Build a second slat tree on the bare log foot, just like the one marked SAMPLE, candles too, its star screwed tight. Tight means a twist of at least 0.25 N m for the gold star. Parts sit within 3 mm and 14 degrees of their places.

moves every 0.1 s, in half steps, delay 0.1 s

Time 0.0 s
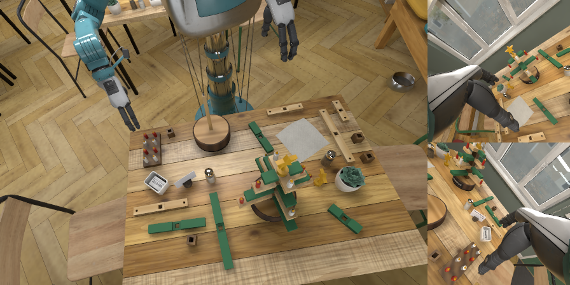C560 R416648365500600500540500408096t515488623i521606624m504606625e376609452 L534607385500600500460500592096t515512623i521394624m504394625e584571448

hold
B502496502
B508486507
B515474513
B522463518
B527455522
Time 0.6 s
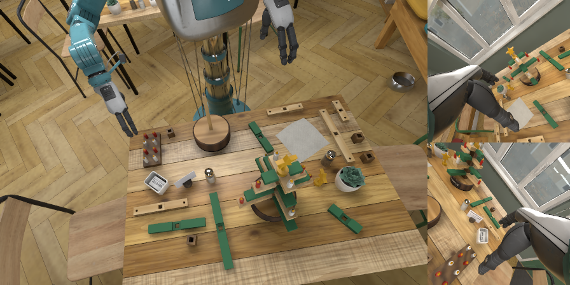C560 R415648357500600500543500410096t515488623i521606624m504606625e373609444 L532607380500600500457500590096t515512623i521394624m504394625e581571444

B529451524
B528452524
B525457522
B520466518
B514477512
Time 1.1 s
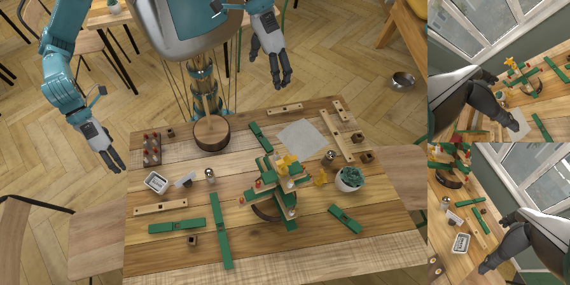C560 R410648326500600500550500414096t515488623i521606624m504606625e361609410 L524607359500600500450500586096t515512623i521394624m504394625e568571429

B506490505
hold
hold
hold
hold
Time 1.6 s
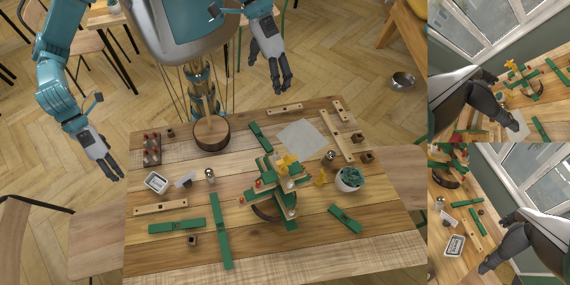C560 R410648322500600500552500414096t515488623i521606624m504606625e359609402 L524607357500600500448500586096t515512623i521394624m504394625e566571425

hold
hold
hold
hold
R500504500
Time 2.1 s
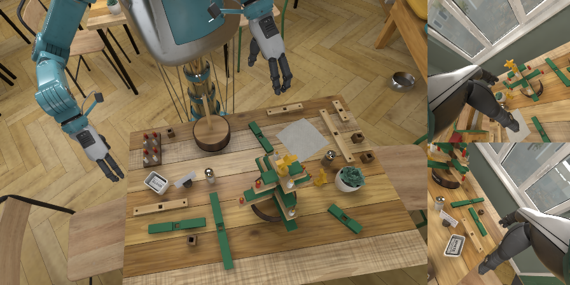C560 R410648322500600500552500414096t515488623i521606624m504606625e359609402 L524607357500600500448500586096t515512623i521394624m504394625e566571425

R500510500e498506499 L500498500e501504498
R500516500e497512498 Le500508496
R500520500e497518498 Le500510496
R501522498e498522499 Le501510494
R500528500e498526499 Le500514493
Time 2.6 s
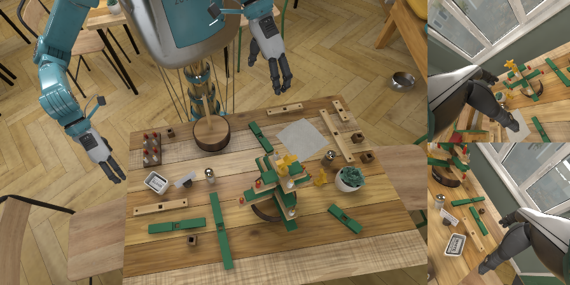C560 R410652321500600500552500414096t515488623i521606624m504606625e358611402 L524607356500600500448500586096t515512623i521394624m504394625e566573424

R500532500e498530499 Le501516491
R500536500e500534500 L500498500e501516491
R500538500e500536500 Le501518491
R500540500e500538500 Le499518490
R500544500e500538500 Le500520488
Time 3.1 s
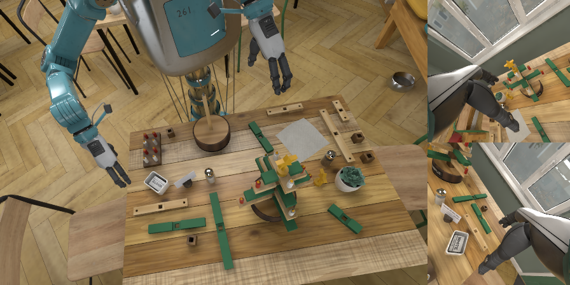C560 R410661321500600500552500414096t515488623i521606624m504606625e358619402 L523607356500600500448500586096t515512623i521394624m504394625e566577422

R500544500e500538500 Le500518488
R500544500e500540500 Le500520488
R500544500e500542500 Le498520487
R500544500e500542500 Le498520487
R500542500e500540500 Le498520487
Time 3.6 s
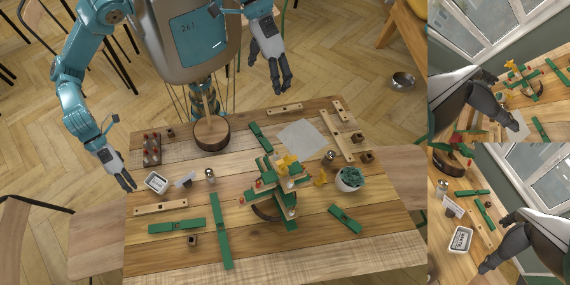C560 R410672321500600500552500414096t515488623i521606624m504606625e358630402 L523606356500600500448500586096t515512623i521394624m504394625e566582419

R500540500e501538498 Le498520487
R500536500e501536498 L500500500e497518489
R500532500e500532500 Le499516490
R500530500e500528500 Le498514492
R500526500e500524500 Le498512492
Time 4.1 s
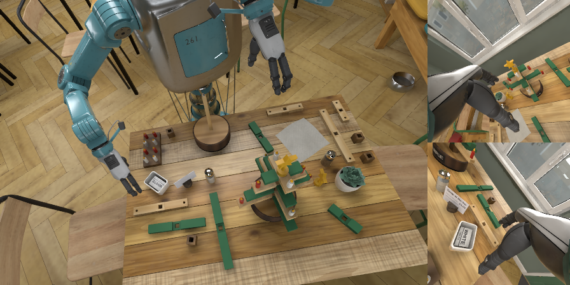C560 R410683321500600500552500414096t515488623i521606624m504606625e358640402 L523606356500600500448500586096t515512623i521394624m504394625e566587416

R500520500e500520500 L500502500e499510495
R500516500e500514500 Le500508496
R500510500e500510500 L500502500
hold
R500502500
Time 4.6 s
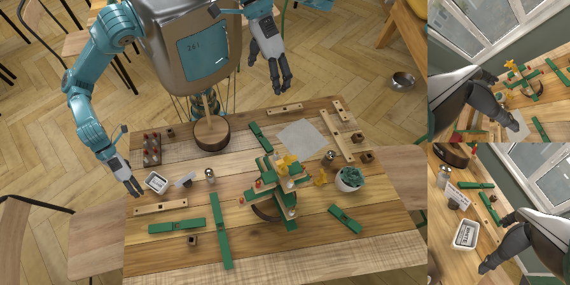C560 R410687321500600500552500414096t515488623i521606624m504606625e358645402 L523607356500600500448500586096t515512623i521394624m504394625e565590414

hold
hold
R519508481502506497500t500501500i500499500m500499500
R541516459505512491500t500506501i500494501m500493500
R559520440507518485500t500511501i500489501m500488500
R570522430509524482500t500515501i500486501m500488500
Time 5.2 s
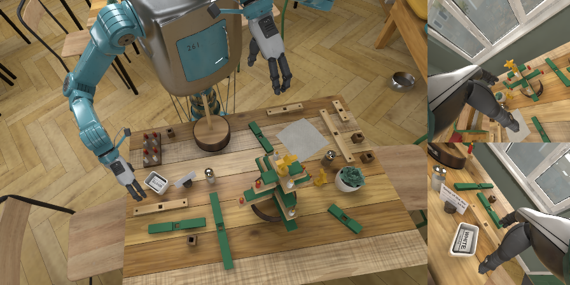C560 R414689317503600502548500412096t515490623i521603625m504605625e361647397 L523607357501600500448500586096t515512623i521394624m504394625e565590414

R575522426509528477500t500513500i500488500m500488500
R576522424508528475500t500512500i500489500m500488500
R575524426505530475500t500506500i500496500m500489500
R574524428505530475500t500506500i500495500m500495500
R574524428504530474500t500502500i500499500m500501500
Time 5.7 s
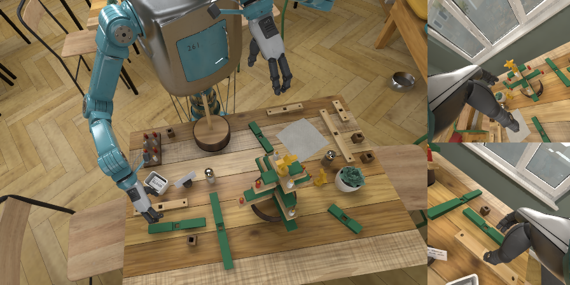C560 R434695298524597507525500403062t515508624i521586626m504585625e380657380 L523607356501600500448500586096t515512623i521394624m504394625e565590414

R575524426501530475500t500507500i500496500m500500499
R575524429500528477500t500499500i500500499m500499500
R573524432499526478500t500505500i500496500m500496500
R559520444499520483500t500499500i500499500m500498500
R543514460497514489500m500499500
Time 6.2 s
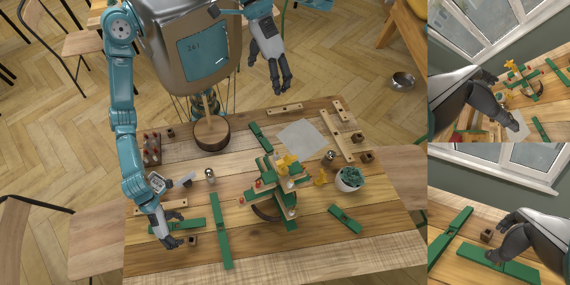C560 R455701279545589501500501400056t515512624i521583625m504583625e404660370 L523607356501600500448500586096t515512623i521394624m504394625e565590414

R521508480
R508504495 L500500500
hold
R500500500
R500502500501500498500t500502500i500497500m500498500
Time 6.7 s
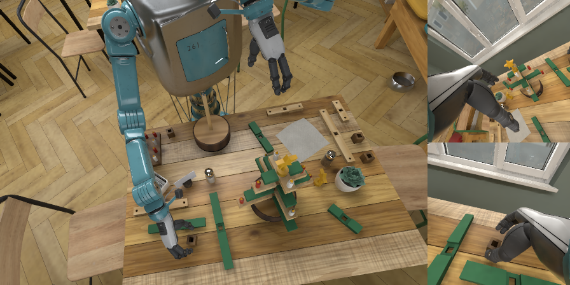C560 R461702273550587497494500400054t515512624i521582625m504582625e411660367 L523607356501600500448500586096t515512623i521394624m504394625e565590414

R500512500t500505500i500495500m500495500
R500524500
R500532500t500504500i500495500m500495500
R500530500t500504500i500495500m500495500
R500524500t500504500i500495500m500495500
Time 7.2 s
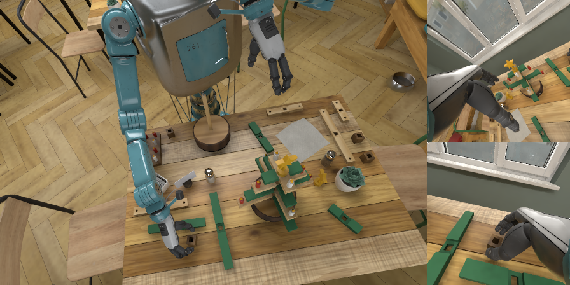C560 R461707273550586497494500400045t515517624i521577625m504577625e412660367 L523607356500600500448500586096t515512623i521394624m504394625e565590414

R500518500t500504500i500495500m500495500
Rt500504500i500495500m500495500
Rt500504500i500495500m500495500
Rt500504500i500495500m500495500
Rt500504500i500495500m500495500
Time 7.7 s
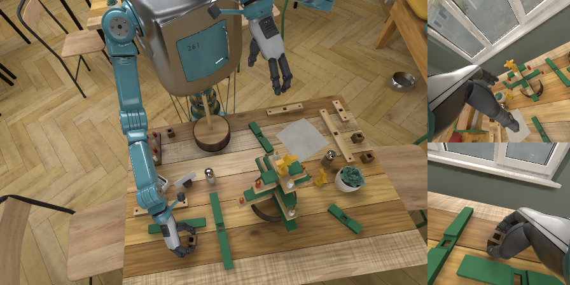C560 R461710273550586497494500400032t516522624i521569625m504569625e413659366 L523607356500600500448500586096t515512623i521394624m504394625e565590414

R500502500t500505500i500495500m500495500
Rt500501500i500499500m499500500
Rt500507498i500496498m500499499
R500500500t500513497i500493498m500498499
R500488500t501517495i500490497m501495498
R501470503t501516496
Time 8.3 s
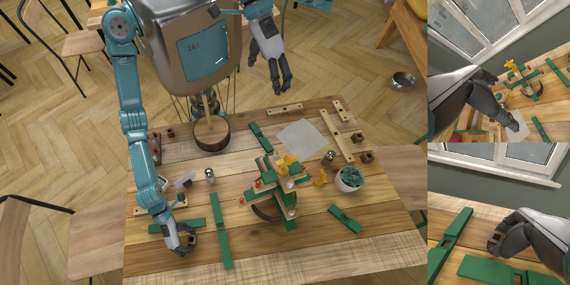C560 R461711273550586497494500400026t515525624i521565625m504566625e413659366 L523607356500600500448500586096t515512623i521394624m504394625e565590414

R502442515500488500500i499489497m500494498
R504422528500476500500
R506412548500468500500
R510414564500462500500
R514420574500458500500
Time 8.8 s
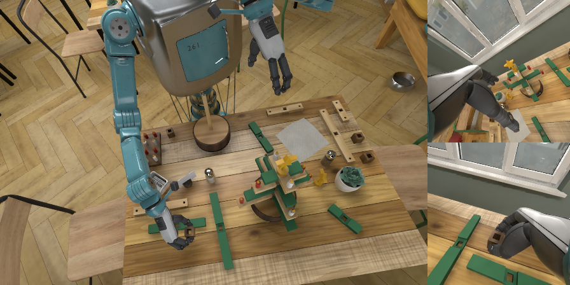C560 R462695279550587504508500400025t515526624i521565625m504566625e405659368 L523607356500600500448500586096t515512623i521394624m504394625e565590414

R514428574501458498500
R514432574503458499500
R513436575503458499500
R514440574501458498500
R514442574501458498500
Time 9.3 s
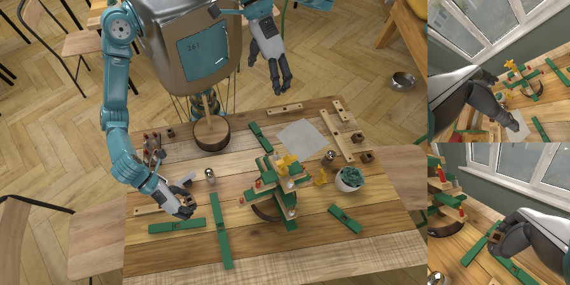C560 R465676300545587521544500410025t515526624i521565625m504566625e395657368 L523607356500600500448500586096t515512623i521394624m504394625e565590414

R514442574500458500500
R514444574502458501500
R516448575503458499500
R516450575501458498500
R515450576501458498500
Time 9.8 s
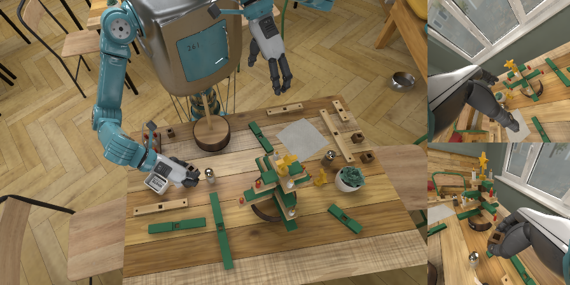C560 R468661320534587536573500432025t515526624i521565625m504566625e391653366 L523607356500600500448500586096t515512623i521394624m504394625e565590414

R515450579503458499500e516490481
R517452580502458501500e522492483
R518452583500458500500e524492479
R517452585501460498500
R518454587503460499500
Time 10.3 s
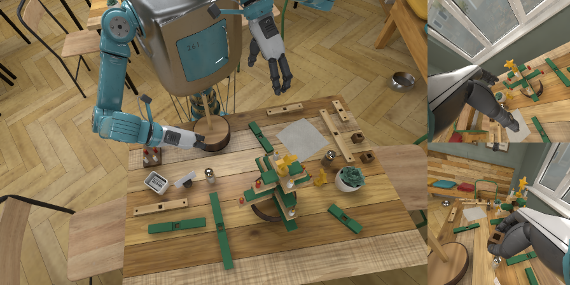C560 R472649341518587546593500464025t515526624i521565625m504566625e395650361 L523607356501600500448500586096t515512623i521394624m504394625e565590414

R519456593502458501500e521476473
R520460598500458500500e524476472
R520466603501460498500e527480474
R522476604503462499500e529484478
R518490587503470499500
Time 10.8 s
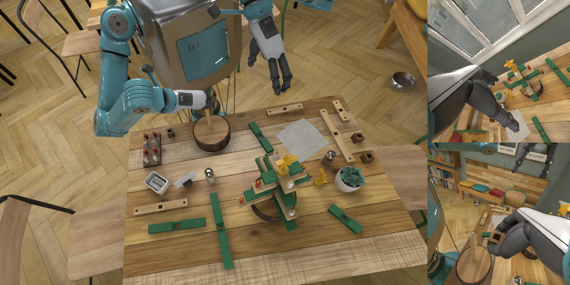C560 R476638367500587549600500500025t515526624i521565625m504566625e401646355 L523607356501600500448500586096t515512623i521394624m504394625e565590414

R511502563503480499500
R506506534501490498500
hold
hold
hold
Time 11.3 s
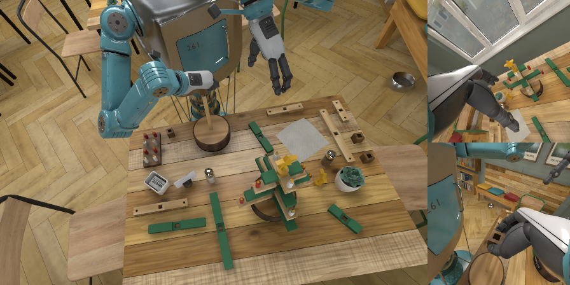C560 R478638381492587549599500516025t515526624i521565625m504566625e406645354 L523607356500600500448500586096t515512623i521394624m504394625e565590414

R500508500503502499500
R499518502503504499500
R497522501
R498522499
R500522500
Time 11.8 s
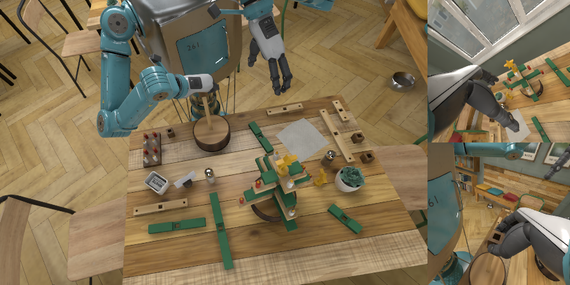C560 R478641381493586550599499514025t515526624i521565625m504566625e404647356 L523607356500600500448500586096t515512623i521394624m504394625e565590414

R502528501
R500550500
R500572500
R500588500
R500598500
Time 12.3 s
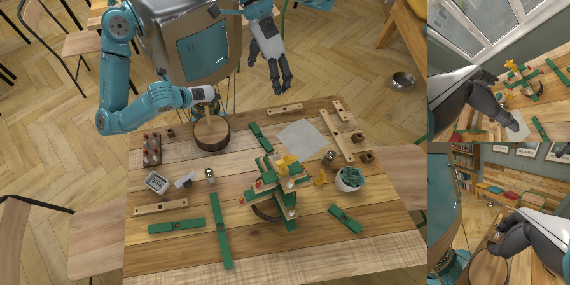C560 R478654381493586550599499515025t515526624i521565625m504566625e399652361 L523607356500600500448500586096t515512623i521394624m504394625e565590414

R500602500
R500600500e480528544
R500600500
R500598500
R500586500
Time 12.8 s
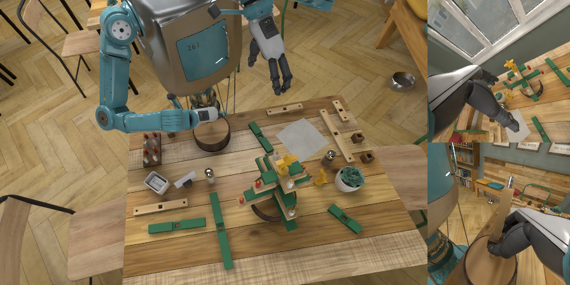C560 R478682381493586551599499515025t515526624i521565625m504566625e393659373 L523607356500600500448500586096t515512623i521394624m504394625e565590414

R500568500
R500546500
R500526500
hold
R500502500
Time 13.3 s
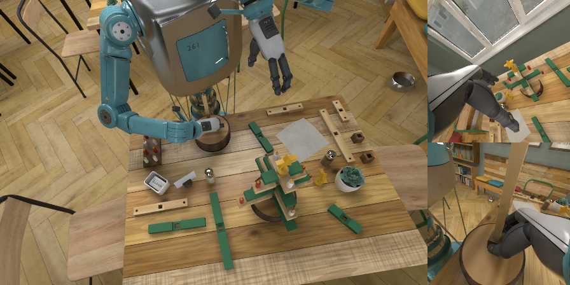C560 R478695381493586550599499515025t515526624i521565625m504566625e392662378 L523607356500600500448500586096t515512623i521394624m504394625e565590414

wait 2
R500502500t501508499i500494499m500497499
Rt499500500i500499500m500499500
R500502500t500499500i500501500m500501500
R500500500t500499500i500502500m500502500
R500494496t500499500i500503500m500503500
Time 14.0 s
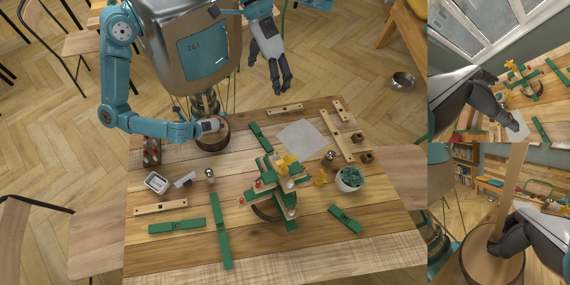C560 R478696381493586550599499514028t515523625i521566626m504567625e392662378 L523607356500600500448500586096t515512623i521394624m504394625e565590414

R503484488t500498500i500503500m500503500
R506474471496500500500t500492500i500509500m500509500
R511466455489500498500t500492500i500510500m500510500
R514456434480498498500
R518448415474498496500
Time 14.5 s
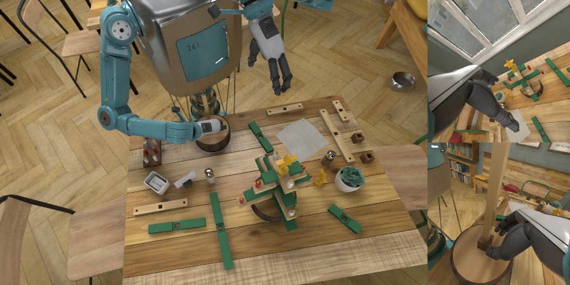C560 R480689373494589545599499515045t515517625i521576626m504577625e394660374 L523607356500600500448500586096t515512623i521394624m504394625e565590414

R518448404470498496500
R516454400466498494500
R511468397465498496500
R505484394464498495500
R500510395464498495500
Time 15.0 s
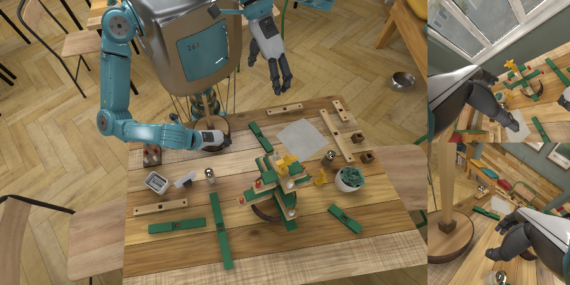C560 R484679349497598521599500517049t515515624i521578626m504579625e400652361 L523607356501600500448500586096t515512623i521394624m504394625e565590414

R495532399465498493500
R494550405465498493500
R492562409462498494500
R494570413462498494500
R497570412465498493500
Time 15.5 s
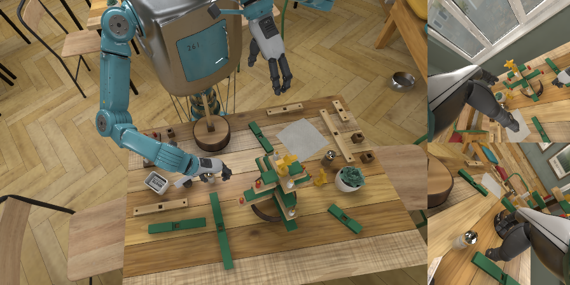C560 R483690319503599485598500519049t515515625i521578626m504579625e401650359 L523607356500600500448500586096t515512623i521394624m504394625e565590414

R499570413468498495500
R501568417471498494500
R503554432475498495500
R501540452483500497500
R501520475491500499500
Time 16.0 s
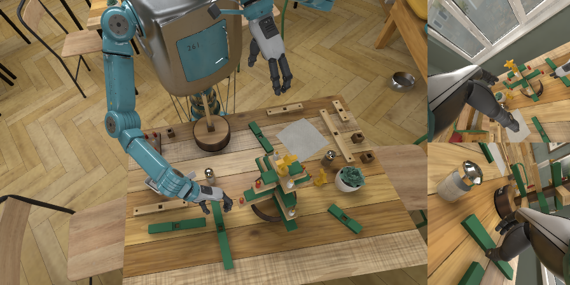C560 R483705298508592463598500521049t515515625i521578626m504579625e408652359 L523607356501600500448500586096t515512623i521394624m504394625e565590414

R502508492496500500500
R500502500
hold
R500502500t500504500i500496500m500497500 L502498497t500498501i500502501m500503500
R502512501t500506500i500494500m500495500 L512494479t500492501i500508501m500508500e501486503
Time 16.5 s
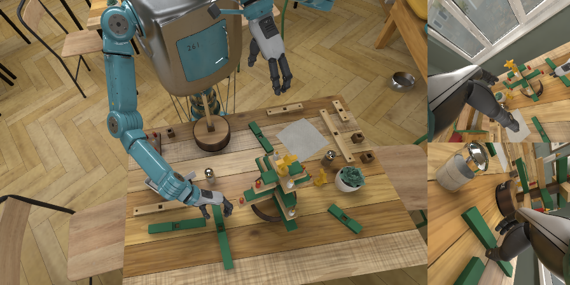C560 R483707294509591459598500521049t515515625i521578626m504579625e410653359 L523607356500600500448500586096t515512623i521394624m504394625e565590414

R501522503t500506500 L525488459t500489501i500511501m500512500e502466508
R499524502t500505500i500494500m500495500 L537486438t500488500i500513500m500512500e500450512
R500520500t500504500i500494500m500495500 L543490428t500488500i500511500m500512500e493452508
Rt500504500i500494500m500495500 L538504441t500488500i500512500m500512500e491476499
R500504500t500504500i500494500m500495500 L524518461t500487500i500512500m500512500e497500498
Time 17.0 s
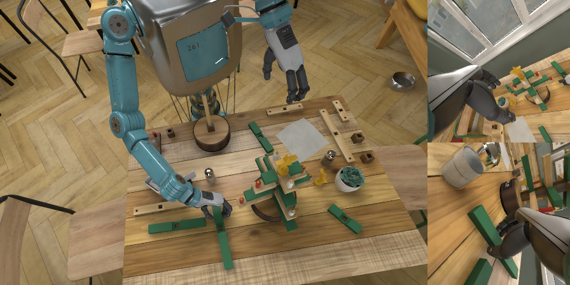C560 R483712295509591459598500521033t515522625i521569626m504571625e411654360 L532604343500600501448500585071t515496624i521411625m504410625e565581416

Rt500505500i500493500m500495500 L511516481t500496500i500501500m500501500e499506497
Rt500505500i500495500m500495500 Lt500492500i500504500m500501500e499504497
Rt500500499i500498499m500495500 Lt500498500m500504500
Rt500507498i500494498m500499499 Lt500497500m500503500
Rt501513497i500490497m500497498 Lt500492499i500507499m500506499
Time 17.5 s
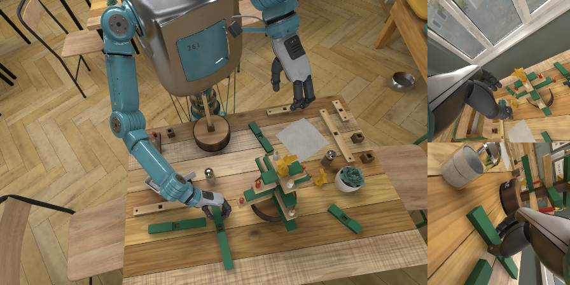C560 R483712295509591459598500521027t515524625i521566626m504566626e411654360 L534607339500600500448500586051t515486624i521420626m504418625e564581415

Rt502519496i500488497m500497498 Lt500501500i500501500m500501500
Lt500495500i500504500m500503500
R500500500m501495499 Lt500503500i500498500m500500501
R500488500i500487496m501495498
R499472502500498500500t501516496
R499444509498494499500t501511497i499490497m500496498 L500500500
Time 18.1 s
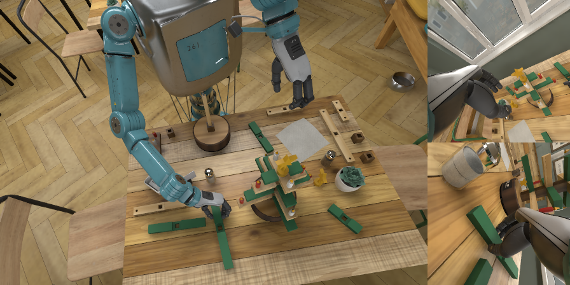C560 R483712295509591459598500521025t515526625i521566626m504567625e411654360 L534607339500600500448500586046t515483624i521423625m504421626e564581415

R495420520498490499500m500497499
R492404533497486498500t501513497m500496499
R489400542494484499500t501516496i499489497
R490398548494482499500t502517496i499488497
R490402548497482498500m500496498
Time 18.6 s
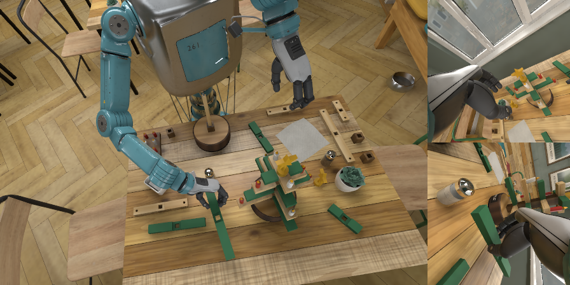C560 R482693300513589457596500529025t515525625i521565626m504566625e400650359 L534607339500600500448500586048t515485624i521422625m504421626e564581415

R491416542498486499500
R492436533498490499500
R496464519
R499488506501498498500
hold
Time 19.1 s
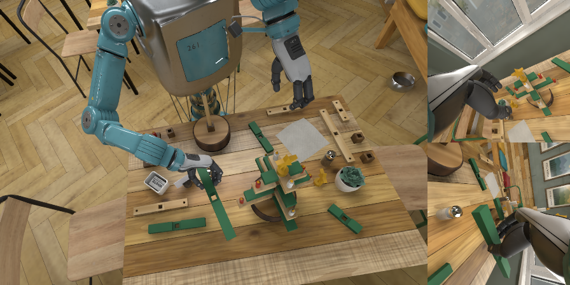C560 R480672311519588456591501541025t515526625i521565626m504566625e392645357 L534607339500600500448500586048t515485624i521422625m504421626e564581415

hold
B499501499
B494502491
B485503477
B474506461
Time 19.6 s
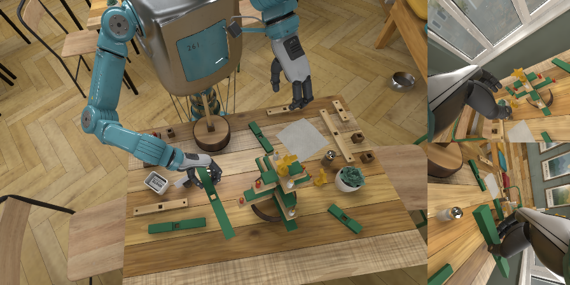C560 R479671311520588457591500541025t515526625i521565626m504566625e391645359 L534607339500600500449500586048t515485624i521422625m504421626e563581415

B466509447
B460511438
R502498501 B457511434
B457511434
B460511438
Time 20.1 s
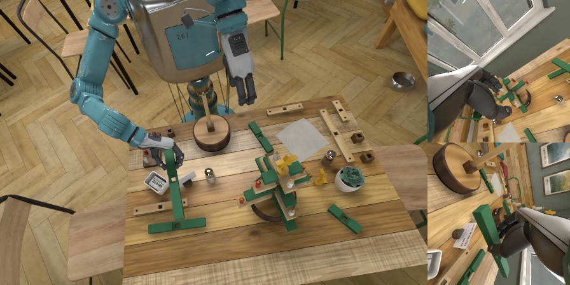C560 R444671330510588453598500521025t515526625i521565626m504566625e368645394 L503607346500600500468500595048t515485624i521422625m504421626e548581414

B466509447
B475507460
B485504475
B494501490
Rm500499500
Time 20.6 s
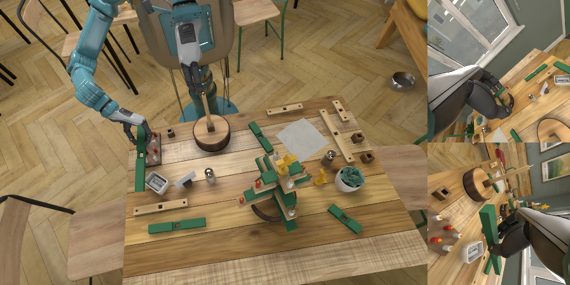C560 R417671353502588452600500503024t515526624i521566626m504564624e354645429 L478607358501600500485500599048t515485624i521422625m504421626e535581416

Ri500486496m500499500
hold
hold
hold
hold
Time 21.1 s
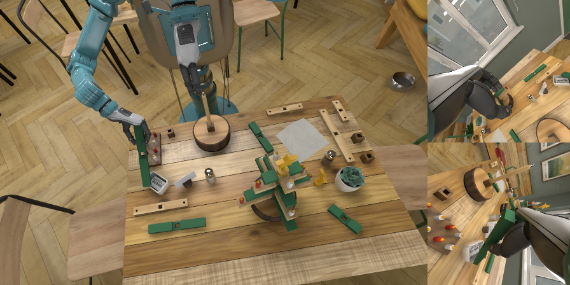C560 R417671352502588452600500503022t515527624i522566626m504562624e354645429 L477607358500600500485500599048t515485624i521422625m504421626e535581416

R518488513
R537472527500498500500
R558460539497496501500
R570452547497496501500
R577450551500494500500
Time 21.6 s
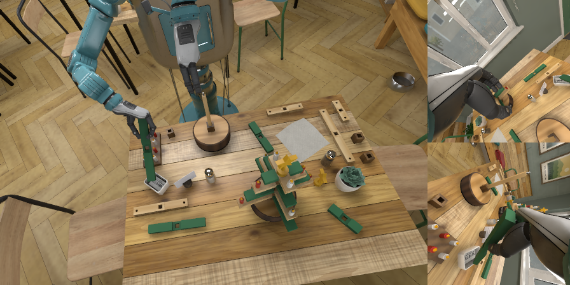C560 R424666357502587452600500504022t515527624i522566626m504562624e355645428 L477607358500600500485500599048t515485624i521422625m504421626e535581416

R579450552500494500500
R578450553498494499500
R579450554498494499500
R579452554498494499500
R580454553498494499500
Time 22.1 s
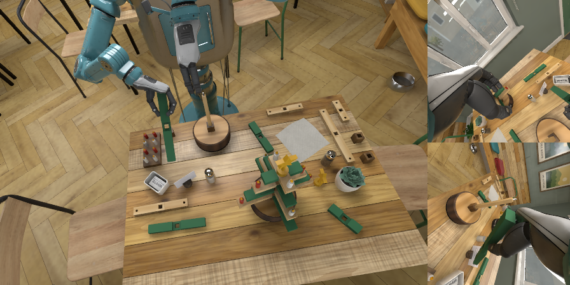C560 R442654370504587451600500508022t515527624i522566626m504562624e365645420 L477607358500600500485500599048t515485624i521422625m504421626e535581416

R580456553498494499500
R579458554498494499500
R579462554498494499500e584492469
R577468551500494500500t504515496
R563478542
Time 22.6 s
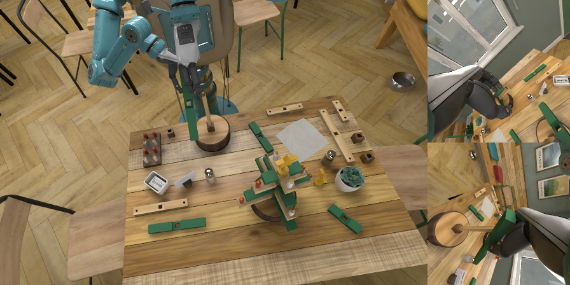C560 R466642386507586449599500514022t515527624i522566626m504562624e384643410 L477607358500600500485500599048t515485624i521422625m504421626e535581416

R545490529498496499500
R523496516
R510498506
hold
hold
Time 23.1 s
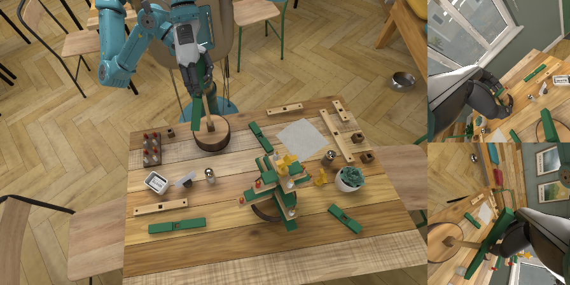C560 R476639392508586449599501516024t517525625i522566626m504562624e395641407 L477607358500600500485500599048t515485624i521422625m504421626e535581416

R495500501501500498500
R488500504
R484502507
R480504507
R475512506
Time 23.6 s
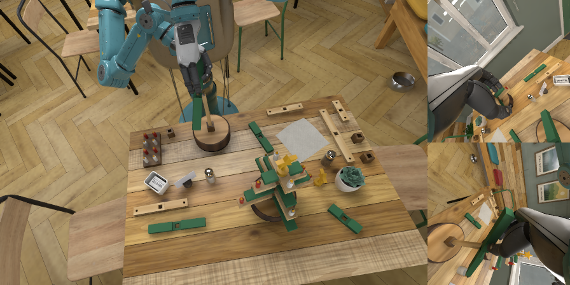C560 R474639393508586449599500516024t517525625i522566626m504562624e393642408 L477607358500600500485500599048t515485624i521422625m504421626e535581416

R474520508
R480532507
R485544505
R491550504499500502500
R495550504t501516495
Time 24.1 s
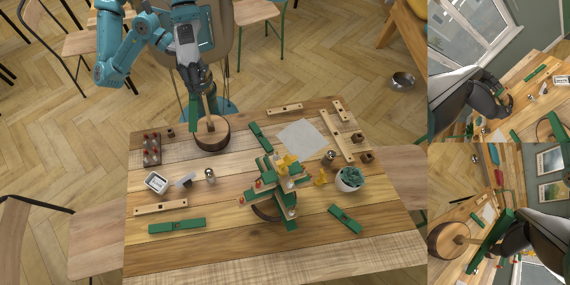C560 R468646395508586449599500516023t517526625i522566626m504562624e385647412 L477607358500600500485500599048t515485624i521422625m504421626e535581416

R498550503
R497552501
R498552499
R499550502
R499546502
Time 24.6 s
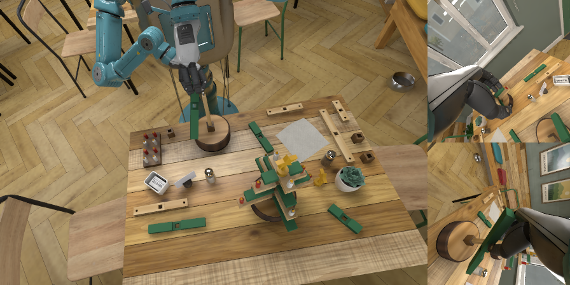C560 R467659396508586449599501516023t516526624i522566626m504562624e380653420 L477607358500600500485500599048t515485624i521422625m504421626e535581416

R500538500
R500522500
hold
hold
hold
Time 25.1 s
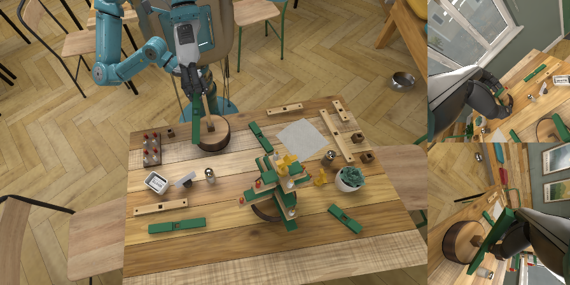C560 R467667396508586449599501516023t516526624i522566626m504562624e377655424 L477607358500600500485500599048t515485624i521422625m504421626e535581416

R500512500
R503526499
R502532501
R502532501
R500532500
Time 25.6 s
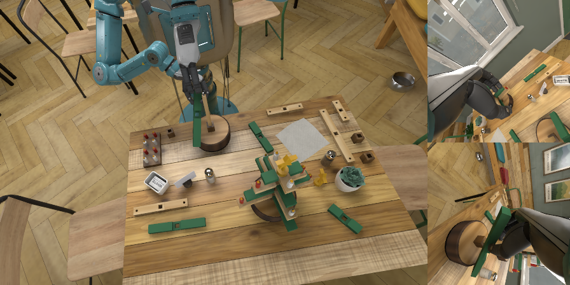C560 R468673396507586449599501516023t515526624i522566626m504562624e376657426 L477607358500600500485500599048t515485624i521422625m504421626e535581416

R500534500t503513497i499487496
R502534501t502508499i499490497m500502501
R502534501t502506499i499491497
R500534500t502507499m500502501e498512520
R500532500i499493498
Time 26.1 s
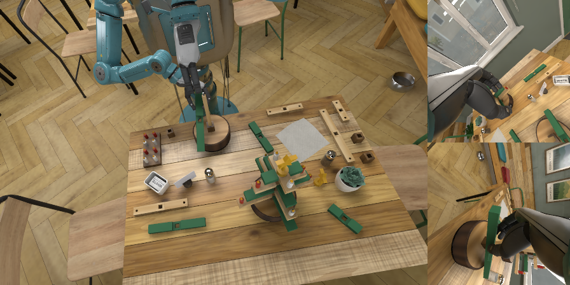C560 R468682396508586449599501516025t516525624i521565626m504564624e375659430 L477607358500600500485500599048t515485624i521422625m504421626e535581416

R501532498
R501532498
R500534500
R500532500
R500526500
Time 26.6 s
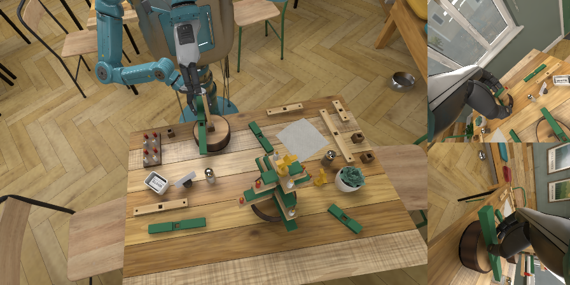C560 R468690395508586449599501516025t517525625i521565626m504564625e374661434 L477607358500600500485500599048t515485624i521422625m504421626e535581416

R502522501
R502518501
R500516500t500509498i500493498
hold
R500504500
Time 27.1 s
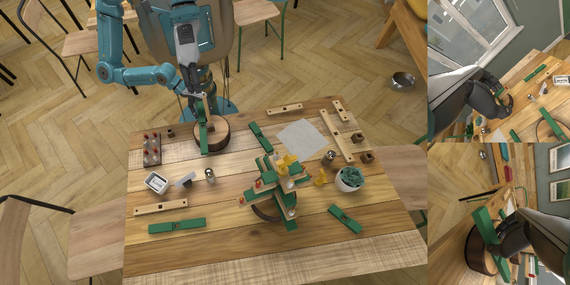C560 R468696396508586449599501516025t517525625i521565626m504564625e374662436 L477607358500600500485500599048t515485624i521422625m504421626e535581416

hold
Rt500510498i500492498
Rt500508499i500493499
Rt500503500i500498500
R500502500t500499500i500501500
Rt500499500m500502500
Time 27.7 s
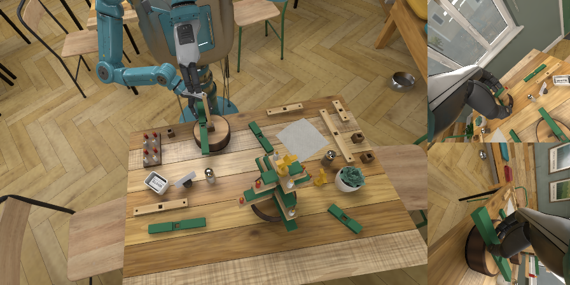C560 R468696396508586449599501516025t516525625i521566626m504565625e374662436 L477607358500600500485500599048t515485624i521422625m504421626e535581416

Rt500498499i500502499m500503500
R500498500t501498500i500503500m500504500
R500494500503500499500t500495499i500508499m500506500
R500490496514502499500t500491500i500512500m500511501
R499490490525504501500t499493500i500509500
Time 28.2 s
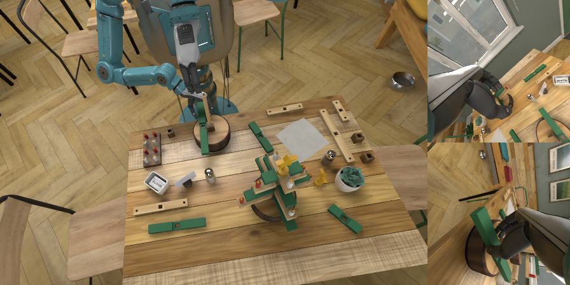C560 R468696396508586449599500516033t516521624i521570626m504569625e374662436 L477607358500600500485500599048t515485624i521422625m504421626e535581416

R499488490532504501500i500505500
R499490490535504500500m500503500
R499488490535504500500
R499490490532504501500
R499494495519502500500
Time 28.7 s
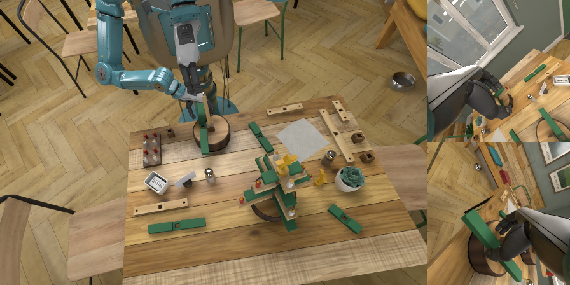C560 R468693394506597475599497512049t515514624i521579625m504579625e377659428 L477607358500600500485500599048t515485624i521422625m504421626e535581416

hold
R500500500502500501500
hold
hold
R502510501t500504500i500497500m500497500
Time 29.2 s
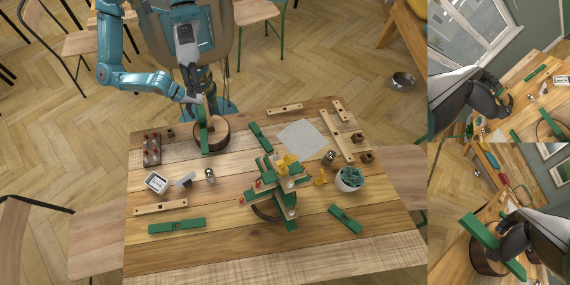C560 R468693394506599484599496511049t515514624i521579625m504579625e378658426 L477607358500600500485500599048t515485624i521422625m504421626e535581416

R501520503t500506500i500495500m500495500
R499524502i500495500m500495500
R500518500t500505500i500495500m500495500
R500510500t500504500i500495500m500495500
Rt500504500i500495500m500495500
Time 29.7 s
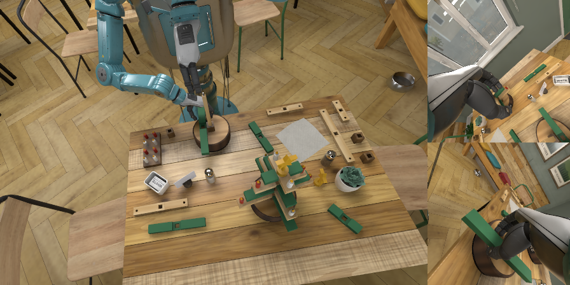C560 R468697394505599484599496511039t515520625i521574625m504574625e378659427 L477607358500600500485500599048t515485624i521422625m504421626e535581416

Rt500504500i500495500m500495500
Rt500505500i500495500m500495500
Rt500505500i500495500m500495500
Rt499500500i500495500m500499500
Rt500506499i500497499m500498499
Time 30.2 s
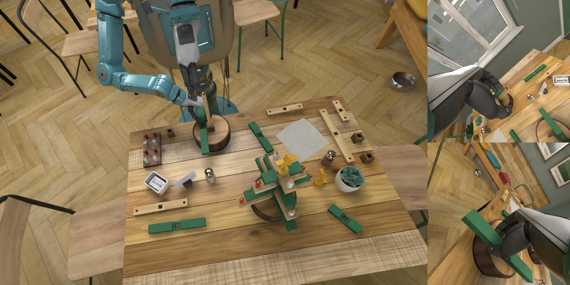C560 R468697394505599484599496511027t515525625i521567626m504567626e378659428 L477607358500600500485500599048t515485624i521422625m504421626e535581416

Rt501512497i500494498m500496498
Rt502518495i500492497m500495498
R500498500
R500486500t501517496i499490497m500494498
R500468500t501516496i499489497m500493498
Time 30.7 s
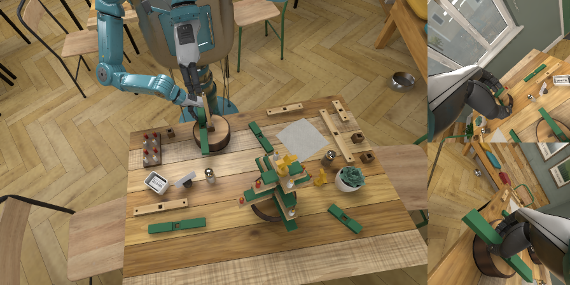C560 R468697394505599484599496511025t515526624i521566625m504567625e378659427 L477607358500600500485500599048t515485624i521422625m504421626e535581416

R498440499497498501500
R496416500496498500500
R492398502496498500500
R488390504496496500500
R486386503494496499500
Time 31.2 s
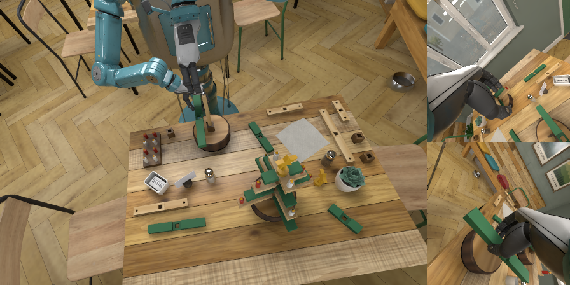C560 R467680394506598481599496512025t515526624i521566625m504566626e377654422 L477607358500600500485500599048t515485624i521422625m504421626e535581416

R489386503494496499500
R496386500496496500500
R505388499496496500500
R524402496496498500500
R541422494496498500500e561460460
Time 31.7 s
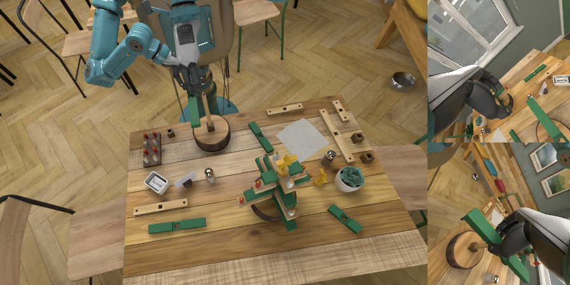C560 R466646394508597476599496516025t515526624i521566625m504566626e380642410 L477607358500600500485500599048t515485624i521422625m504421626e535581416

R550456490496498500500
R550484490
R531498495
R510500499
hold
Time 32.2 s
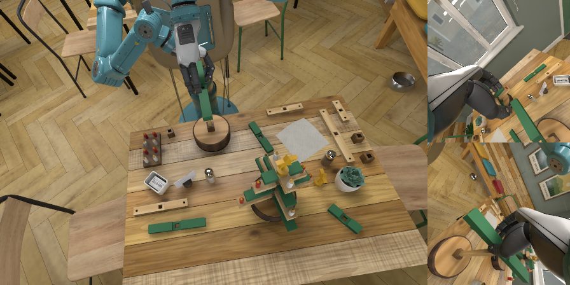C560 R476638392508596474598497517025t515526624i521566625m504566626e393635404 L477607358500600500485500599048t515485624i521422625m504421626e535581416

hold
R500512500504500500500
R498522499508500502500
R498522499506500501500
R500516500
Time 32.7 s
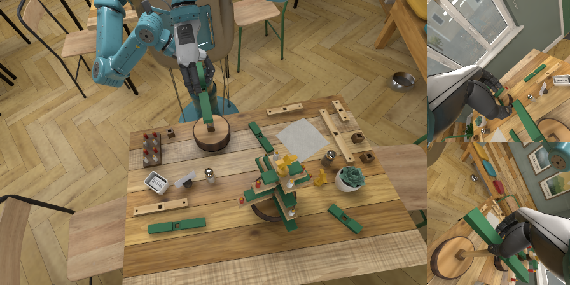C560 R476641392507597477599497517025t515526624i521566625m504566626e393636404 L477607358500600500485500599048t515485624i521422625m504421626e535581416

R500512500
R500510500
R500514500
R500518500
R500512500
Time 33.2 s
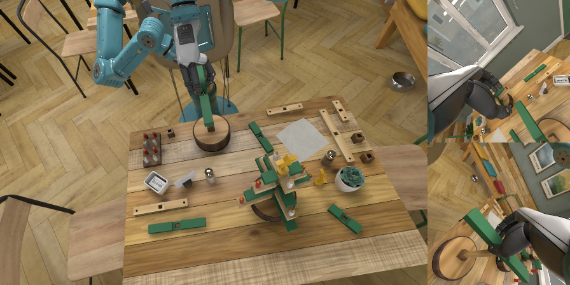C560 R476645392507597478598496517025t515526624i521566625m504566626e392639406 L477607358500600500485500599048t515485624i521422625m504421626e535581416

hold
R500500500
hold
hold
R500506500
R500518500
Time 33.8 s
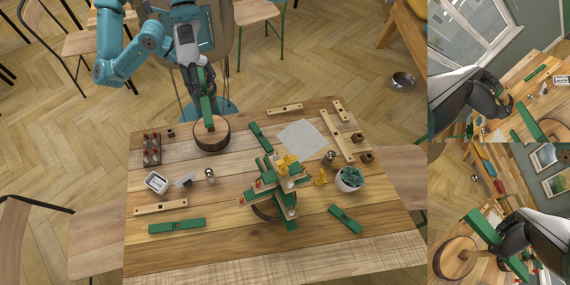C560 R476646392507597478598496517025t515526624i521566625m504566626e391640406 L477607358500600500485500599048t515485624i521422625m504421626e535581416

R500544500
R500570500
R500590500
R500598500
R500600500
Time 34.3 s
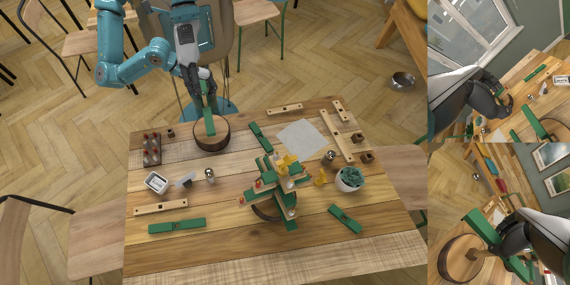C560 R476663392507597478598496517025t515526624i521566625m504566626e388646412 L477607358500600500485500599048t515485624i521422625m504421626e535581416

R499598502
R499588502
R500572500
R500548500
R500526500
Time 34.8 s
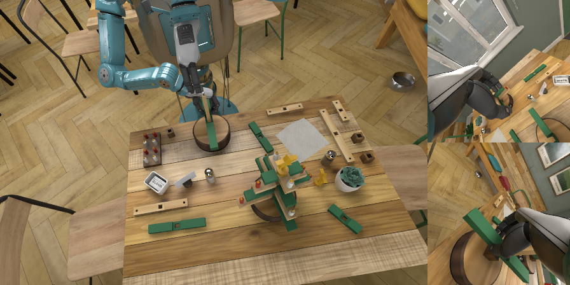C560 R476685392507597478599497517025t515526624i521566625m504566626e384655420 L477607358500600500485500599048t515485624i521422625m504421626e535581416

R500510500
R500502500
hold
hold
R500502500t500508498i500495499m500497499 L521518503500494500500
Rt499500500i500499500m500499500 L544538508499486502500
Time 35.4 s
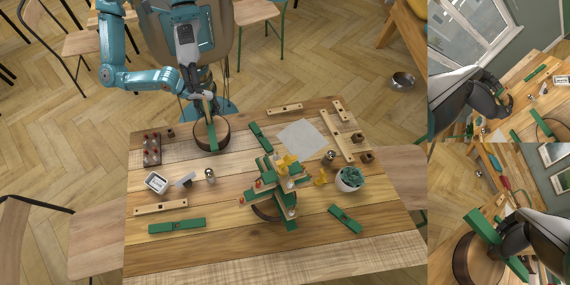C560 R476688392507597478598496517025t515526624i521566625m504566626e384656422 L477607358500600500485500599048t515485624i521422625m504421626e535581416

Rt500499500i500501500m500501500 L566554514499480502500
Rt500499500i500502500m500502500 L579562517499476502500
R499492502t500499500i500503500m500503500 L583568517499472502500
R498484503t500498500i500503500m500503500 L583570517502470501500
R494476506t500493500i500507500m500507500 L583570517502470501500e558530528
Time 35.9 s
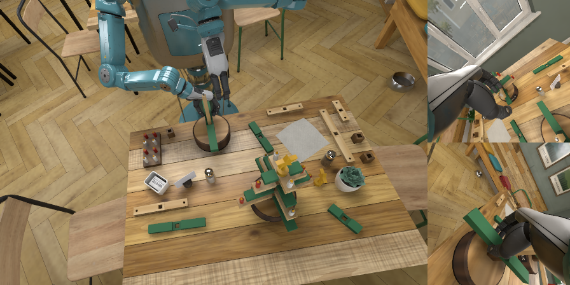C560 R476688393507597478598496517030t515524625i521568625m504568626e384656422 L494621361499600498467501594048t515485624i521422625m504421626e549591420

R486472503502498501500t500494500 L583568517499470502500e556528531
R465476493503494502500t500496500 L583566517497468501500
R442488479506490501500 L583568517499466502500
R424500464508488502500 L583570517500466500500
R413508455510486503500 L585568518500466500500
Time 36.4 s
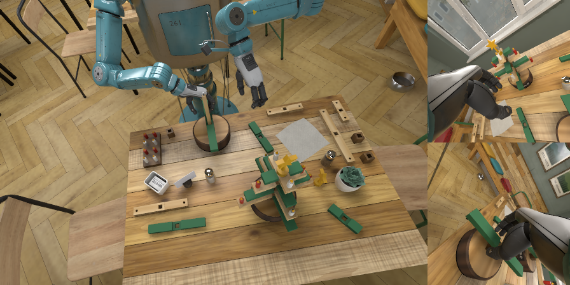C560 R469682392508598480598497521042t515518625i521575625m504575626e378652420 L517639366498600497441501581048t515485624i521422625m504421626e564600428

R410514448510484506500 L585568518497466501500
R411518447510482506500 L583568517497466501500
R414520446510482506500 L583568517498466499500e529524534
R412522448510482506500 L583568517498464499500e525522532
R415524447509482505500 L583568517497464501500e523524532
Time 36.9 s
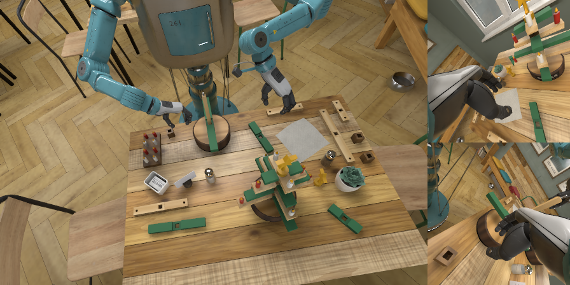C560 R447686380506599489594498533042t515518625i521575625m504575626e368645418 L537656370498600495421501561048t515485624i521422625m504421626e573609438

R415528447509482505500 L583568517497466501500e521526531
R419530449508484507500 L585568518498466499500e518524529
R424530452507486509500 L585568518498466499500e512524526
R441526462505490508500 L583566517497466501500e510522522
R459520475502494504500 L582566519497468501500e508522519
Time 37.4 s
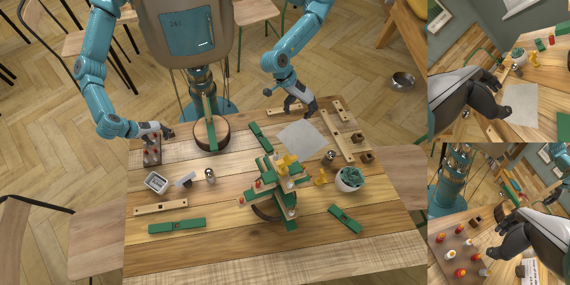C560 R423693365502600499587499549042t515518625i521575625m504575626e370640413 L562676375500600493404502529048t515485624i521422625m504421626e578616445

R478512487501496503500 L584566520498468499500e504522516
L585566518498468499500e500522512
L583566517498470499500e496524507
L583566517497472498500e493524503
L580564518497474498500
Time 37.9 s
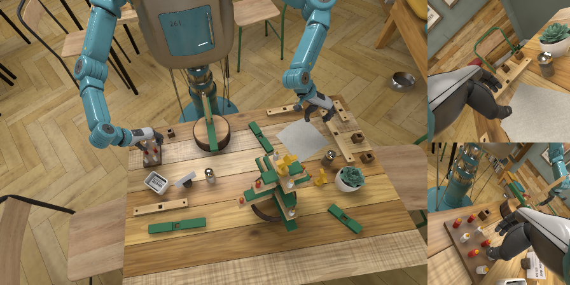C560 R417696362500600500586500552042t515518625i521575625m504575626e373638410 L585694380502600491400502500048t515485624i521422625m504421626e579622449

L576560517498476499500
L562546514498482499500
L542530509498488499500
L523514504
hold
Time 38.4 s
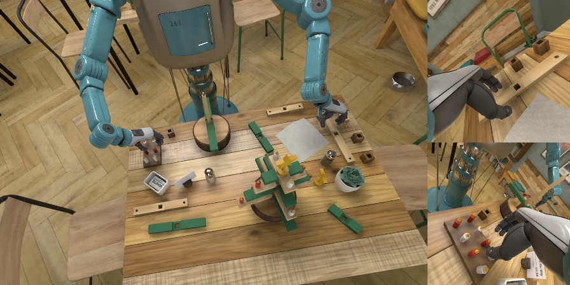C560 R417696362500600500586500552042t515518625i521575625m504575626e373638410 L602707384505599491402503481048t515485624i521422625m504421626e576628449

hold
hold
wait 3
R501500498
hold
hold
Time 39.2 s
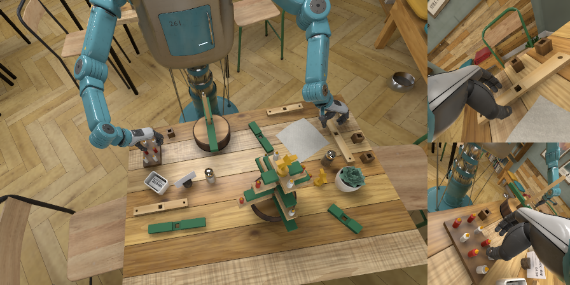C560 R417696362500600500586500552042t515518625i521575625m504575626e373638410 L603708384505599490402503480048t515485624i521422625m504421626e576628449

hold
L498508499t500495500i500505500m500506499
L499518497
L501520498
L502516501501498498500t500496500i500504500m500505500
L500510500i500504500m500504500
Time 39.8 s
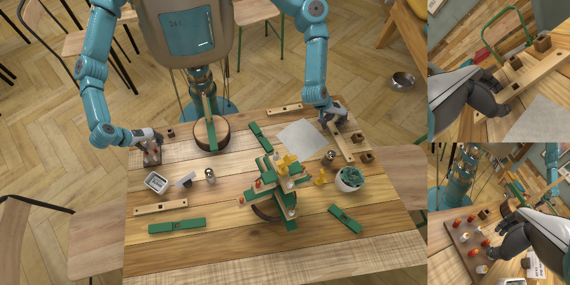C560 R417696361500600500586500552042t515518625i521575625m504575626e373638410 L603711383505599490402503480039t515481624i521426625m504426625e575629448

L498504499500500500500t500497500i500504500m500504500
Lt500497500i500504500m500504500
Lt500497500i500504500m500504500
Lt499497500i500504500m500504500
Lt499497500i500504500m500505500
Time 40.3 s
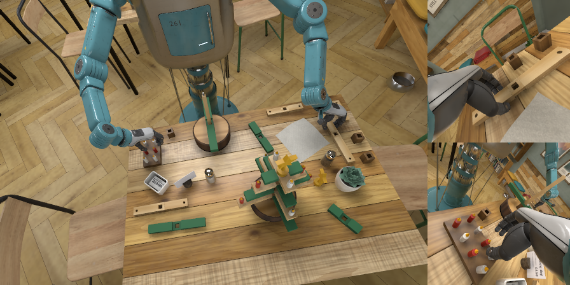C560 R417696362500600500586500552042t515518625i521575625m504575626e373638410 L603712384505599491402503480029t516476624i521432625m504433625e574630447

Lt499500500i500499500m499500500
Lt501494499i500502499m500501499
Lt501488497i500506498m500502498
L500498500t501484496i500509497m501505498
L500486500t501486497
L500470500500502500500i499509498m500506499
L498442499500508500500t501486497
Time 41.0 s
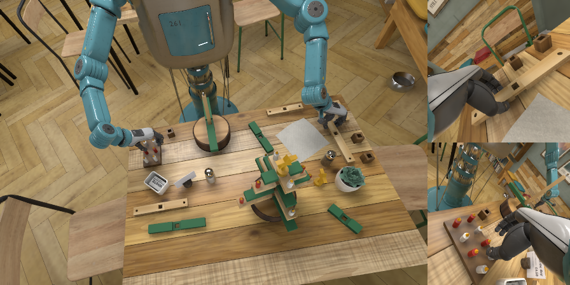C560 R417696361500600500586500552042t515518625i521575625m504575626e373638410 L603710384505599491402503480025t515474624i521434625m505434625e574630447

L496416500498516499500e542450535
L490398501497524501500e547442542
L485394502499528502500e542444546
L475392499499530502500e534448544
L466394498498532499500
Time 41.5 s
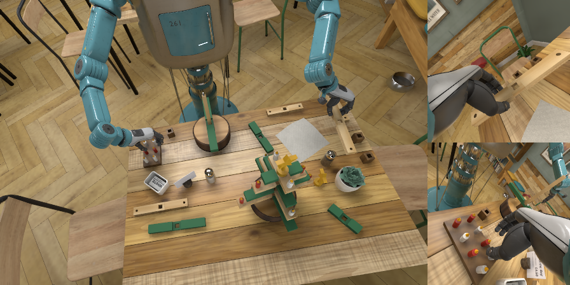C560 R417696362500600500586500552042t515518625i521575625m504575626e373638410 L600686384504599488400503499025t515474624i520434625m504434625e584618456

L456398499498532499500
L449404500499532502500
L438410498499534502500
L428418499499536502500
L419426498499536502500
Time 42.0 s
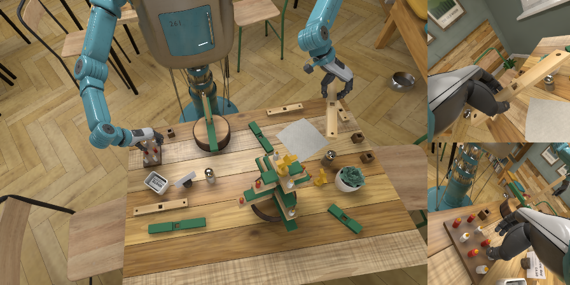C560 R417696362500600500586500552042t515518625i521575625m504575626e373638410 L587660383500599486404504529025t515474624i520434625m504434625e589608465

L415432498498536503500
L408440498498536503500e500480493
L403448498498536503500e496480484
L401456499499536502500
L398462499499536502500
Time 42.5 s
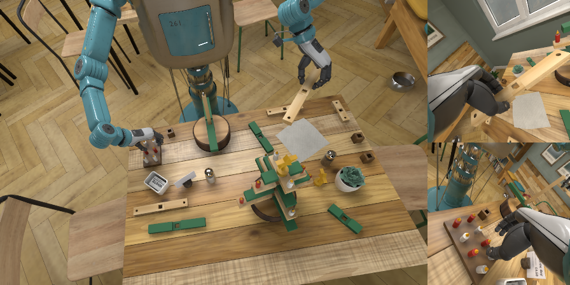C560 R417696362500600500586500552042t515518625i521575625m504575626e373638410 L565645383494599485417504556025t515474624i520434625m504434625e590603464

L396470498498536503500
L392476498498536503500
L392480498499536502500e478492452
L392484498499536502500e474492450
L392490498498534503500e469496447
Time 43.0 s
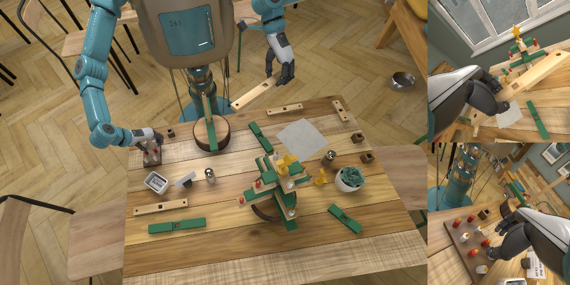C560 R417696361500600500586500552042t515518625i521575625m504575626e373638410 L534637383488598487443504582025t515474624i520434625m504434625e585602453

L389494499500532504500e463502441
L389498499501532503500e457502439
L392500498499530502500e453502442
R500500500 L393506499498528503500e450504444
L398510499500526504500e447508448
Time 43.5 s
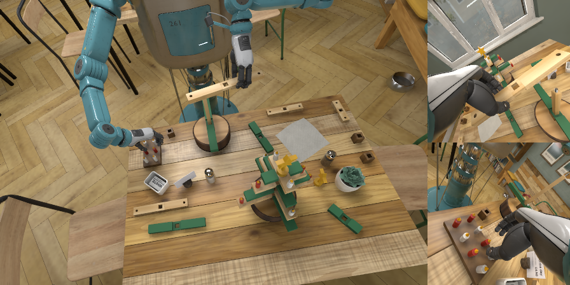C560 R417696361500600500586500552042t515518625i521575625m504575626e373638410 L507636383483598490467504594025t515474624i520434625m504434625e574601438

L418510497501522503500e455508459
L443508498499514502500e467506473
L471504501499508502500
hold
hold
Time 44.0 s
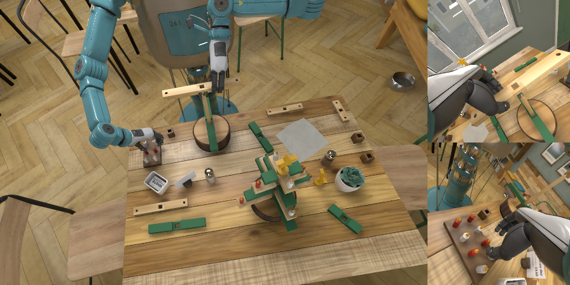C560 R417696361500600500586500552042t515518625i521575625m504575626e373638410 L488638382480598493483503598025t515474624i520434625m504434625e564603428

hold
hold
L497522501501504494500
L497542501500508488500
L498538499501506491500
L500520500
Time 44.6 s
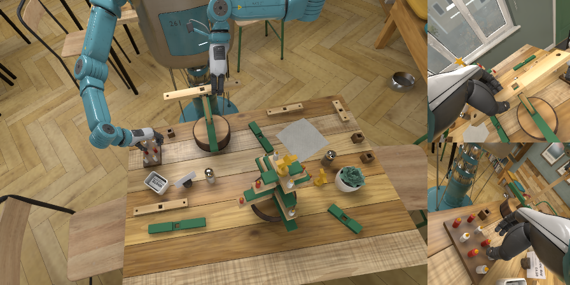C560 R417696362500600500586500552042t515518625i521575625m504575626e373638410 L488641383483598494485503599025t515474624i520434625m504434625e563605427

L500512500
L500512500
L500514500
L502516501
L502510501
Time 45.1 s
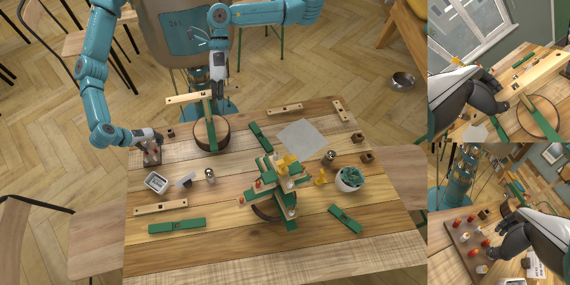C560 R417696361500600500586500552042t515518625i521575625m504575626e373638410 L488647382485599495487503599025t515474624i520434625m504434625e563607427

L500504500
Lt500486497i500509498
hold
hold
L500506500
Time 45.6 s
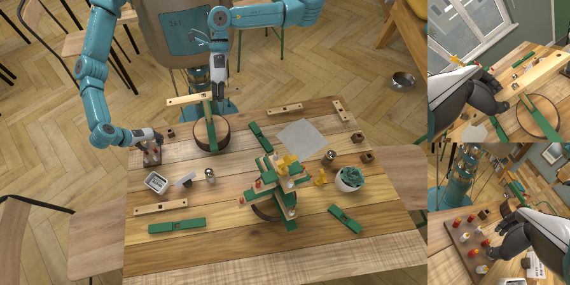C560 R417696361500600500586500552042t515518625i521575625m504575626e373638410 L488649382485599495487504599025t515474624i521434625m504434625e563608428

L499518502
L500542500
L500566500e500530504
L500584500e499538506
L500592500e497546510
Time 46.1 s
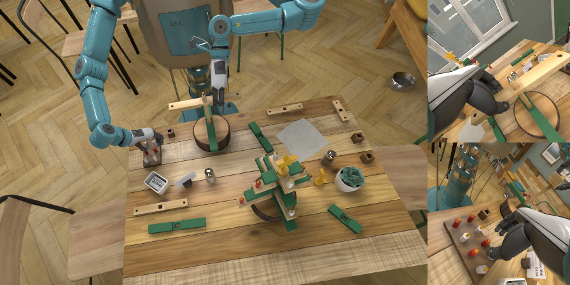C560 R417696361500600500586500552042t515518625i521575625m504575626e373638410 L488655382485599495487503599025t515474624i521434625m504434625e563612428

L500594500e493550512
L499592502e493548512
L499580502
L500564500
L500542500
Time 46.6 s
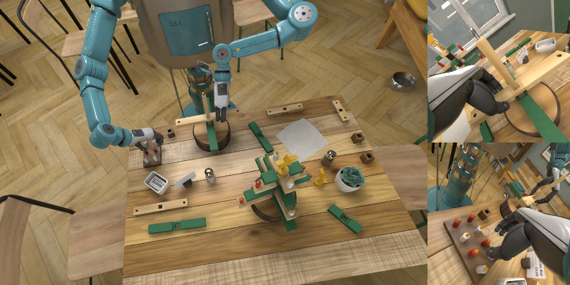C560 R417696361500600500586500552042t515518625i521575625m504575626e373638410 L488679383486599495487503599025t515474624i521434625m504434625e561624431

L500524500
hold
hold
hold
hold
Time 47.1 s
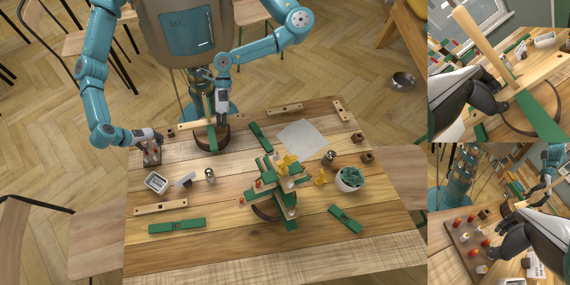C560 R417696361500600500586500552042t515518625i521575625m504575626e373638410 L488687382485599495487503599025t515474624i521434625m504434625e560628432

R499514502t500505500i500497500m500496500 L500500500
R499528502t500507500i500495500m500494500
R500534500i500495500
R500532500499500502500t500506500i500495500m500494500
R500526500t500505500i500495500m500494500
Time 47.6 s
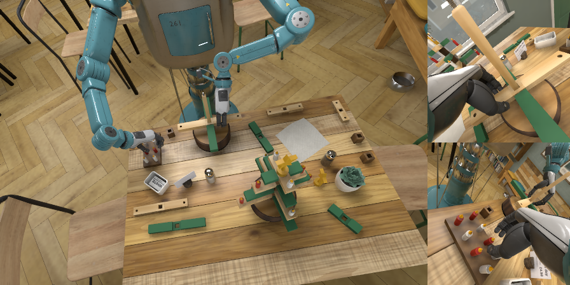C560 R417701362500600500586500552032t515524625i521571625m504570626e375639410 L488688382485599495487504599025t515474624i521434625m504434625e560628432

R500520500t500505500i500495500m500494500
R500510500t500505500i500495500m500494499
Rt500505500i500495500m500494499
Rt500505500i500495500m500494500
Rt500505500i500494500m500495500
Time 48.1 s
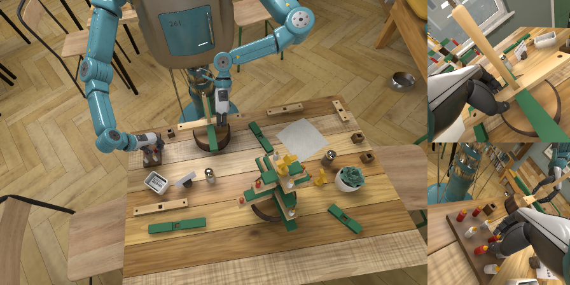C560 R417705362499600499586501552019t515530625i521565626m504563626e377640410 L488688382485599495487503599025t515474624i521434625m504434625e560628432

R500500500t500505500i500494500m500495500
Rt500505500i500494500m500494500
Rt500500499i500499500m500495500 Lt502486496
Rt500503499i500498499m500497500
Rt500507498i500494498m500500499
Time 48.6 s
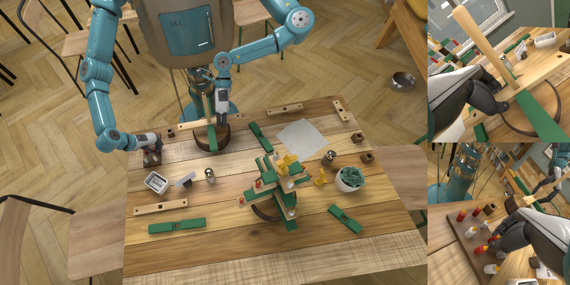C560 R417705362499600499586501552007t515534625i521559627m504554626e377640410 L488687382485599495487504599025t515474624i521434625m504434625e560628432

Rt501511497i500491497m500500498
Rt501513496i499490497m500499498
Rt502512496
Ri499490497
hold
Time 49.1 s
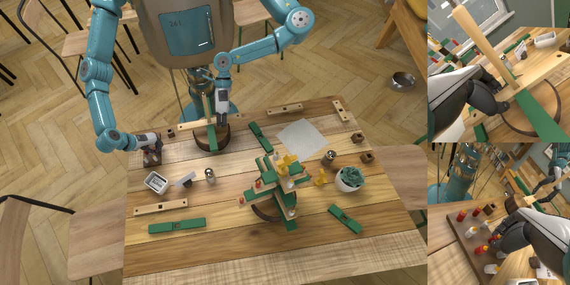C560 R417705362499600499586501552004t514536624i521559626m504553624e377640410 L488688382485599495487503599025t515474624i521434625m504434625e560628432

R500498500i499489496 Lt501489497i500507498m500504498
R500492500 L500504500t500496499i500502499m500501499
R500480500 L500506500t500501500i500499500m500499500
R500464500 Lt500501500i500498500m500498500
R503452499500502500500 L500500500t500502500i500498500m500498500
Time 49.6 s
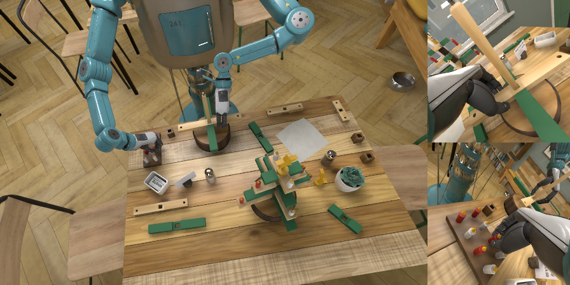C560 R417703362499600499586501552004t514537624i521559626m504552624e376640410 L488688382485599495487503599027t515475624i521433625m504434625e560628432

R513448505501506498500 L502492501t500502500i500498500m500497500
R528448515501512498500 L506482501t500505500i500494500m500493500
R547446523502520497500t504510497 L520476502500496500500t500510500i500489500m500489500
R563444531502526497500 L536472505499490502500t500510500i500488500m500488500e528480515
R574446535503530495500 L567470505500480504500e548472529
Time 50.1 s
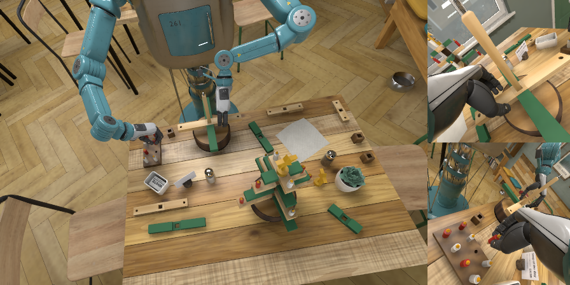C560 R423689364500600500590500544004t514537624i521559626m504552624e370639412 L489685383485599494486504599039t515481624i521427625m504426625e562627433

R578448537503530495500 L592468506500474507500
R578458537503528495500 L607472504500470507500
R574468535501524494500 L614478501498466508500
R556486527500518496500 L616490497498464508500e553478564
R537500520501512498500 L614498496498464508500e543478561
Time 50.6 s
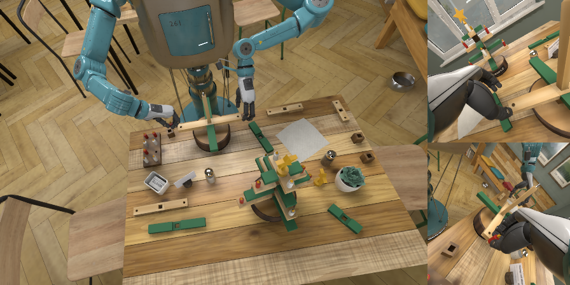C560 R441678373503600501598497521004t515536624i521559626m504552624e369642415 L510678384482598490466503594054t515488624i521419625m504418625e577621446

R518506509501506498500 L612502492496462507500e536484557
L613508491496460507500e527488551
L612514488496460507500e521492543
Rm500500501 L608518488494462506500e517494538
L605522488494462506500e512498531
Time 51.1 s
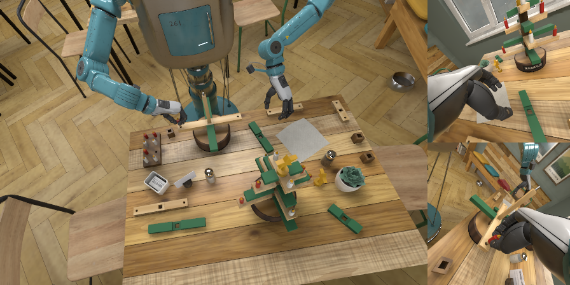C560 R448677376505600501599495514004t515536624i521559626m504552624e370643416 L544678381480596479432502574055t515488624i521419625m504418625e586616461

L606522487492462505500e507500523
L604526486492462505500e503502514
L603528484492460505500
L603530484492460505500
L604532483491462504500
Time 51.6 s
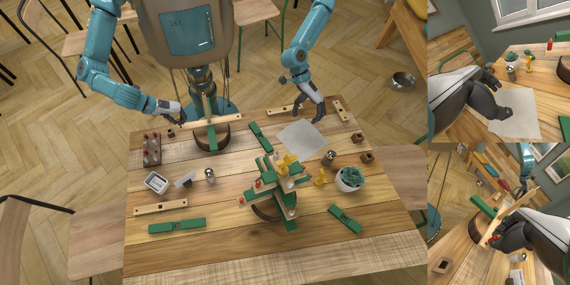C560 R448677376505600501599495514004t515536624i521559626m504552625e370643416 L572685377484593466411501545055t515488624i521419625m504418625e588616466

L604536483492462502500
L605536481492462502500
L605538481491464499500e484520469
L605536481491464499500
L602536482491466499500
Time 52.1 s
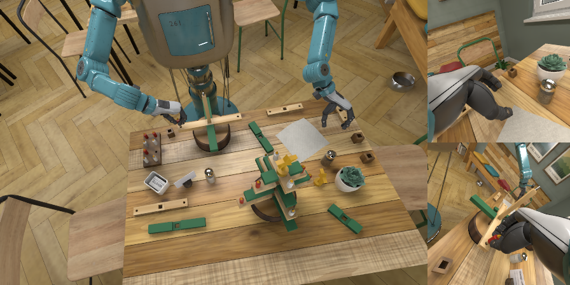C560 R448677376505600501599495514004t515536624i521559626m504552625e370643416 L600694372495590456401500512055t515488624i521419625m504418625e585621462

L597534481493470500500
L578528486496476500500
L556518492497484498500
L528508496497492498500
L509502496
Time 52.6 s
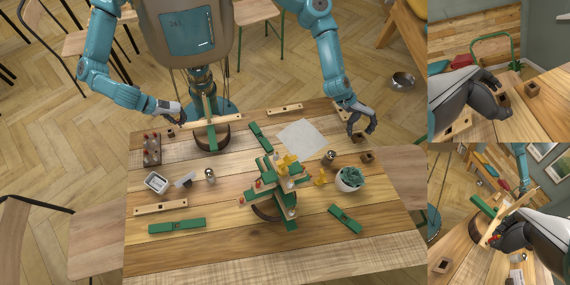C560 R448677376505600501599495514004t515536624i521559626m504552625e370643416 L624702368506587451401500487055t515488624i521419625m504418625e577629451

L501500498
hold
hold
R500504500501500498500
R501508498502498497500
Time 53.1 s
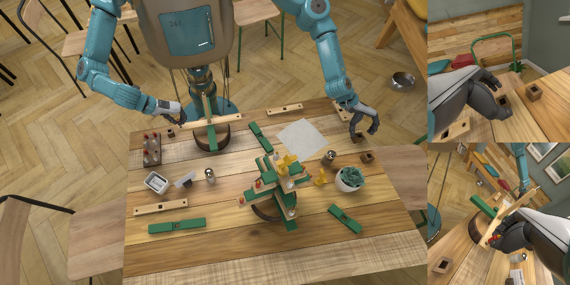C560 R448677376505600501599495514004t515536624i521559626m504552625e370643416 L625702368507586450401500486055t515488624i521418625m504418625e576629450

R501512498
R500512500
R499512502
R500512500
R501508498
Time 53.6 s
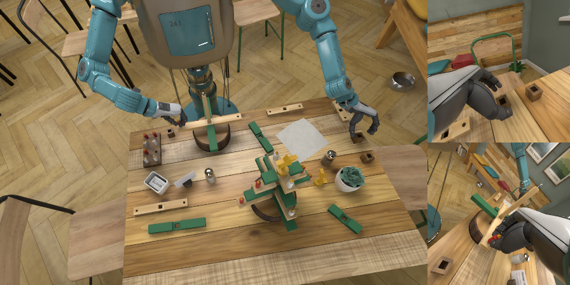C560 R448680376507600502599493515004t515536624i521559626m504552625e370645416 L625702368507586450401500486055t515488624i521418625m504418625e576629450

R500506496
hold
R501500498
hold
hold
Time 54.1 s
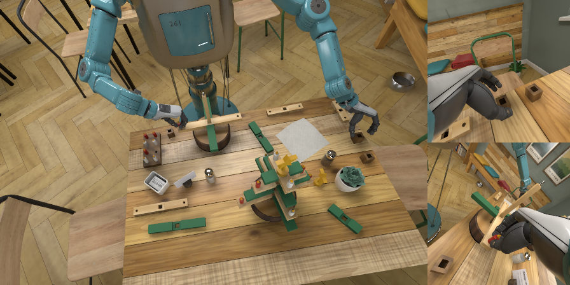C560 R448682376507600502599493515004t515536624i521559626m504552625e371645416 L625702367507586450401500486055t515488624i521418625m504418625e576629450

R500502500t503507498i499491497m500499499
Rt501503499i500497499m500500499
R500502500t500499500i500501500m500501500
R500500500t500499500m500502501
R500492500t500498500i500502500m500503501
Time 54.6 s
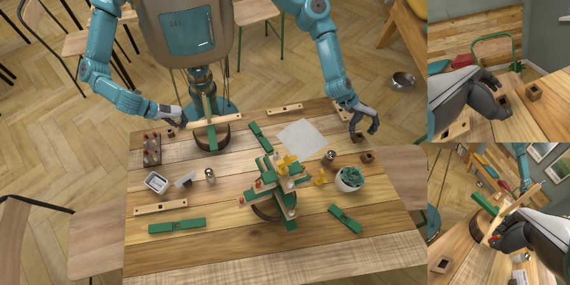C560 R448682376507600502599493515006t515535624i522560626m504552624e371645416 L625702368507586450401500486055t515488624i521418625m504418625e576629450

R498482499t500498500i500502500m500503501
R497468498t500494499i500505499m500508500
R493462500500502500500t500490500i500509499m500514500
R475472503500506500500t500492500i500507499m500513500
R452490506501512503500
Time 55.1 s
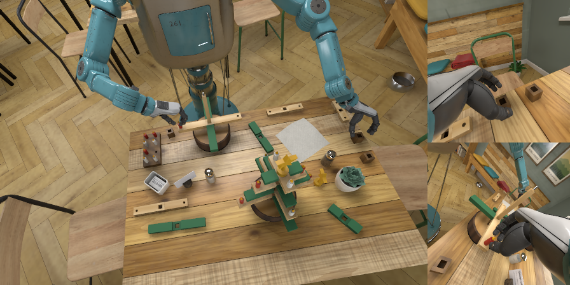C560 R448676376507600502599493514018t515530624i521565626m504561625e370643415 L625702367507586450401500486055t515488624i521418625m504418625e576629450

R428512511500518504500t500498500
R412528515500524504500
R408542517500528504500
R413552518500528504500
R422562517500528504500
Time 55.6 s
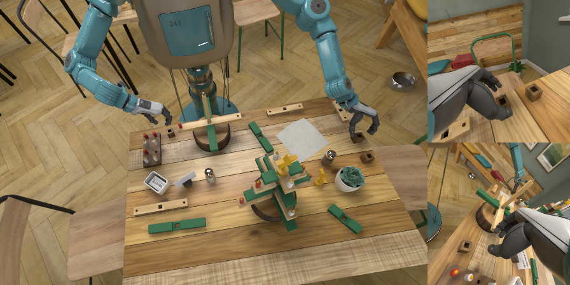C560 R428680378504600500600496496030t515525624i522569625m504569625e353642427 L625702367507586450401500486055t515488624i521418625m504418625e576629450

R434568512500526504500
R457560509501518503500
R478548506501512503500
R493526503
R499510502
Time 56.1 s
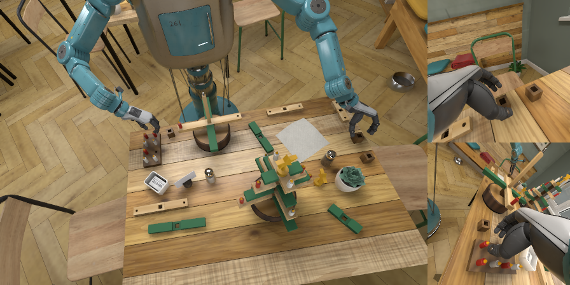C560 R414695381501600500597499477030t515525624i522570625m504569625e344642439 L625702368507586450401500486055t515488624i521418625m504418625e576629450

hold
hold
R501512498t500503500i500498500m500498500
R501526498t500505500i500496500m500495500
R501534498
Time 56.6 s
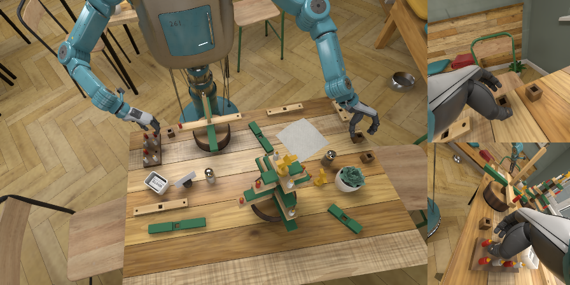C560 R414697382500600500597500476029t515525624i522569625m504569625e344642439 L625702368507586450401500486055t515488624i521418625m504418625e576629450

R500534500t500504500i500496500m500495500
R500528500t500504500i500496500m500495500
R500520500i500496500m500495500
Rt500503500i500496500m500495500
Rt500504500i500495500m500495500
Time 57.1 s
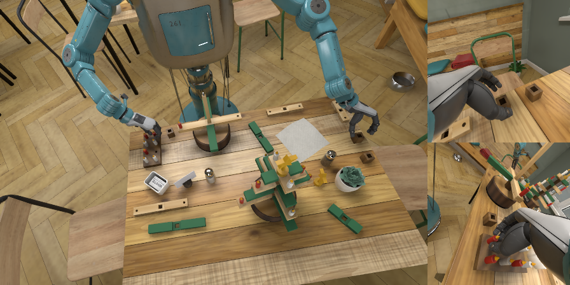C560 R414705381500600500597500476016t515531624i521563625m504561625e347645440 L625702367507586450401500486055t515488624i521418625m504418625e576629450

Rt500504500i500495500m500495500
Rt500504500i500495500m500495500
Rt500499500i499500500m500495500
Rm500495500
Rt501505499i499496499m500500499
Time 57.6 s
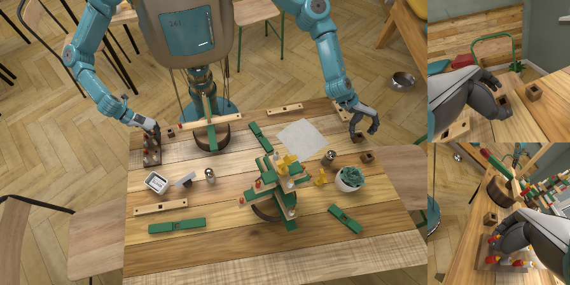C560 R414705381500600500597500476008t515534625i522559626m504554625e347645440 L625702368507586450401500486055t515488624i521418625m504418625e576629450

Rt501510498i500493498m500500499
Rt501513496i500491497
Rm500499499
Ri499490497m500498499
R500490500t502509498
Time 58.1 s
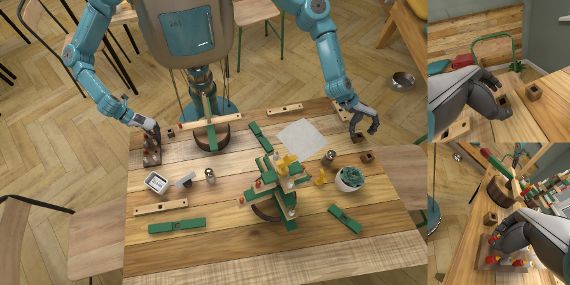C560 R414705381500600500597500476005t514536624i521559626m504553624e347645440 L625702368507586450401500486055t515488624i521418625m504418625e576629450

R500476500
R500454500500502500500
R505434503t503510497e482470491
R520418514500504500500
R538414525501508498500
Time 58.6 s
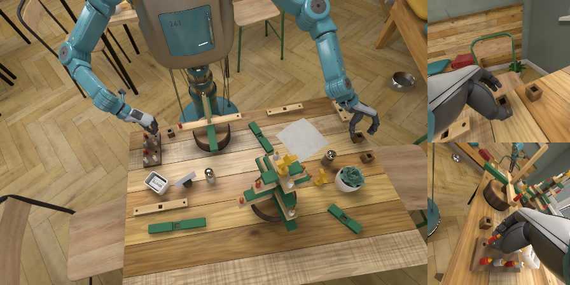C560 R414696382500600500597500475004t514536624i521559626m504551624e344641439 L625702367507586450401500486055t515488624i521418625m504418625e576629450

R557422537501510498500
R573434541501510498500
R585446541499510497500
R592456537499510497500
R597466533501512498500
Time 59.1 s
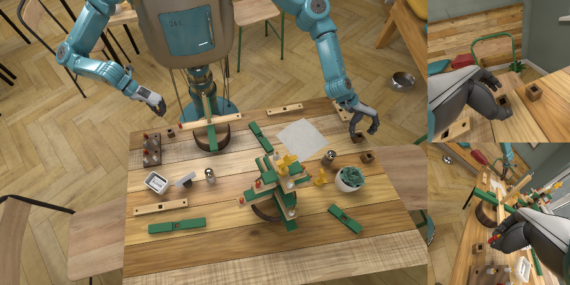C560 R430677391501600499594499467004t514536624i521559626m504551624e346641434 L625702368507586450401500486055t515488624i521418625m504418625e576629450

R603472527501512498500
R605478519499512497500t504510497i499489496m500501501
R607482513498512499500
R608488506498510499500
R608492499499510497500i500490497m500499500
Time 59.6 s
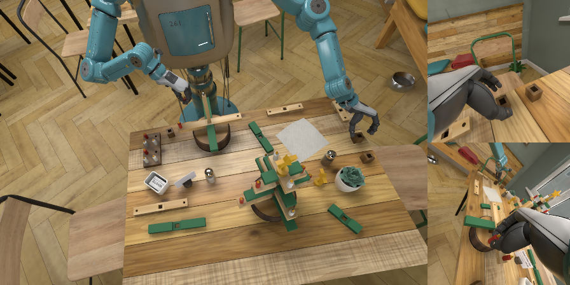C560 R455670397502600499591497458004t514536624i521559626m504551624e370651423 L625702368507586450401500486055t515488624i521418625m504418625e576629450

R608496490499512497500
R606502482498512499500
R606508475498510499500
R603514468499510497500i498489496m500500499
R595522462498510496500
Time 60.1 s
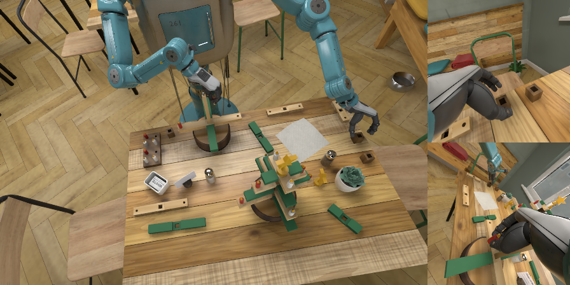C560 R486670394503600498585497448004t515536624i522559626m504551624e399653416 L625702368507586450401500486055t515488624i521418625m504418625e576629450

R583530459498508496500
R559534468498506499500
R534534478498504499500e523492500
R513522487e503496495
Re497500498
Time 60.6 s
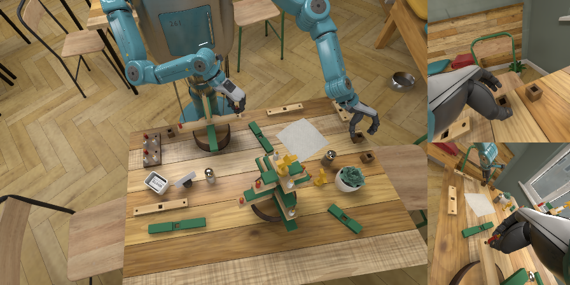C560 R505677386503600497582496442004t515536624i521559626m504551623e416650416 L625702367507586450401500486055t515488624i521418625m504418625e576629450

hold
R500500500
R499502502
R498502503500500496500
R497502505501500491500
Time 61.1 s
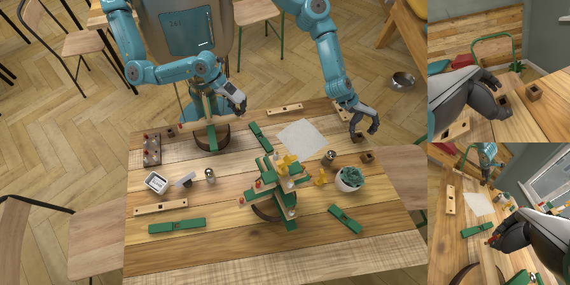C560 R506678385504600497581495442004t515536624i521559626m504551623e415650416 L625702368507586450401500486055t515488624i521418625m504418625e576629450

R498504503
R500506500
R502510501
R502512501
R500512500
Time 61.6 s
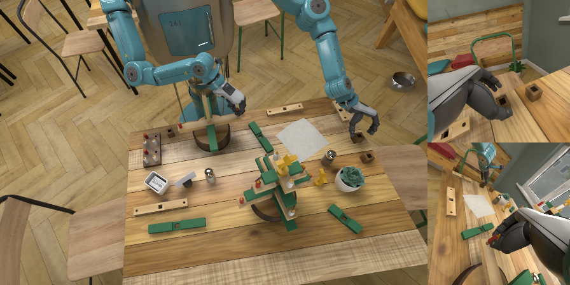C560 R506679386508600497581492442004t515536624i521559626m504551623e413652417 L625702367507586450401500486055t515488624i521418625m504418625e576629450

R500512500
R500510500
hold
R498500499
hold
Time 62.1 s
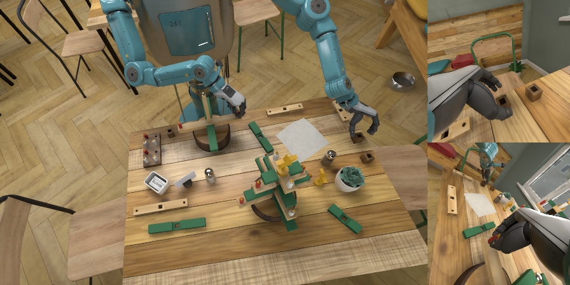C560 R506682386508600497581492442004t515536624i521559626m504551623e413653418 L625702368507586450401500486055t515488624i521418625m504418625e576629450

hold
hold
R500502500t501505498i500495498 L500512500t500494500i500505500m500505500
Rt499500500i500499500 L500526500500498500500
Rt500499500i500501500m500501500 L500532500i500505500m500505500
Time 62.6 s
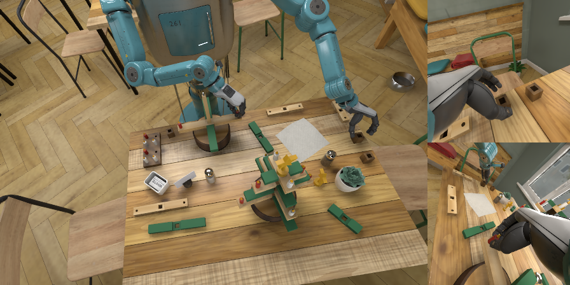C560 R506682386508600497581492442004t515535624i521559626m504551623e413653418 L625704368507586450401500486050t515486624i521421625m504420625e576630450

Rt500498500i500502500m500502500 L500530500t500496500i500505500m500505500
R500492500t501498500i500502500m500503500 L500524500t500496500i500505500m500505500
R500482500t501497500i500503500m500504500 L498518499i500505500m500505500
R497462501t500493500i500507499m500512501 Lt500497500i500505500m500505500
R495444501t500488500i500511499m500515501 Lt500496500i500505500m500505500
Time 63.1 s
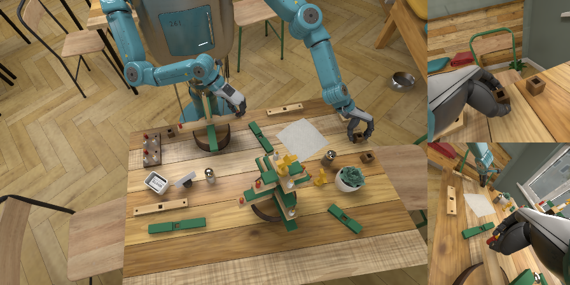C560 R505680386508600497581492442010t515533625i521562626m504554623e413652418 L625710367507586450401500486038t515480624i521428625m504427625e570634446

R490422494502504501500t500484500i500514499m500519502 L502500501i500505500m500505500
R485410482501508503500t500487500i500512500m500516501 Lt500496500i500505500m500505500
R474416461501512503500m500511501 Lt500496500i500505500m500505500
R462432440501512503500 Lt500501500i500503500m500505500
R447456424502514504500e475462468 Lt500496499i500502499m500501499
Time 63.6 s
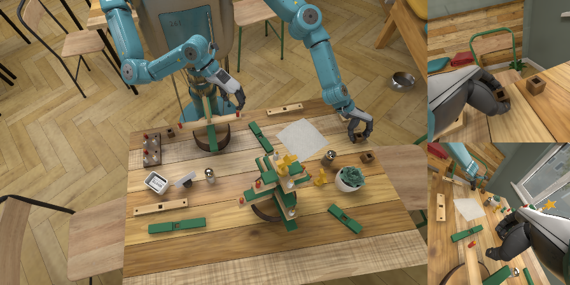C560 R501659380507600497577493437047t515516625i521578626m504577625e415645411 L625710367507586450401500486027t515476625i521434626m504434626e570635446

R438478421502514504500 L500498500t500490498i500505498m500502499
R426498425501514503500 L500488500t501482496i500508497m501502498
R420512436501514503500 L497476501i500509497m501504498
R414524446502516504500 L478464501500506500500i500510497m500506498
R410532455502516504500 L458458503502512501500e548462540
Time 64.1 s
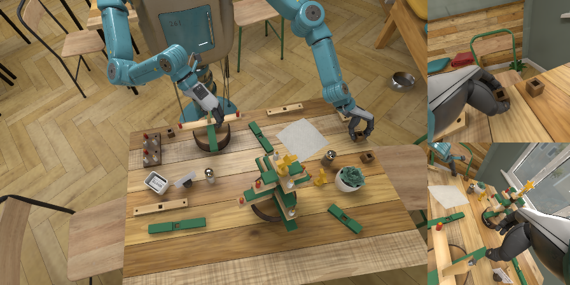C560 R482656361504600498569496427049t515515625i521579626m504578625e405639406 L624707367507586450401500486025t515475624i521435625m504434625e572633447

R407536468501514503500 L436452506500518500500e549456546
R404540477501514503500 L416446508500524500500
R403542491501514503500 L406442509500528500500
R407542503501512503500 L406442509502528501500
R422536509501510503500 L407442507501530503500
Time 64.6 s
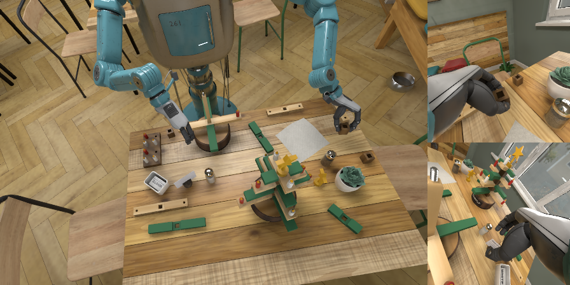C560 R459665355501600499559498420049t515515625i521579626m504578625e387644410 L607695369499586450400501503025t515475624i522435625m504434625e584623460

R441528509502508501500 L408442506499530502500
R468516507502504501500 L407442507500532500500
R489504503 L407444507502532501500e513470517
L407444507502534501500
L405444506502534501500
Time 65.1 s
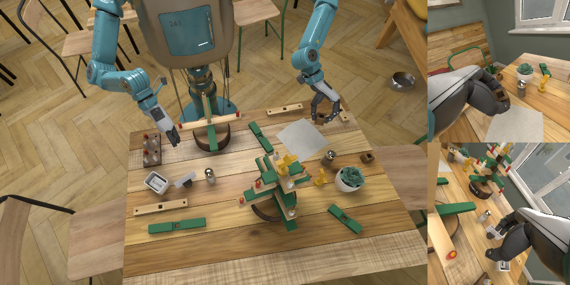C560 R446671356500600500555500416049t515515625i521579626m504578625e376648416 L579678372484587453405501533025t515475624i522435625m504434625e589616467

L404446505501534503500
L405446506499534502500
L405446506500534500500
L405448506500534500500
L403450507502534501500
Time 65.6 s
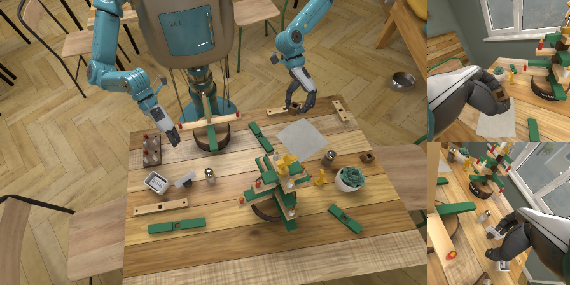C560 R446671356500600500555500416049t515515625i521579626m504578625e377648416 L553663374471587460420501560025t515475624i522435625m504434625e590612467

L403448507501534503500e496484476
L403450507499534502500t502484496m501505498e491484469
L403452507500534500500e488488462
L403452507500532500500e485490459
L401454506500532500500
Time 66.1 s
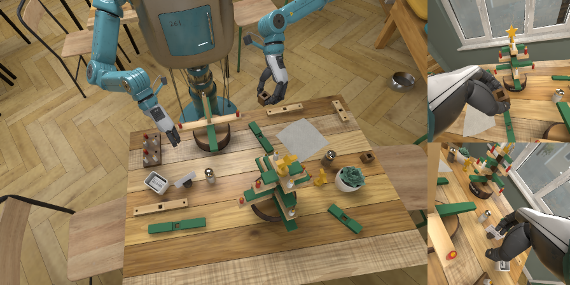C560 R446671356500600500555500416049t515515625i521579626m504578625e377648416 L529651376461587470440500580025t515475624i522435625m504434625e587609460

L401456506502532501500
L398458507502530501500
L398462507499528502500
L395468507499528502500e458484438
L397476508500526500500
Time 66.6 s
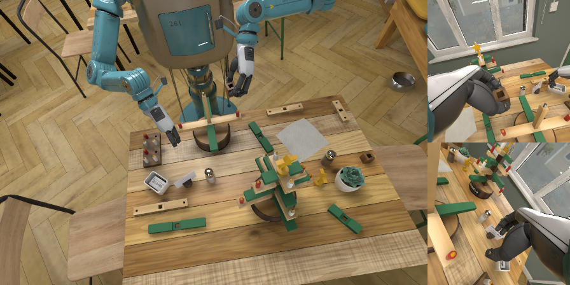C560 R446671356500600500555500416049t515515625i521579626m504578625e377647416 L502640378454587482464500593025t516475624i522435625m504434625e580607445

R500500500 L402484509500524500500
L421498507500518500500
L447508503499512502500
L473508502501506503500
hold
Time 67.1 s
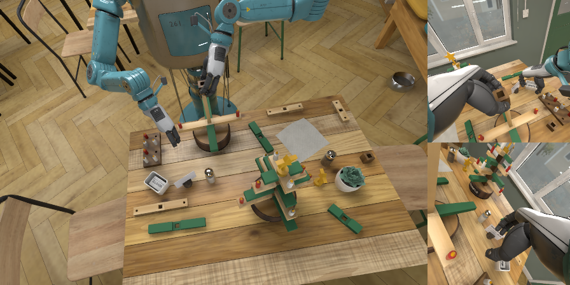C560 R446671356500600500555500416049t515515625i521579626m504578625e377648416 L479637380451587491483500598025t516475624i522435625m504434625e568606431

hold
L500500500
L500502500
L500512500501500498500
L500520500
L500522500501498498500
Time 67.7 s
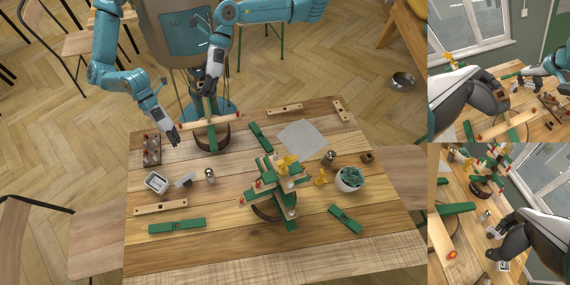C560 R446671356500600500555500416049t515515625i521579626m504578625e377648416 L478639381451587492483499599025t516475624i522435625m504434625e567607431

L499522502
L499524502
L500528500
L501548498e501520505
L501568498
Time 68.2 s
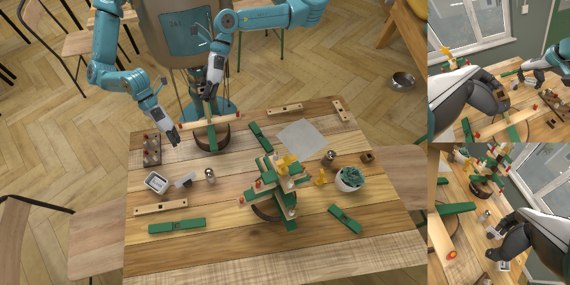C560 R446671356500600500555500416049t515515625i521579626m504578625e377648416 L478645381452587492483499598025t516475624i522435625m504434625e567611431

L500584500
L500592500t503484496i499509498
L500596500
L502594501e493546515
L500582500e493536512
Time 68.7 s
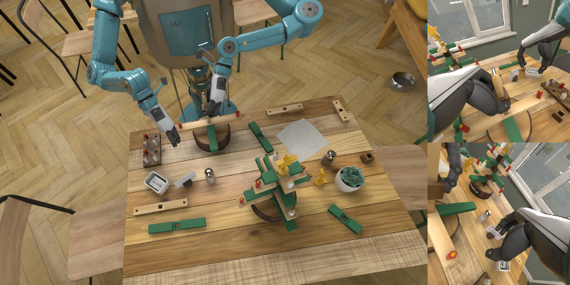C560 R446671356500600500555500416049t515515625i521579626m504578625e377648416 L478670381452587492483499598025t517475624i521435625m504435625e566623434

L500564500
L500542500
L500524500
L500510500
hold
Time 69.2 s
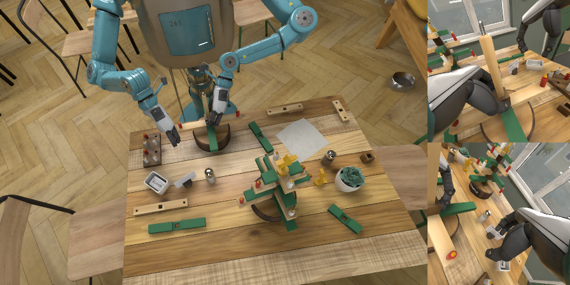C560 R446671356500600500555500416049t515515625i521579626m504578625e377647416 L478682381451587492483499598025t517475624i521435625m504435625e564630437

hold
Lt500484496i499510497
Lt500488497i499508498m500504499
L500502500t500496499i500503499m500501499
L500504500t501501500i500499500m500499500
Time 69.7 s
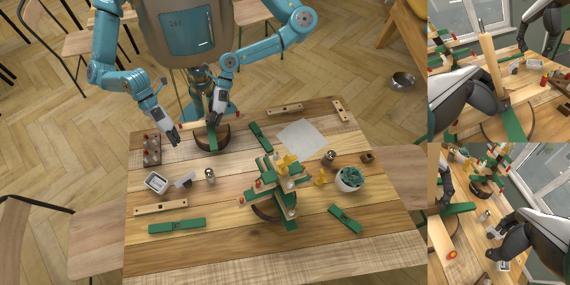C560 R446671356500600500555500416049t515515625i521579626m504578625e377647416 L478682381451587492483499598025t516475624i521435625m504435625e564631437

Lt501501500
L500500500t500502500i500498500m500498500
L503492499t500502500i500497500m500497500
L512484500t500505500i500492500m500493500
L527478502500504496500t499510500i500488500m500488500
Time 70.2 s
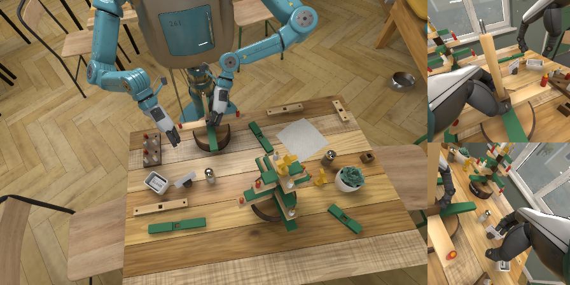C560 R446671356500600500555500416049t515515625i521579626m504578625e377647416 L478682381452587492483499598031t517478624i521432625m504432625e564631437

L546476504502510489500t499510500i500488500m500488500
L572478508501516482500e548444522
L592484513503522476500t499503500
L600494516502526473500
L599504517500526472500
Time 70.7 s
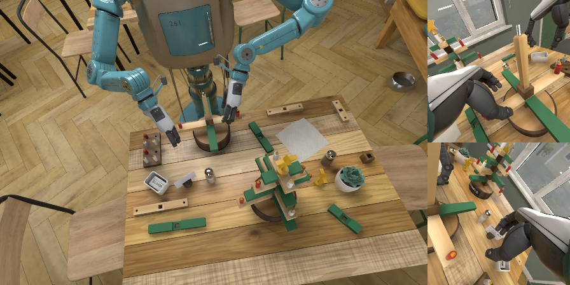C560 R446671356500600500555500416049t515515625i521579626m504578625e377647416 L494677383462592498493500600054t516488624i521419625m504419625e574620442

L597516521499526471500
L593524523497526470500e533470546
L593534523497526470500
L589544523496524472500
L570550519496520479500
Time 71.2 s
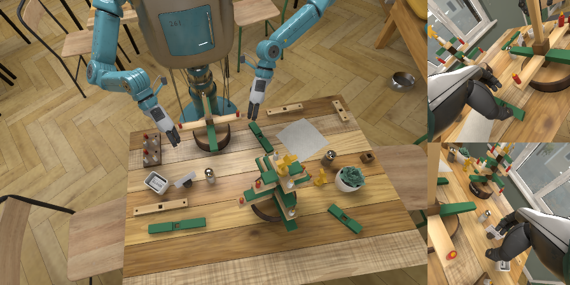C560 R446671356500600500555500416049t515515625i521579626m504578625e377648416 L523683389490600502520500598055t515488624i521419625m504419625e585611455

L546548513496516484500
L521530508
L506510501
hold
hold
B501499501
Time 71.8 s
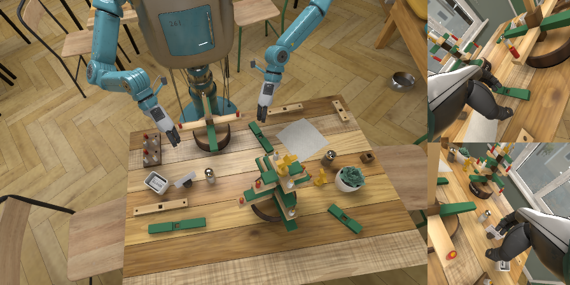C560 R446671356500600500555500416049t515515625i521579626m504578625e377647416 L532691392500600500529500596055t515488624i521419625m504419625e587612460

B502493509
B505480523
B508467539
B512456552
B515448561
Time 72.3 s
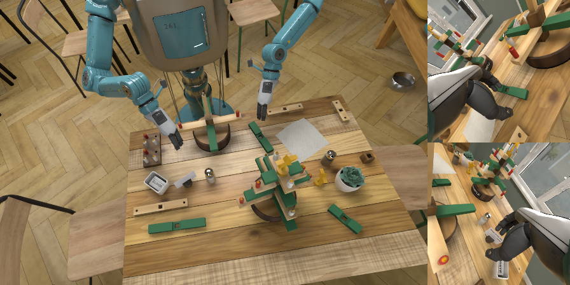C560 R448671352500600500562500422049t515515625i521579626m504578625e375647408 L531691394500600500520500598055t515488624i521419625m504419625e582612466

B516444565
B516444566
B515448562
B512455553
B509466541
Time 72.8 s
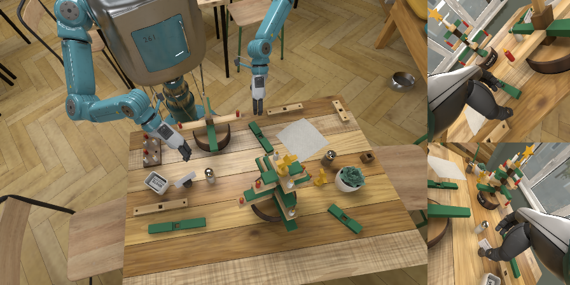C560 R455671339500600500579500439049t515515625i521579626m504578625e371647376 L525691400500600500496500600055t515488624i521419625m504419625e557612482

B506478526
B502491511
hold
hold
hold
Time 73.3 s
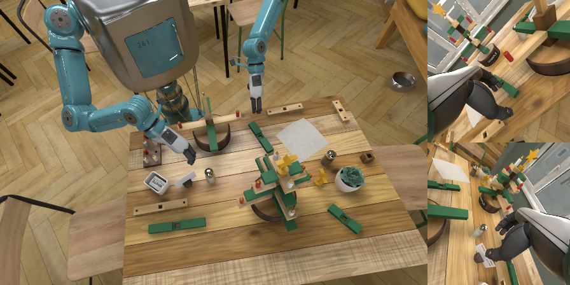C560 R458671337500600500583500444049t515515625i521579626m504578625e371647365 L524691402500600500489500599055t515488624i521419625m504419625e548612487

hold
hold
hold
R489514479500508500500
R478532454501518498500
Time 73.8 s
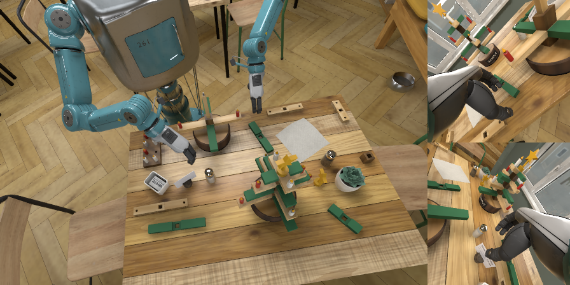C560 R458671337500600500583500444049t515515625i521579626m504578625e371647365 L524691402500600500489500599055t515488624i521419625m504419625e548612487

R472546434502528497500
R466552424502536497500
R463554422500540496500
R465552423500540496500
R465552426500540496500
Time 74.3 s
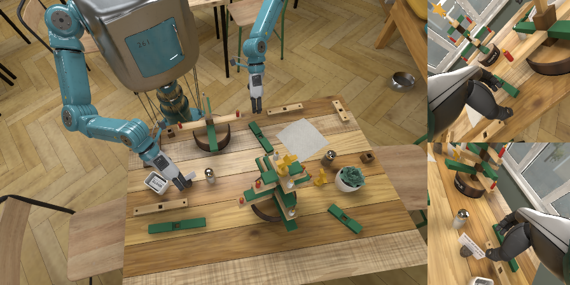C560 R450684318503600501563499422049t515515625i521579626m504578625e368650367 L524691402500600500489500599055t515488624i521419625m504419625e548612487

R469552428500540496500
R469550428499540495500
R467550427499538495500
R465554423499538495500
R466556421499538495500
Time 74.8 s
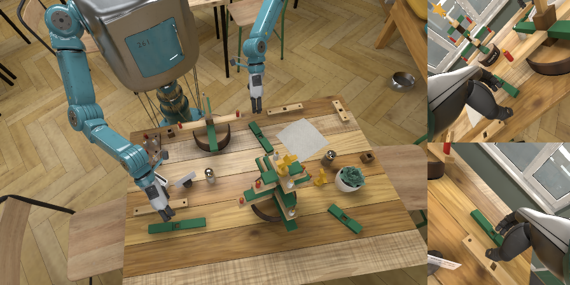C560 R441698298508600501531498405049t515515625i521579626m504578625e372651368 L524691402500600500489500599055t515488624i521419625m504419625e548612487

R472548434498530496500
R480534451497522498500
R489518472
R496506491498504499500
hold
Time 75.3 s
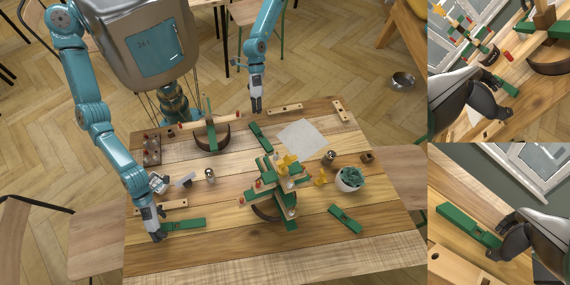C560 R435708285511599498511497401049t515515625i521579626m504578625e381648366 L524691402500600500489500599055t515488624i521419625m504419625e548612487

hold
hold
R503510499t500504500i500497500m500497500
R503518499t500507500i500495500m500495500
R503520499i500495500m500495500
R501516498t500505500i500494500m500495500
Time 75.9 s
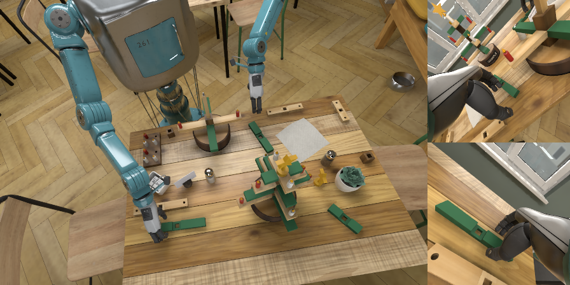C560 R436710285511599498511497401044t515518625i521577626m504576625e383648366 L524691402500600500489500599055t515488624i521419625m504419625e548612487

R500510500t500505500i500494500m500495500
R500504500i500494500m500495500
Rt500505500i500494500m500495500
Rt500505500i500494500m500495500
Rt500502500i500499500m500495500
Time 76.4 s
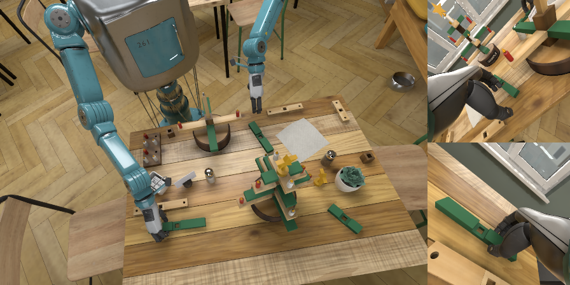C560 R436712285511599498511497401030t515524625i521569626m504569625e384648366 L524691402500600500489500599055t515488624i521419625m504419625e548612487

Rt500504499i500497499m500499499
Rt501510497i500493498m500498498
Rt501516496i500490497m500496498
Rt501517495i500489497
R500498500m500495499
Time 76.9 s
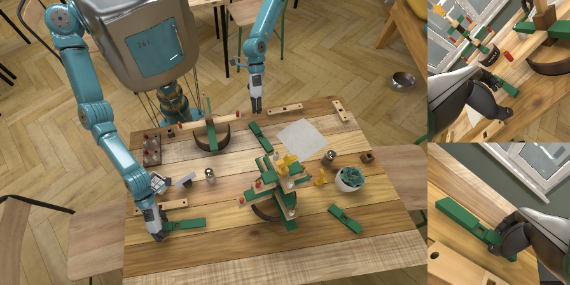C560 R436712285511599498511497401026t515526624i521567626m504567625e384648367 L524691402500600500489500599055t515488624i521419625m504419625e548612487

R500486500
R501470503i499489497m501494498
R503444514
R509422528
R516412547e458510503
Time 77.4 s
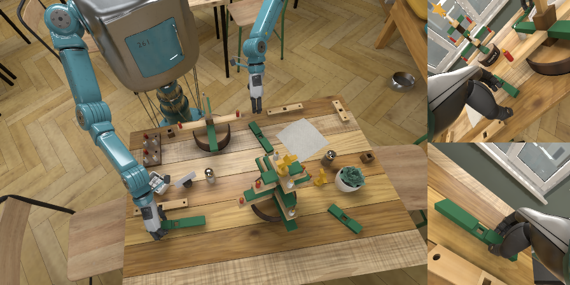C560 R436706286511599498511496401025t515527624i521566625m504567625e381649367 L524691402500600500489500599055t515488624i521419625m504419625e548612487

R522412564501498498500e463508503
R526416574
R526418576501498498500
R529422580502498497500
R530424583
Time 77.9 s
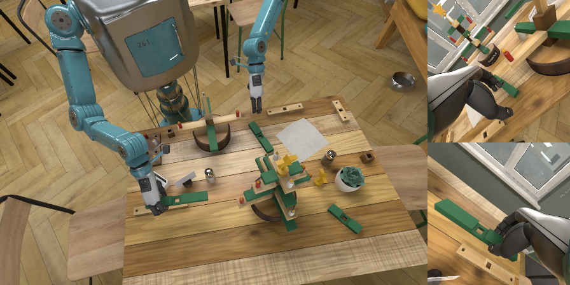C560 R441685301512599497512496401025t515527624i521566625m504567625e373651368 L524691402500600500489500599055t515488624i521419625m504419625e548612487

R529426585
R530428586501498498500
R532430587
R533432589501498498500
R532434591e548490498
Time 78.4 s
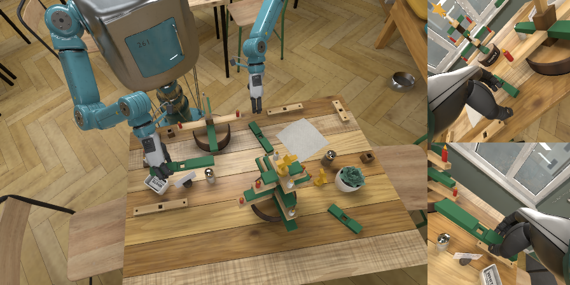C560 R449663325514599497513495401025t515527624i521566625m504567625e378653370 L524691402500600500489500599055t515488624i521419625m504419625e548612487

R534436591502498497500e545476487
R533444581e513426443
R526454569503498499500t502516496e493384414
R517462561e497374424
R523460574503498499500e520370444
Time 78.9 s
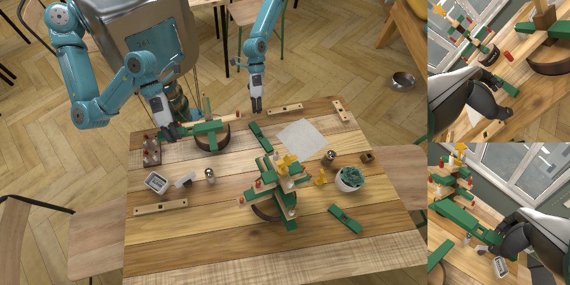C560 R457648347517599498515495401025t515527624i521566625m504567625e384639360 L524691402500600500489500599055t515488624i521419625m504419625e548612487

R533454589e546364462
R535458598504500498500e563374484
R534468599e571394503
R527484584e563428515
R521498562e550458518
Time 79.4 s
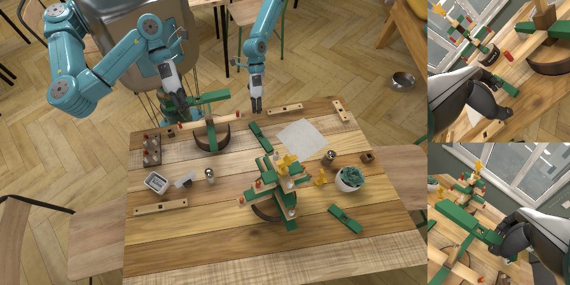C560 R465638371518598499515496401025t515526624i521566625m504567625e396607352 L524691402500600500489500599055t515488624i521419625m504419625e548612487

R512504535e528480512
R504502512500498500500
hold
hold
R500512500501500503500
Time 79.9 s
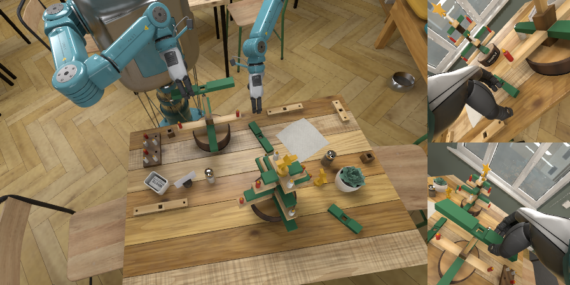C560 R468638379518598499516496401025t515526624i521566625m504567625e403601355 L524691402500600500489500599055t515488624i521419625m504419625e548612487

R500524500499500506500e505496503
R500526500e503490502
R500522500e500490500
R500522500e500494500
R500520500e500494500
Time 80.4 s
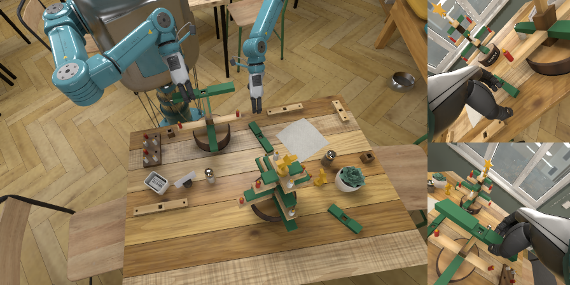C560 R468643379515599498516496401025t515526624i521566625m504567625e403600355 L524691402500600500489500599055t515488624i521419625m504419625e548612487

R500512500
hold
hold
hold
hold
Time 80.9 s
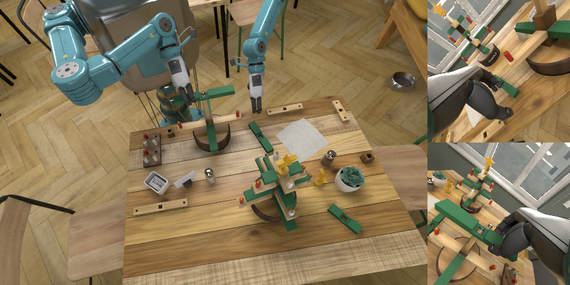C560 R468646379515599498516496401025t515526624i521566625m504567625e403600355 L524691402500600500489500599055t515488624i521419625m504419625e548612487

hold
R499498502
hold
Rt503516496
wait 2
R500508500e502496501
R500518500e502492501
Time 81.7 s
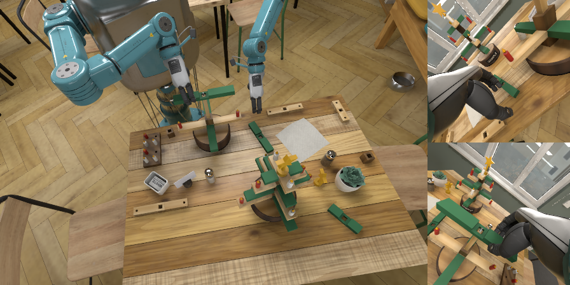C560 R467646379515599498516496401025t516526624i521566625m505566625e403600355 L524691402500600500489500599055t515488624i521419625m504419625e548612487

R500540500e503490502
R500564500e507494504
R500582500e509516505
R500588500e509538505
R500582500e507544504
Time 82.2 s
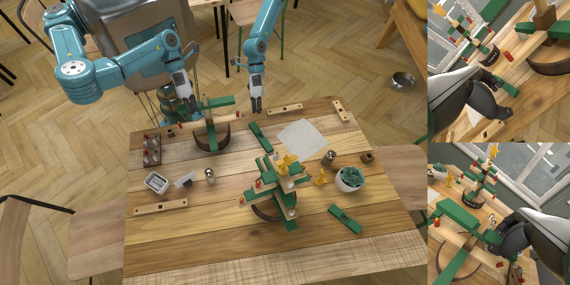C560 R467662379515599498516496401025t516526624i521566625m505566625e405599356 L524691402500600500489500599055t515488624i521419625m504419625e548612487

R500566500e499548502
R500544500e498540503
R500526500
hold
hold
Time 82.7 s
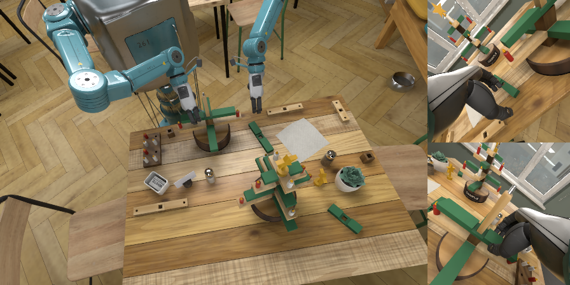C560 R467675379515599498516496401025t516526624i521566625m505566625e405610357 L524691402500600500489500599055t515488624i521419625m504419625e548612487

R500500500
hold
Rt501512497i500492498m500497499
Rt500504499i500497499m500499499
R500502500t500499500i500501500m500501500
Rt500499500i500501500m500501500
Rt500498500i500502500m500502500
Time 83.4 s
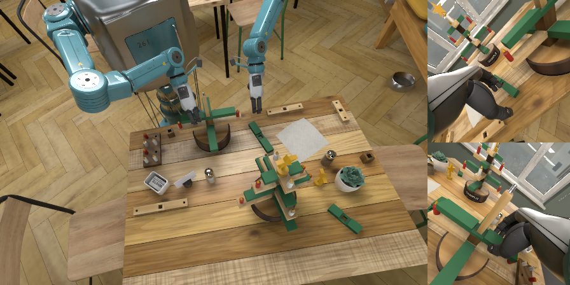C560 R467675379515599498516496401027t516525624i521567625m504567625e405610357 L524691402500600500489500599055t515488624i521419625m504419625e548612487

R499492502t500498500i500502500m500503500
R496482500t500494500i500507500m500506500
R481476496499500502500t500491500i500510500m500510500
R468474488501500503500
R448474466500500504500
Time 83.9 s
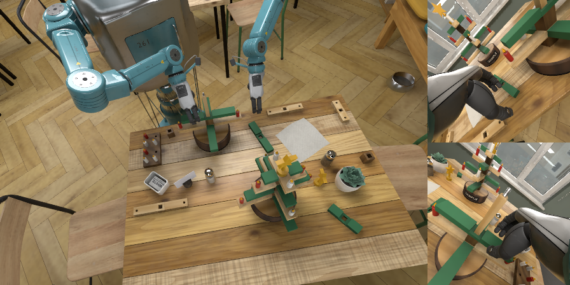C560 R466672379515599498516496401039t516519624i521574626m504573625e404608356 L524691402500600500489500599055t515488624i521419625m504419625e548612487

R434476442499500509500t499498500e427466470
R437486423498502511500e417466471
R446498412498502511500e416474477
R456510402498500511500e423484484
R464518397498500511500e433490490
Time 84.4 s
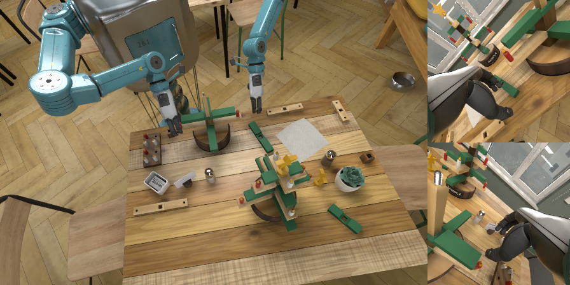C560 R451668363508600497516496401049t515514624i521579626m504579625e385601349 L524691402500600500489500599055t515488624i521419625m504419625e548612487

R472526399498502511500e452498495
R476532400498502511500e466504498
R481540400498500511500e479510499
R484544402498500511500
R488552407497500510500
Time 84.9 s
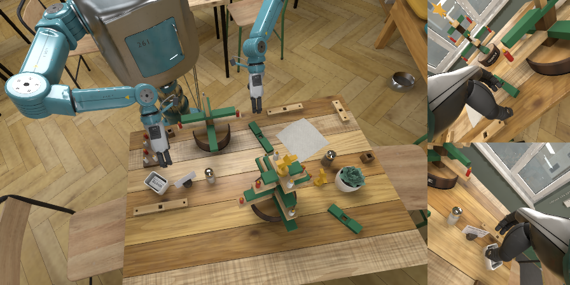C560 R443675336497600496516497401049t515514624i521579626m504579625e373601348 L524691402500600500489500599055t515488624i521419625m504419625e548612487

R492560409497500510500
R493568414497500510500
R495574422498502508500e535538507
R498582438498500508500e545544511
R500584453498500508500
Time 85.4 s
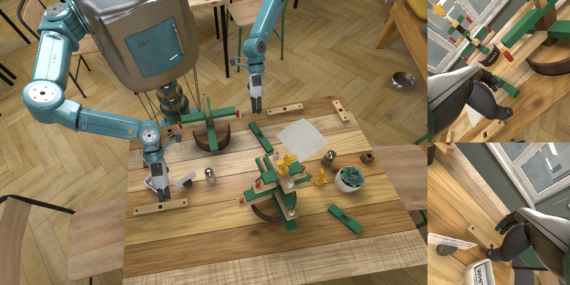C560 R440692312488599495515497401049t515514624i521579626m504579625e378609349 L524691402500600500489500599055t515488624i521419625m504419625e548612487

R501572475
R503552490498500503500
R503528499
hold
hold
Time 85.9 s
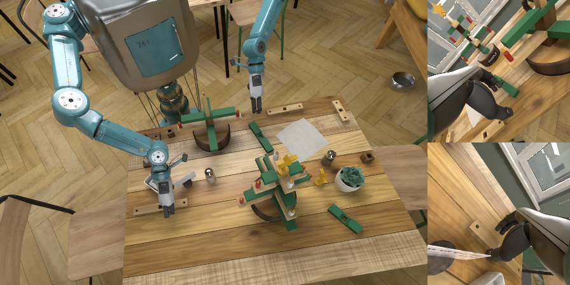C560 R439707305483598494515497401049t515514624i521579626m504579625e386620352 L524691402500600500489500599055t515488624i521419625m504419625e548612487

hold
R502512501t500504500i500497500m500498500
R501522503t500506500i500495500m500496500
R502522501i500495500m500496500
R500516500t500505500i500494500m500496500
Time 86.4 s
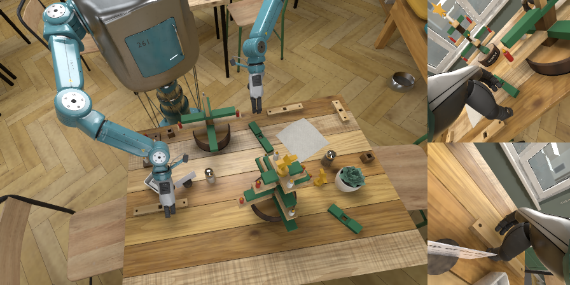C560 R440710305483598494515497401045t515517624i521576626m504577625e387622353 L524691402500600500489500599055t515488624i521419625m504419625e548612487

R500510500t500504500i500494500m500496501
Rt500504500i500494500m500496500
Rt500504500i500494500m500495500
Rt500504500i500494500m500495500
Rt500504500i500494500m500495500
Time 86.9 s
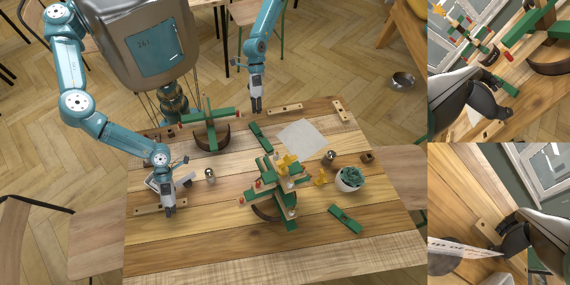C560 R440712305483598494515497401031t515523624i521568626m504571625e387623353 L524691402500600500489500599055t515488624i521419625m504419625e548612487

Rt500499500i500499500m500495500
Ri500500499m500495500
Rt500505499i500495499m500499500
Rt501513498i500491498m500499499
R500498500t502519496i499488497m500498498
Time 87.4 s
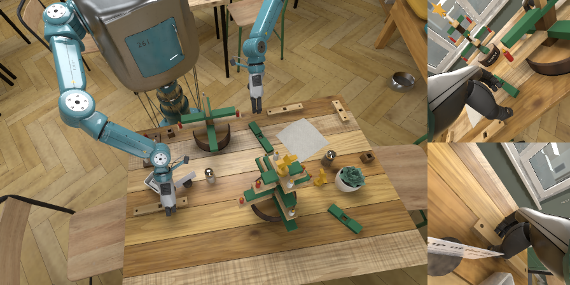C560 R440712305483598494515496401028t515522625i521565625m504565626e387623353 L524691402500600500489500599055t515488624i521419625m504419625e548612487

R500488500t502519495i499488496m500496498
R502472501i499487496m500495498
R504452509500492500500e481460484
R508434519500484500500e470446480
R512414531500474500500e461436479
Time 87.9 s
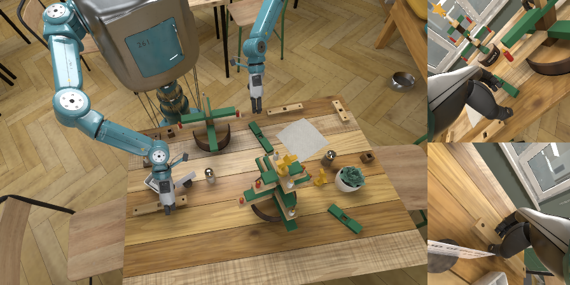C560 R440706306483598493518496402025t515525624i521564626m504566625e385619352 L524691402500600500489500599055t515488624i521419625m504419625e548612487

R516400540501468503500e456430483
R519396546501464503500e458430489
R521400550501460503500e462432494
R522404553501460503500e469436498
R523408558501460503500e474440501
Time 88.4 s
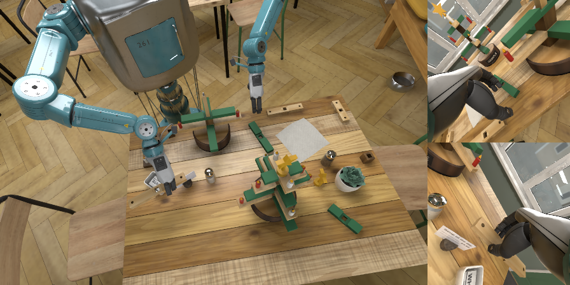C560 R444681316485598488546496411025t515525624i521564626m504566625e375601348 L524691402500600500489500599055t515488624i521419625m504419625e548612487

R525412559499460502500e479444504
R526418562499460502500
R528422566499460502500
R529428569501460503500
R531434572499460502500
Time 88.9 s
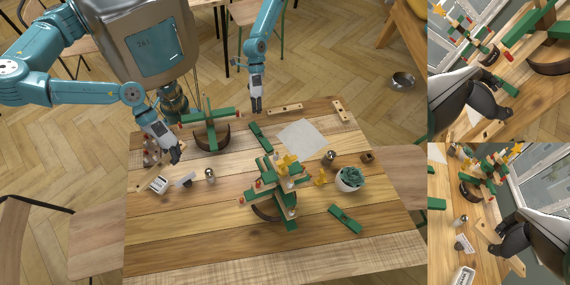C560 R451658333489598482575496434025t515525624i521564626m504566625e369587349 L524691402500600500489500599055t515488624i521419625m504419625e548612487

R532440575499460502500e508460510
R533444581499460502500e514456511
R535450586499460502500
R538458593500460500500
R540468596500460500500
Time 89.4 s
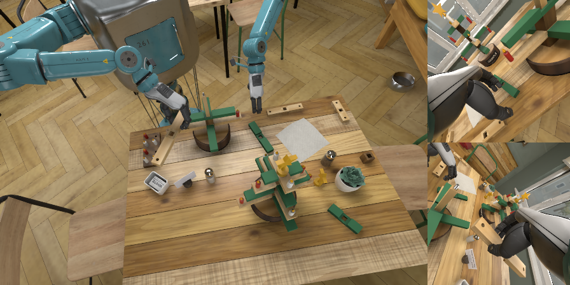C560 R460642353496597477594496466025t515525624i521564626m504566625e372577351 L524691402500600500489500599055t515488624i521419625m504419625e548612487

R543476600500460500500
R543484603499462502500e557482513
R542496602497464501500e564482517
R540504596498468499500e562490516
R532508575501476498500
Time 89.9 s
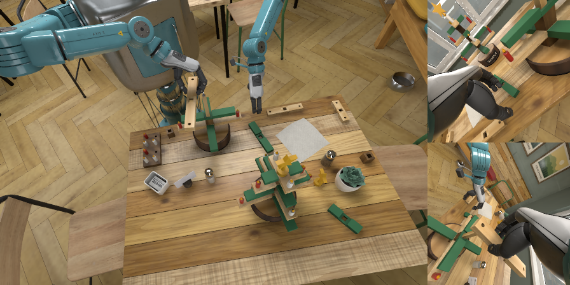C560 R471637380503597476600497501025t515525624i521564626m504566625e385572354 L524691402500600500489500599055t515488624i521419625m504419625e548612487

R522508553501484498500
R511504528500492500500
hold
hold
hold
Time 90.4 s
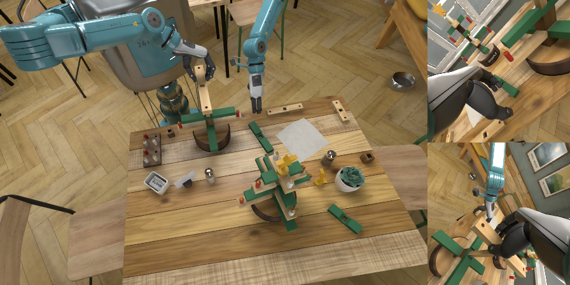C560 R477638393507597476599497514025t515525624i521564626m504566625e394572357 L524691402500600500489500599055t515488624i521419625m504419625e548612487

R498520499504502498500
R498538499507506497500
R499536497
R501522498
R500512500
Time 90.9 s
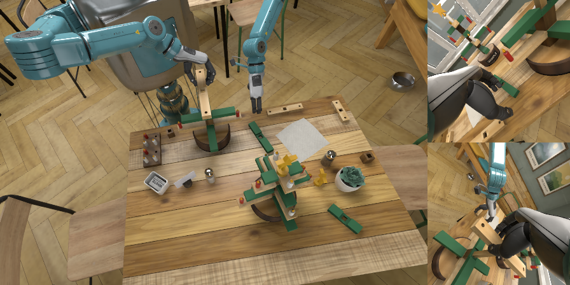C560 R476644392507597479599495511025t515525624i521564626m504566625e394577355 L524691402500600500489500599055t515488624i521419625m504419625e548612487

R500510500
R500514500
R500518500
hold
R500504500
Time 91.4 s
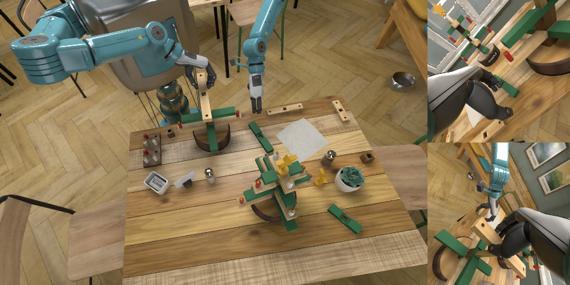C560 R476648392507597479599495511025t515525624i521564626m504566625e395580355 L524691402500600500489500599055t515488624i521419625m504419625e548612487

hold
hold
R502506501
R502516501e508504502
R501540498
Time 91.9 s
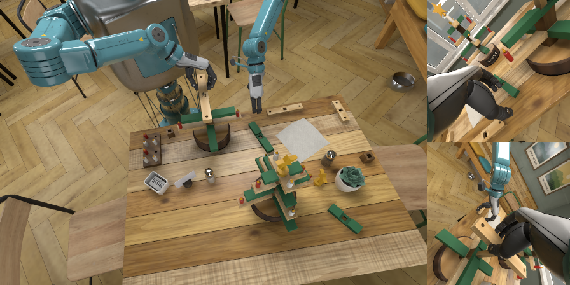C560 R477649392507597479599495511025t515525624i521564626m504566625e395581354 L524691402500600500489500599055t515488624i521419625m504419625e548612487

R501564498
R500580500
R500582500
R500568500e512550500
R499550502500500500500
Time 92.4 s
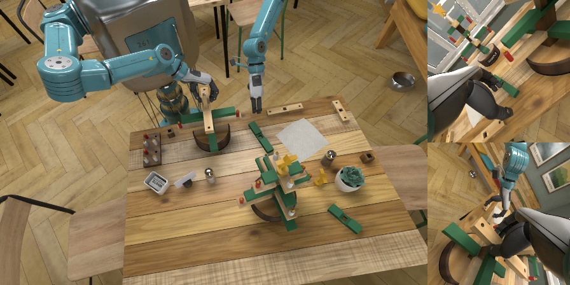C560 R477668392507597479599495511025t515525624i521564626m504566625e398593353 L524691402500600500489500599055t515488624i521419625m504419625e548612487

R500532500
R500520500
R500508500
R500502500i499486496m500496499
hold
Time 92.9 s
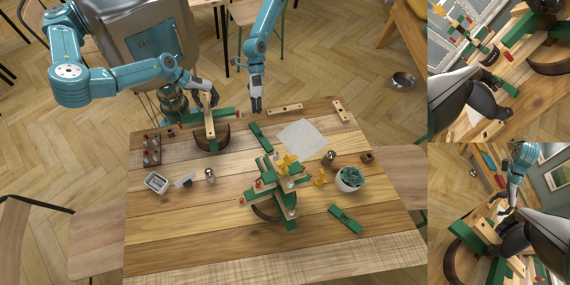C560 R477674392507597479599495511025t515525624i521564626m504566625e400599353 L524691402500600500489500599055t515488624i521419625m504419625e548612487

hold
R500504500t501509498i500493498m500498499 L501468491
R500508500t501500500i501500500m500500499 L501434482
R500506500t500499500i500501500m500501500 L496408479
Rt500499500i500502500m500502500 L490396482
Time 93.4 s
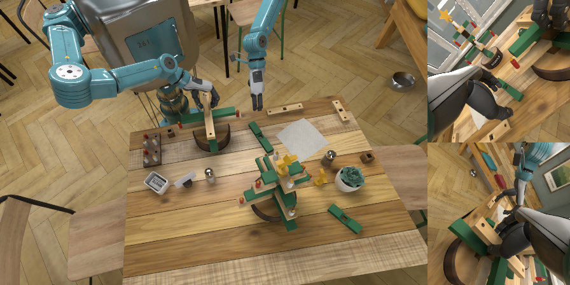C560 R477675392507597479599495511027t516524625i522565626m504566625e400600353 L524682400500600500489500599055t515488624i521419625m504419625e548609487

R499492502t500498500i499502500m500503500 L480390486
R499482506t500498500i500503500m500503500 L474390489e503452495
R502468515500498500500t500493500i500509499m500507500 L468392490
R506454525502494501500t500496499 L465394493
R505430526503488502500t500498499i500506499e503436507 L459396494500502500500
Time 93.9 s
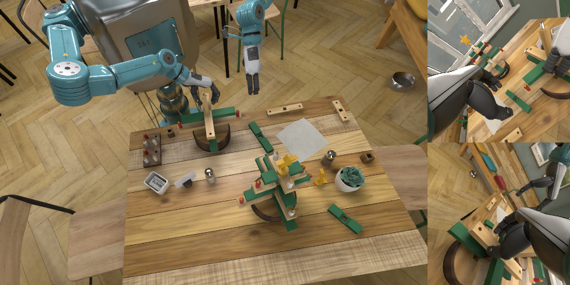C560 R477670395507597479599495512037t515519625i521572626m504572625e400598354 L517653397500600500489500599055t515488624i521419625m504419625e549598486

R496408526505482503500e489414507 L455398494501506498500
R475402506505480503500e456408499 L446400493501516494500
R453410481505478503500 L438404491501524491500
R433438455505478503500 L427414489500528488500
R422468439507476504500 L416426489500530488500
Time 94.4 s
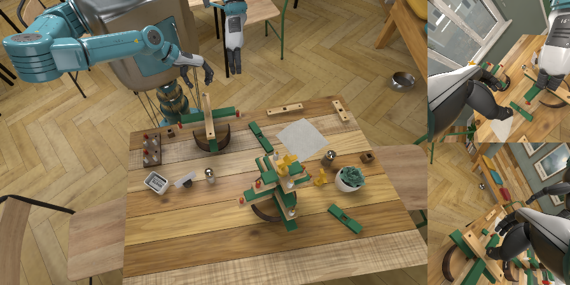C560 R472649397508598483596497527041t515519624i521575625m504575625e392577354 L505629395504600500500500600055t515488624i521419625m504419625e547585478

R418502430507476504500 L405448487498532487500
R419528428507476504500 L396472487498534487500e467458427
R424550429507476504500 L394506486497536489500e464470425
R431562433506474506500 L397536485496536488500
R435570438505474508500 L406558486494536487500
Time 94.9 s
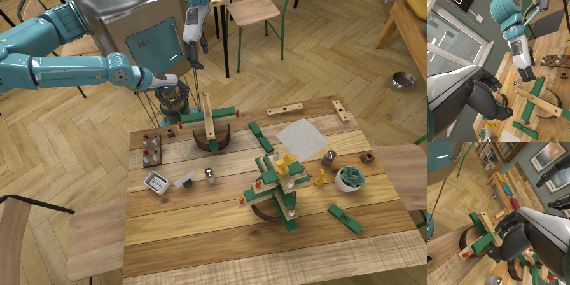C560 R450652378508599492587497549041t515519624i521575625m504575625e363579351 L478619391517598494533500594055t515488624i521419625m504419625e540574460

R439576442503474507500 L416572489493536489500
R442582444504474505500 L426582491493536489500
R443584447504476505500 L431588491493536489500
R444586450501476505500e489552503 L437592492490536489500
R447588452501476505500e499544502 L439594494489536491500
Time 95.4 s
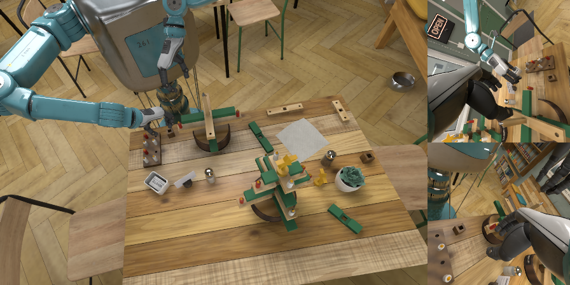C560 R434673363504600498574498567041t515519624i521575625m504575625e350599350 L457640388525595481562499579055t515488624i521419625m504419625e530581439

R450588456501478505500e503546502 L444598497489536491500
R449586460501480505500e506544501 L446600496489536491500
R451568468500484504500e503532502 L446600496490534494500
R461548479501490503500 L448600497490532494500
R478524489499494502500 L448600501490532494500e462572477
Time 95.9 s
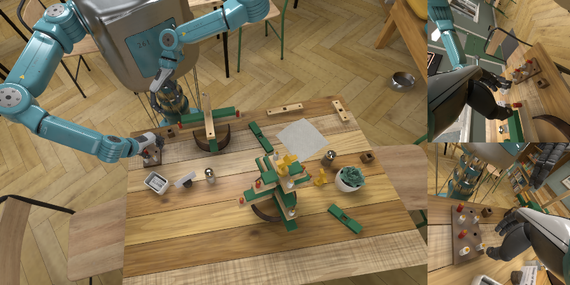C560 R420694353501600500561500579041t515519624i521575625m504575625e351610351 L442666386523591465584500555055t515488624i521419625m504419625e521599427

R492508498 L450598502489530496500e461574484
L457586505490522497500e468568490
L469574505494516499500e476574504
L484574504e489580519
L496580502498502499500e492576525
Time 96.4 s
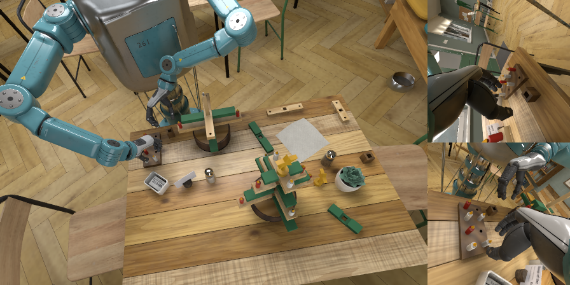C560 R418696352500600500559500581041t515519624i521575625m504575625e350612351 L431687386518587454593500536055t515488624i521419625m504419625e512618423

L500572500e494566526
L501552498e498556527
L502528501e500534519
hold
hold
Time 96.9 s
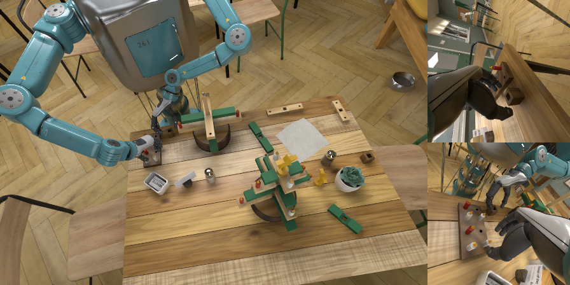C560 R419696352500600500559500581041t515519624i521575625m504575625e350612351 L430703386518586453593500536055t515488624i521419625m504419625e511634430

hold
L501512498t500494500i500505500m500504501
L501524498
L500530500500502500500t500494500i500505500m500505500
L500528500t500496500i500505500m500506500
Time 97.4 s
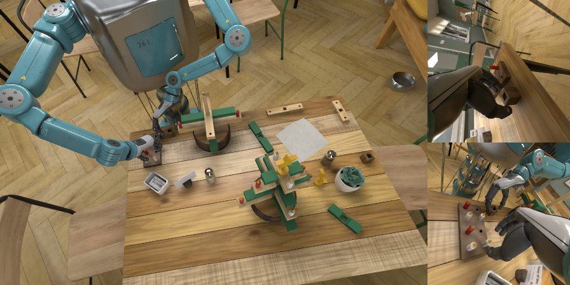C560 R419696352500600500559500581041t515519624i521575625m504575625e350612351 L430706386518586453593500536046t515484625i521423625m504422626e510636430

L500522500t500496500i500505500m500506500
L500516500t500496500i500505500m500505500
Lt500496500i500505500m500505500
L500502500t500496500i500505500m500506500
Lt499496500i500505500
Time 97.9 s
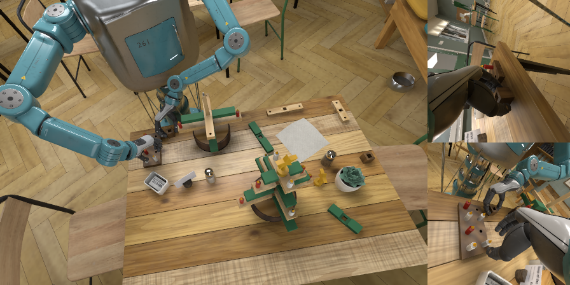C560 R419696352500600500559500581041t515519624i521575625m504575625e350612351 L430711386518586453594500535034t516478625i521430625m504430625e509639432

Lt499495500i500505500m500505500
Lt500495500i500505500m500506500
Lt500498500i500501500m500501500
Lt501492498i500504499m500502499
L500498500t501486496i500507497m500503497
L500488500t501483495i500510496m500505497
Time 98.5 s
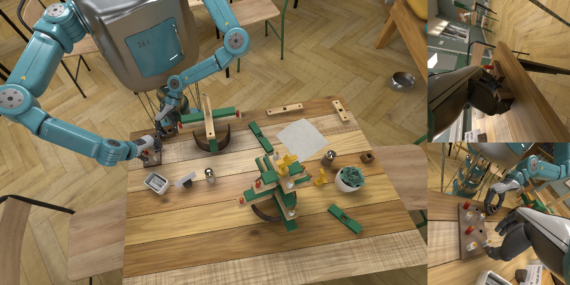C560 R419696352500600500559500581041t515519624i521575625m504575625e350612351 L430711386518586453594500535027t515476625i521434626m504434626e509639432

L500474500i500510497m500506498
L505450499t501484496i499511497m500507498
L510426499502502501500e523444481
L517410499500506500500e531424479
L523402497500506500500e535414484
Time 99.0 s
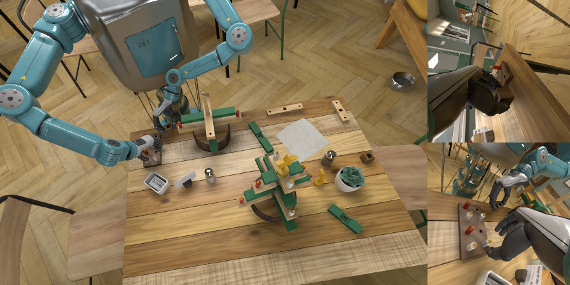C560 R419696352500600500559500581041t515519624i521575625m504575625e350612351 L431703386517586453594500535025t515474624i521434625m504434625e512632430

L528398496500506500500
L533398496500506500500
L537400497500508500500
L542404497502508501500
L545404494502508501500e532386528
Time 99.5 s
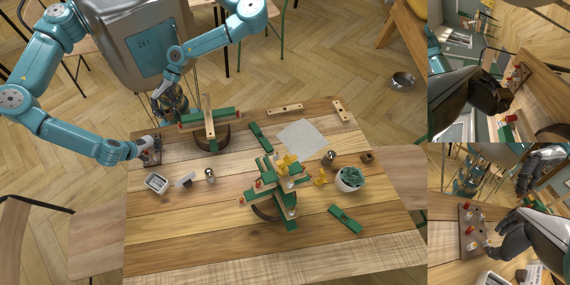C560 R419696352500600500559500581041t515519624i521575625m504575625e350612351 L439674385514586452596500528025t515474624i520435625m504435625e523608429

L551408493501506498500e528380538
L558412493501506498500e524380549
L561418495501508498500
L560432494500506500500
L556446492500504500500
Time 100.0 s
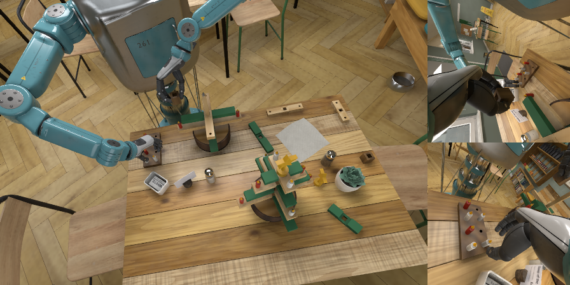C560 R419696352500600500559500581041t515519624i521575625m504575625e350612351 L453649384511587451598500521025t515474624i520435625m504435625e530577441

L556456492500504500500e489422549
L564464490e518472552
L569474490500502500500
L566488495502504501500
L554498495503504499500
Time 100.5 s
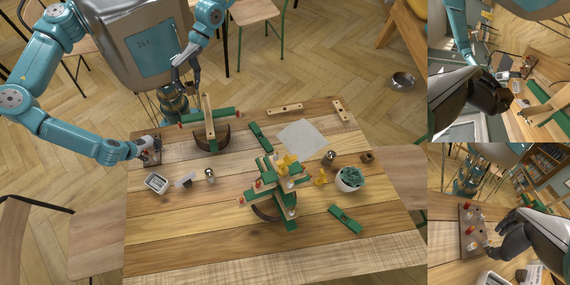C560 R418696352500600500559500581041t515519624i521575625m504575625e350612351 L469638382509586450598500519025t515474624i520435625m504435625e534566455

L535502496
L514502499
hold
hold
L500500500
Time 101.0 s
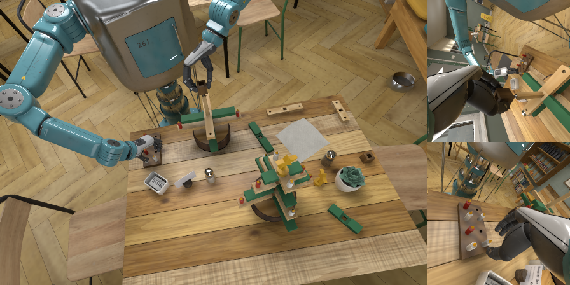C560 R419696352500600500559500581041t515519624i521575625m504575625e350612351 L477638381508587451599500517025t515474624i520435625m504435625e540574460

L500506500500502500500
L500516500498506499500
L500522500498506499500
L500520500
L500520500e496504491
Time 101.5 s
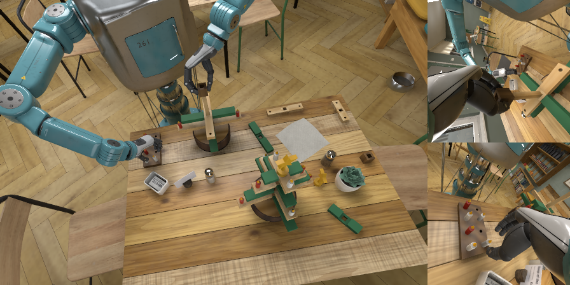C560 R419696352500600500559500581041t515519624i521575625m504575625e350612351 L477641381507586450599500514025t515474624i520435625m504435625e540576459

L500522500e496502491
L500536500e499508490
L500558500e496520479
L500574500e495524474
Re500502500 L500584500e498536473
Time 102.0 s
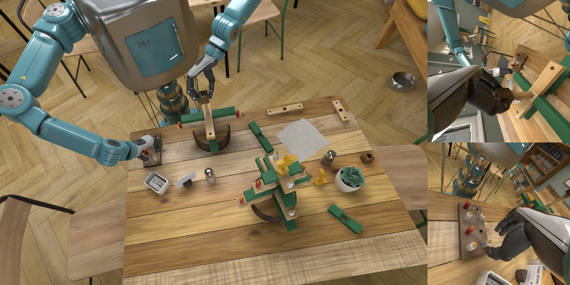C560 R418696352500600500559500581041t515519624i521575625m504575625e351612351 L477650381507586450599500514025t515474624i520435625m504435625e540579456

L500576500e502550480
L500558500e504552489
L500538500e505542496
L500526500
L500516500
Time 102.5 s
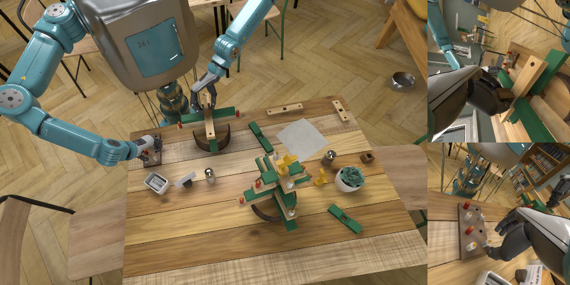C560 R419696352500600500559500581041t515519624i521575625m504575625e350612351 L477668381507586450599500514025t515474624i520435625m504435625e541590452

hold
hold
hold
R500514500t500504500i500496500m500495500
R500528500t500504500
R500534500
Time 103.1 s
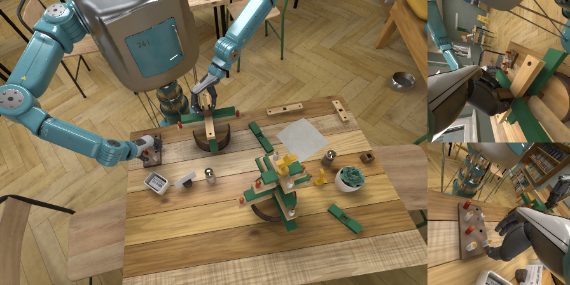C560 R418697352500600500559500581040t516519624i521575625m504574625e351612351 L477669381507586450599500514025t515474624i520435625m504435625e541592452

R500532500t500503500i500496500m500495500
R500526500i500496500m500495500
R500520500
Rt499502500i500496500m500495500
Rt499502500i500496500m500495500
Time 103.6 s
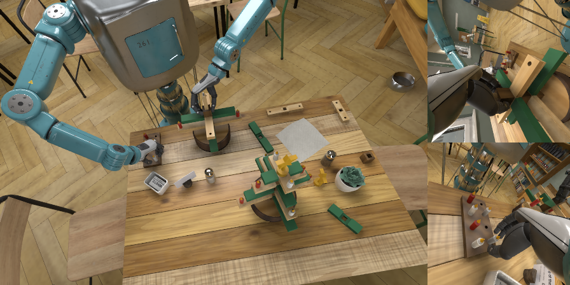C560 R418705352500600500559500581028t516524624i521568625m504566625e353617352 L477669381507586450599500514025t515474624i520435625m504435625e541592452

Rt500503500
Ri500496500m500495500
Rt500503500i500496500m500495500
Rm500495500
Rt500503501i500496500m500495500
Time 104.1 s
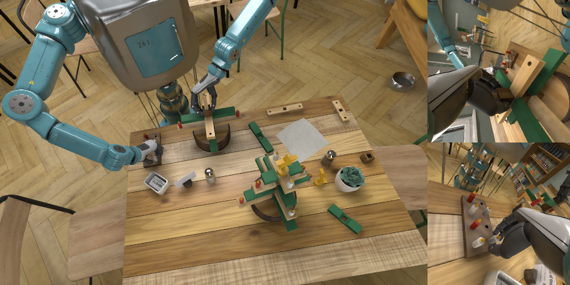C560 R418705352500600500559500581020t515527624i521564625m504560625e353617352 L477669381507586450599500514025t515474624i520435625m504435625e541592452

Rt500503500i500496500m500495500
Rt500504500i500496500m500495500
Rt500505500i500496500m500496500
Ri500496500
Rt500499500i500499500m500499500
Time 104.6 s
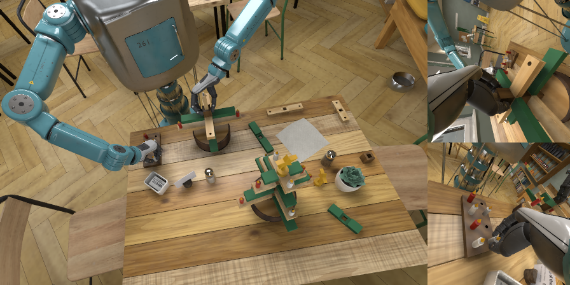C560 R418705352500600500559500581009t515531624i521558625m504552625e353617352 L477669381507586450599500514025t515474624i520435625m504435625e541592452

R500502500t500503499i499498499m500499499
Rt501508498i499496498m500498499
Rt501511497i499494498
Rm500498499 Lt500484496
R500494500i500492497m500496498 Lt500492498i500505499m500503499
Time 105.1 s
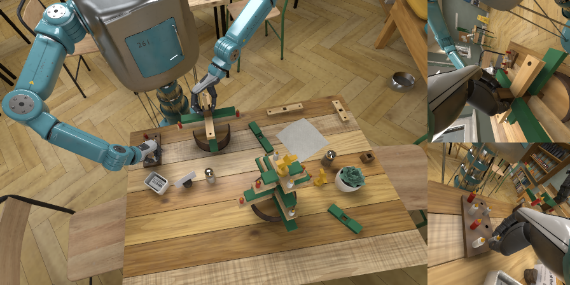C560 R419705352500600500559500581006t515533624i521557625m504551625e353617352 L477669381507586450599500514025t515474624i520435625m504435625e541592452

R500482500e497484498 L500502500t501500500i500501500m500501500e502510504
R499468502m500497499e492476498 Lt500501500i500499500m500499500e504512505
R500458504t501509498e485472498 Lt500501500i500498500m500498500
R504454524 L501498503t500501500i500497500m500497500
R512454554 L499492509t500502500i500497500m500497500
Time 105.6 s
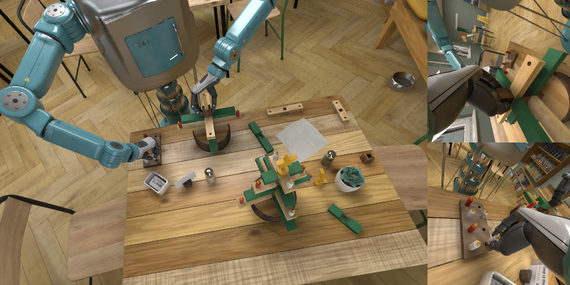C560 R418701352500600500559500581004t515534624i522557625m504548624e351613351 L477669381507586450599500514028t515476624i521433625m504434625e541593452

R521454578503502499500 L497488524t500508500i500492500m500491500e510506522
R532452591 L496492546502498501500t500508500i500490500m500490500e516508535
R543448591 L507494562503496502500
R553448587503500499500e535472488 L529492569506496501500
R562446579504502498500e552468487 L559490554506496501500e523492582
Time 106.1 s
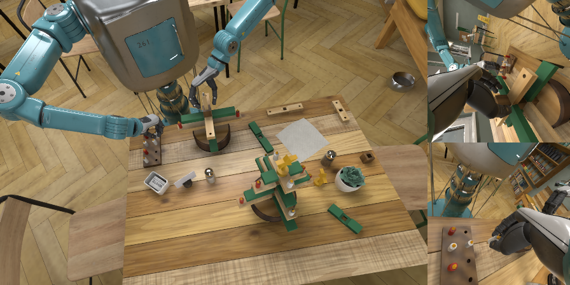C560 R425687372500600500560500580004t515534624i522557625m504549624e350606351 L477667390507587451599500515046t515484624i521423625m504423625e544594460

R570446574e567468486 L587492529508494502500e520508587
R577450567e579472489 L606496505511494502500
R584450558502500497500t501509497i499491497m501500500e587472494 L611498485510494503500
R590454552504502498500e593472500 L610506472508492502500
R596458546504502498500e598480507 L608516467508492502500
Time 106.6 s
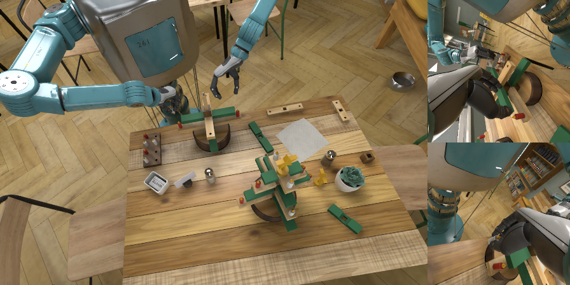C560 R444672391502600502561498579004t515534624i522557625m504549624e369597348 L500666397508590458598501520048t515485624i521421625m504421625e549596479

R600462539e592488513 L604526462508492502500
R602470533e589496518 L599538459508492502500
R589482527502502497500e583504522 L589556460509494501500
R567498524e563508519 L575574464509494501500
R540504515501500498500e538506514 L554582472506492501500
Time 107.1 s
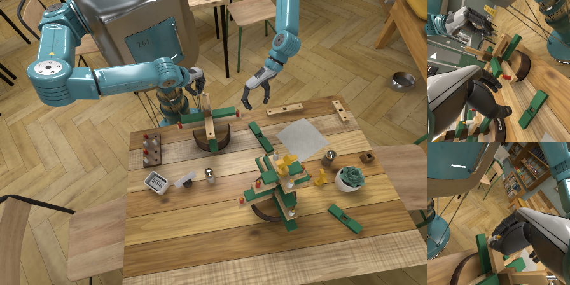C560 R470664402502600504562496579004t515534624i522557625m505549625e394594352 L527674387507594466596502526048t515485624i521421625m504421625e548604473

R516502508 L531580484504494500500
L515562495503496499500
L505530499
L501506498
hold
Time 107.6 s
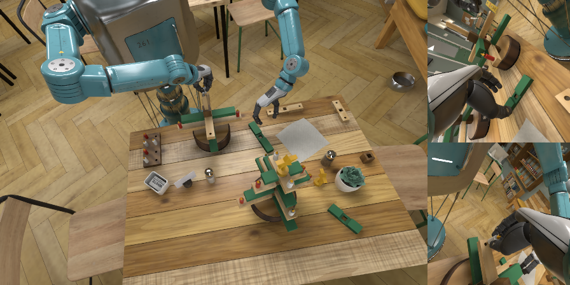C560 R475664404503600504562495579004t515534624i522557625m505549625e399595354 L535691384507595470595502530048t515485624i521421625m504421625e545614464

L500500500
R500502500497500501500
R500504500493500503500
R500506500494500506500
R500506500
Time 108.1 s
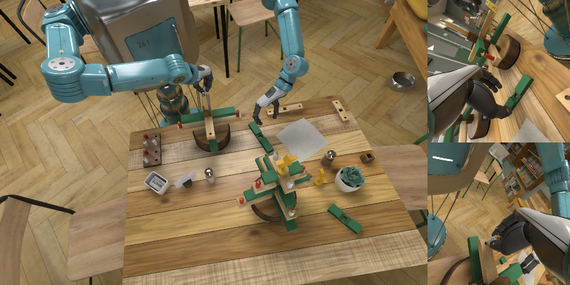C560 R475665404502600502562497579004t515534624i522557625m505549625e400594354 L535691383508595470595502530048t515485624i521421625m504421625e545614464

R500508500
R500510500t502509497m499500500
R500510500
R500510500
R497510501
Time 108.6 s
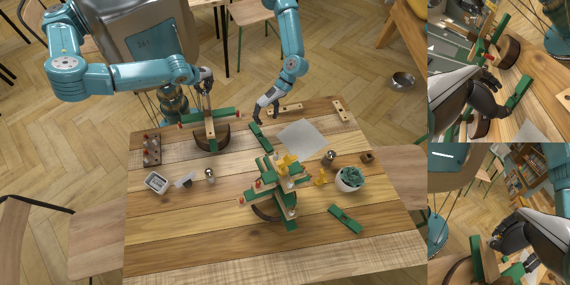C560 R475667404500600501562499579004t515534624i522557625m504549625e401595354 L535691383508595470595502530048t515485624i521421625m504421625e545614464

R494508499
R494504499
hold
hold
hold
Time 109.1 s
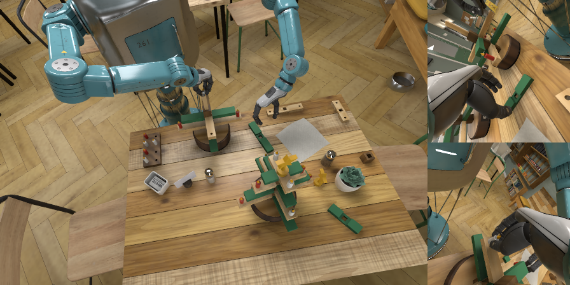C560 R474668404500600501562499579004t515534624i522557625m504549625e401596354 L535691383508595470595502530048t515485624i521421625m504421625e545614464

R500500500t501504499i499495498
R500502500t499500500i500499500
Rt500499500i500501500m500501500
R500500500t500499500i500502500m500502500
R500492500t500498500i500502500m500503500
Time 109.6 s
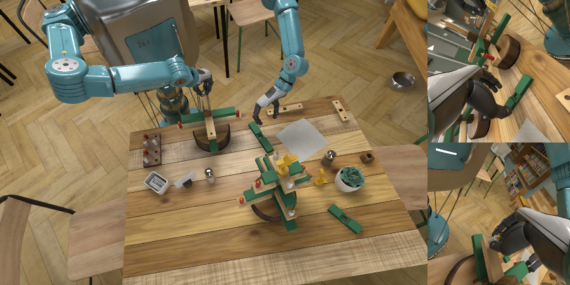C560 R474669404500600501562499579006t515533624i522558626m504549625e401596354 L535691383508595470595502531048t515485624i521421625m504421625e545614464

R499484502t500497500i500503500m500504500
R495478513t500491500i500508499m500514500
R487476525t500491500i500509499m500514500
R470484526t500494500i499507500m500514501
R453498516m500508501e475470495
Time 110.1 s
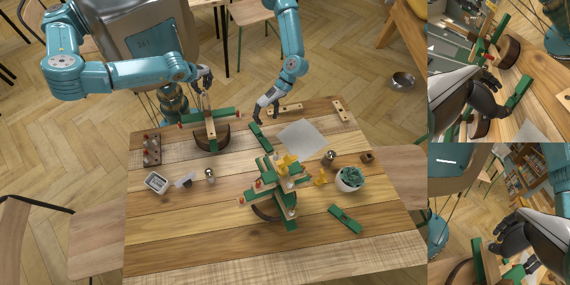C560 R474665405501600501562499579018t515528624i522564625m504558624e400592354 L535691383508595470595502530048t515485624i521421625m504421625e545614464

R435518496
R422534474500498500500t500501500
R417544460
R419548452e419528479
R424550448
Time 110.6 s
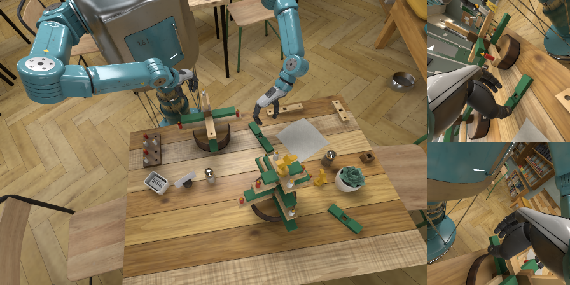C560 R458669405501600501561499579030t515524624i521569625m504569625e387592350 L535691383508595470595502530048t515485624i521421625m504421625e544614464

R426550444499498502500
R427550442
R428552441e424534503
R429552439e428530508
R429550439499498502500
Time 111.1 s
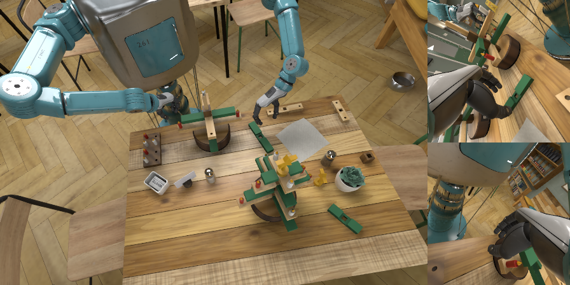C560 R438682390501600501560499580029t515525624i521569625m504569625e364601348 L535691383508595470595502531048t515485624i521421625m504421625e544614464

R430548442
R432544446
R447532456
R462520470
R479510485
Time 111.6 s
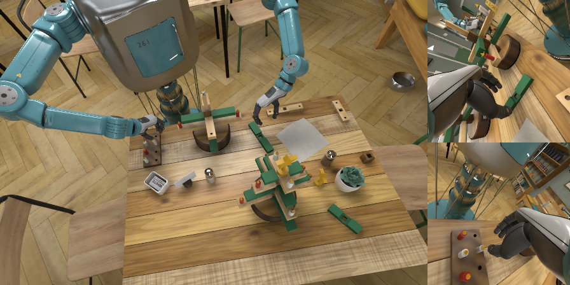C560 R418695374500600500560499580029t515525624i521569625m504569625e347609352 L535691383508595470595502530048t515485624i521421625m504421625e545614464

hold
hold
hold
hold
R501512498t500502501i500497500m500497500e509500496
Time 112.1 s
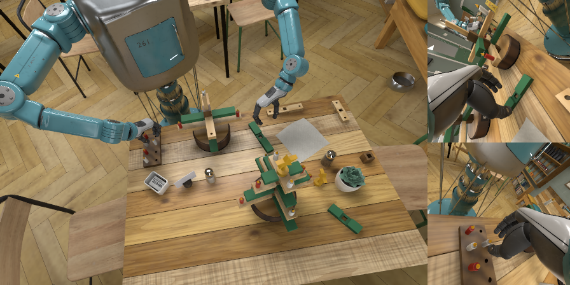C560 R415696372500600500560500580029t515525624i521569625m504569625e345609353 L535691383508595470595502531048t515485624i521421625m504421625e545614464

R501526498t500504501i500495500m500495500
R500534500t500504500i500494500m500495500
R502532501t500506500i500494500m500495500
R502526501t500506500i500494500m500495500
R500520500i500494500m500495500
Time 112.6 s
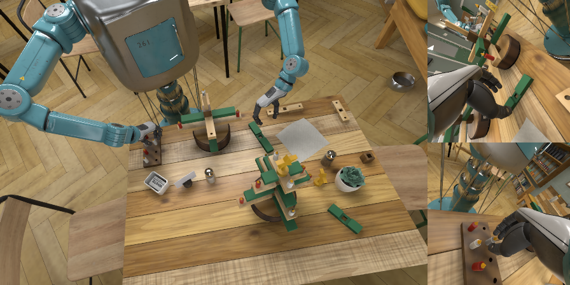C560 R416703372500600500560500580020t515529624i521563626m504564625e347612352 L535691383508595470595502530048t515485624i521421625m504421625e545614464

Rt500505500i500494500m500495500
Rt500506500i500494500m500494500
Rt500501500i500499500m500494500
Rt500500499i500500499m500494500
Rt501505499i500495499m500499500
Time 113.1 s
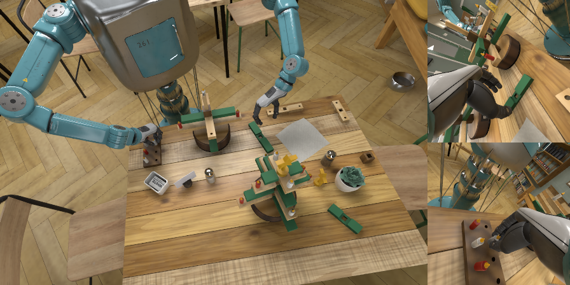C560 R416705372500600500560500580008t515533625i521558627m504556626e348614352 L535691383508595470595502531048t515485624i521421625m504421625e545614464

Rt501509498i500492498m500500499
Rt501513497i499489497m500499498
Rt501514496i499489496
Rt502513496i499489496
hold
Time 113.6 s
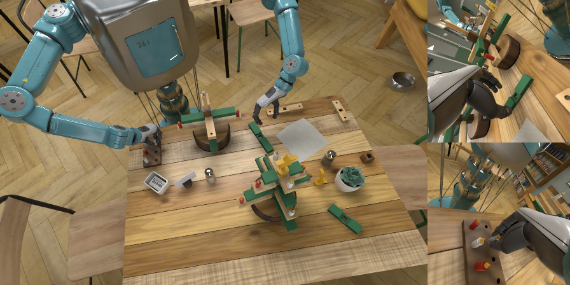C560 R416705372500600500560500580005t514535625i521557627m504553624e348614352 L535691383508595470595502531048t515485624i521421625m504421625e545614464

hold
R500488500
R500472500
R505444499
R514422497t504512496e492458498
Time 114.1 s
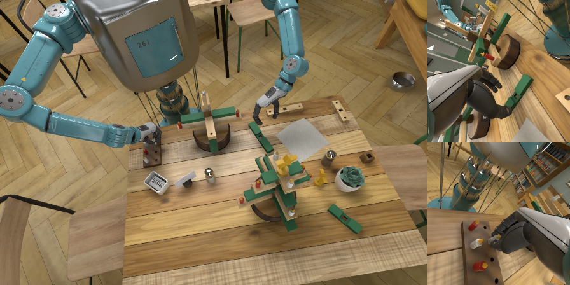C560 R416702372500600500560500580004t513536625i522557626m504553624e347612352 L535691383508595470595502530048t515485624i521421625m504421625e545614464

R533412492501500498500e507452492
R553412490
R571420487503498499500
R582428484
R590440482503500499500
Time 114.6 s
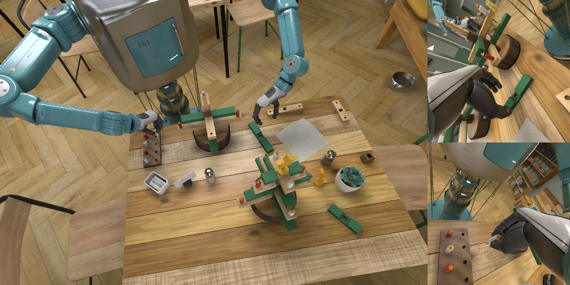C560 R426681370501600501559499580004t513536624i522558627m504553624e351602350 L535691383508595470595502530048t515485624i521421625m504421625e545614464

R594448479503500499500t505512497e577482488
R598456480e588486492
R601460479501498498500e590492498
R604468478502498497500e596500504
R605476477
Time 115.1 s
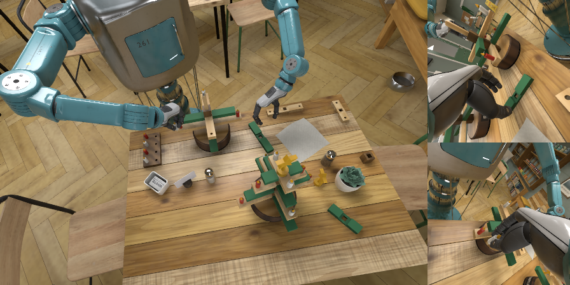C560 R452667364501600503559497581004t514536625i522558627m504552624e373598348 L535691383508595470595502531048t515485624i521421625m504421625e545614464

R604484478
R598494480499500497500
R579504485
R554510488
R528508491
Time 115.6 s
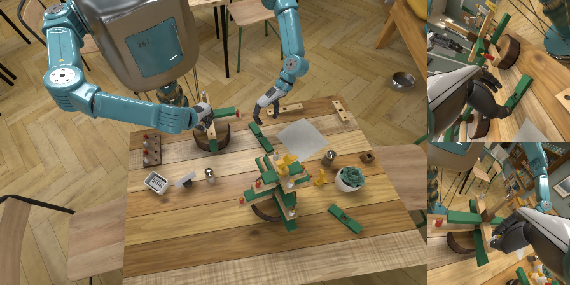C560 R478663359503600504558495581004t514536625i522558627m504552624e399602353 L535691383508595470595502531048t515485624i521421625m504421625e545614464

hold
hold
Rt506512497i498488496
hold
R499500497503500499500
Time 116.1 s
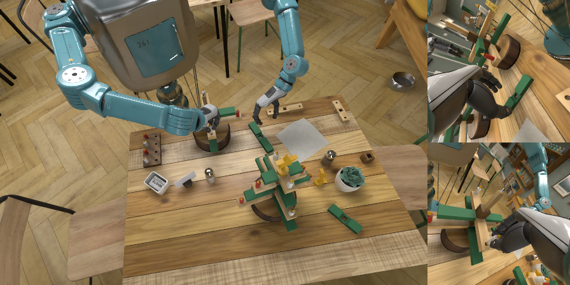C560 R481664358503600504558495581004t514536625i522558627m504552624e403603355 L535691383508595470595502530048t515485624i521421625m504421625e545614464

R498500496504502498500
R499504497t503511496
R498506499501500498500
R500508500
R500510500
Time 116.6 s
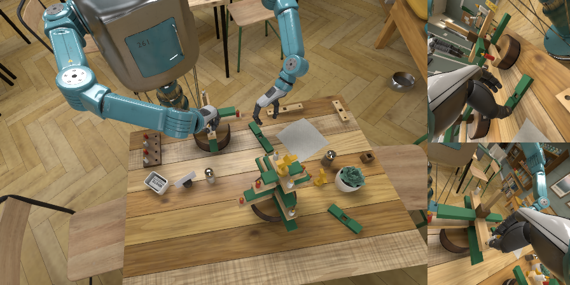C560 R481665358504600505559493581005t517536625i521559627m504552624e402605355 L535691383508595470595502530048t515485624i521421625m504421625e545614464

R500514500e503500502
R500514500
R500508500t502512497
hold
hold
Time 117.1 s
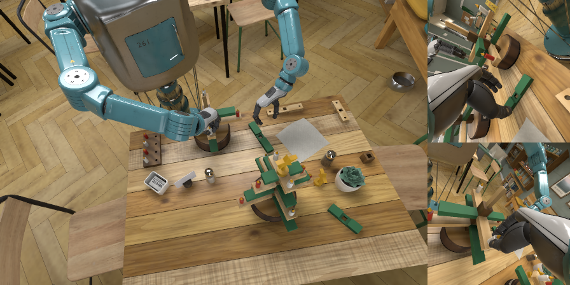C560 R481668358505600506558493581005t516535625i521558627m504552624e403605355 L535691383508595470595502531048t515485624i521421625m504421625e545614464

hold
R500502500t501509497i500490497 L490520501503496502500
Rt500503499i500497499 L479542504510492503500
Rt500499500i500501500m500501500 L467560508515488507500
Rt501499500m500502500 L463564508515486507500
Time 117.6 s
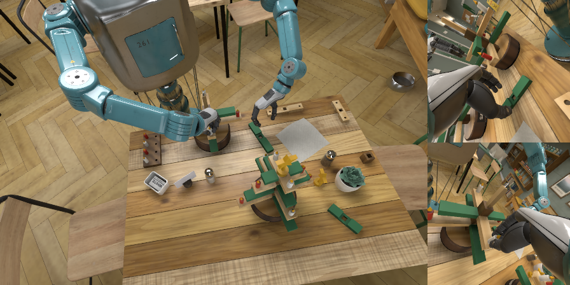C560 R481668358505600506558493581005t515535625i521558627m504552624e403606355 L533696384507596473594502533048t515485624i521421625m504421625e544616463

R500490500t501498500i499502500m500503500 L466556510512488507500e489522484
R498478499t501498500i499502500m500503500 L474538508509492505500
R498466496t500495499i500506499m500506500 L486516503
R492458493500502500500t500491499i500509498m500512501e485488493
R476468490499508502500t499492499m500513501 L500500500
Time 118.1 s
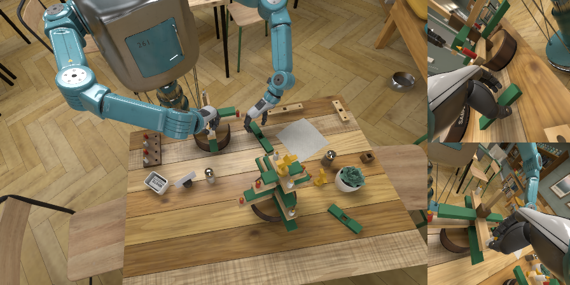C560 R481665358505600506558493581011t516532625i520561627m504555624e402604354 L526708386504598483591503542048t515485624i521421625m504421625e541621459

R453488488499512502500
R426512491499520502500i501502500m500505501
R405530499499526502500
R395542505499530502500e376494482
R395548507499532502500e383492493
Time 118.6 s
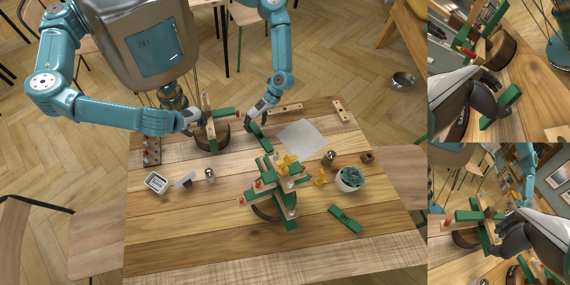C560 R466663355504600503570495572030t515524624i521570625m504569625e382601349 L526708386504598483591503542048t515485624i521421625m504421625e541621459

R399552509499532502500i500499500e389496503
R401554510501532503500e398500511
R401554510501534503500
R401556510500534504500
R402558511500532504500
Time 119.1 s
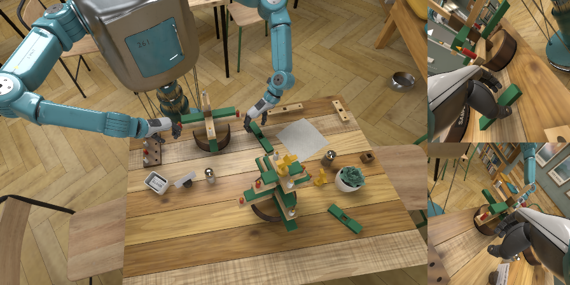C560 R441675357503600501587497550030t515524624i521569625m504569625e353600350 L526708386504598483591503542048t515485624i521421625m504421625e541621460

R405558511501530503500e414520535
R408558510499528502500e413532544
R412554508499526502500e424528545
R430542505501520503500
R452532502501512503500
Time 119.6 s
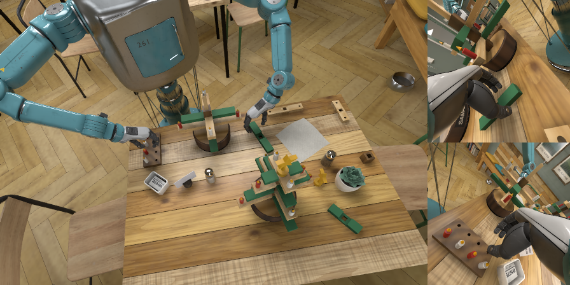C560 R413692360501600500598499521030t515524624i521569625m504569625e330606360 L525707386504598483591503542048t515485624i521421625m504421625e541621459

R477518500499506502500
R491506499
hold
hold
L498512499t500496500i501503500m500503500
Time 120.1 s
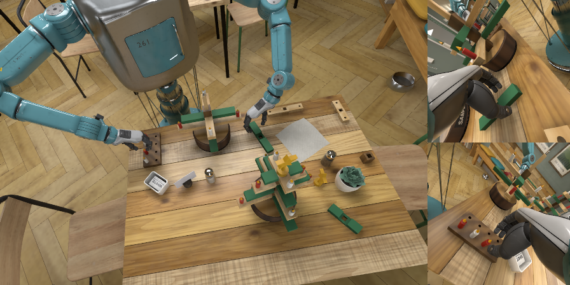C560 R407696360500600500599500515030t515524624i521569625m504569625e326607363 L525708386504598483591503542048t515485624i521421625m504421625e541621459

L497522498t500494500i501505500m500505500
L497522498t500494500m500505500
L498516499t500495500i500505500m500505500
L500510500t500496500i500505500m500505500
L500504500t500496500i500505500m500505500
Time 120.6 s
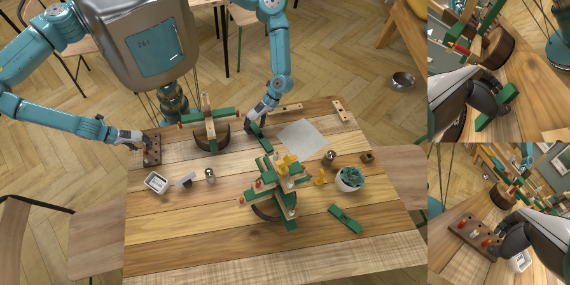C560 R407696360500600500599500515030t515524624i521569625m504569625e326607363 L525712386504598483591503542037t515479624i521426625m504427625e540624458

Lt500496500i500505500m500505500
Lt500496500i500505500m500505500
Lt500496500i500505500m500505500
Lt500499500i500501500m500501500
Lt500493498i499503499m500502499
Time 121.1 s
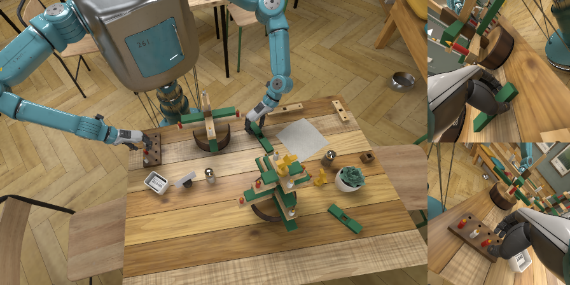C560 R407696360500600500599500515030t515524624i521569625m504569625e326607363 L525712386504598483591503542027t515475625i522433626m504433626e539625458

L500498500t501487497i499506498m500503498
L500488500t501483495i499509497m500505497
L500470500
L500438500500502500500i500510497m500506498
L498412499500504500500t501485496e523440516
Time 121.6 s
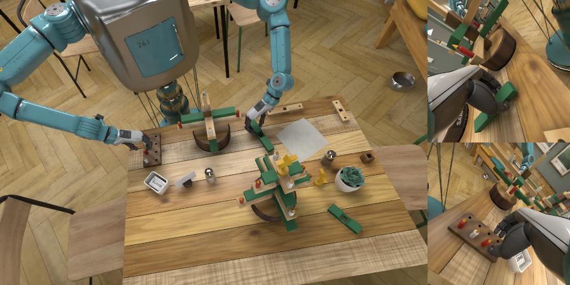C560 R407696360500600500599500515030t515524624i521569625m504569625e326607363 L525709386504598483591503542025t515473624i521433625m504433625e540623459

L496394500498506499500e524430519
L490388501499508502500e519432523
L486386503499510502500e514436523
L482388503500510500500e510440518
L473390502498510499500e507444516
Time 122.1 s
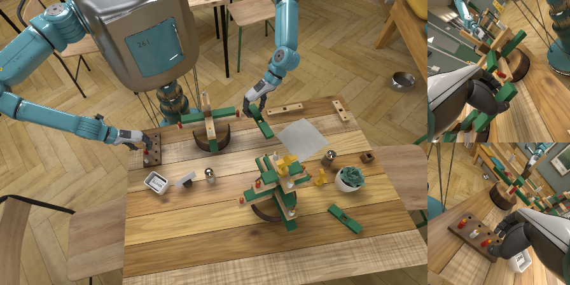C560 R407696360500600500599500515030t515524624i521569625m504569625e326607363 L523679386503598481594504535025t515473624i521433625m504433625e546605465

L466390503498510499500e503446514
L456394507500510500500e500448512
L446400508499510502500e498452508
L434410509499510502500e496458502
L422420509500510500500e493458496
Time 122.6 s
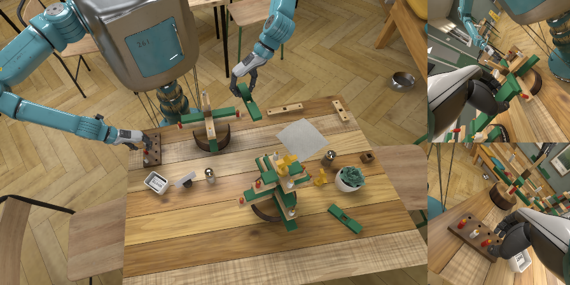C560 R407696360500600500599500515030t515524624i521569625m504569625e326607363 L511651388502598479596503527025t515473624i521433625m504433625e547591469

L409436511500510500500e489462487
L400452512497510501500e486462480
L394474513497510501500e484468472
L400490512499508502500e483476466
L420500508499506502500e485482470
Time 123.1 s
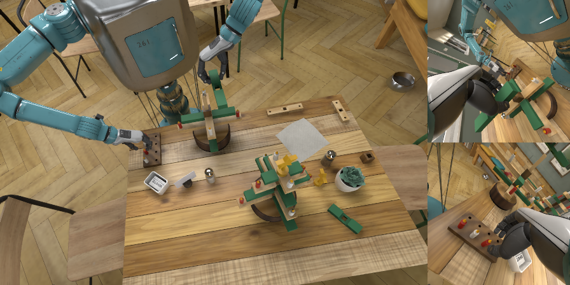C560 R407696360500600500599500515030t515524624i521569625m504569625e326607363 L485638391501598478598503518025t515473624i521433625m504433625e544580465

L446504508
L474502505
L492502502
hold
hold
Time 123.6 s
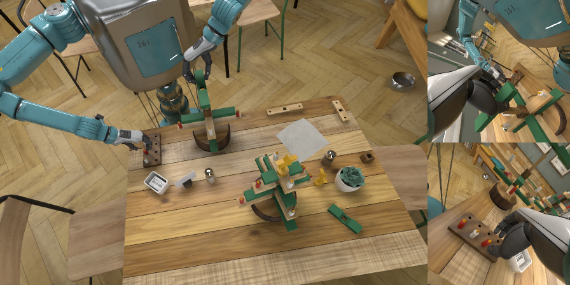C560 R407696360500600500599500515030t515524624i521569625m504569625e326607363 L476638392500598478599503516025t515473624i521433625m504433625e541577459

L502512501500502500500
L502524501500504500500
L503524499
L502518501
L500512500
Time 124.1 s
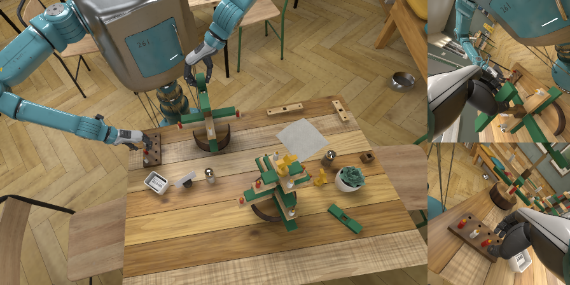C560 R407696360500600500599500515030t515524624i521569625m504569625e326607363 L476642392500598478599503514025t515473624i521433625m504433625e541580459

L500512500
L500514500
L500516500
L500512500
hold
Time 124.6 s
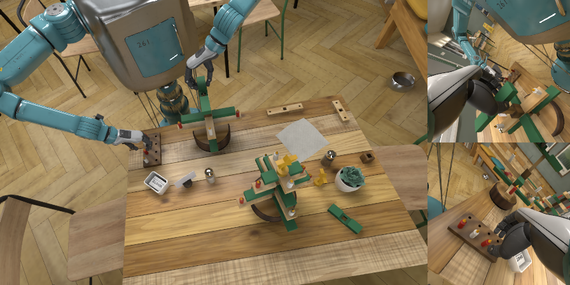C560 R407696360500600500599500515030t515524624i521569625m504569625e326607363 L476646392500598478599503514025t515473624i521433625m504433625e542582458

hold
hold
L500506500
L500516500
L500538500e499510490
L500556500e498516487
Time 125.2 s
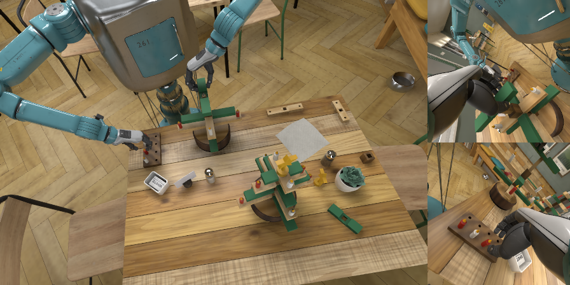C560 R407696360500600500599500515030t515524624i521569625m504569625e326607363 L476648392500598478599503514025t515473624i521433625m504433625e542583458

L500556500
L499546502
L500532500
L500520500
L500510500t500485496
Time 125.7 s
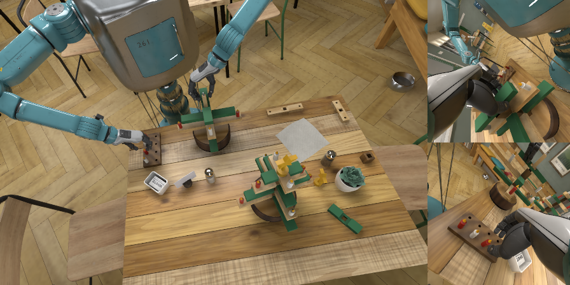C560 R407696360500600500599500515030t515524624i521569625m504569625e326607363 L476661392500598478599503514025t515473624i521433625m504433625e542588455

hold
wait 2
L500500500t500492498i500505499m500503499
L500502500t501500500i500501500m500501500
Lt500501500i500499500m500499500
L500500500t500501500i500498500m500498500
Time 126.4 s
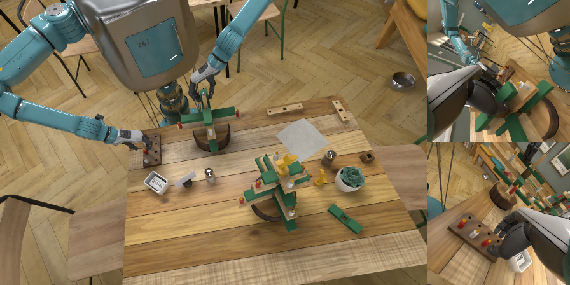C560 R407696360500600500599500515030t515524624i521569625m504569625e326607363 L476662392500598478599503514026t515474624i521433625m504433625e542589454

L501492503t500501500i500497500m500497500
L501482505t500502500i500497500m500497500
L506470517500492500500t500509500i500492500m500492500
L515466530502484501500t500509500i500492500m500491500
L534472532502476501500i500493500e513468557
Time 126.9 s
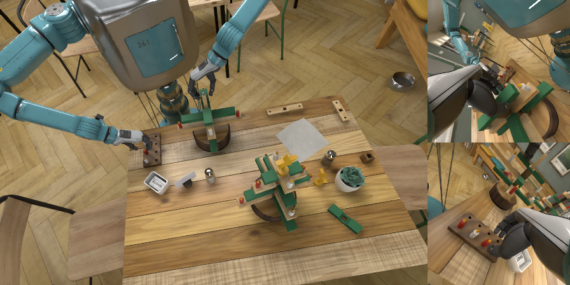C560 R407696360500600500599500515030t515524624i521569625m504569625e326607363 L476659394500598478599503517034t515478624i521429625m504428626e542587457

L555484528502470501500
L569504521500466500500e520506572
L575524515500462500500e520530568
Re500500500 L573540511503460499500e516542559
L569546506503462499500e512542549
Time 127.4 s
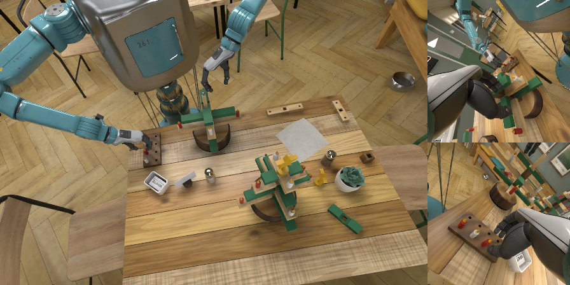C560 R407696360500600500599500515030t515524624i521569625m504569625e326607363 L489656400505598479592504540048t515485624i521422625m504421626e547585475

L562550505502462501500m501500500e509540543
L559548503500460500500e504542535
L556550503501460498500
L555552505500460500500
L554554504500460500500
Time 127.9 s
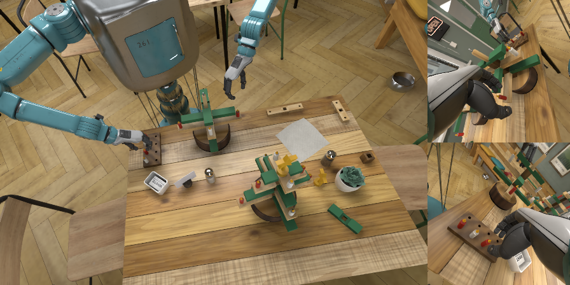C560 R407696360500600500599500515030t515524624i521569625m504569625e326607363 L508670402512598484568503573049t515485624i521422625m504421626e549596485

L554552504500460500500
L554552504500462500500
L555554505500460500500
L554554507500460500500
L556556508500460500500
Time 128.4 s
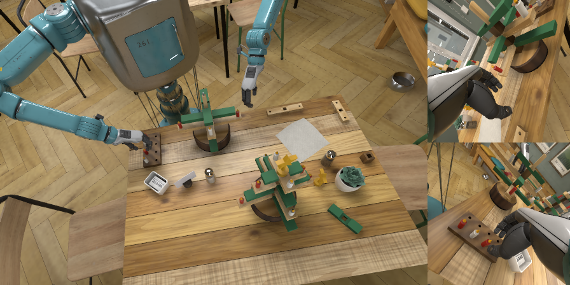C560 R407696360500600500599500515030t515524624i521569625m504569625e326607363 L523685404516598490538503593049t515485624i521422625m504421626e549605490

L559556507500460500500
L561558506499460502500
L565558509499462502500
L566556511500464500500
L558546512500470500500
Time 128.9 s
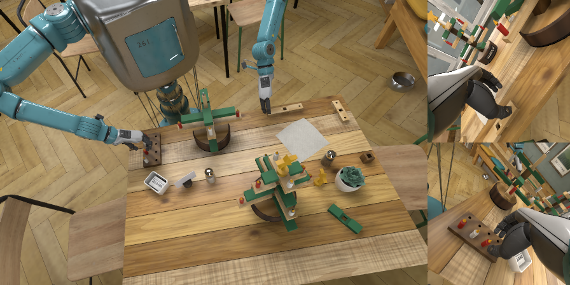C560 R407696360500600500599500515030t515524624i521569625m504569625e326607363 L537698406517598496505503600049t515485624i521422625m504421626e547615491

L546534509500478500500
L526518504500488500500
hold
hold
hold
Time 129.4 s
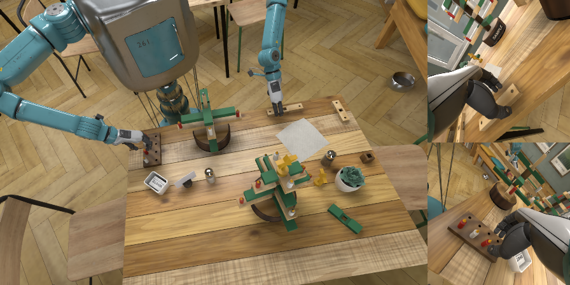C560 R407696360500600500599500515030t515524624i521569625m504569625e326607363 L549708408517599500485503599049t515485624i521422625m504421626e546619491

L500510500t500495500i500505500m500505500
L497520501
L498522499t500495500m500505500e499510490
L500518500t500496500i500505500m500505500e499506490
L500510500498500499500t500496500m500505500
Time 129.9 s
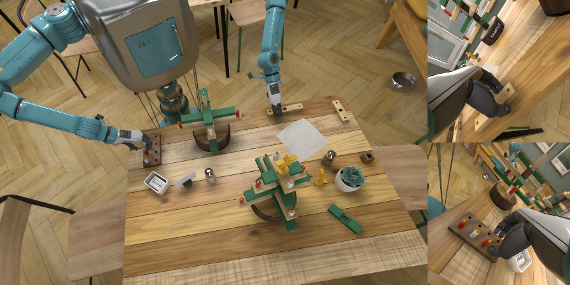C560 R407696360500600500599500515030t515524624i521569625m504569625e326607363 L548711408517599500485503599040t515481624i521426625m505426626e546621490

Lt500496500i500504500m500505500
Lt500496500i500504500m500505500
Lt500496500i500504500m500506500
Lt500496500i500504500m500506500
Lt500501500i500505500m500500499
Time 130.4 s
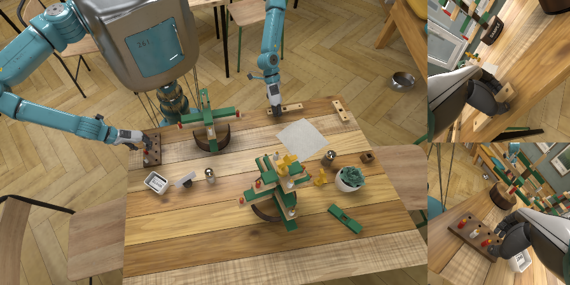C560 R407696360500600500599500515030t515524624i521569625m504569625e326607363 L548712408518598499485504599028t515476624i521432625m505433626e546622489

Lt500499500i499500500m500502499
L500498500t500493498i500503499m500503498
L500488500t501485497i500505498m500506499
L498472499t502482495i500509497m500506498
L491444495m500507498
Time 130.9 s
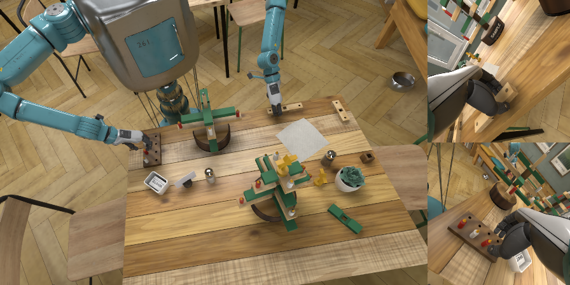C560 R407696360500600500599500515030t515524624i521569625m504569625e326607363 L548711408518598499485504599026t515475624i521434625m504434625e546621490

L481420493501500498500t501484496
L468406488
L457404486
L448404483e507466497
L442406479
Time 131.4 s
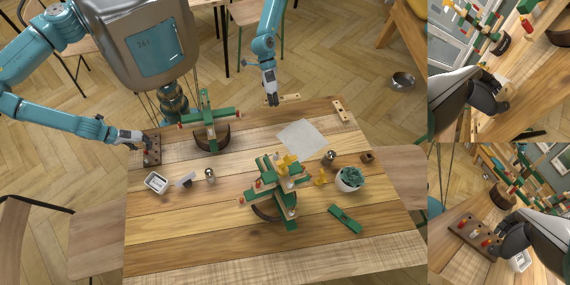C560 R407696360500600500599500515030t515524624i521569625m504569625e326607363 L541688405519598499485504599025t516474624i521434625m504434626e548613493

L439408477501500498500
L437410476
L433412476
L429416474
L428420473501500498500e499466432
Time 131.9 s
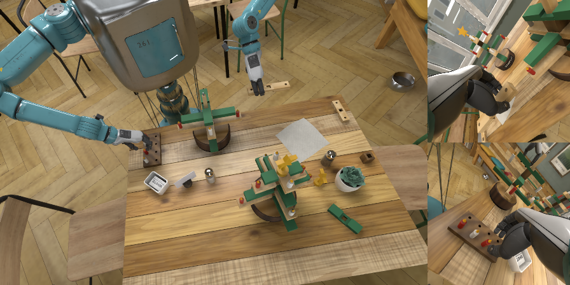C560 R407696360500600500599500515030t515524624i521569625m504569625e325607363 L524664399519598499485504599025t516474624i521434625m504434626e549606487

L425422474
L420424473
L417430471501502498500
L414436469
L410444467
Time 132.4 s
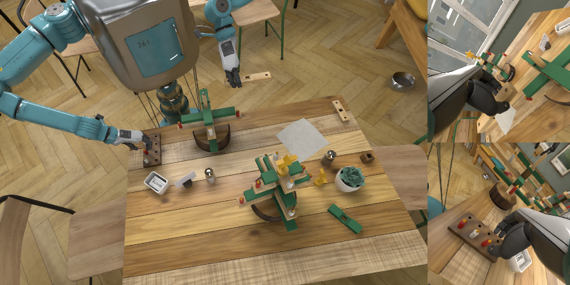C560 R407696360500600500599500515030t515524624i521569625m504569625e326607363 L503644392521598500486503599025t516474624i521434625m504434626e546597466

L404454466e446462395
L399466465e440466399
L398484464499500497500e427474400
L401502466
L419516472
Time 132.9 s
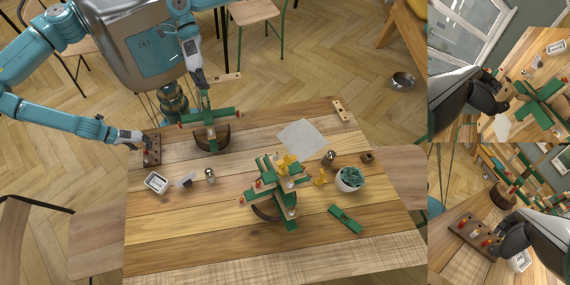C560 R407696360500600500599500515030t515524624i521569625m504569625e325607363 L477635383522597500485503599025t516474624i521434625m504434626e532589439

L441522481
L471514490t499485496m500508497
L492506498
L500500500
hold
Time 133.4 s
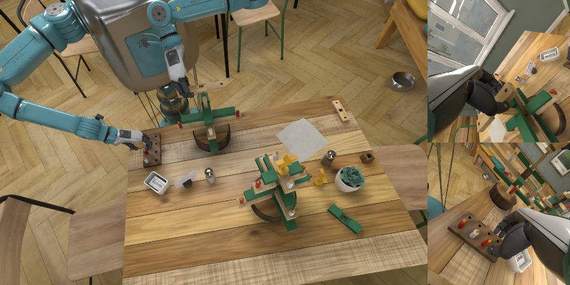C560 R407696360500600500599500515030t515524624i521569625m504569625e326607363 L466638379522597500485504599025t515474624i521434625m504434626e521590428

hold
hold
L502522501500500496500
L502542501502500492500
L500538500
L500522500
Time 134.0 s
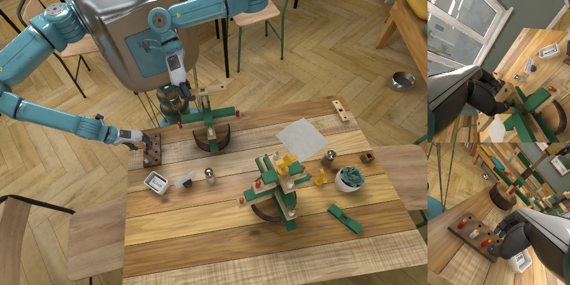C560 R407696360500600500599500515030t515524624i521569625m504569625e326607363 L467644379526597501486503599025t515474624i521434625m504434626e521592427

L500512500
L500510500
L500514500
L500518500
L500512500
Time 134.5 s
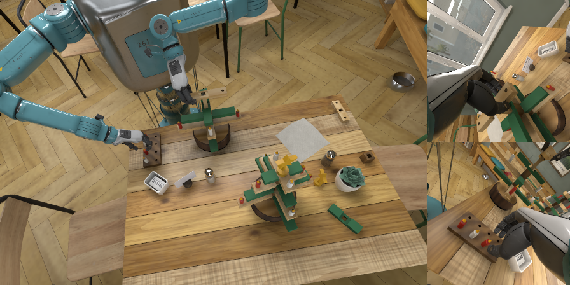C560 R407696360500600500599500515030t515524624i521569625m504569625e326607363 L467648379526597501485503599025t515474624i521434625m504434626e520595426

hold
hold
L497506501501500498500
L497516501e498500496
L500534500
L500546500
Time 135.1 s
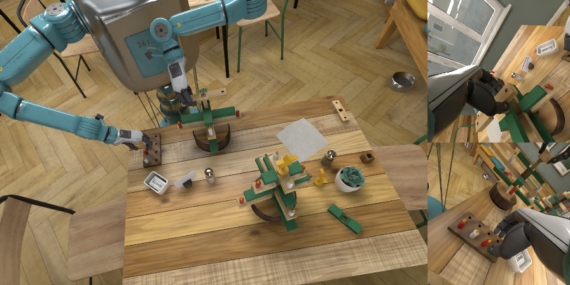C560 R407696360500600500599500515030t515524624i521569625m504569625e326607363 L466650379526596501485503599025t514474624i521434625m504434625e520596426

L500542500
L499532502t502485496
L499522502
L500516500
hold
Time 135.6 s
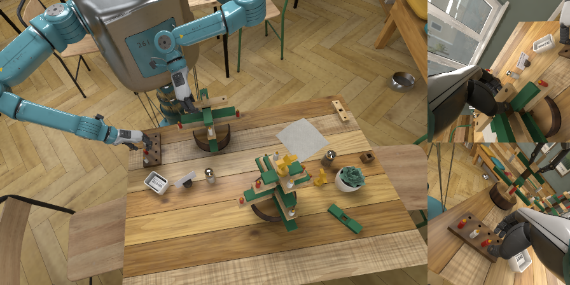C560 R407696360500600500599500515030t515524624i521569625m504569625e326607363 L466660379526596501485503599025t515474624i521435625m504434625e519602425

hold
hold
R500514500t500504500i500496500m500495500
R500528500e508520498
R500534500t500504500i500495500m500495500
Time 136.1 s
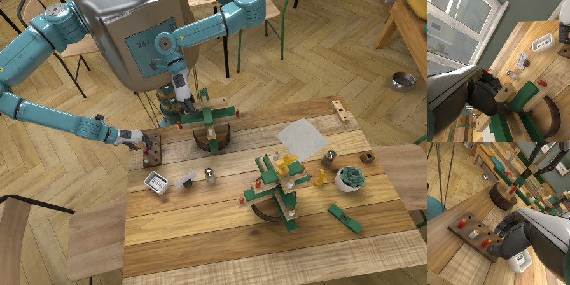C560 R407697360500600500599500515029t515524624i521568625m504569625e326607363 L466661379526596501486503599025t515474624i521435625m504434625e519602425

R500532500t500504500i500495500m500494500
R500526500i500495500m500495500
R500520500t500503500i500495500m500494500
R498510499t500503500i500495500m500494500
Rt500504500i500495500m500494500
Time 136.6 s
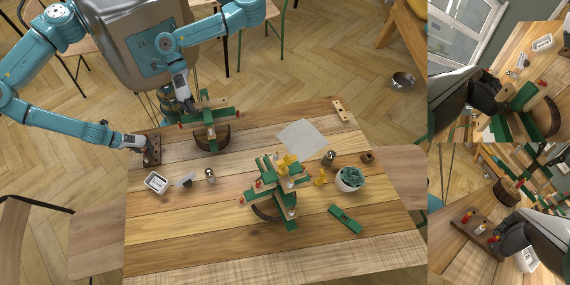C560 R407705360500600500599500515015t515530624i521561625m504560626e329612361 L466661379526596501486503599025t515474624i521435625m504434625e519602425

Rt500504500i500495500m500494500
Rt500499500i500499500m500494500
Rt500503499i499497499m500499499
Rt501507498i499495498m500500499
Rt501511497i499493497m501500498
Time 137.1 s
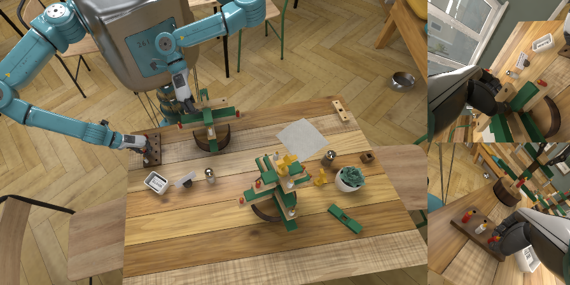C560 R407705360500600500599500515008t515531624i522558626m504552626e329612361 L466661379526596501486503599025t515474624i521435625m504434625e519602425

hold
Ri500491497m500498499
hold
R500498500 L498502499t501488498i500506499m500507498
R500490500t502509498 L500506500t500496499i500502499m500502499
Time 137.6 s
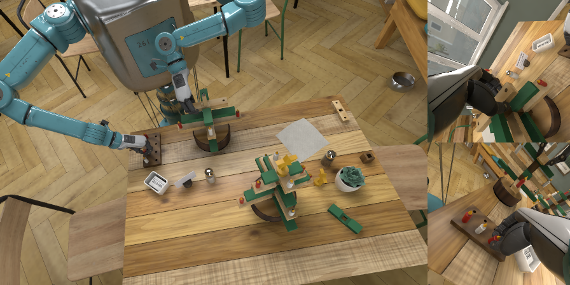C560 R407705360500600500599500515006t515534624i521557625m504552624e329612361 L466661379526596501486503599025t515474624i521435625m504434625e519602425

R500476500 L500510500t500501500i500499500m500499500
R502456501500498500500 L500508500t500501500m500498500
R506438501500496500500 L500502500t500501500i500498500m500498500
R525426508500486500500 L497492501t500502500i500497500m500497500
R545418515501478498500 L496480500t500505500i500494500m500493500
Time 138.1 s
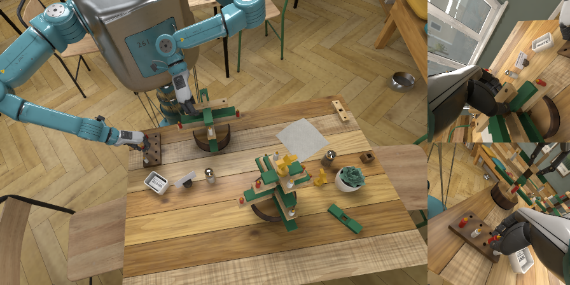C560 R407696360500600500599500516005t515534624i522557626m504551624e325608363 L466662379526596501486503599029t515477624i521433625m504432626e519603425

R563416519501472498500e535476472 L499468502499500502500t500511500i500488501m500488500
R572418524501468498500e552474464 L510458503499502506500i500488501m500488500
R578422526501464498500e566476460 L536440510500502512500
R580424527502464497500e576478462 L562426514500502516500
R581428528501464498500 L580422518500502519500
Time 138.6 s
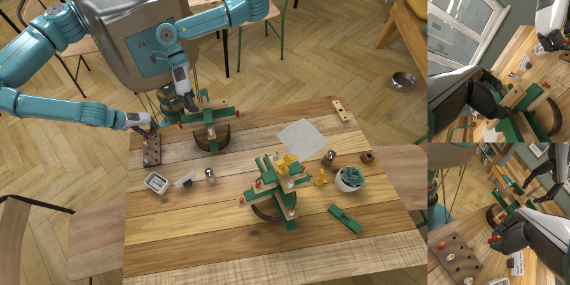C560 R424675366502600500591498542005t515534624i522557626m504551624e335602356 L469653380522598500486503599052t514487624i521420626m504419626e524598429

R584430527501464498500 L586424519500504519500t501501500
R586432528504464498500 L591430519500504519500e569476611
R587436529504466498500 L591440519500502519500e553484606
R589442530501468498500 L577460516501502514500e538496588
R586454528501472498500 L557482511501502510500
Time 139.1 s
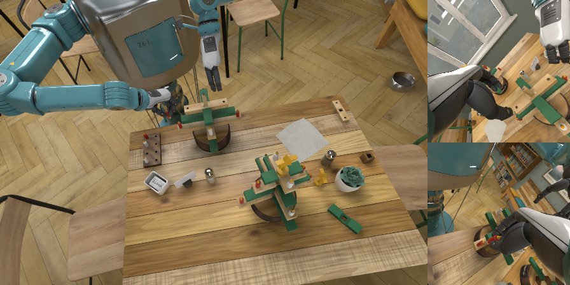C560 R444658373503600503574496567005t515534624i522557626m504551624e359597348 L489635385507600500489501599055t515488624i521419626m504418626e543591456

R567480521501478498500 L529496506500500504500
R543502514501486498500 L509500501
R522508506t503509497i498490496 L498500499
hold
R500500500500500500500
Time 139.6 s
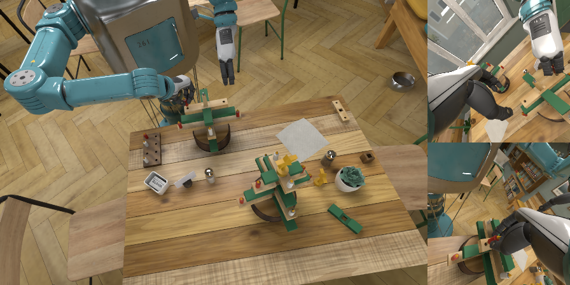C560 R461651379503600504559495581005t515534624i522557626m504551624e378597348 L498631387500600500489500599055t515488624i521419626m504418626e546592464

Rm500501501
hold
R500502500
R500504500495500504500
R499506502492500509500e515482502
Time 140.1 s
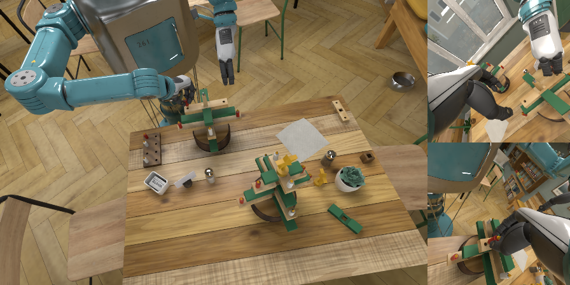C560 R462651379503600504559495581005t515534624i521557626m504552625e378597348 L498631387500600500489500599055t515488624i521419626m504418626e546592464

R501506503493500508500
R502506501
R500508500
R498510499
R500510500
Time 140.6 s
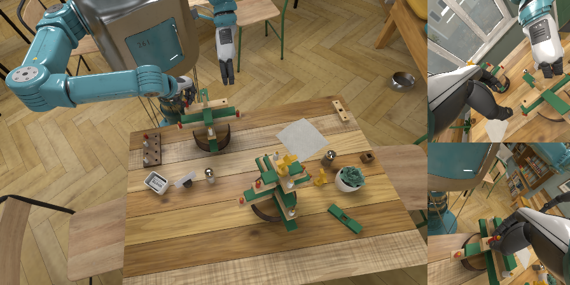C560 R461652379499600500559501581005t515534624i521557626m504552625e381595348 L498631387500600500489500599055t515488624i521419626m504418626e546592464

R500510500
R501510498
R499506497i500491497m500499500
hold
R500500500
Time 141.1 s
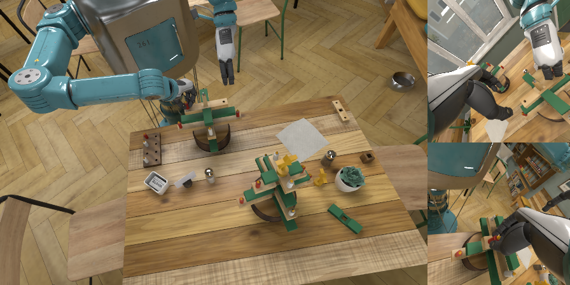C560 R461655378499600500559501581005t515534624i521557626m504552625e381597348 L498631387500600500489500599055t515488624i521419626m504418626e546592464

hold
hold
R500502500t501504499i499495499
Rt500499500i499500500
R500502500i500501500m500501500
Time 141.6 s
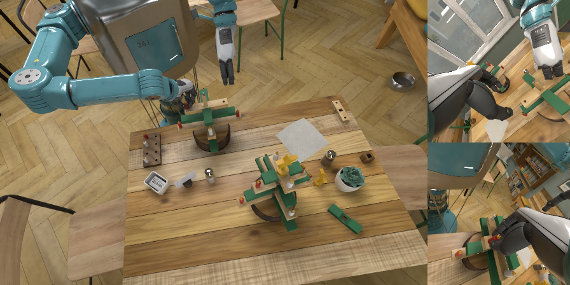C560 R461655378499600500559501581005t516534624i521558626m504551625e381597348 L498631387500600500489500599055t515488624i521419626m504418626e546592464

R500500500t500498500i500501499m500502500
R500492500t500498500i501502500m500503500
R500480500t500497500i500503500m500504500
R500468500t500492500i500509500m500513500
R497458498t500491500i500509499m500514500e495474501
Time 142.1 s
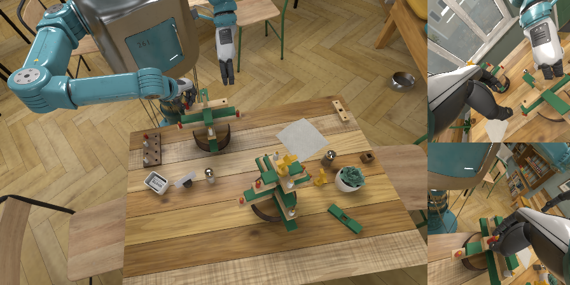C560 R461654378499600500559501581011t515531624i521560626m504554625e381596348 L498631387500600500489500599055t515488624i521419626m504418626e546592464

R482456491t500494500m500513500e477472500
R462464482t500499501m500507501e459478499
R441484467t500501500
R425506455t500501500
R420528447
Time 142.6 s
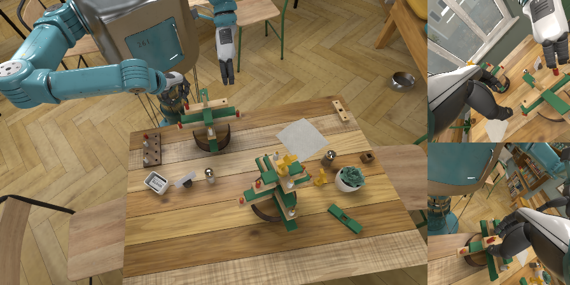C560 R454645374499600500559501581030t515524625i522569625m504569625e372591348 L498631387500600500489500599055t515488624i521419626m504418626e546592464

R422542444
R425552446500498500500e432524508
R428556445e443522510
R431560444e449526511
R432564446e458528512
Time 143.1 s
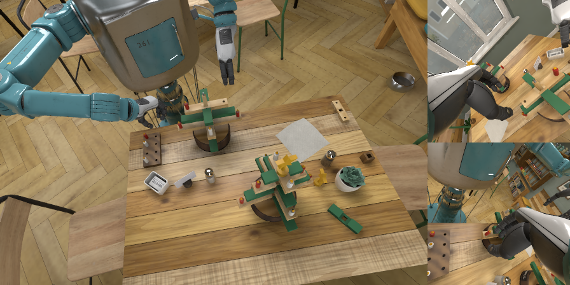C560 R433656360500600500558500581030t515525624i522569625m504569626e353598350 L498631387500600500489500599055t515488624i521419626m504418626e546592464

R435566449e465528512
R438564451e469524512
R449558458e478522510
R461544467e487516506
R478524482e493508503
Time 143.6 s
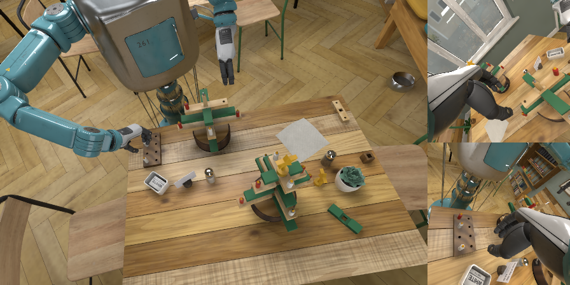C560 R418671348500600500558500581030t515525624i522569625m504569626e344605353 L498631387500600500489500599055t515488624i521419626m504418626e546592464

Re500502500
hold
R502500501
hold
hold
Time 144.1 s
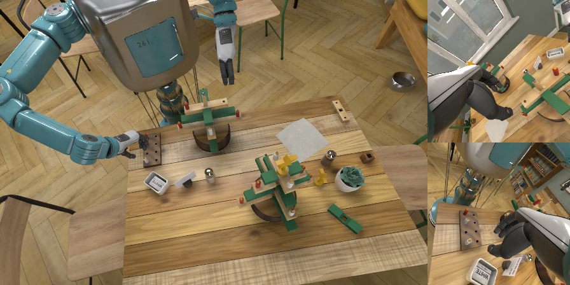C560 R414676344499600500558500581030t515525624i522569625m504569626e343606353 L498631387500600500489500599055t515488624i521419626m504418626e546592464

B500503497
B502509489
B504517479
R503500499 B506526468
B508535457
B510542448
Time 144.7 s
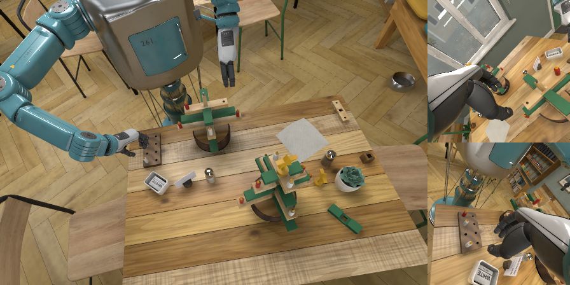C560 R413676347499600500563500577030t515525624i522569625m504569626e343606360 L500631384501600500495500600055t515488624i521419626m504418626e552592459

B512548440
B514553434
B515557429
B516560425
B516561423
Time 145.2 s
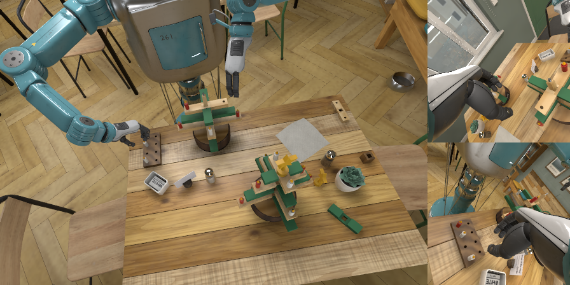C560 R412676357499600500580500560030t515525624i522569625m504569626e347606386 L505631373500600500519500598055t515488624i521419626m504418626e573592433

B516561423
B516559425
B515557429
B514553434
B513548440
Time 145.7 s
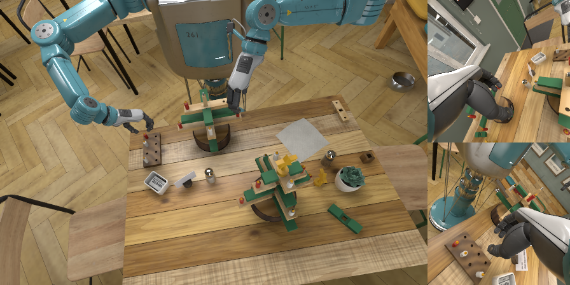C560 R414676369499600500594501535030t515525624i522569625m504569626e360606416 L508631358500600500546500589055t515488624i521419626m504418626e590592396

B511541448
B508534457
B506526467
B504518478
B501509489
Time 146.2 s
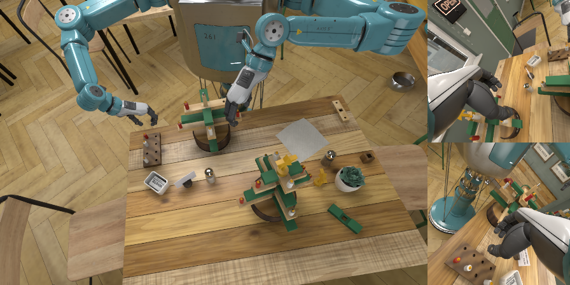C560 R417676376499600501599501517030t515525624i522569625m504569626e373606432 L507631348500600500562500578055t515488624i521419626m504418626e595592369

hold
hold
hold
hold
hold
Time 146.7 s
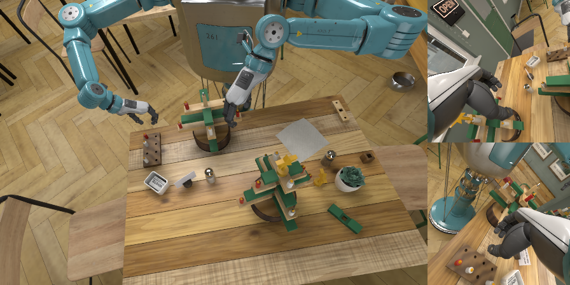C560 R417676377499600501599500515030t515525624i522569625m504569626e374606434 L506631347500600500564500577055t515488624i521419626m504418626e595592367

hold
L504502500
L527510498500504500500
L555520498500508500500
L580532499500510500500
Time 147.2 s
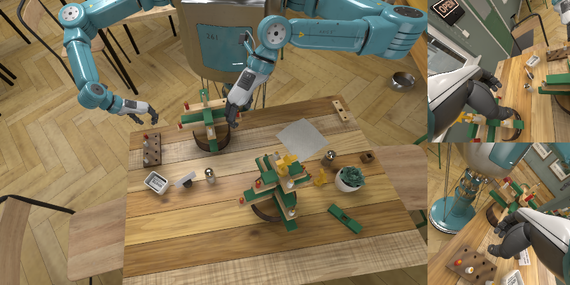C560 R417676377500600501599500515030t515525624i522569625m504569626e375606434 L508632347500600499564500577055t515488624i521419626m504418626e598593368

L596542499500512500500
L602546498500514500500
L602546498500514500500
L600546497500514500500
L600548497501516498500
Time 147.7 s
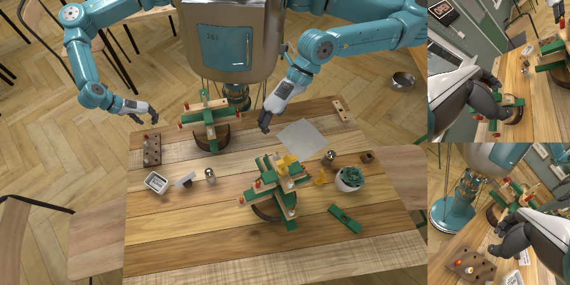C560 R418676377500600501599500515030t515525624i522569625m504569626e375606434 L533643346500600499573501568055t515488624i521419626m504418626e620600387

L600548497501516498500
L600548497500516500500
L599548499500518500500
L599550499499518497500
L599550499499518497500
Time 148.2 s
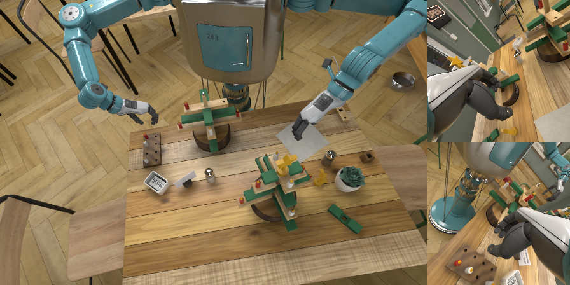C560 R418676377500600501599500515030t515525624i522569625m504569626e375606434 L560656346499600500582501557055t515488624i521419626m504418626e632600408

L599552499501518498500
L597552498500518500500
L597554498500518500500
L597554498499516497500
L594556498499516497500
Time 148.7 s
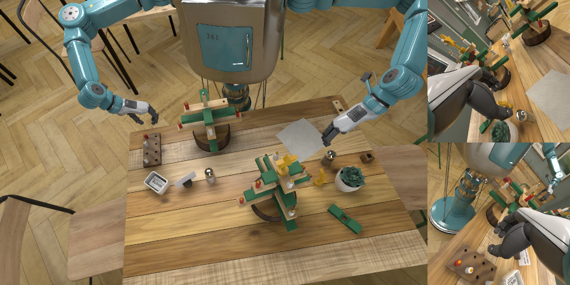C560 R418676377500600501599500515030t515525624i522569625m504569626e375606434 L586669346499600500590501543055t515488624i521419626m504418626e634599416

L593558497500518500500
L592560499500518500500
L590564498499516497500
L587566499499514497500
L583570498499514497500
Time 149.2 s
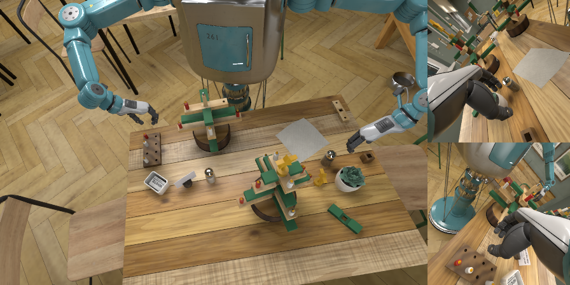C560 R418676377499600501599500515030t515525624i522569625m504569626e375606434 L611685345499600500596501529055t515488624i521419626m504418626e632603410

L574572498499514497500e466540436
L550564498499510497500e467546445
L528548496499506497500
L512530503
L504510500
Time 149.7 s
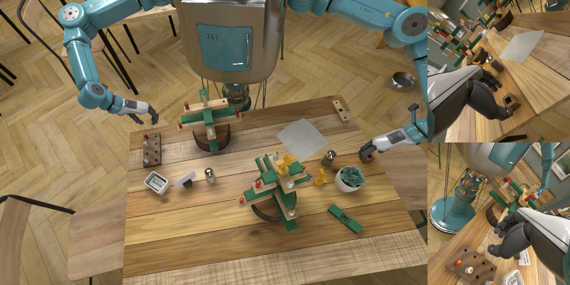C560 R418676377499600501599500515030t515525624i522569625m504569626e375606434 L627702345500600500598500519055t515488624i521419626m504418626e625614396

hold
hold
L500510500500500500500t500497500i500503500m500503500
L498520499t500495500i500505500m500506500
L497526501t500495500
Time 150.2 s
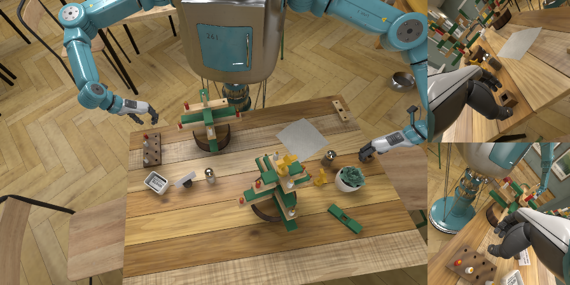C560 R418676377499600501599500515030t515525624i522569625m504569626e375606434 L627705345500600500598500519053t515487624i521420626m504419626e624615395

L499526502t500495500i500506500m500506500
L502520501t500496500i500506500m500506500
L500514500t500496500i500506500m500506500
L500508500t500496500i500507500m500506500
Lt500496500i500507500m500506500
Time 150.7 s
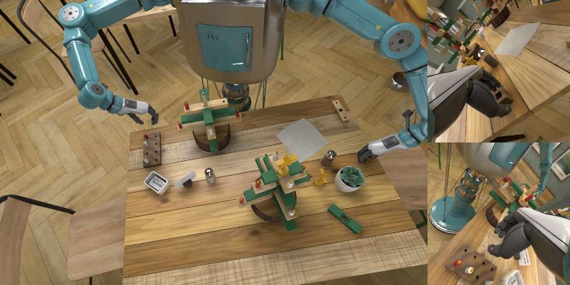C560 R418676377499600501599500515030t515525624i522569625m504569626e375606434 L627710345500600500598500519037t516481624i521429626m504429626e621620393

Lt500496500i500507500m500506500
Lt499496500i500507500m500506500
Lt499495500i500507500m500506500
Lt500497499i500503499m500502499
Lt501490498i500506498m500502498
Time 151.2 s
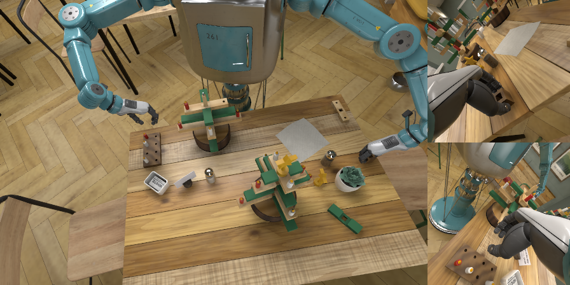C560 R418676377499600501599500515030t515525624i522569625m504569626e375606434 L627710345500600500598500519027t515478625i521436626m504435626e620621393

L500500500t502484496i499509496m500504497e503506507
L500488500t502482496i499510497
L499470502i499511496m500506498
L485444502
L468424507
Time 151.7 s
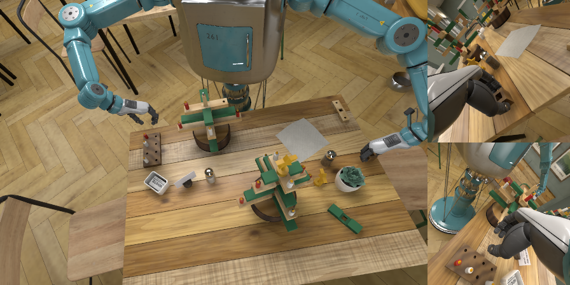C560 R418676377499600501599500515030t515525624i522569625m504569626e375606434 L627707345500600500598500519025t515476624i521437626m504436625e623619395

L446416512
L426420519
L412428522501502503500
L408434522
L405438522
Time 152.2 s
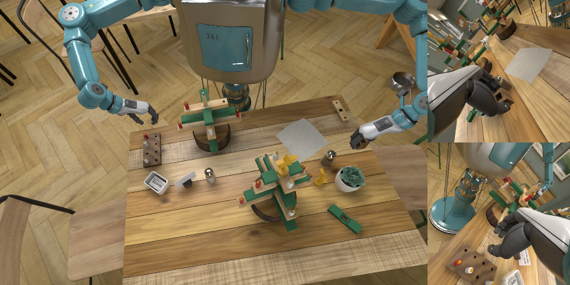C560 R418676377499600501599500515030t515525624i522569625m504569626e375606434 L609685349501600499598499519025t516477624i521437625m504436625e632603410

L402442523
L401444525
L401448525
L398450525
L398452525
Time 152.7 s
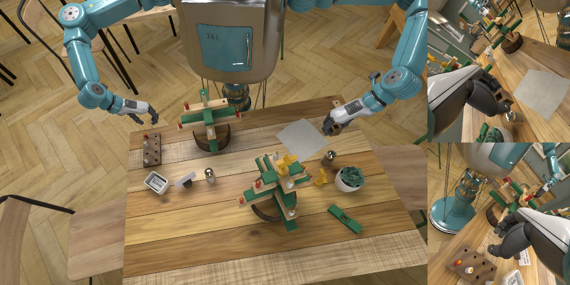C560 R418676377499600501599500515030t515525624i522569625m504569626e375606434 L583670356501600500598500518025t516477624i521437625m504436625e634597417

L398452525500502500500
L397454524
L397456524
L397458524501500503500
L394458525
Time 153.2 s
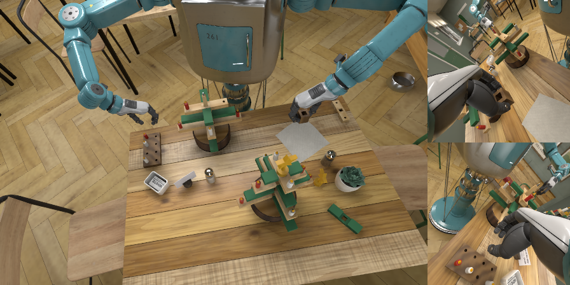C560 R418676377499600501599500515030t515525624i522569625m504569626e375606434 L558659362501600499598499517025t516477624i521437625m504436625e633599412

L394460525
L394462525
L396462526
L394464525e429520404
L393466527e414512402
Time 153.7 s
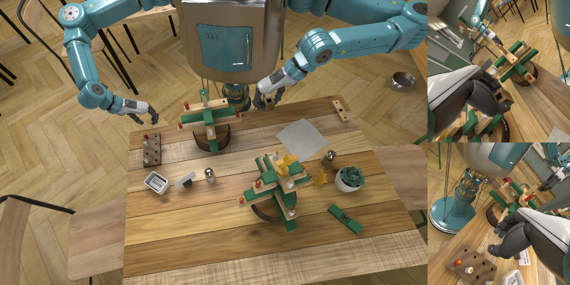C560 R418676377499600501599501515030t515525624i522569625m504569626e375606434 L527647369501600499598500517025t516477624i521437625m504436625e622607391

L393468527e400508405
L393470527502502501500e390504415
L391472526e382498425
L390476528e376492438
L392482529
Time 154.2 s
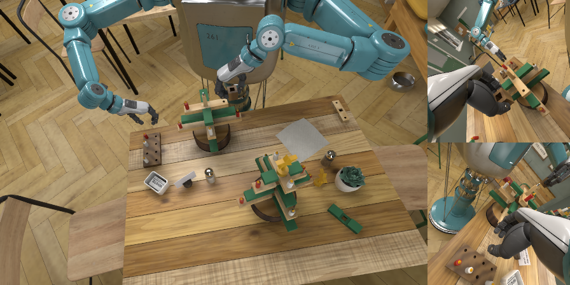C560 R418676377499600501599501515030t515525624i522569625m504569626e375606434 L499640376501600500599499516025t516477624i521437625m504436625e595608367

L398486525t500483496m501504499
L419494522
L445500514
L473500507
hold
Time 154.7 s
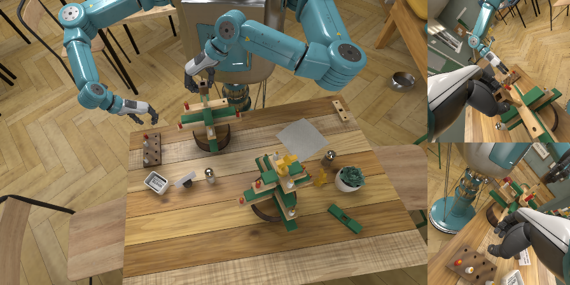C560 R418676377499600501599500515030t515525624i522569625m504569626e375606434 L477637381501600500599499516025t515477624i521437625m504436625e568606359

L500500500499500502500
Lt502482496
hold
L500502500
L500510500500494500500
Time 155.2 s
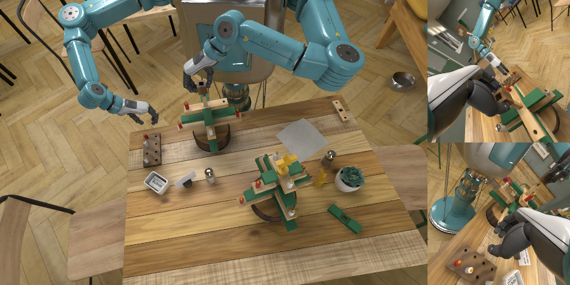C560 R418676377499600501599500515030t515525624i522569625m504569626e375606434 L477637381500600500599500517025t515476624i521437625m504436625e567606358

L501520498499490497500
L500522500
L500520500
L500522500
L500528500
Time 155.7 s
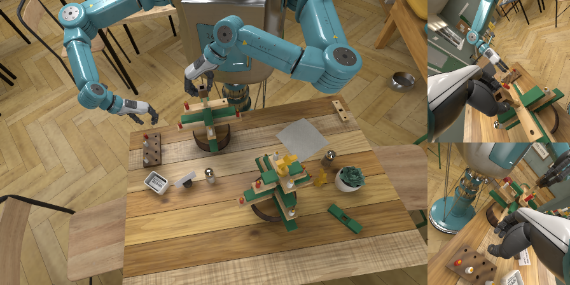C560 R418676377499600501599500515030t515525624i522569625m504569626e375606434 L477642381501600499598499521025t515476624i521437625m504436626e566609359

L500538500
L500548500
L500544500t503483496m500506498
L500534500
L500524500
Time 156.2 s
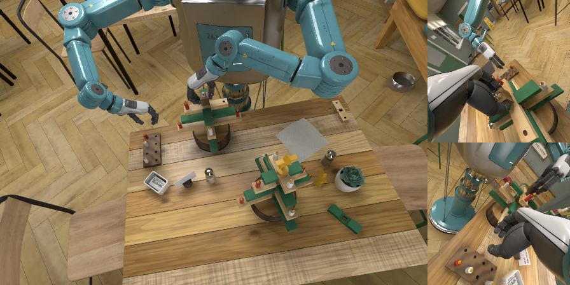C560 R418676377499600501599500515030t515525624i522569625m504569626e375606434 L477653381501600499598499521025t515476624i521437625m504436625e567615360

L500516500
L500508500
hold
hold
R492516502 L500502500t501487497i500508498m500503499
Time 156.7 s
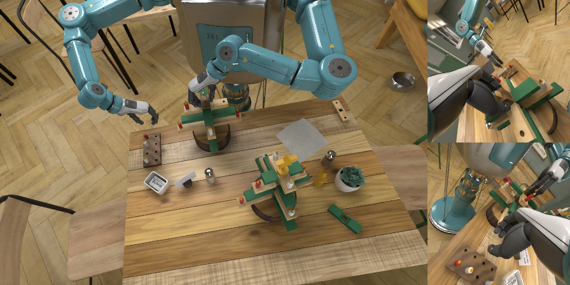C560 R418676377499600501599500515030t515525624i522569625m504569626e375606434 L477656381501600499598499521025t516477624i521437625m504436625e568617360

R481534505 Lt500496499i500503499m500501499e501494498
R467554508 L500502500t500501500i500499500m500499500
R458566508 L500500500t500501500i500499500m500499500
R458566508 L500492500t500502500i500498500m500498500
R461558507 L500480500t500502500i500498500m500497500
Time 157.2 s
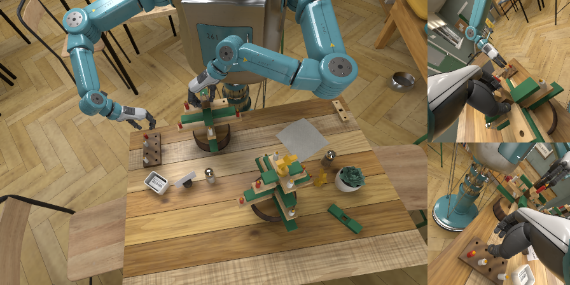C560 R410688379500600501599500515030t515525624i522569625m504569626e375611434 L477656381501600499598499521029t516478625i521435626m504435625e568617360

R468544507 L499460497500498500500t500505500i500493500m500493500
R475528506 L501442494t500509500i500487500m500488500
R487514502 L514422485498496499500t500507500m500489500
L524406475497494501500t499503500
L536402468497494501500
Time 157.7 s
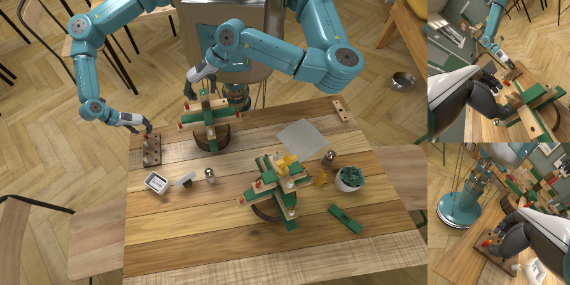C560 R404696380500600501599500515030t515525624i522569625m504569626e376616434 L479641379501600498597499523049t516486625i521423626m504422625e568609359

R500498500 L543404463498494499500
L550410460498494499500t500499500
L553414457498494499500
L559420452498494499500e554458516
L563426449498492499500
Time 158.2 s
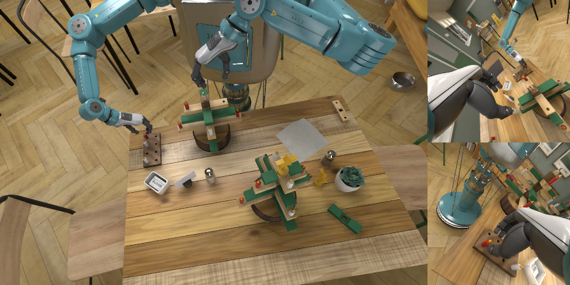C560 R404696380500600501599500515030t515525624i522569625m504569626e376616434 L490618369501600497596500528049t515486625i521421626m504421625e578596360

L570432446498492499500
L573440444498492499500
L578450440498492499500
L581460439497492501500
L585474436496492500500
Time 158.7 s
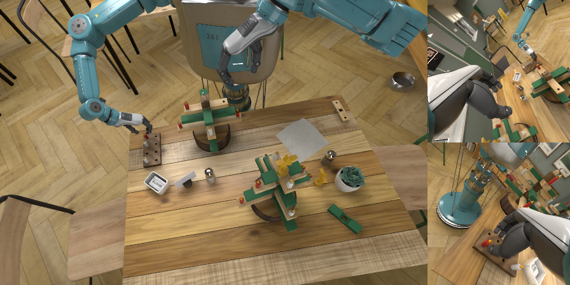C560 R404696380500600501599500515030t515525624i522569625m504569626e376616434 L511600353501600495594500535049t515485625i521421626m504421625e593590366

L587486433497492498500
L587500433497492498500
L586514435497492498500e545514529
Re499494497 L585528436497492498500e545516534
L584538438498490499500
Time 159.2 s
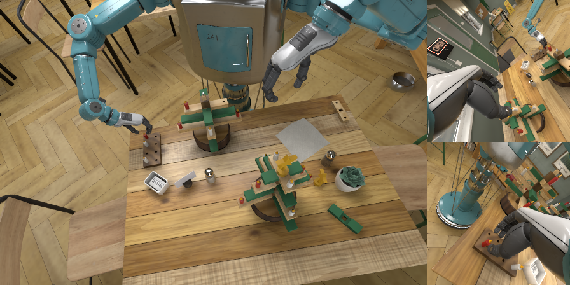C560 R404696380499600501599500515030t515525624i522569625m504569626e376616434 L534599336502600492591501542049t515485625i521421626m504421625e606593373

L579550442498490499500
L575560445497492498500
L570568449497492498500
L567574451497492498500
L562578455497492498500
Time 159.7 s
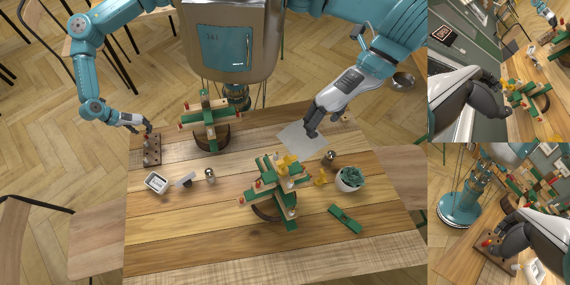C560 R404696380499600501599500515030t515525624i522569625m504569626e376615434 L554615321504600491587501549049t515485625i521421626m504421625e615599382

L558582458496492500500
L554588460496492500500
L550592463497492498500
L547594465498492499500
L543596467498492499500e505516510
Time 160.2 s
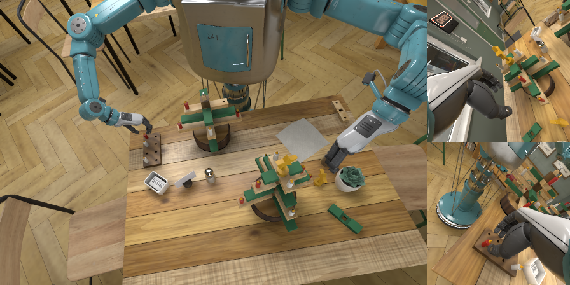C560 R404696380499600501599500515030t515525624i522569625m504569626e376615434 L569638310505599488584502555049t515485625i521421626m504421625e620605387

L541598471497492498500
L537600473497492498500
L533604476497492498500
L529604478496492500500
L527604481497492501500
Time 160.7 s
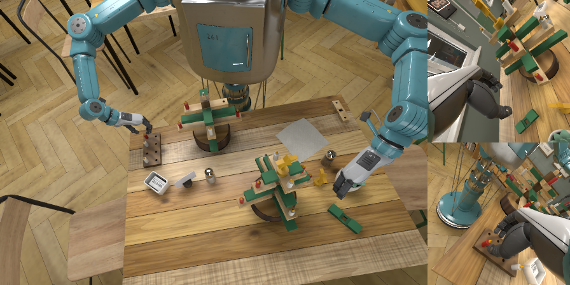C560 R404696380499600501599500515030t515525624i522569625m504569626e376615434 L580665302507599487579502561049t515485625i521421626m504421625e620612388

L525606482498494499500
L521608485497494498500
L517608487497494498500
L512604491498494499500e466544487
L509596493498494499500
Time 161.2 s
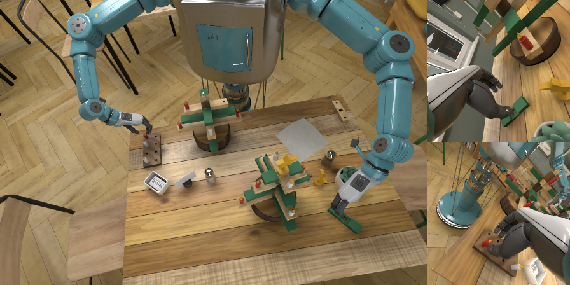C560 R404696380499600501599500515030t515525624i522569625m504569626e376615434 L585693298508599485576503565049t515485625i521421626m504421625e614623386

L505574496
L503550499498496499500
L502524501
hold
hold
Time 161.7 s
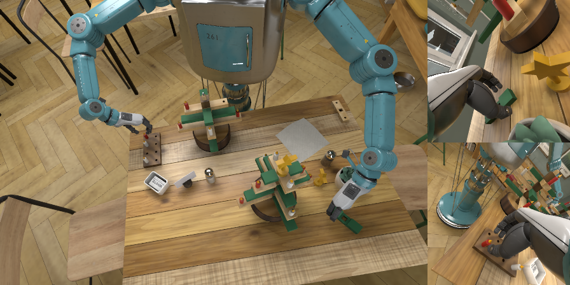C560 R404696380499600501599500515030t515525624i522569625m504569626e376615434 L587708297509598485573504568049t515485625i521421626m504421625e607632384

hold
R500514500t500502500i500499500m500497499
R500528500t500504500i500496500m500494499
R500536500m500495500
R500534500498500499500t500504500m500496500
R500526500t500504500i500496500m500496500
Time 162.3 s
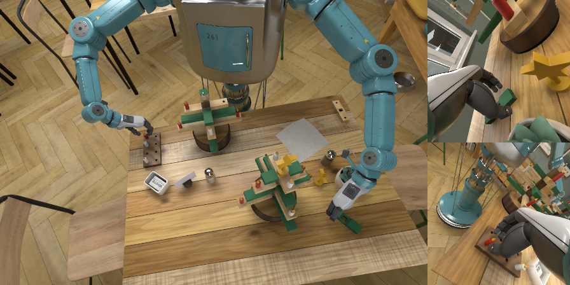C560 R404700380500600501599500515024t515527624i522567625m504566625e377617433 L586708297509598485573504568049t515485625i521421626m504421625e607632384

R500518500m500495500
R500510500t500503500i500496500
Rt500503500i500496500m500496500
R500500500t500504500i500496500m500495500
Rt500504500i500496500m500495500
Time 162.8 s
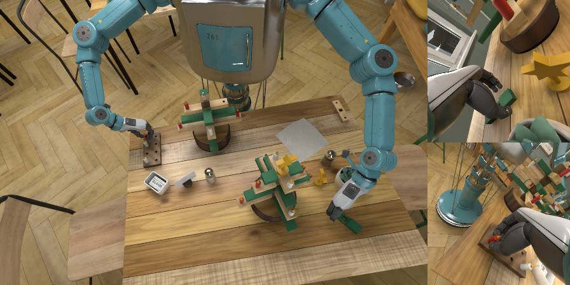C560 R404705380500600500599500515013t515532624i521561625m504559625e378620432 L586708297509598485573504568049t515485625i521421626m504421625e607632384

Rt500504500i500496500m500495500
Rt500499500i500501500m500495500
Rt500502499i499499499m500500499
Rt500506498i499496498m500500499
Rt501510497i499494498m500500499
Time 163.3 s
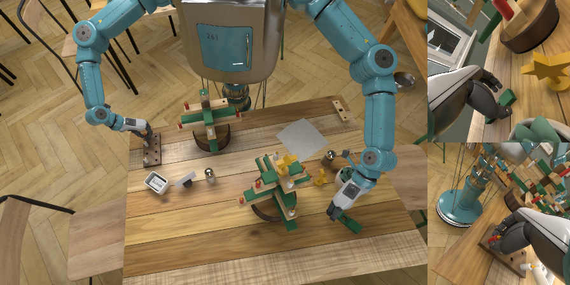C560 R404705380500600500599500515008t515533624i521560625m504553625e378620432 L586708297509598485573504568049t515485625i521421626m504421625e607632384

Rt501507498i500495499
R500498500
R500490500t501505499
R500476500m501498499
R502458501i499494498
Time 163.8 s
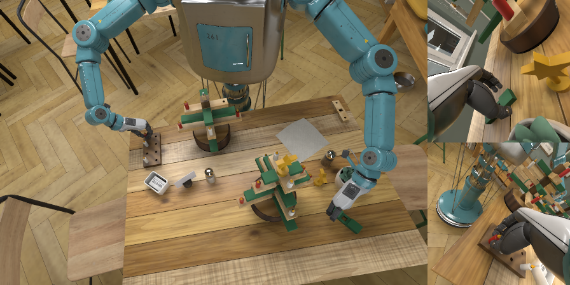C560 R404705380500600500599500515006t515536624i521560625m504553625e378620432 L586708297509598485573504568049t515485625i521421626m504421625e607632384

R504442505
R519432516e479460527
R538426530501500498500e477456538
R554424539t500507498m500499500e480462542
R564424541t500508498i500493498e485468537
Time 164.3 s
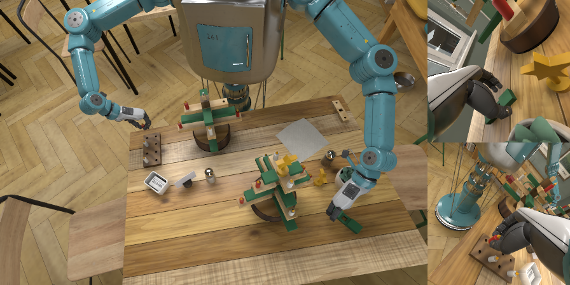C560 R407691382500600500599500515006t515535624i521559625m505553624e373611439 L586708297509598485573504568049t515485625i521421626m504421625e607632384

R571428540t501509498
R576430536502500497500t501509497i500492497m500498499
R579432531t501510497m500497499
R582432526502498497500
R585434521
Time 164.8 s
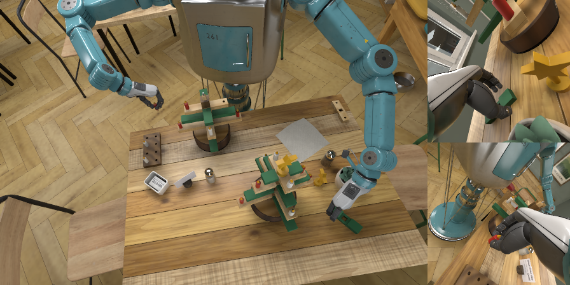C560 R425671393501600500599499515005t515536624i522559625m504553625e370604446 L586708297509598485573504568049t515485625i521421626m504421625e607632384

R590436517e508478467
R592440511500500496500e512472456
R593442504
R594446498
R597448490t501508498i499492498m499500500
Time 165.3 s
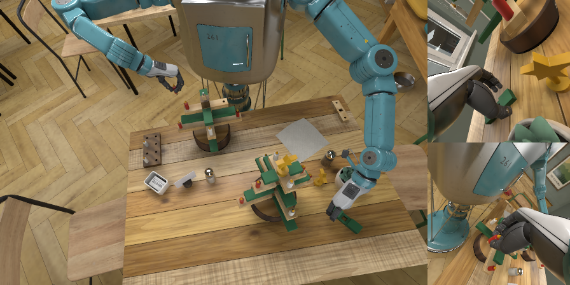C560 R451653398502600501599498516004t515536624i522559625m504552624e373598436 L586708297509598485573504568049t515485625i521421626m504421625e607632384

R598454484t501509497m500499500
R599460475500500496500t501510497e559468417
R599472466i499491497e568472417
R596486460e576486420
R587512456e575502429
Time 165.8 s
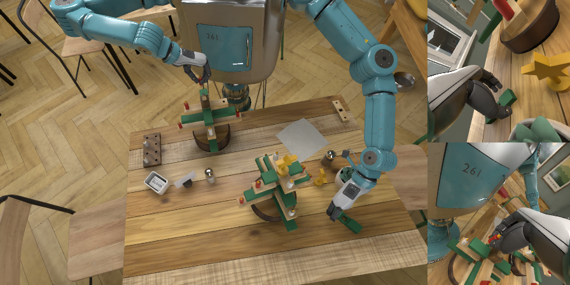C560 R475642393504600501599496516004t515536624i522559626m504552625e388590414 L586707297509598485573504568049t515485625i521421626m504421625e607632384

R572534457499500497500e561516445
R544550470e542526465
R519552484e519528484
R504534493e506518494
R501514498t502506499i499493498m500500499e501510498
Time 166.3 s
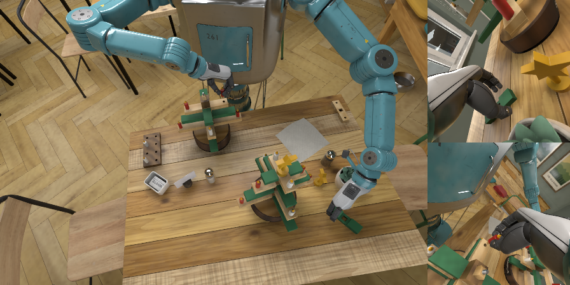C560 R493648384504600502599496516004t515536624i522559626m504552625e402594401 L586708297509598485573504568049t515485625i521421626m504421625e607632384

Re500502500
Rt502506498
Rm500500501
R498502499504500500500
R499504497508500502500
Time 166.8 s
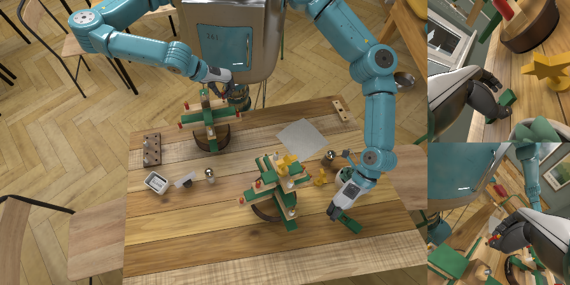C560 R494651384505600501599495516005t516536624i521559626m504552624e402594401 L586708297509598485573504568049t515485625i521421626m504421625e607632384

R499506497
R498506499
R499508502
R500510500
R500512500
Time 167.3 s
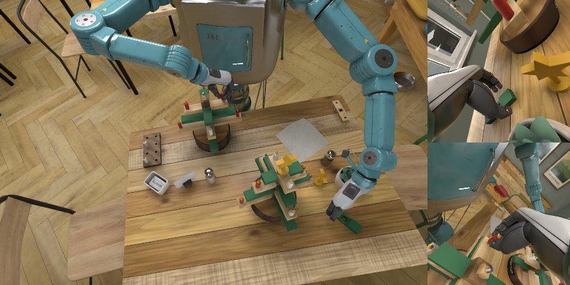C560 R494653384504600504599496516005t516536624i521559626m504552625e403596400 L586708297509598485573504568049t515485625i521421626m504421625e607632384

R500514500
R500510500
Rt501508498i499492497m500499499
Rt500507498i499493497
hold
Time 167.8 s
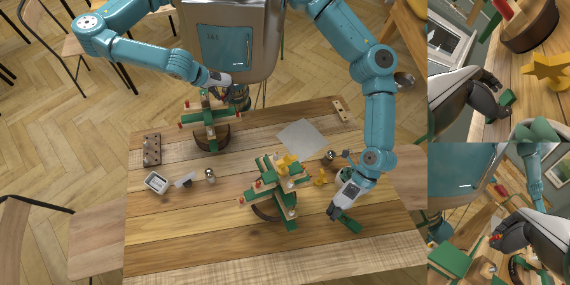C560 R494655383504600504599496516005t516536624i521559626m504553626e403597400 L586708297509598485573504568049t515485625i521421626m504421625e607632384

hold
hold
R500486500
R500472500
R500476500
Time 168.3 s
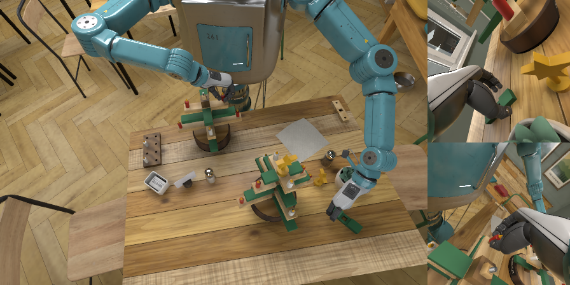C560 R494654383504600504599496516005t515536624i521559625m504553625e403597400 L586708297509598485573504568049t515485625i521421626m504421625e607632384

hold
hold
hold
R500506500497500498500e496494502
R501510503492500498500e495492504
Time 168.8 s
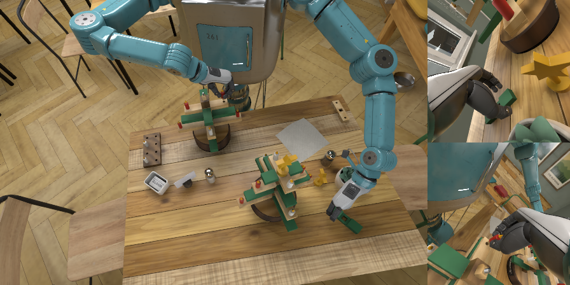C560 R494651383504600504599496516005t515536624i521559625m504553625e403595400 L586708297509598485573504568049t515485625i521421626m504421625e607632384

Re496498502
hold
R500500500498500499500
hold
hold
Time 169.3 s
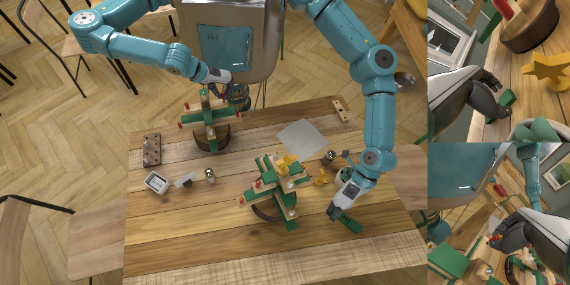C560 R494652384505600500599495516005t515536624i521559625m504553625e402595401 L586708297509598485573504568049t515485625i521421626m504421625e607632384

R500504500501500503500
R500508500502502504500
R500510500
R500512500
R500514500
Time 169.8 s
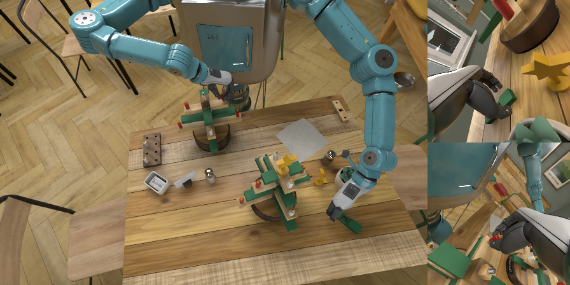C560 R494654384503600501599496515005t515536624i521559625m504553625e402595400 L586708297509598485573504568049t515485625i521421626m504421625e607632384

R500514500
R500510500
hold
hold
hold
R500502500t500503499i500497499m500499500 L498510499t500495500i500506500m500505500
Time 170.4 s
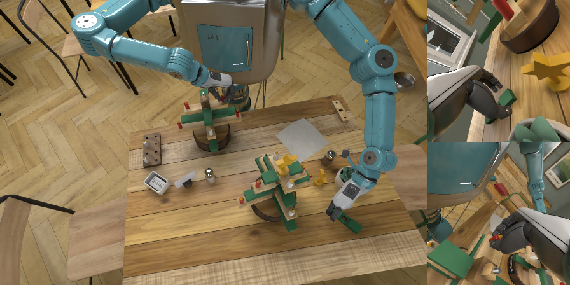C560 R494656384504600501599496515005t515536624i521559625m504553625e402597400 L586708297509598485573504568049t515485625i521421626m504421625e607632384

Rt500501500i500499500m500499500 L497520498
R500502500t500499500i500501500m500501500 L497522498t500495500m500505500
R500500500t500498500i500502500m500502500 L500518500t500495500i500506500m500505500
R500492500t500498500i500502500m500503500 L500510500t500496500i500506500m500505500
R500480500t500497500i500503500m500504500 Lt500496500i500506500m500505500
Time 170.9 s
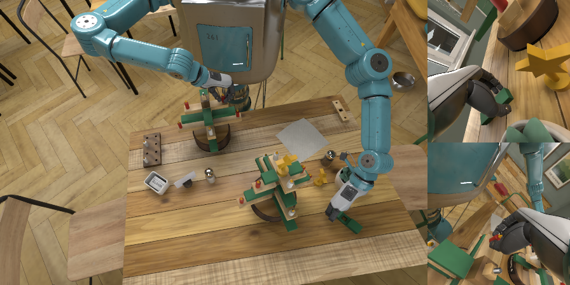C560 R494657384504600501599496515008t515534624i521560626m504553625e402597400 L586712297509598485573504568038t515480625i521428626m504427625e604635383

R500464500t500492500i500508500m500513500 Lt500495500i500506500m500505500
R501452503t500492500i500509500m500514500 Lt500495500i500506500m500505500
R501446510500502500500i500506500e496464507 Lt500498500i500502500m500505500
R494448517500504500500e490460513 Lt500500499m500503500
R466464529502506501500 Lt500492498i500506498m500502499
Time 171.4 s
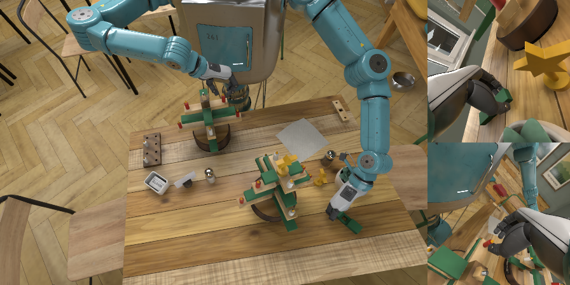C560 R494647385504600501599496515028t515526624i521569626m504568625e402591401 L586712297509598485573504568027t515476625i521435626m504434626e604635383

R435486535502508501500t500499500 L500498500t501485496i499510497m500503498
R409508532500510500500 L500486500t501481496i499512497m500504498
R398526525500510500500e421522581 L500468500500502500500i499511497
R395540516502510501500e427526587 L499438502500512500500
R395546507501510503500e440530585 L500410507500522500500i500512496m500505498
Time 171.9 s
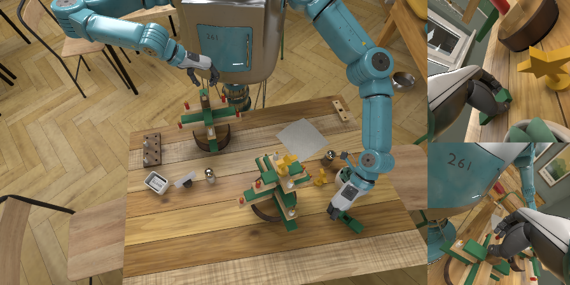C560 R479644391504600500600496508030t515525624i521569626m504569625e385591416 L586710297509598485574504568025t515475624i521435626m504434625e606633383

R398552499501510503500e448532583 L499394518500530500500
R400554491501512503500e463532573 L496388526500534500500
R402556485501512503500e473528565 L495390536500536500500
R403558479501512503500e479522555 L492392544500538500500
R405562476501512503500e487524541 L489398554502540501500
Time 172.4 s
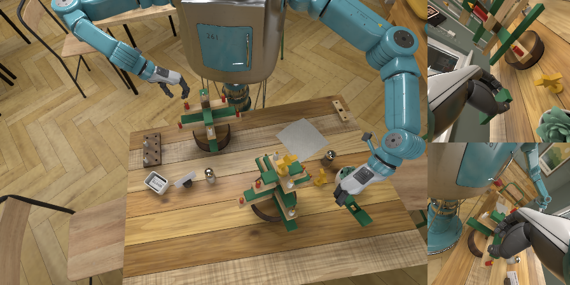C560 R449658391503600500600497496030t515524624i521569626m504569625e373599438 L585682302505598482589503546025t515475625i522436626m504434625e617620388

R408562471499512502500e492520528 L485404561502540501500
R411562465499512502500 L480408565500540500500
R414566460500512504500 L476418572502540501500
R417568455500510504500 L469424575502542501500
R421568453499510502500 L464432576502542501500
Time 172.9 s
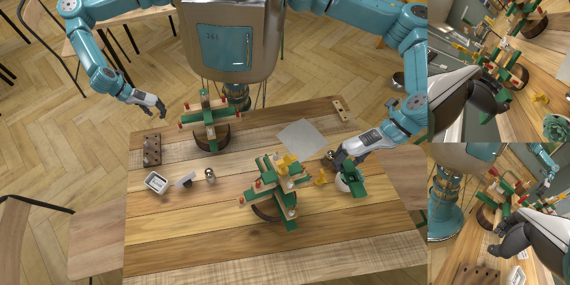C560 R424675383502600500599499485030t515524624i521569626m504569625e371605444 L581657319499598481599503512025t515475625i522436626m504434625e625609395

R428570452499510502500 L456438577502542501500
R439570454499510502500 L452444576502542501500
R458560465499508502500 L448450576501540503500
R476546478 L440456576501540503500t503483495
R490524489 L434462575502542501500
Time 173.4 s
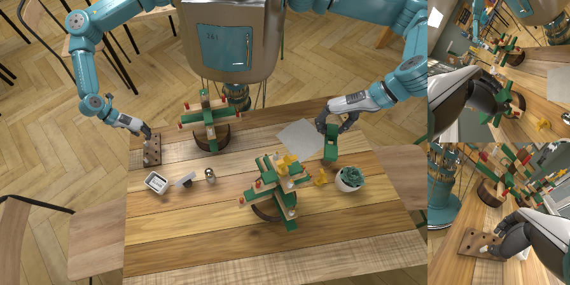C560 R407692372501600501597499477030t515524624i521569626m504569625e375614436 L570642337493598482597502478025t515475625i522436626m504434625e628604399

R498508496499502502500 L429466572502542501500
Re499492497 L422472568502540501500e479508464
L418478563502540501500e471510455
L413482560501542503500
L406488556501542503500
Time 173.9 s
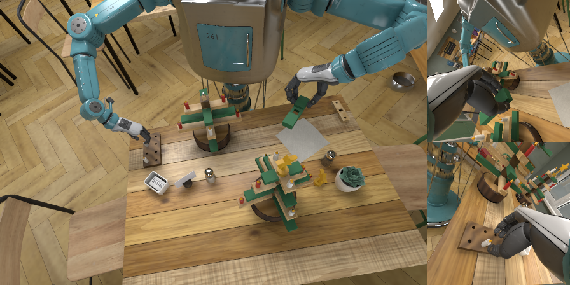C560 R405696370500600500597500476030t515524624i521569626m504569625e376615434 L549633358487598486581503441025t516475624i522436626m504434625e623606392

L402492551500540500500
L400496547500540500500
L395500542501538503500e401516424
L393504538501538503500e392512431
L391510535502538501500e383512439
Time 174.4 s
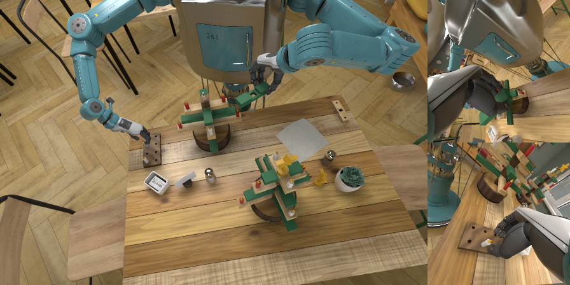C560 R405697370500600500597500476030t515524624i521569626m504569625e376615434 L526631370483598491556503417025t516475624i522436626m504434625e603612372

L390514532500536500500
L392520529499534502500
L398522525499530502500
L423524524501524503500
L448522520501516503500
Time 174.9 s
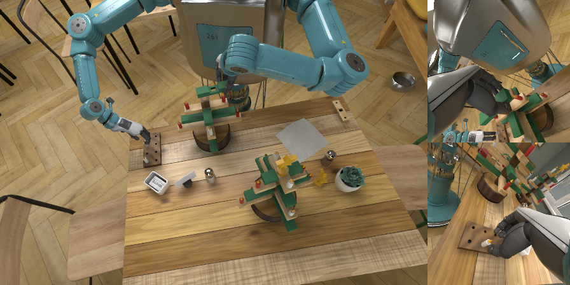C560 R405697370500600500597500476030t515524624i521569626m504569625e376615434 L494636380481598499523503403025t516475624i522436626m504434625e570615360

L474514512
L492504505499502502500
L500500500
hold
L501502498
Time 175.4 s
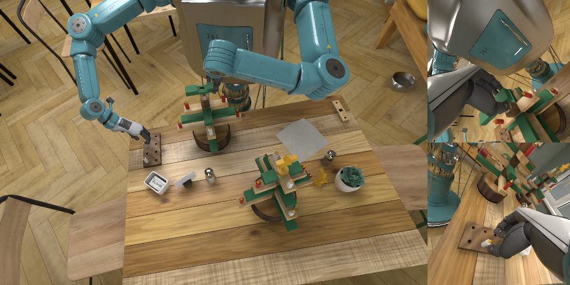C560 R405696370500600500597500476030t515524624i521569626m504569625e376615434 L487639383480598500515503401025t516475624i522436626m504434625e562617360

L503512499501498498500
L503520502502496497500
L502522501
L503518499
L501512498
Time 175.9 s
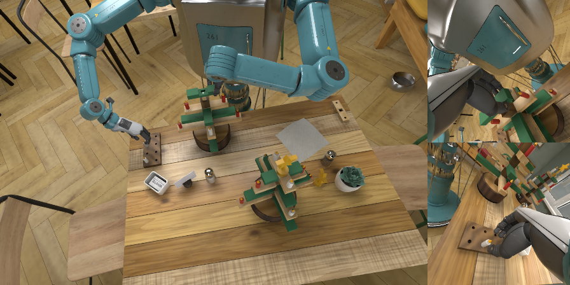C560 R405697370500600500597500476030t515524624i521569626m504569625e376615434 L488643383482598501517504402025t516475624i522436626m504434625e563618360

L500510500
L499514502e504500500
L500516500
L500510500
hold
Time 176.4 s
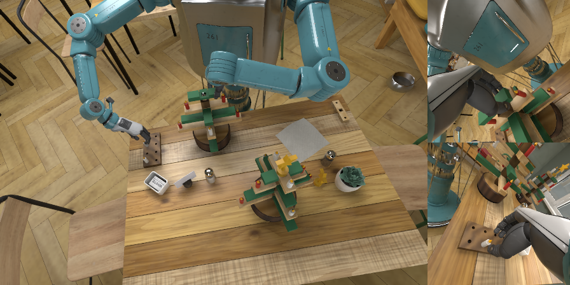C560 R405696370500600500597500476030t515524624i521569626m504569625e376615434 L488646383482598501517504402025t516475624i522436626m504434625e564619361

L500502500
hold
hold
L498492499501498494500
L498486499502498489500
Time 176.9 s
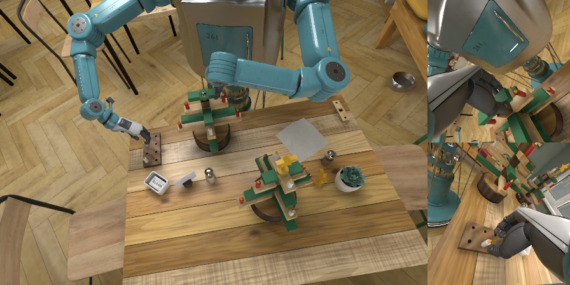C560 R405697370500600500597500476030t515524624i521569626m504569625e376615434 L488646383482598501517504402025t515475624i522436626m504434625e564620361

hold
L500502500499500497500
L502508501
L502510501
hold
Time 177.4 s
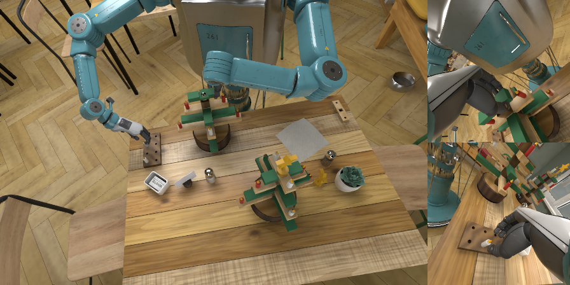C560 R405696370500600500597500476030t515524624i521569626m504569625e376615434 L487646383487599501518503402025t515475624i522436626m504434625e562618360

L501504498
hold
hold
L500504500500498500500
L500508500
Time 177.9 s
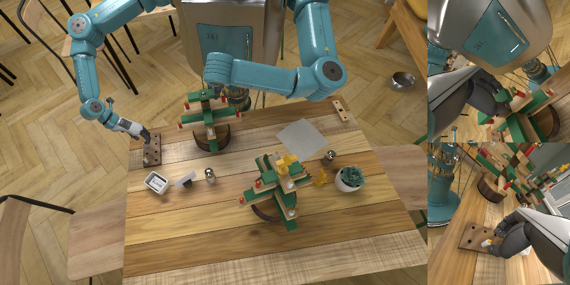C560 R405697370500600500597500476030t515524624i521569626m504569625e376615434 L487647383487599501518504402025t515475624i522436626m504434625e562619361

L500510500
L500510500
hold
hold
hold
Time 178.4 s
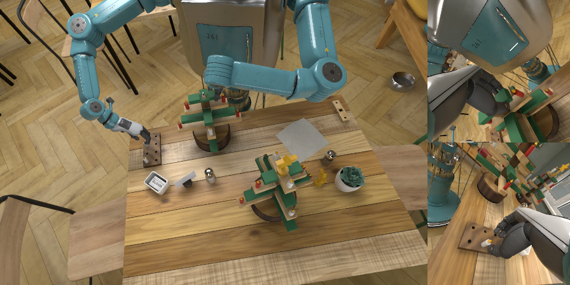C560 R405697370500600500597500476030t515524624i521569626m504569625e376615434 L487649383486599501519504402025t515475624i522436626m504434625e562620361

L500502500t501492498i499506498m500502499
Lt500499500i500501500m500501500
L500502500t500501500i500499500m500499500
Lt500501500i500498500m500498500
L503494499t500502500i500498500m500497500
L510488499500498500500t500502500i500497500m500497500
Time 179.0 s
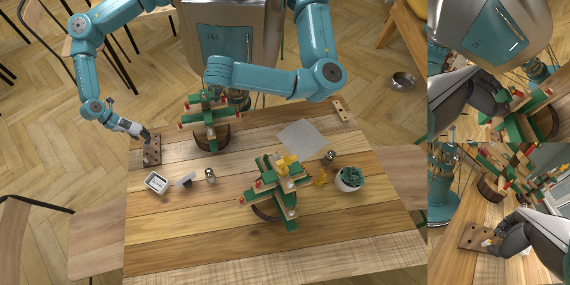C560 R405697370500600500597500476030t515524624i521569626m504569625e376615434 L487649383486599501519504402028t515477624i522434626m504433625e562620361

L535492504501492498500t500508500i500490500m500492500
L562504509501484498500t500508500i500488500m500490500
L587518510502476497500t500506500
L602526510500472496500
L605532512501470494500e631502546
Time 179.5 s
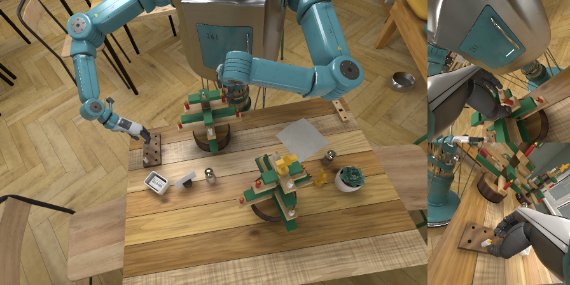C560 R405697370500600500597500476030t515524624i521569626m504569625e376615434 L497648384487599500527504404045t515484624i522423626m504424625e577622363

L605536512503468495500e632494560
L604540509503466495500
L604542509503466495500
L604542509505464496500
L603544508505464496500
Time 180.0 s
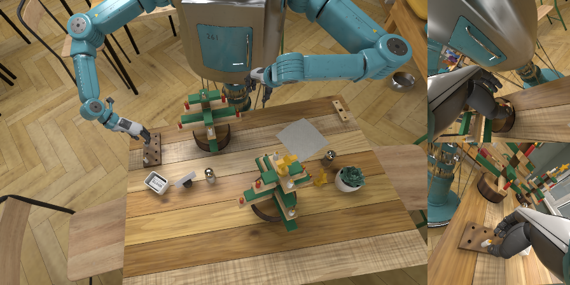C560 R405697370500600500597500476030t515524624i521569626m504569625e376615434 L525658387492600498555503416049t515485624i522421626m504421625e611620381

L603546508504464493500
L603548508504462493500
L603548508505462496500
L602548505505462496500
L602550505505462496500
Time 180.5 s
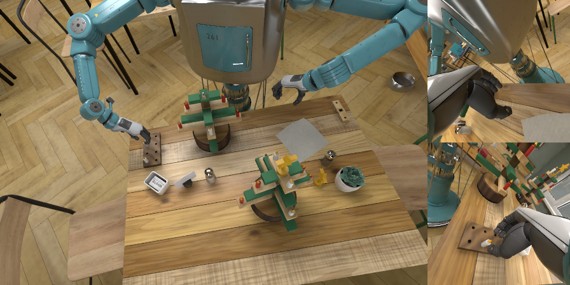C560 R405697370500600500597500476030t515524624i521569626m504569625e376615434 L553670389496600500580504440049t515485624i522421626m504421625e632602408

L601552507505462496500
L601552507505462496500
L600552509505464499500e504480535
L598554507505464499500e503494525
L596556506505466499500
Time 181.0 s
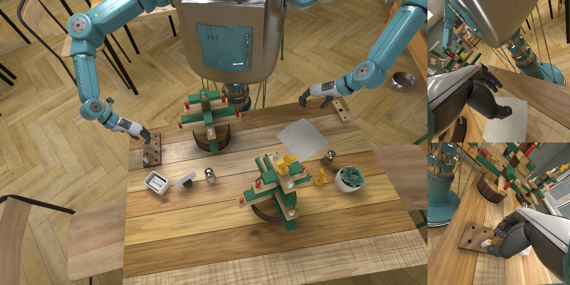C560 R405697370500600500597500476030t515524624i521569626m504569625e376615434 L582685391497600505597504475049t515485624i522421626m504421625e634589422

L598558507505468499500
L596556506504468498500
L595556508504470498500
L591556508504472498500
L571546505503478499500
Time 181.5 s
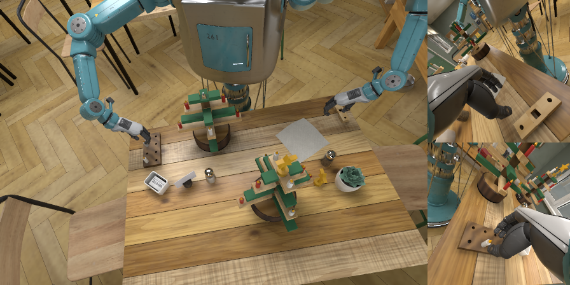C560 R405697370500600500597500476030t515524624i521569626m504569625e376615434 L606699393496600508600504503049t515485624i522421626m504421625e635593422

L549532504503486499500
L528518500501492498500
L512508500
hold
L499500502500500500500
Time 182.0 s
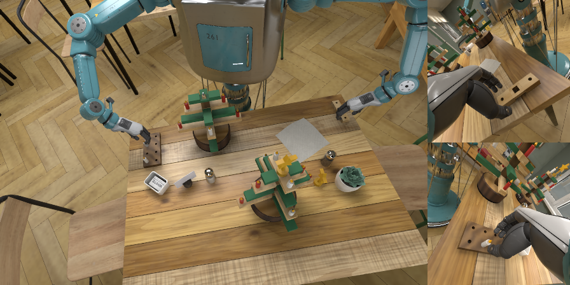C560 R405696370500600500597500476030t515524624i521569626m504569625e376615434 L620708394495599510598503518049t515485624i522421626m504421625e635600421

hold
hold
L498508499t500498500i499502500m500501500
L497518498t500494500i499506500m500505500
L497520498
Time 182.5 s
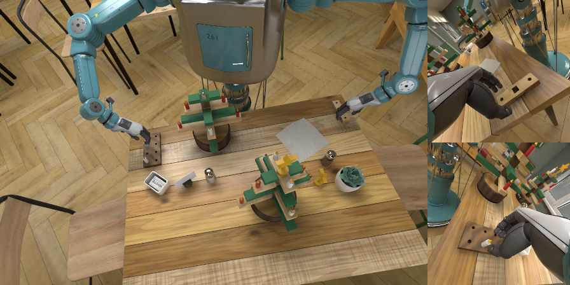C560 R405697370500600500597500476030t515524624i521569626m504569625e376615434 L620709395495599510598503519049t515485624i521421626m504421625e635600421

L500516500t500495500i500506500m500505500
Lt500496500i500507500m500505500
L500502500t500496500i500507500m500505500
Lt500496500i500507500m500505500
Lt500496500i500507499m500505500
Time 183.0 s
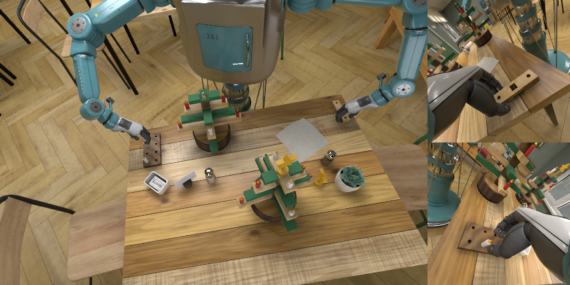C560 R405697370500600500597500476030t515524624i521569626m504569625e376615434 L620712394495599510598504518033t515478624i521431626m504429625e635603421

Lt500495500i500504500m500505500
Lt500501500i500501499m500505500
Lm500505500
Lt501494499i500505499m500501500
L500488500t501486497i500508498m500501499
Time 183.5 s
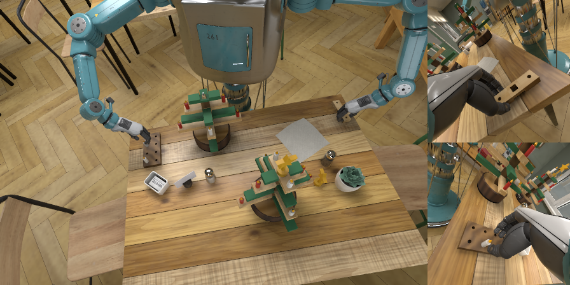C560 R405697370500600500597500476030t515524624i521569626m504569625e376615434 L620712394495599510598504518028t515477625i521434626m504435625e635603421

L498476496t501480495i500511497m500502498
L492468479t501481495i500512497m500504498
L480466455
L467458434t502483496
L454452421i499512496
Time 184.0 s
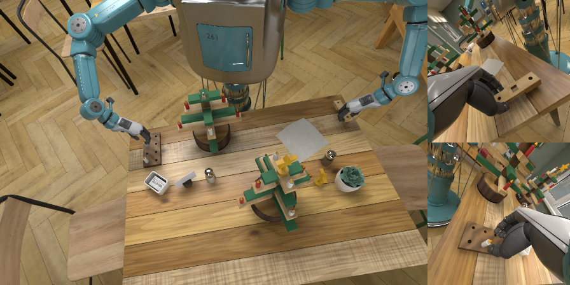C560 R405696370500600500597500476030t515524624i521569626m504569625e376615434 L618706390495599509598503518025t514475624i522435626m504434625e635601424

L445446420
L441442423502500501500
L437440430
L431440436
L427438442
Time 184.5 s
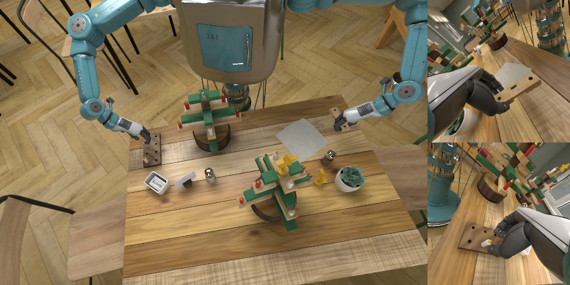C560 R405697370500600500597500476030t515524624i521569626m504569625e376615434 L603691369495599510598503518025t514475624i522436626m504434625e635600420

L423438449
L418438458
L416436466
L410438474
L408440482
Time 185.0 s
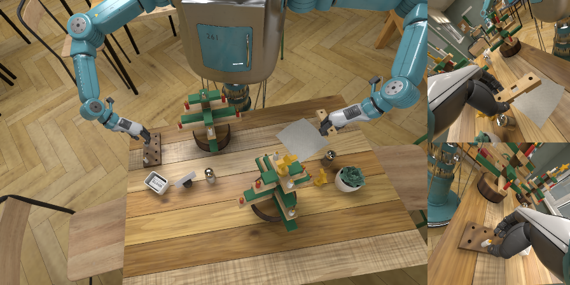C560 R405697370500600500597500476030t515524624i521569626m504569625e376615434 L583674357495599510598503518025t514475624i522436626m504434625e633601413

L406440490
L406442497502502501500
L405444503t503483496i499512496
L402446509e480496451
L400448515e478490452
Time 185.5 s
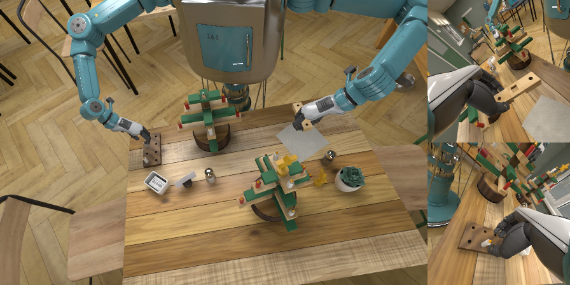C560 R405697370500600500597500476030t515524624i521569626m504569625e376615434 L557659354495599511599503517025t514475624i521436626m504434625e630602403

L402452520
L401456525
L400458526501500503500
L398462530
L399466533
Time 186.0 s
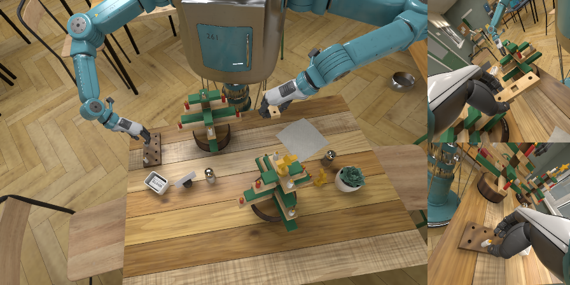C560 R405697370500600500597500476030t515524624i521569626m504569625e376615434 L531646360495599511599503517025t515475624i521436626m504435625e621599388

L398470534502500501500e435476433
L398474534
L394478532
L394482530
L395490523
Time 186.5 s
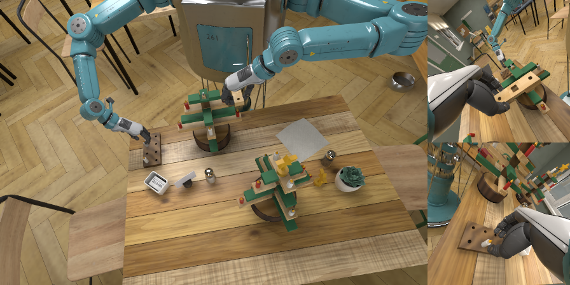C560 R405697370500600500597500476030t515524624i521569626m504569625e376615434 L503639369495599512599503517025t515475624i521436626m504435625e601594370

L399498517e401488459
L416504508e419490472
L441506502e442494484
L471504499
L490502497
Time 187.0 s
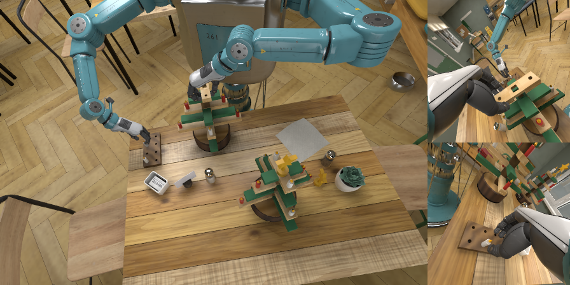C560 R405697370500600500597500476030t515524624i521569626m504569625e376615434 L480638372495599512599503517025t515475624i521436625m504435625e578590361

hold
hold
L503516499506504501500
L504530498509506501500
L504536498506504501500
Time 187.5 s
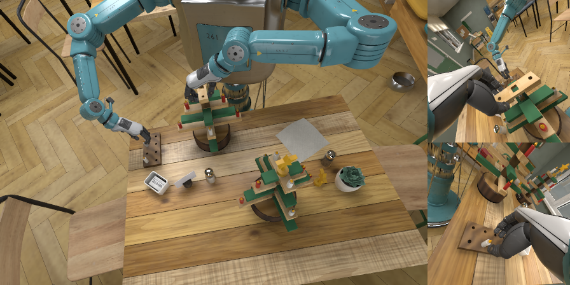C560 R405696370500600500597500476030t515524624i521569626m504569625e376615434 L478639372494599513599503516025t515475624i521436625m504435625e577592360

L501532498
L500526500
L500516500
L500510500
hold
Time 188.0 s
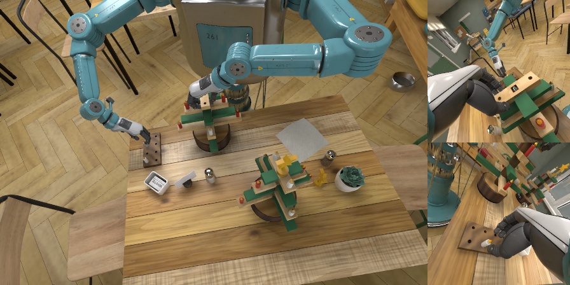C560 R405697370500600500597500476030t515524624i521569626m504569625e376615434 L479647372494598516599504514025t515475624i521436626m504435625e578597360

hold
hold
R500512500t500505500i500494500m500495500
R500526500
R500534500t500505500i500494500m500495500
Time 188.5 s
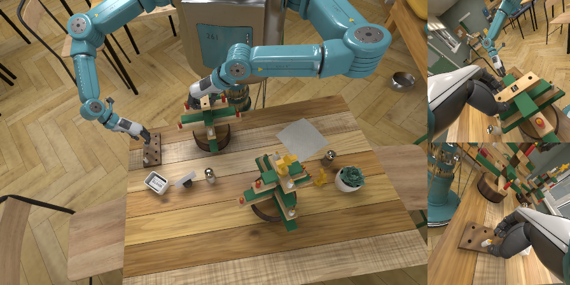C560 R405697370500600500597500476029t515525624i521569626m504569625e376615434 L479647372494598516599504514025t515475624i521436625m504435625e578597360

R500532500499500502500t500505500i500494500m500495500
R500526500t500504500i500494500m500495500
R500518500t500504500i500494500m500495500
R500510500t500504500i500494500m500495500
Rt500505500m500495500
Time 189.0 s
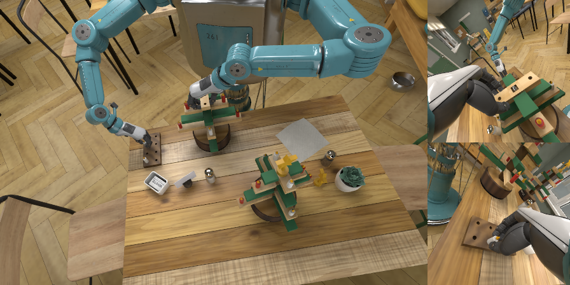C560 R405705370500600500597500476012t515532624i521559626m504560625e378620433 L479647372494599516599504514025t515475624i521436625m504435625e578597360

Rt500499500i500499500m500495500
Ri500500499m500494500
Rm500494500
Rt501508498i499494498m500500499
Rt501513497i499491498m500501499
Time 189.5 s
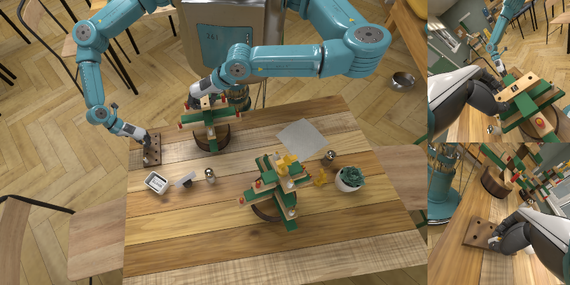C560 R405705370500600500597500476009t515531625i521557626m504553626e378620432 L479647372494599516599504514025t515475624i521436625m504435625e578597360

Rt500511498i499493499
Ri500492498m500499499 Lt503483496i499513496m501504499
hold
Rt501508498
Ri499492497
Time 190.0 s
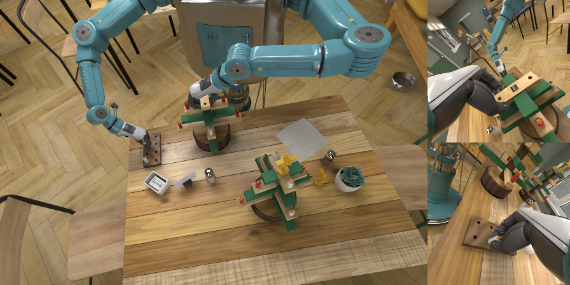C560 R405705370500600500597500476006t514535625i522557626m504554625e378620433 L479647372494599516599504514025t515475624i521436625m504435625e578597360

hold
R498502499
hold
hold
R500490500t503510497i499491497 L500506500t502487497i500510497m500503499
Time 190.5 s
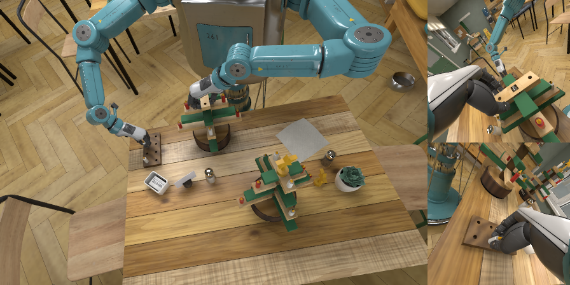C560 R405705370500600500597500476006t514535625i522556626m504554625e378620432 L479647372494599516599504514025t515475625i521436625m505435625e578597360

R500476500t502508497i499492497 L500510500t501496499i500503499m500501500
R500460500 Lt500501500i500499500m500499500
R506448501t502508498 Lt500501500i500499500m500498500
R523434500501496498500e489462507 L501494498t500502500i500498500m500498500
R539426500501492498500e490458501 L503488490t500502500i500498500m500497500
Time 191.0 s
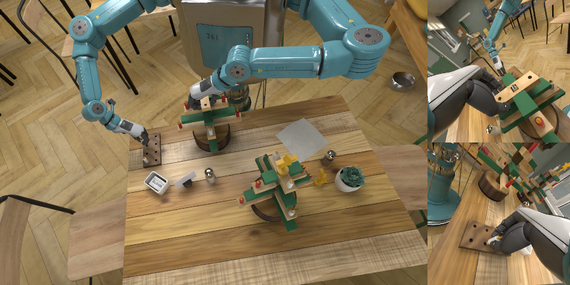C560 R405698370499600500597500476006t514534624i522556626m504554625e376616435 L479649372494599516599504514028t515477625i521434626m504434625e578598360

R554416500501490498500 L514490464t500505500i500493500m500494500
R560410501501488498500 L525496438t500505500i500492500m500493500
R566406500499488497500t503510497i499491497 L541500420t500503500
R567408501499488497500t503511497 L553504411e541508513
R572410501501486498500t503512496i499490496 L553504422t500499500
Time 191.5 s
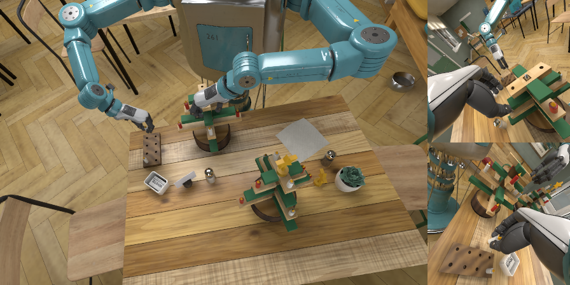C560 R418677370500600500599500484006t514534625i522556626m504554625e374606435 L483647363494598516599504514040t515482625i521427626m504427625e583599361

R574412500502486497500t503510497e512462472 L544502442
R574416500502486497500t503509498i498491497m500499500e515464467 L526502469
R576418501499486497500e518464466
R581422502499486497500
R588426501500486496500m501500500
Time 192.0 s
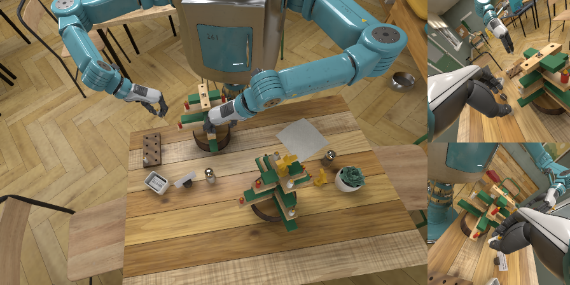C560 R439652371502600500600498497006t515534625i521556626m504554625e377596428 L493648347494598517599504514041t515481625i521425626m504426625e588601363

R594436503502488497500
R598446500501488498500e545466445
R604464502499488497500e551474442
R604484502499490497500e557486441
R588506501501492498500e547496453
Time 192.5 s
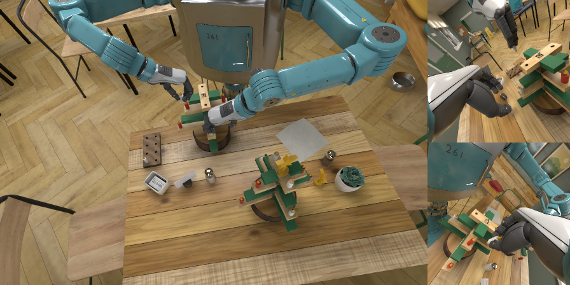C560 R462636371504600501600496508006t515534625i521557626m505554625e388588414 L493647348494598516599504514041t515481625i521425626m504426625e588600363

R564518499499494497500t502508498e538504464
R533514499e520502482
R511504502e505500496
Rt502509497i500491497
hold
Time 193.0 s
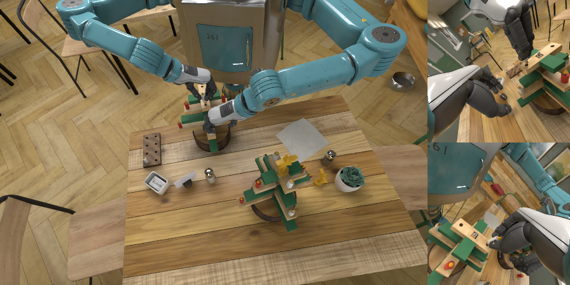C560 R479638371505600501599495514006t515534625i521556626m505554625e396587406 L493648348494598516599504514041t515481625i521425626m504426625e588601363

hold
R501502498497496505500
R502504497492494509500
R504506498493494508500
R502506501
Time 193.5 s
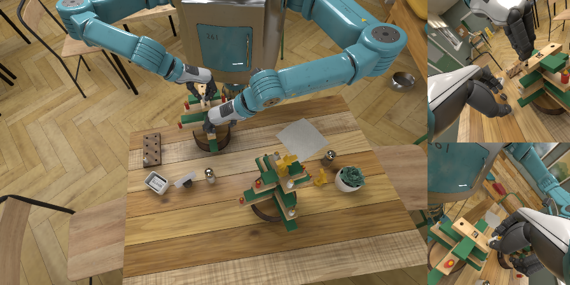C560 R479638371503600499599497516006t515534625i522556626m505555625e397586406 L493647348494598516599504514041t515481625i521425626m504426625e588601363

R500508500499500502500
R498510499
R500514500
R500514500
R500510500
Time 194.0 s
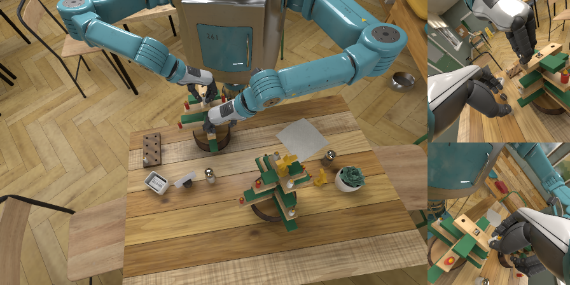C560 R479641371500600496599500517006t515534625i522556626m505555625e398587405 L493647348494598516599504514041t515481625i521425626m504426625e588601363

hold
hold
hold
R500500500t501504499i499496499
R500502500t501500500i500499500
Rt500499500i500501500m500501500
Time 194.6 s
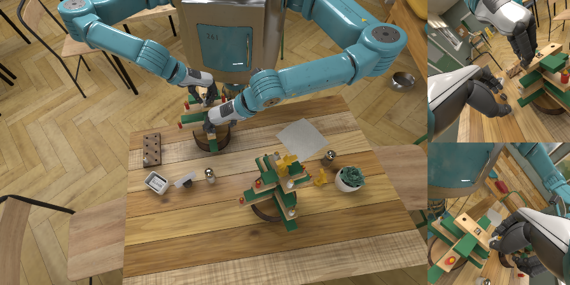C560 R480642371500600497599500517006t515534625i522556626m505555625e398588405 L493647348494598516599504514041t515481625i521425626m504426625e588601363

Rt500498500i500501500m500502500
R500492500t500498500i500502500m500503500
R499482497t500497500i500503500m500504500
R498476485500502500500t500493500i500510499m500510500
R492476470t500492500i500511499m500512500
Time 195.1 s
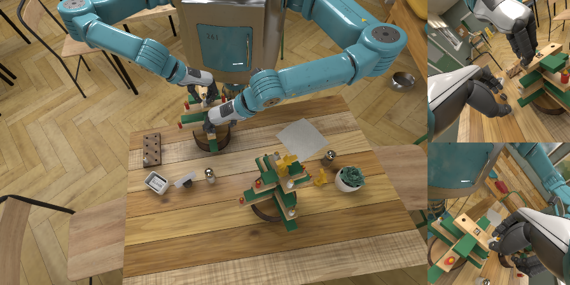C560 R479640371500600496599500517012t515531625i522559627m505557625e398587405 L493647348494598516599504514041t515481625i521425626m504426625e588601363

R473486467500504500500t500495499
R449502472500508500500e479506515
R421524483502510501500e460512532
R405542495502512501500e448522544
R400554500500514500500e443530552
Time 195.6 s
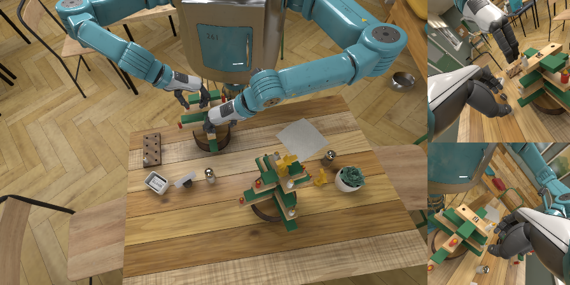C560 R469639364500600497599500512030t515525624i522570626m505569625e394588408 L493647348494598516599504514041t515481625i521425626m504426625e588600363

R400560503501514498500e448536553
R405564499502514501500e457536549
R407568496502514501500e469532540
R412570491502514501500
R413574490502514501500
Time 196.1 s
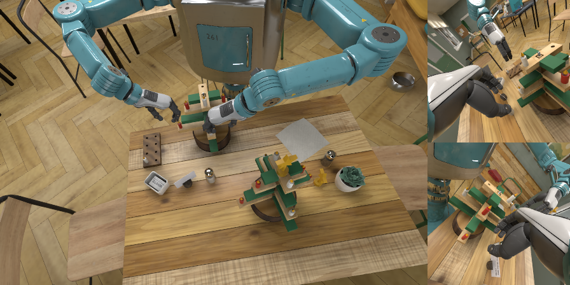C560 R443656363500600498600500499030t515525624i522570626m505569625e382597421 L493647348494598516599504514041t515481625i521425626m504426625e588600363

R414578484502514501500
R418578477502516501500
R424580471500514500500e506536494
R429582467500514500500e515538483
R435584464501512503500e524544475
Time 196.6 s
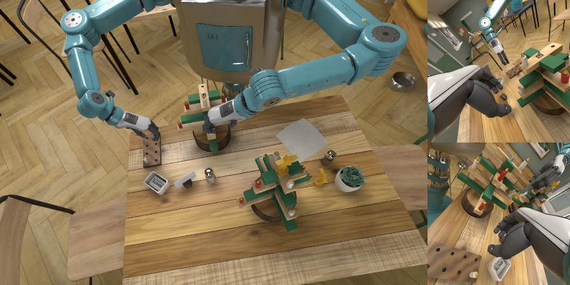C560 R423674359500600500599500486030t515525624i522570626m505569625e380607424 L493648348494598516599504514041t515481625i521425626m504426625e588600363

R444582464501512503500e533548468
R463568473500508500500e534542471
R481550481498506499500
R495526490
R498508496
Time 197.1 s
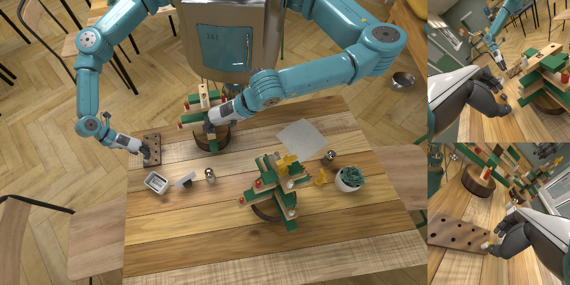C560 R408695351501600501597499477030t515525624i522570626m505569625e388619417 L493647348494599516599504514041t515481625i521425626m504426625e588600363

hold
R500500500
R500502500t500501501i499496500m500497500
R500514500t500504501i499494500m500495500
R501526498499500502500t500504500i500494500
R501532498t500506500i500494500m500495500
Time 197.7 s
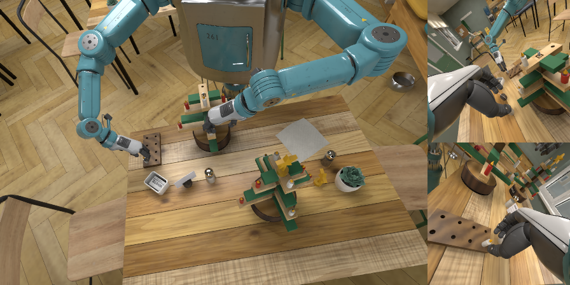C560 R408697350501600500597499476028t515525624i521568626m505568625e388620416 L493647348494598516599504514041t515481625i521425626m504426625e588600363

R500532500t500505500i500494500m500495500
R500526500t500504500i500494500m500495500
R500520500t500505500i500493500m500495500
R500510500t500505500i500493500m500495500
Rt500501500i500498499m500495500
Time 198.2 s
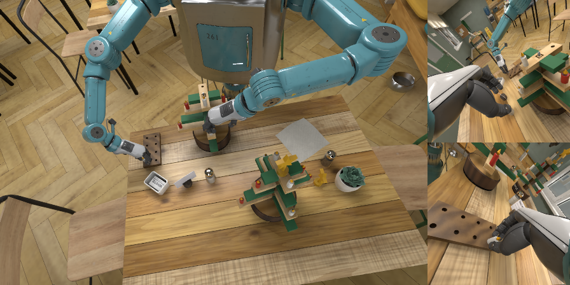C560 R408705350500600500597500476012t515532625i521558626m505560625e392625415 L493647348494598516599504514041t515481625i521425626m504426625e588600363

Rm499495500
Rm499495500
Rt500504499i500497499m500500499
Rt500508498i500495499m500500499
Rt501512497i499492498m501499499
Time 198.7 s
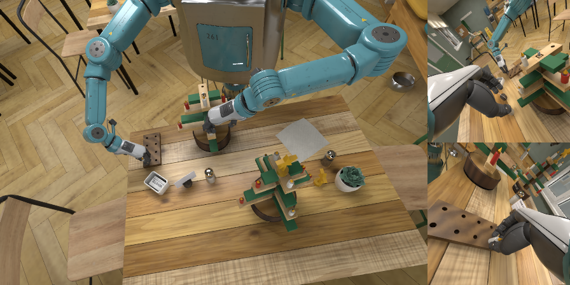C560 R408705350500600500597500476008t515532625i521557625m504554626e392625415 L493647348494598516599504514041t515481625i521425626m504426625e588600363

Rm500498499
hold
Rm500497498
R500498500i500492497
R500490500i500491497
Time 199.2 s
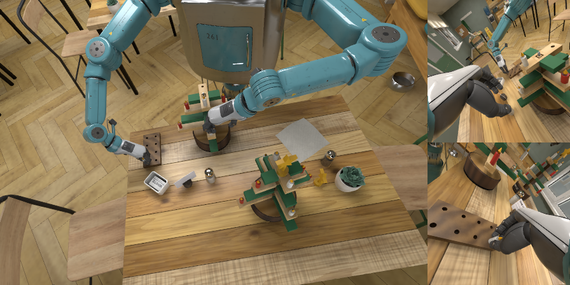C560 R408705350500600500597500476006t515535625i521556626m504555625e392625415 L493647348494598516599504514041t515481625i521425626m504426625e588600363

R500478500
R500464500t501510497
R501452505t501511497
R507448527e458458535
R515448553e444452558
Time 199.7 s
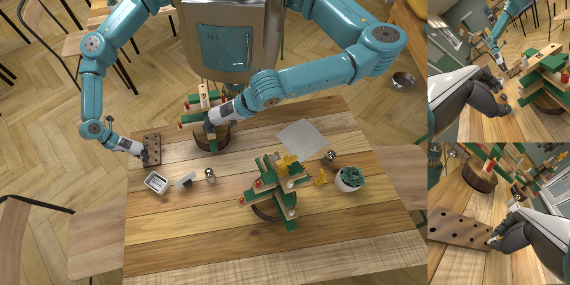C560 R408698351500600499597500476005t515534625i522556626m504554625e388621417 L493648348494598516599504514041t515481625i521425626m504426625e588601363

R526442569501500498500e444452567
R535436574e451454571
R543430572500500496500e460458571
R549428569e469460563
R553428564
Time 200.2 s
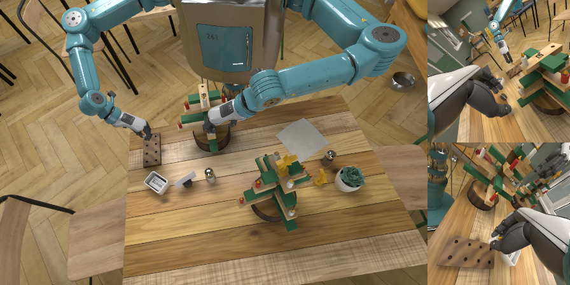C560 R415682368500600499597499476005t514535625i522556626m504554625e374608435 L493647348494598516599504514041t515481625i521425626m504426625e588601363

R559428557
R565428551502500497500
R569428544
R572428539
R578430533502500497500
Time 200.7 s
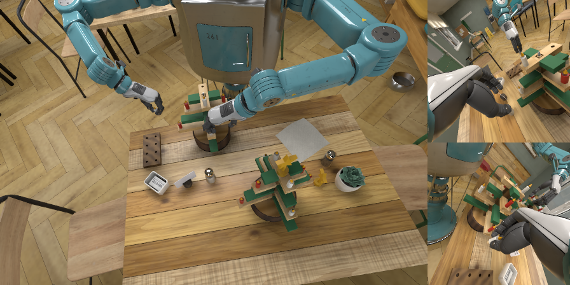C560 R430664382502600499597498476005t514535625i522556626m504554625e370600445 L493648348494598516599504514041t515481625i521425626m504426625e588601363

R582434526500500496500e506470478
R586436519e514462462
R591440515t503511496i498491496
R593446512
R594456507499500497500
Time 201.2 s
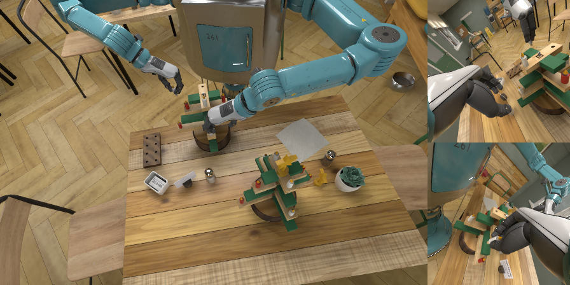C560 R452646389503600499597497476005t514535625i522556626m504555625e373592438 L493647348494598516599504514041t515481625i521425626m504426625e588600363

R593466504500500496500e539464430
R576482506e538470444
R551498508e530478462
R525502505e513494482
Re506500494
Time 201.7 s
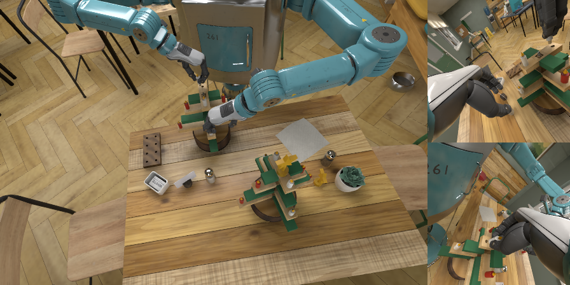C560 R475638391504600499597496476005t515535624i521556626m504554624e383583422 L493648348494598516599504514041t515481625i521425626m504426625e588601363

hold
hold
R501506503495500504500
R501508503492500509500
R502506501493500508500
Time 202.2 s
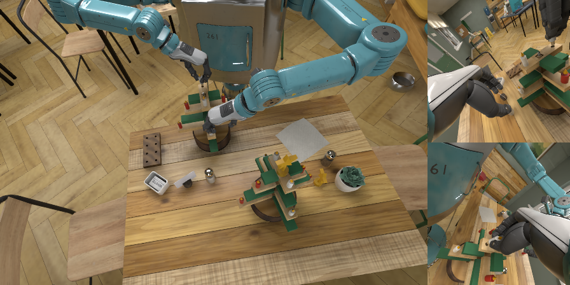C560 R476638391505600499597495476005t515535624i521556626m504554624e384583421 L493648348494598516599504514041t515481625i521425626m504426625e588600363

R502506501t501510497m500498500
R500508500
R500510500
R500510500
R500510500
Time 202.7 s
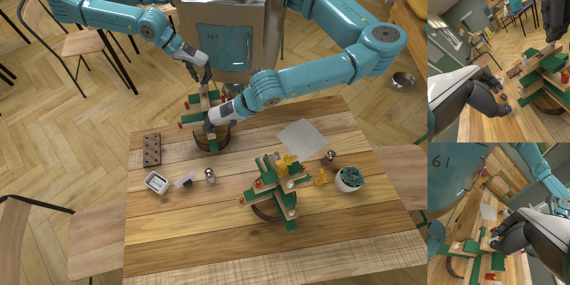C560 R476640392500600495597498476005t515535624i521556625m504554625e385582420 L493648348494598516599504514041t515481625i521425626m504426625e588600363

R498508499
R497506501
R497504501
R500502500
hold
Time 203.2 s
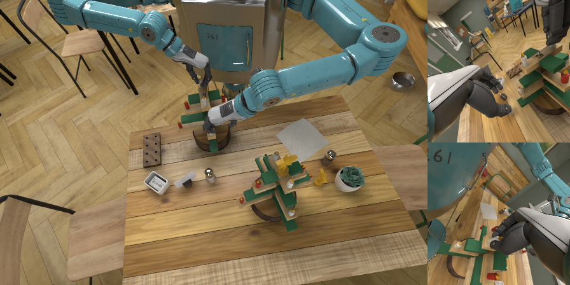C560 R476642392500600495597498476005t515535624i521556625m504554625e384583420 L493647348494598516599504514041t515481625i521425626m504426625e588600363

hold
R500502500t501508498i500493498
Rt500503499i500498499m500499499
R500502500t500499500i500501500m500501500
R500500500t500499500m500502500
R500492500t500498500i500502500m500502500
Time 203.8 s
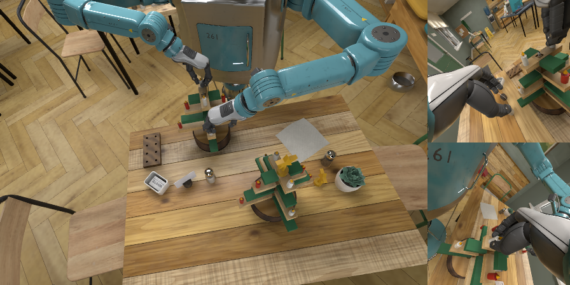C560 R476643392500600495597498476007t515534624i521557626m504555625e384583420 L493647348494598516599504514041t515481625i521425626m504426625e588600363

R499478502t500498500i500502500m500503500
R499454502t500494500i500507500m500508500
R499434502500504500500t501490500i500512500m500513500
R494430494502518501500t501490500i500512500m500513500e501454522
R485436486502534501500t501494500
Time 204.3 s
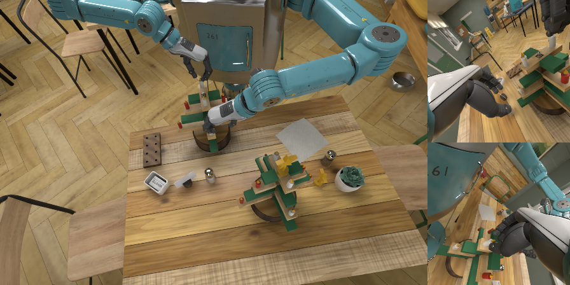C560 R476634392500600495597498475020t515528624i521564626m504563625e384579422 L493647348494598516599504514041t515481625i521425626m504426625e588600363

R478446478503540499500
R473456472501540498500
R468466467502540501500
R468472464502540501500
R469478463503540499500
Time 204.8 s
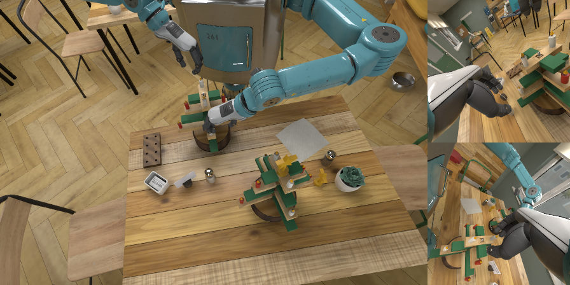C560 R470620386499600497583499444035t515522624i521572626m504571625e383571429 L493647348494598516599504514041t515481625i521425626m504426625e588601363

R467480462501540498500
R465482461500540500500e502482513
R465484461500540500500e505480510
R465486461500540500500e506484506
R464488460500538500500e506488501
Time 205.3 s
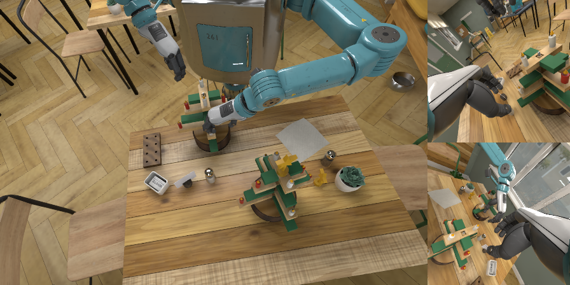C560 R461615376499600499556500417035t515522624i521572626m504571625e384566432 L493648348494598516599504514041t515481625i521425626m504426625e588601363

R462488459500538500500e508488498
R461490456501538498500e509488496
R465492458501534498500
R468494467500526500500
R484496481499514502500
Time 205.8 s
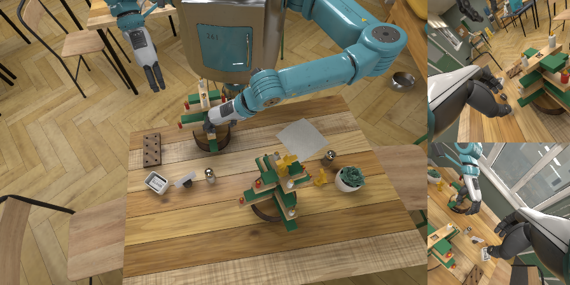C560 R451612364500600500525500403035t515522624i521572626m504571625e385564432 L493647348494598516599504514041t515481625i521425626m504426625e588600363

R494498494
hold
R500500500500500500500
B500500501
B501502506
B502505515
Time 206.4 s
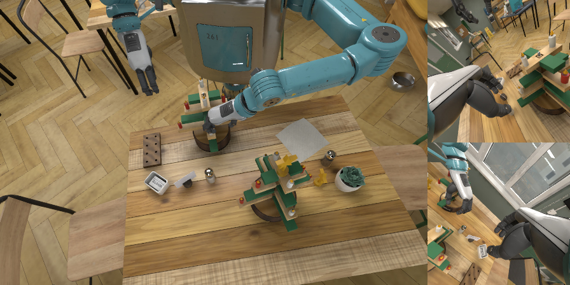C560 R449611362500600500518500402035t515522624i521572626m504571625e386563431 L493647348494598516599504514041t515481625i521425626m504426625e588601363

B503509527
B505513538
B506516547
B507519555
B507521563
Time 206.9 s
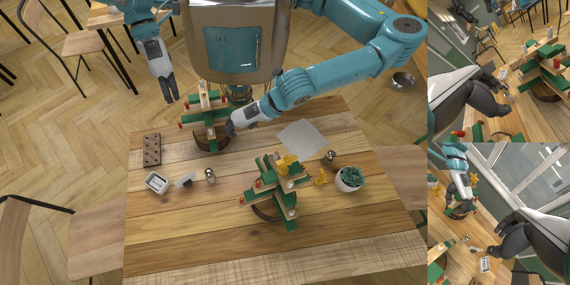C560 R466611353500600500530500405035t515522624i521572626m504571625e395563414 L512647344492599515597504526041t515481625i521425626m504426625e604600370

B508523569
R502500501 B508525573
B508526575
B508526577
B508525576
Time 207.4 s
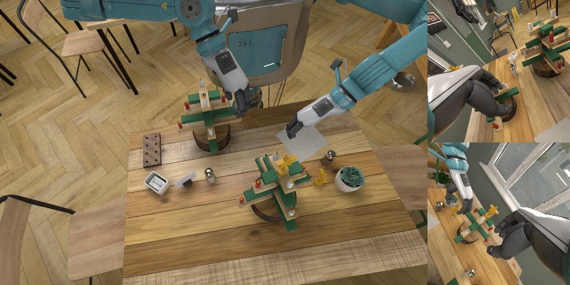C560 R509611339500600500554500416035t515522624i521572626m504571625e425563380 L555648343488598513586504550041t515481625i521425626m504426625e638601393

B508525574
B508524570
B508522564
B507519557
B506516549
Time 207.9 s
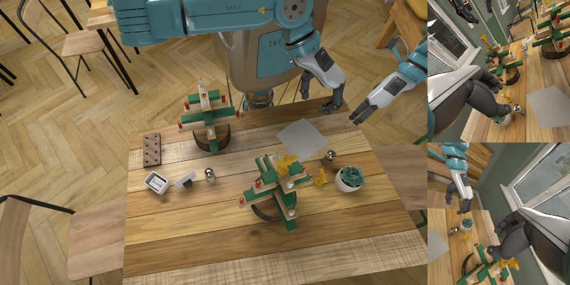C560 R555611338499600500575500434035t515522624i521572626m504571625e463563354 L599648354485598509569504572041t515481625i521425626m504426625e664601425

B505513540
B503510530
B502506519
B501503508
hold
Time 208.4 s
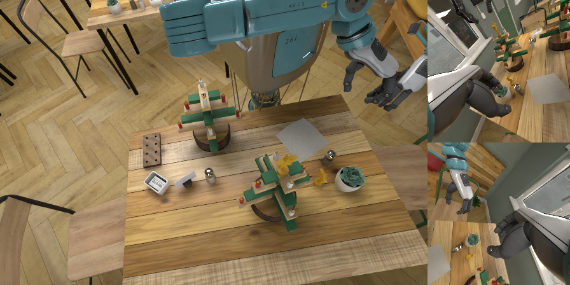C560 R578611343499600500584500445035t515522624i521572626m504571625e485563345 L620648365484598507558504581041t515481625i521425626m504426625e674601444

hold
hold
hold
R498512492500510500500
R497524482500522500500
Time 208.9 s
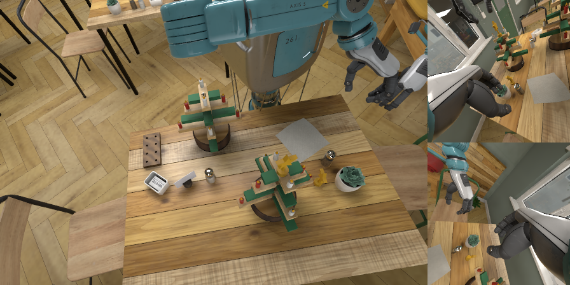C560 R578611343500600500584500445035t515522624i521572626m504571625e485563345 L620647365484598507558504581041t515481625i521425626m504426625e674601444

R497536477500532500500
R499542478500538500500
R501544479500540500500
R501544479498540499500
R500542481498538499500e534496497
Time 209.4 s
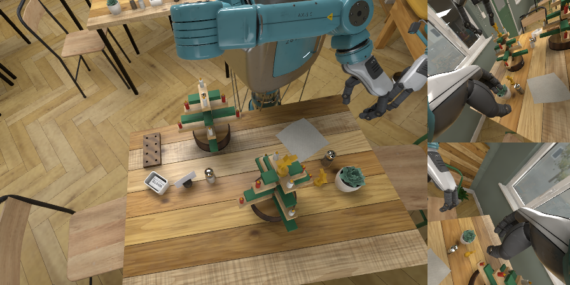C560 R578620338500600500567500426035t515522624i521572626m504571625e490564344 L620647365484598507558504581041t515481625i521425626m504426625e674600444

R499542483500538500500
R500540484499540502500
R502540485499540502500
R501540487500538500500
R501540487500538500500
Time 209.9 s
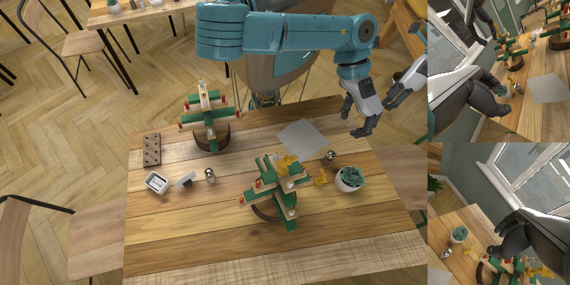C560 R578631333499600500536500407035t515522624i521572626m504571625e500564342 L620647365484599507558504581041t515481625i521425626m504426625e674600444

R500538488500540500500
R500538488498540499500e545510499
R500540488498540499500e545514499
R500538488500538500500e542514500
R499538490500538500500e540520499
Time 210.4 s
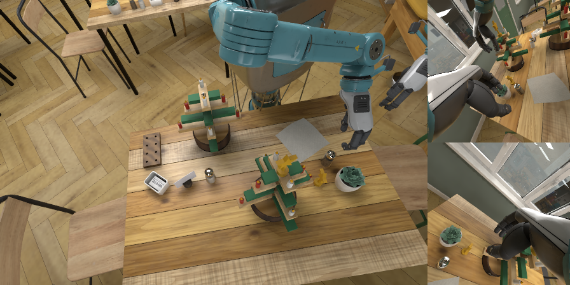C560 R578642329500600500497500400035t515522624i521572626m504571625e512568341 L620648365484598507558504581041t515481625i521425626m504426625e674600444

R501538491500538500500
R501540491499540502500
R501538491499540502500
R500538493500538500500
R500538493500538500500
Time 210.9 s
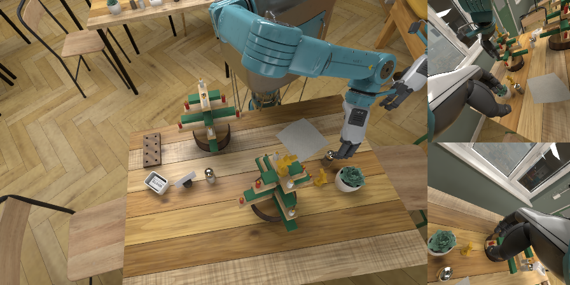C560 R578653327499600500461500408035t515522624i521572626m504571625e523575341 L620647365484598507558504581041t515481625i521425626m504426625e674601444

R500540493500538500500
R500540493500540500500
R500540493498540499500e532530505
R501540494498538499500
R500542496500538500500
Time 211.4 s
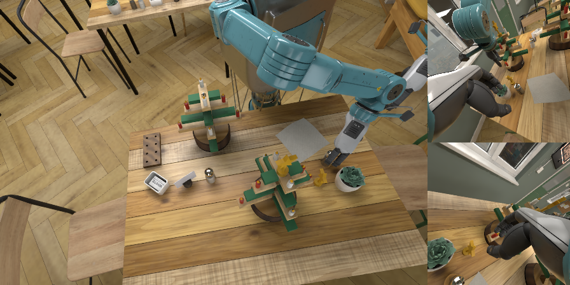C560 R578663325500600500430500428035t515522624i521572626m504571625e531584341 L620648365484599507558504581041t515481625i521425626m504426625e674601444

R500544496500538500500
R500544496500538500500
R500544496500540500500
R499546497500540500500
R499548497500538500500
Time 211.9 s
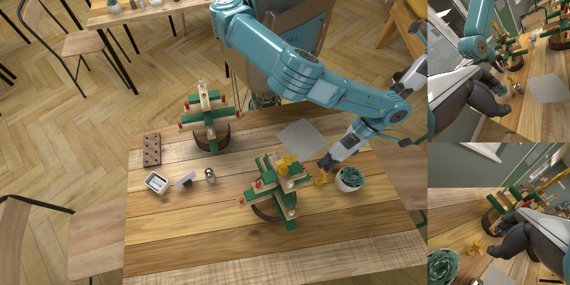C560 R578674324500600500411500454035t515522624i521572626m504571625e538596343 L620647365484598507558504581041t515481625i521425626m504426625e674601444

R501548498498536499500
R499546497498534499500
R500536500500526500500
R500524500500516500500
R500512500500508500500
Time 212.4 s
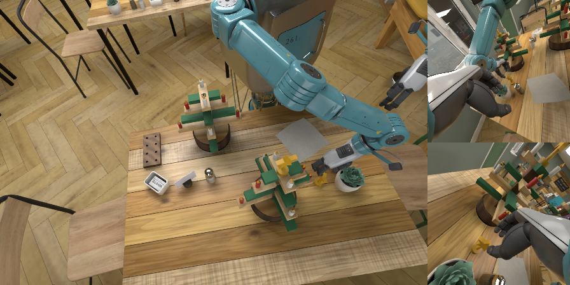C560 R578687323500600500401500488035t515522624i521572626m504571625e543608346 L620647365484598507558504581041t515481625i521425626m504426625e674601444

hold
hold
hold
R500518500t500506500i500494500m500495500
R499534502
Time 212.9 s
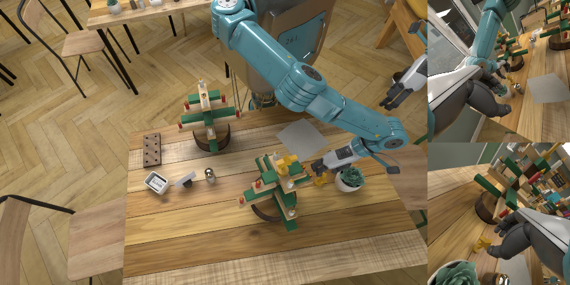C560 R578689323500600500400500492035t515522624i521572626m504571625e543610347 L620647365484598507558504581041t515481625i521425626m504426625e674601444

R499540502i500494500e512524514
R500538500t500505500i500494500m500495500
R500530500498502499500t500504500i500494500m500495500
R500522500t500504500i500494500m500495500
R501510498t500504500i500493500m500495500
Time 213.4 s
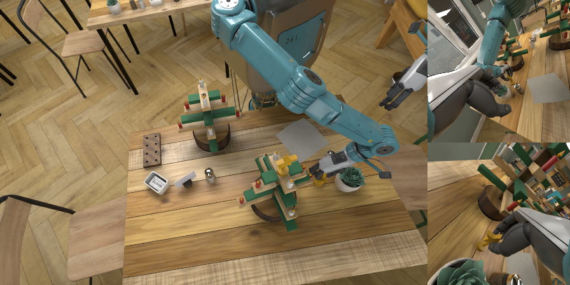C560 R578698323500600500400500493019t516529624i521563626m504564625e546616350 L620648365484598507558504581041t515481625i521425626m504426625e674600444

Rt499504500i500493500m500495500
Rt499504500i500493499m500495500
Rt499500500i500497499m500495500
Rt500502500i500497499m501499500
Rt501508498i499494498m501499499
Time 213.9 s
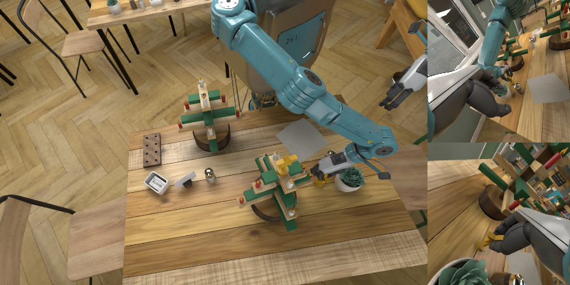C560 R578699323500600500400500493010t515532625i521556626m504558626e546617351 L620647365484598507558504581041t515481625i521425626m504426625e674600444

Rt502515495i499491497m501498498
Rt502518494i499488496m500495498
R500488500m500495498
R499472502500498500500i499487495
R499452502500486500500
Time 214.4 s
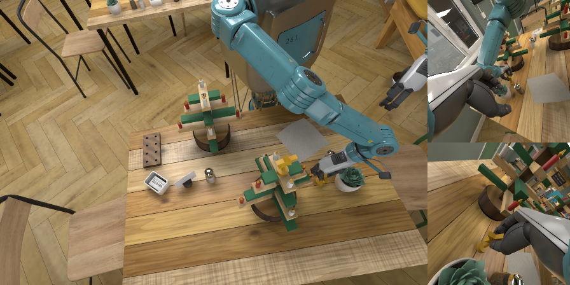C560 R578698323500600500400500493007t515534624i521555626m504558625e546616350 L620648365484598507558504581041t515481625i521425626m504426625e674601444

R500436500500474500500
R500428500502466501500e477430477
R499428502502462501500
R496430502500460500500
R498434503500460500500
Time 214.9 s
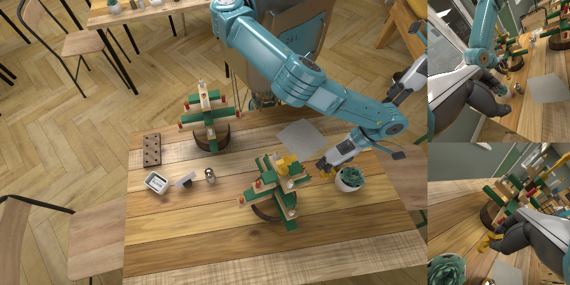C560 R578680324500600500406500466007t515534624i521555626m504558625e540601344 L620648365484598507558504581041t515481625i521425626m504426625e674601444

R499436502499462502500
R499438502501462503500
R496438502502462501500e470442496
R496440502500462500500
R498442503500462500500
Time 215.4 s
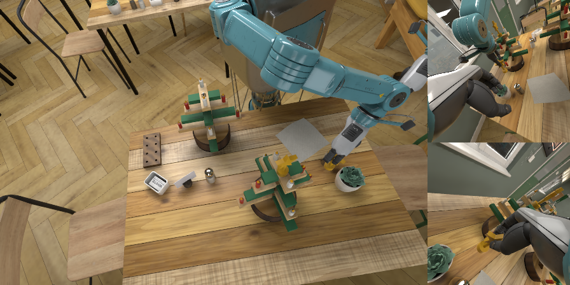C560 R577665324500600500422500437007t515534624i521555626m504558625e532586342 L620648365484598507558504581041t515481625i521425626m504426625e674601444

R498442503502460501500
R498442503502460501500
R496442502500462500500
R495444504500462500500
R498444503502462501500e459460506
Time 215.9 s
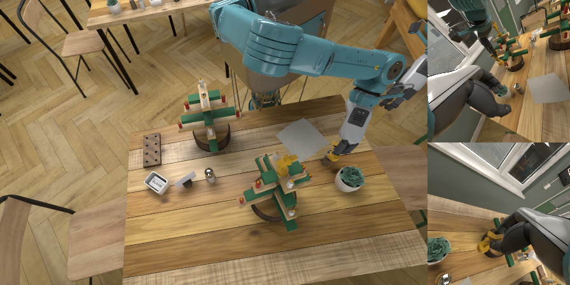C560 R576649325500600500450499414007t515534624i521555626m504558625e522574341 L620647365484598507558504581041t515481625i521425626m504426625e674601444

R498444503502462501500t503516494m500494497
R495442504500462500500
R495442504500460500500
R495442504500460500500
R496442502500462500500
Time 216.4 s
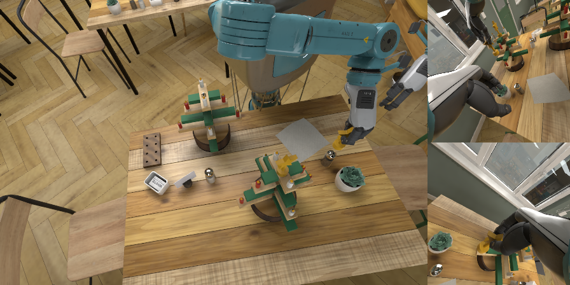C560 R575632326499600500488500401007t515534624i521554626m504557625e510565343 L620647365484598507558504581041t515481625i521425626m504426625e674601444

R495440504500462500500
R497438505502460501500e449480511
R497436505502460501500
R494434506500462500500
R494434506501462498500
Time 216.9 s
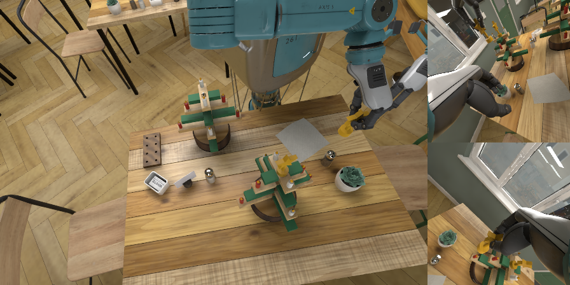C560 R574615327499600500524500403007t515534624i521554626m504557625e497560345 L620647365484598507558504581041t515481625i521425626m504426625e674600444

R494432506501462498500
R494436506500464500500
R494460506500472500500
R495488504502480501500e482502503
hold
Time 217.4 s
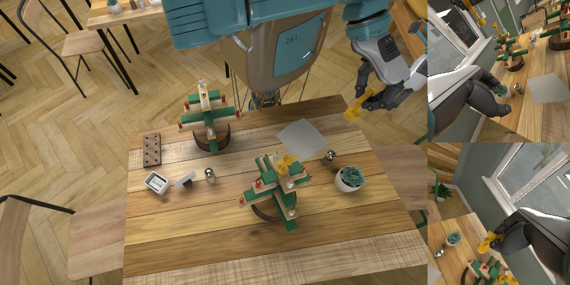C560 R573601329500600500552500415007t515534624i521554626m504557625e487560347 L620647365484598507558504581041t515481625i521425626m504426625e674600444

R499500502500498500500
hold
R500500500
B500500499
B498500494
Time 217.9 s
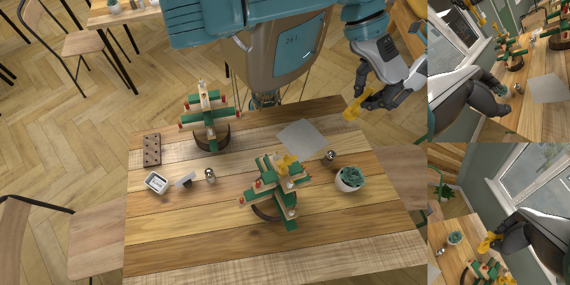C560 R572601329500600500554500416007t515534624i521554626m504557625e485560347 L620647365484598507558504581041t515481625i521425626m504426625e674601444

B495501484
B492503473
B490504462
B487504453
B484505444
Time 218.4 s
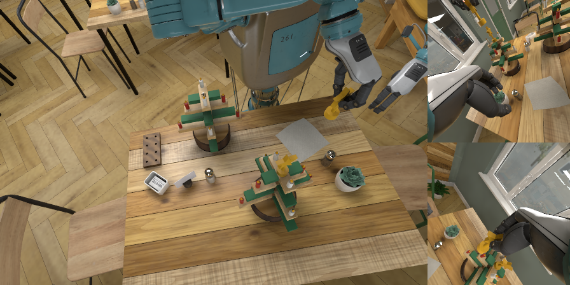C560 R559601331500600500546500411007t515534624i521554626m504557625e477560355 L610647362485598509566504575041t515481625i521425626m504426625e672601437

B482506437
B481507431
B480508427
B479508425
B479508424
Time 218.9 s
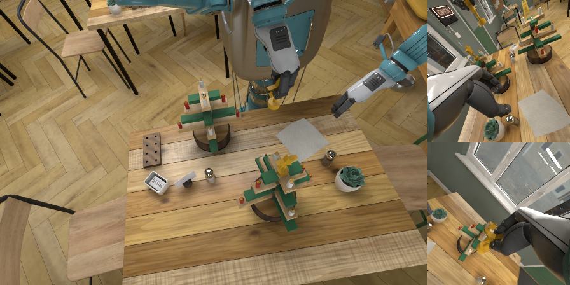C560 R526601342500600500522500402007t515534624i521554626m504557625e453560385 L582648359488598512583503556041t515481625i521425626m504426625e663601417

B479508424
B479508426
Rt503516495m500496498 B481507430
B483506436
B484505443
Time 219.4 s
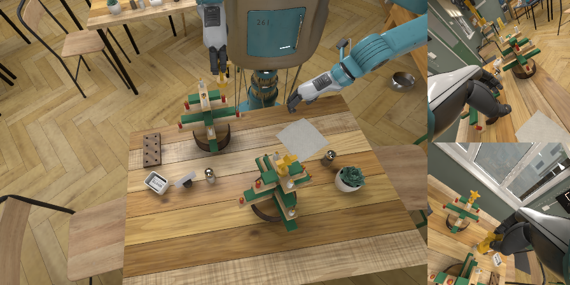C560 R496601362500600500496500400007t515534624i521554626m504557625e435560427 L555647364491598515594503533041t515481625i521425626m504426625e646601397

B486505452
B489504461
B492503471
B495501482
hold
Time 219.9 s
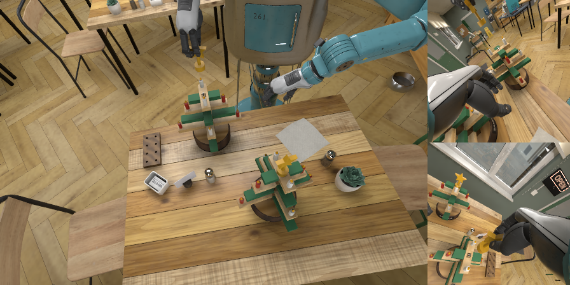C560 R479601380500600500478500402007t515533624i521554626m504557625e431560453 L538647371494598516599503515041t515481625i521425626m504426625e633600388

hold
hold
hold
hold
R497518505
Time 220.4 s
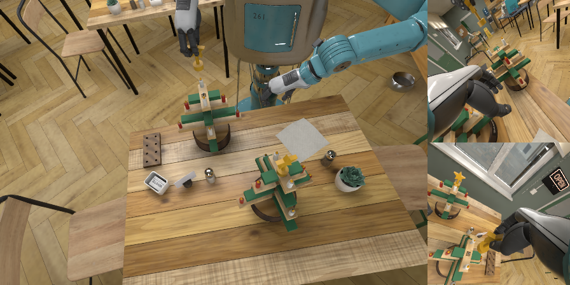C560 R479601380500600500477500403007t515533624i521554626m504557625e431560455 L537647371494598516599504515041t515481625i521425626m504426625e632600387

R494538506
R495562504
R499576502
R500578500e492524490
R500570500
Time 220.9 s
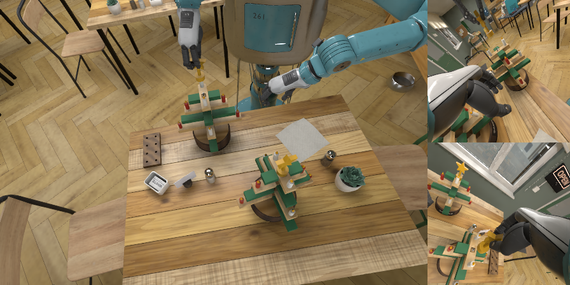C560 R478615381500600500477500403007t515533624i521554626m504557625e428565454 L537648371494598516599504515041t515481625i521425626m504426625e632601387

R499554502
R499538502
R500520500
hold
hold
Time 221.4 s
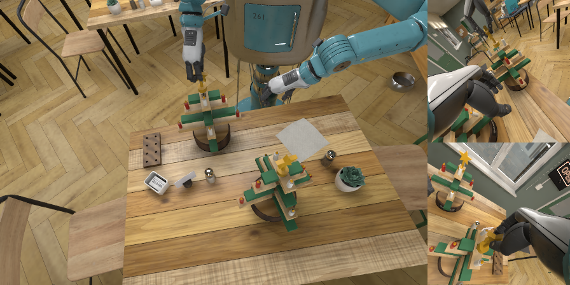C560 R478626381500600500477500403007t515533624i521554626m504557625e427570452 L537647371494598516599504515041t515481625i521425626m504426625e632601387

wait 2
R499500497498504499500
R499502497497506498500
R499502497495506497500
R499502497495506497500
hold
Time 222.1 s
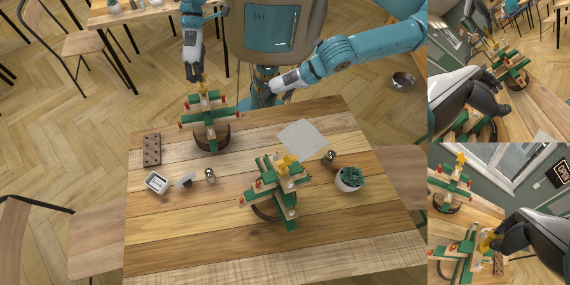C560 R478626381501600498474498403007t515533624i521554626m504557625e427570452 L537647371494598516599504515041t515481625i521425626m504426625e632601387

hold
hold
R498504499 L490498505504492500500t500504500i500497500m500496500
R498508499500502500500 L479498508511482502500
R500512500 L468498511517474503500t500503500
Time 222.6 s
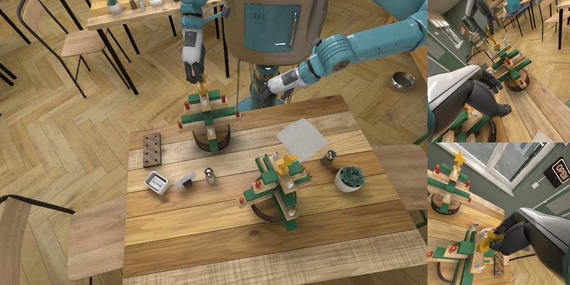C560 R478627380502600497472497404007t515533624i521554626m504557625e426570452 L536647372493598518598503519044t515483625i521424626m504424625e632600387

R500512500 L465496512520468505500
R500514500 L465496512519466507500
R500514500 L467498513519466507500
R500512500 L467498513520466510500
R500506500500508500500 L468498511519466511500e492496498
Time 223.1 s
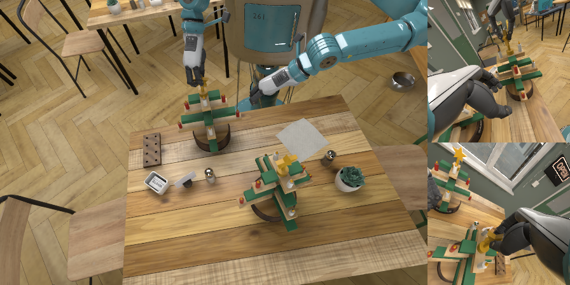C560 R477631380502600497472497404007t515533624i521554626m504557625e426572451 L526647375481593532588502547047t515484625i521422626m504422625e628600386

R500502500500544500500e530478469 L469498512518468513500e494496499
R499504502500584500500 L471500510518466513500
R499502502499604502500e576470427 L473502510518466513500
R499502502499602502500 L472502509515466514500
R499502502502566501500 L471502510514466515500
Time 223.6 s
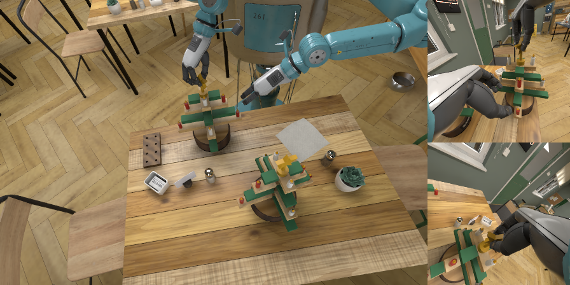C560 R477631381500600496422497437007t514533624i521554626m504557625e436567441 L517646379460584537569502572047t515484625i521422626m504422625e626601385

R500502500502526501500 L471502510513466517500
L469502512513466517500
L471502510512464519500
L472504509509464520500
L471504510509466520500
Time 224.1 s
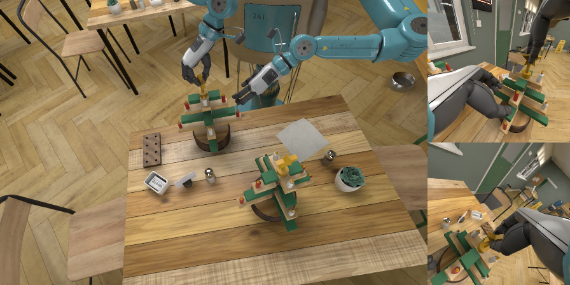C560 R477631381498600496411497454007t514533624i521554626m504557625e443566435 L509646381437572529543501590047t515484625i521422626m504422625e623612385

L468506511509466520500
L466506510507466520500
L466508510504466521500e454564519
L464508509504466521500e449564523
L463510508503466523500e441564528
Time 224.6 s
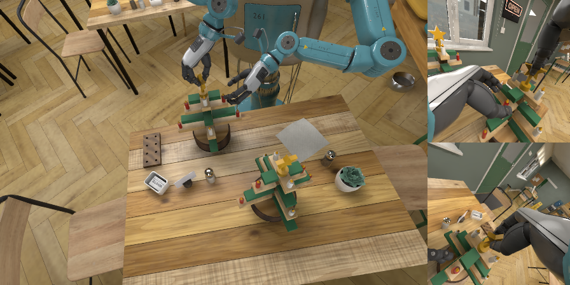C560 R477631381498600496411497454007t514533624i521554626m504557625e443566435 L499647383419557511513500599047t515484625i521422626m504422625e614630389

L464512506501466522500e439562531
L469512505499472518500e447550531
L475510503499478513500e457536525
L478510501499484509500
L484508500499488506500
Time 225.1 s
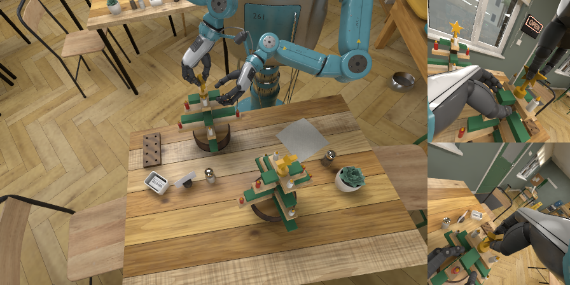C560 R477631381498600496411497454007t514533624i521554626m504557625e443566435 L491649384410543489488500599047t515484625i521422626m504422625e600644396

L491504499500494504500
hold
hold
Rt504513497i499492497m500497499 L500500500500496500500t500496500i500503500m500503500
R500500500t501504499i500497499m500499500 L498498499500494500500t500490500i500509500m500509500
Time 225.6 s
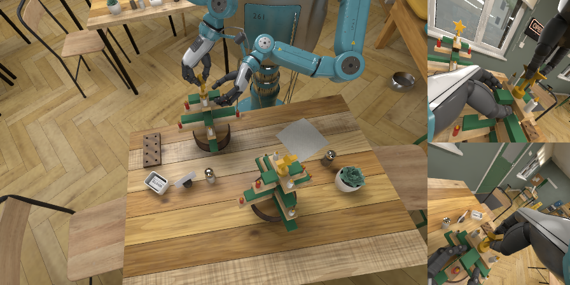C560 R477631381498600496411497454007t514533624i521554626m504557625e443566435 L489650383410541485484500599047t515484625i521422626m504422625e596646398

Rt500499500i500501500m500501500 Lt500487500i500513500m500512500
R500500500t500499500i500501500m500501500 Lt500496499i500503499m500501499
Rt500498500i500502500m500502500 Lt501485496i500510497m500505498
Rt500498500i500502500m500503500 Lt500501500i500502500m500504500
R500498500t500494500i500507500m500506500 Lt501490498i500509499m500505500
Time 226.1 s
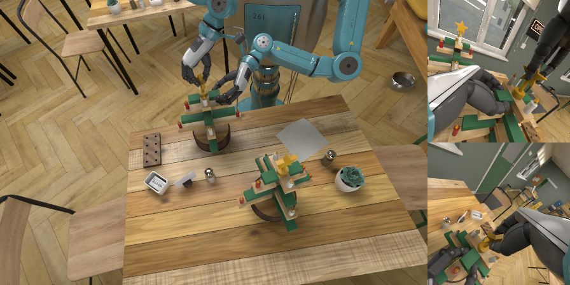C560 R477631381498600496411497454012t514531625i521556626m504559625e443566435 L489650383410541483481499598027t515473623i521432625m504430624e595647399

R501498498500498500500t501490500i500515500m500511500 Lt502478493i499517495m500508498
R502494485500488500500t501486500i500519500m500515500 Lt503465486i499523491m500510496
R501492471500476500500t501485500i500518500m500516500 Lt503468487i499521492m500509496
R495492462503472499500t500491500i500511499e492502505 Lt503469488m500510496
R489494461503470499500e488502509 Lt503471489i498520493m500509497
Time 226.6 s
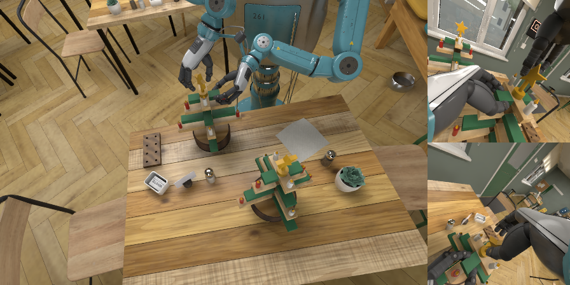C560 R477630377499600497417497444047t515515625i521577626m504577625e442566436 L489650383410541483481500598024t515472624i522434625m504433625e595647399

R482498464501470498500 Lt503473491i498519494
R480500472500470500500 Lt503476492i499516495m500507498
R476500478500470500500 Lt502479494i500515496m500506498
R473500486503470499500t500505499 Lt502482495i500513496
R473502498503470499500 Lt502484496i499512497m501505499
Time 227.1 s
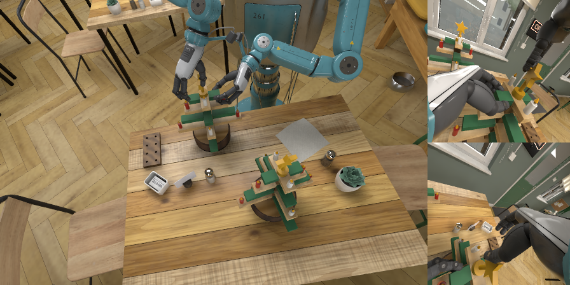C560 R473629369500600499436499423055t516510625i521580625m504581625e437569439 L489650383410540483482500598025t515473624i521434625m504433625e595647399

R476502509500470500500t499505499 Lt501486496i499511497m501504499
R481502519500474500500t498503500 Li500510497
R489500526500478500500t497501500
R499500529500480500500 Lt501483495i500512496m500505498
R508502533500480500500t496497500e483498529 Lt502481495i499513496m500506498
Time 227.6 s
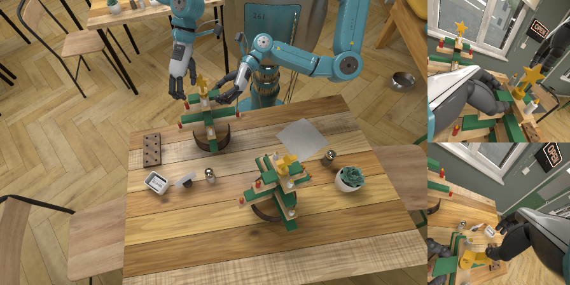C560 R468629372500600499456499410048t517518624i521580625m504581625e429572447 L489650383410541483482499598025t515473624i522434625m505433625e595647399

R518502529501480498500 Lt502480494i499514496
R527502525501480498500t498495501 Lt502479494
R533500515500480500500t500494501
R538500506500480500500t501494501
R540500496500480500500t502495500 Lt502480494
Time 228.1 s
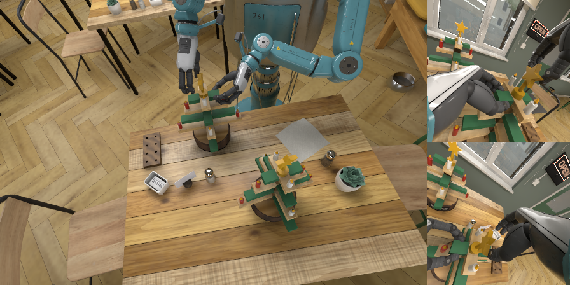C560 R474629378500600499473499404050t512515624i521580625m504581625e426572452 L489650383410541483482500598025t515473624i521434625m504433625e595647399

R538500488500480500500t503496500
R532500477500480500500t504498500 Lt502481495
R524500472500482500500t505500500
R515500467500482500500t505503500
R506500466500480500500 Lt502482495i499513496
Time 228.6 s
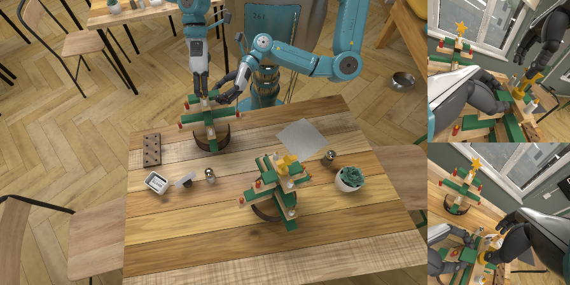C560 R482629374500600500491500400058t514508624i521580625m504581625e429572447 L489650383410541483481500598025t515473624i521434625m504433625e595647399

R495500469500480500500t502506500 Lt501483495i499512496
R486500473498480499500t501507500 Lt501484495m500505498
R479500480498480499500t499508500
R474500489500480500500t498507500e487508513 Li500511497
R471500501500480500500t497505500e483508520 Lt502480494i500513496m500506498
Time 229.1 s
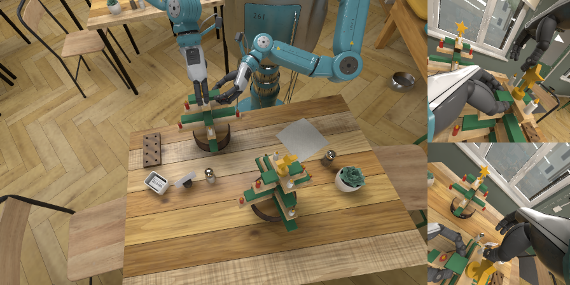C560 R480629367500600500510500401052t519513624i521580625m504581625e429575445 L489650383410541483482499598025t515473624i521434625m504433625e595647399

R472500511500482500500t496503500e479508527 Lt502478493i499515496
R476502521500482500500t495500500 Lt502477493m500507498
R482502526500480500500t495498500
R492502533500480500500t495496500 Lt502478493
R502502536500480500500t497494500 Lt502480494i500514495m500506497
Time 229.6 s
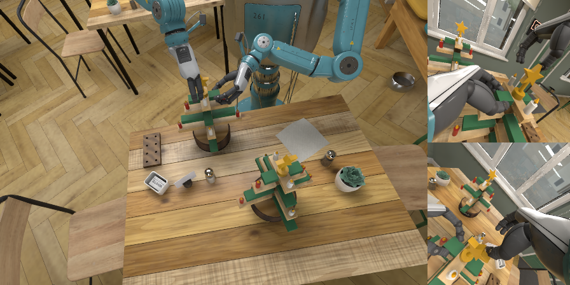C560 R475629371500600499528499404046t515519624i521580625m504581625e424577452 L489650383410540483482500598025t515473624i521434626m504433625e595647399

R513502536502480501500t498493500
R523502532503480499500t500492500 Lt502482495i500513496m500506498
R531502523501480498500t502493500
R535500516500480500500 Lt502479494i499514496
R538500506500480500500t504497500
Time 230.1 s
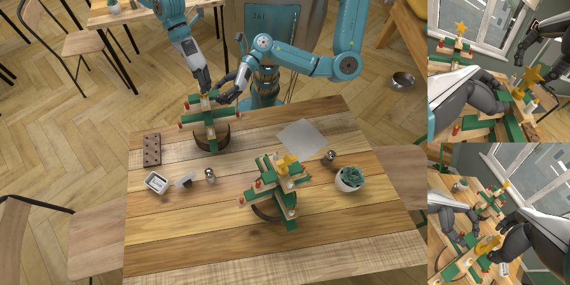C560 R479630379500600500545500411054t511511624i521580625m504581625e421580456 L489650383410541483482500598025t515473624i521434625m504433625e595647399

R536500498500482500500t505500500
R524500496501488498500t506502501 Lt502480494
Rt505504501
R503500499500500500500t504505501 Lt501481495i500514496
R500500500t502506500
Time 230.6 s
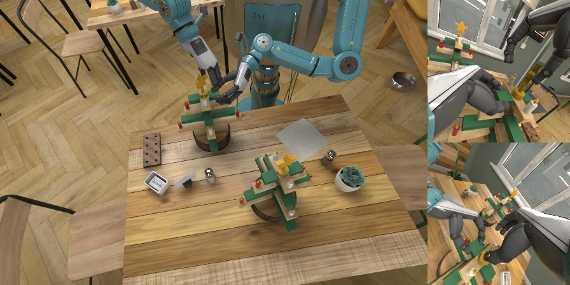C560 R485630379500600500555500416057t516508625i521580625m504581625e423580452 L489650383410541483482500598025t515473624i521434625m504433625e595647399

Rt502506500 Li499513496
Rt501506500 Lt501482495i499513496
Rt500506500 Lt501483495i499512497
Lm501505498
Rt499505499 Lt501484495
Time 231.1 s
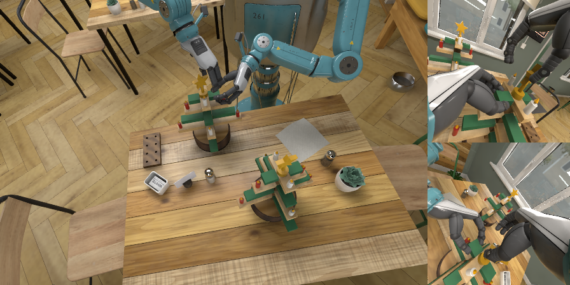C560 R485630379500600500555500416053t517512625i521580625m504581625e423580452 L489650383410541483482500598025t515473624i521434625m504433625e595647399

Rt498505499
Li500511497m500505498
Lt501483495i500512496
Rt498503500 Lt502481495i499513496m500506498
Rt498502500
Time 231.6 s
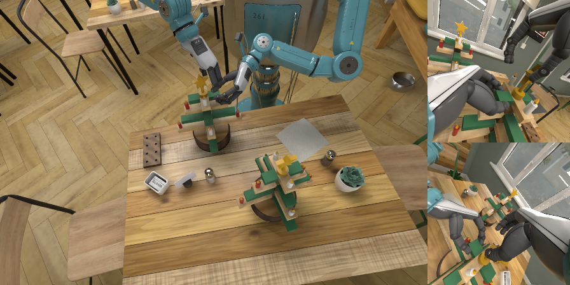C560 R485630379500600500555500416051t517515624i521580625m504581625e423580452 L489650383410541483481500598025t515473624i522434625m504433625e595647399

R506498494500496500500t497502500 L499500502500498500500t502480494i499514496
R516498484500488500500 L501500503500496500500
R520500475500482500500 L501500503500496500500
R515500472500480500500e517502471
R506500471500480500500e515504474
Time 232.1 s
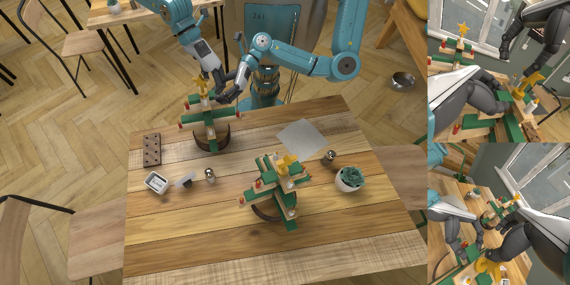C560 R488630375500600500562500422052t515513624i521580625m504581625e425580449 L489650383411541481479500598025t515473624i521434625m504433625e594647399

R496500472500480500500e511506481 L500500500
R486500477500480500500e507512485 Lt502481495i499513496
R479502485500480500500t498500499
R474500494498480499500t498499500
R470502503500480500500t497497500
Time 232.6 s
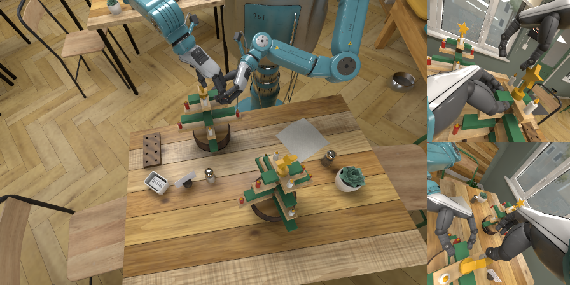C560 R486629370500600500576500434048t516517624i521580625m504581625e427582444 L489650383411540481479500598025t515473624i521434625m504433625e594647399

R469502512500480500500t497496500 Lt501483495
R473504521500480500500t497494500 Lt501484495i500512496
R480502530500480500500t498493500
R489502538502480501500t499492500 Lm500505498
R500502539502480501500t501492500 Lt501481495i499513497m500506498
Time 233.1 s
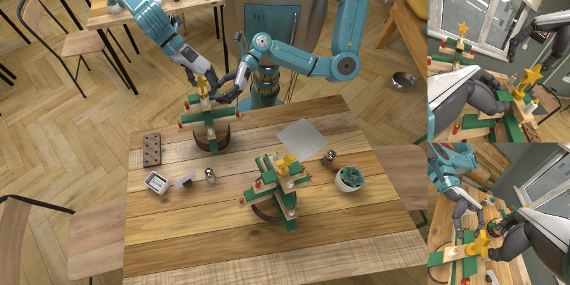C560 R480629373500600499585499448048t513518624i521580625m504581625e424586447 L489650383411541481479500598025t515473624i521434625m504433625e594647399

R510502538500482500500t503493501 Lt502479494i499514496
R518500536500482500500t504494501 Lt502478493i499515495m500507497
R526500530502480501500t506496501 Li499515495
R527500521503484499500t507499501 Lt502481494i499514495
R518500513501492498500t508502501 Li499514496m500506498
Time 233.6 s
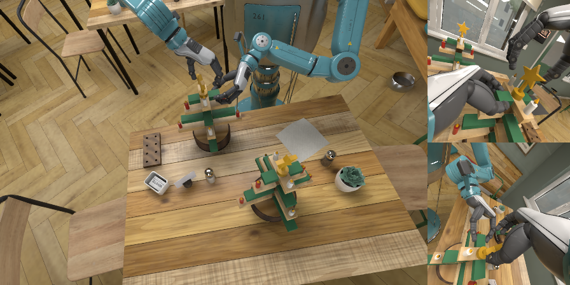C560 R482630382499600499593500464058t510508624i521580625m504581625e423588449 L489650383411541481479500598024t515473624i521434625m504433625e594647399

Rt509506501
Rt508508500 Lt502479494
Rt506510500
Rt505510500
Rt504511499
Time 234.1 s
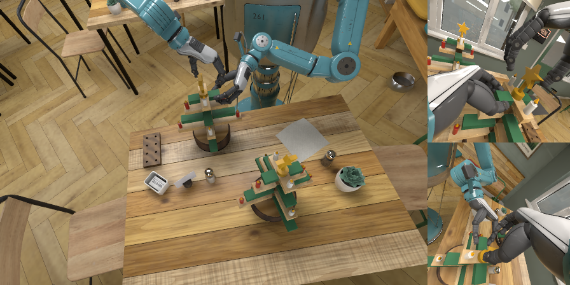C560 R484630384500600500595500468058t517507625i521580625m504581625e423588449 L489650383411541481479500598025t515473624i521434625m504433625e594647399

Rt503511499
Rt502511499
Rt501511499 Lt502481495
hold
R504496498500498500500t499504500i500497500m500497500
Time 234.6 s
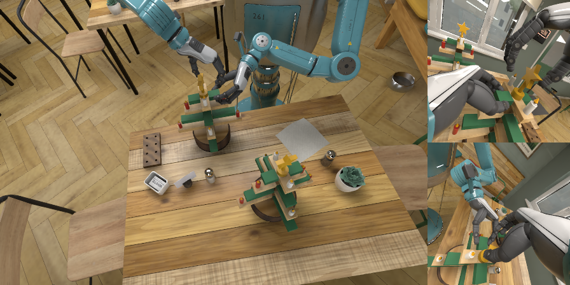C560 R484630384500600500595500468054t518511624i521580625m504581625e423588449 L489650383411541481479500598025t515473624i521434626m504433625e594647399

R495496492500486500500t498501500i500495500m500495500e507496488 Lt501482495i500514496
R484494488500474500500t497500500e511498481 Le498498499
R478494487500468500500i500496500m500495500e514504476 Lt501484495i500513496
R478494489500472500500i500496500m500495500e514500480 Lm500506498
R487498495500484500500i500496500m500495500e509504485 Lt501485496i500512497
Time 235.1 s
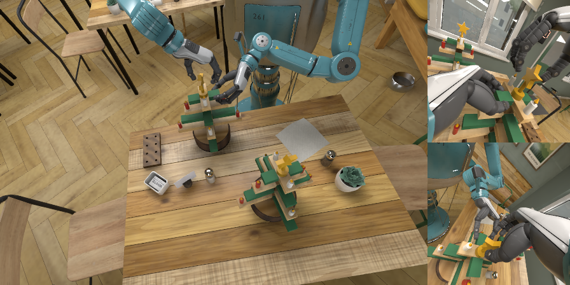C560 R481629382501600500599499484048t515512624i521575625m504575625e425588446 L489650383411541481479500598025t515473624i521434626m504433625e594647399

R497500498i500496500m500495500e504500493 Lt501483496
Ri500496500m500495500 Lt502482495i499513496
R500498500499500502500i500496500m500495500
Ri500496500m500495500
Ri500496500m500495500 Lt501483495i500512496
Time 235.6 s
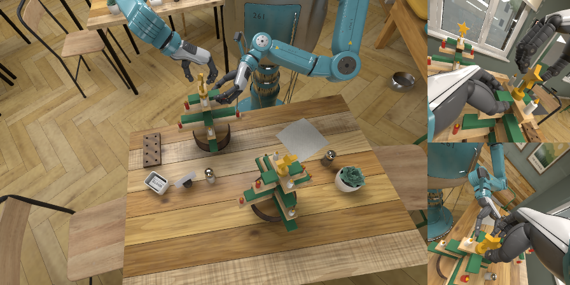C560 R479629381500600500600500491041t515512624i521568625m504567625e426589444 L489650383411540481479500598025t515473624i521434626m504433625e594647399

Ri500496500m500495500
Ri500496500m500495500
Ri500496500m500495500
Ri500496500m500495500
Ri500496500m500495500
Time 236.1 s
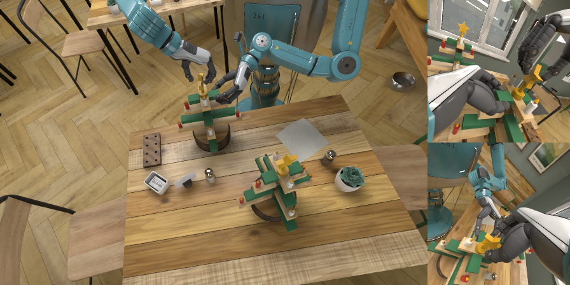C560 R479629381500600500600500491034t515512624i521563625m504560625e426589444 L489650383411541481479499598025t515473624i522434625m504433625e594647399

R500500500500504500500i500496500m500495500 Lt501482495i499513496
R501502498500518500500i500496500m500495500
R499502497500532500500i500496500m500495500
R498502499500538500500i500496500
R500504500500538500500i500495500m500499499
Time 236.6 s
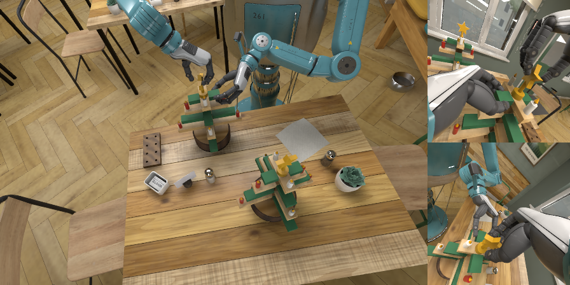C560 R479629381500600500597500475028t515512624i521557625m504554626e424588446 L489650383411541481479499598025t515473624i521434625m504433625e594647399

R498504499500538500500i500495500
R498504499500538500500t500505500m501497499
R498506499500540500500t501515499i499496498m501493498e489488522
R497506498500540500500t502527495i499489494m501489495
R496504500500540500500t503536490i498483490m501485492
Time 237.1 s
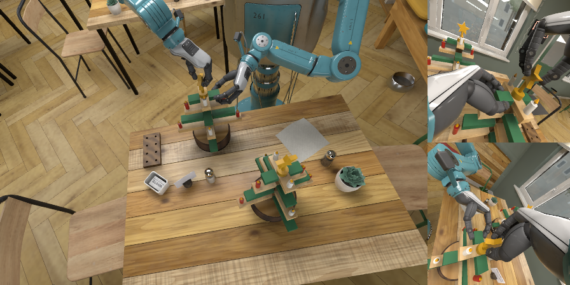C560 R480630381500600500582500443017t515520624i521550624m504555627e421586452 L489650383410540481479499598025t515473624i521434625m504433625e594647399

R494506499500540500500t503531489i499485491m501484491
R496504500500540500500t503531489i498483491m501481491
R496504500500540500500t504530489i498483492e501480510
R496504500500540500500
R496504500502540501500i498482491
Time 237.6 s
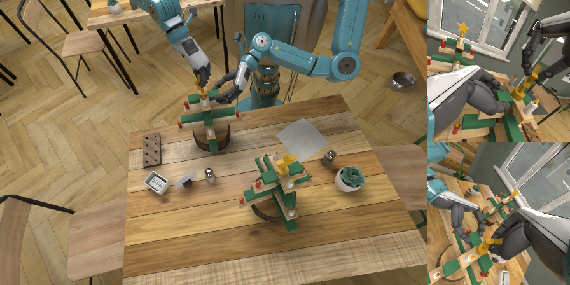C560 R479630380500600499557499418008t515526623i520546623m503553627e420583456 L489650383410540481479499598025t515473624i521434625m504433625e594647399

R495506501502540501500t504531488
R496506502502540501500
R496506502502540501500
R496506502500536500500
R496506502500522500500
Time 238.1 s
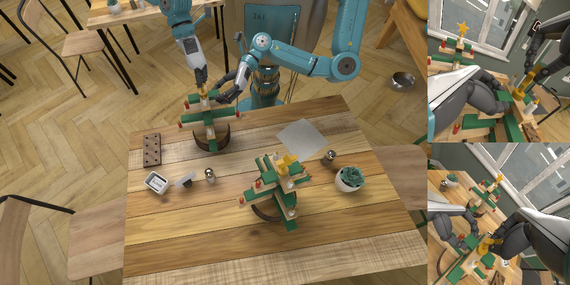C560 R479630380500600500528500404008t514526623i521545623m504552627e421579456 L489650383410541481479499598025t515473624i521434625m504433625e594647399

R498506503
hold
hold
R498506503502502501500
R498506503502504501500
R497508501502516501500
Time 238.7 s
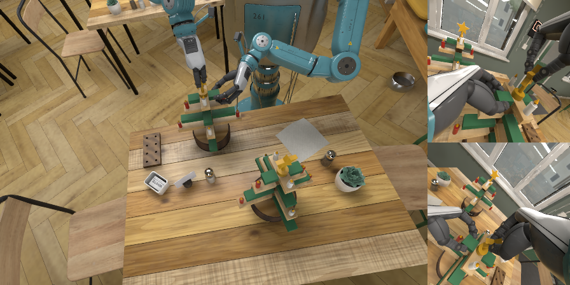C560 R479630380501600499519499402008t514526623i521545623m504552627e421579456 L489650383410540481479499598025t515473624i521434625m504433625e594647399

R497508501502528501500
R496510500502534501500t506531489i498483490
R497512498502536501500e516482481
R496512500502536501500e517484480
R497512501502536501500
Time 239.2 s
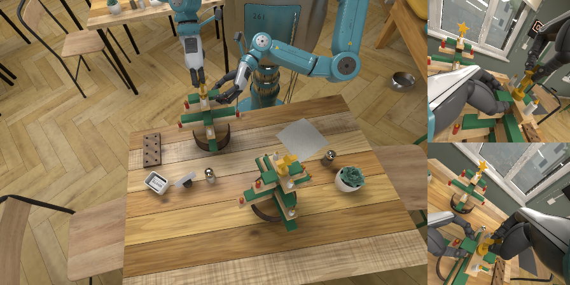C560 R478630379500600499497499400008t515525624i520545623m504551626e424576453 L489650383411541481479499598025t515473624i521434625m504433625e594647399

R497512501502536501500
R496512502502536501500
R496512502502536501500
R496512502502536501500
R496512502502536501500
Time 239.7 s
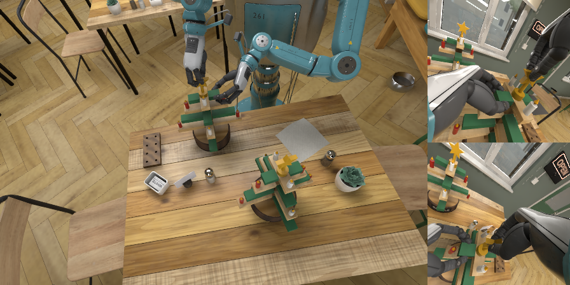C560 R478630379500600499468499405008t515525624i520545623m504551626e428573448 L489650383410540481479499598025t515473624i521434625m504433625e594647399

R496512502502534501500e523488477
R496512502502534501500t506532488m502484491
R496512502502536501500
R496512502502536501500
R496512502502536501500 Lt502483495m501507497
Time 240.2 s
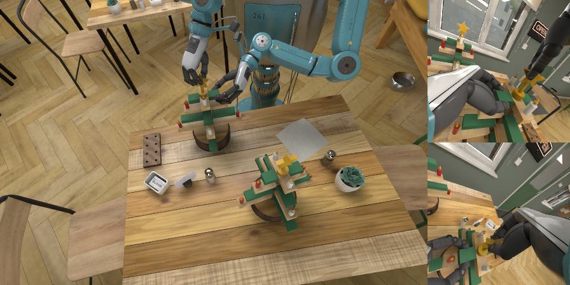C560 R477630379500600499438499421008t515525624i520545623m503551626e433570442 L489650383411541481479499598025t515473624i521434625m504433625e594647399

R498512503502536501500
R498512503503532502500
R498512503503520502500
R499512502502508501500 Lt502481495
Li499514496
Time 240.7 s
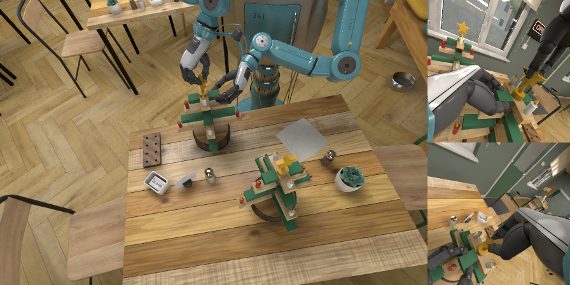C560 R476630379500600499420499440008t514525624i520545623m503551626e438569437 L489650383410541481479499598025t515473624i521434625m505433625e594647399

Lt503481494
R501512503502504501500
R499512502502514501500 Lt503482495
R499514502502522501500e518496485
R499514502502526501500
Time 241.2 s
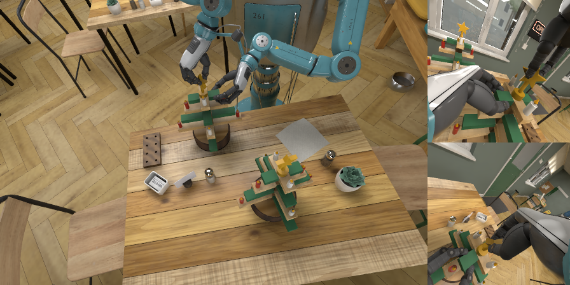C560 R476630379500600499417499444008t514525624i520544623m503551626e439570437 L489650383411541481479500598025t515473624i521434626m505432625e594647399

R498514503502528501500
R498514503502528501500
R499514502503526499500
R501514503504516500500
hold
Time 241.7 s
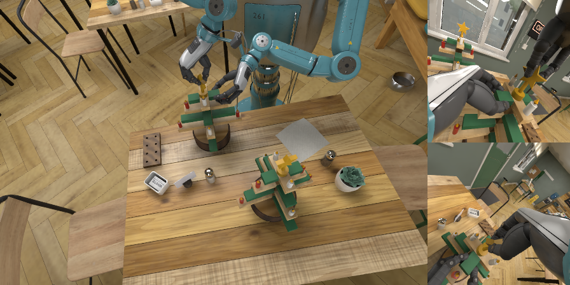C560 R476630379500600499407500464008t514525624i520544623m503551626e443569434 L489650383411541481479500598025t515473624i521434626m505432625e594647399

R502514501502502501500
hold
hold
R499514502502514501500
R499514502502530501500e523494486
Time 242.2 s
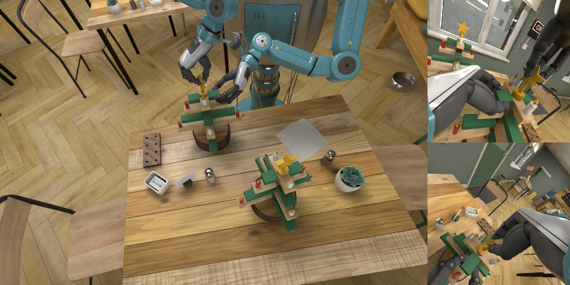C560 R475630380500600499406500467008t514525624i520544623m503551626e444569433 L489650383411541481479500598025t515473624i521434626m505433625e594647399

R498514503502536501500e534486483
R498514503502534501500e528492484
R499514502502522501500
Rt508533488i499485491
hold
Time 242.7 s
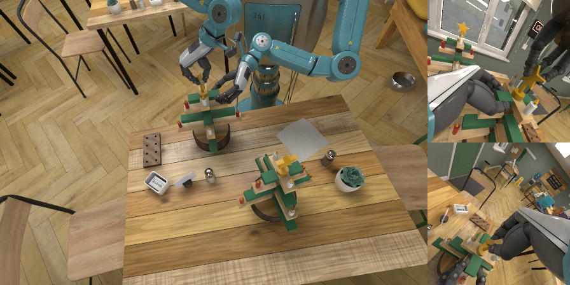C560 R475630380500600499400499491008t513525623i520544623m503551626e449566431 L489650383410540481479500598025t515473624i521434626m505432625e594647399

hold
R499514502503514499500e514498492
R499514502503524499500e524490491
R499514502502528501500e525492489
R499514502502526501500e517504487
R499514502502518501500
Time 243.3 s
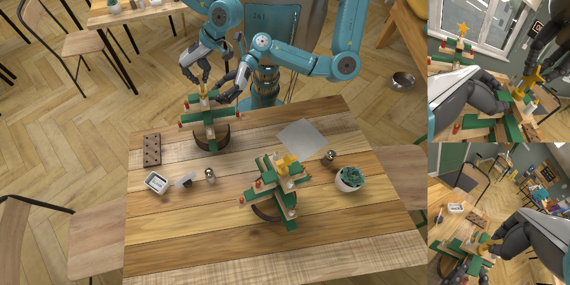C560 R475631380500600499400500504008t514524624i520544623m503551626e452564430 L489650383410540481479500598025t515473624i521434626m505432625e594647399

hold
hold
R500514500502514501500e517498491
R499514502502528501500e527492490
R499514502502532501500e523498488
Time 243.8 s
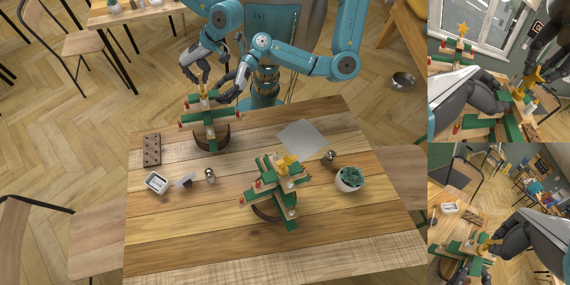C560 R475631381500600499401500514008t514524624i520544623m503551626e454564429 L489650383411541481479500598025t515473624i521434626m505432625e594647399

R499514502502530501500
R499514502502520501500
hold
hold
R500514500503516499500
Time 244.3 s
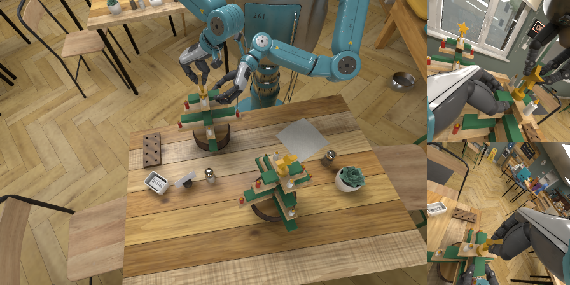C560 R475631381499600499406499533008t514524624i520544623m503551626e457563428 L489650383410540481479500598025t515473624i521434626m505432625e594647399

R499514502503530499500e518504490
R499514502502534501500e525498489
R499514502502532501500t509534487e521502489
R499514502502522501500
R500514500
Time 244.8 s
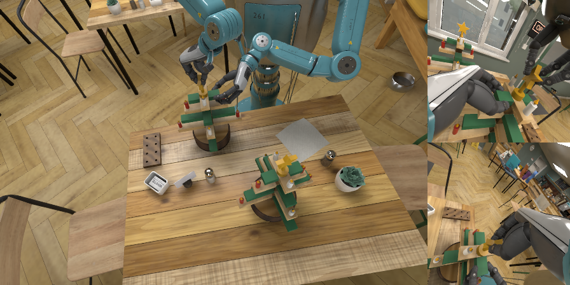C560 R475631382499600500413500550008t513524623i520544622m503551626e461562426 L489650383410541481479500598025t515473624i521434626m505432625e594647399

hold
hold
R500514500502512501500
R499514502502522501500 Lt504483496
R501514503503526499500t511534487i499487492
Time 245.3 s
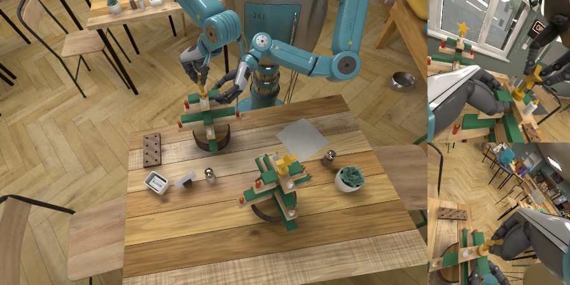C560 R475631382499600500418499557008t512524623i520543622m503551626e461563426 L489650383410540481479500598025t515473624i521434626m505432625e594647399

R501514503503524499500
R501514503502516501500
Rt515535487i499489494 Lt503484496i499513496
Lt503485496i499512496
R502514501
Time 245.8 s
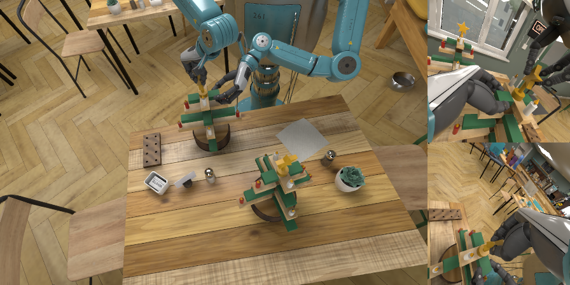C560 R474631382499600500427499568008t510523623i520541621m503552627e462564425 L489650383410540481480500598025t515473624i521434626m505433625e594647399

R502514501503504499500 L500500500
R502514501503510499500t517536487i499490494
R502514501501514498500
R501516503500516500500e507502497
R500516500502518501500e514500497
R500514500t519536486
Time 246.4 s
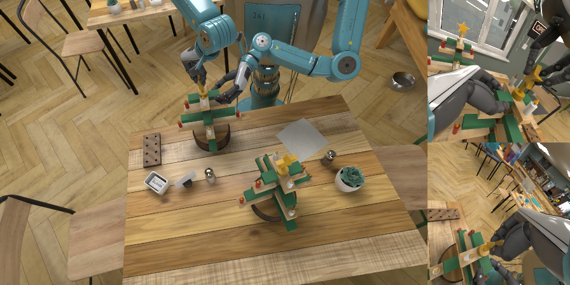C560 R474631382499600499431500573009t509523623i520541621m503553627e462564425 L489650383410540481479500598025t515473624i520434625m505433625e594647399

hold
hold
R503512499501488498500t512519497i500496498m501491496 Lt502492498i500506498m500504498
R505510499501472498500t499500500i500500501m500499500 Lt500501500i500501500m500501500
R507508500503468499500t499499500i500501500m500501500 Li500499500m500499500
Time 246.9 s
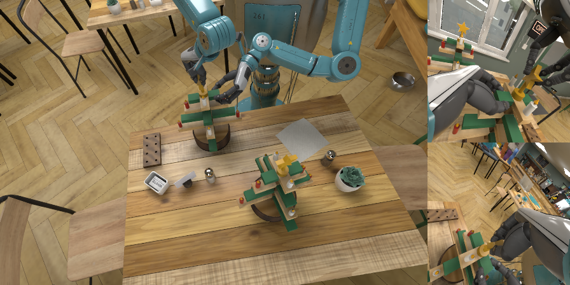C560 R474631382499600500431499572009t509523623i521541621m503553627e463563425 L489650383410540481480500598025t515473624i520433625m505432625e594647399

R510504499503466499500t499498499i498501499m500502500 L502500501t500502500i500498500m500498500
R510496499501464498500t500498500i499502499m500503500 L508496502t500502500i500498500m500498500
R512492500500464500500t500497500m500503500 L517492503501500498500t500502500i500497500m500497500
R512484500500464500500t503495501i500513501m500511499 L523488504503500490500t500508500i500492500m500492500
R510480499501462498500t505492501i500522501m501513499 L526486504504500481500
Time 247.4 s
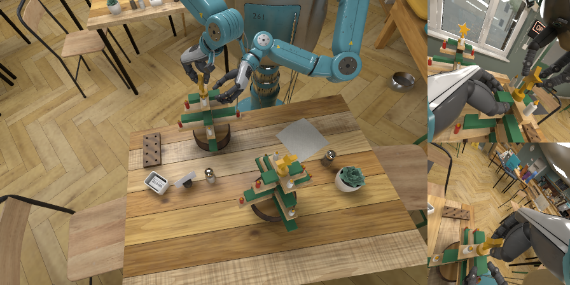C560 R476631382499600500412499547016t508521623i520548623m503556627e462561427 L490649384411541481479499598031t515476624i521430626m505429625e595647399

R508486498501462498500t505489501i500528500m501516499e495480516 L526482506505500473500m500495500
R505492499501466498500t504488500i500530500m501515499 L525480508507500465500
R504478500500480500500t502493500i500517501m501515499 L525480508508500463500
R499460502500492500500t502498500i500506501 L524482507508500463500e471460478
R492460509t501502500m500505500 L523484509506500462500e467456480
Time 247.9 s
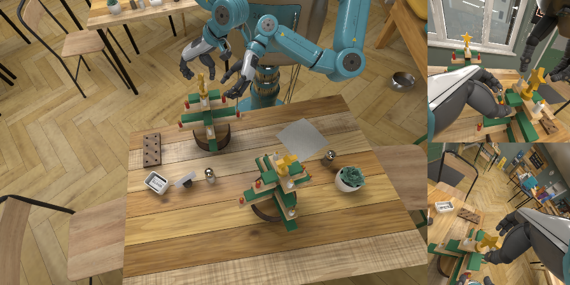C560 R477626382500600501402500519058t514507624i521583624m504577625e461556431 L498645386424563484479499598045t515483624i521423626m505423625e593640395

R483468520t501504500 L521484508508500460500e468446479
R465470542 L520484510509500461500e470432475
R447466561 L520484510508500463500e473422475
R437466574 L520486510508500463500e474416477
R437466574 L520488510508500463500e477404479
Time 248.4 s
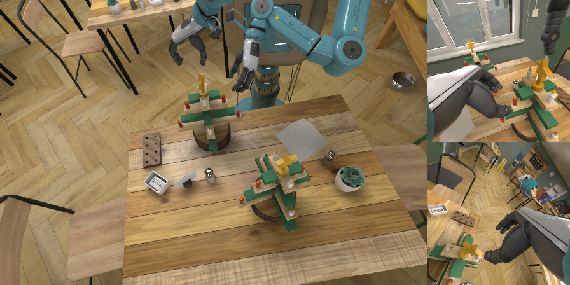C560 R472617388500600500402500519057t515510624i521582625m504582625e453550440 L504642388447584489479500598045t515483624i521423626m505423625e585624388

R449472562 L520486510508500463500e478398487
R462478547 L523486509509500461500e480402495
R479488527 L524486510509500461500e480410502
L525488513508502463500e483420506
L522490511507502469500e486438508
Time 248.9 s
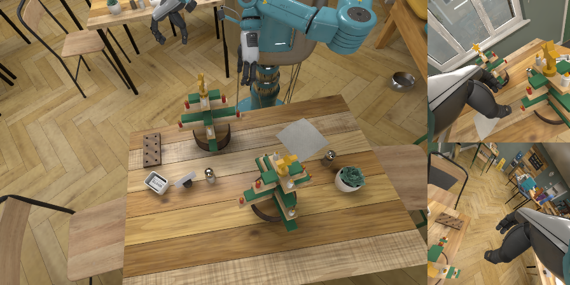C560 R459610404500600500402500519056t515511624i521582625m504582625e441548456 L511639391479598495479500598045t515483624i521423626m505423625e579599386

L518492509505500475500e488454509
R500500500 Le491474507
L503500502
hold
hold
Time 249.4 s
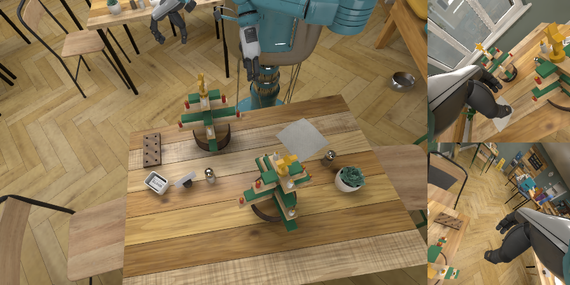C560 R458610405500600501402500519056t515511624i521582625m504582625e441548456 L516637393500600500479500598045t515483624i521423626m505423625e577589387

hold
hold
L500500500
hold
hold
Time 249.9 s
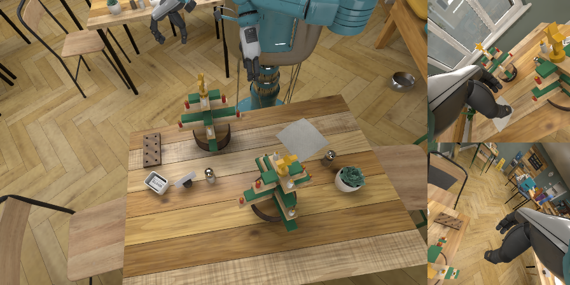C560 R458610405500600501402500519056t515511624i521582625m504582625e441548456 L516637393500600500479500598045t515483624i521423626m505423625e577589387

hold
hold
hold
hold
hold
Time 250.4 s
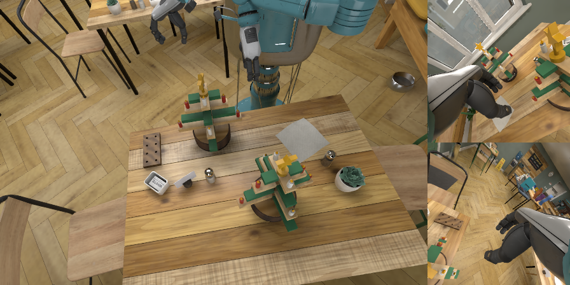C560 R458610405500600501402500519056t515511624i521582625m504582625e441548456 L517637393500600500479500598045t515483624i521423626m505423625e577589387

done
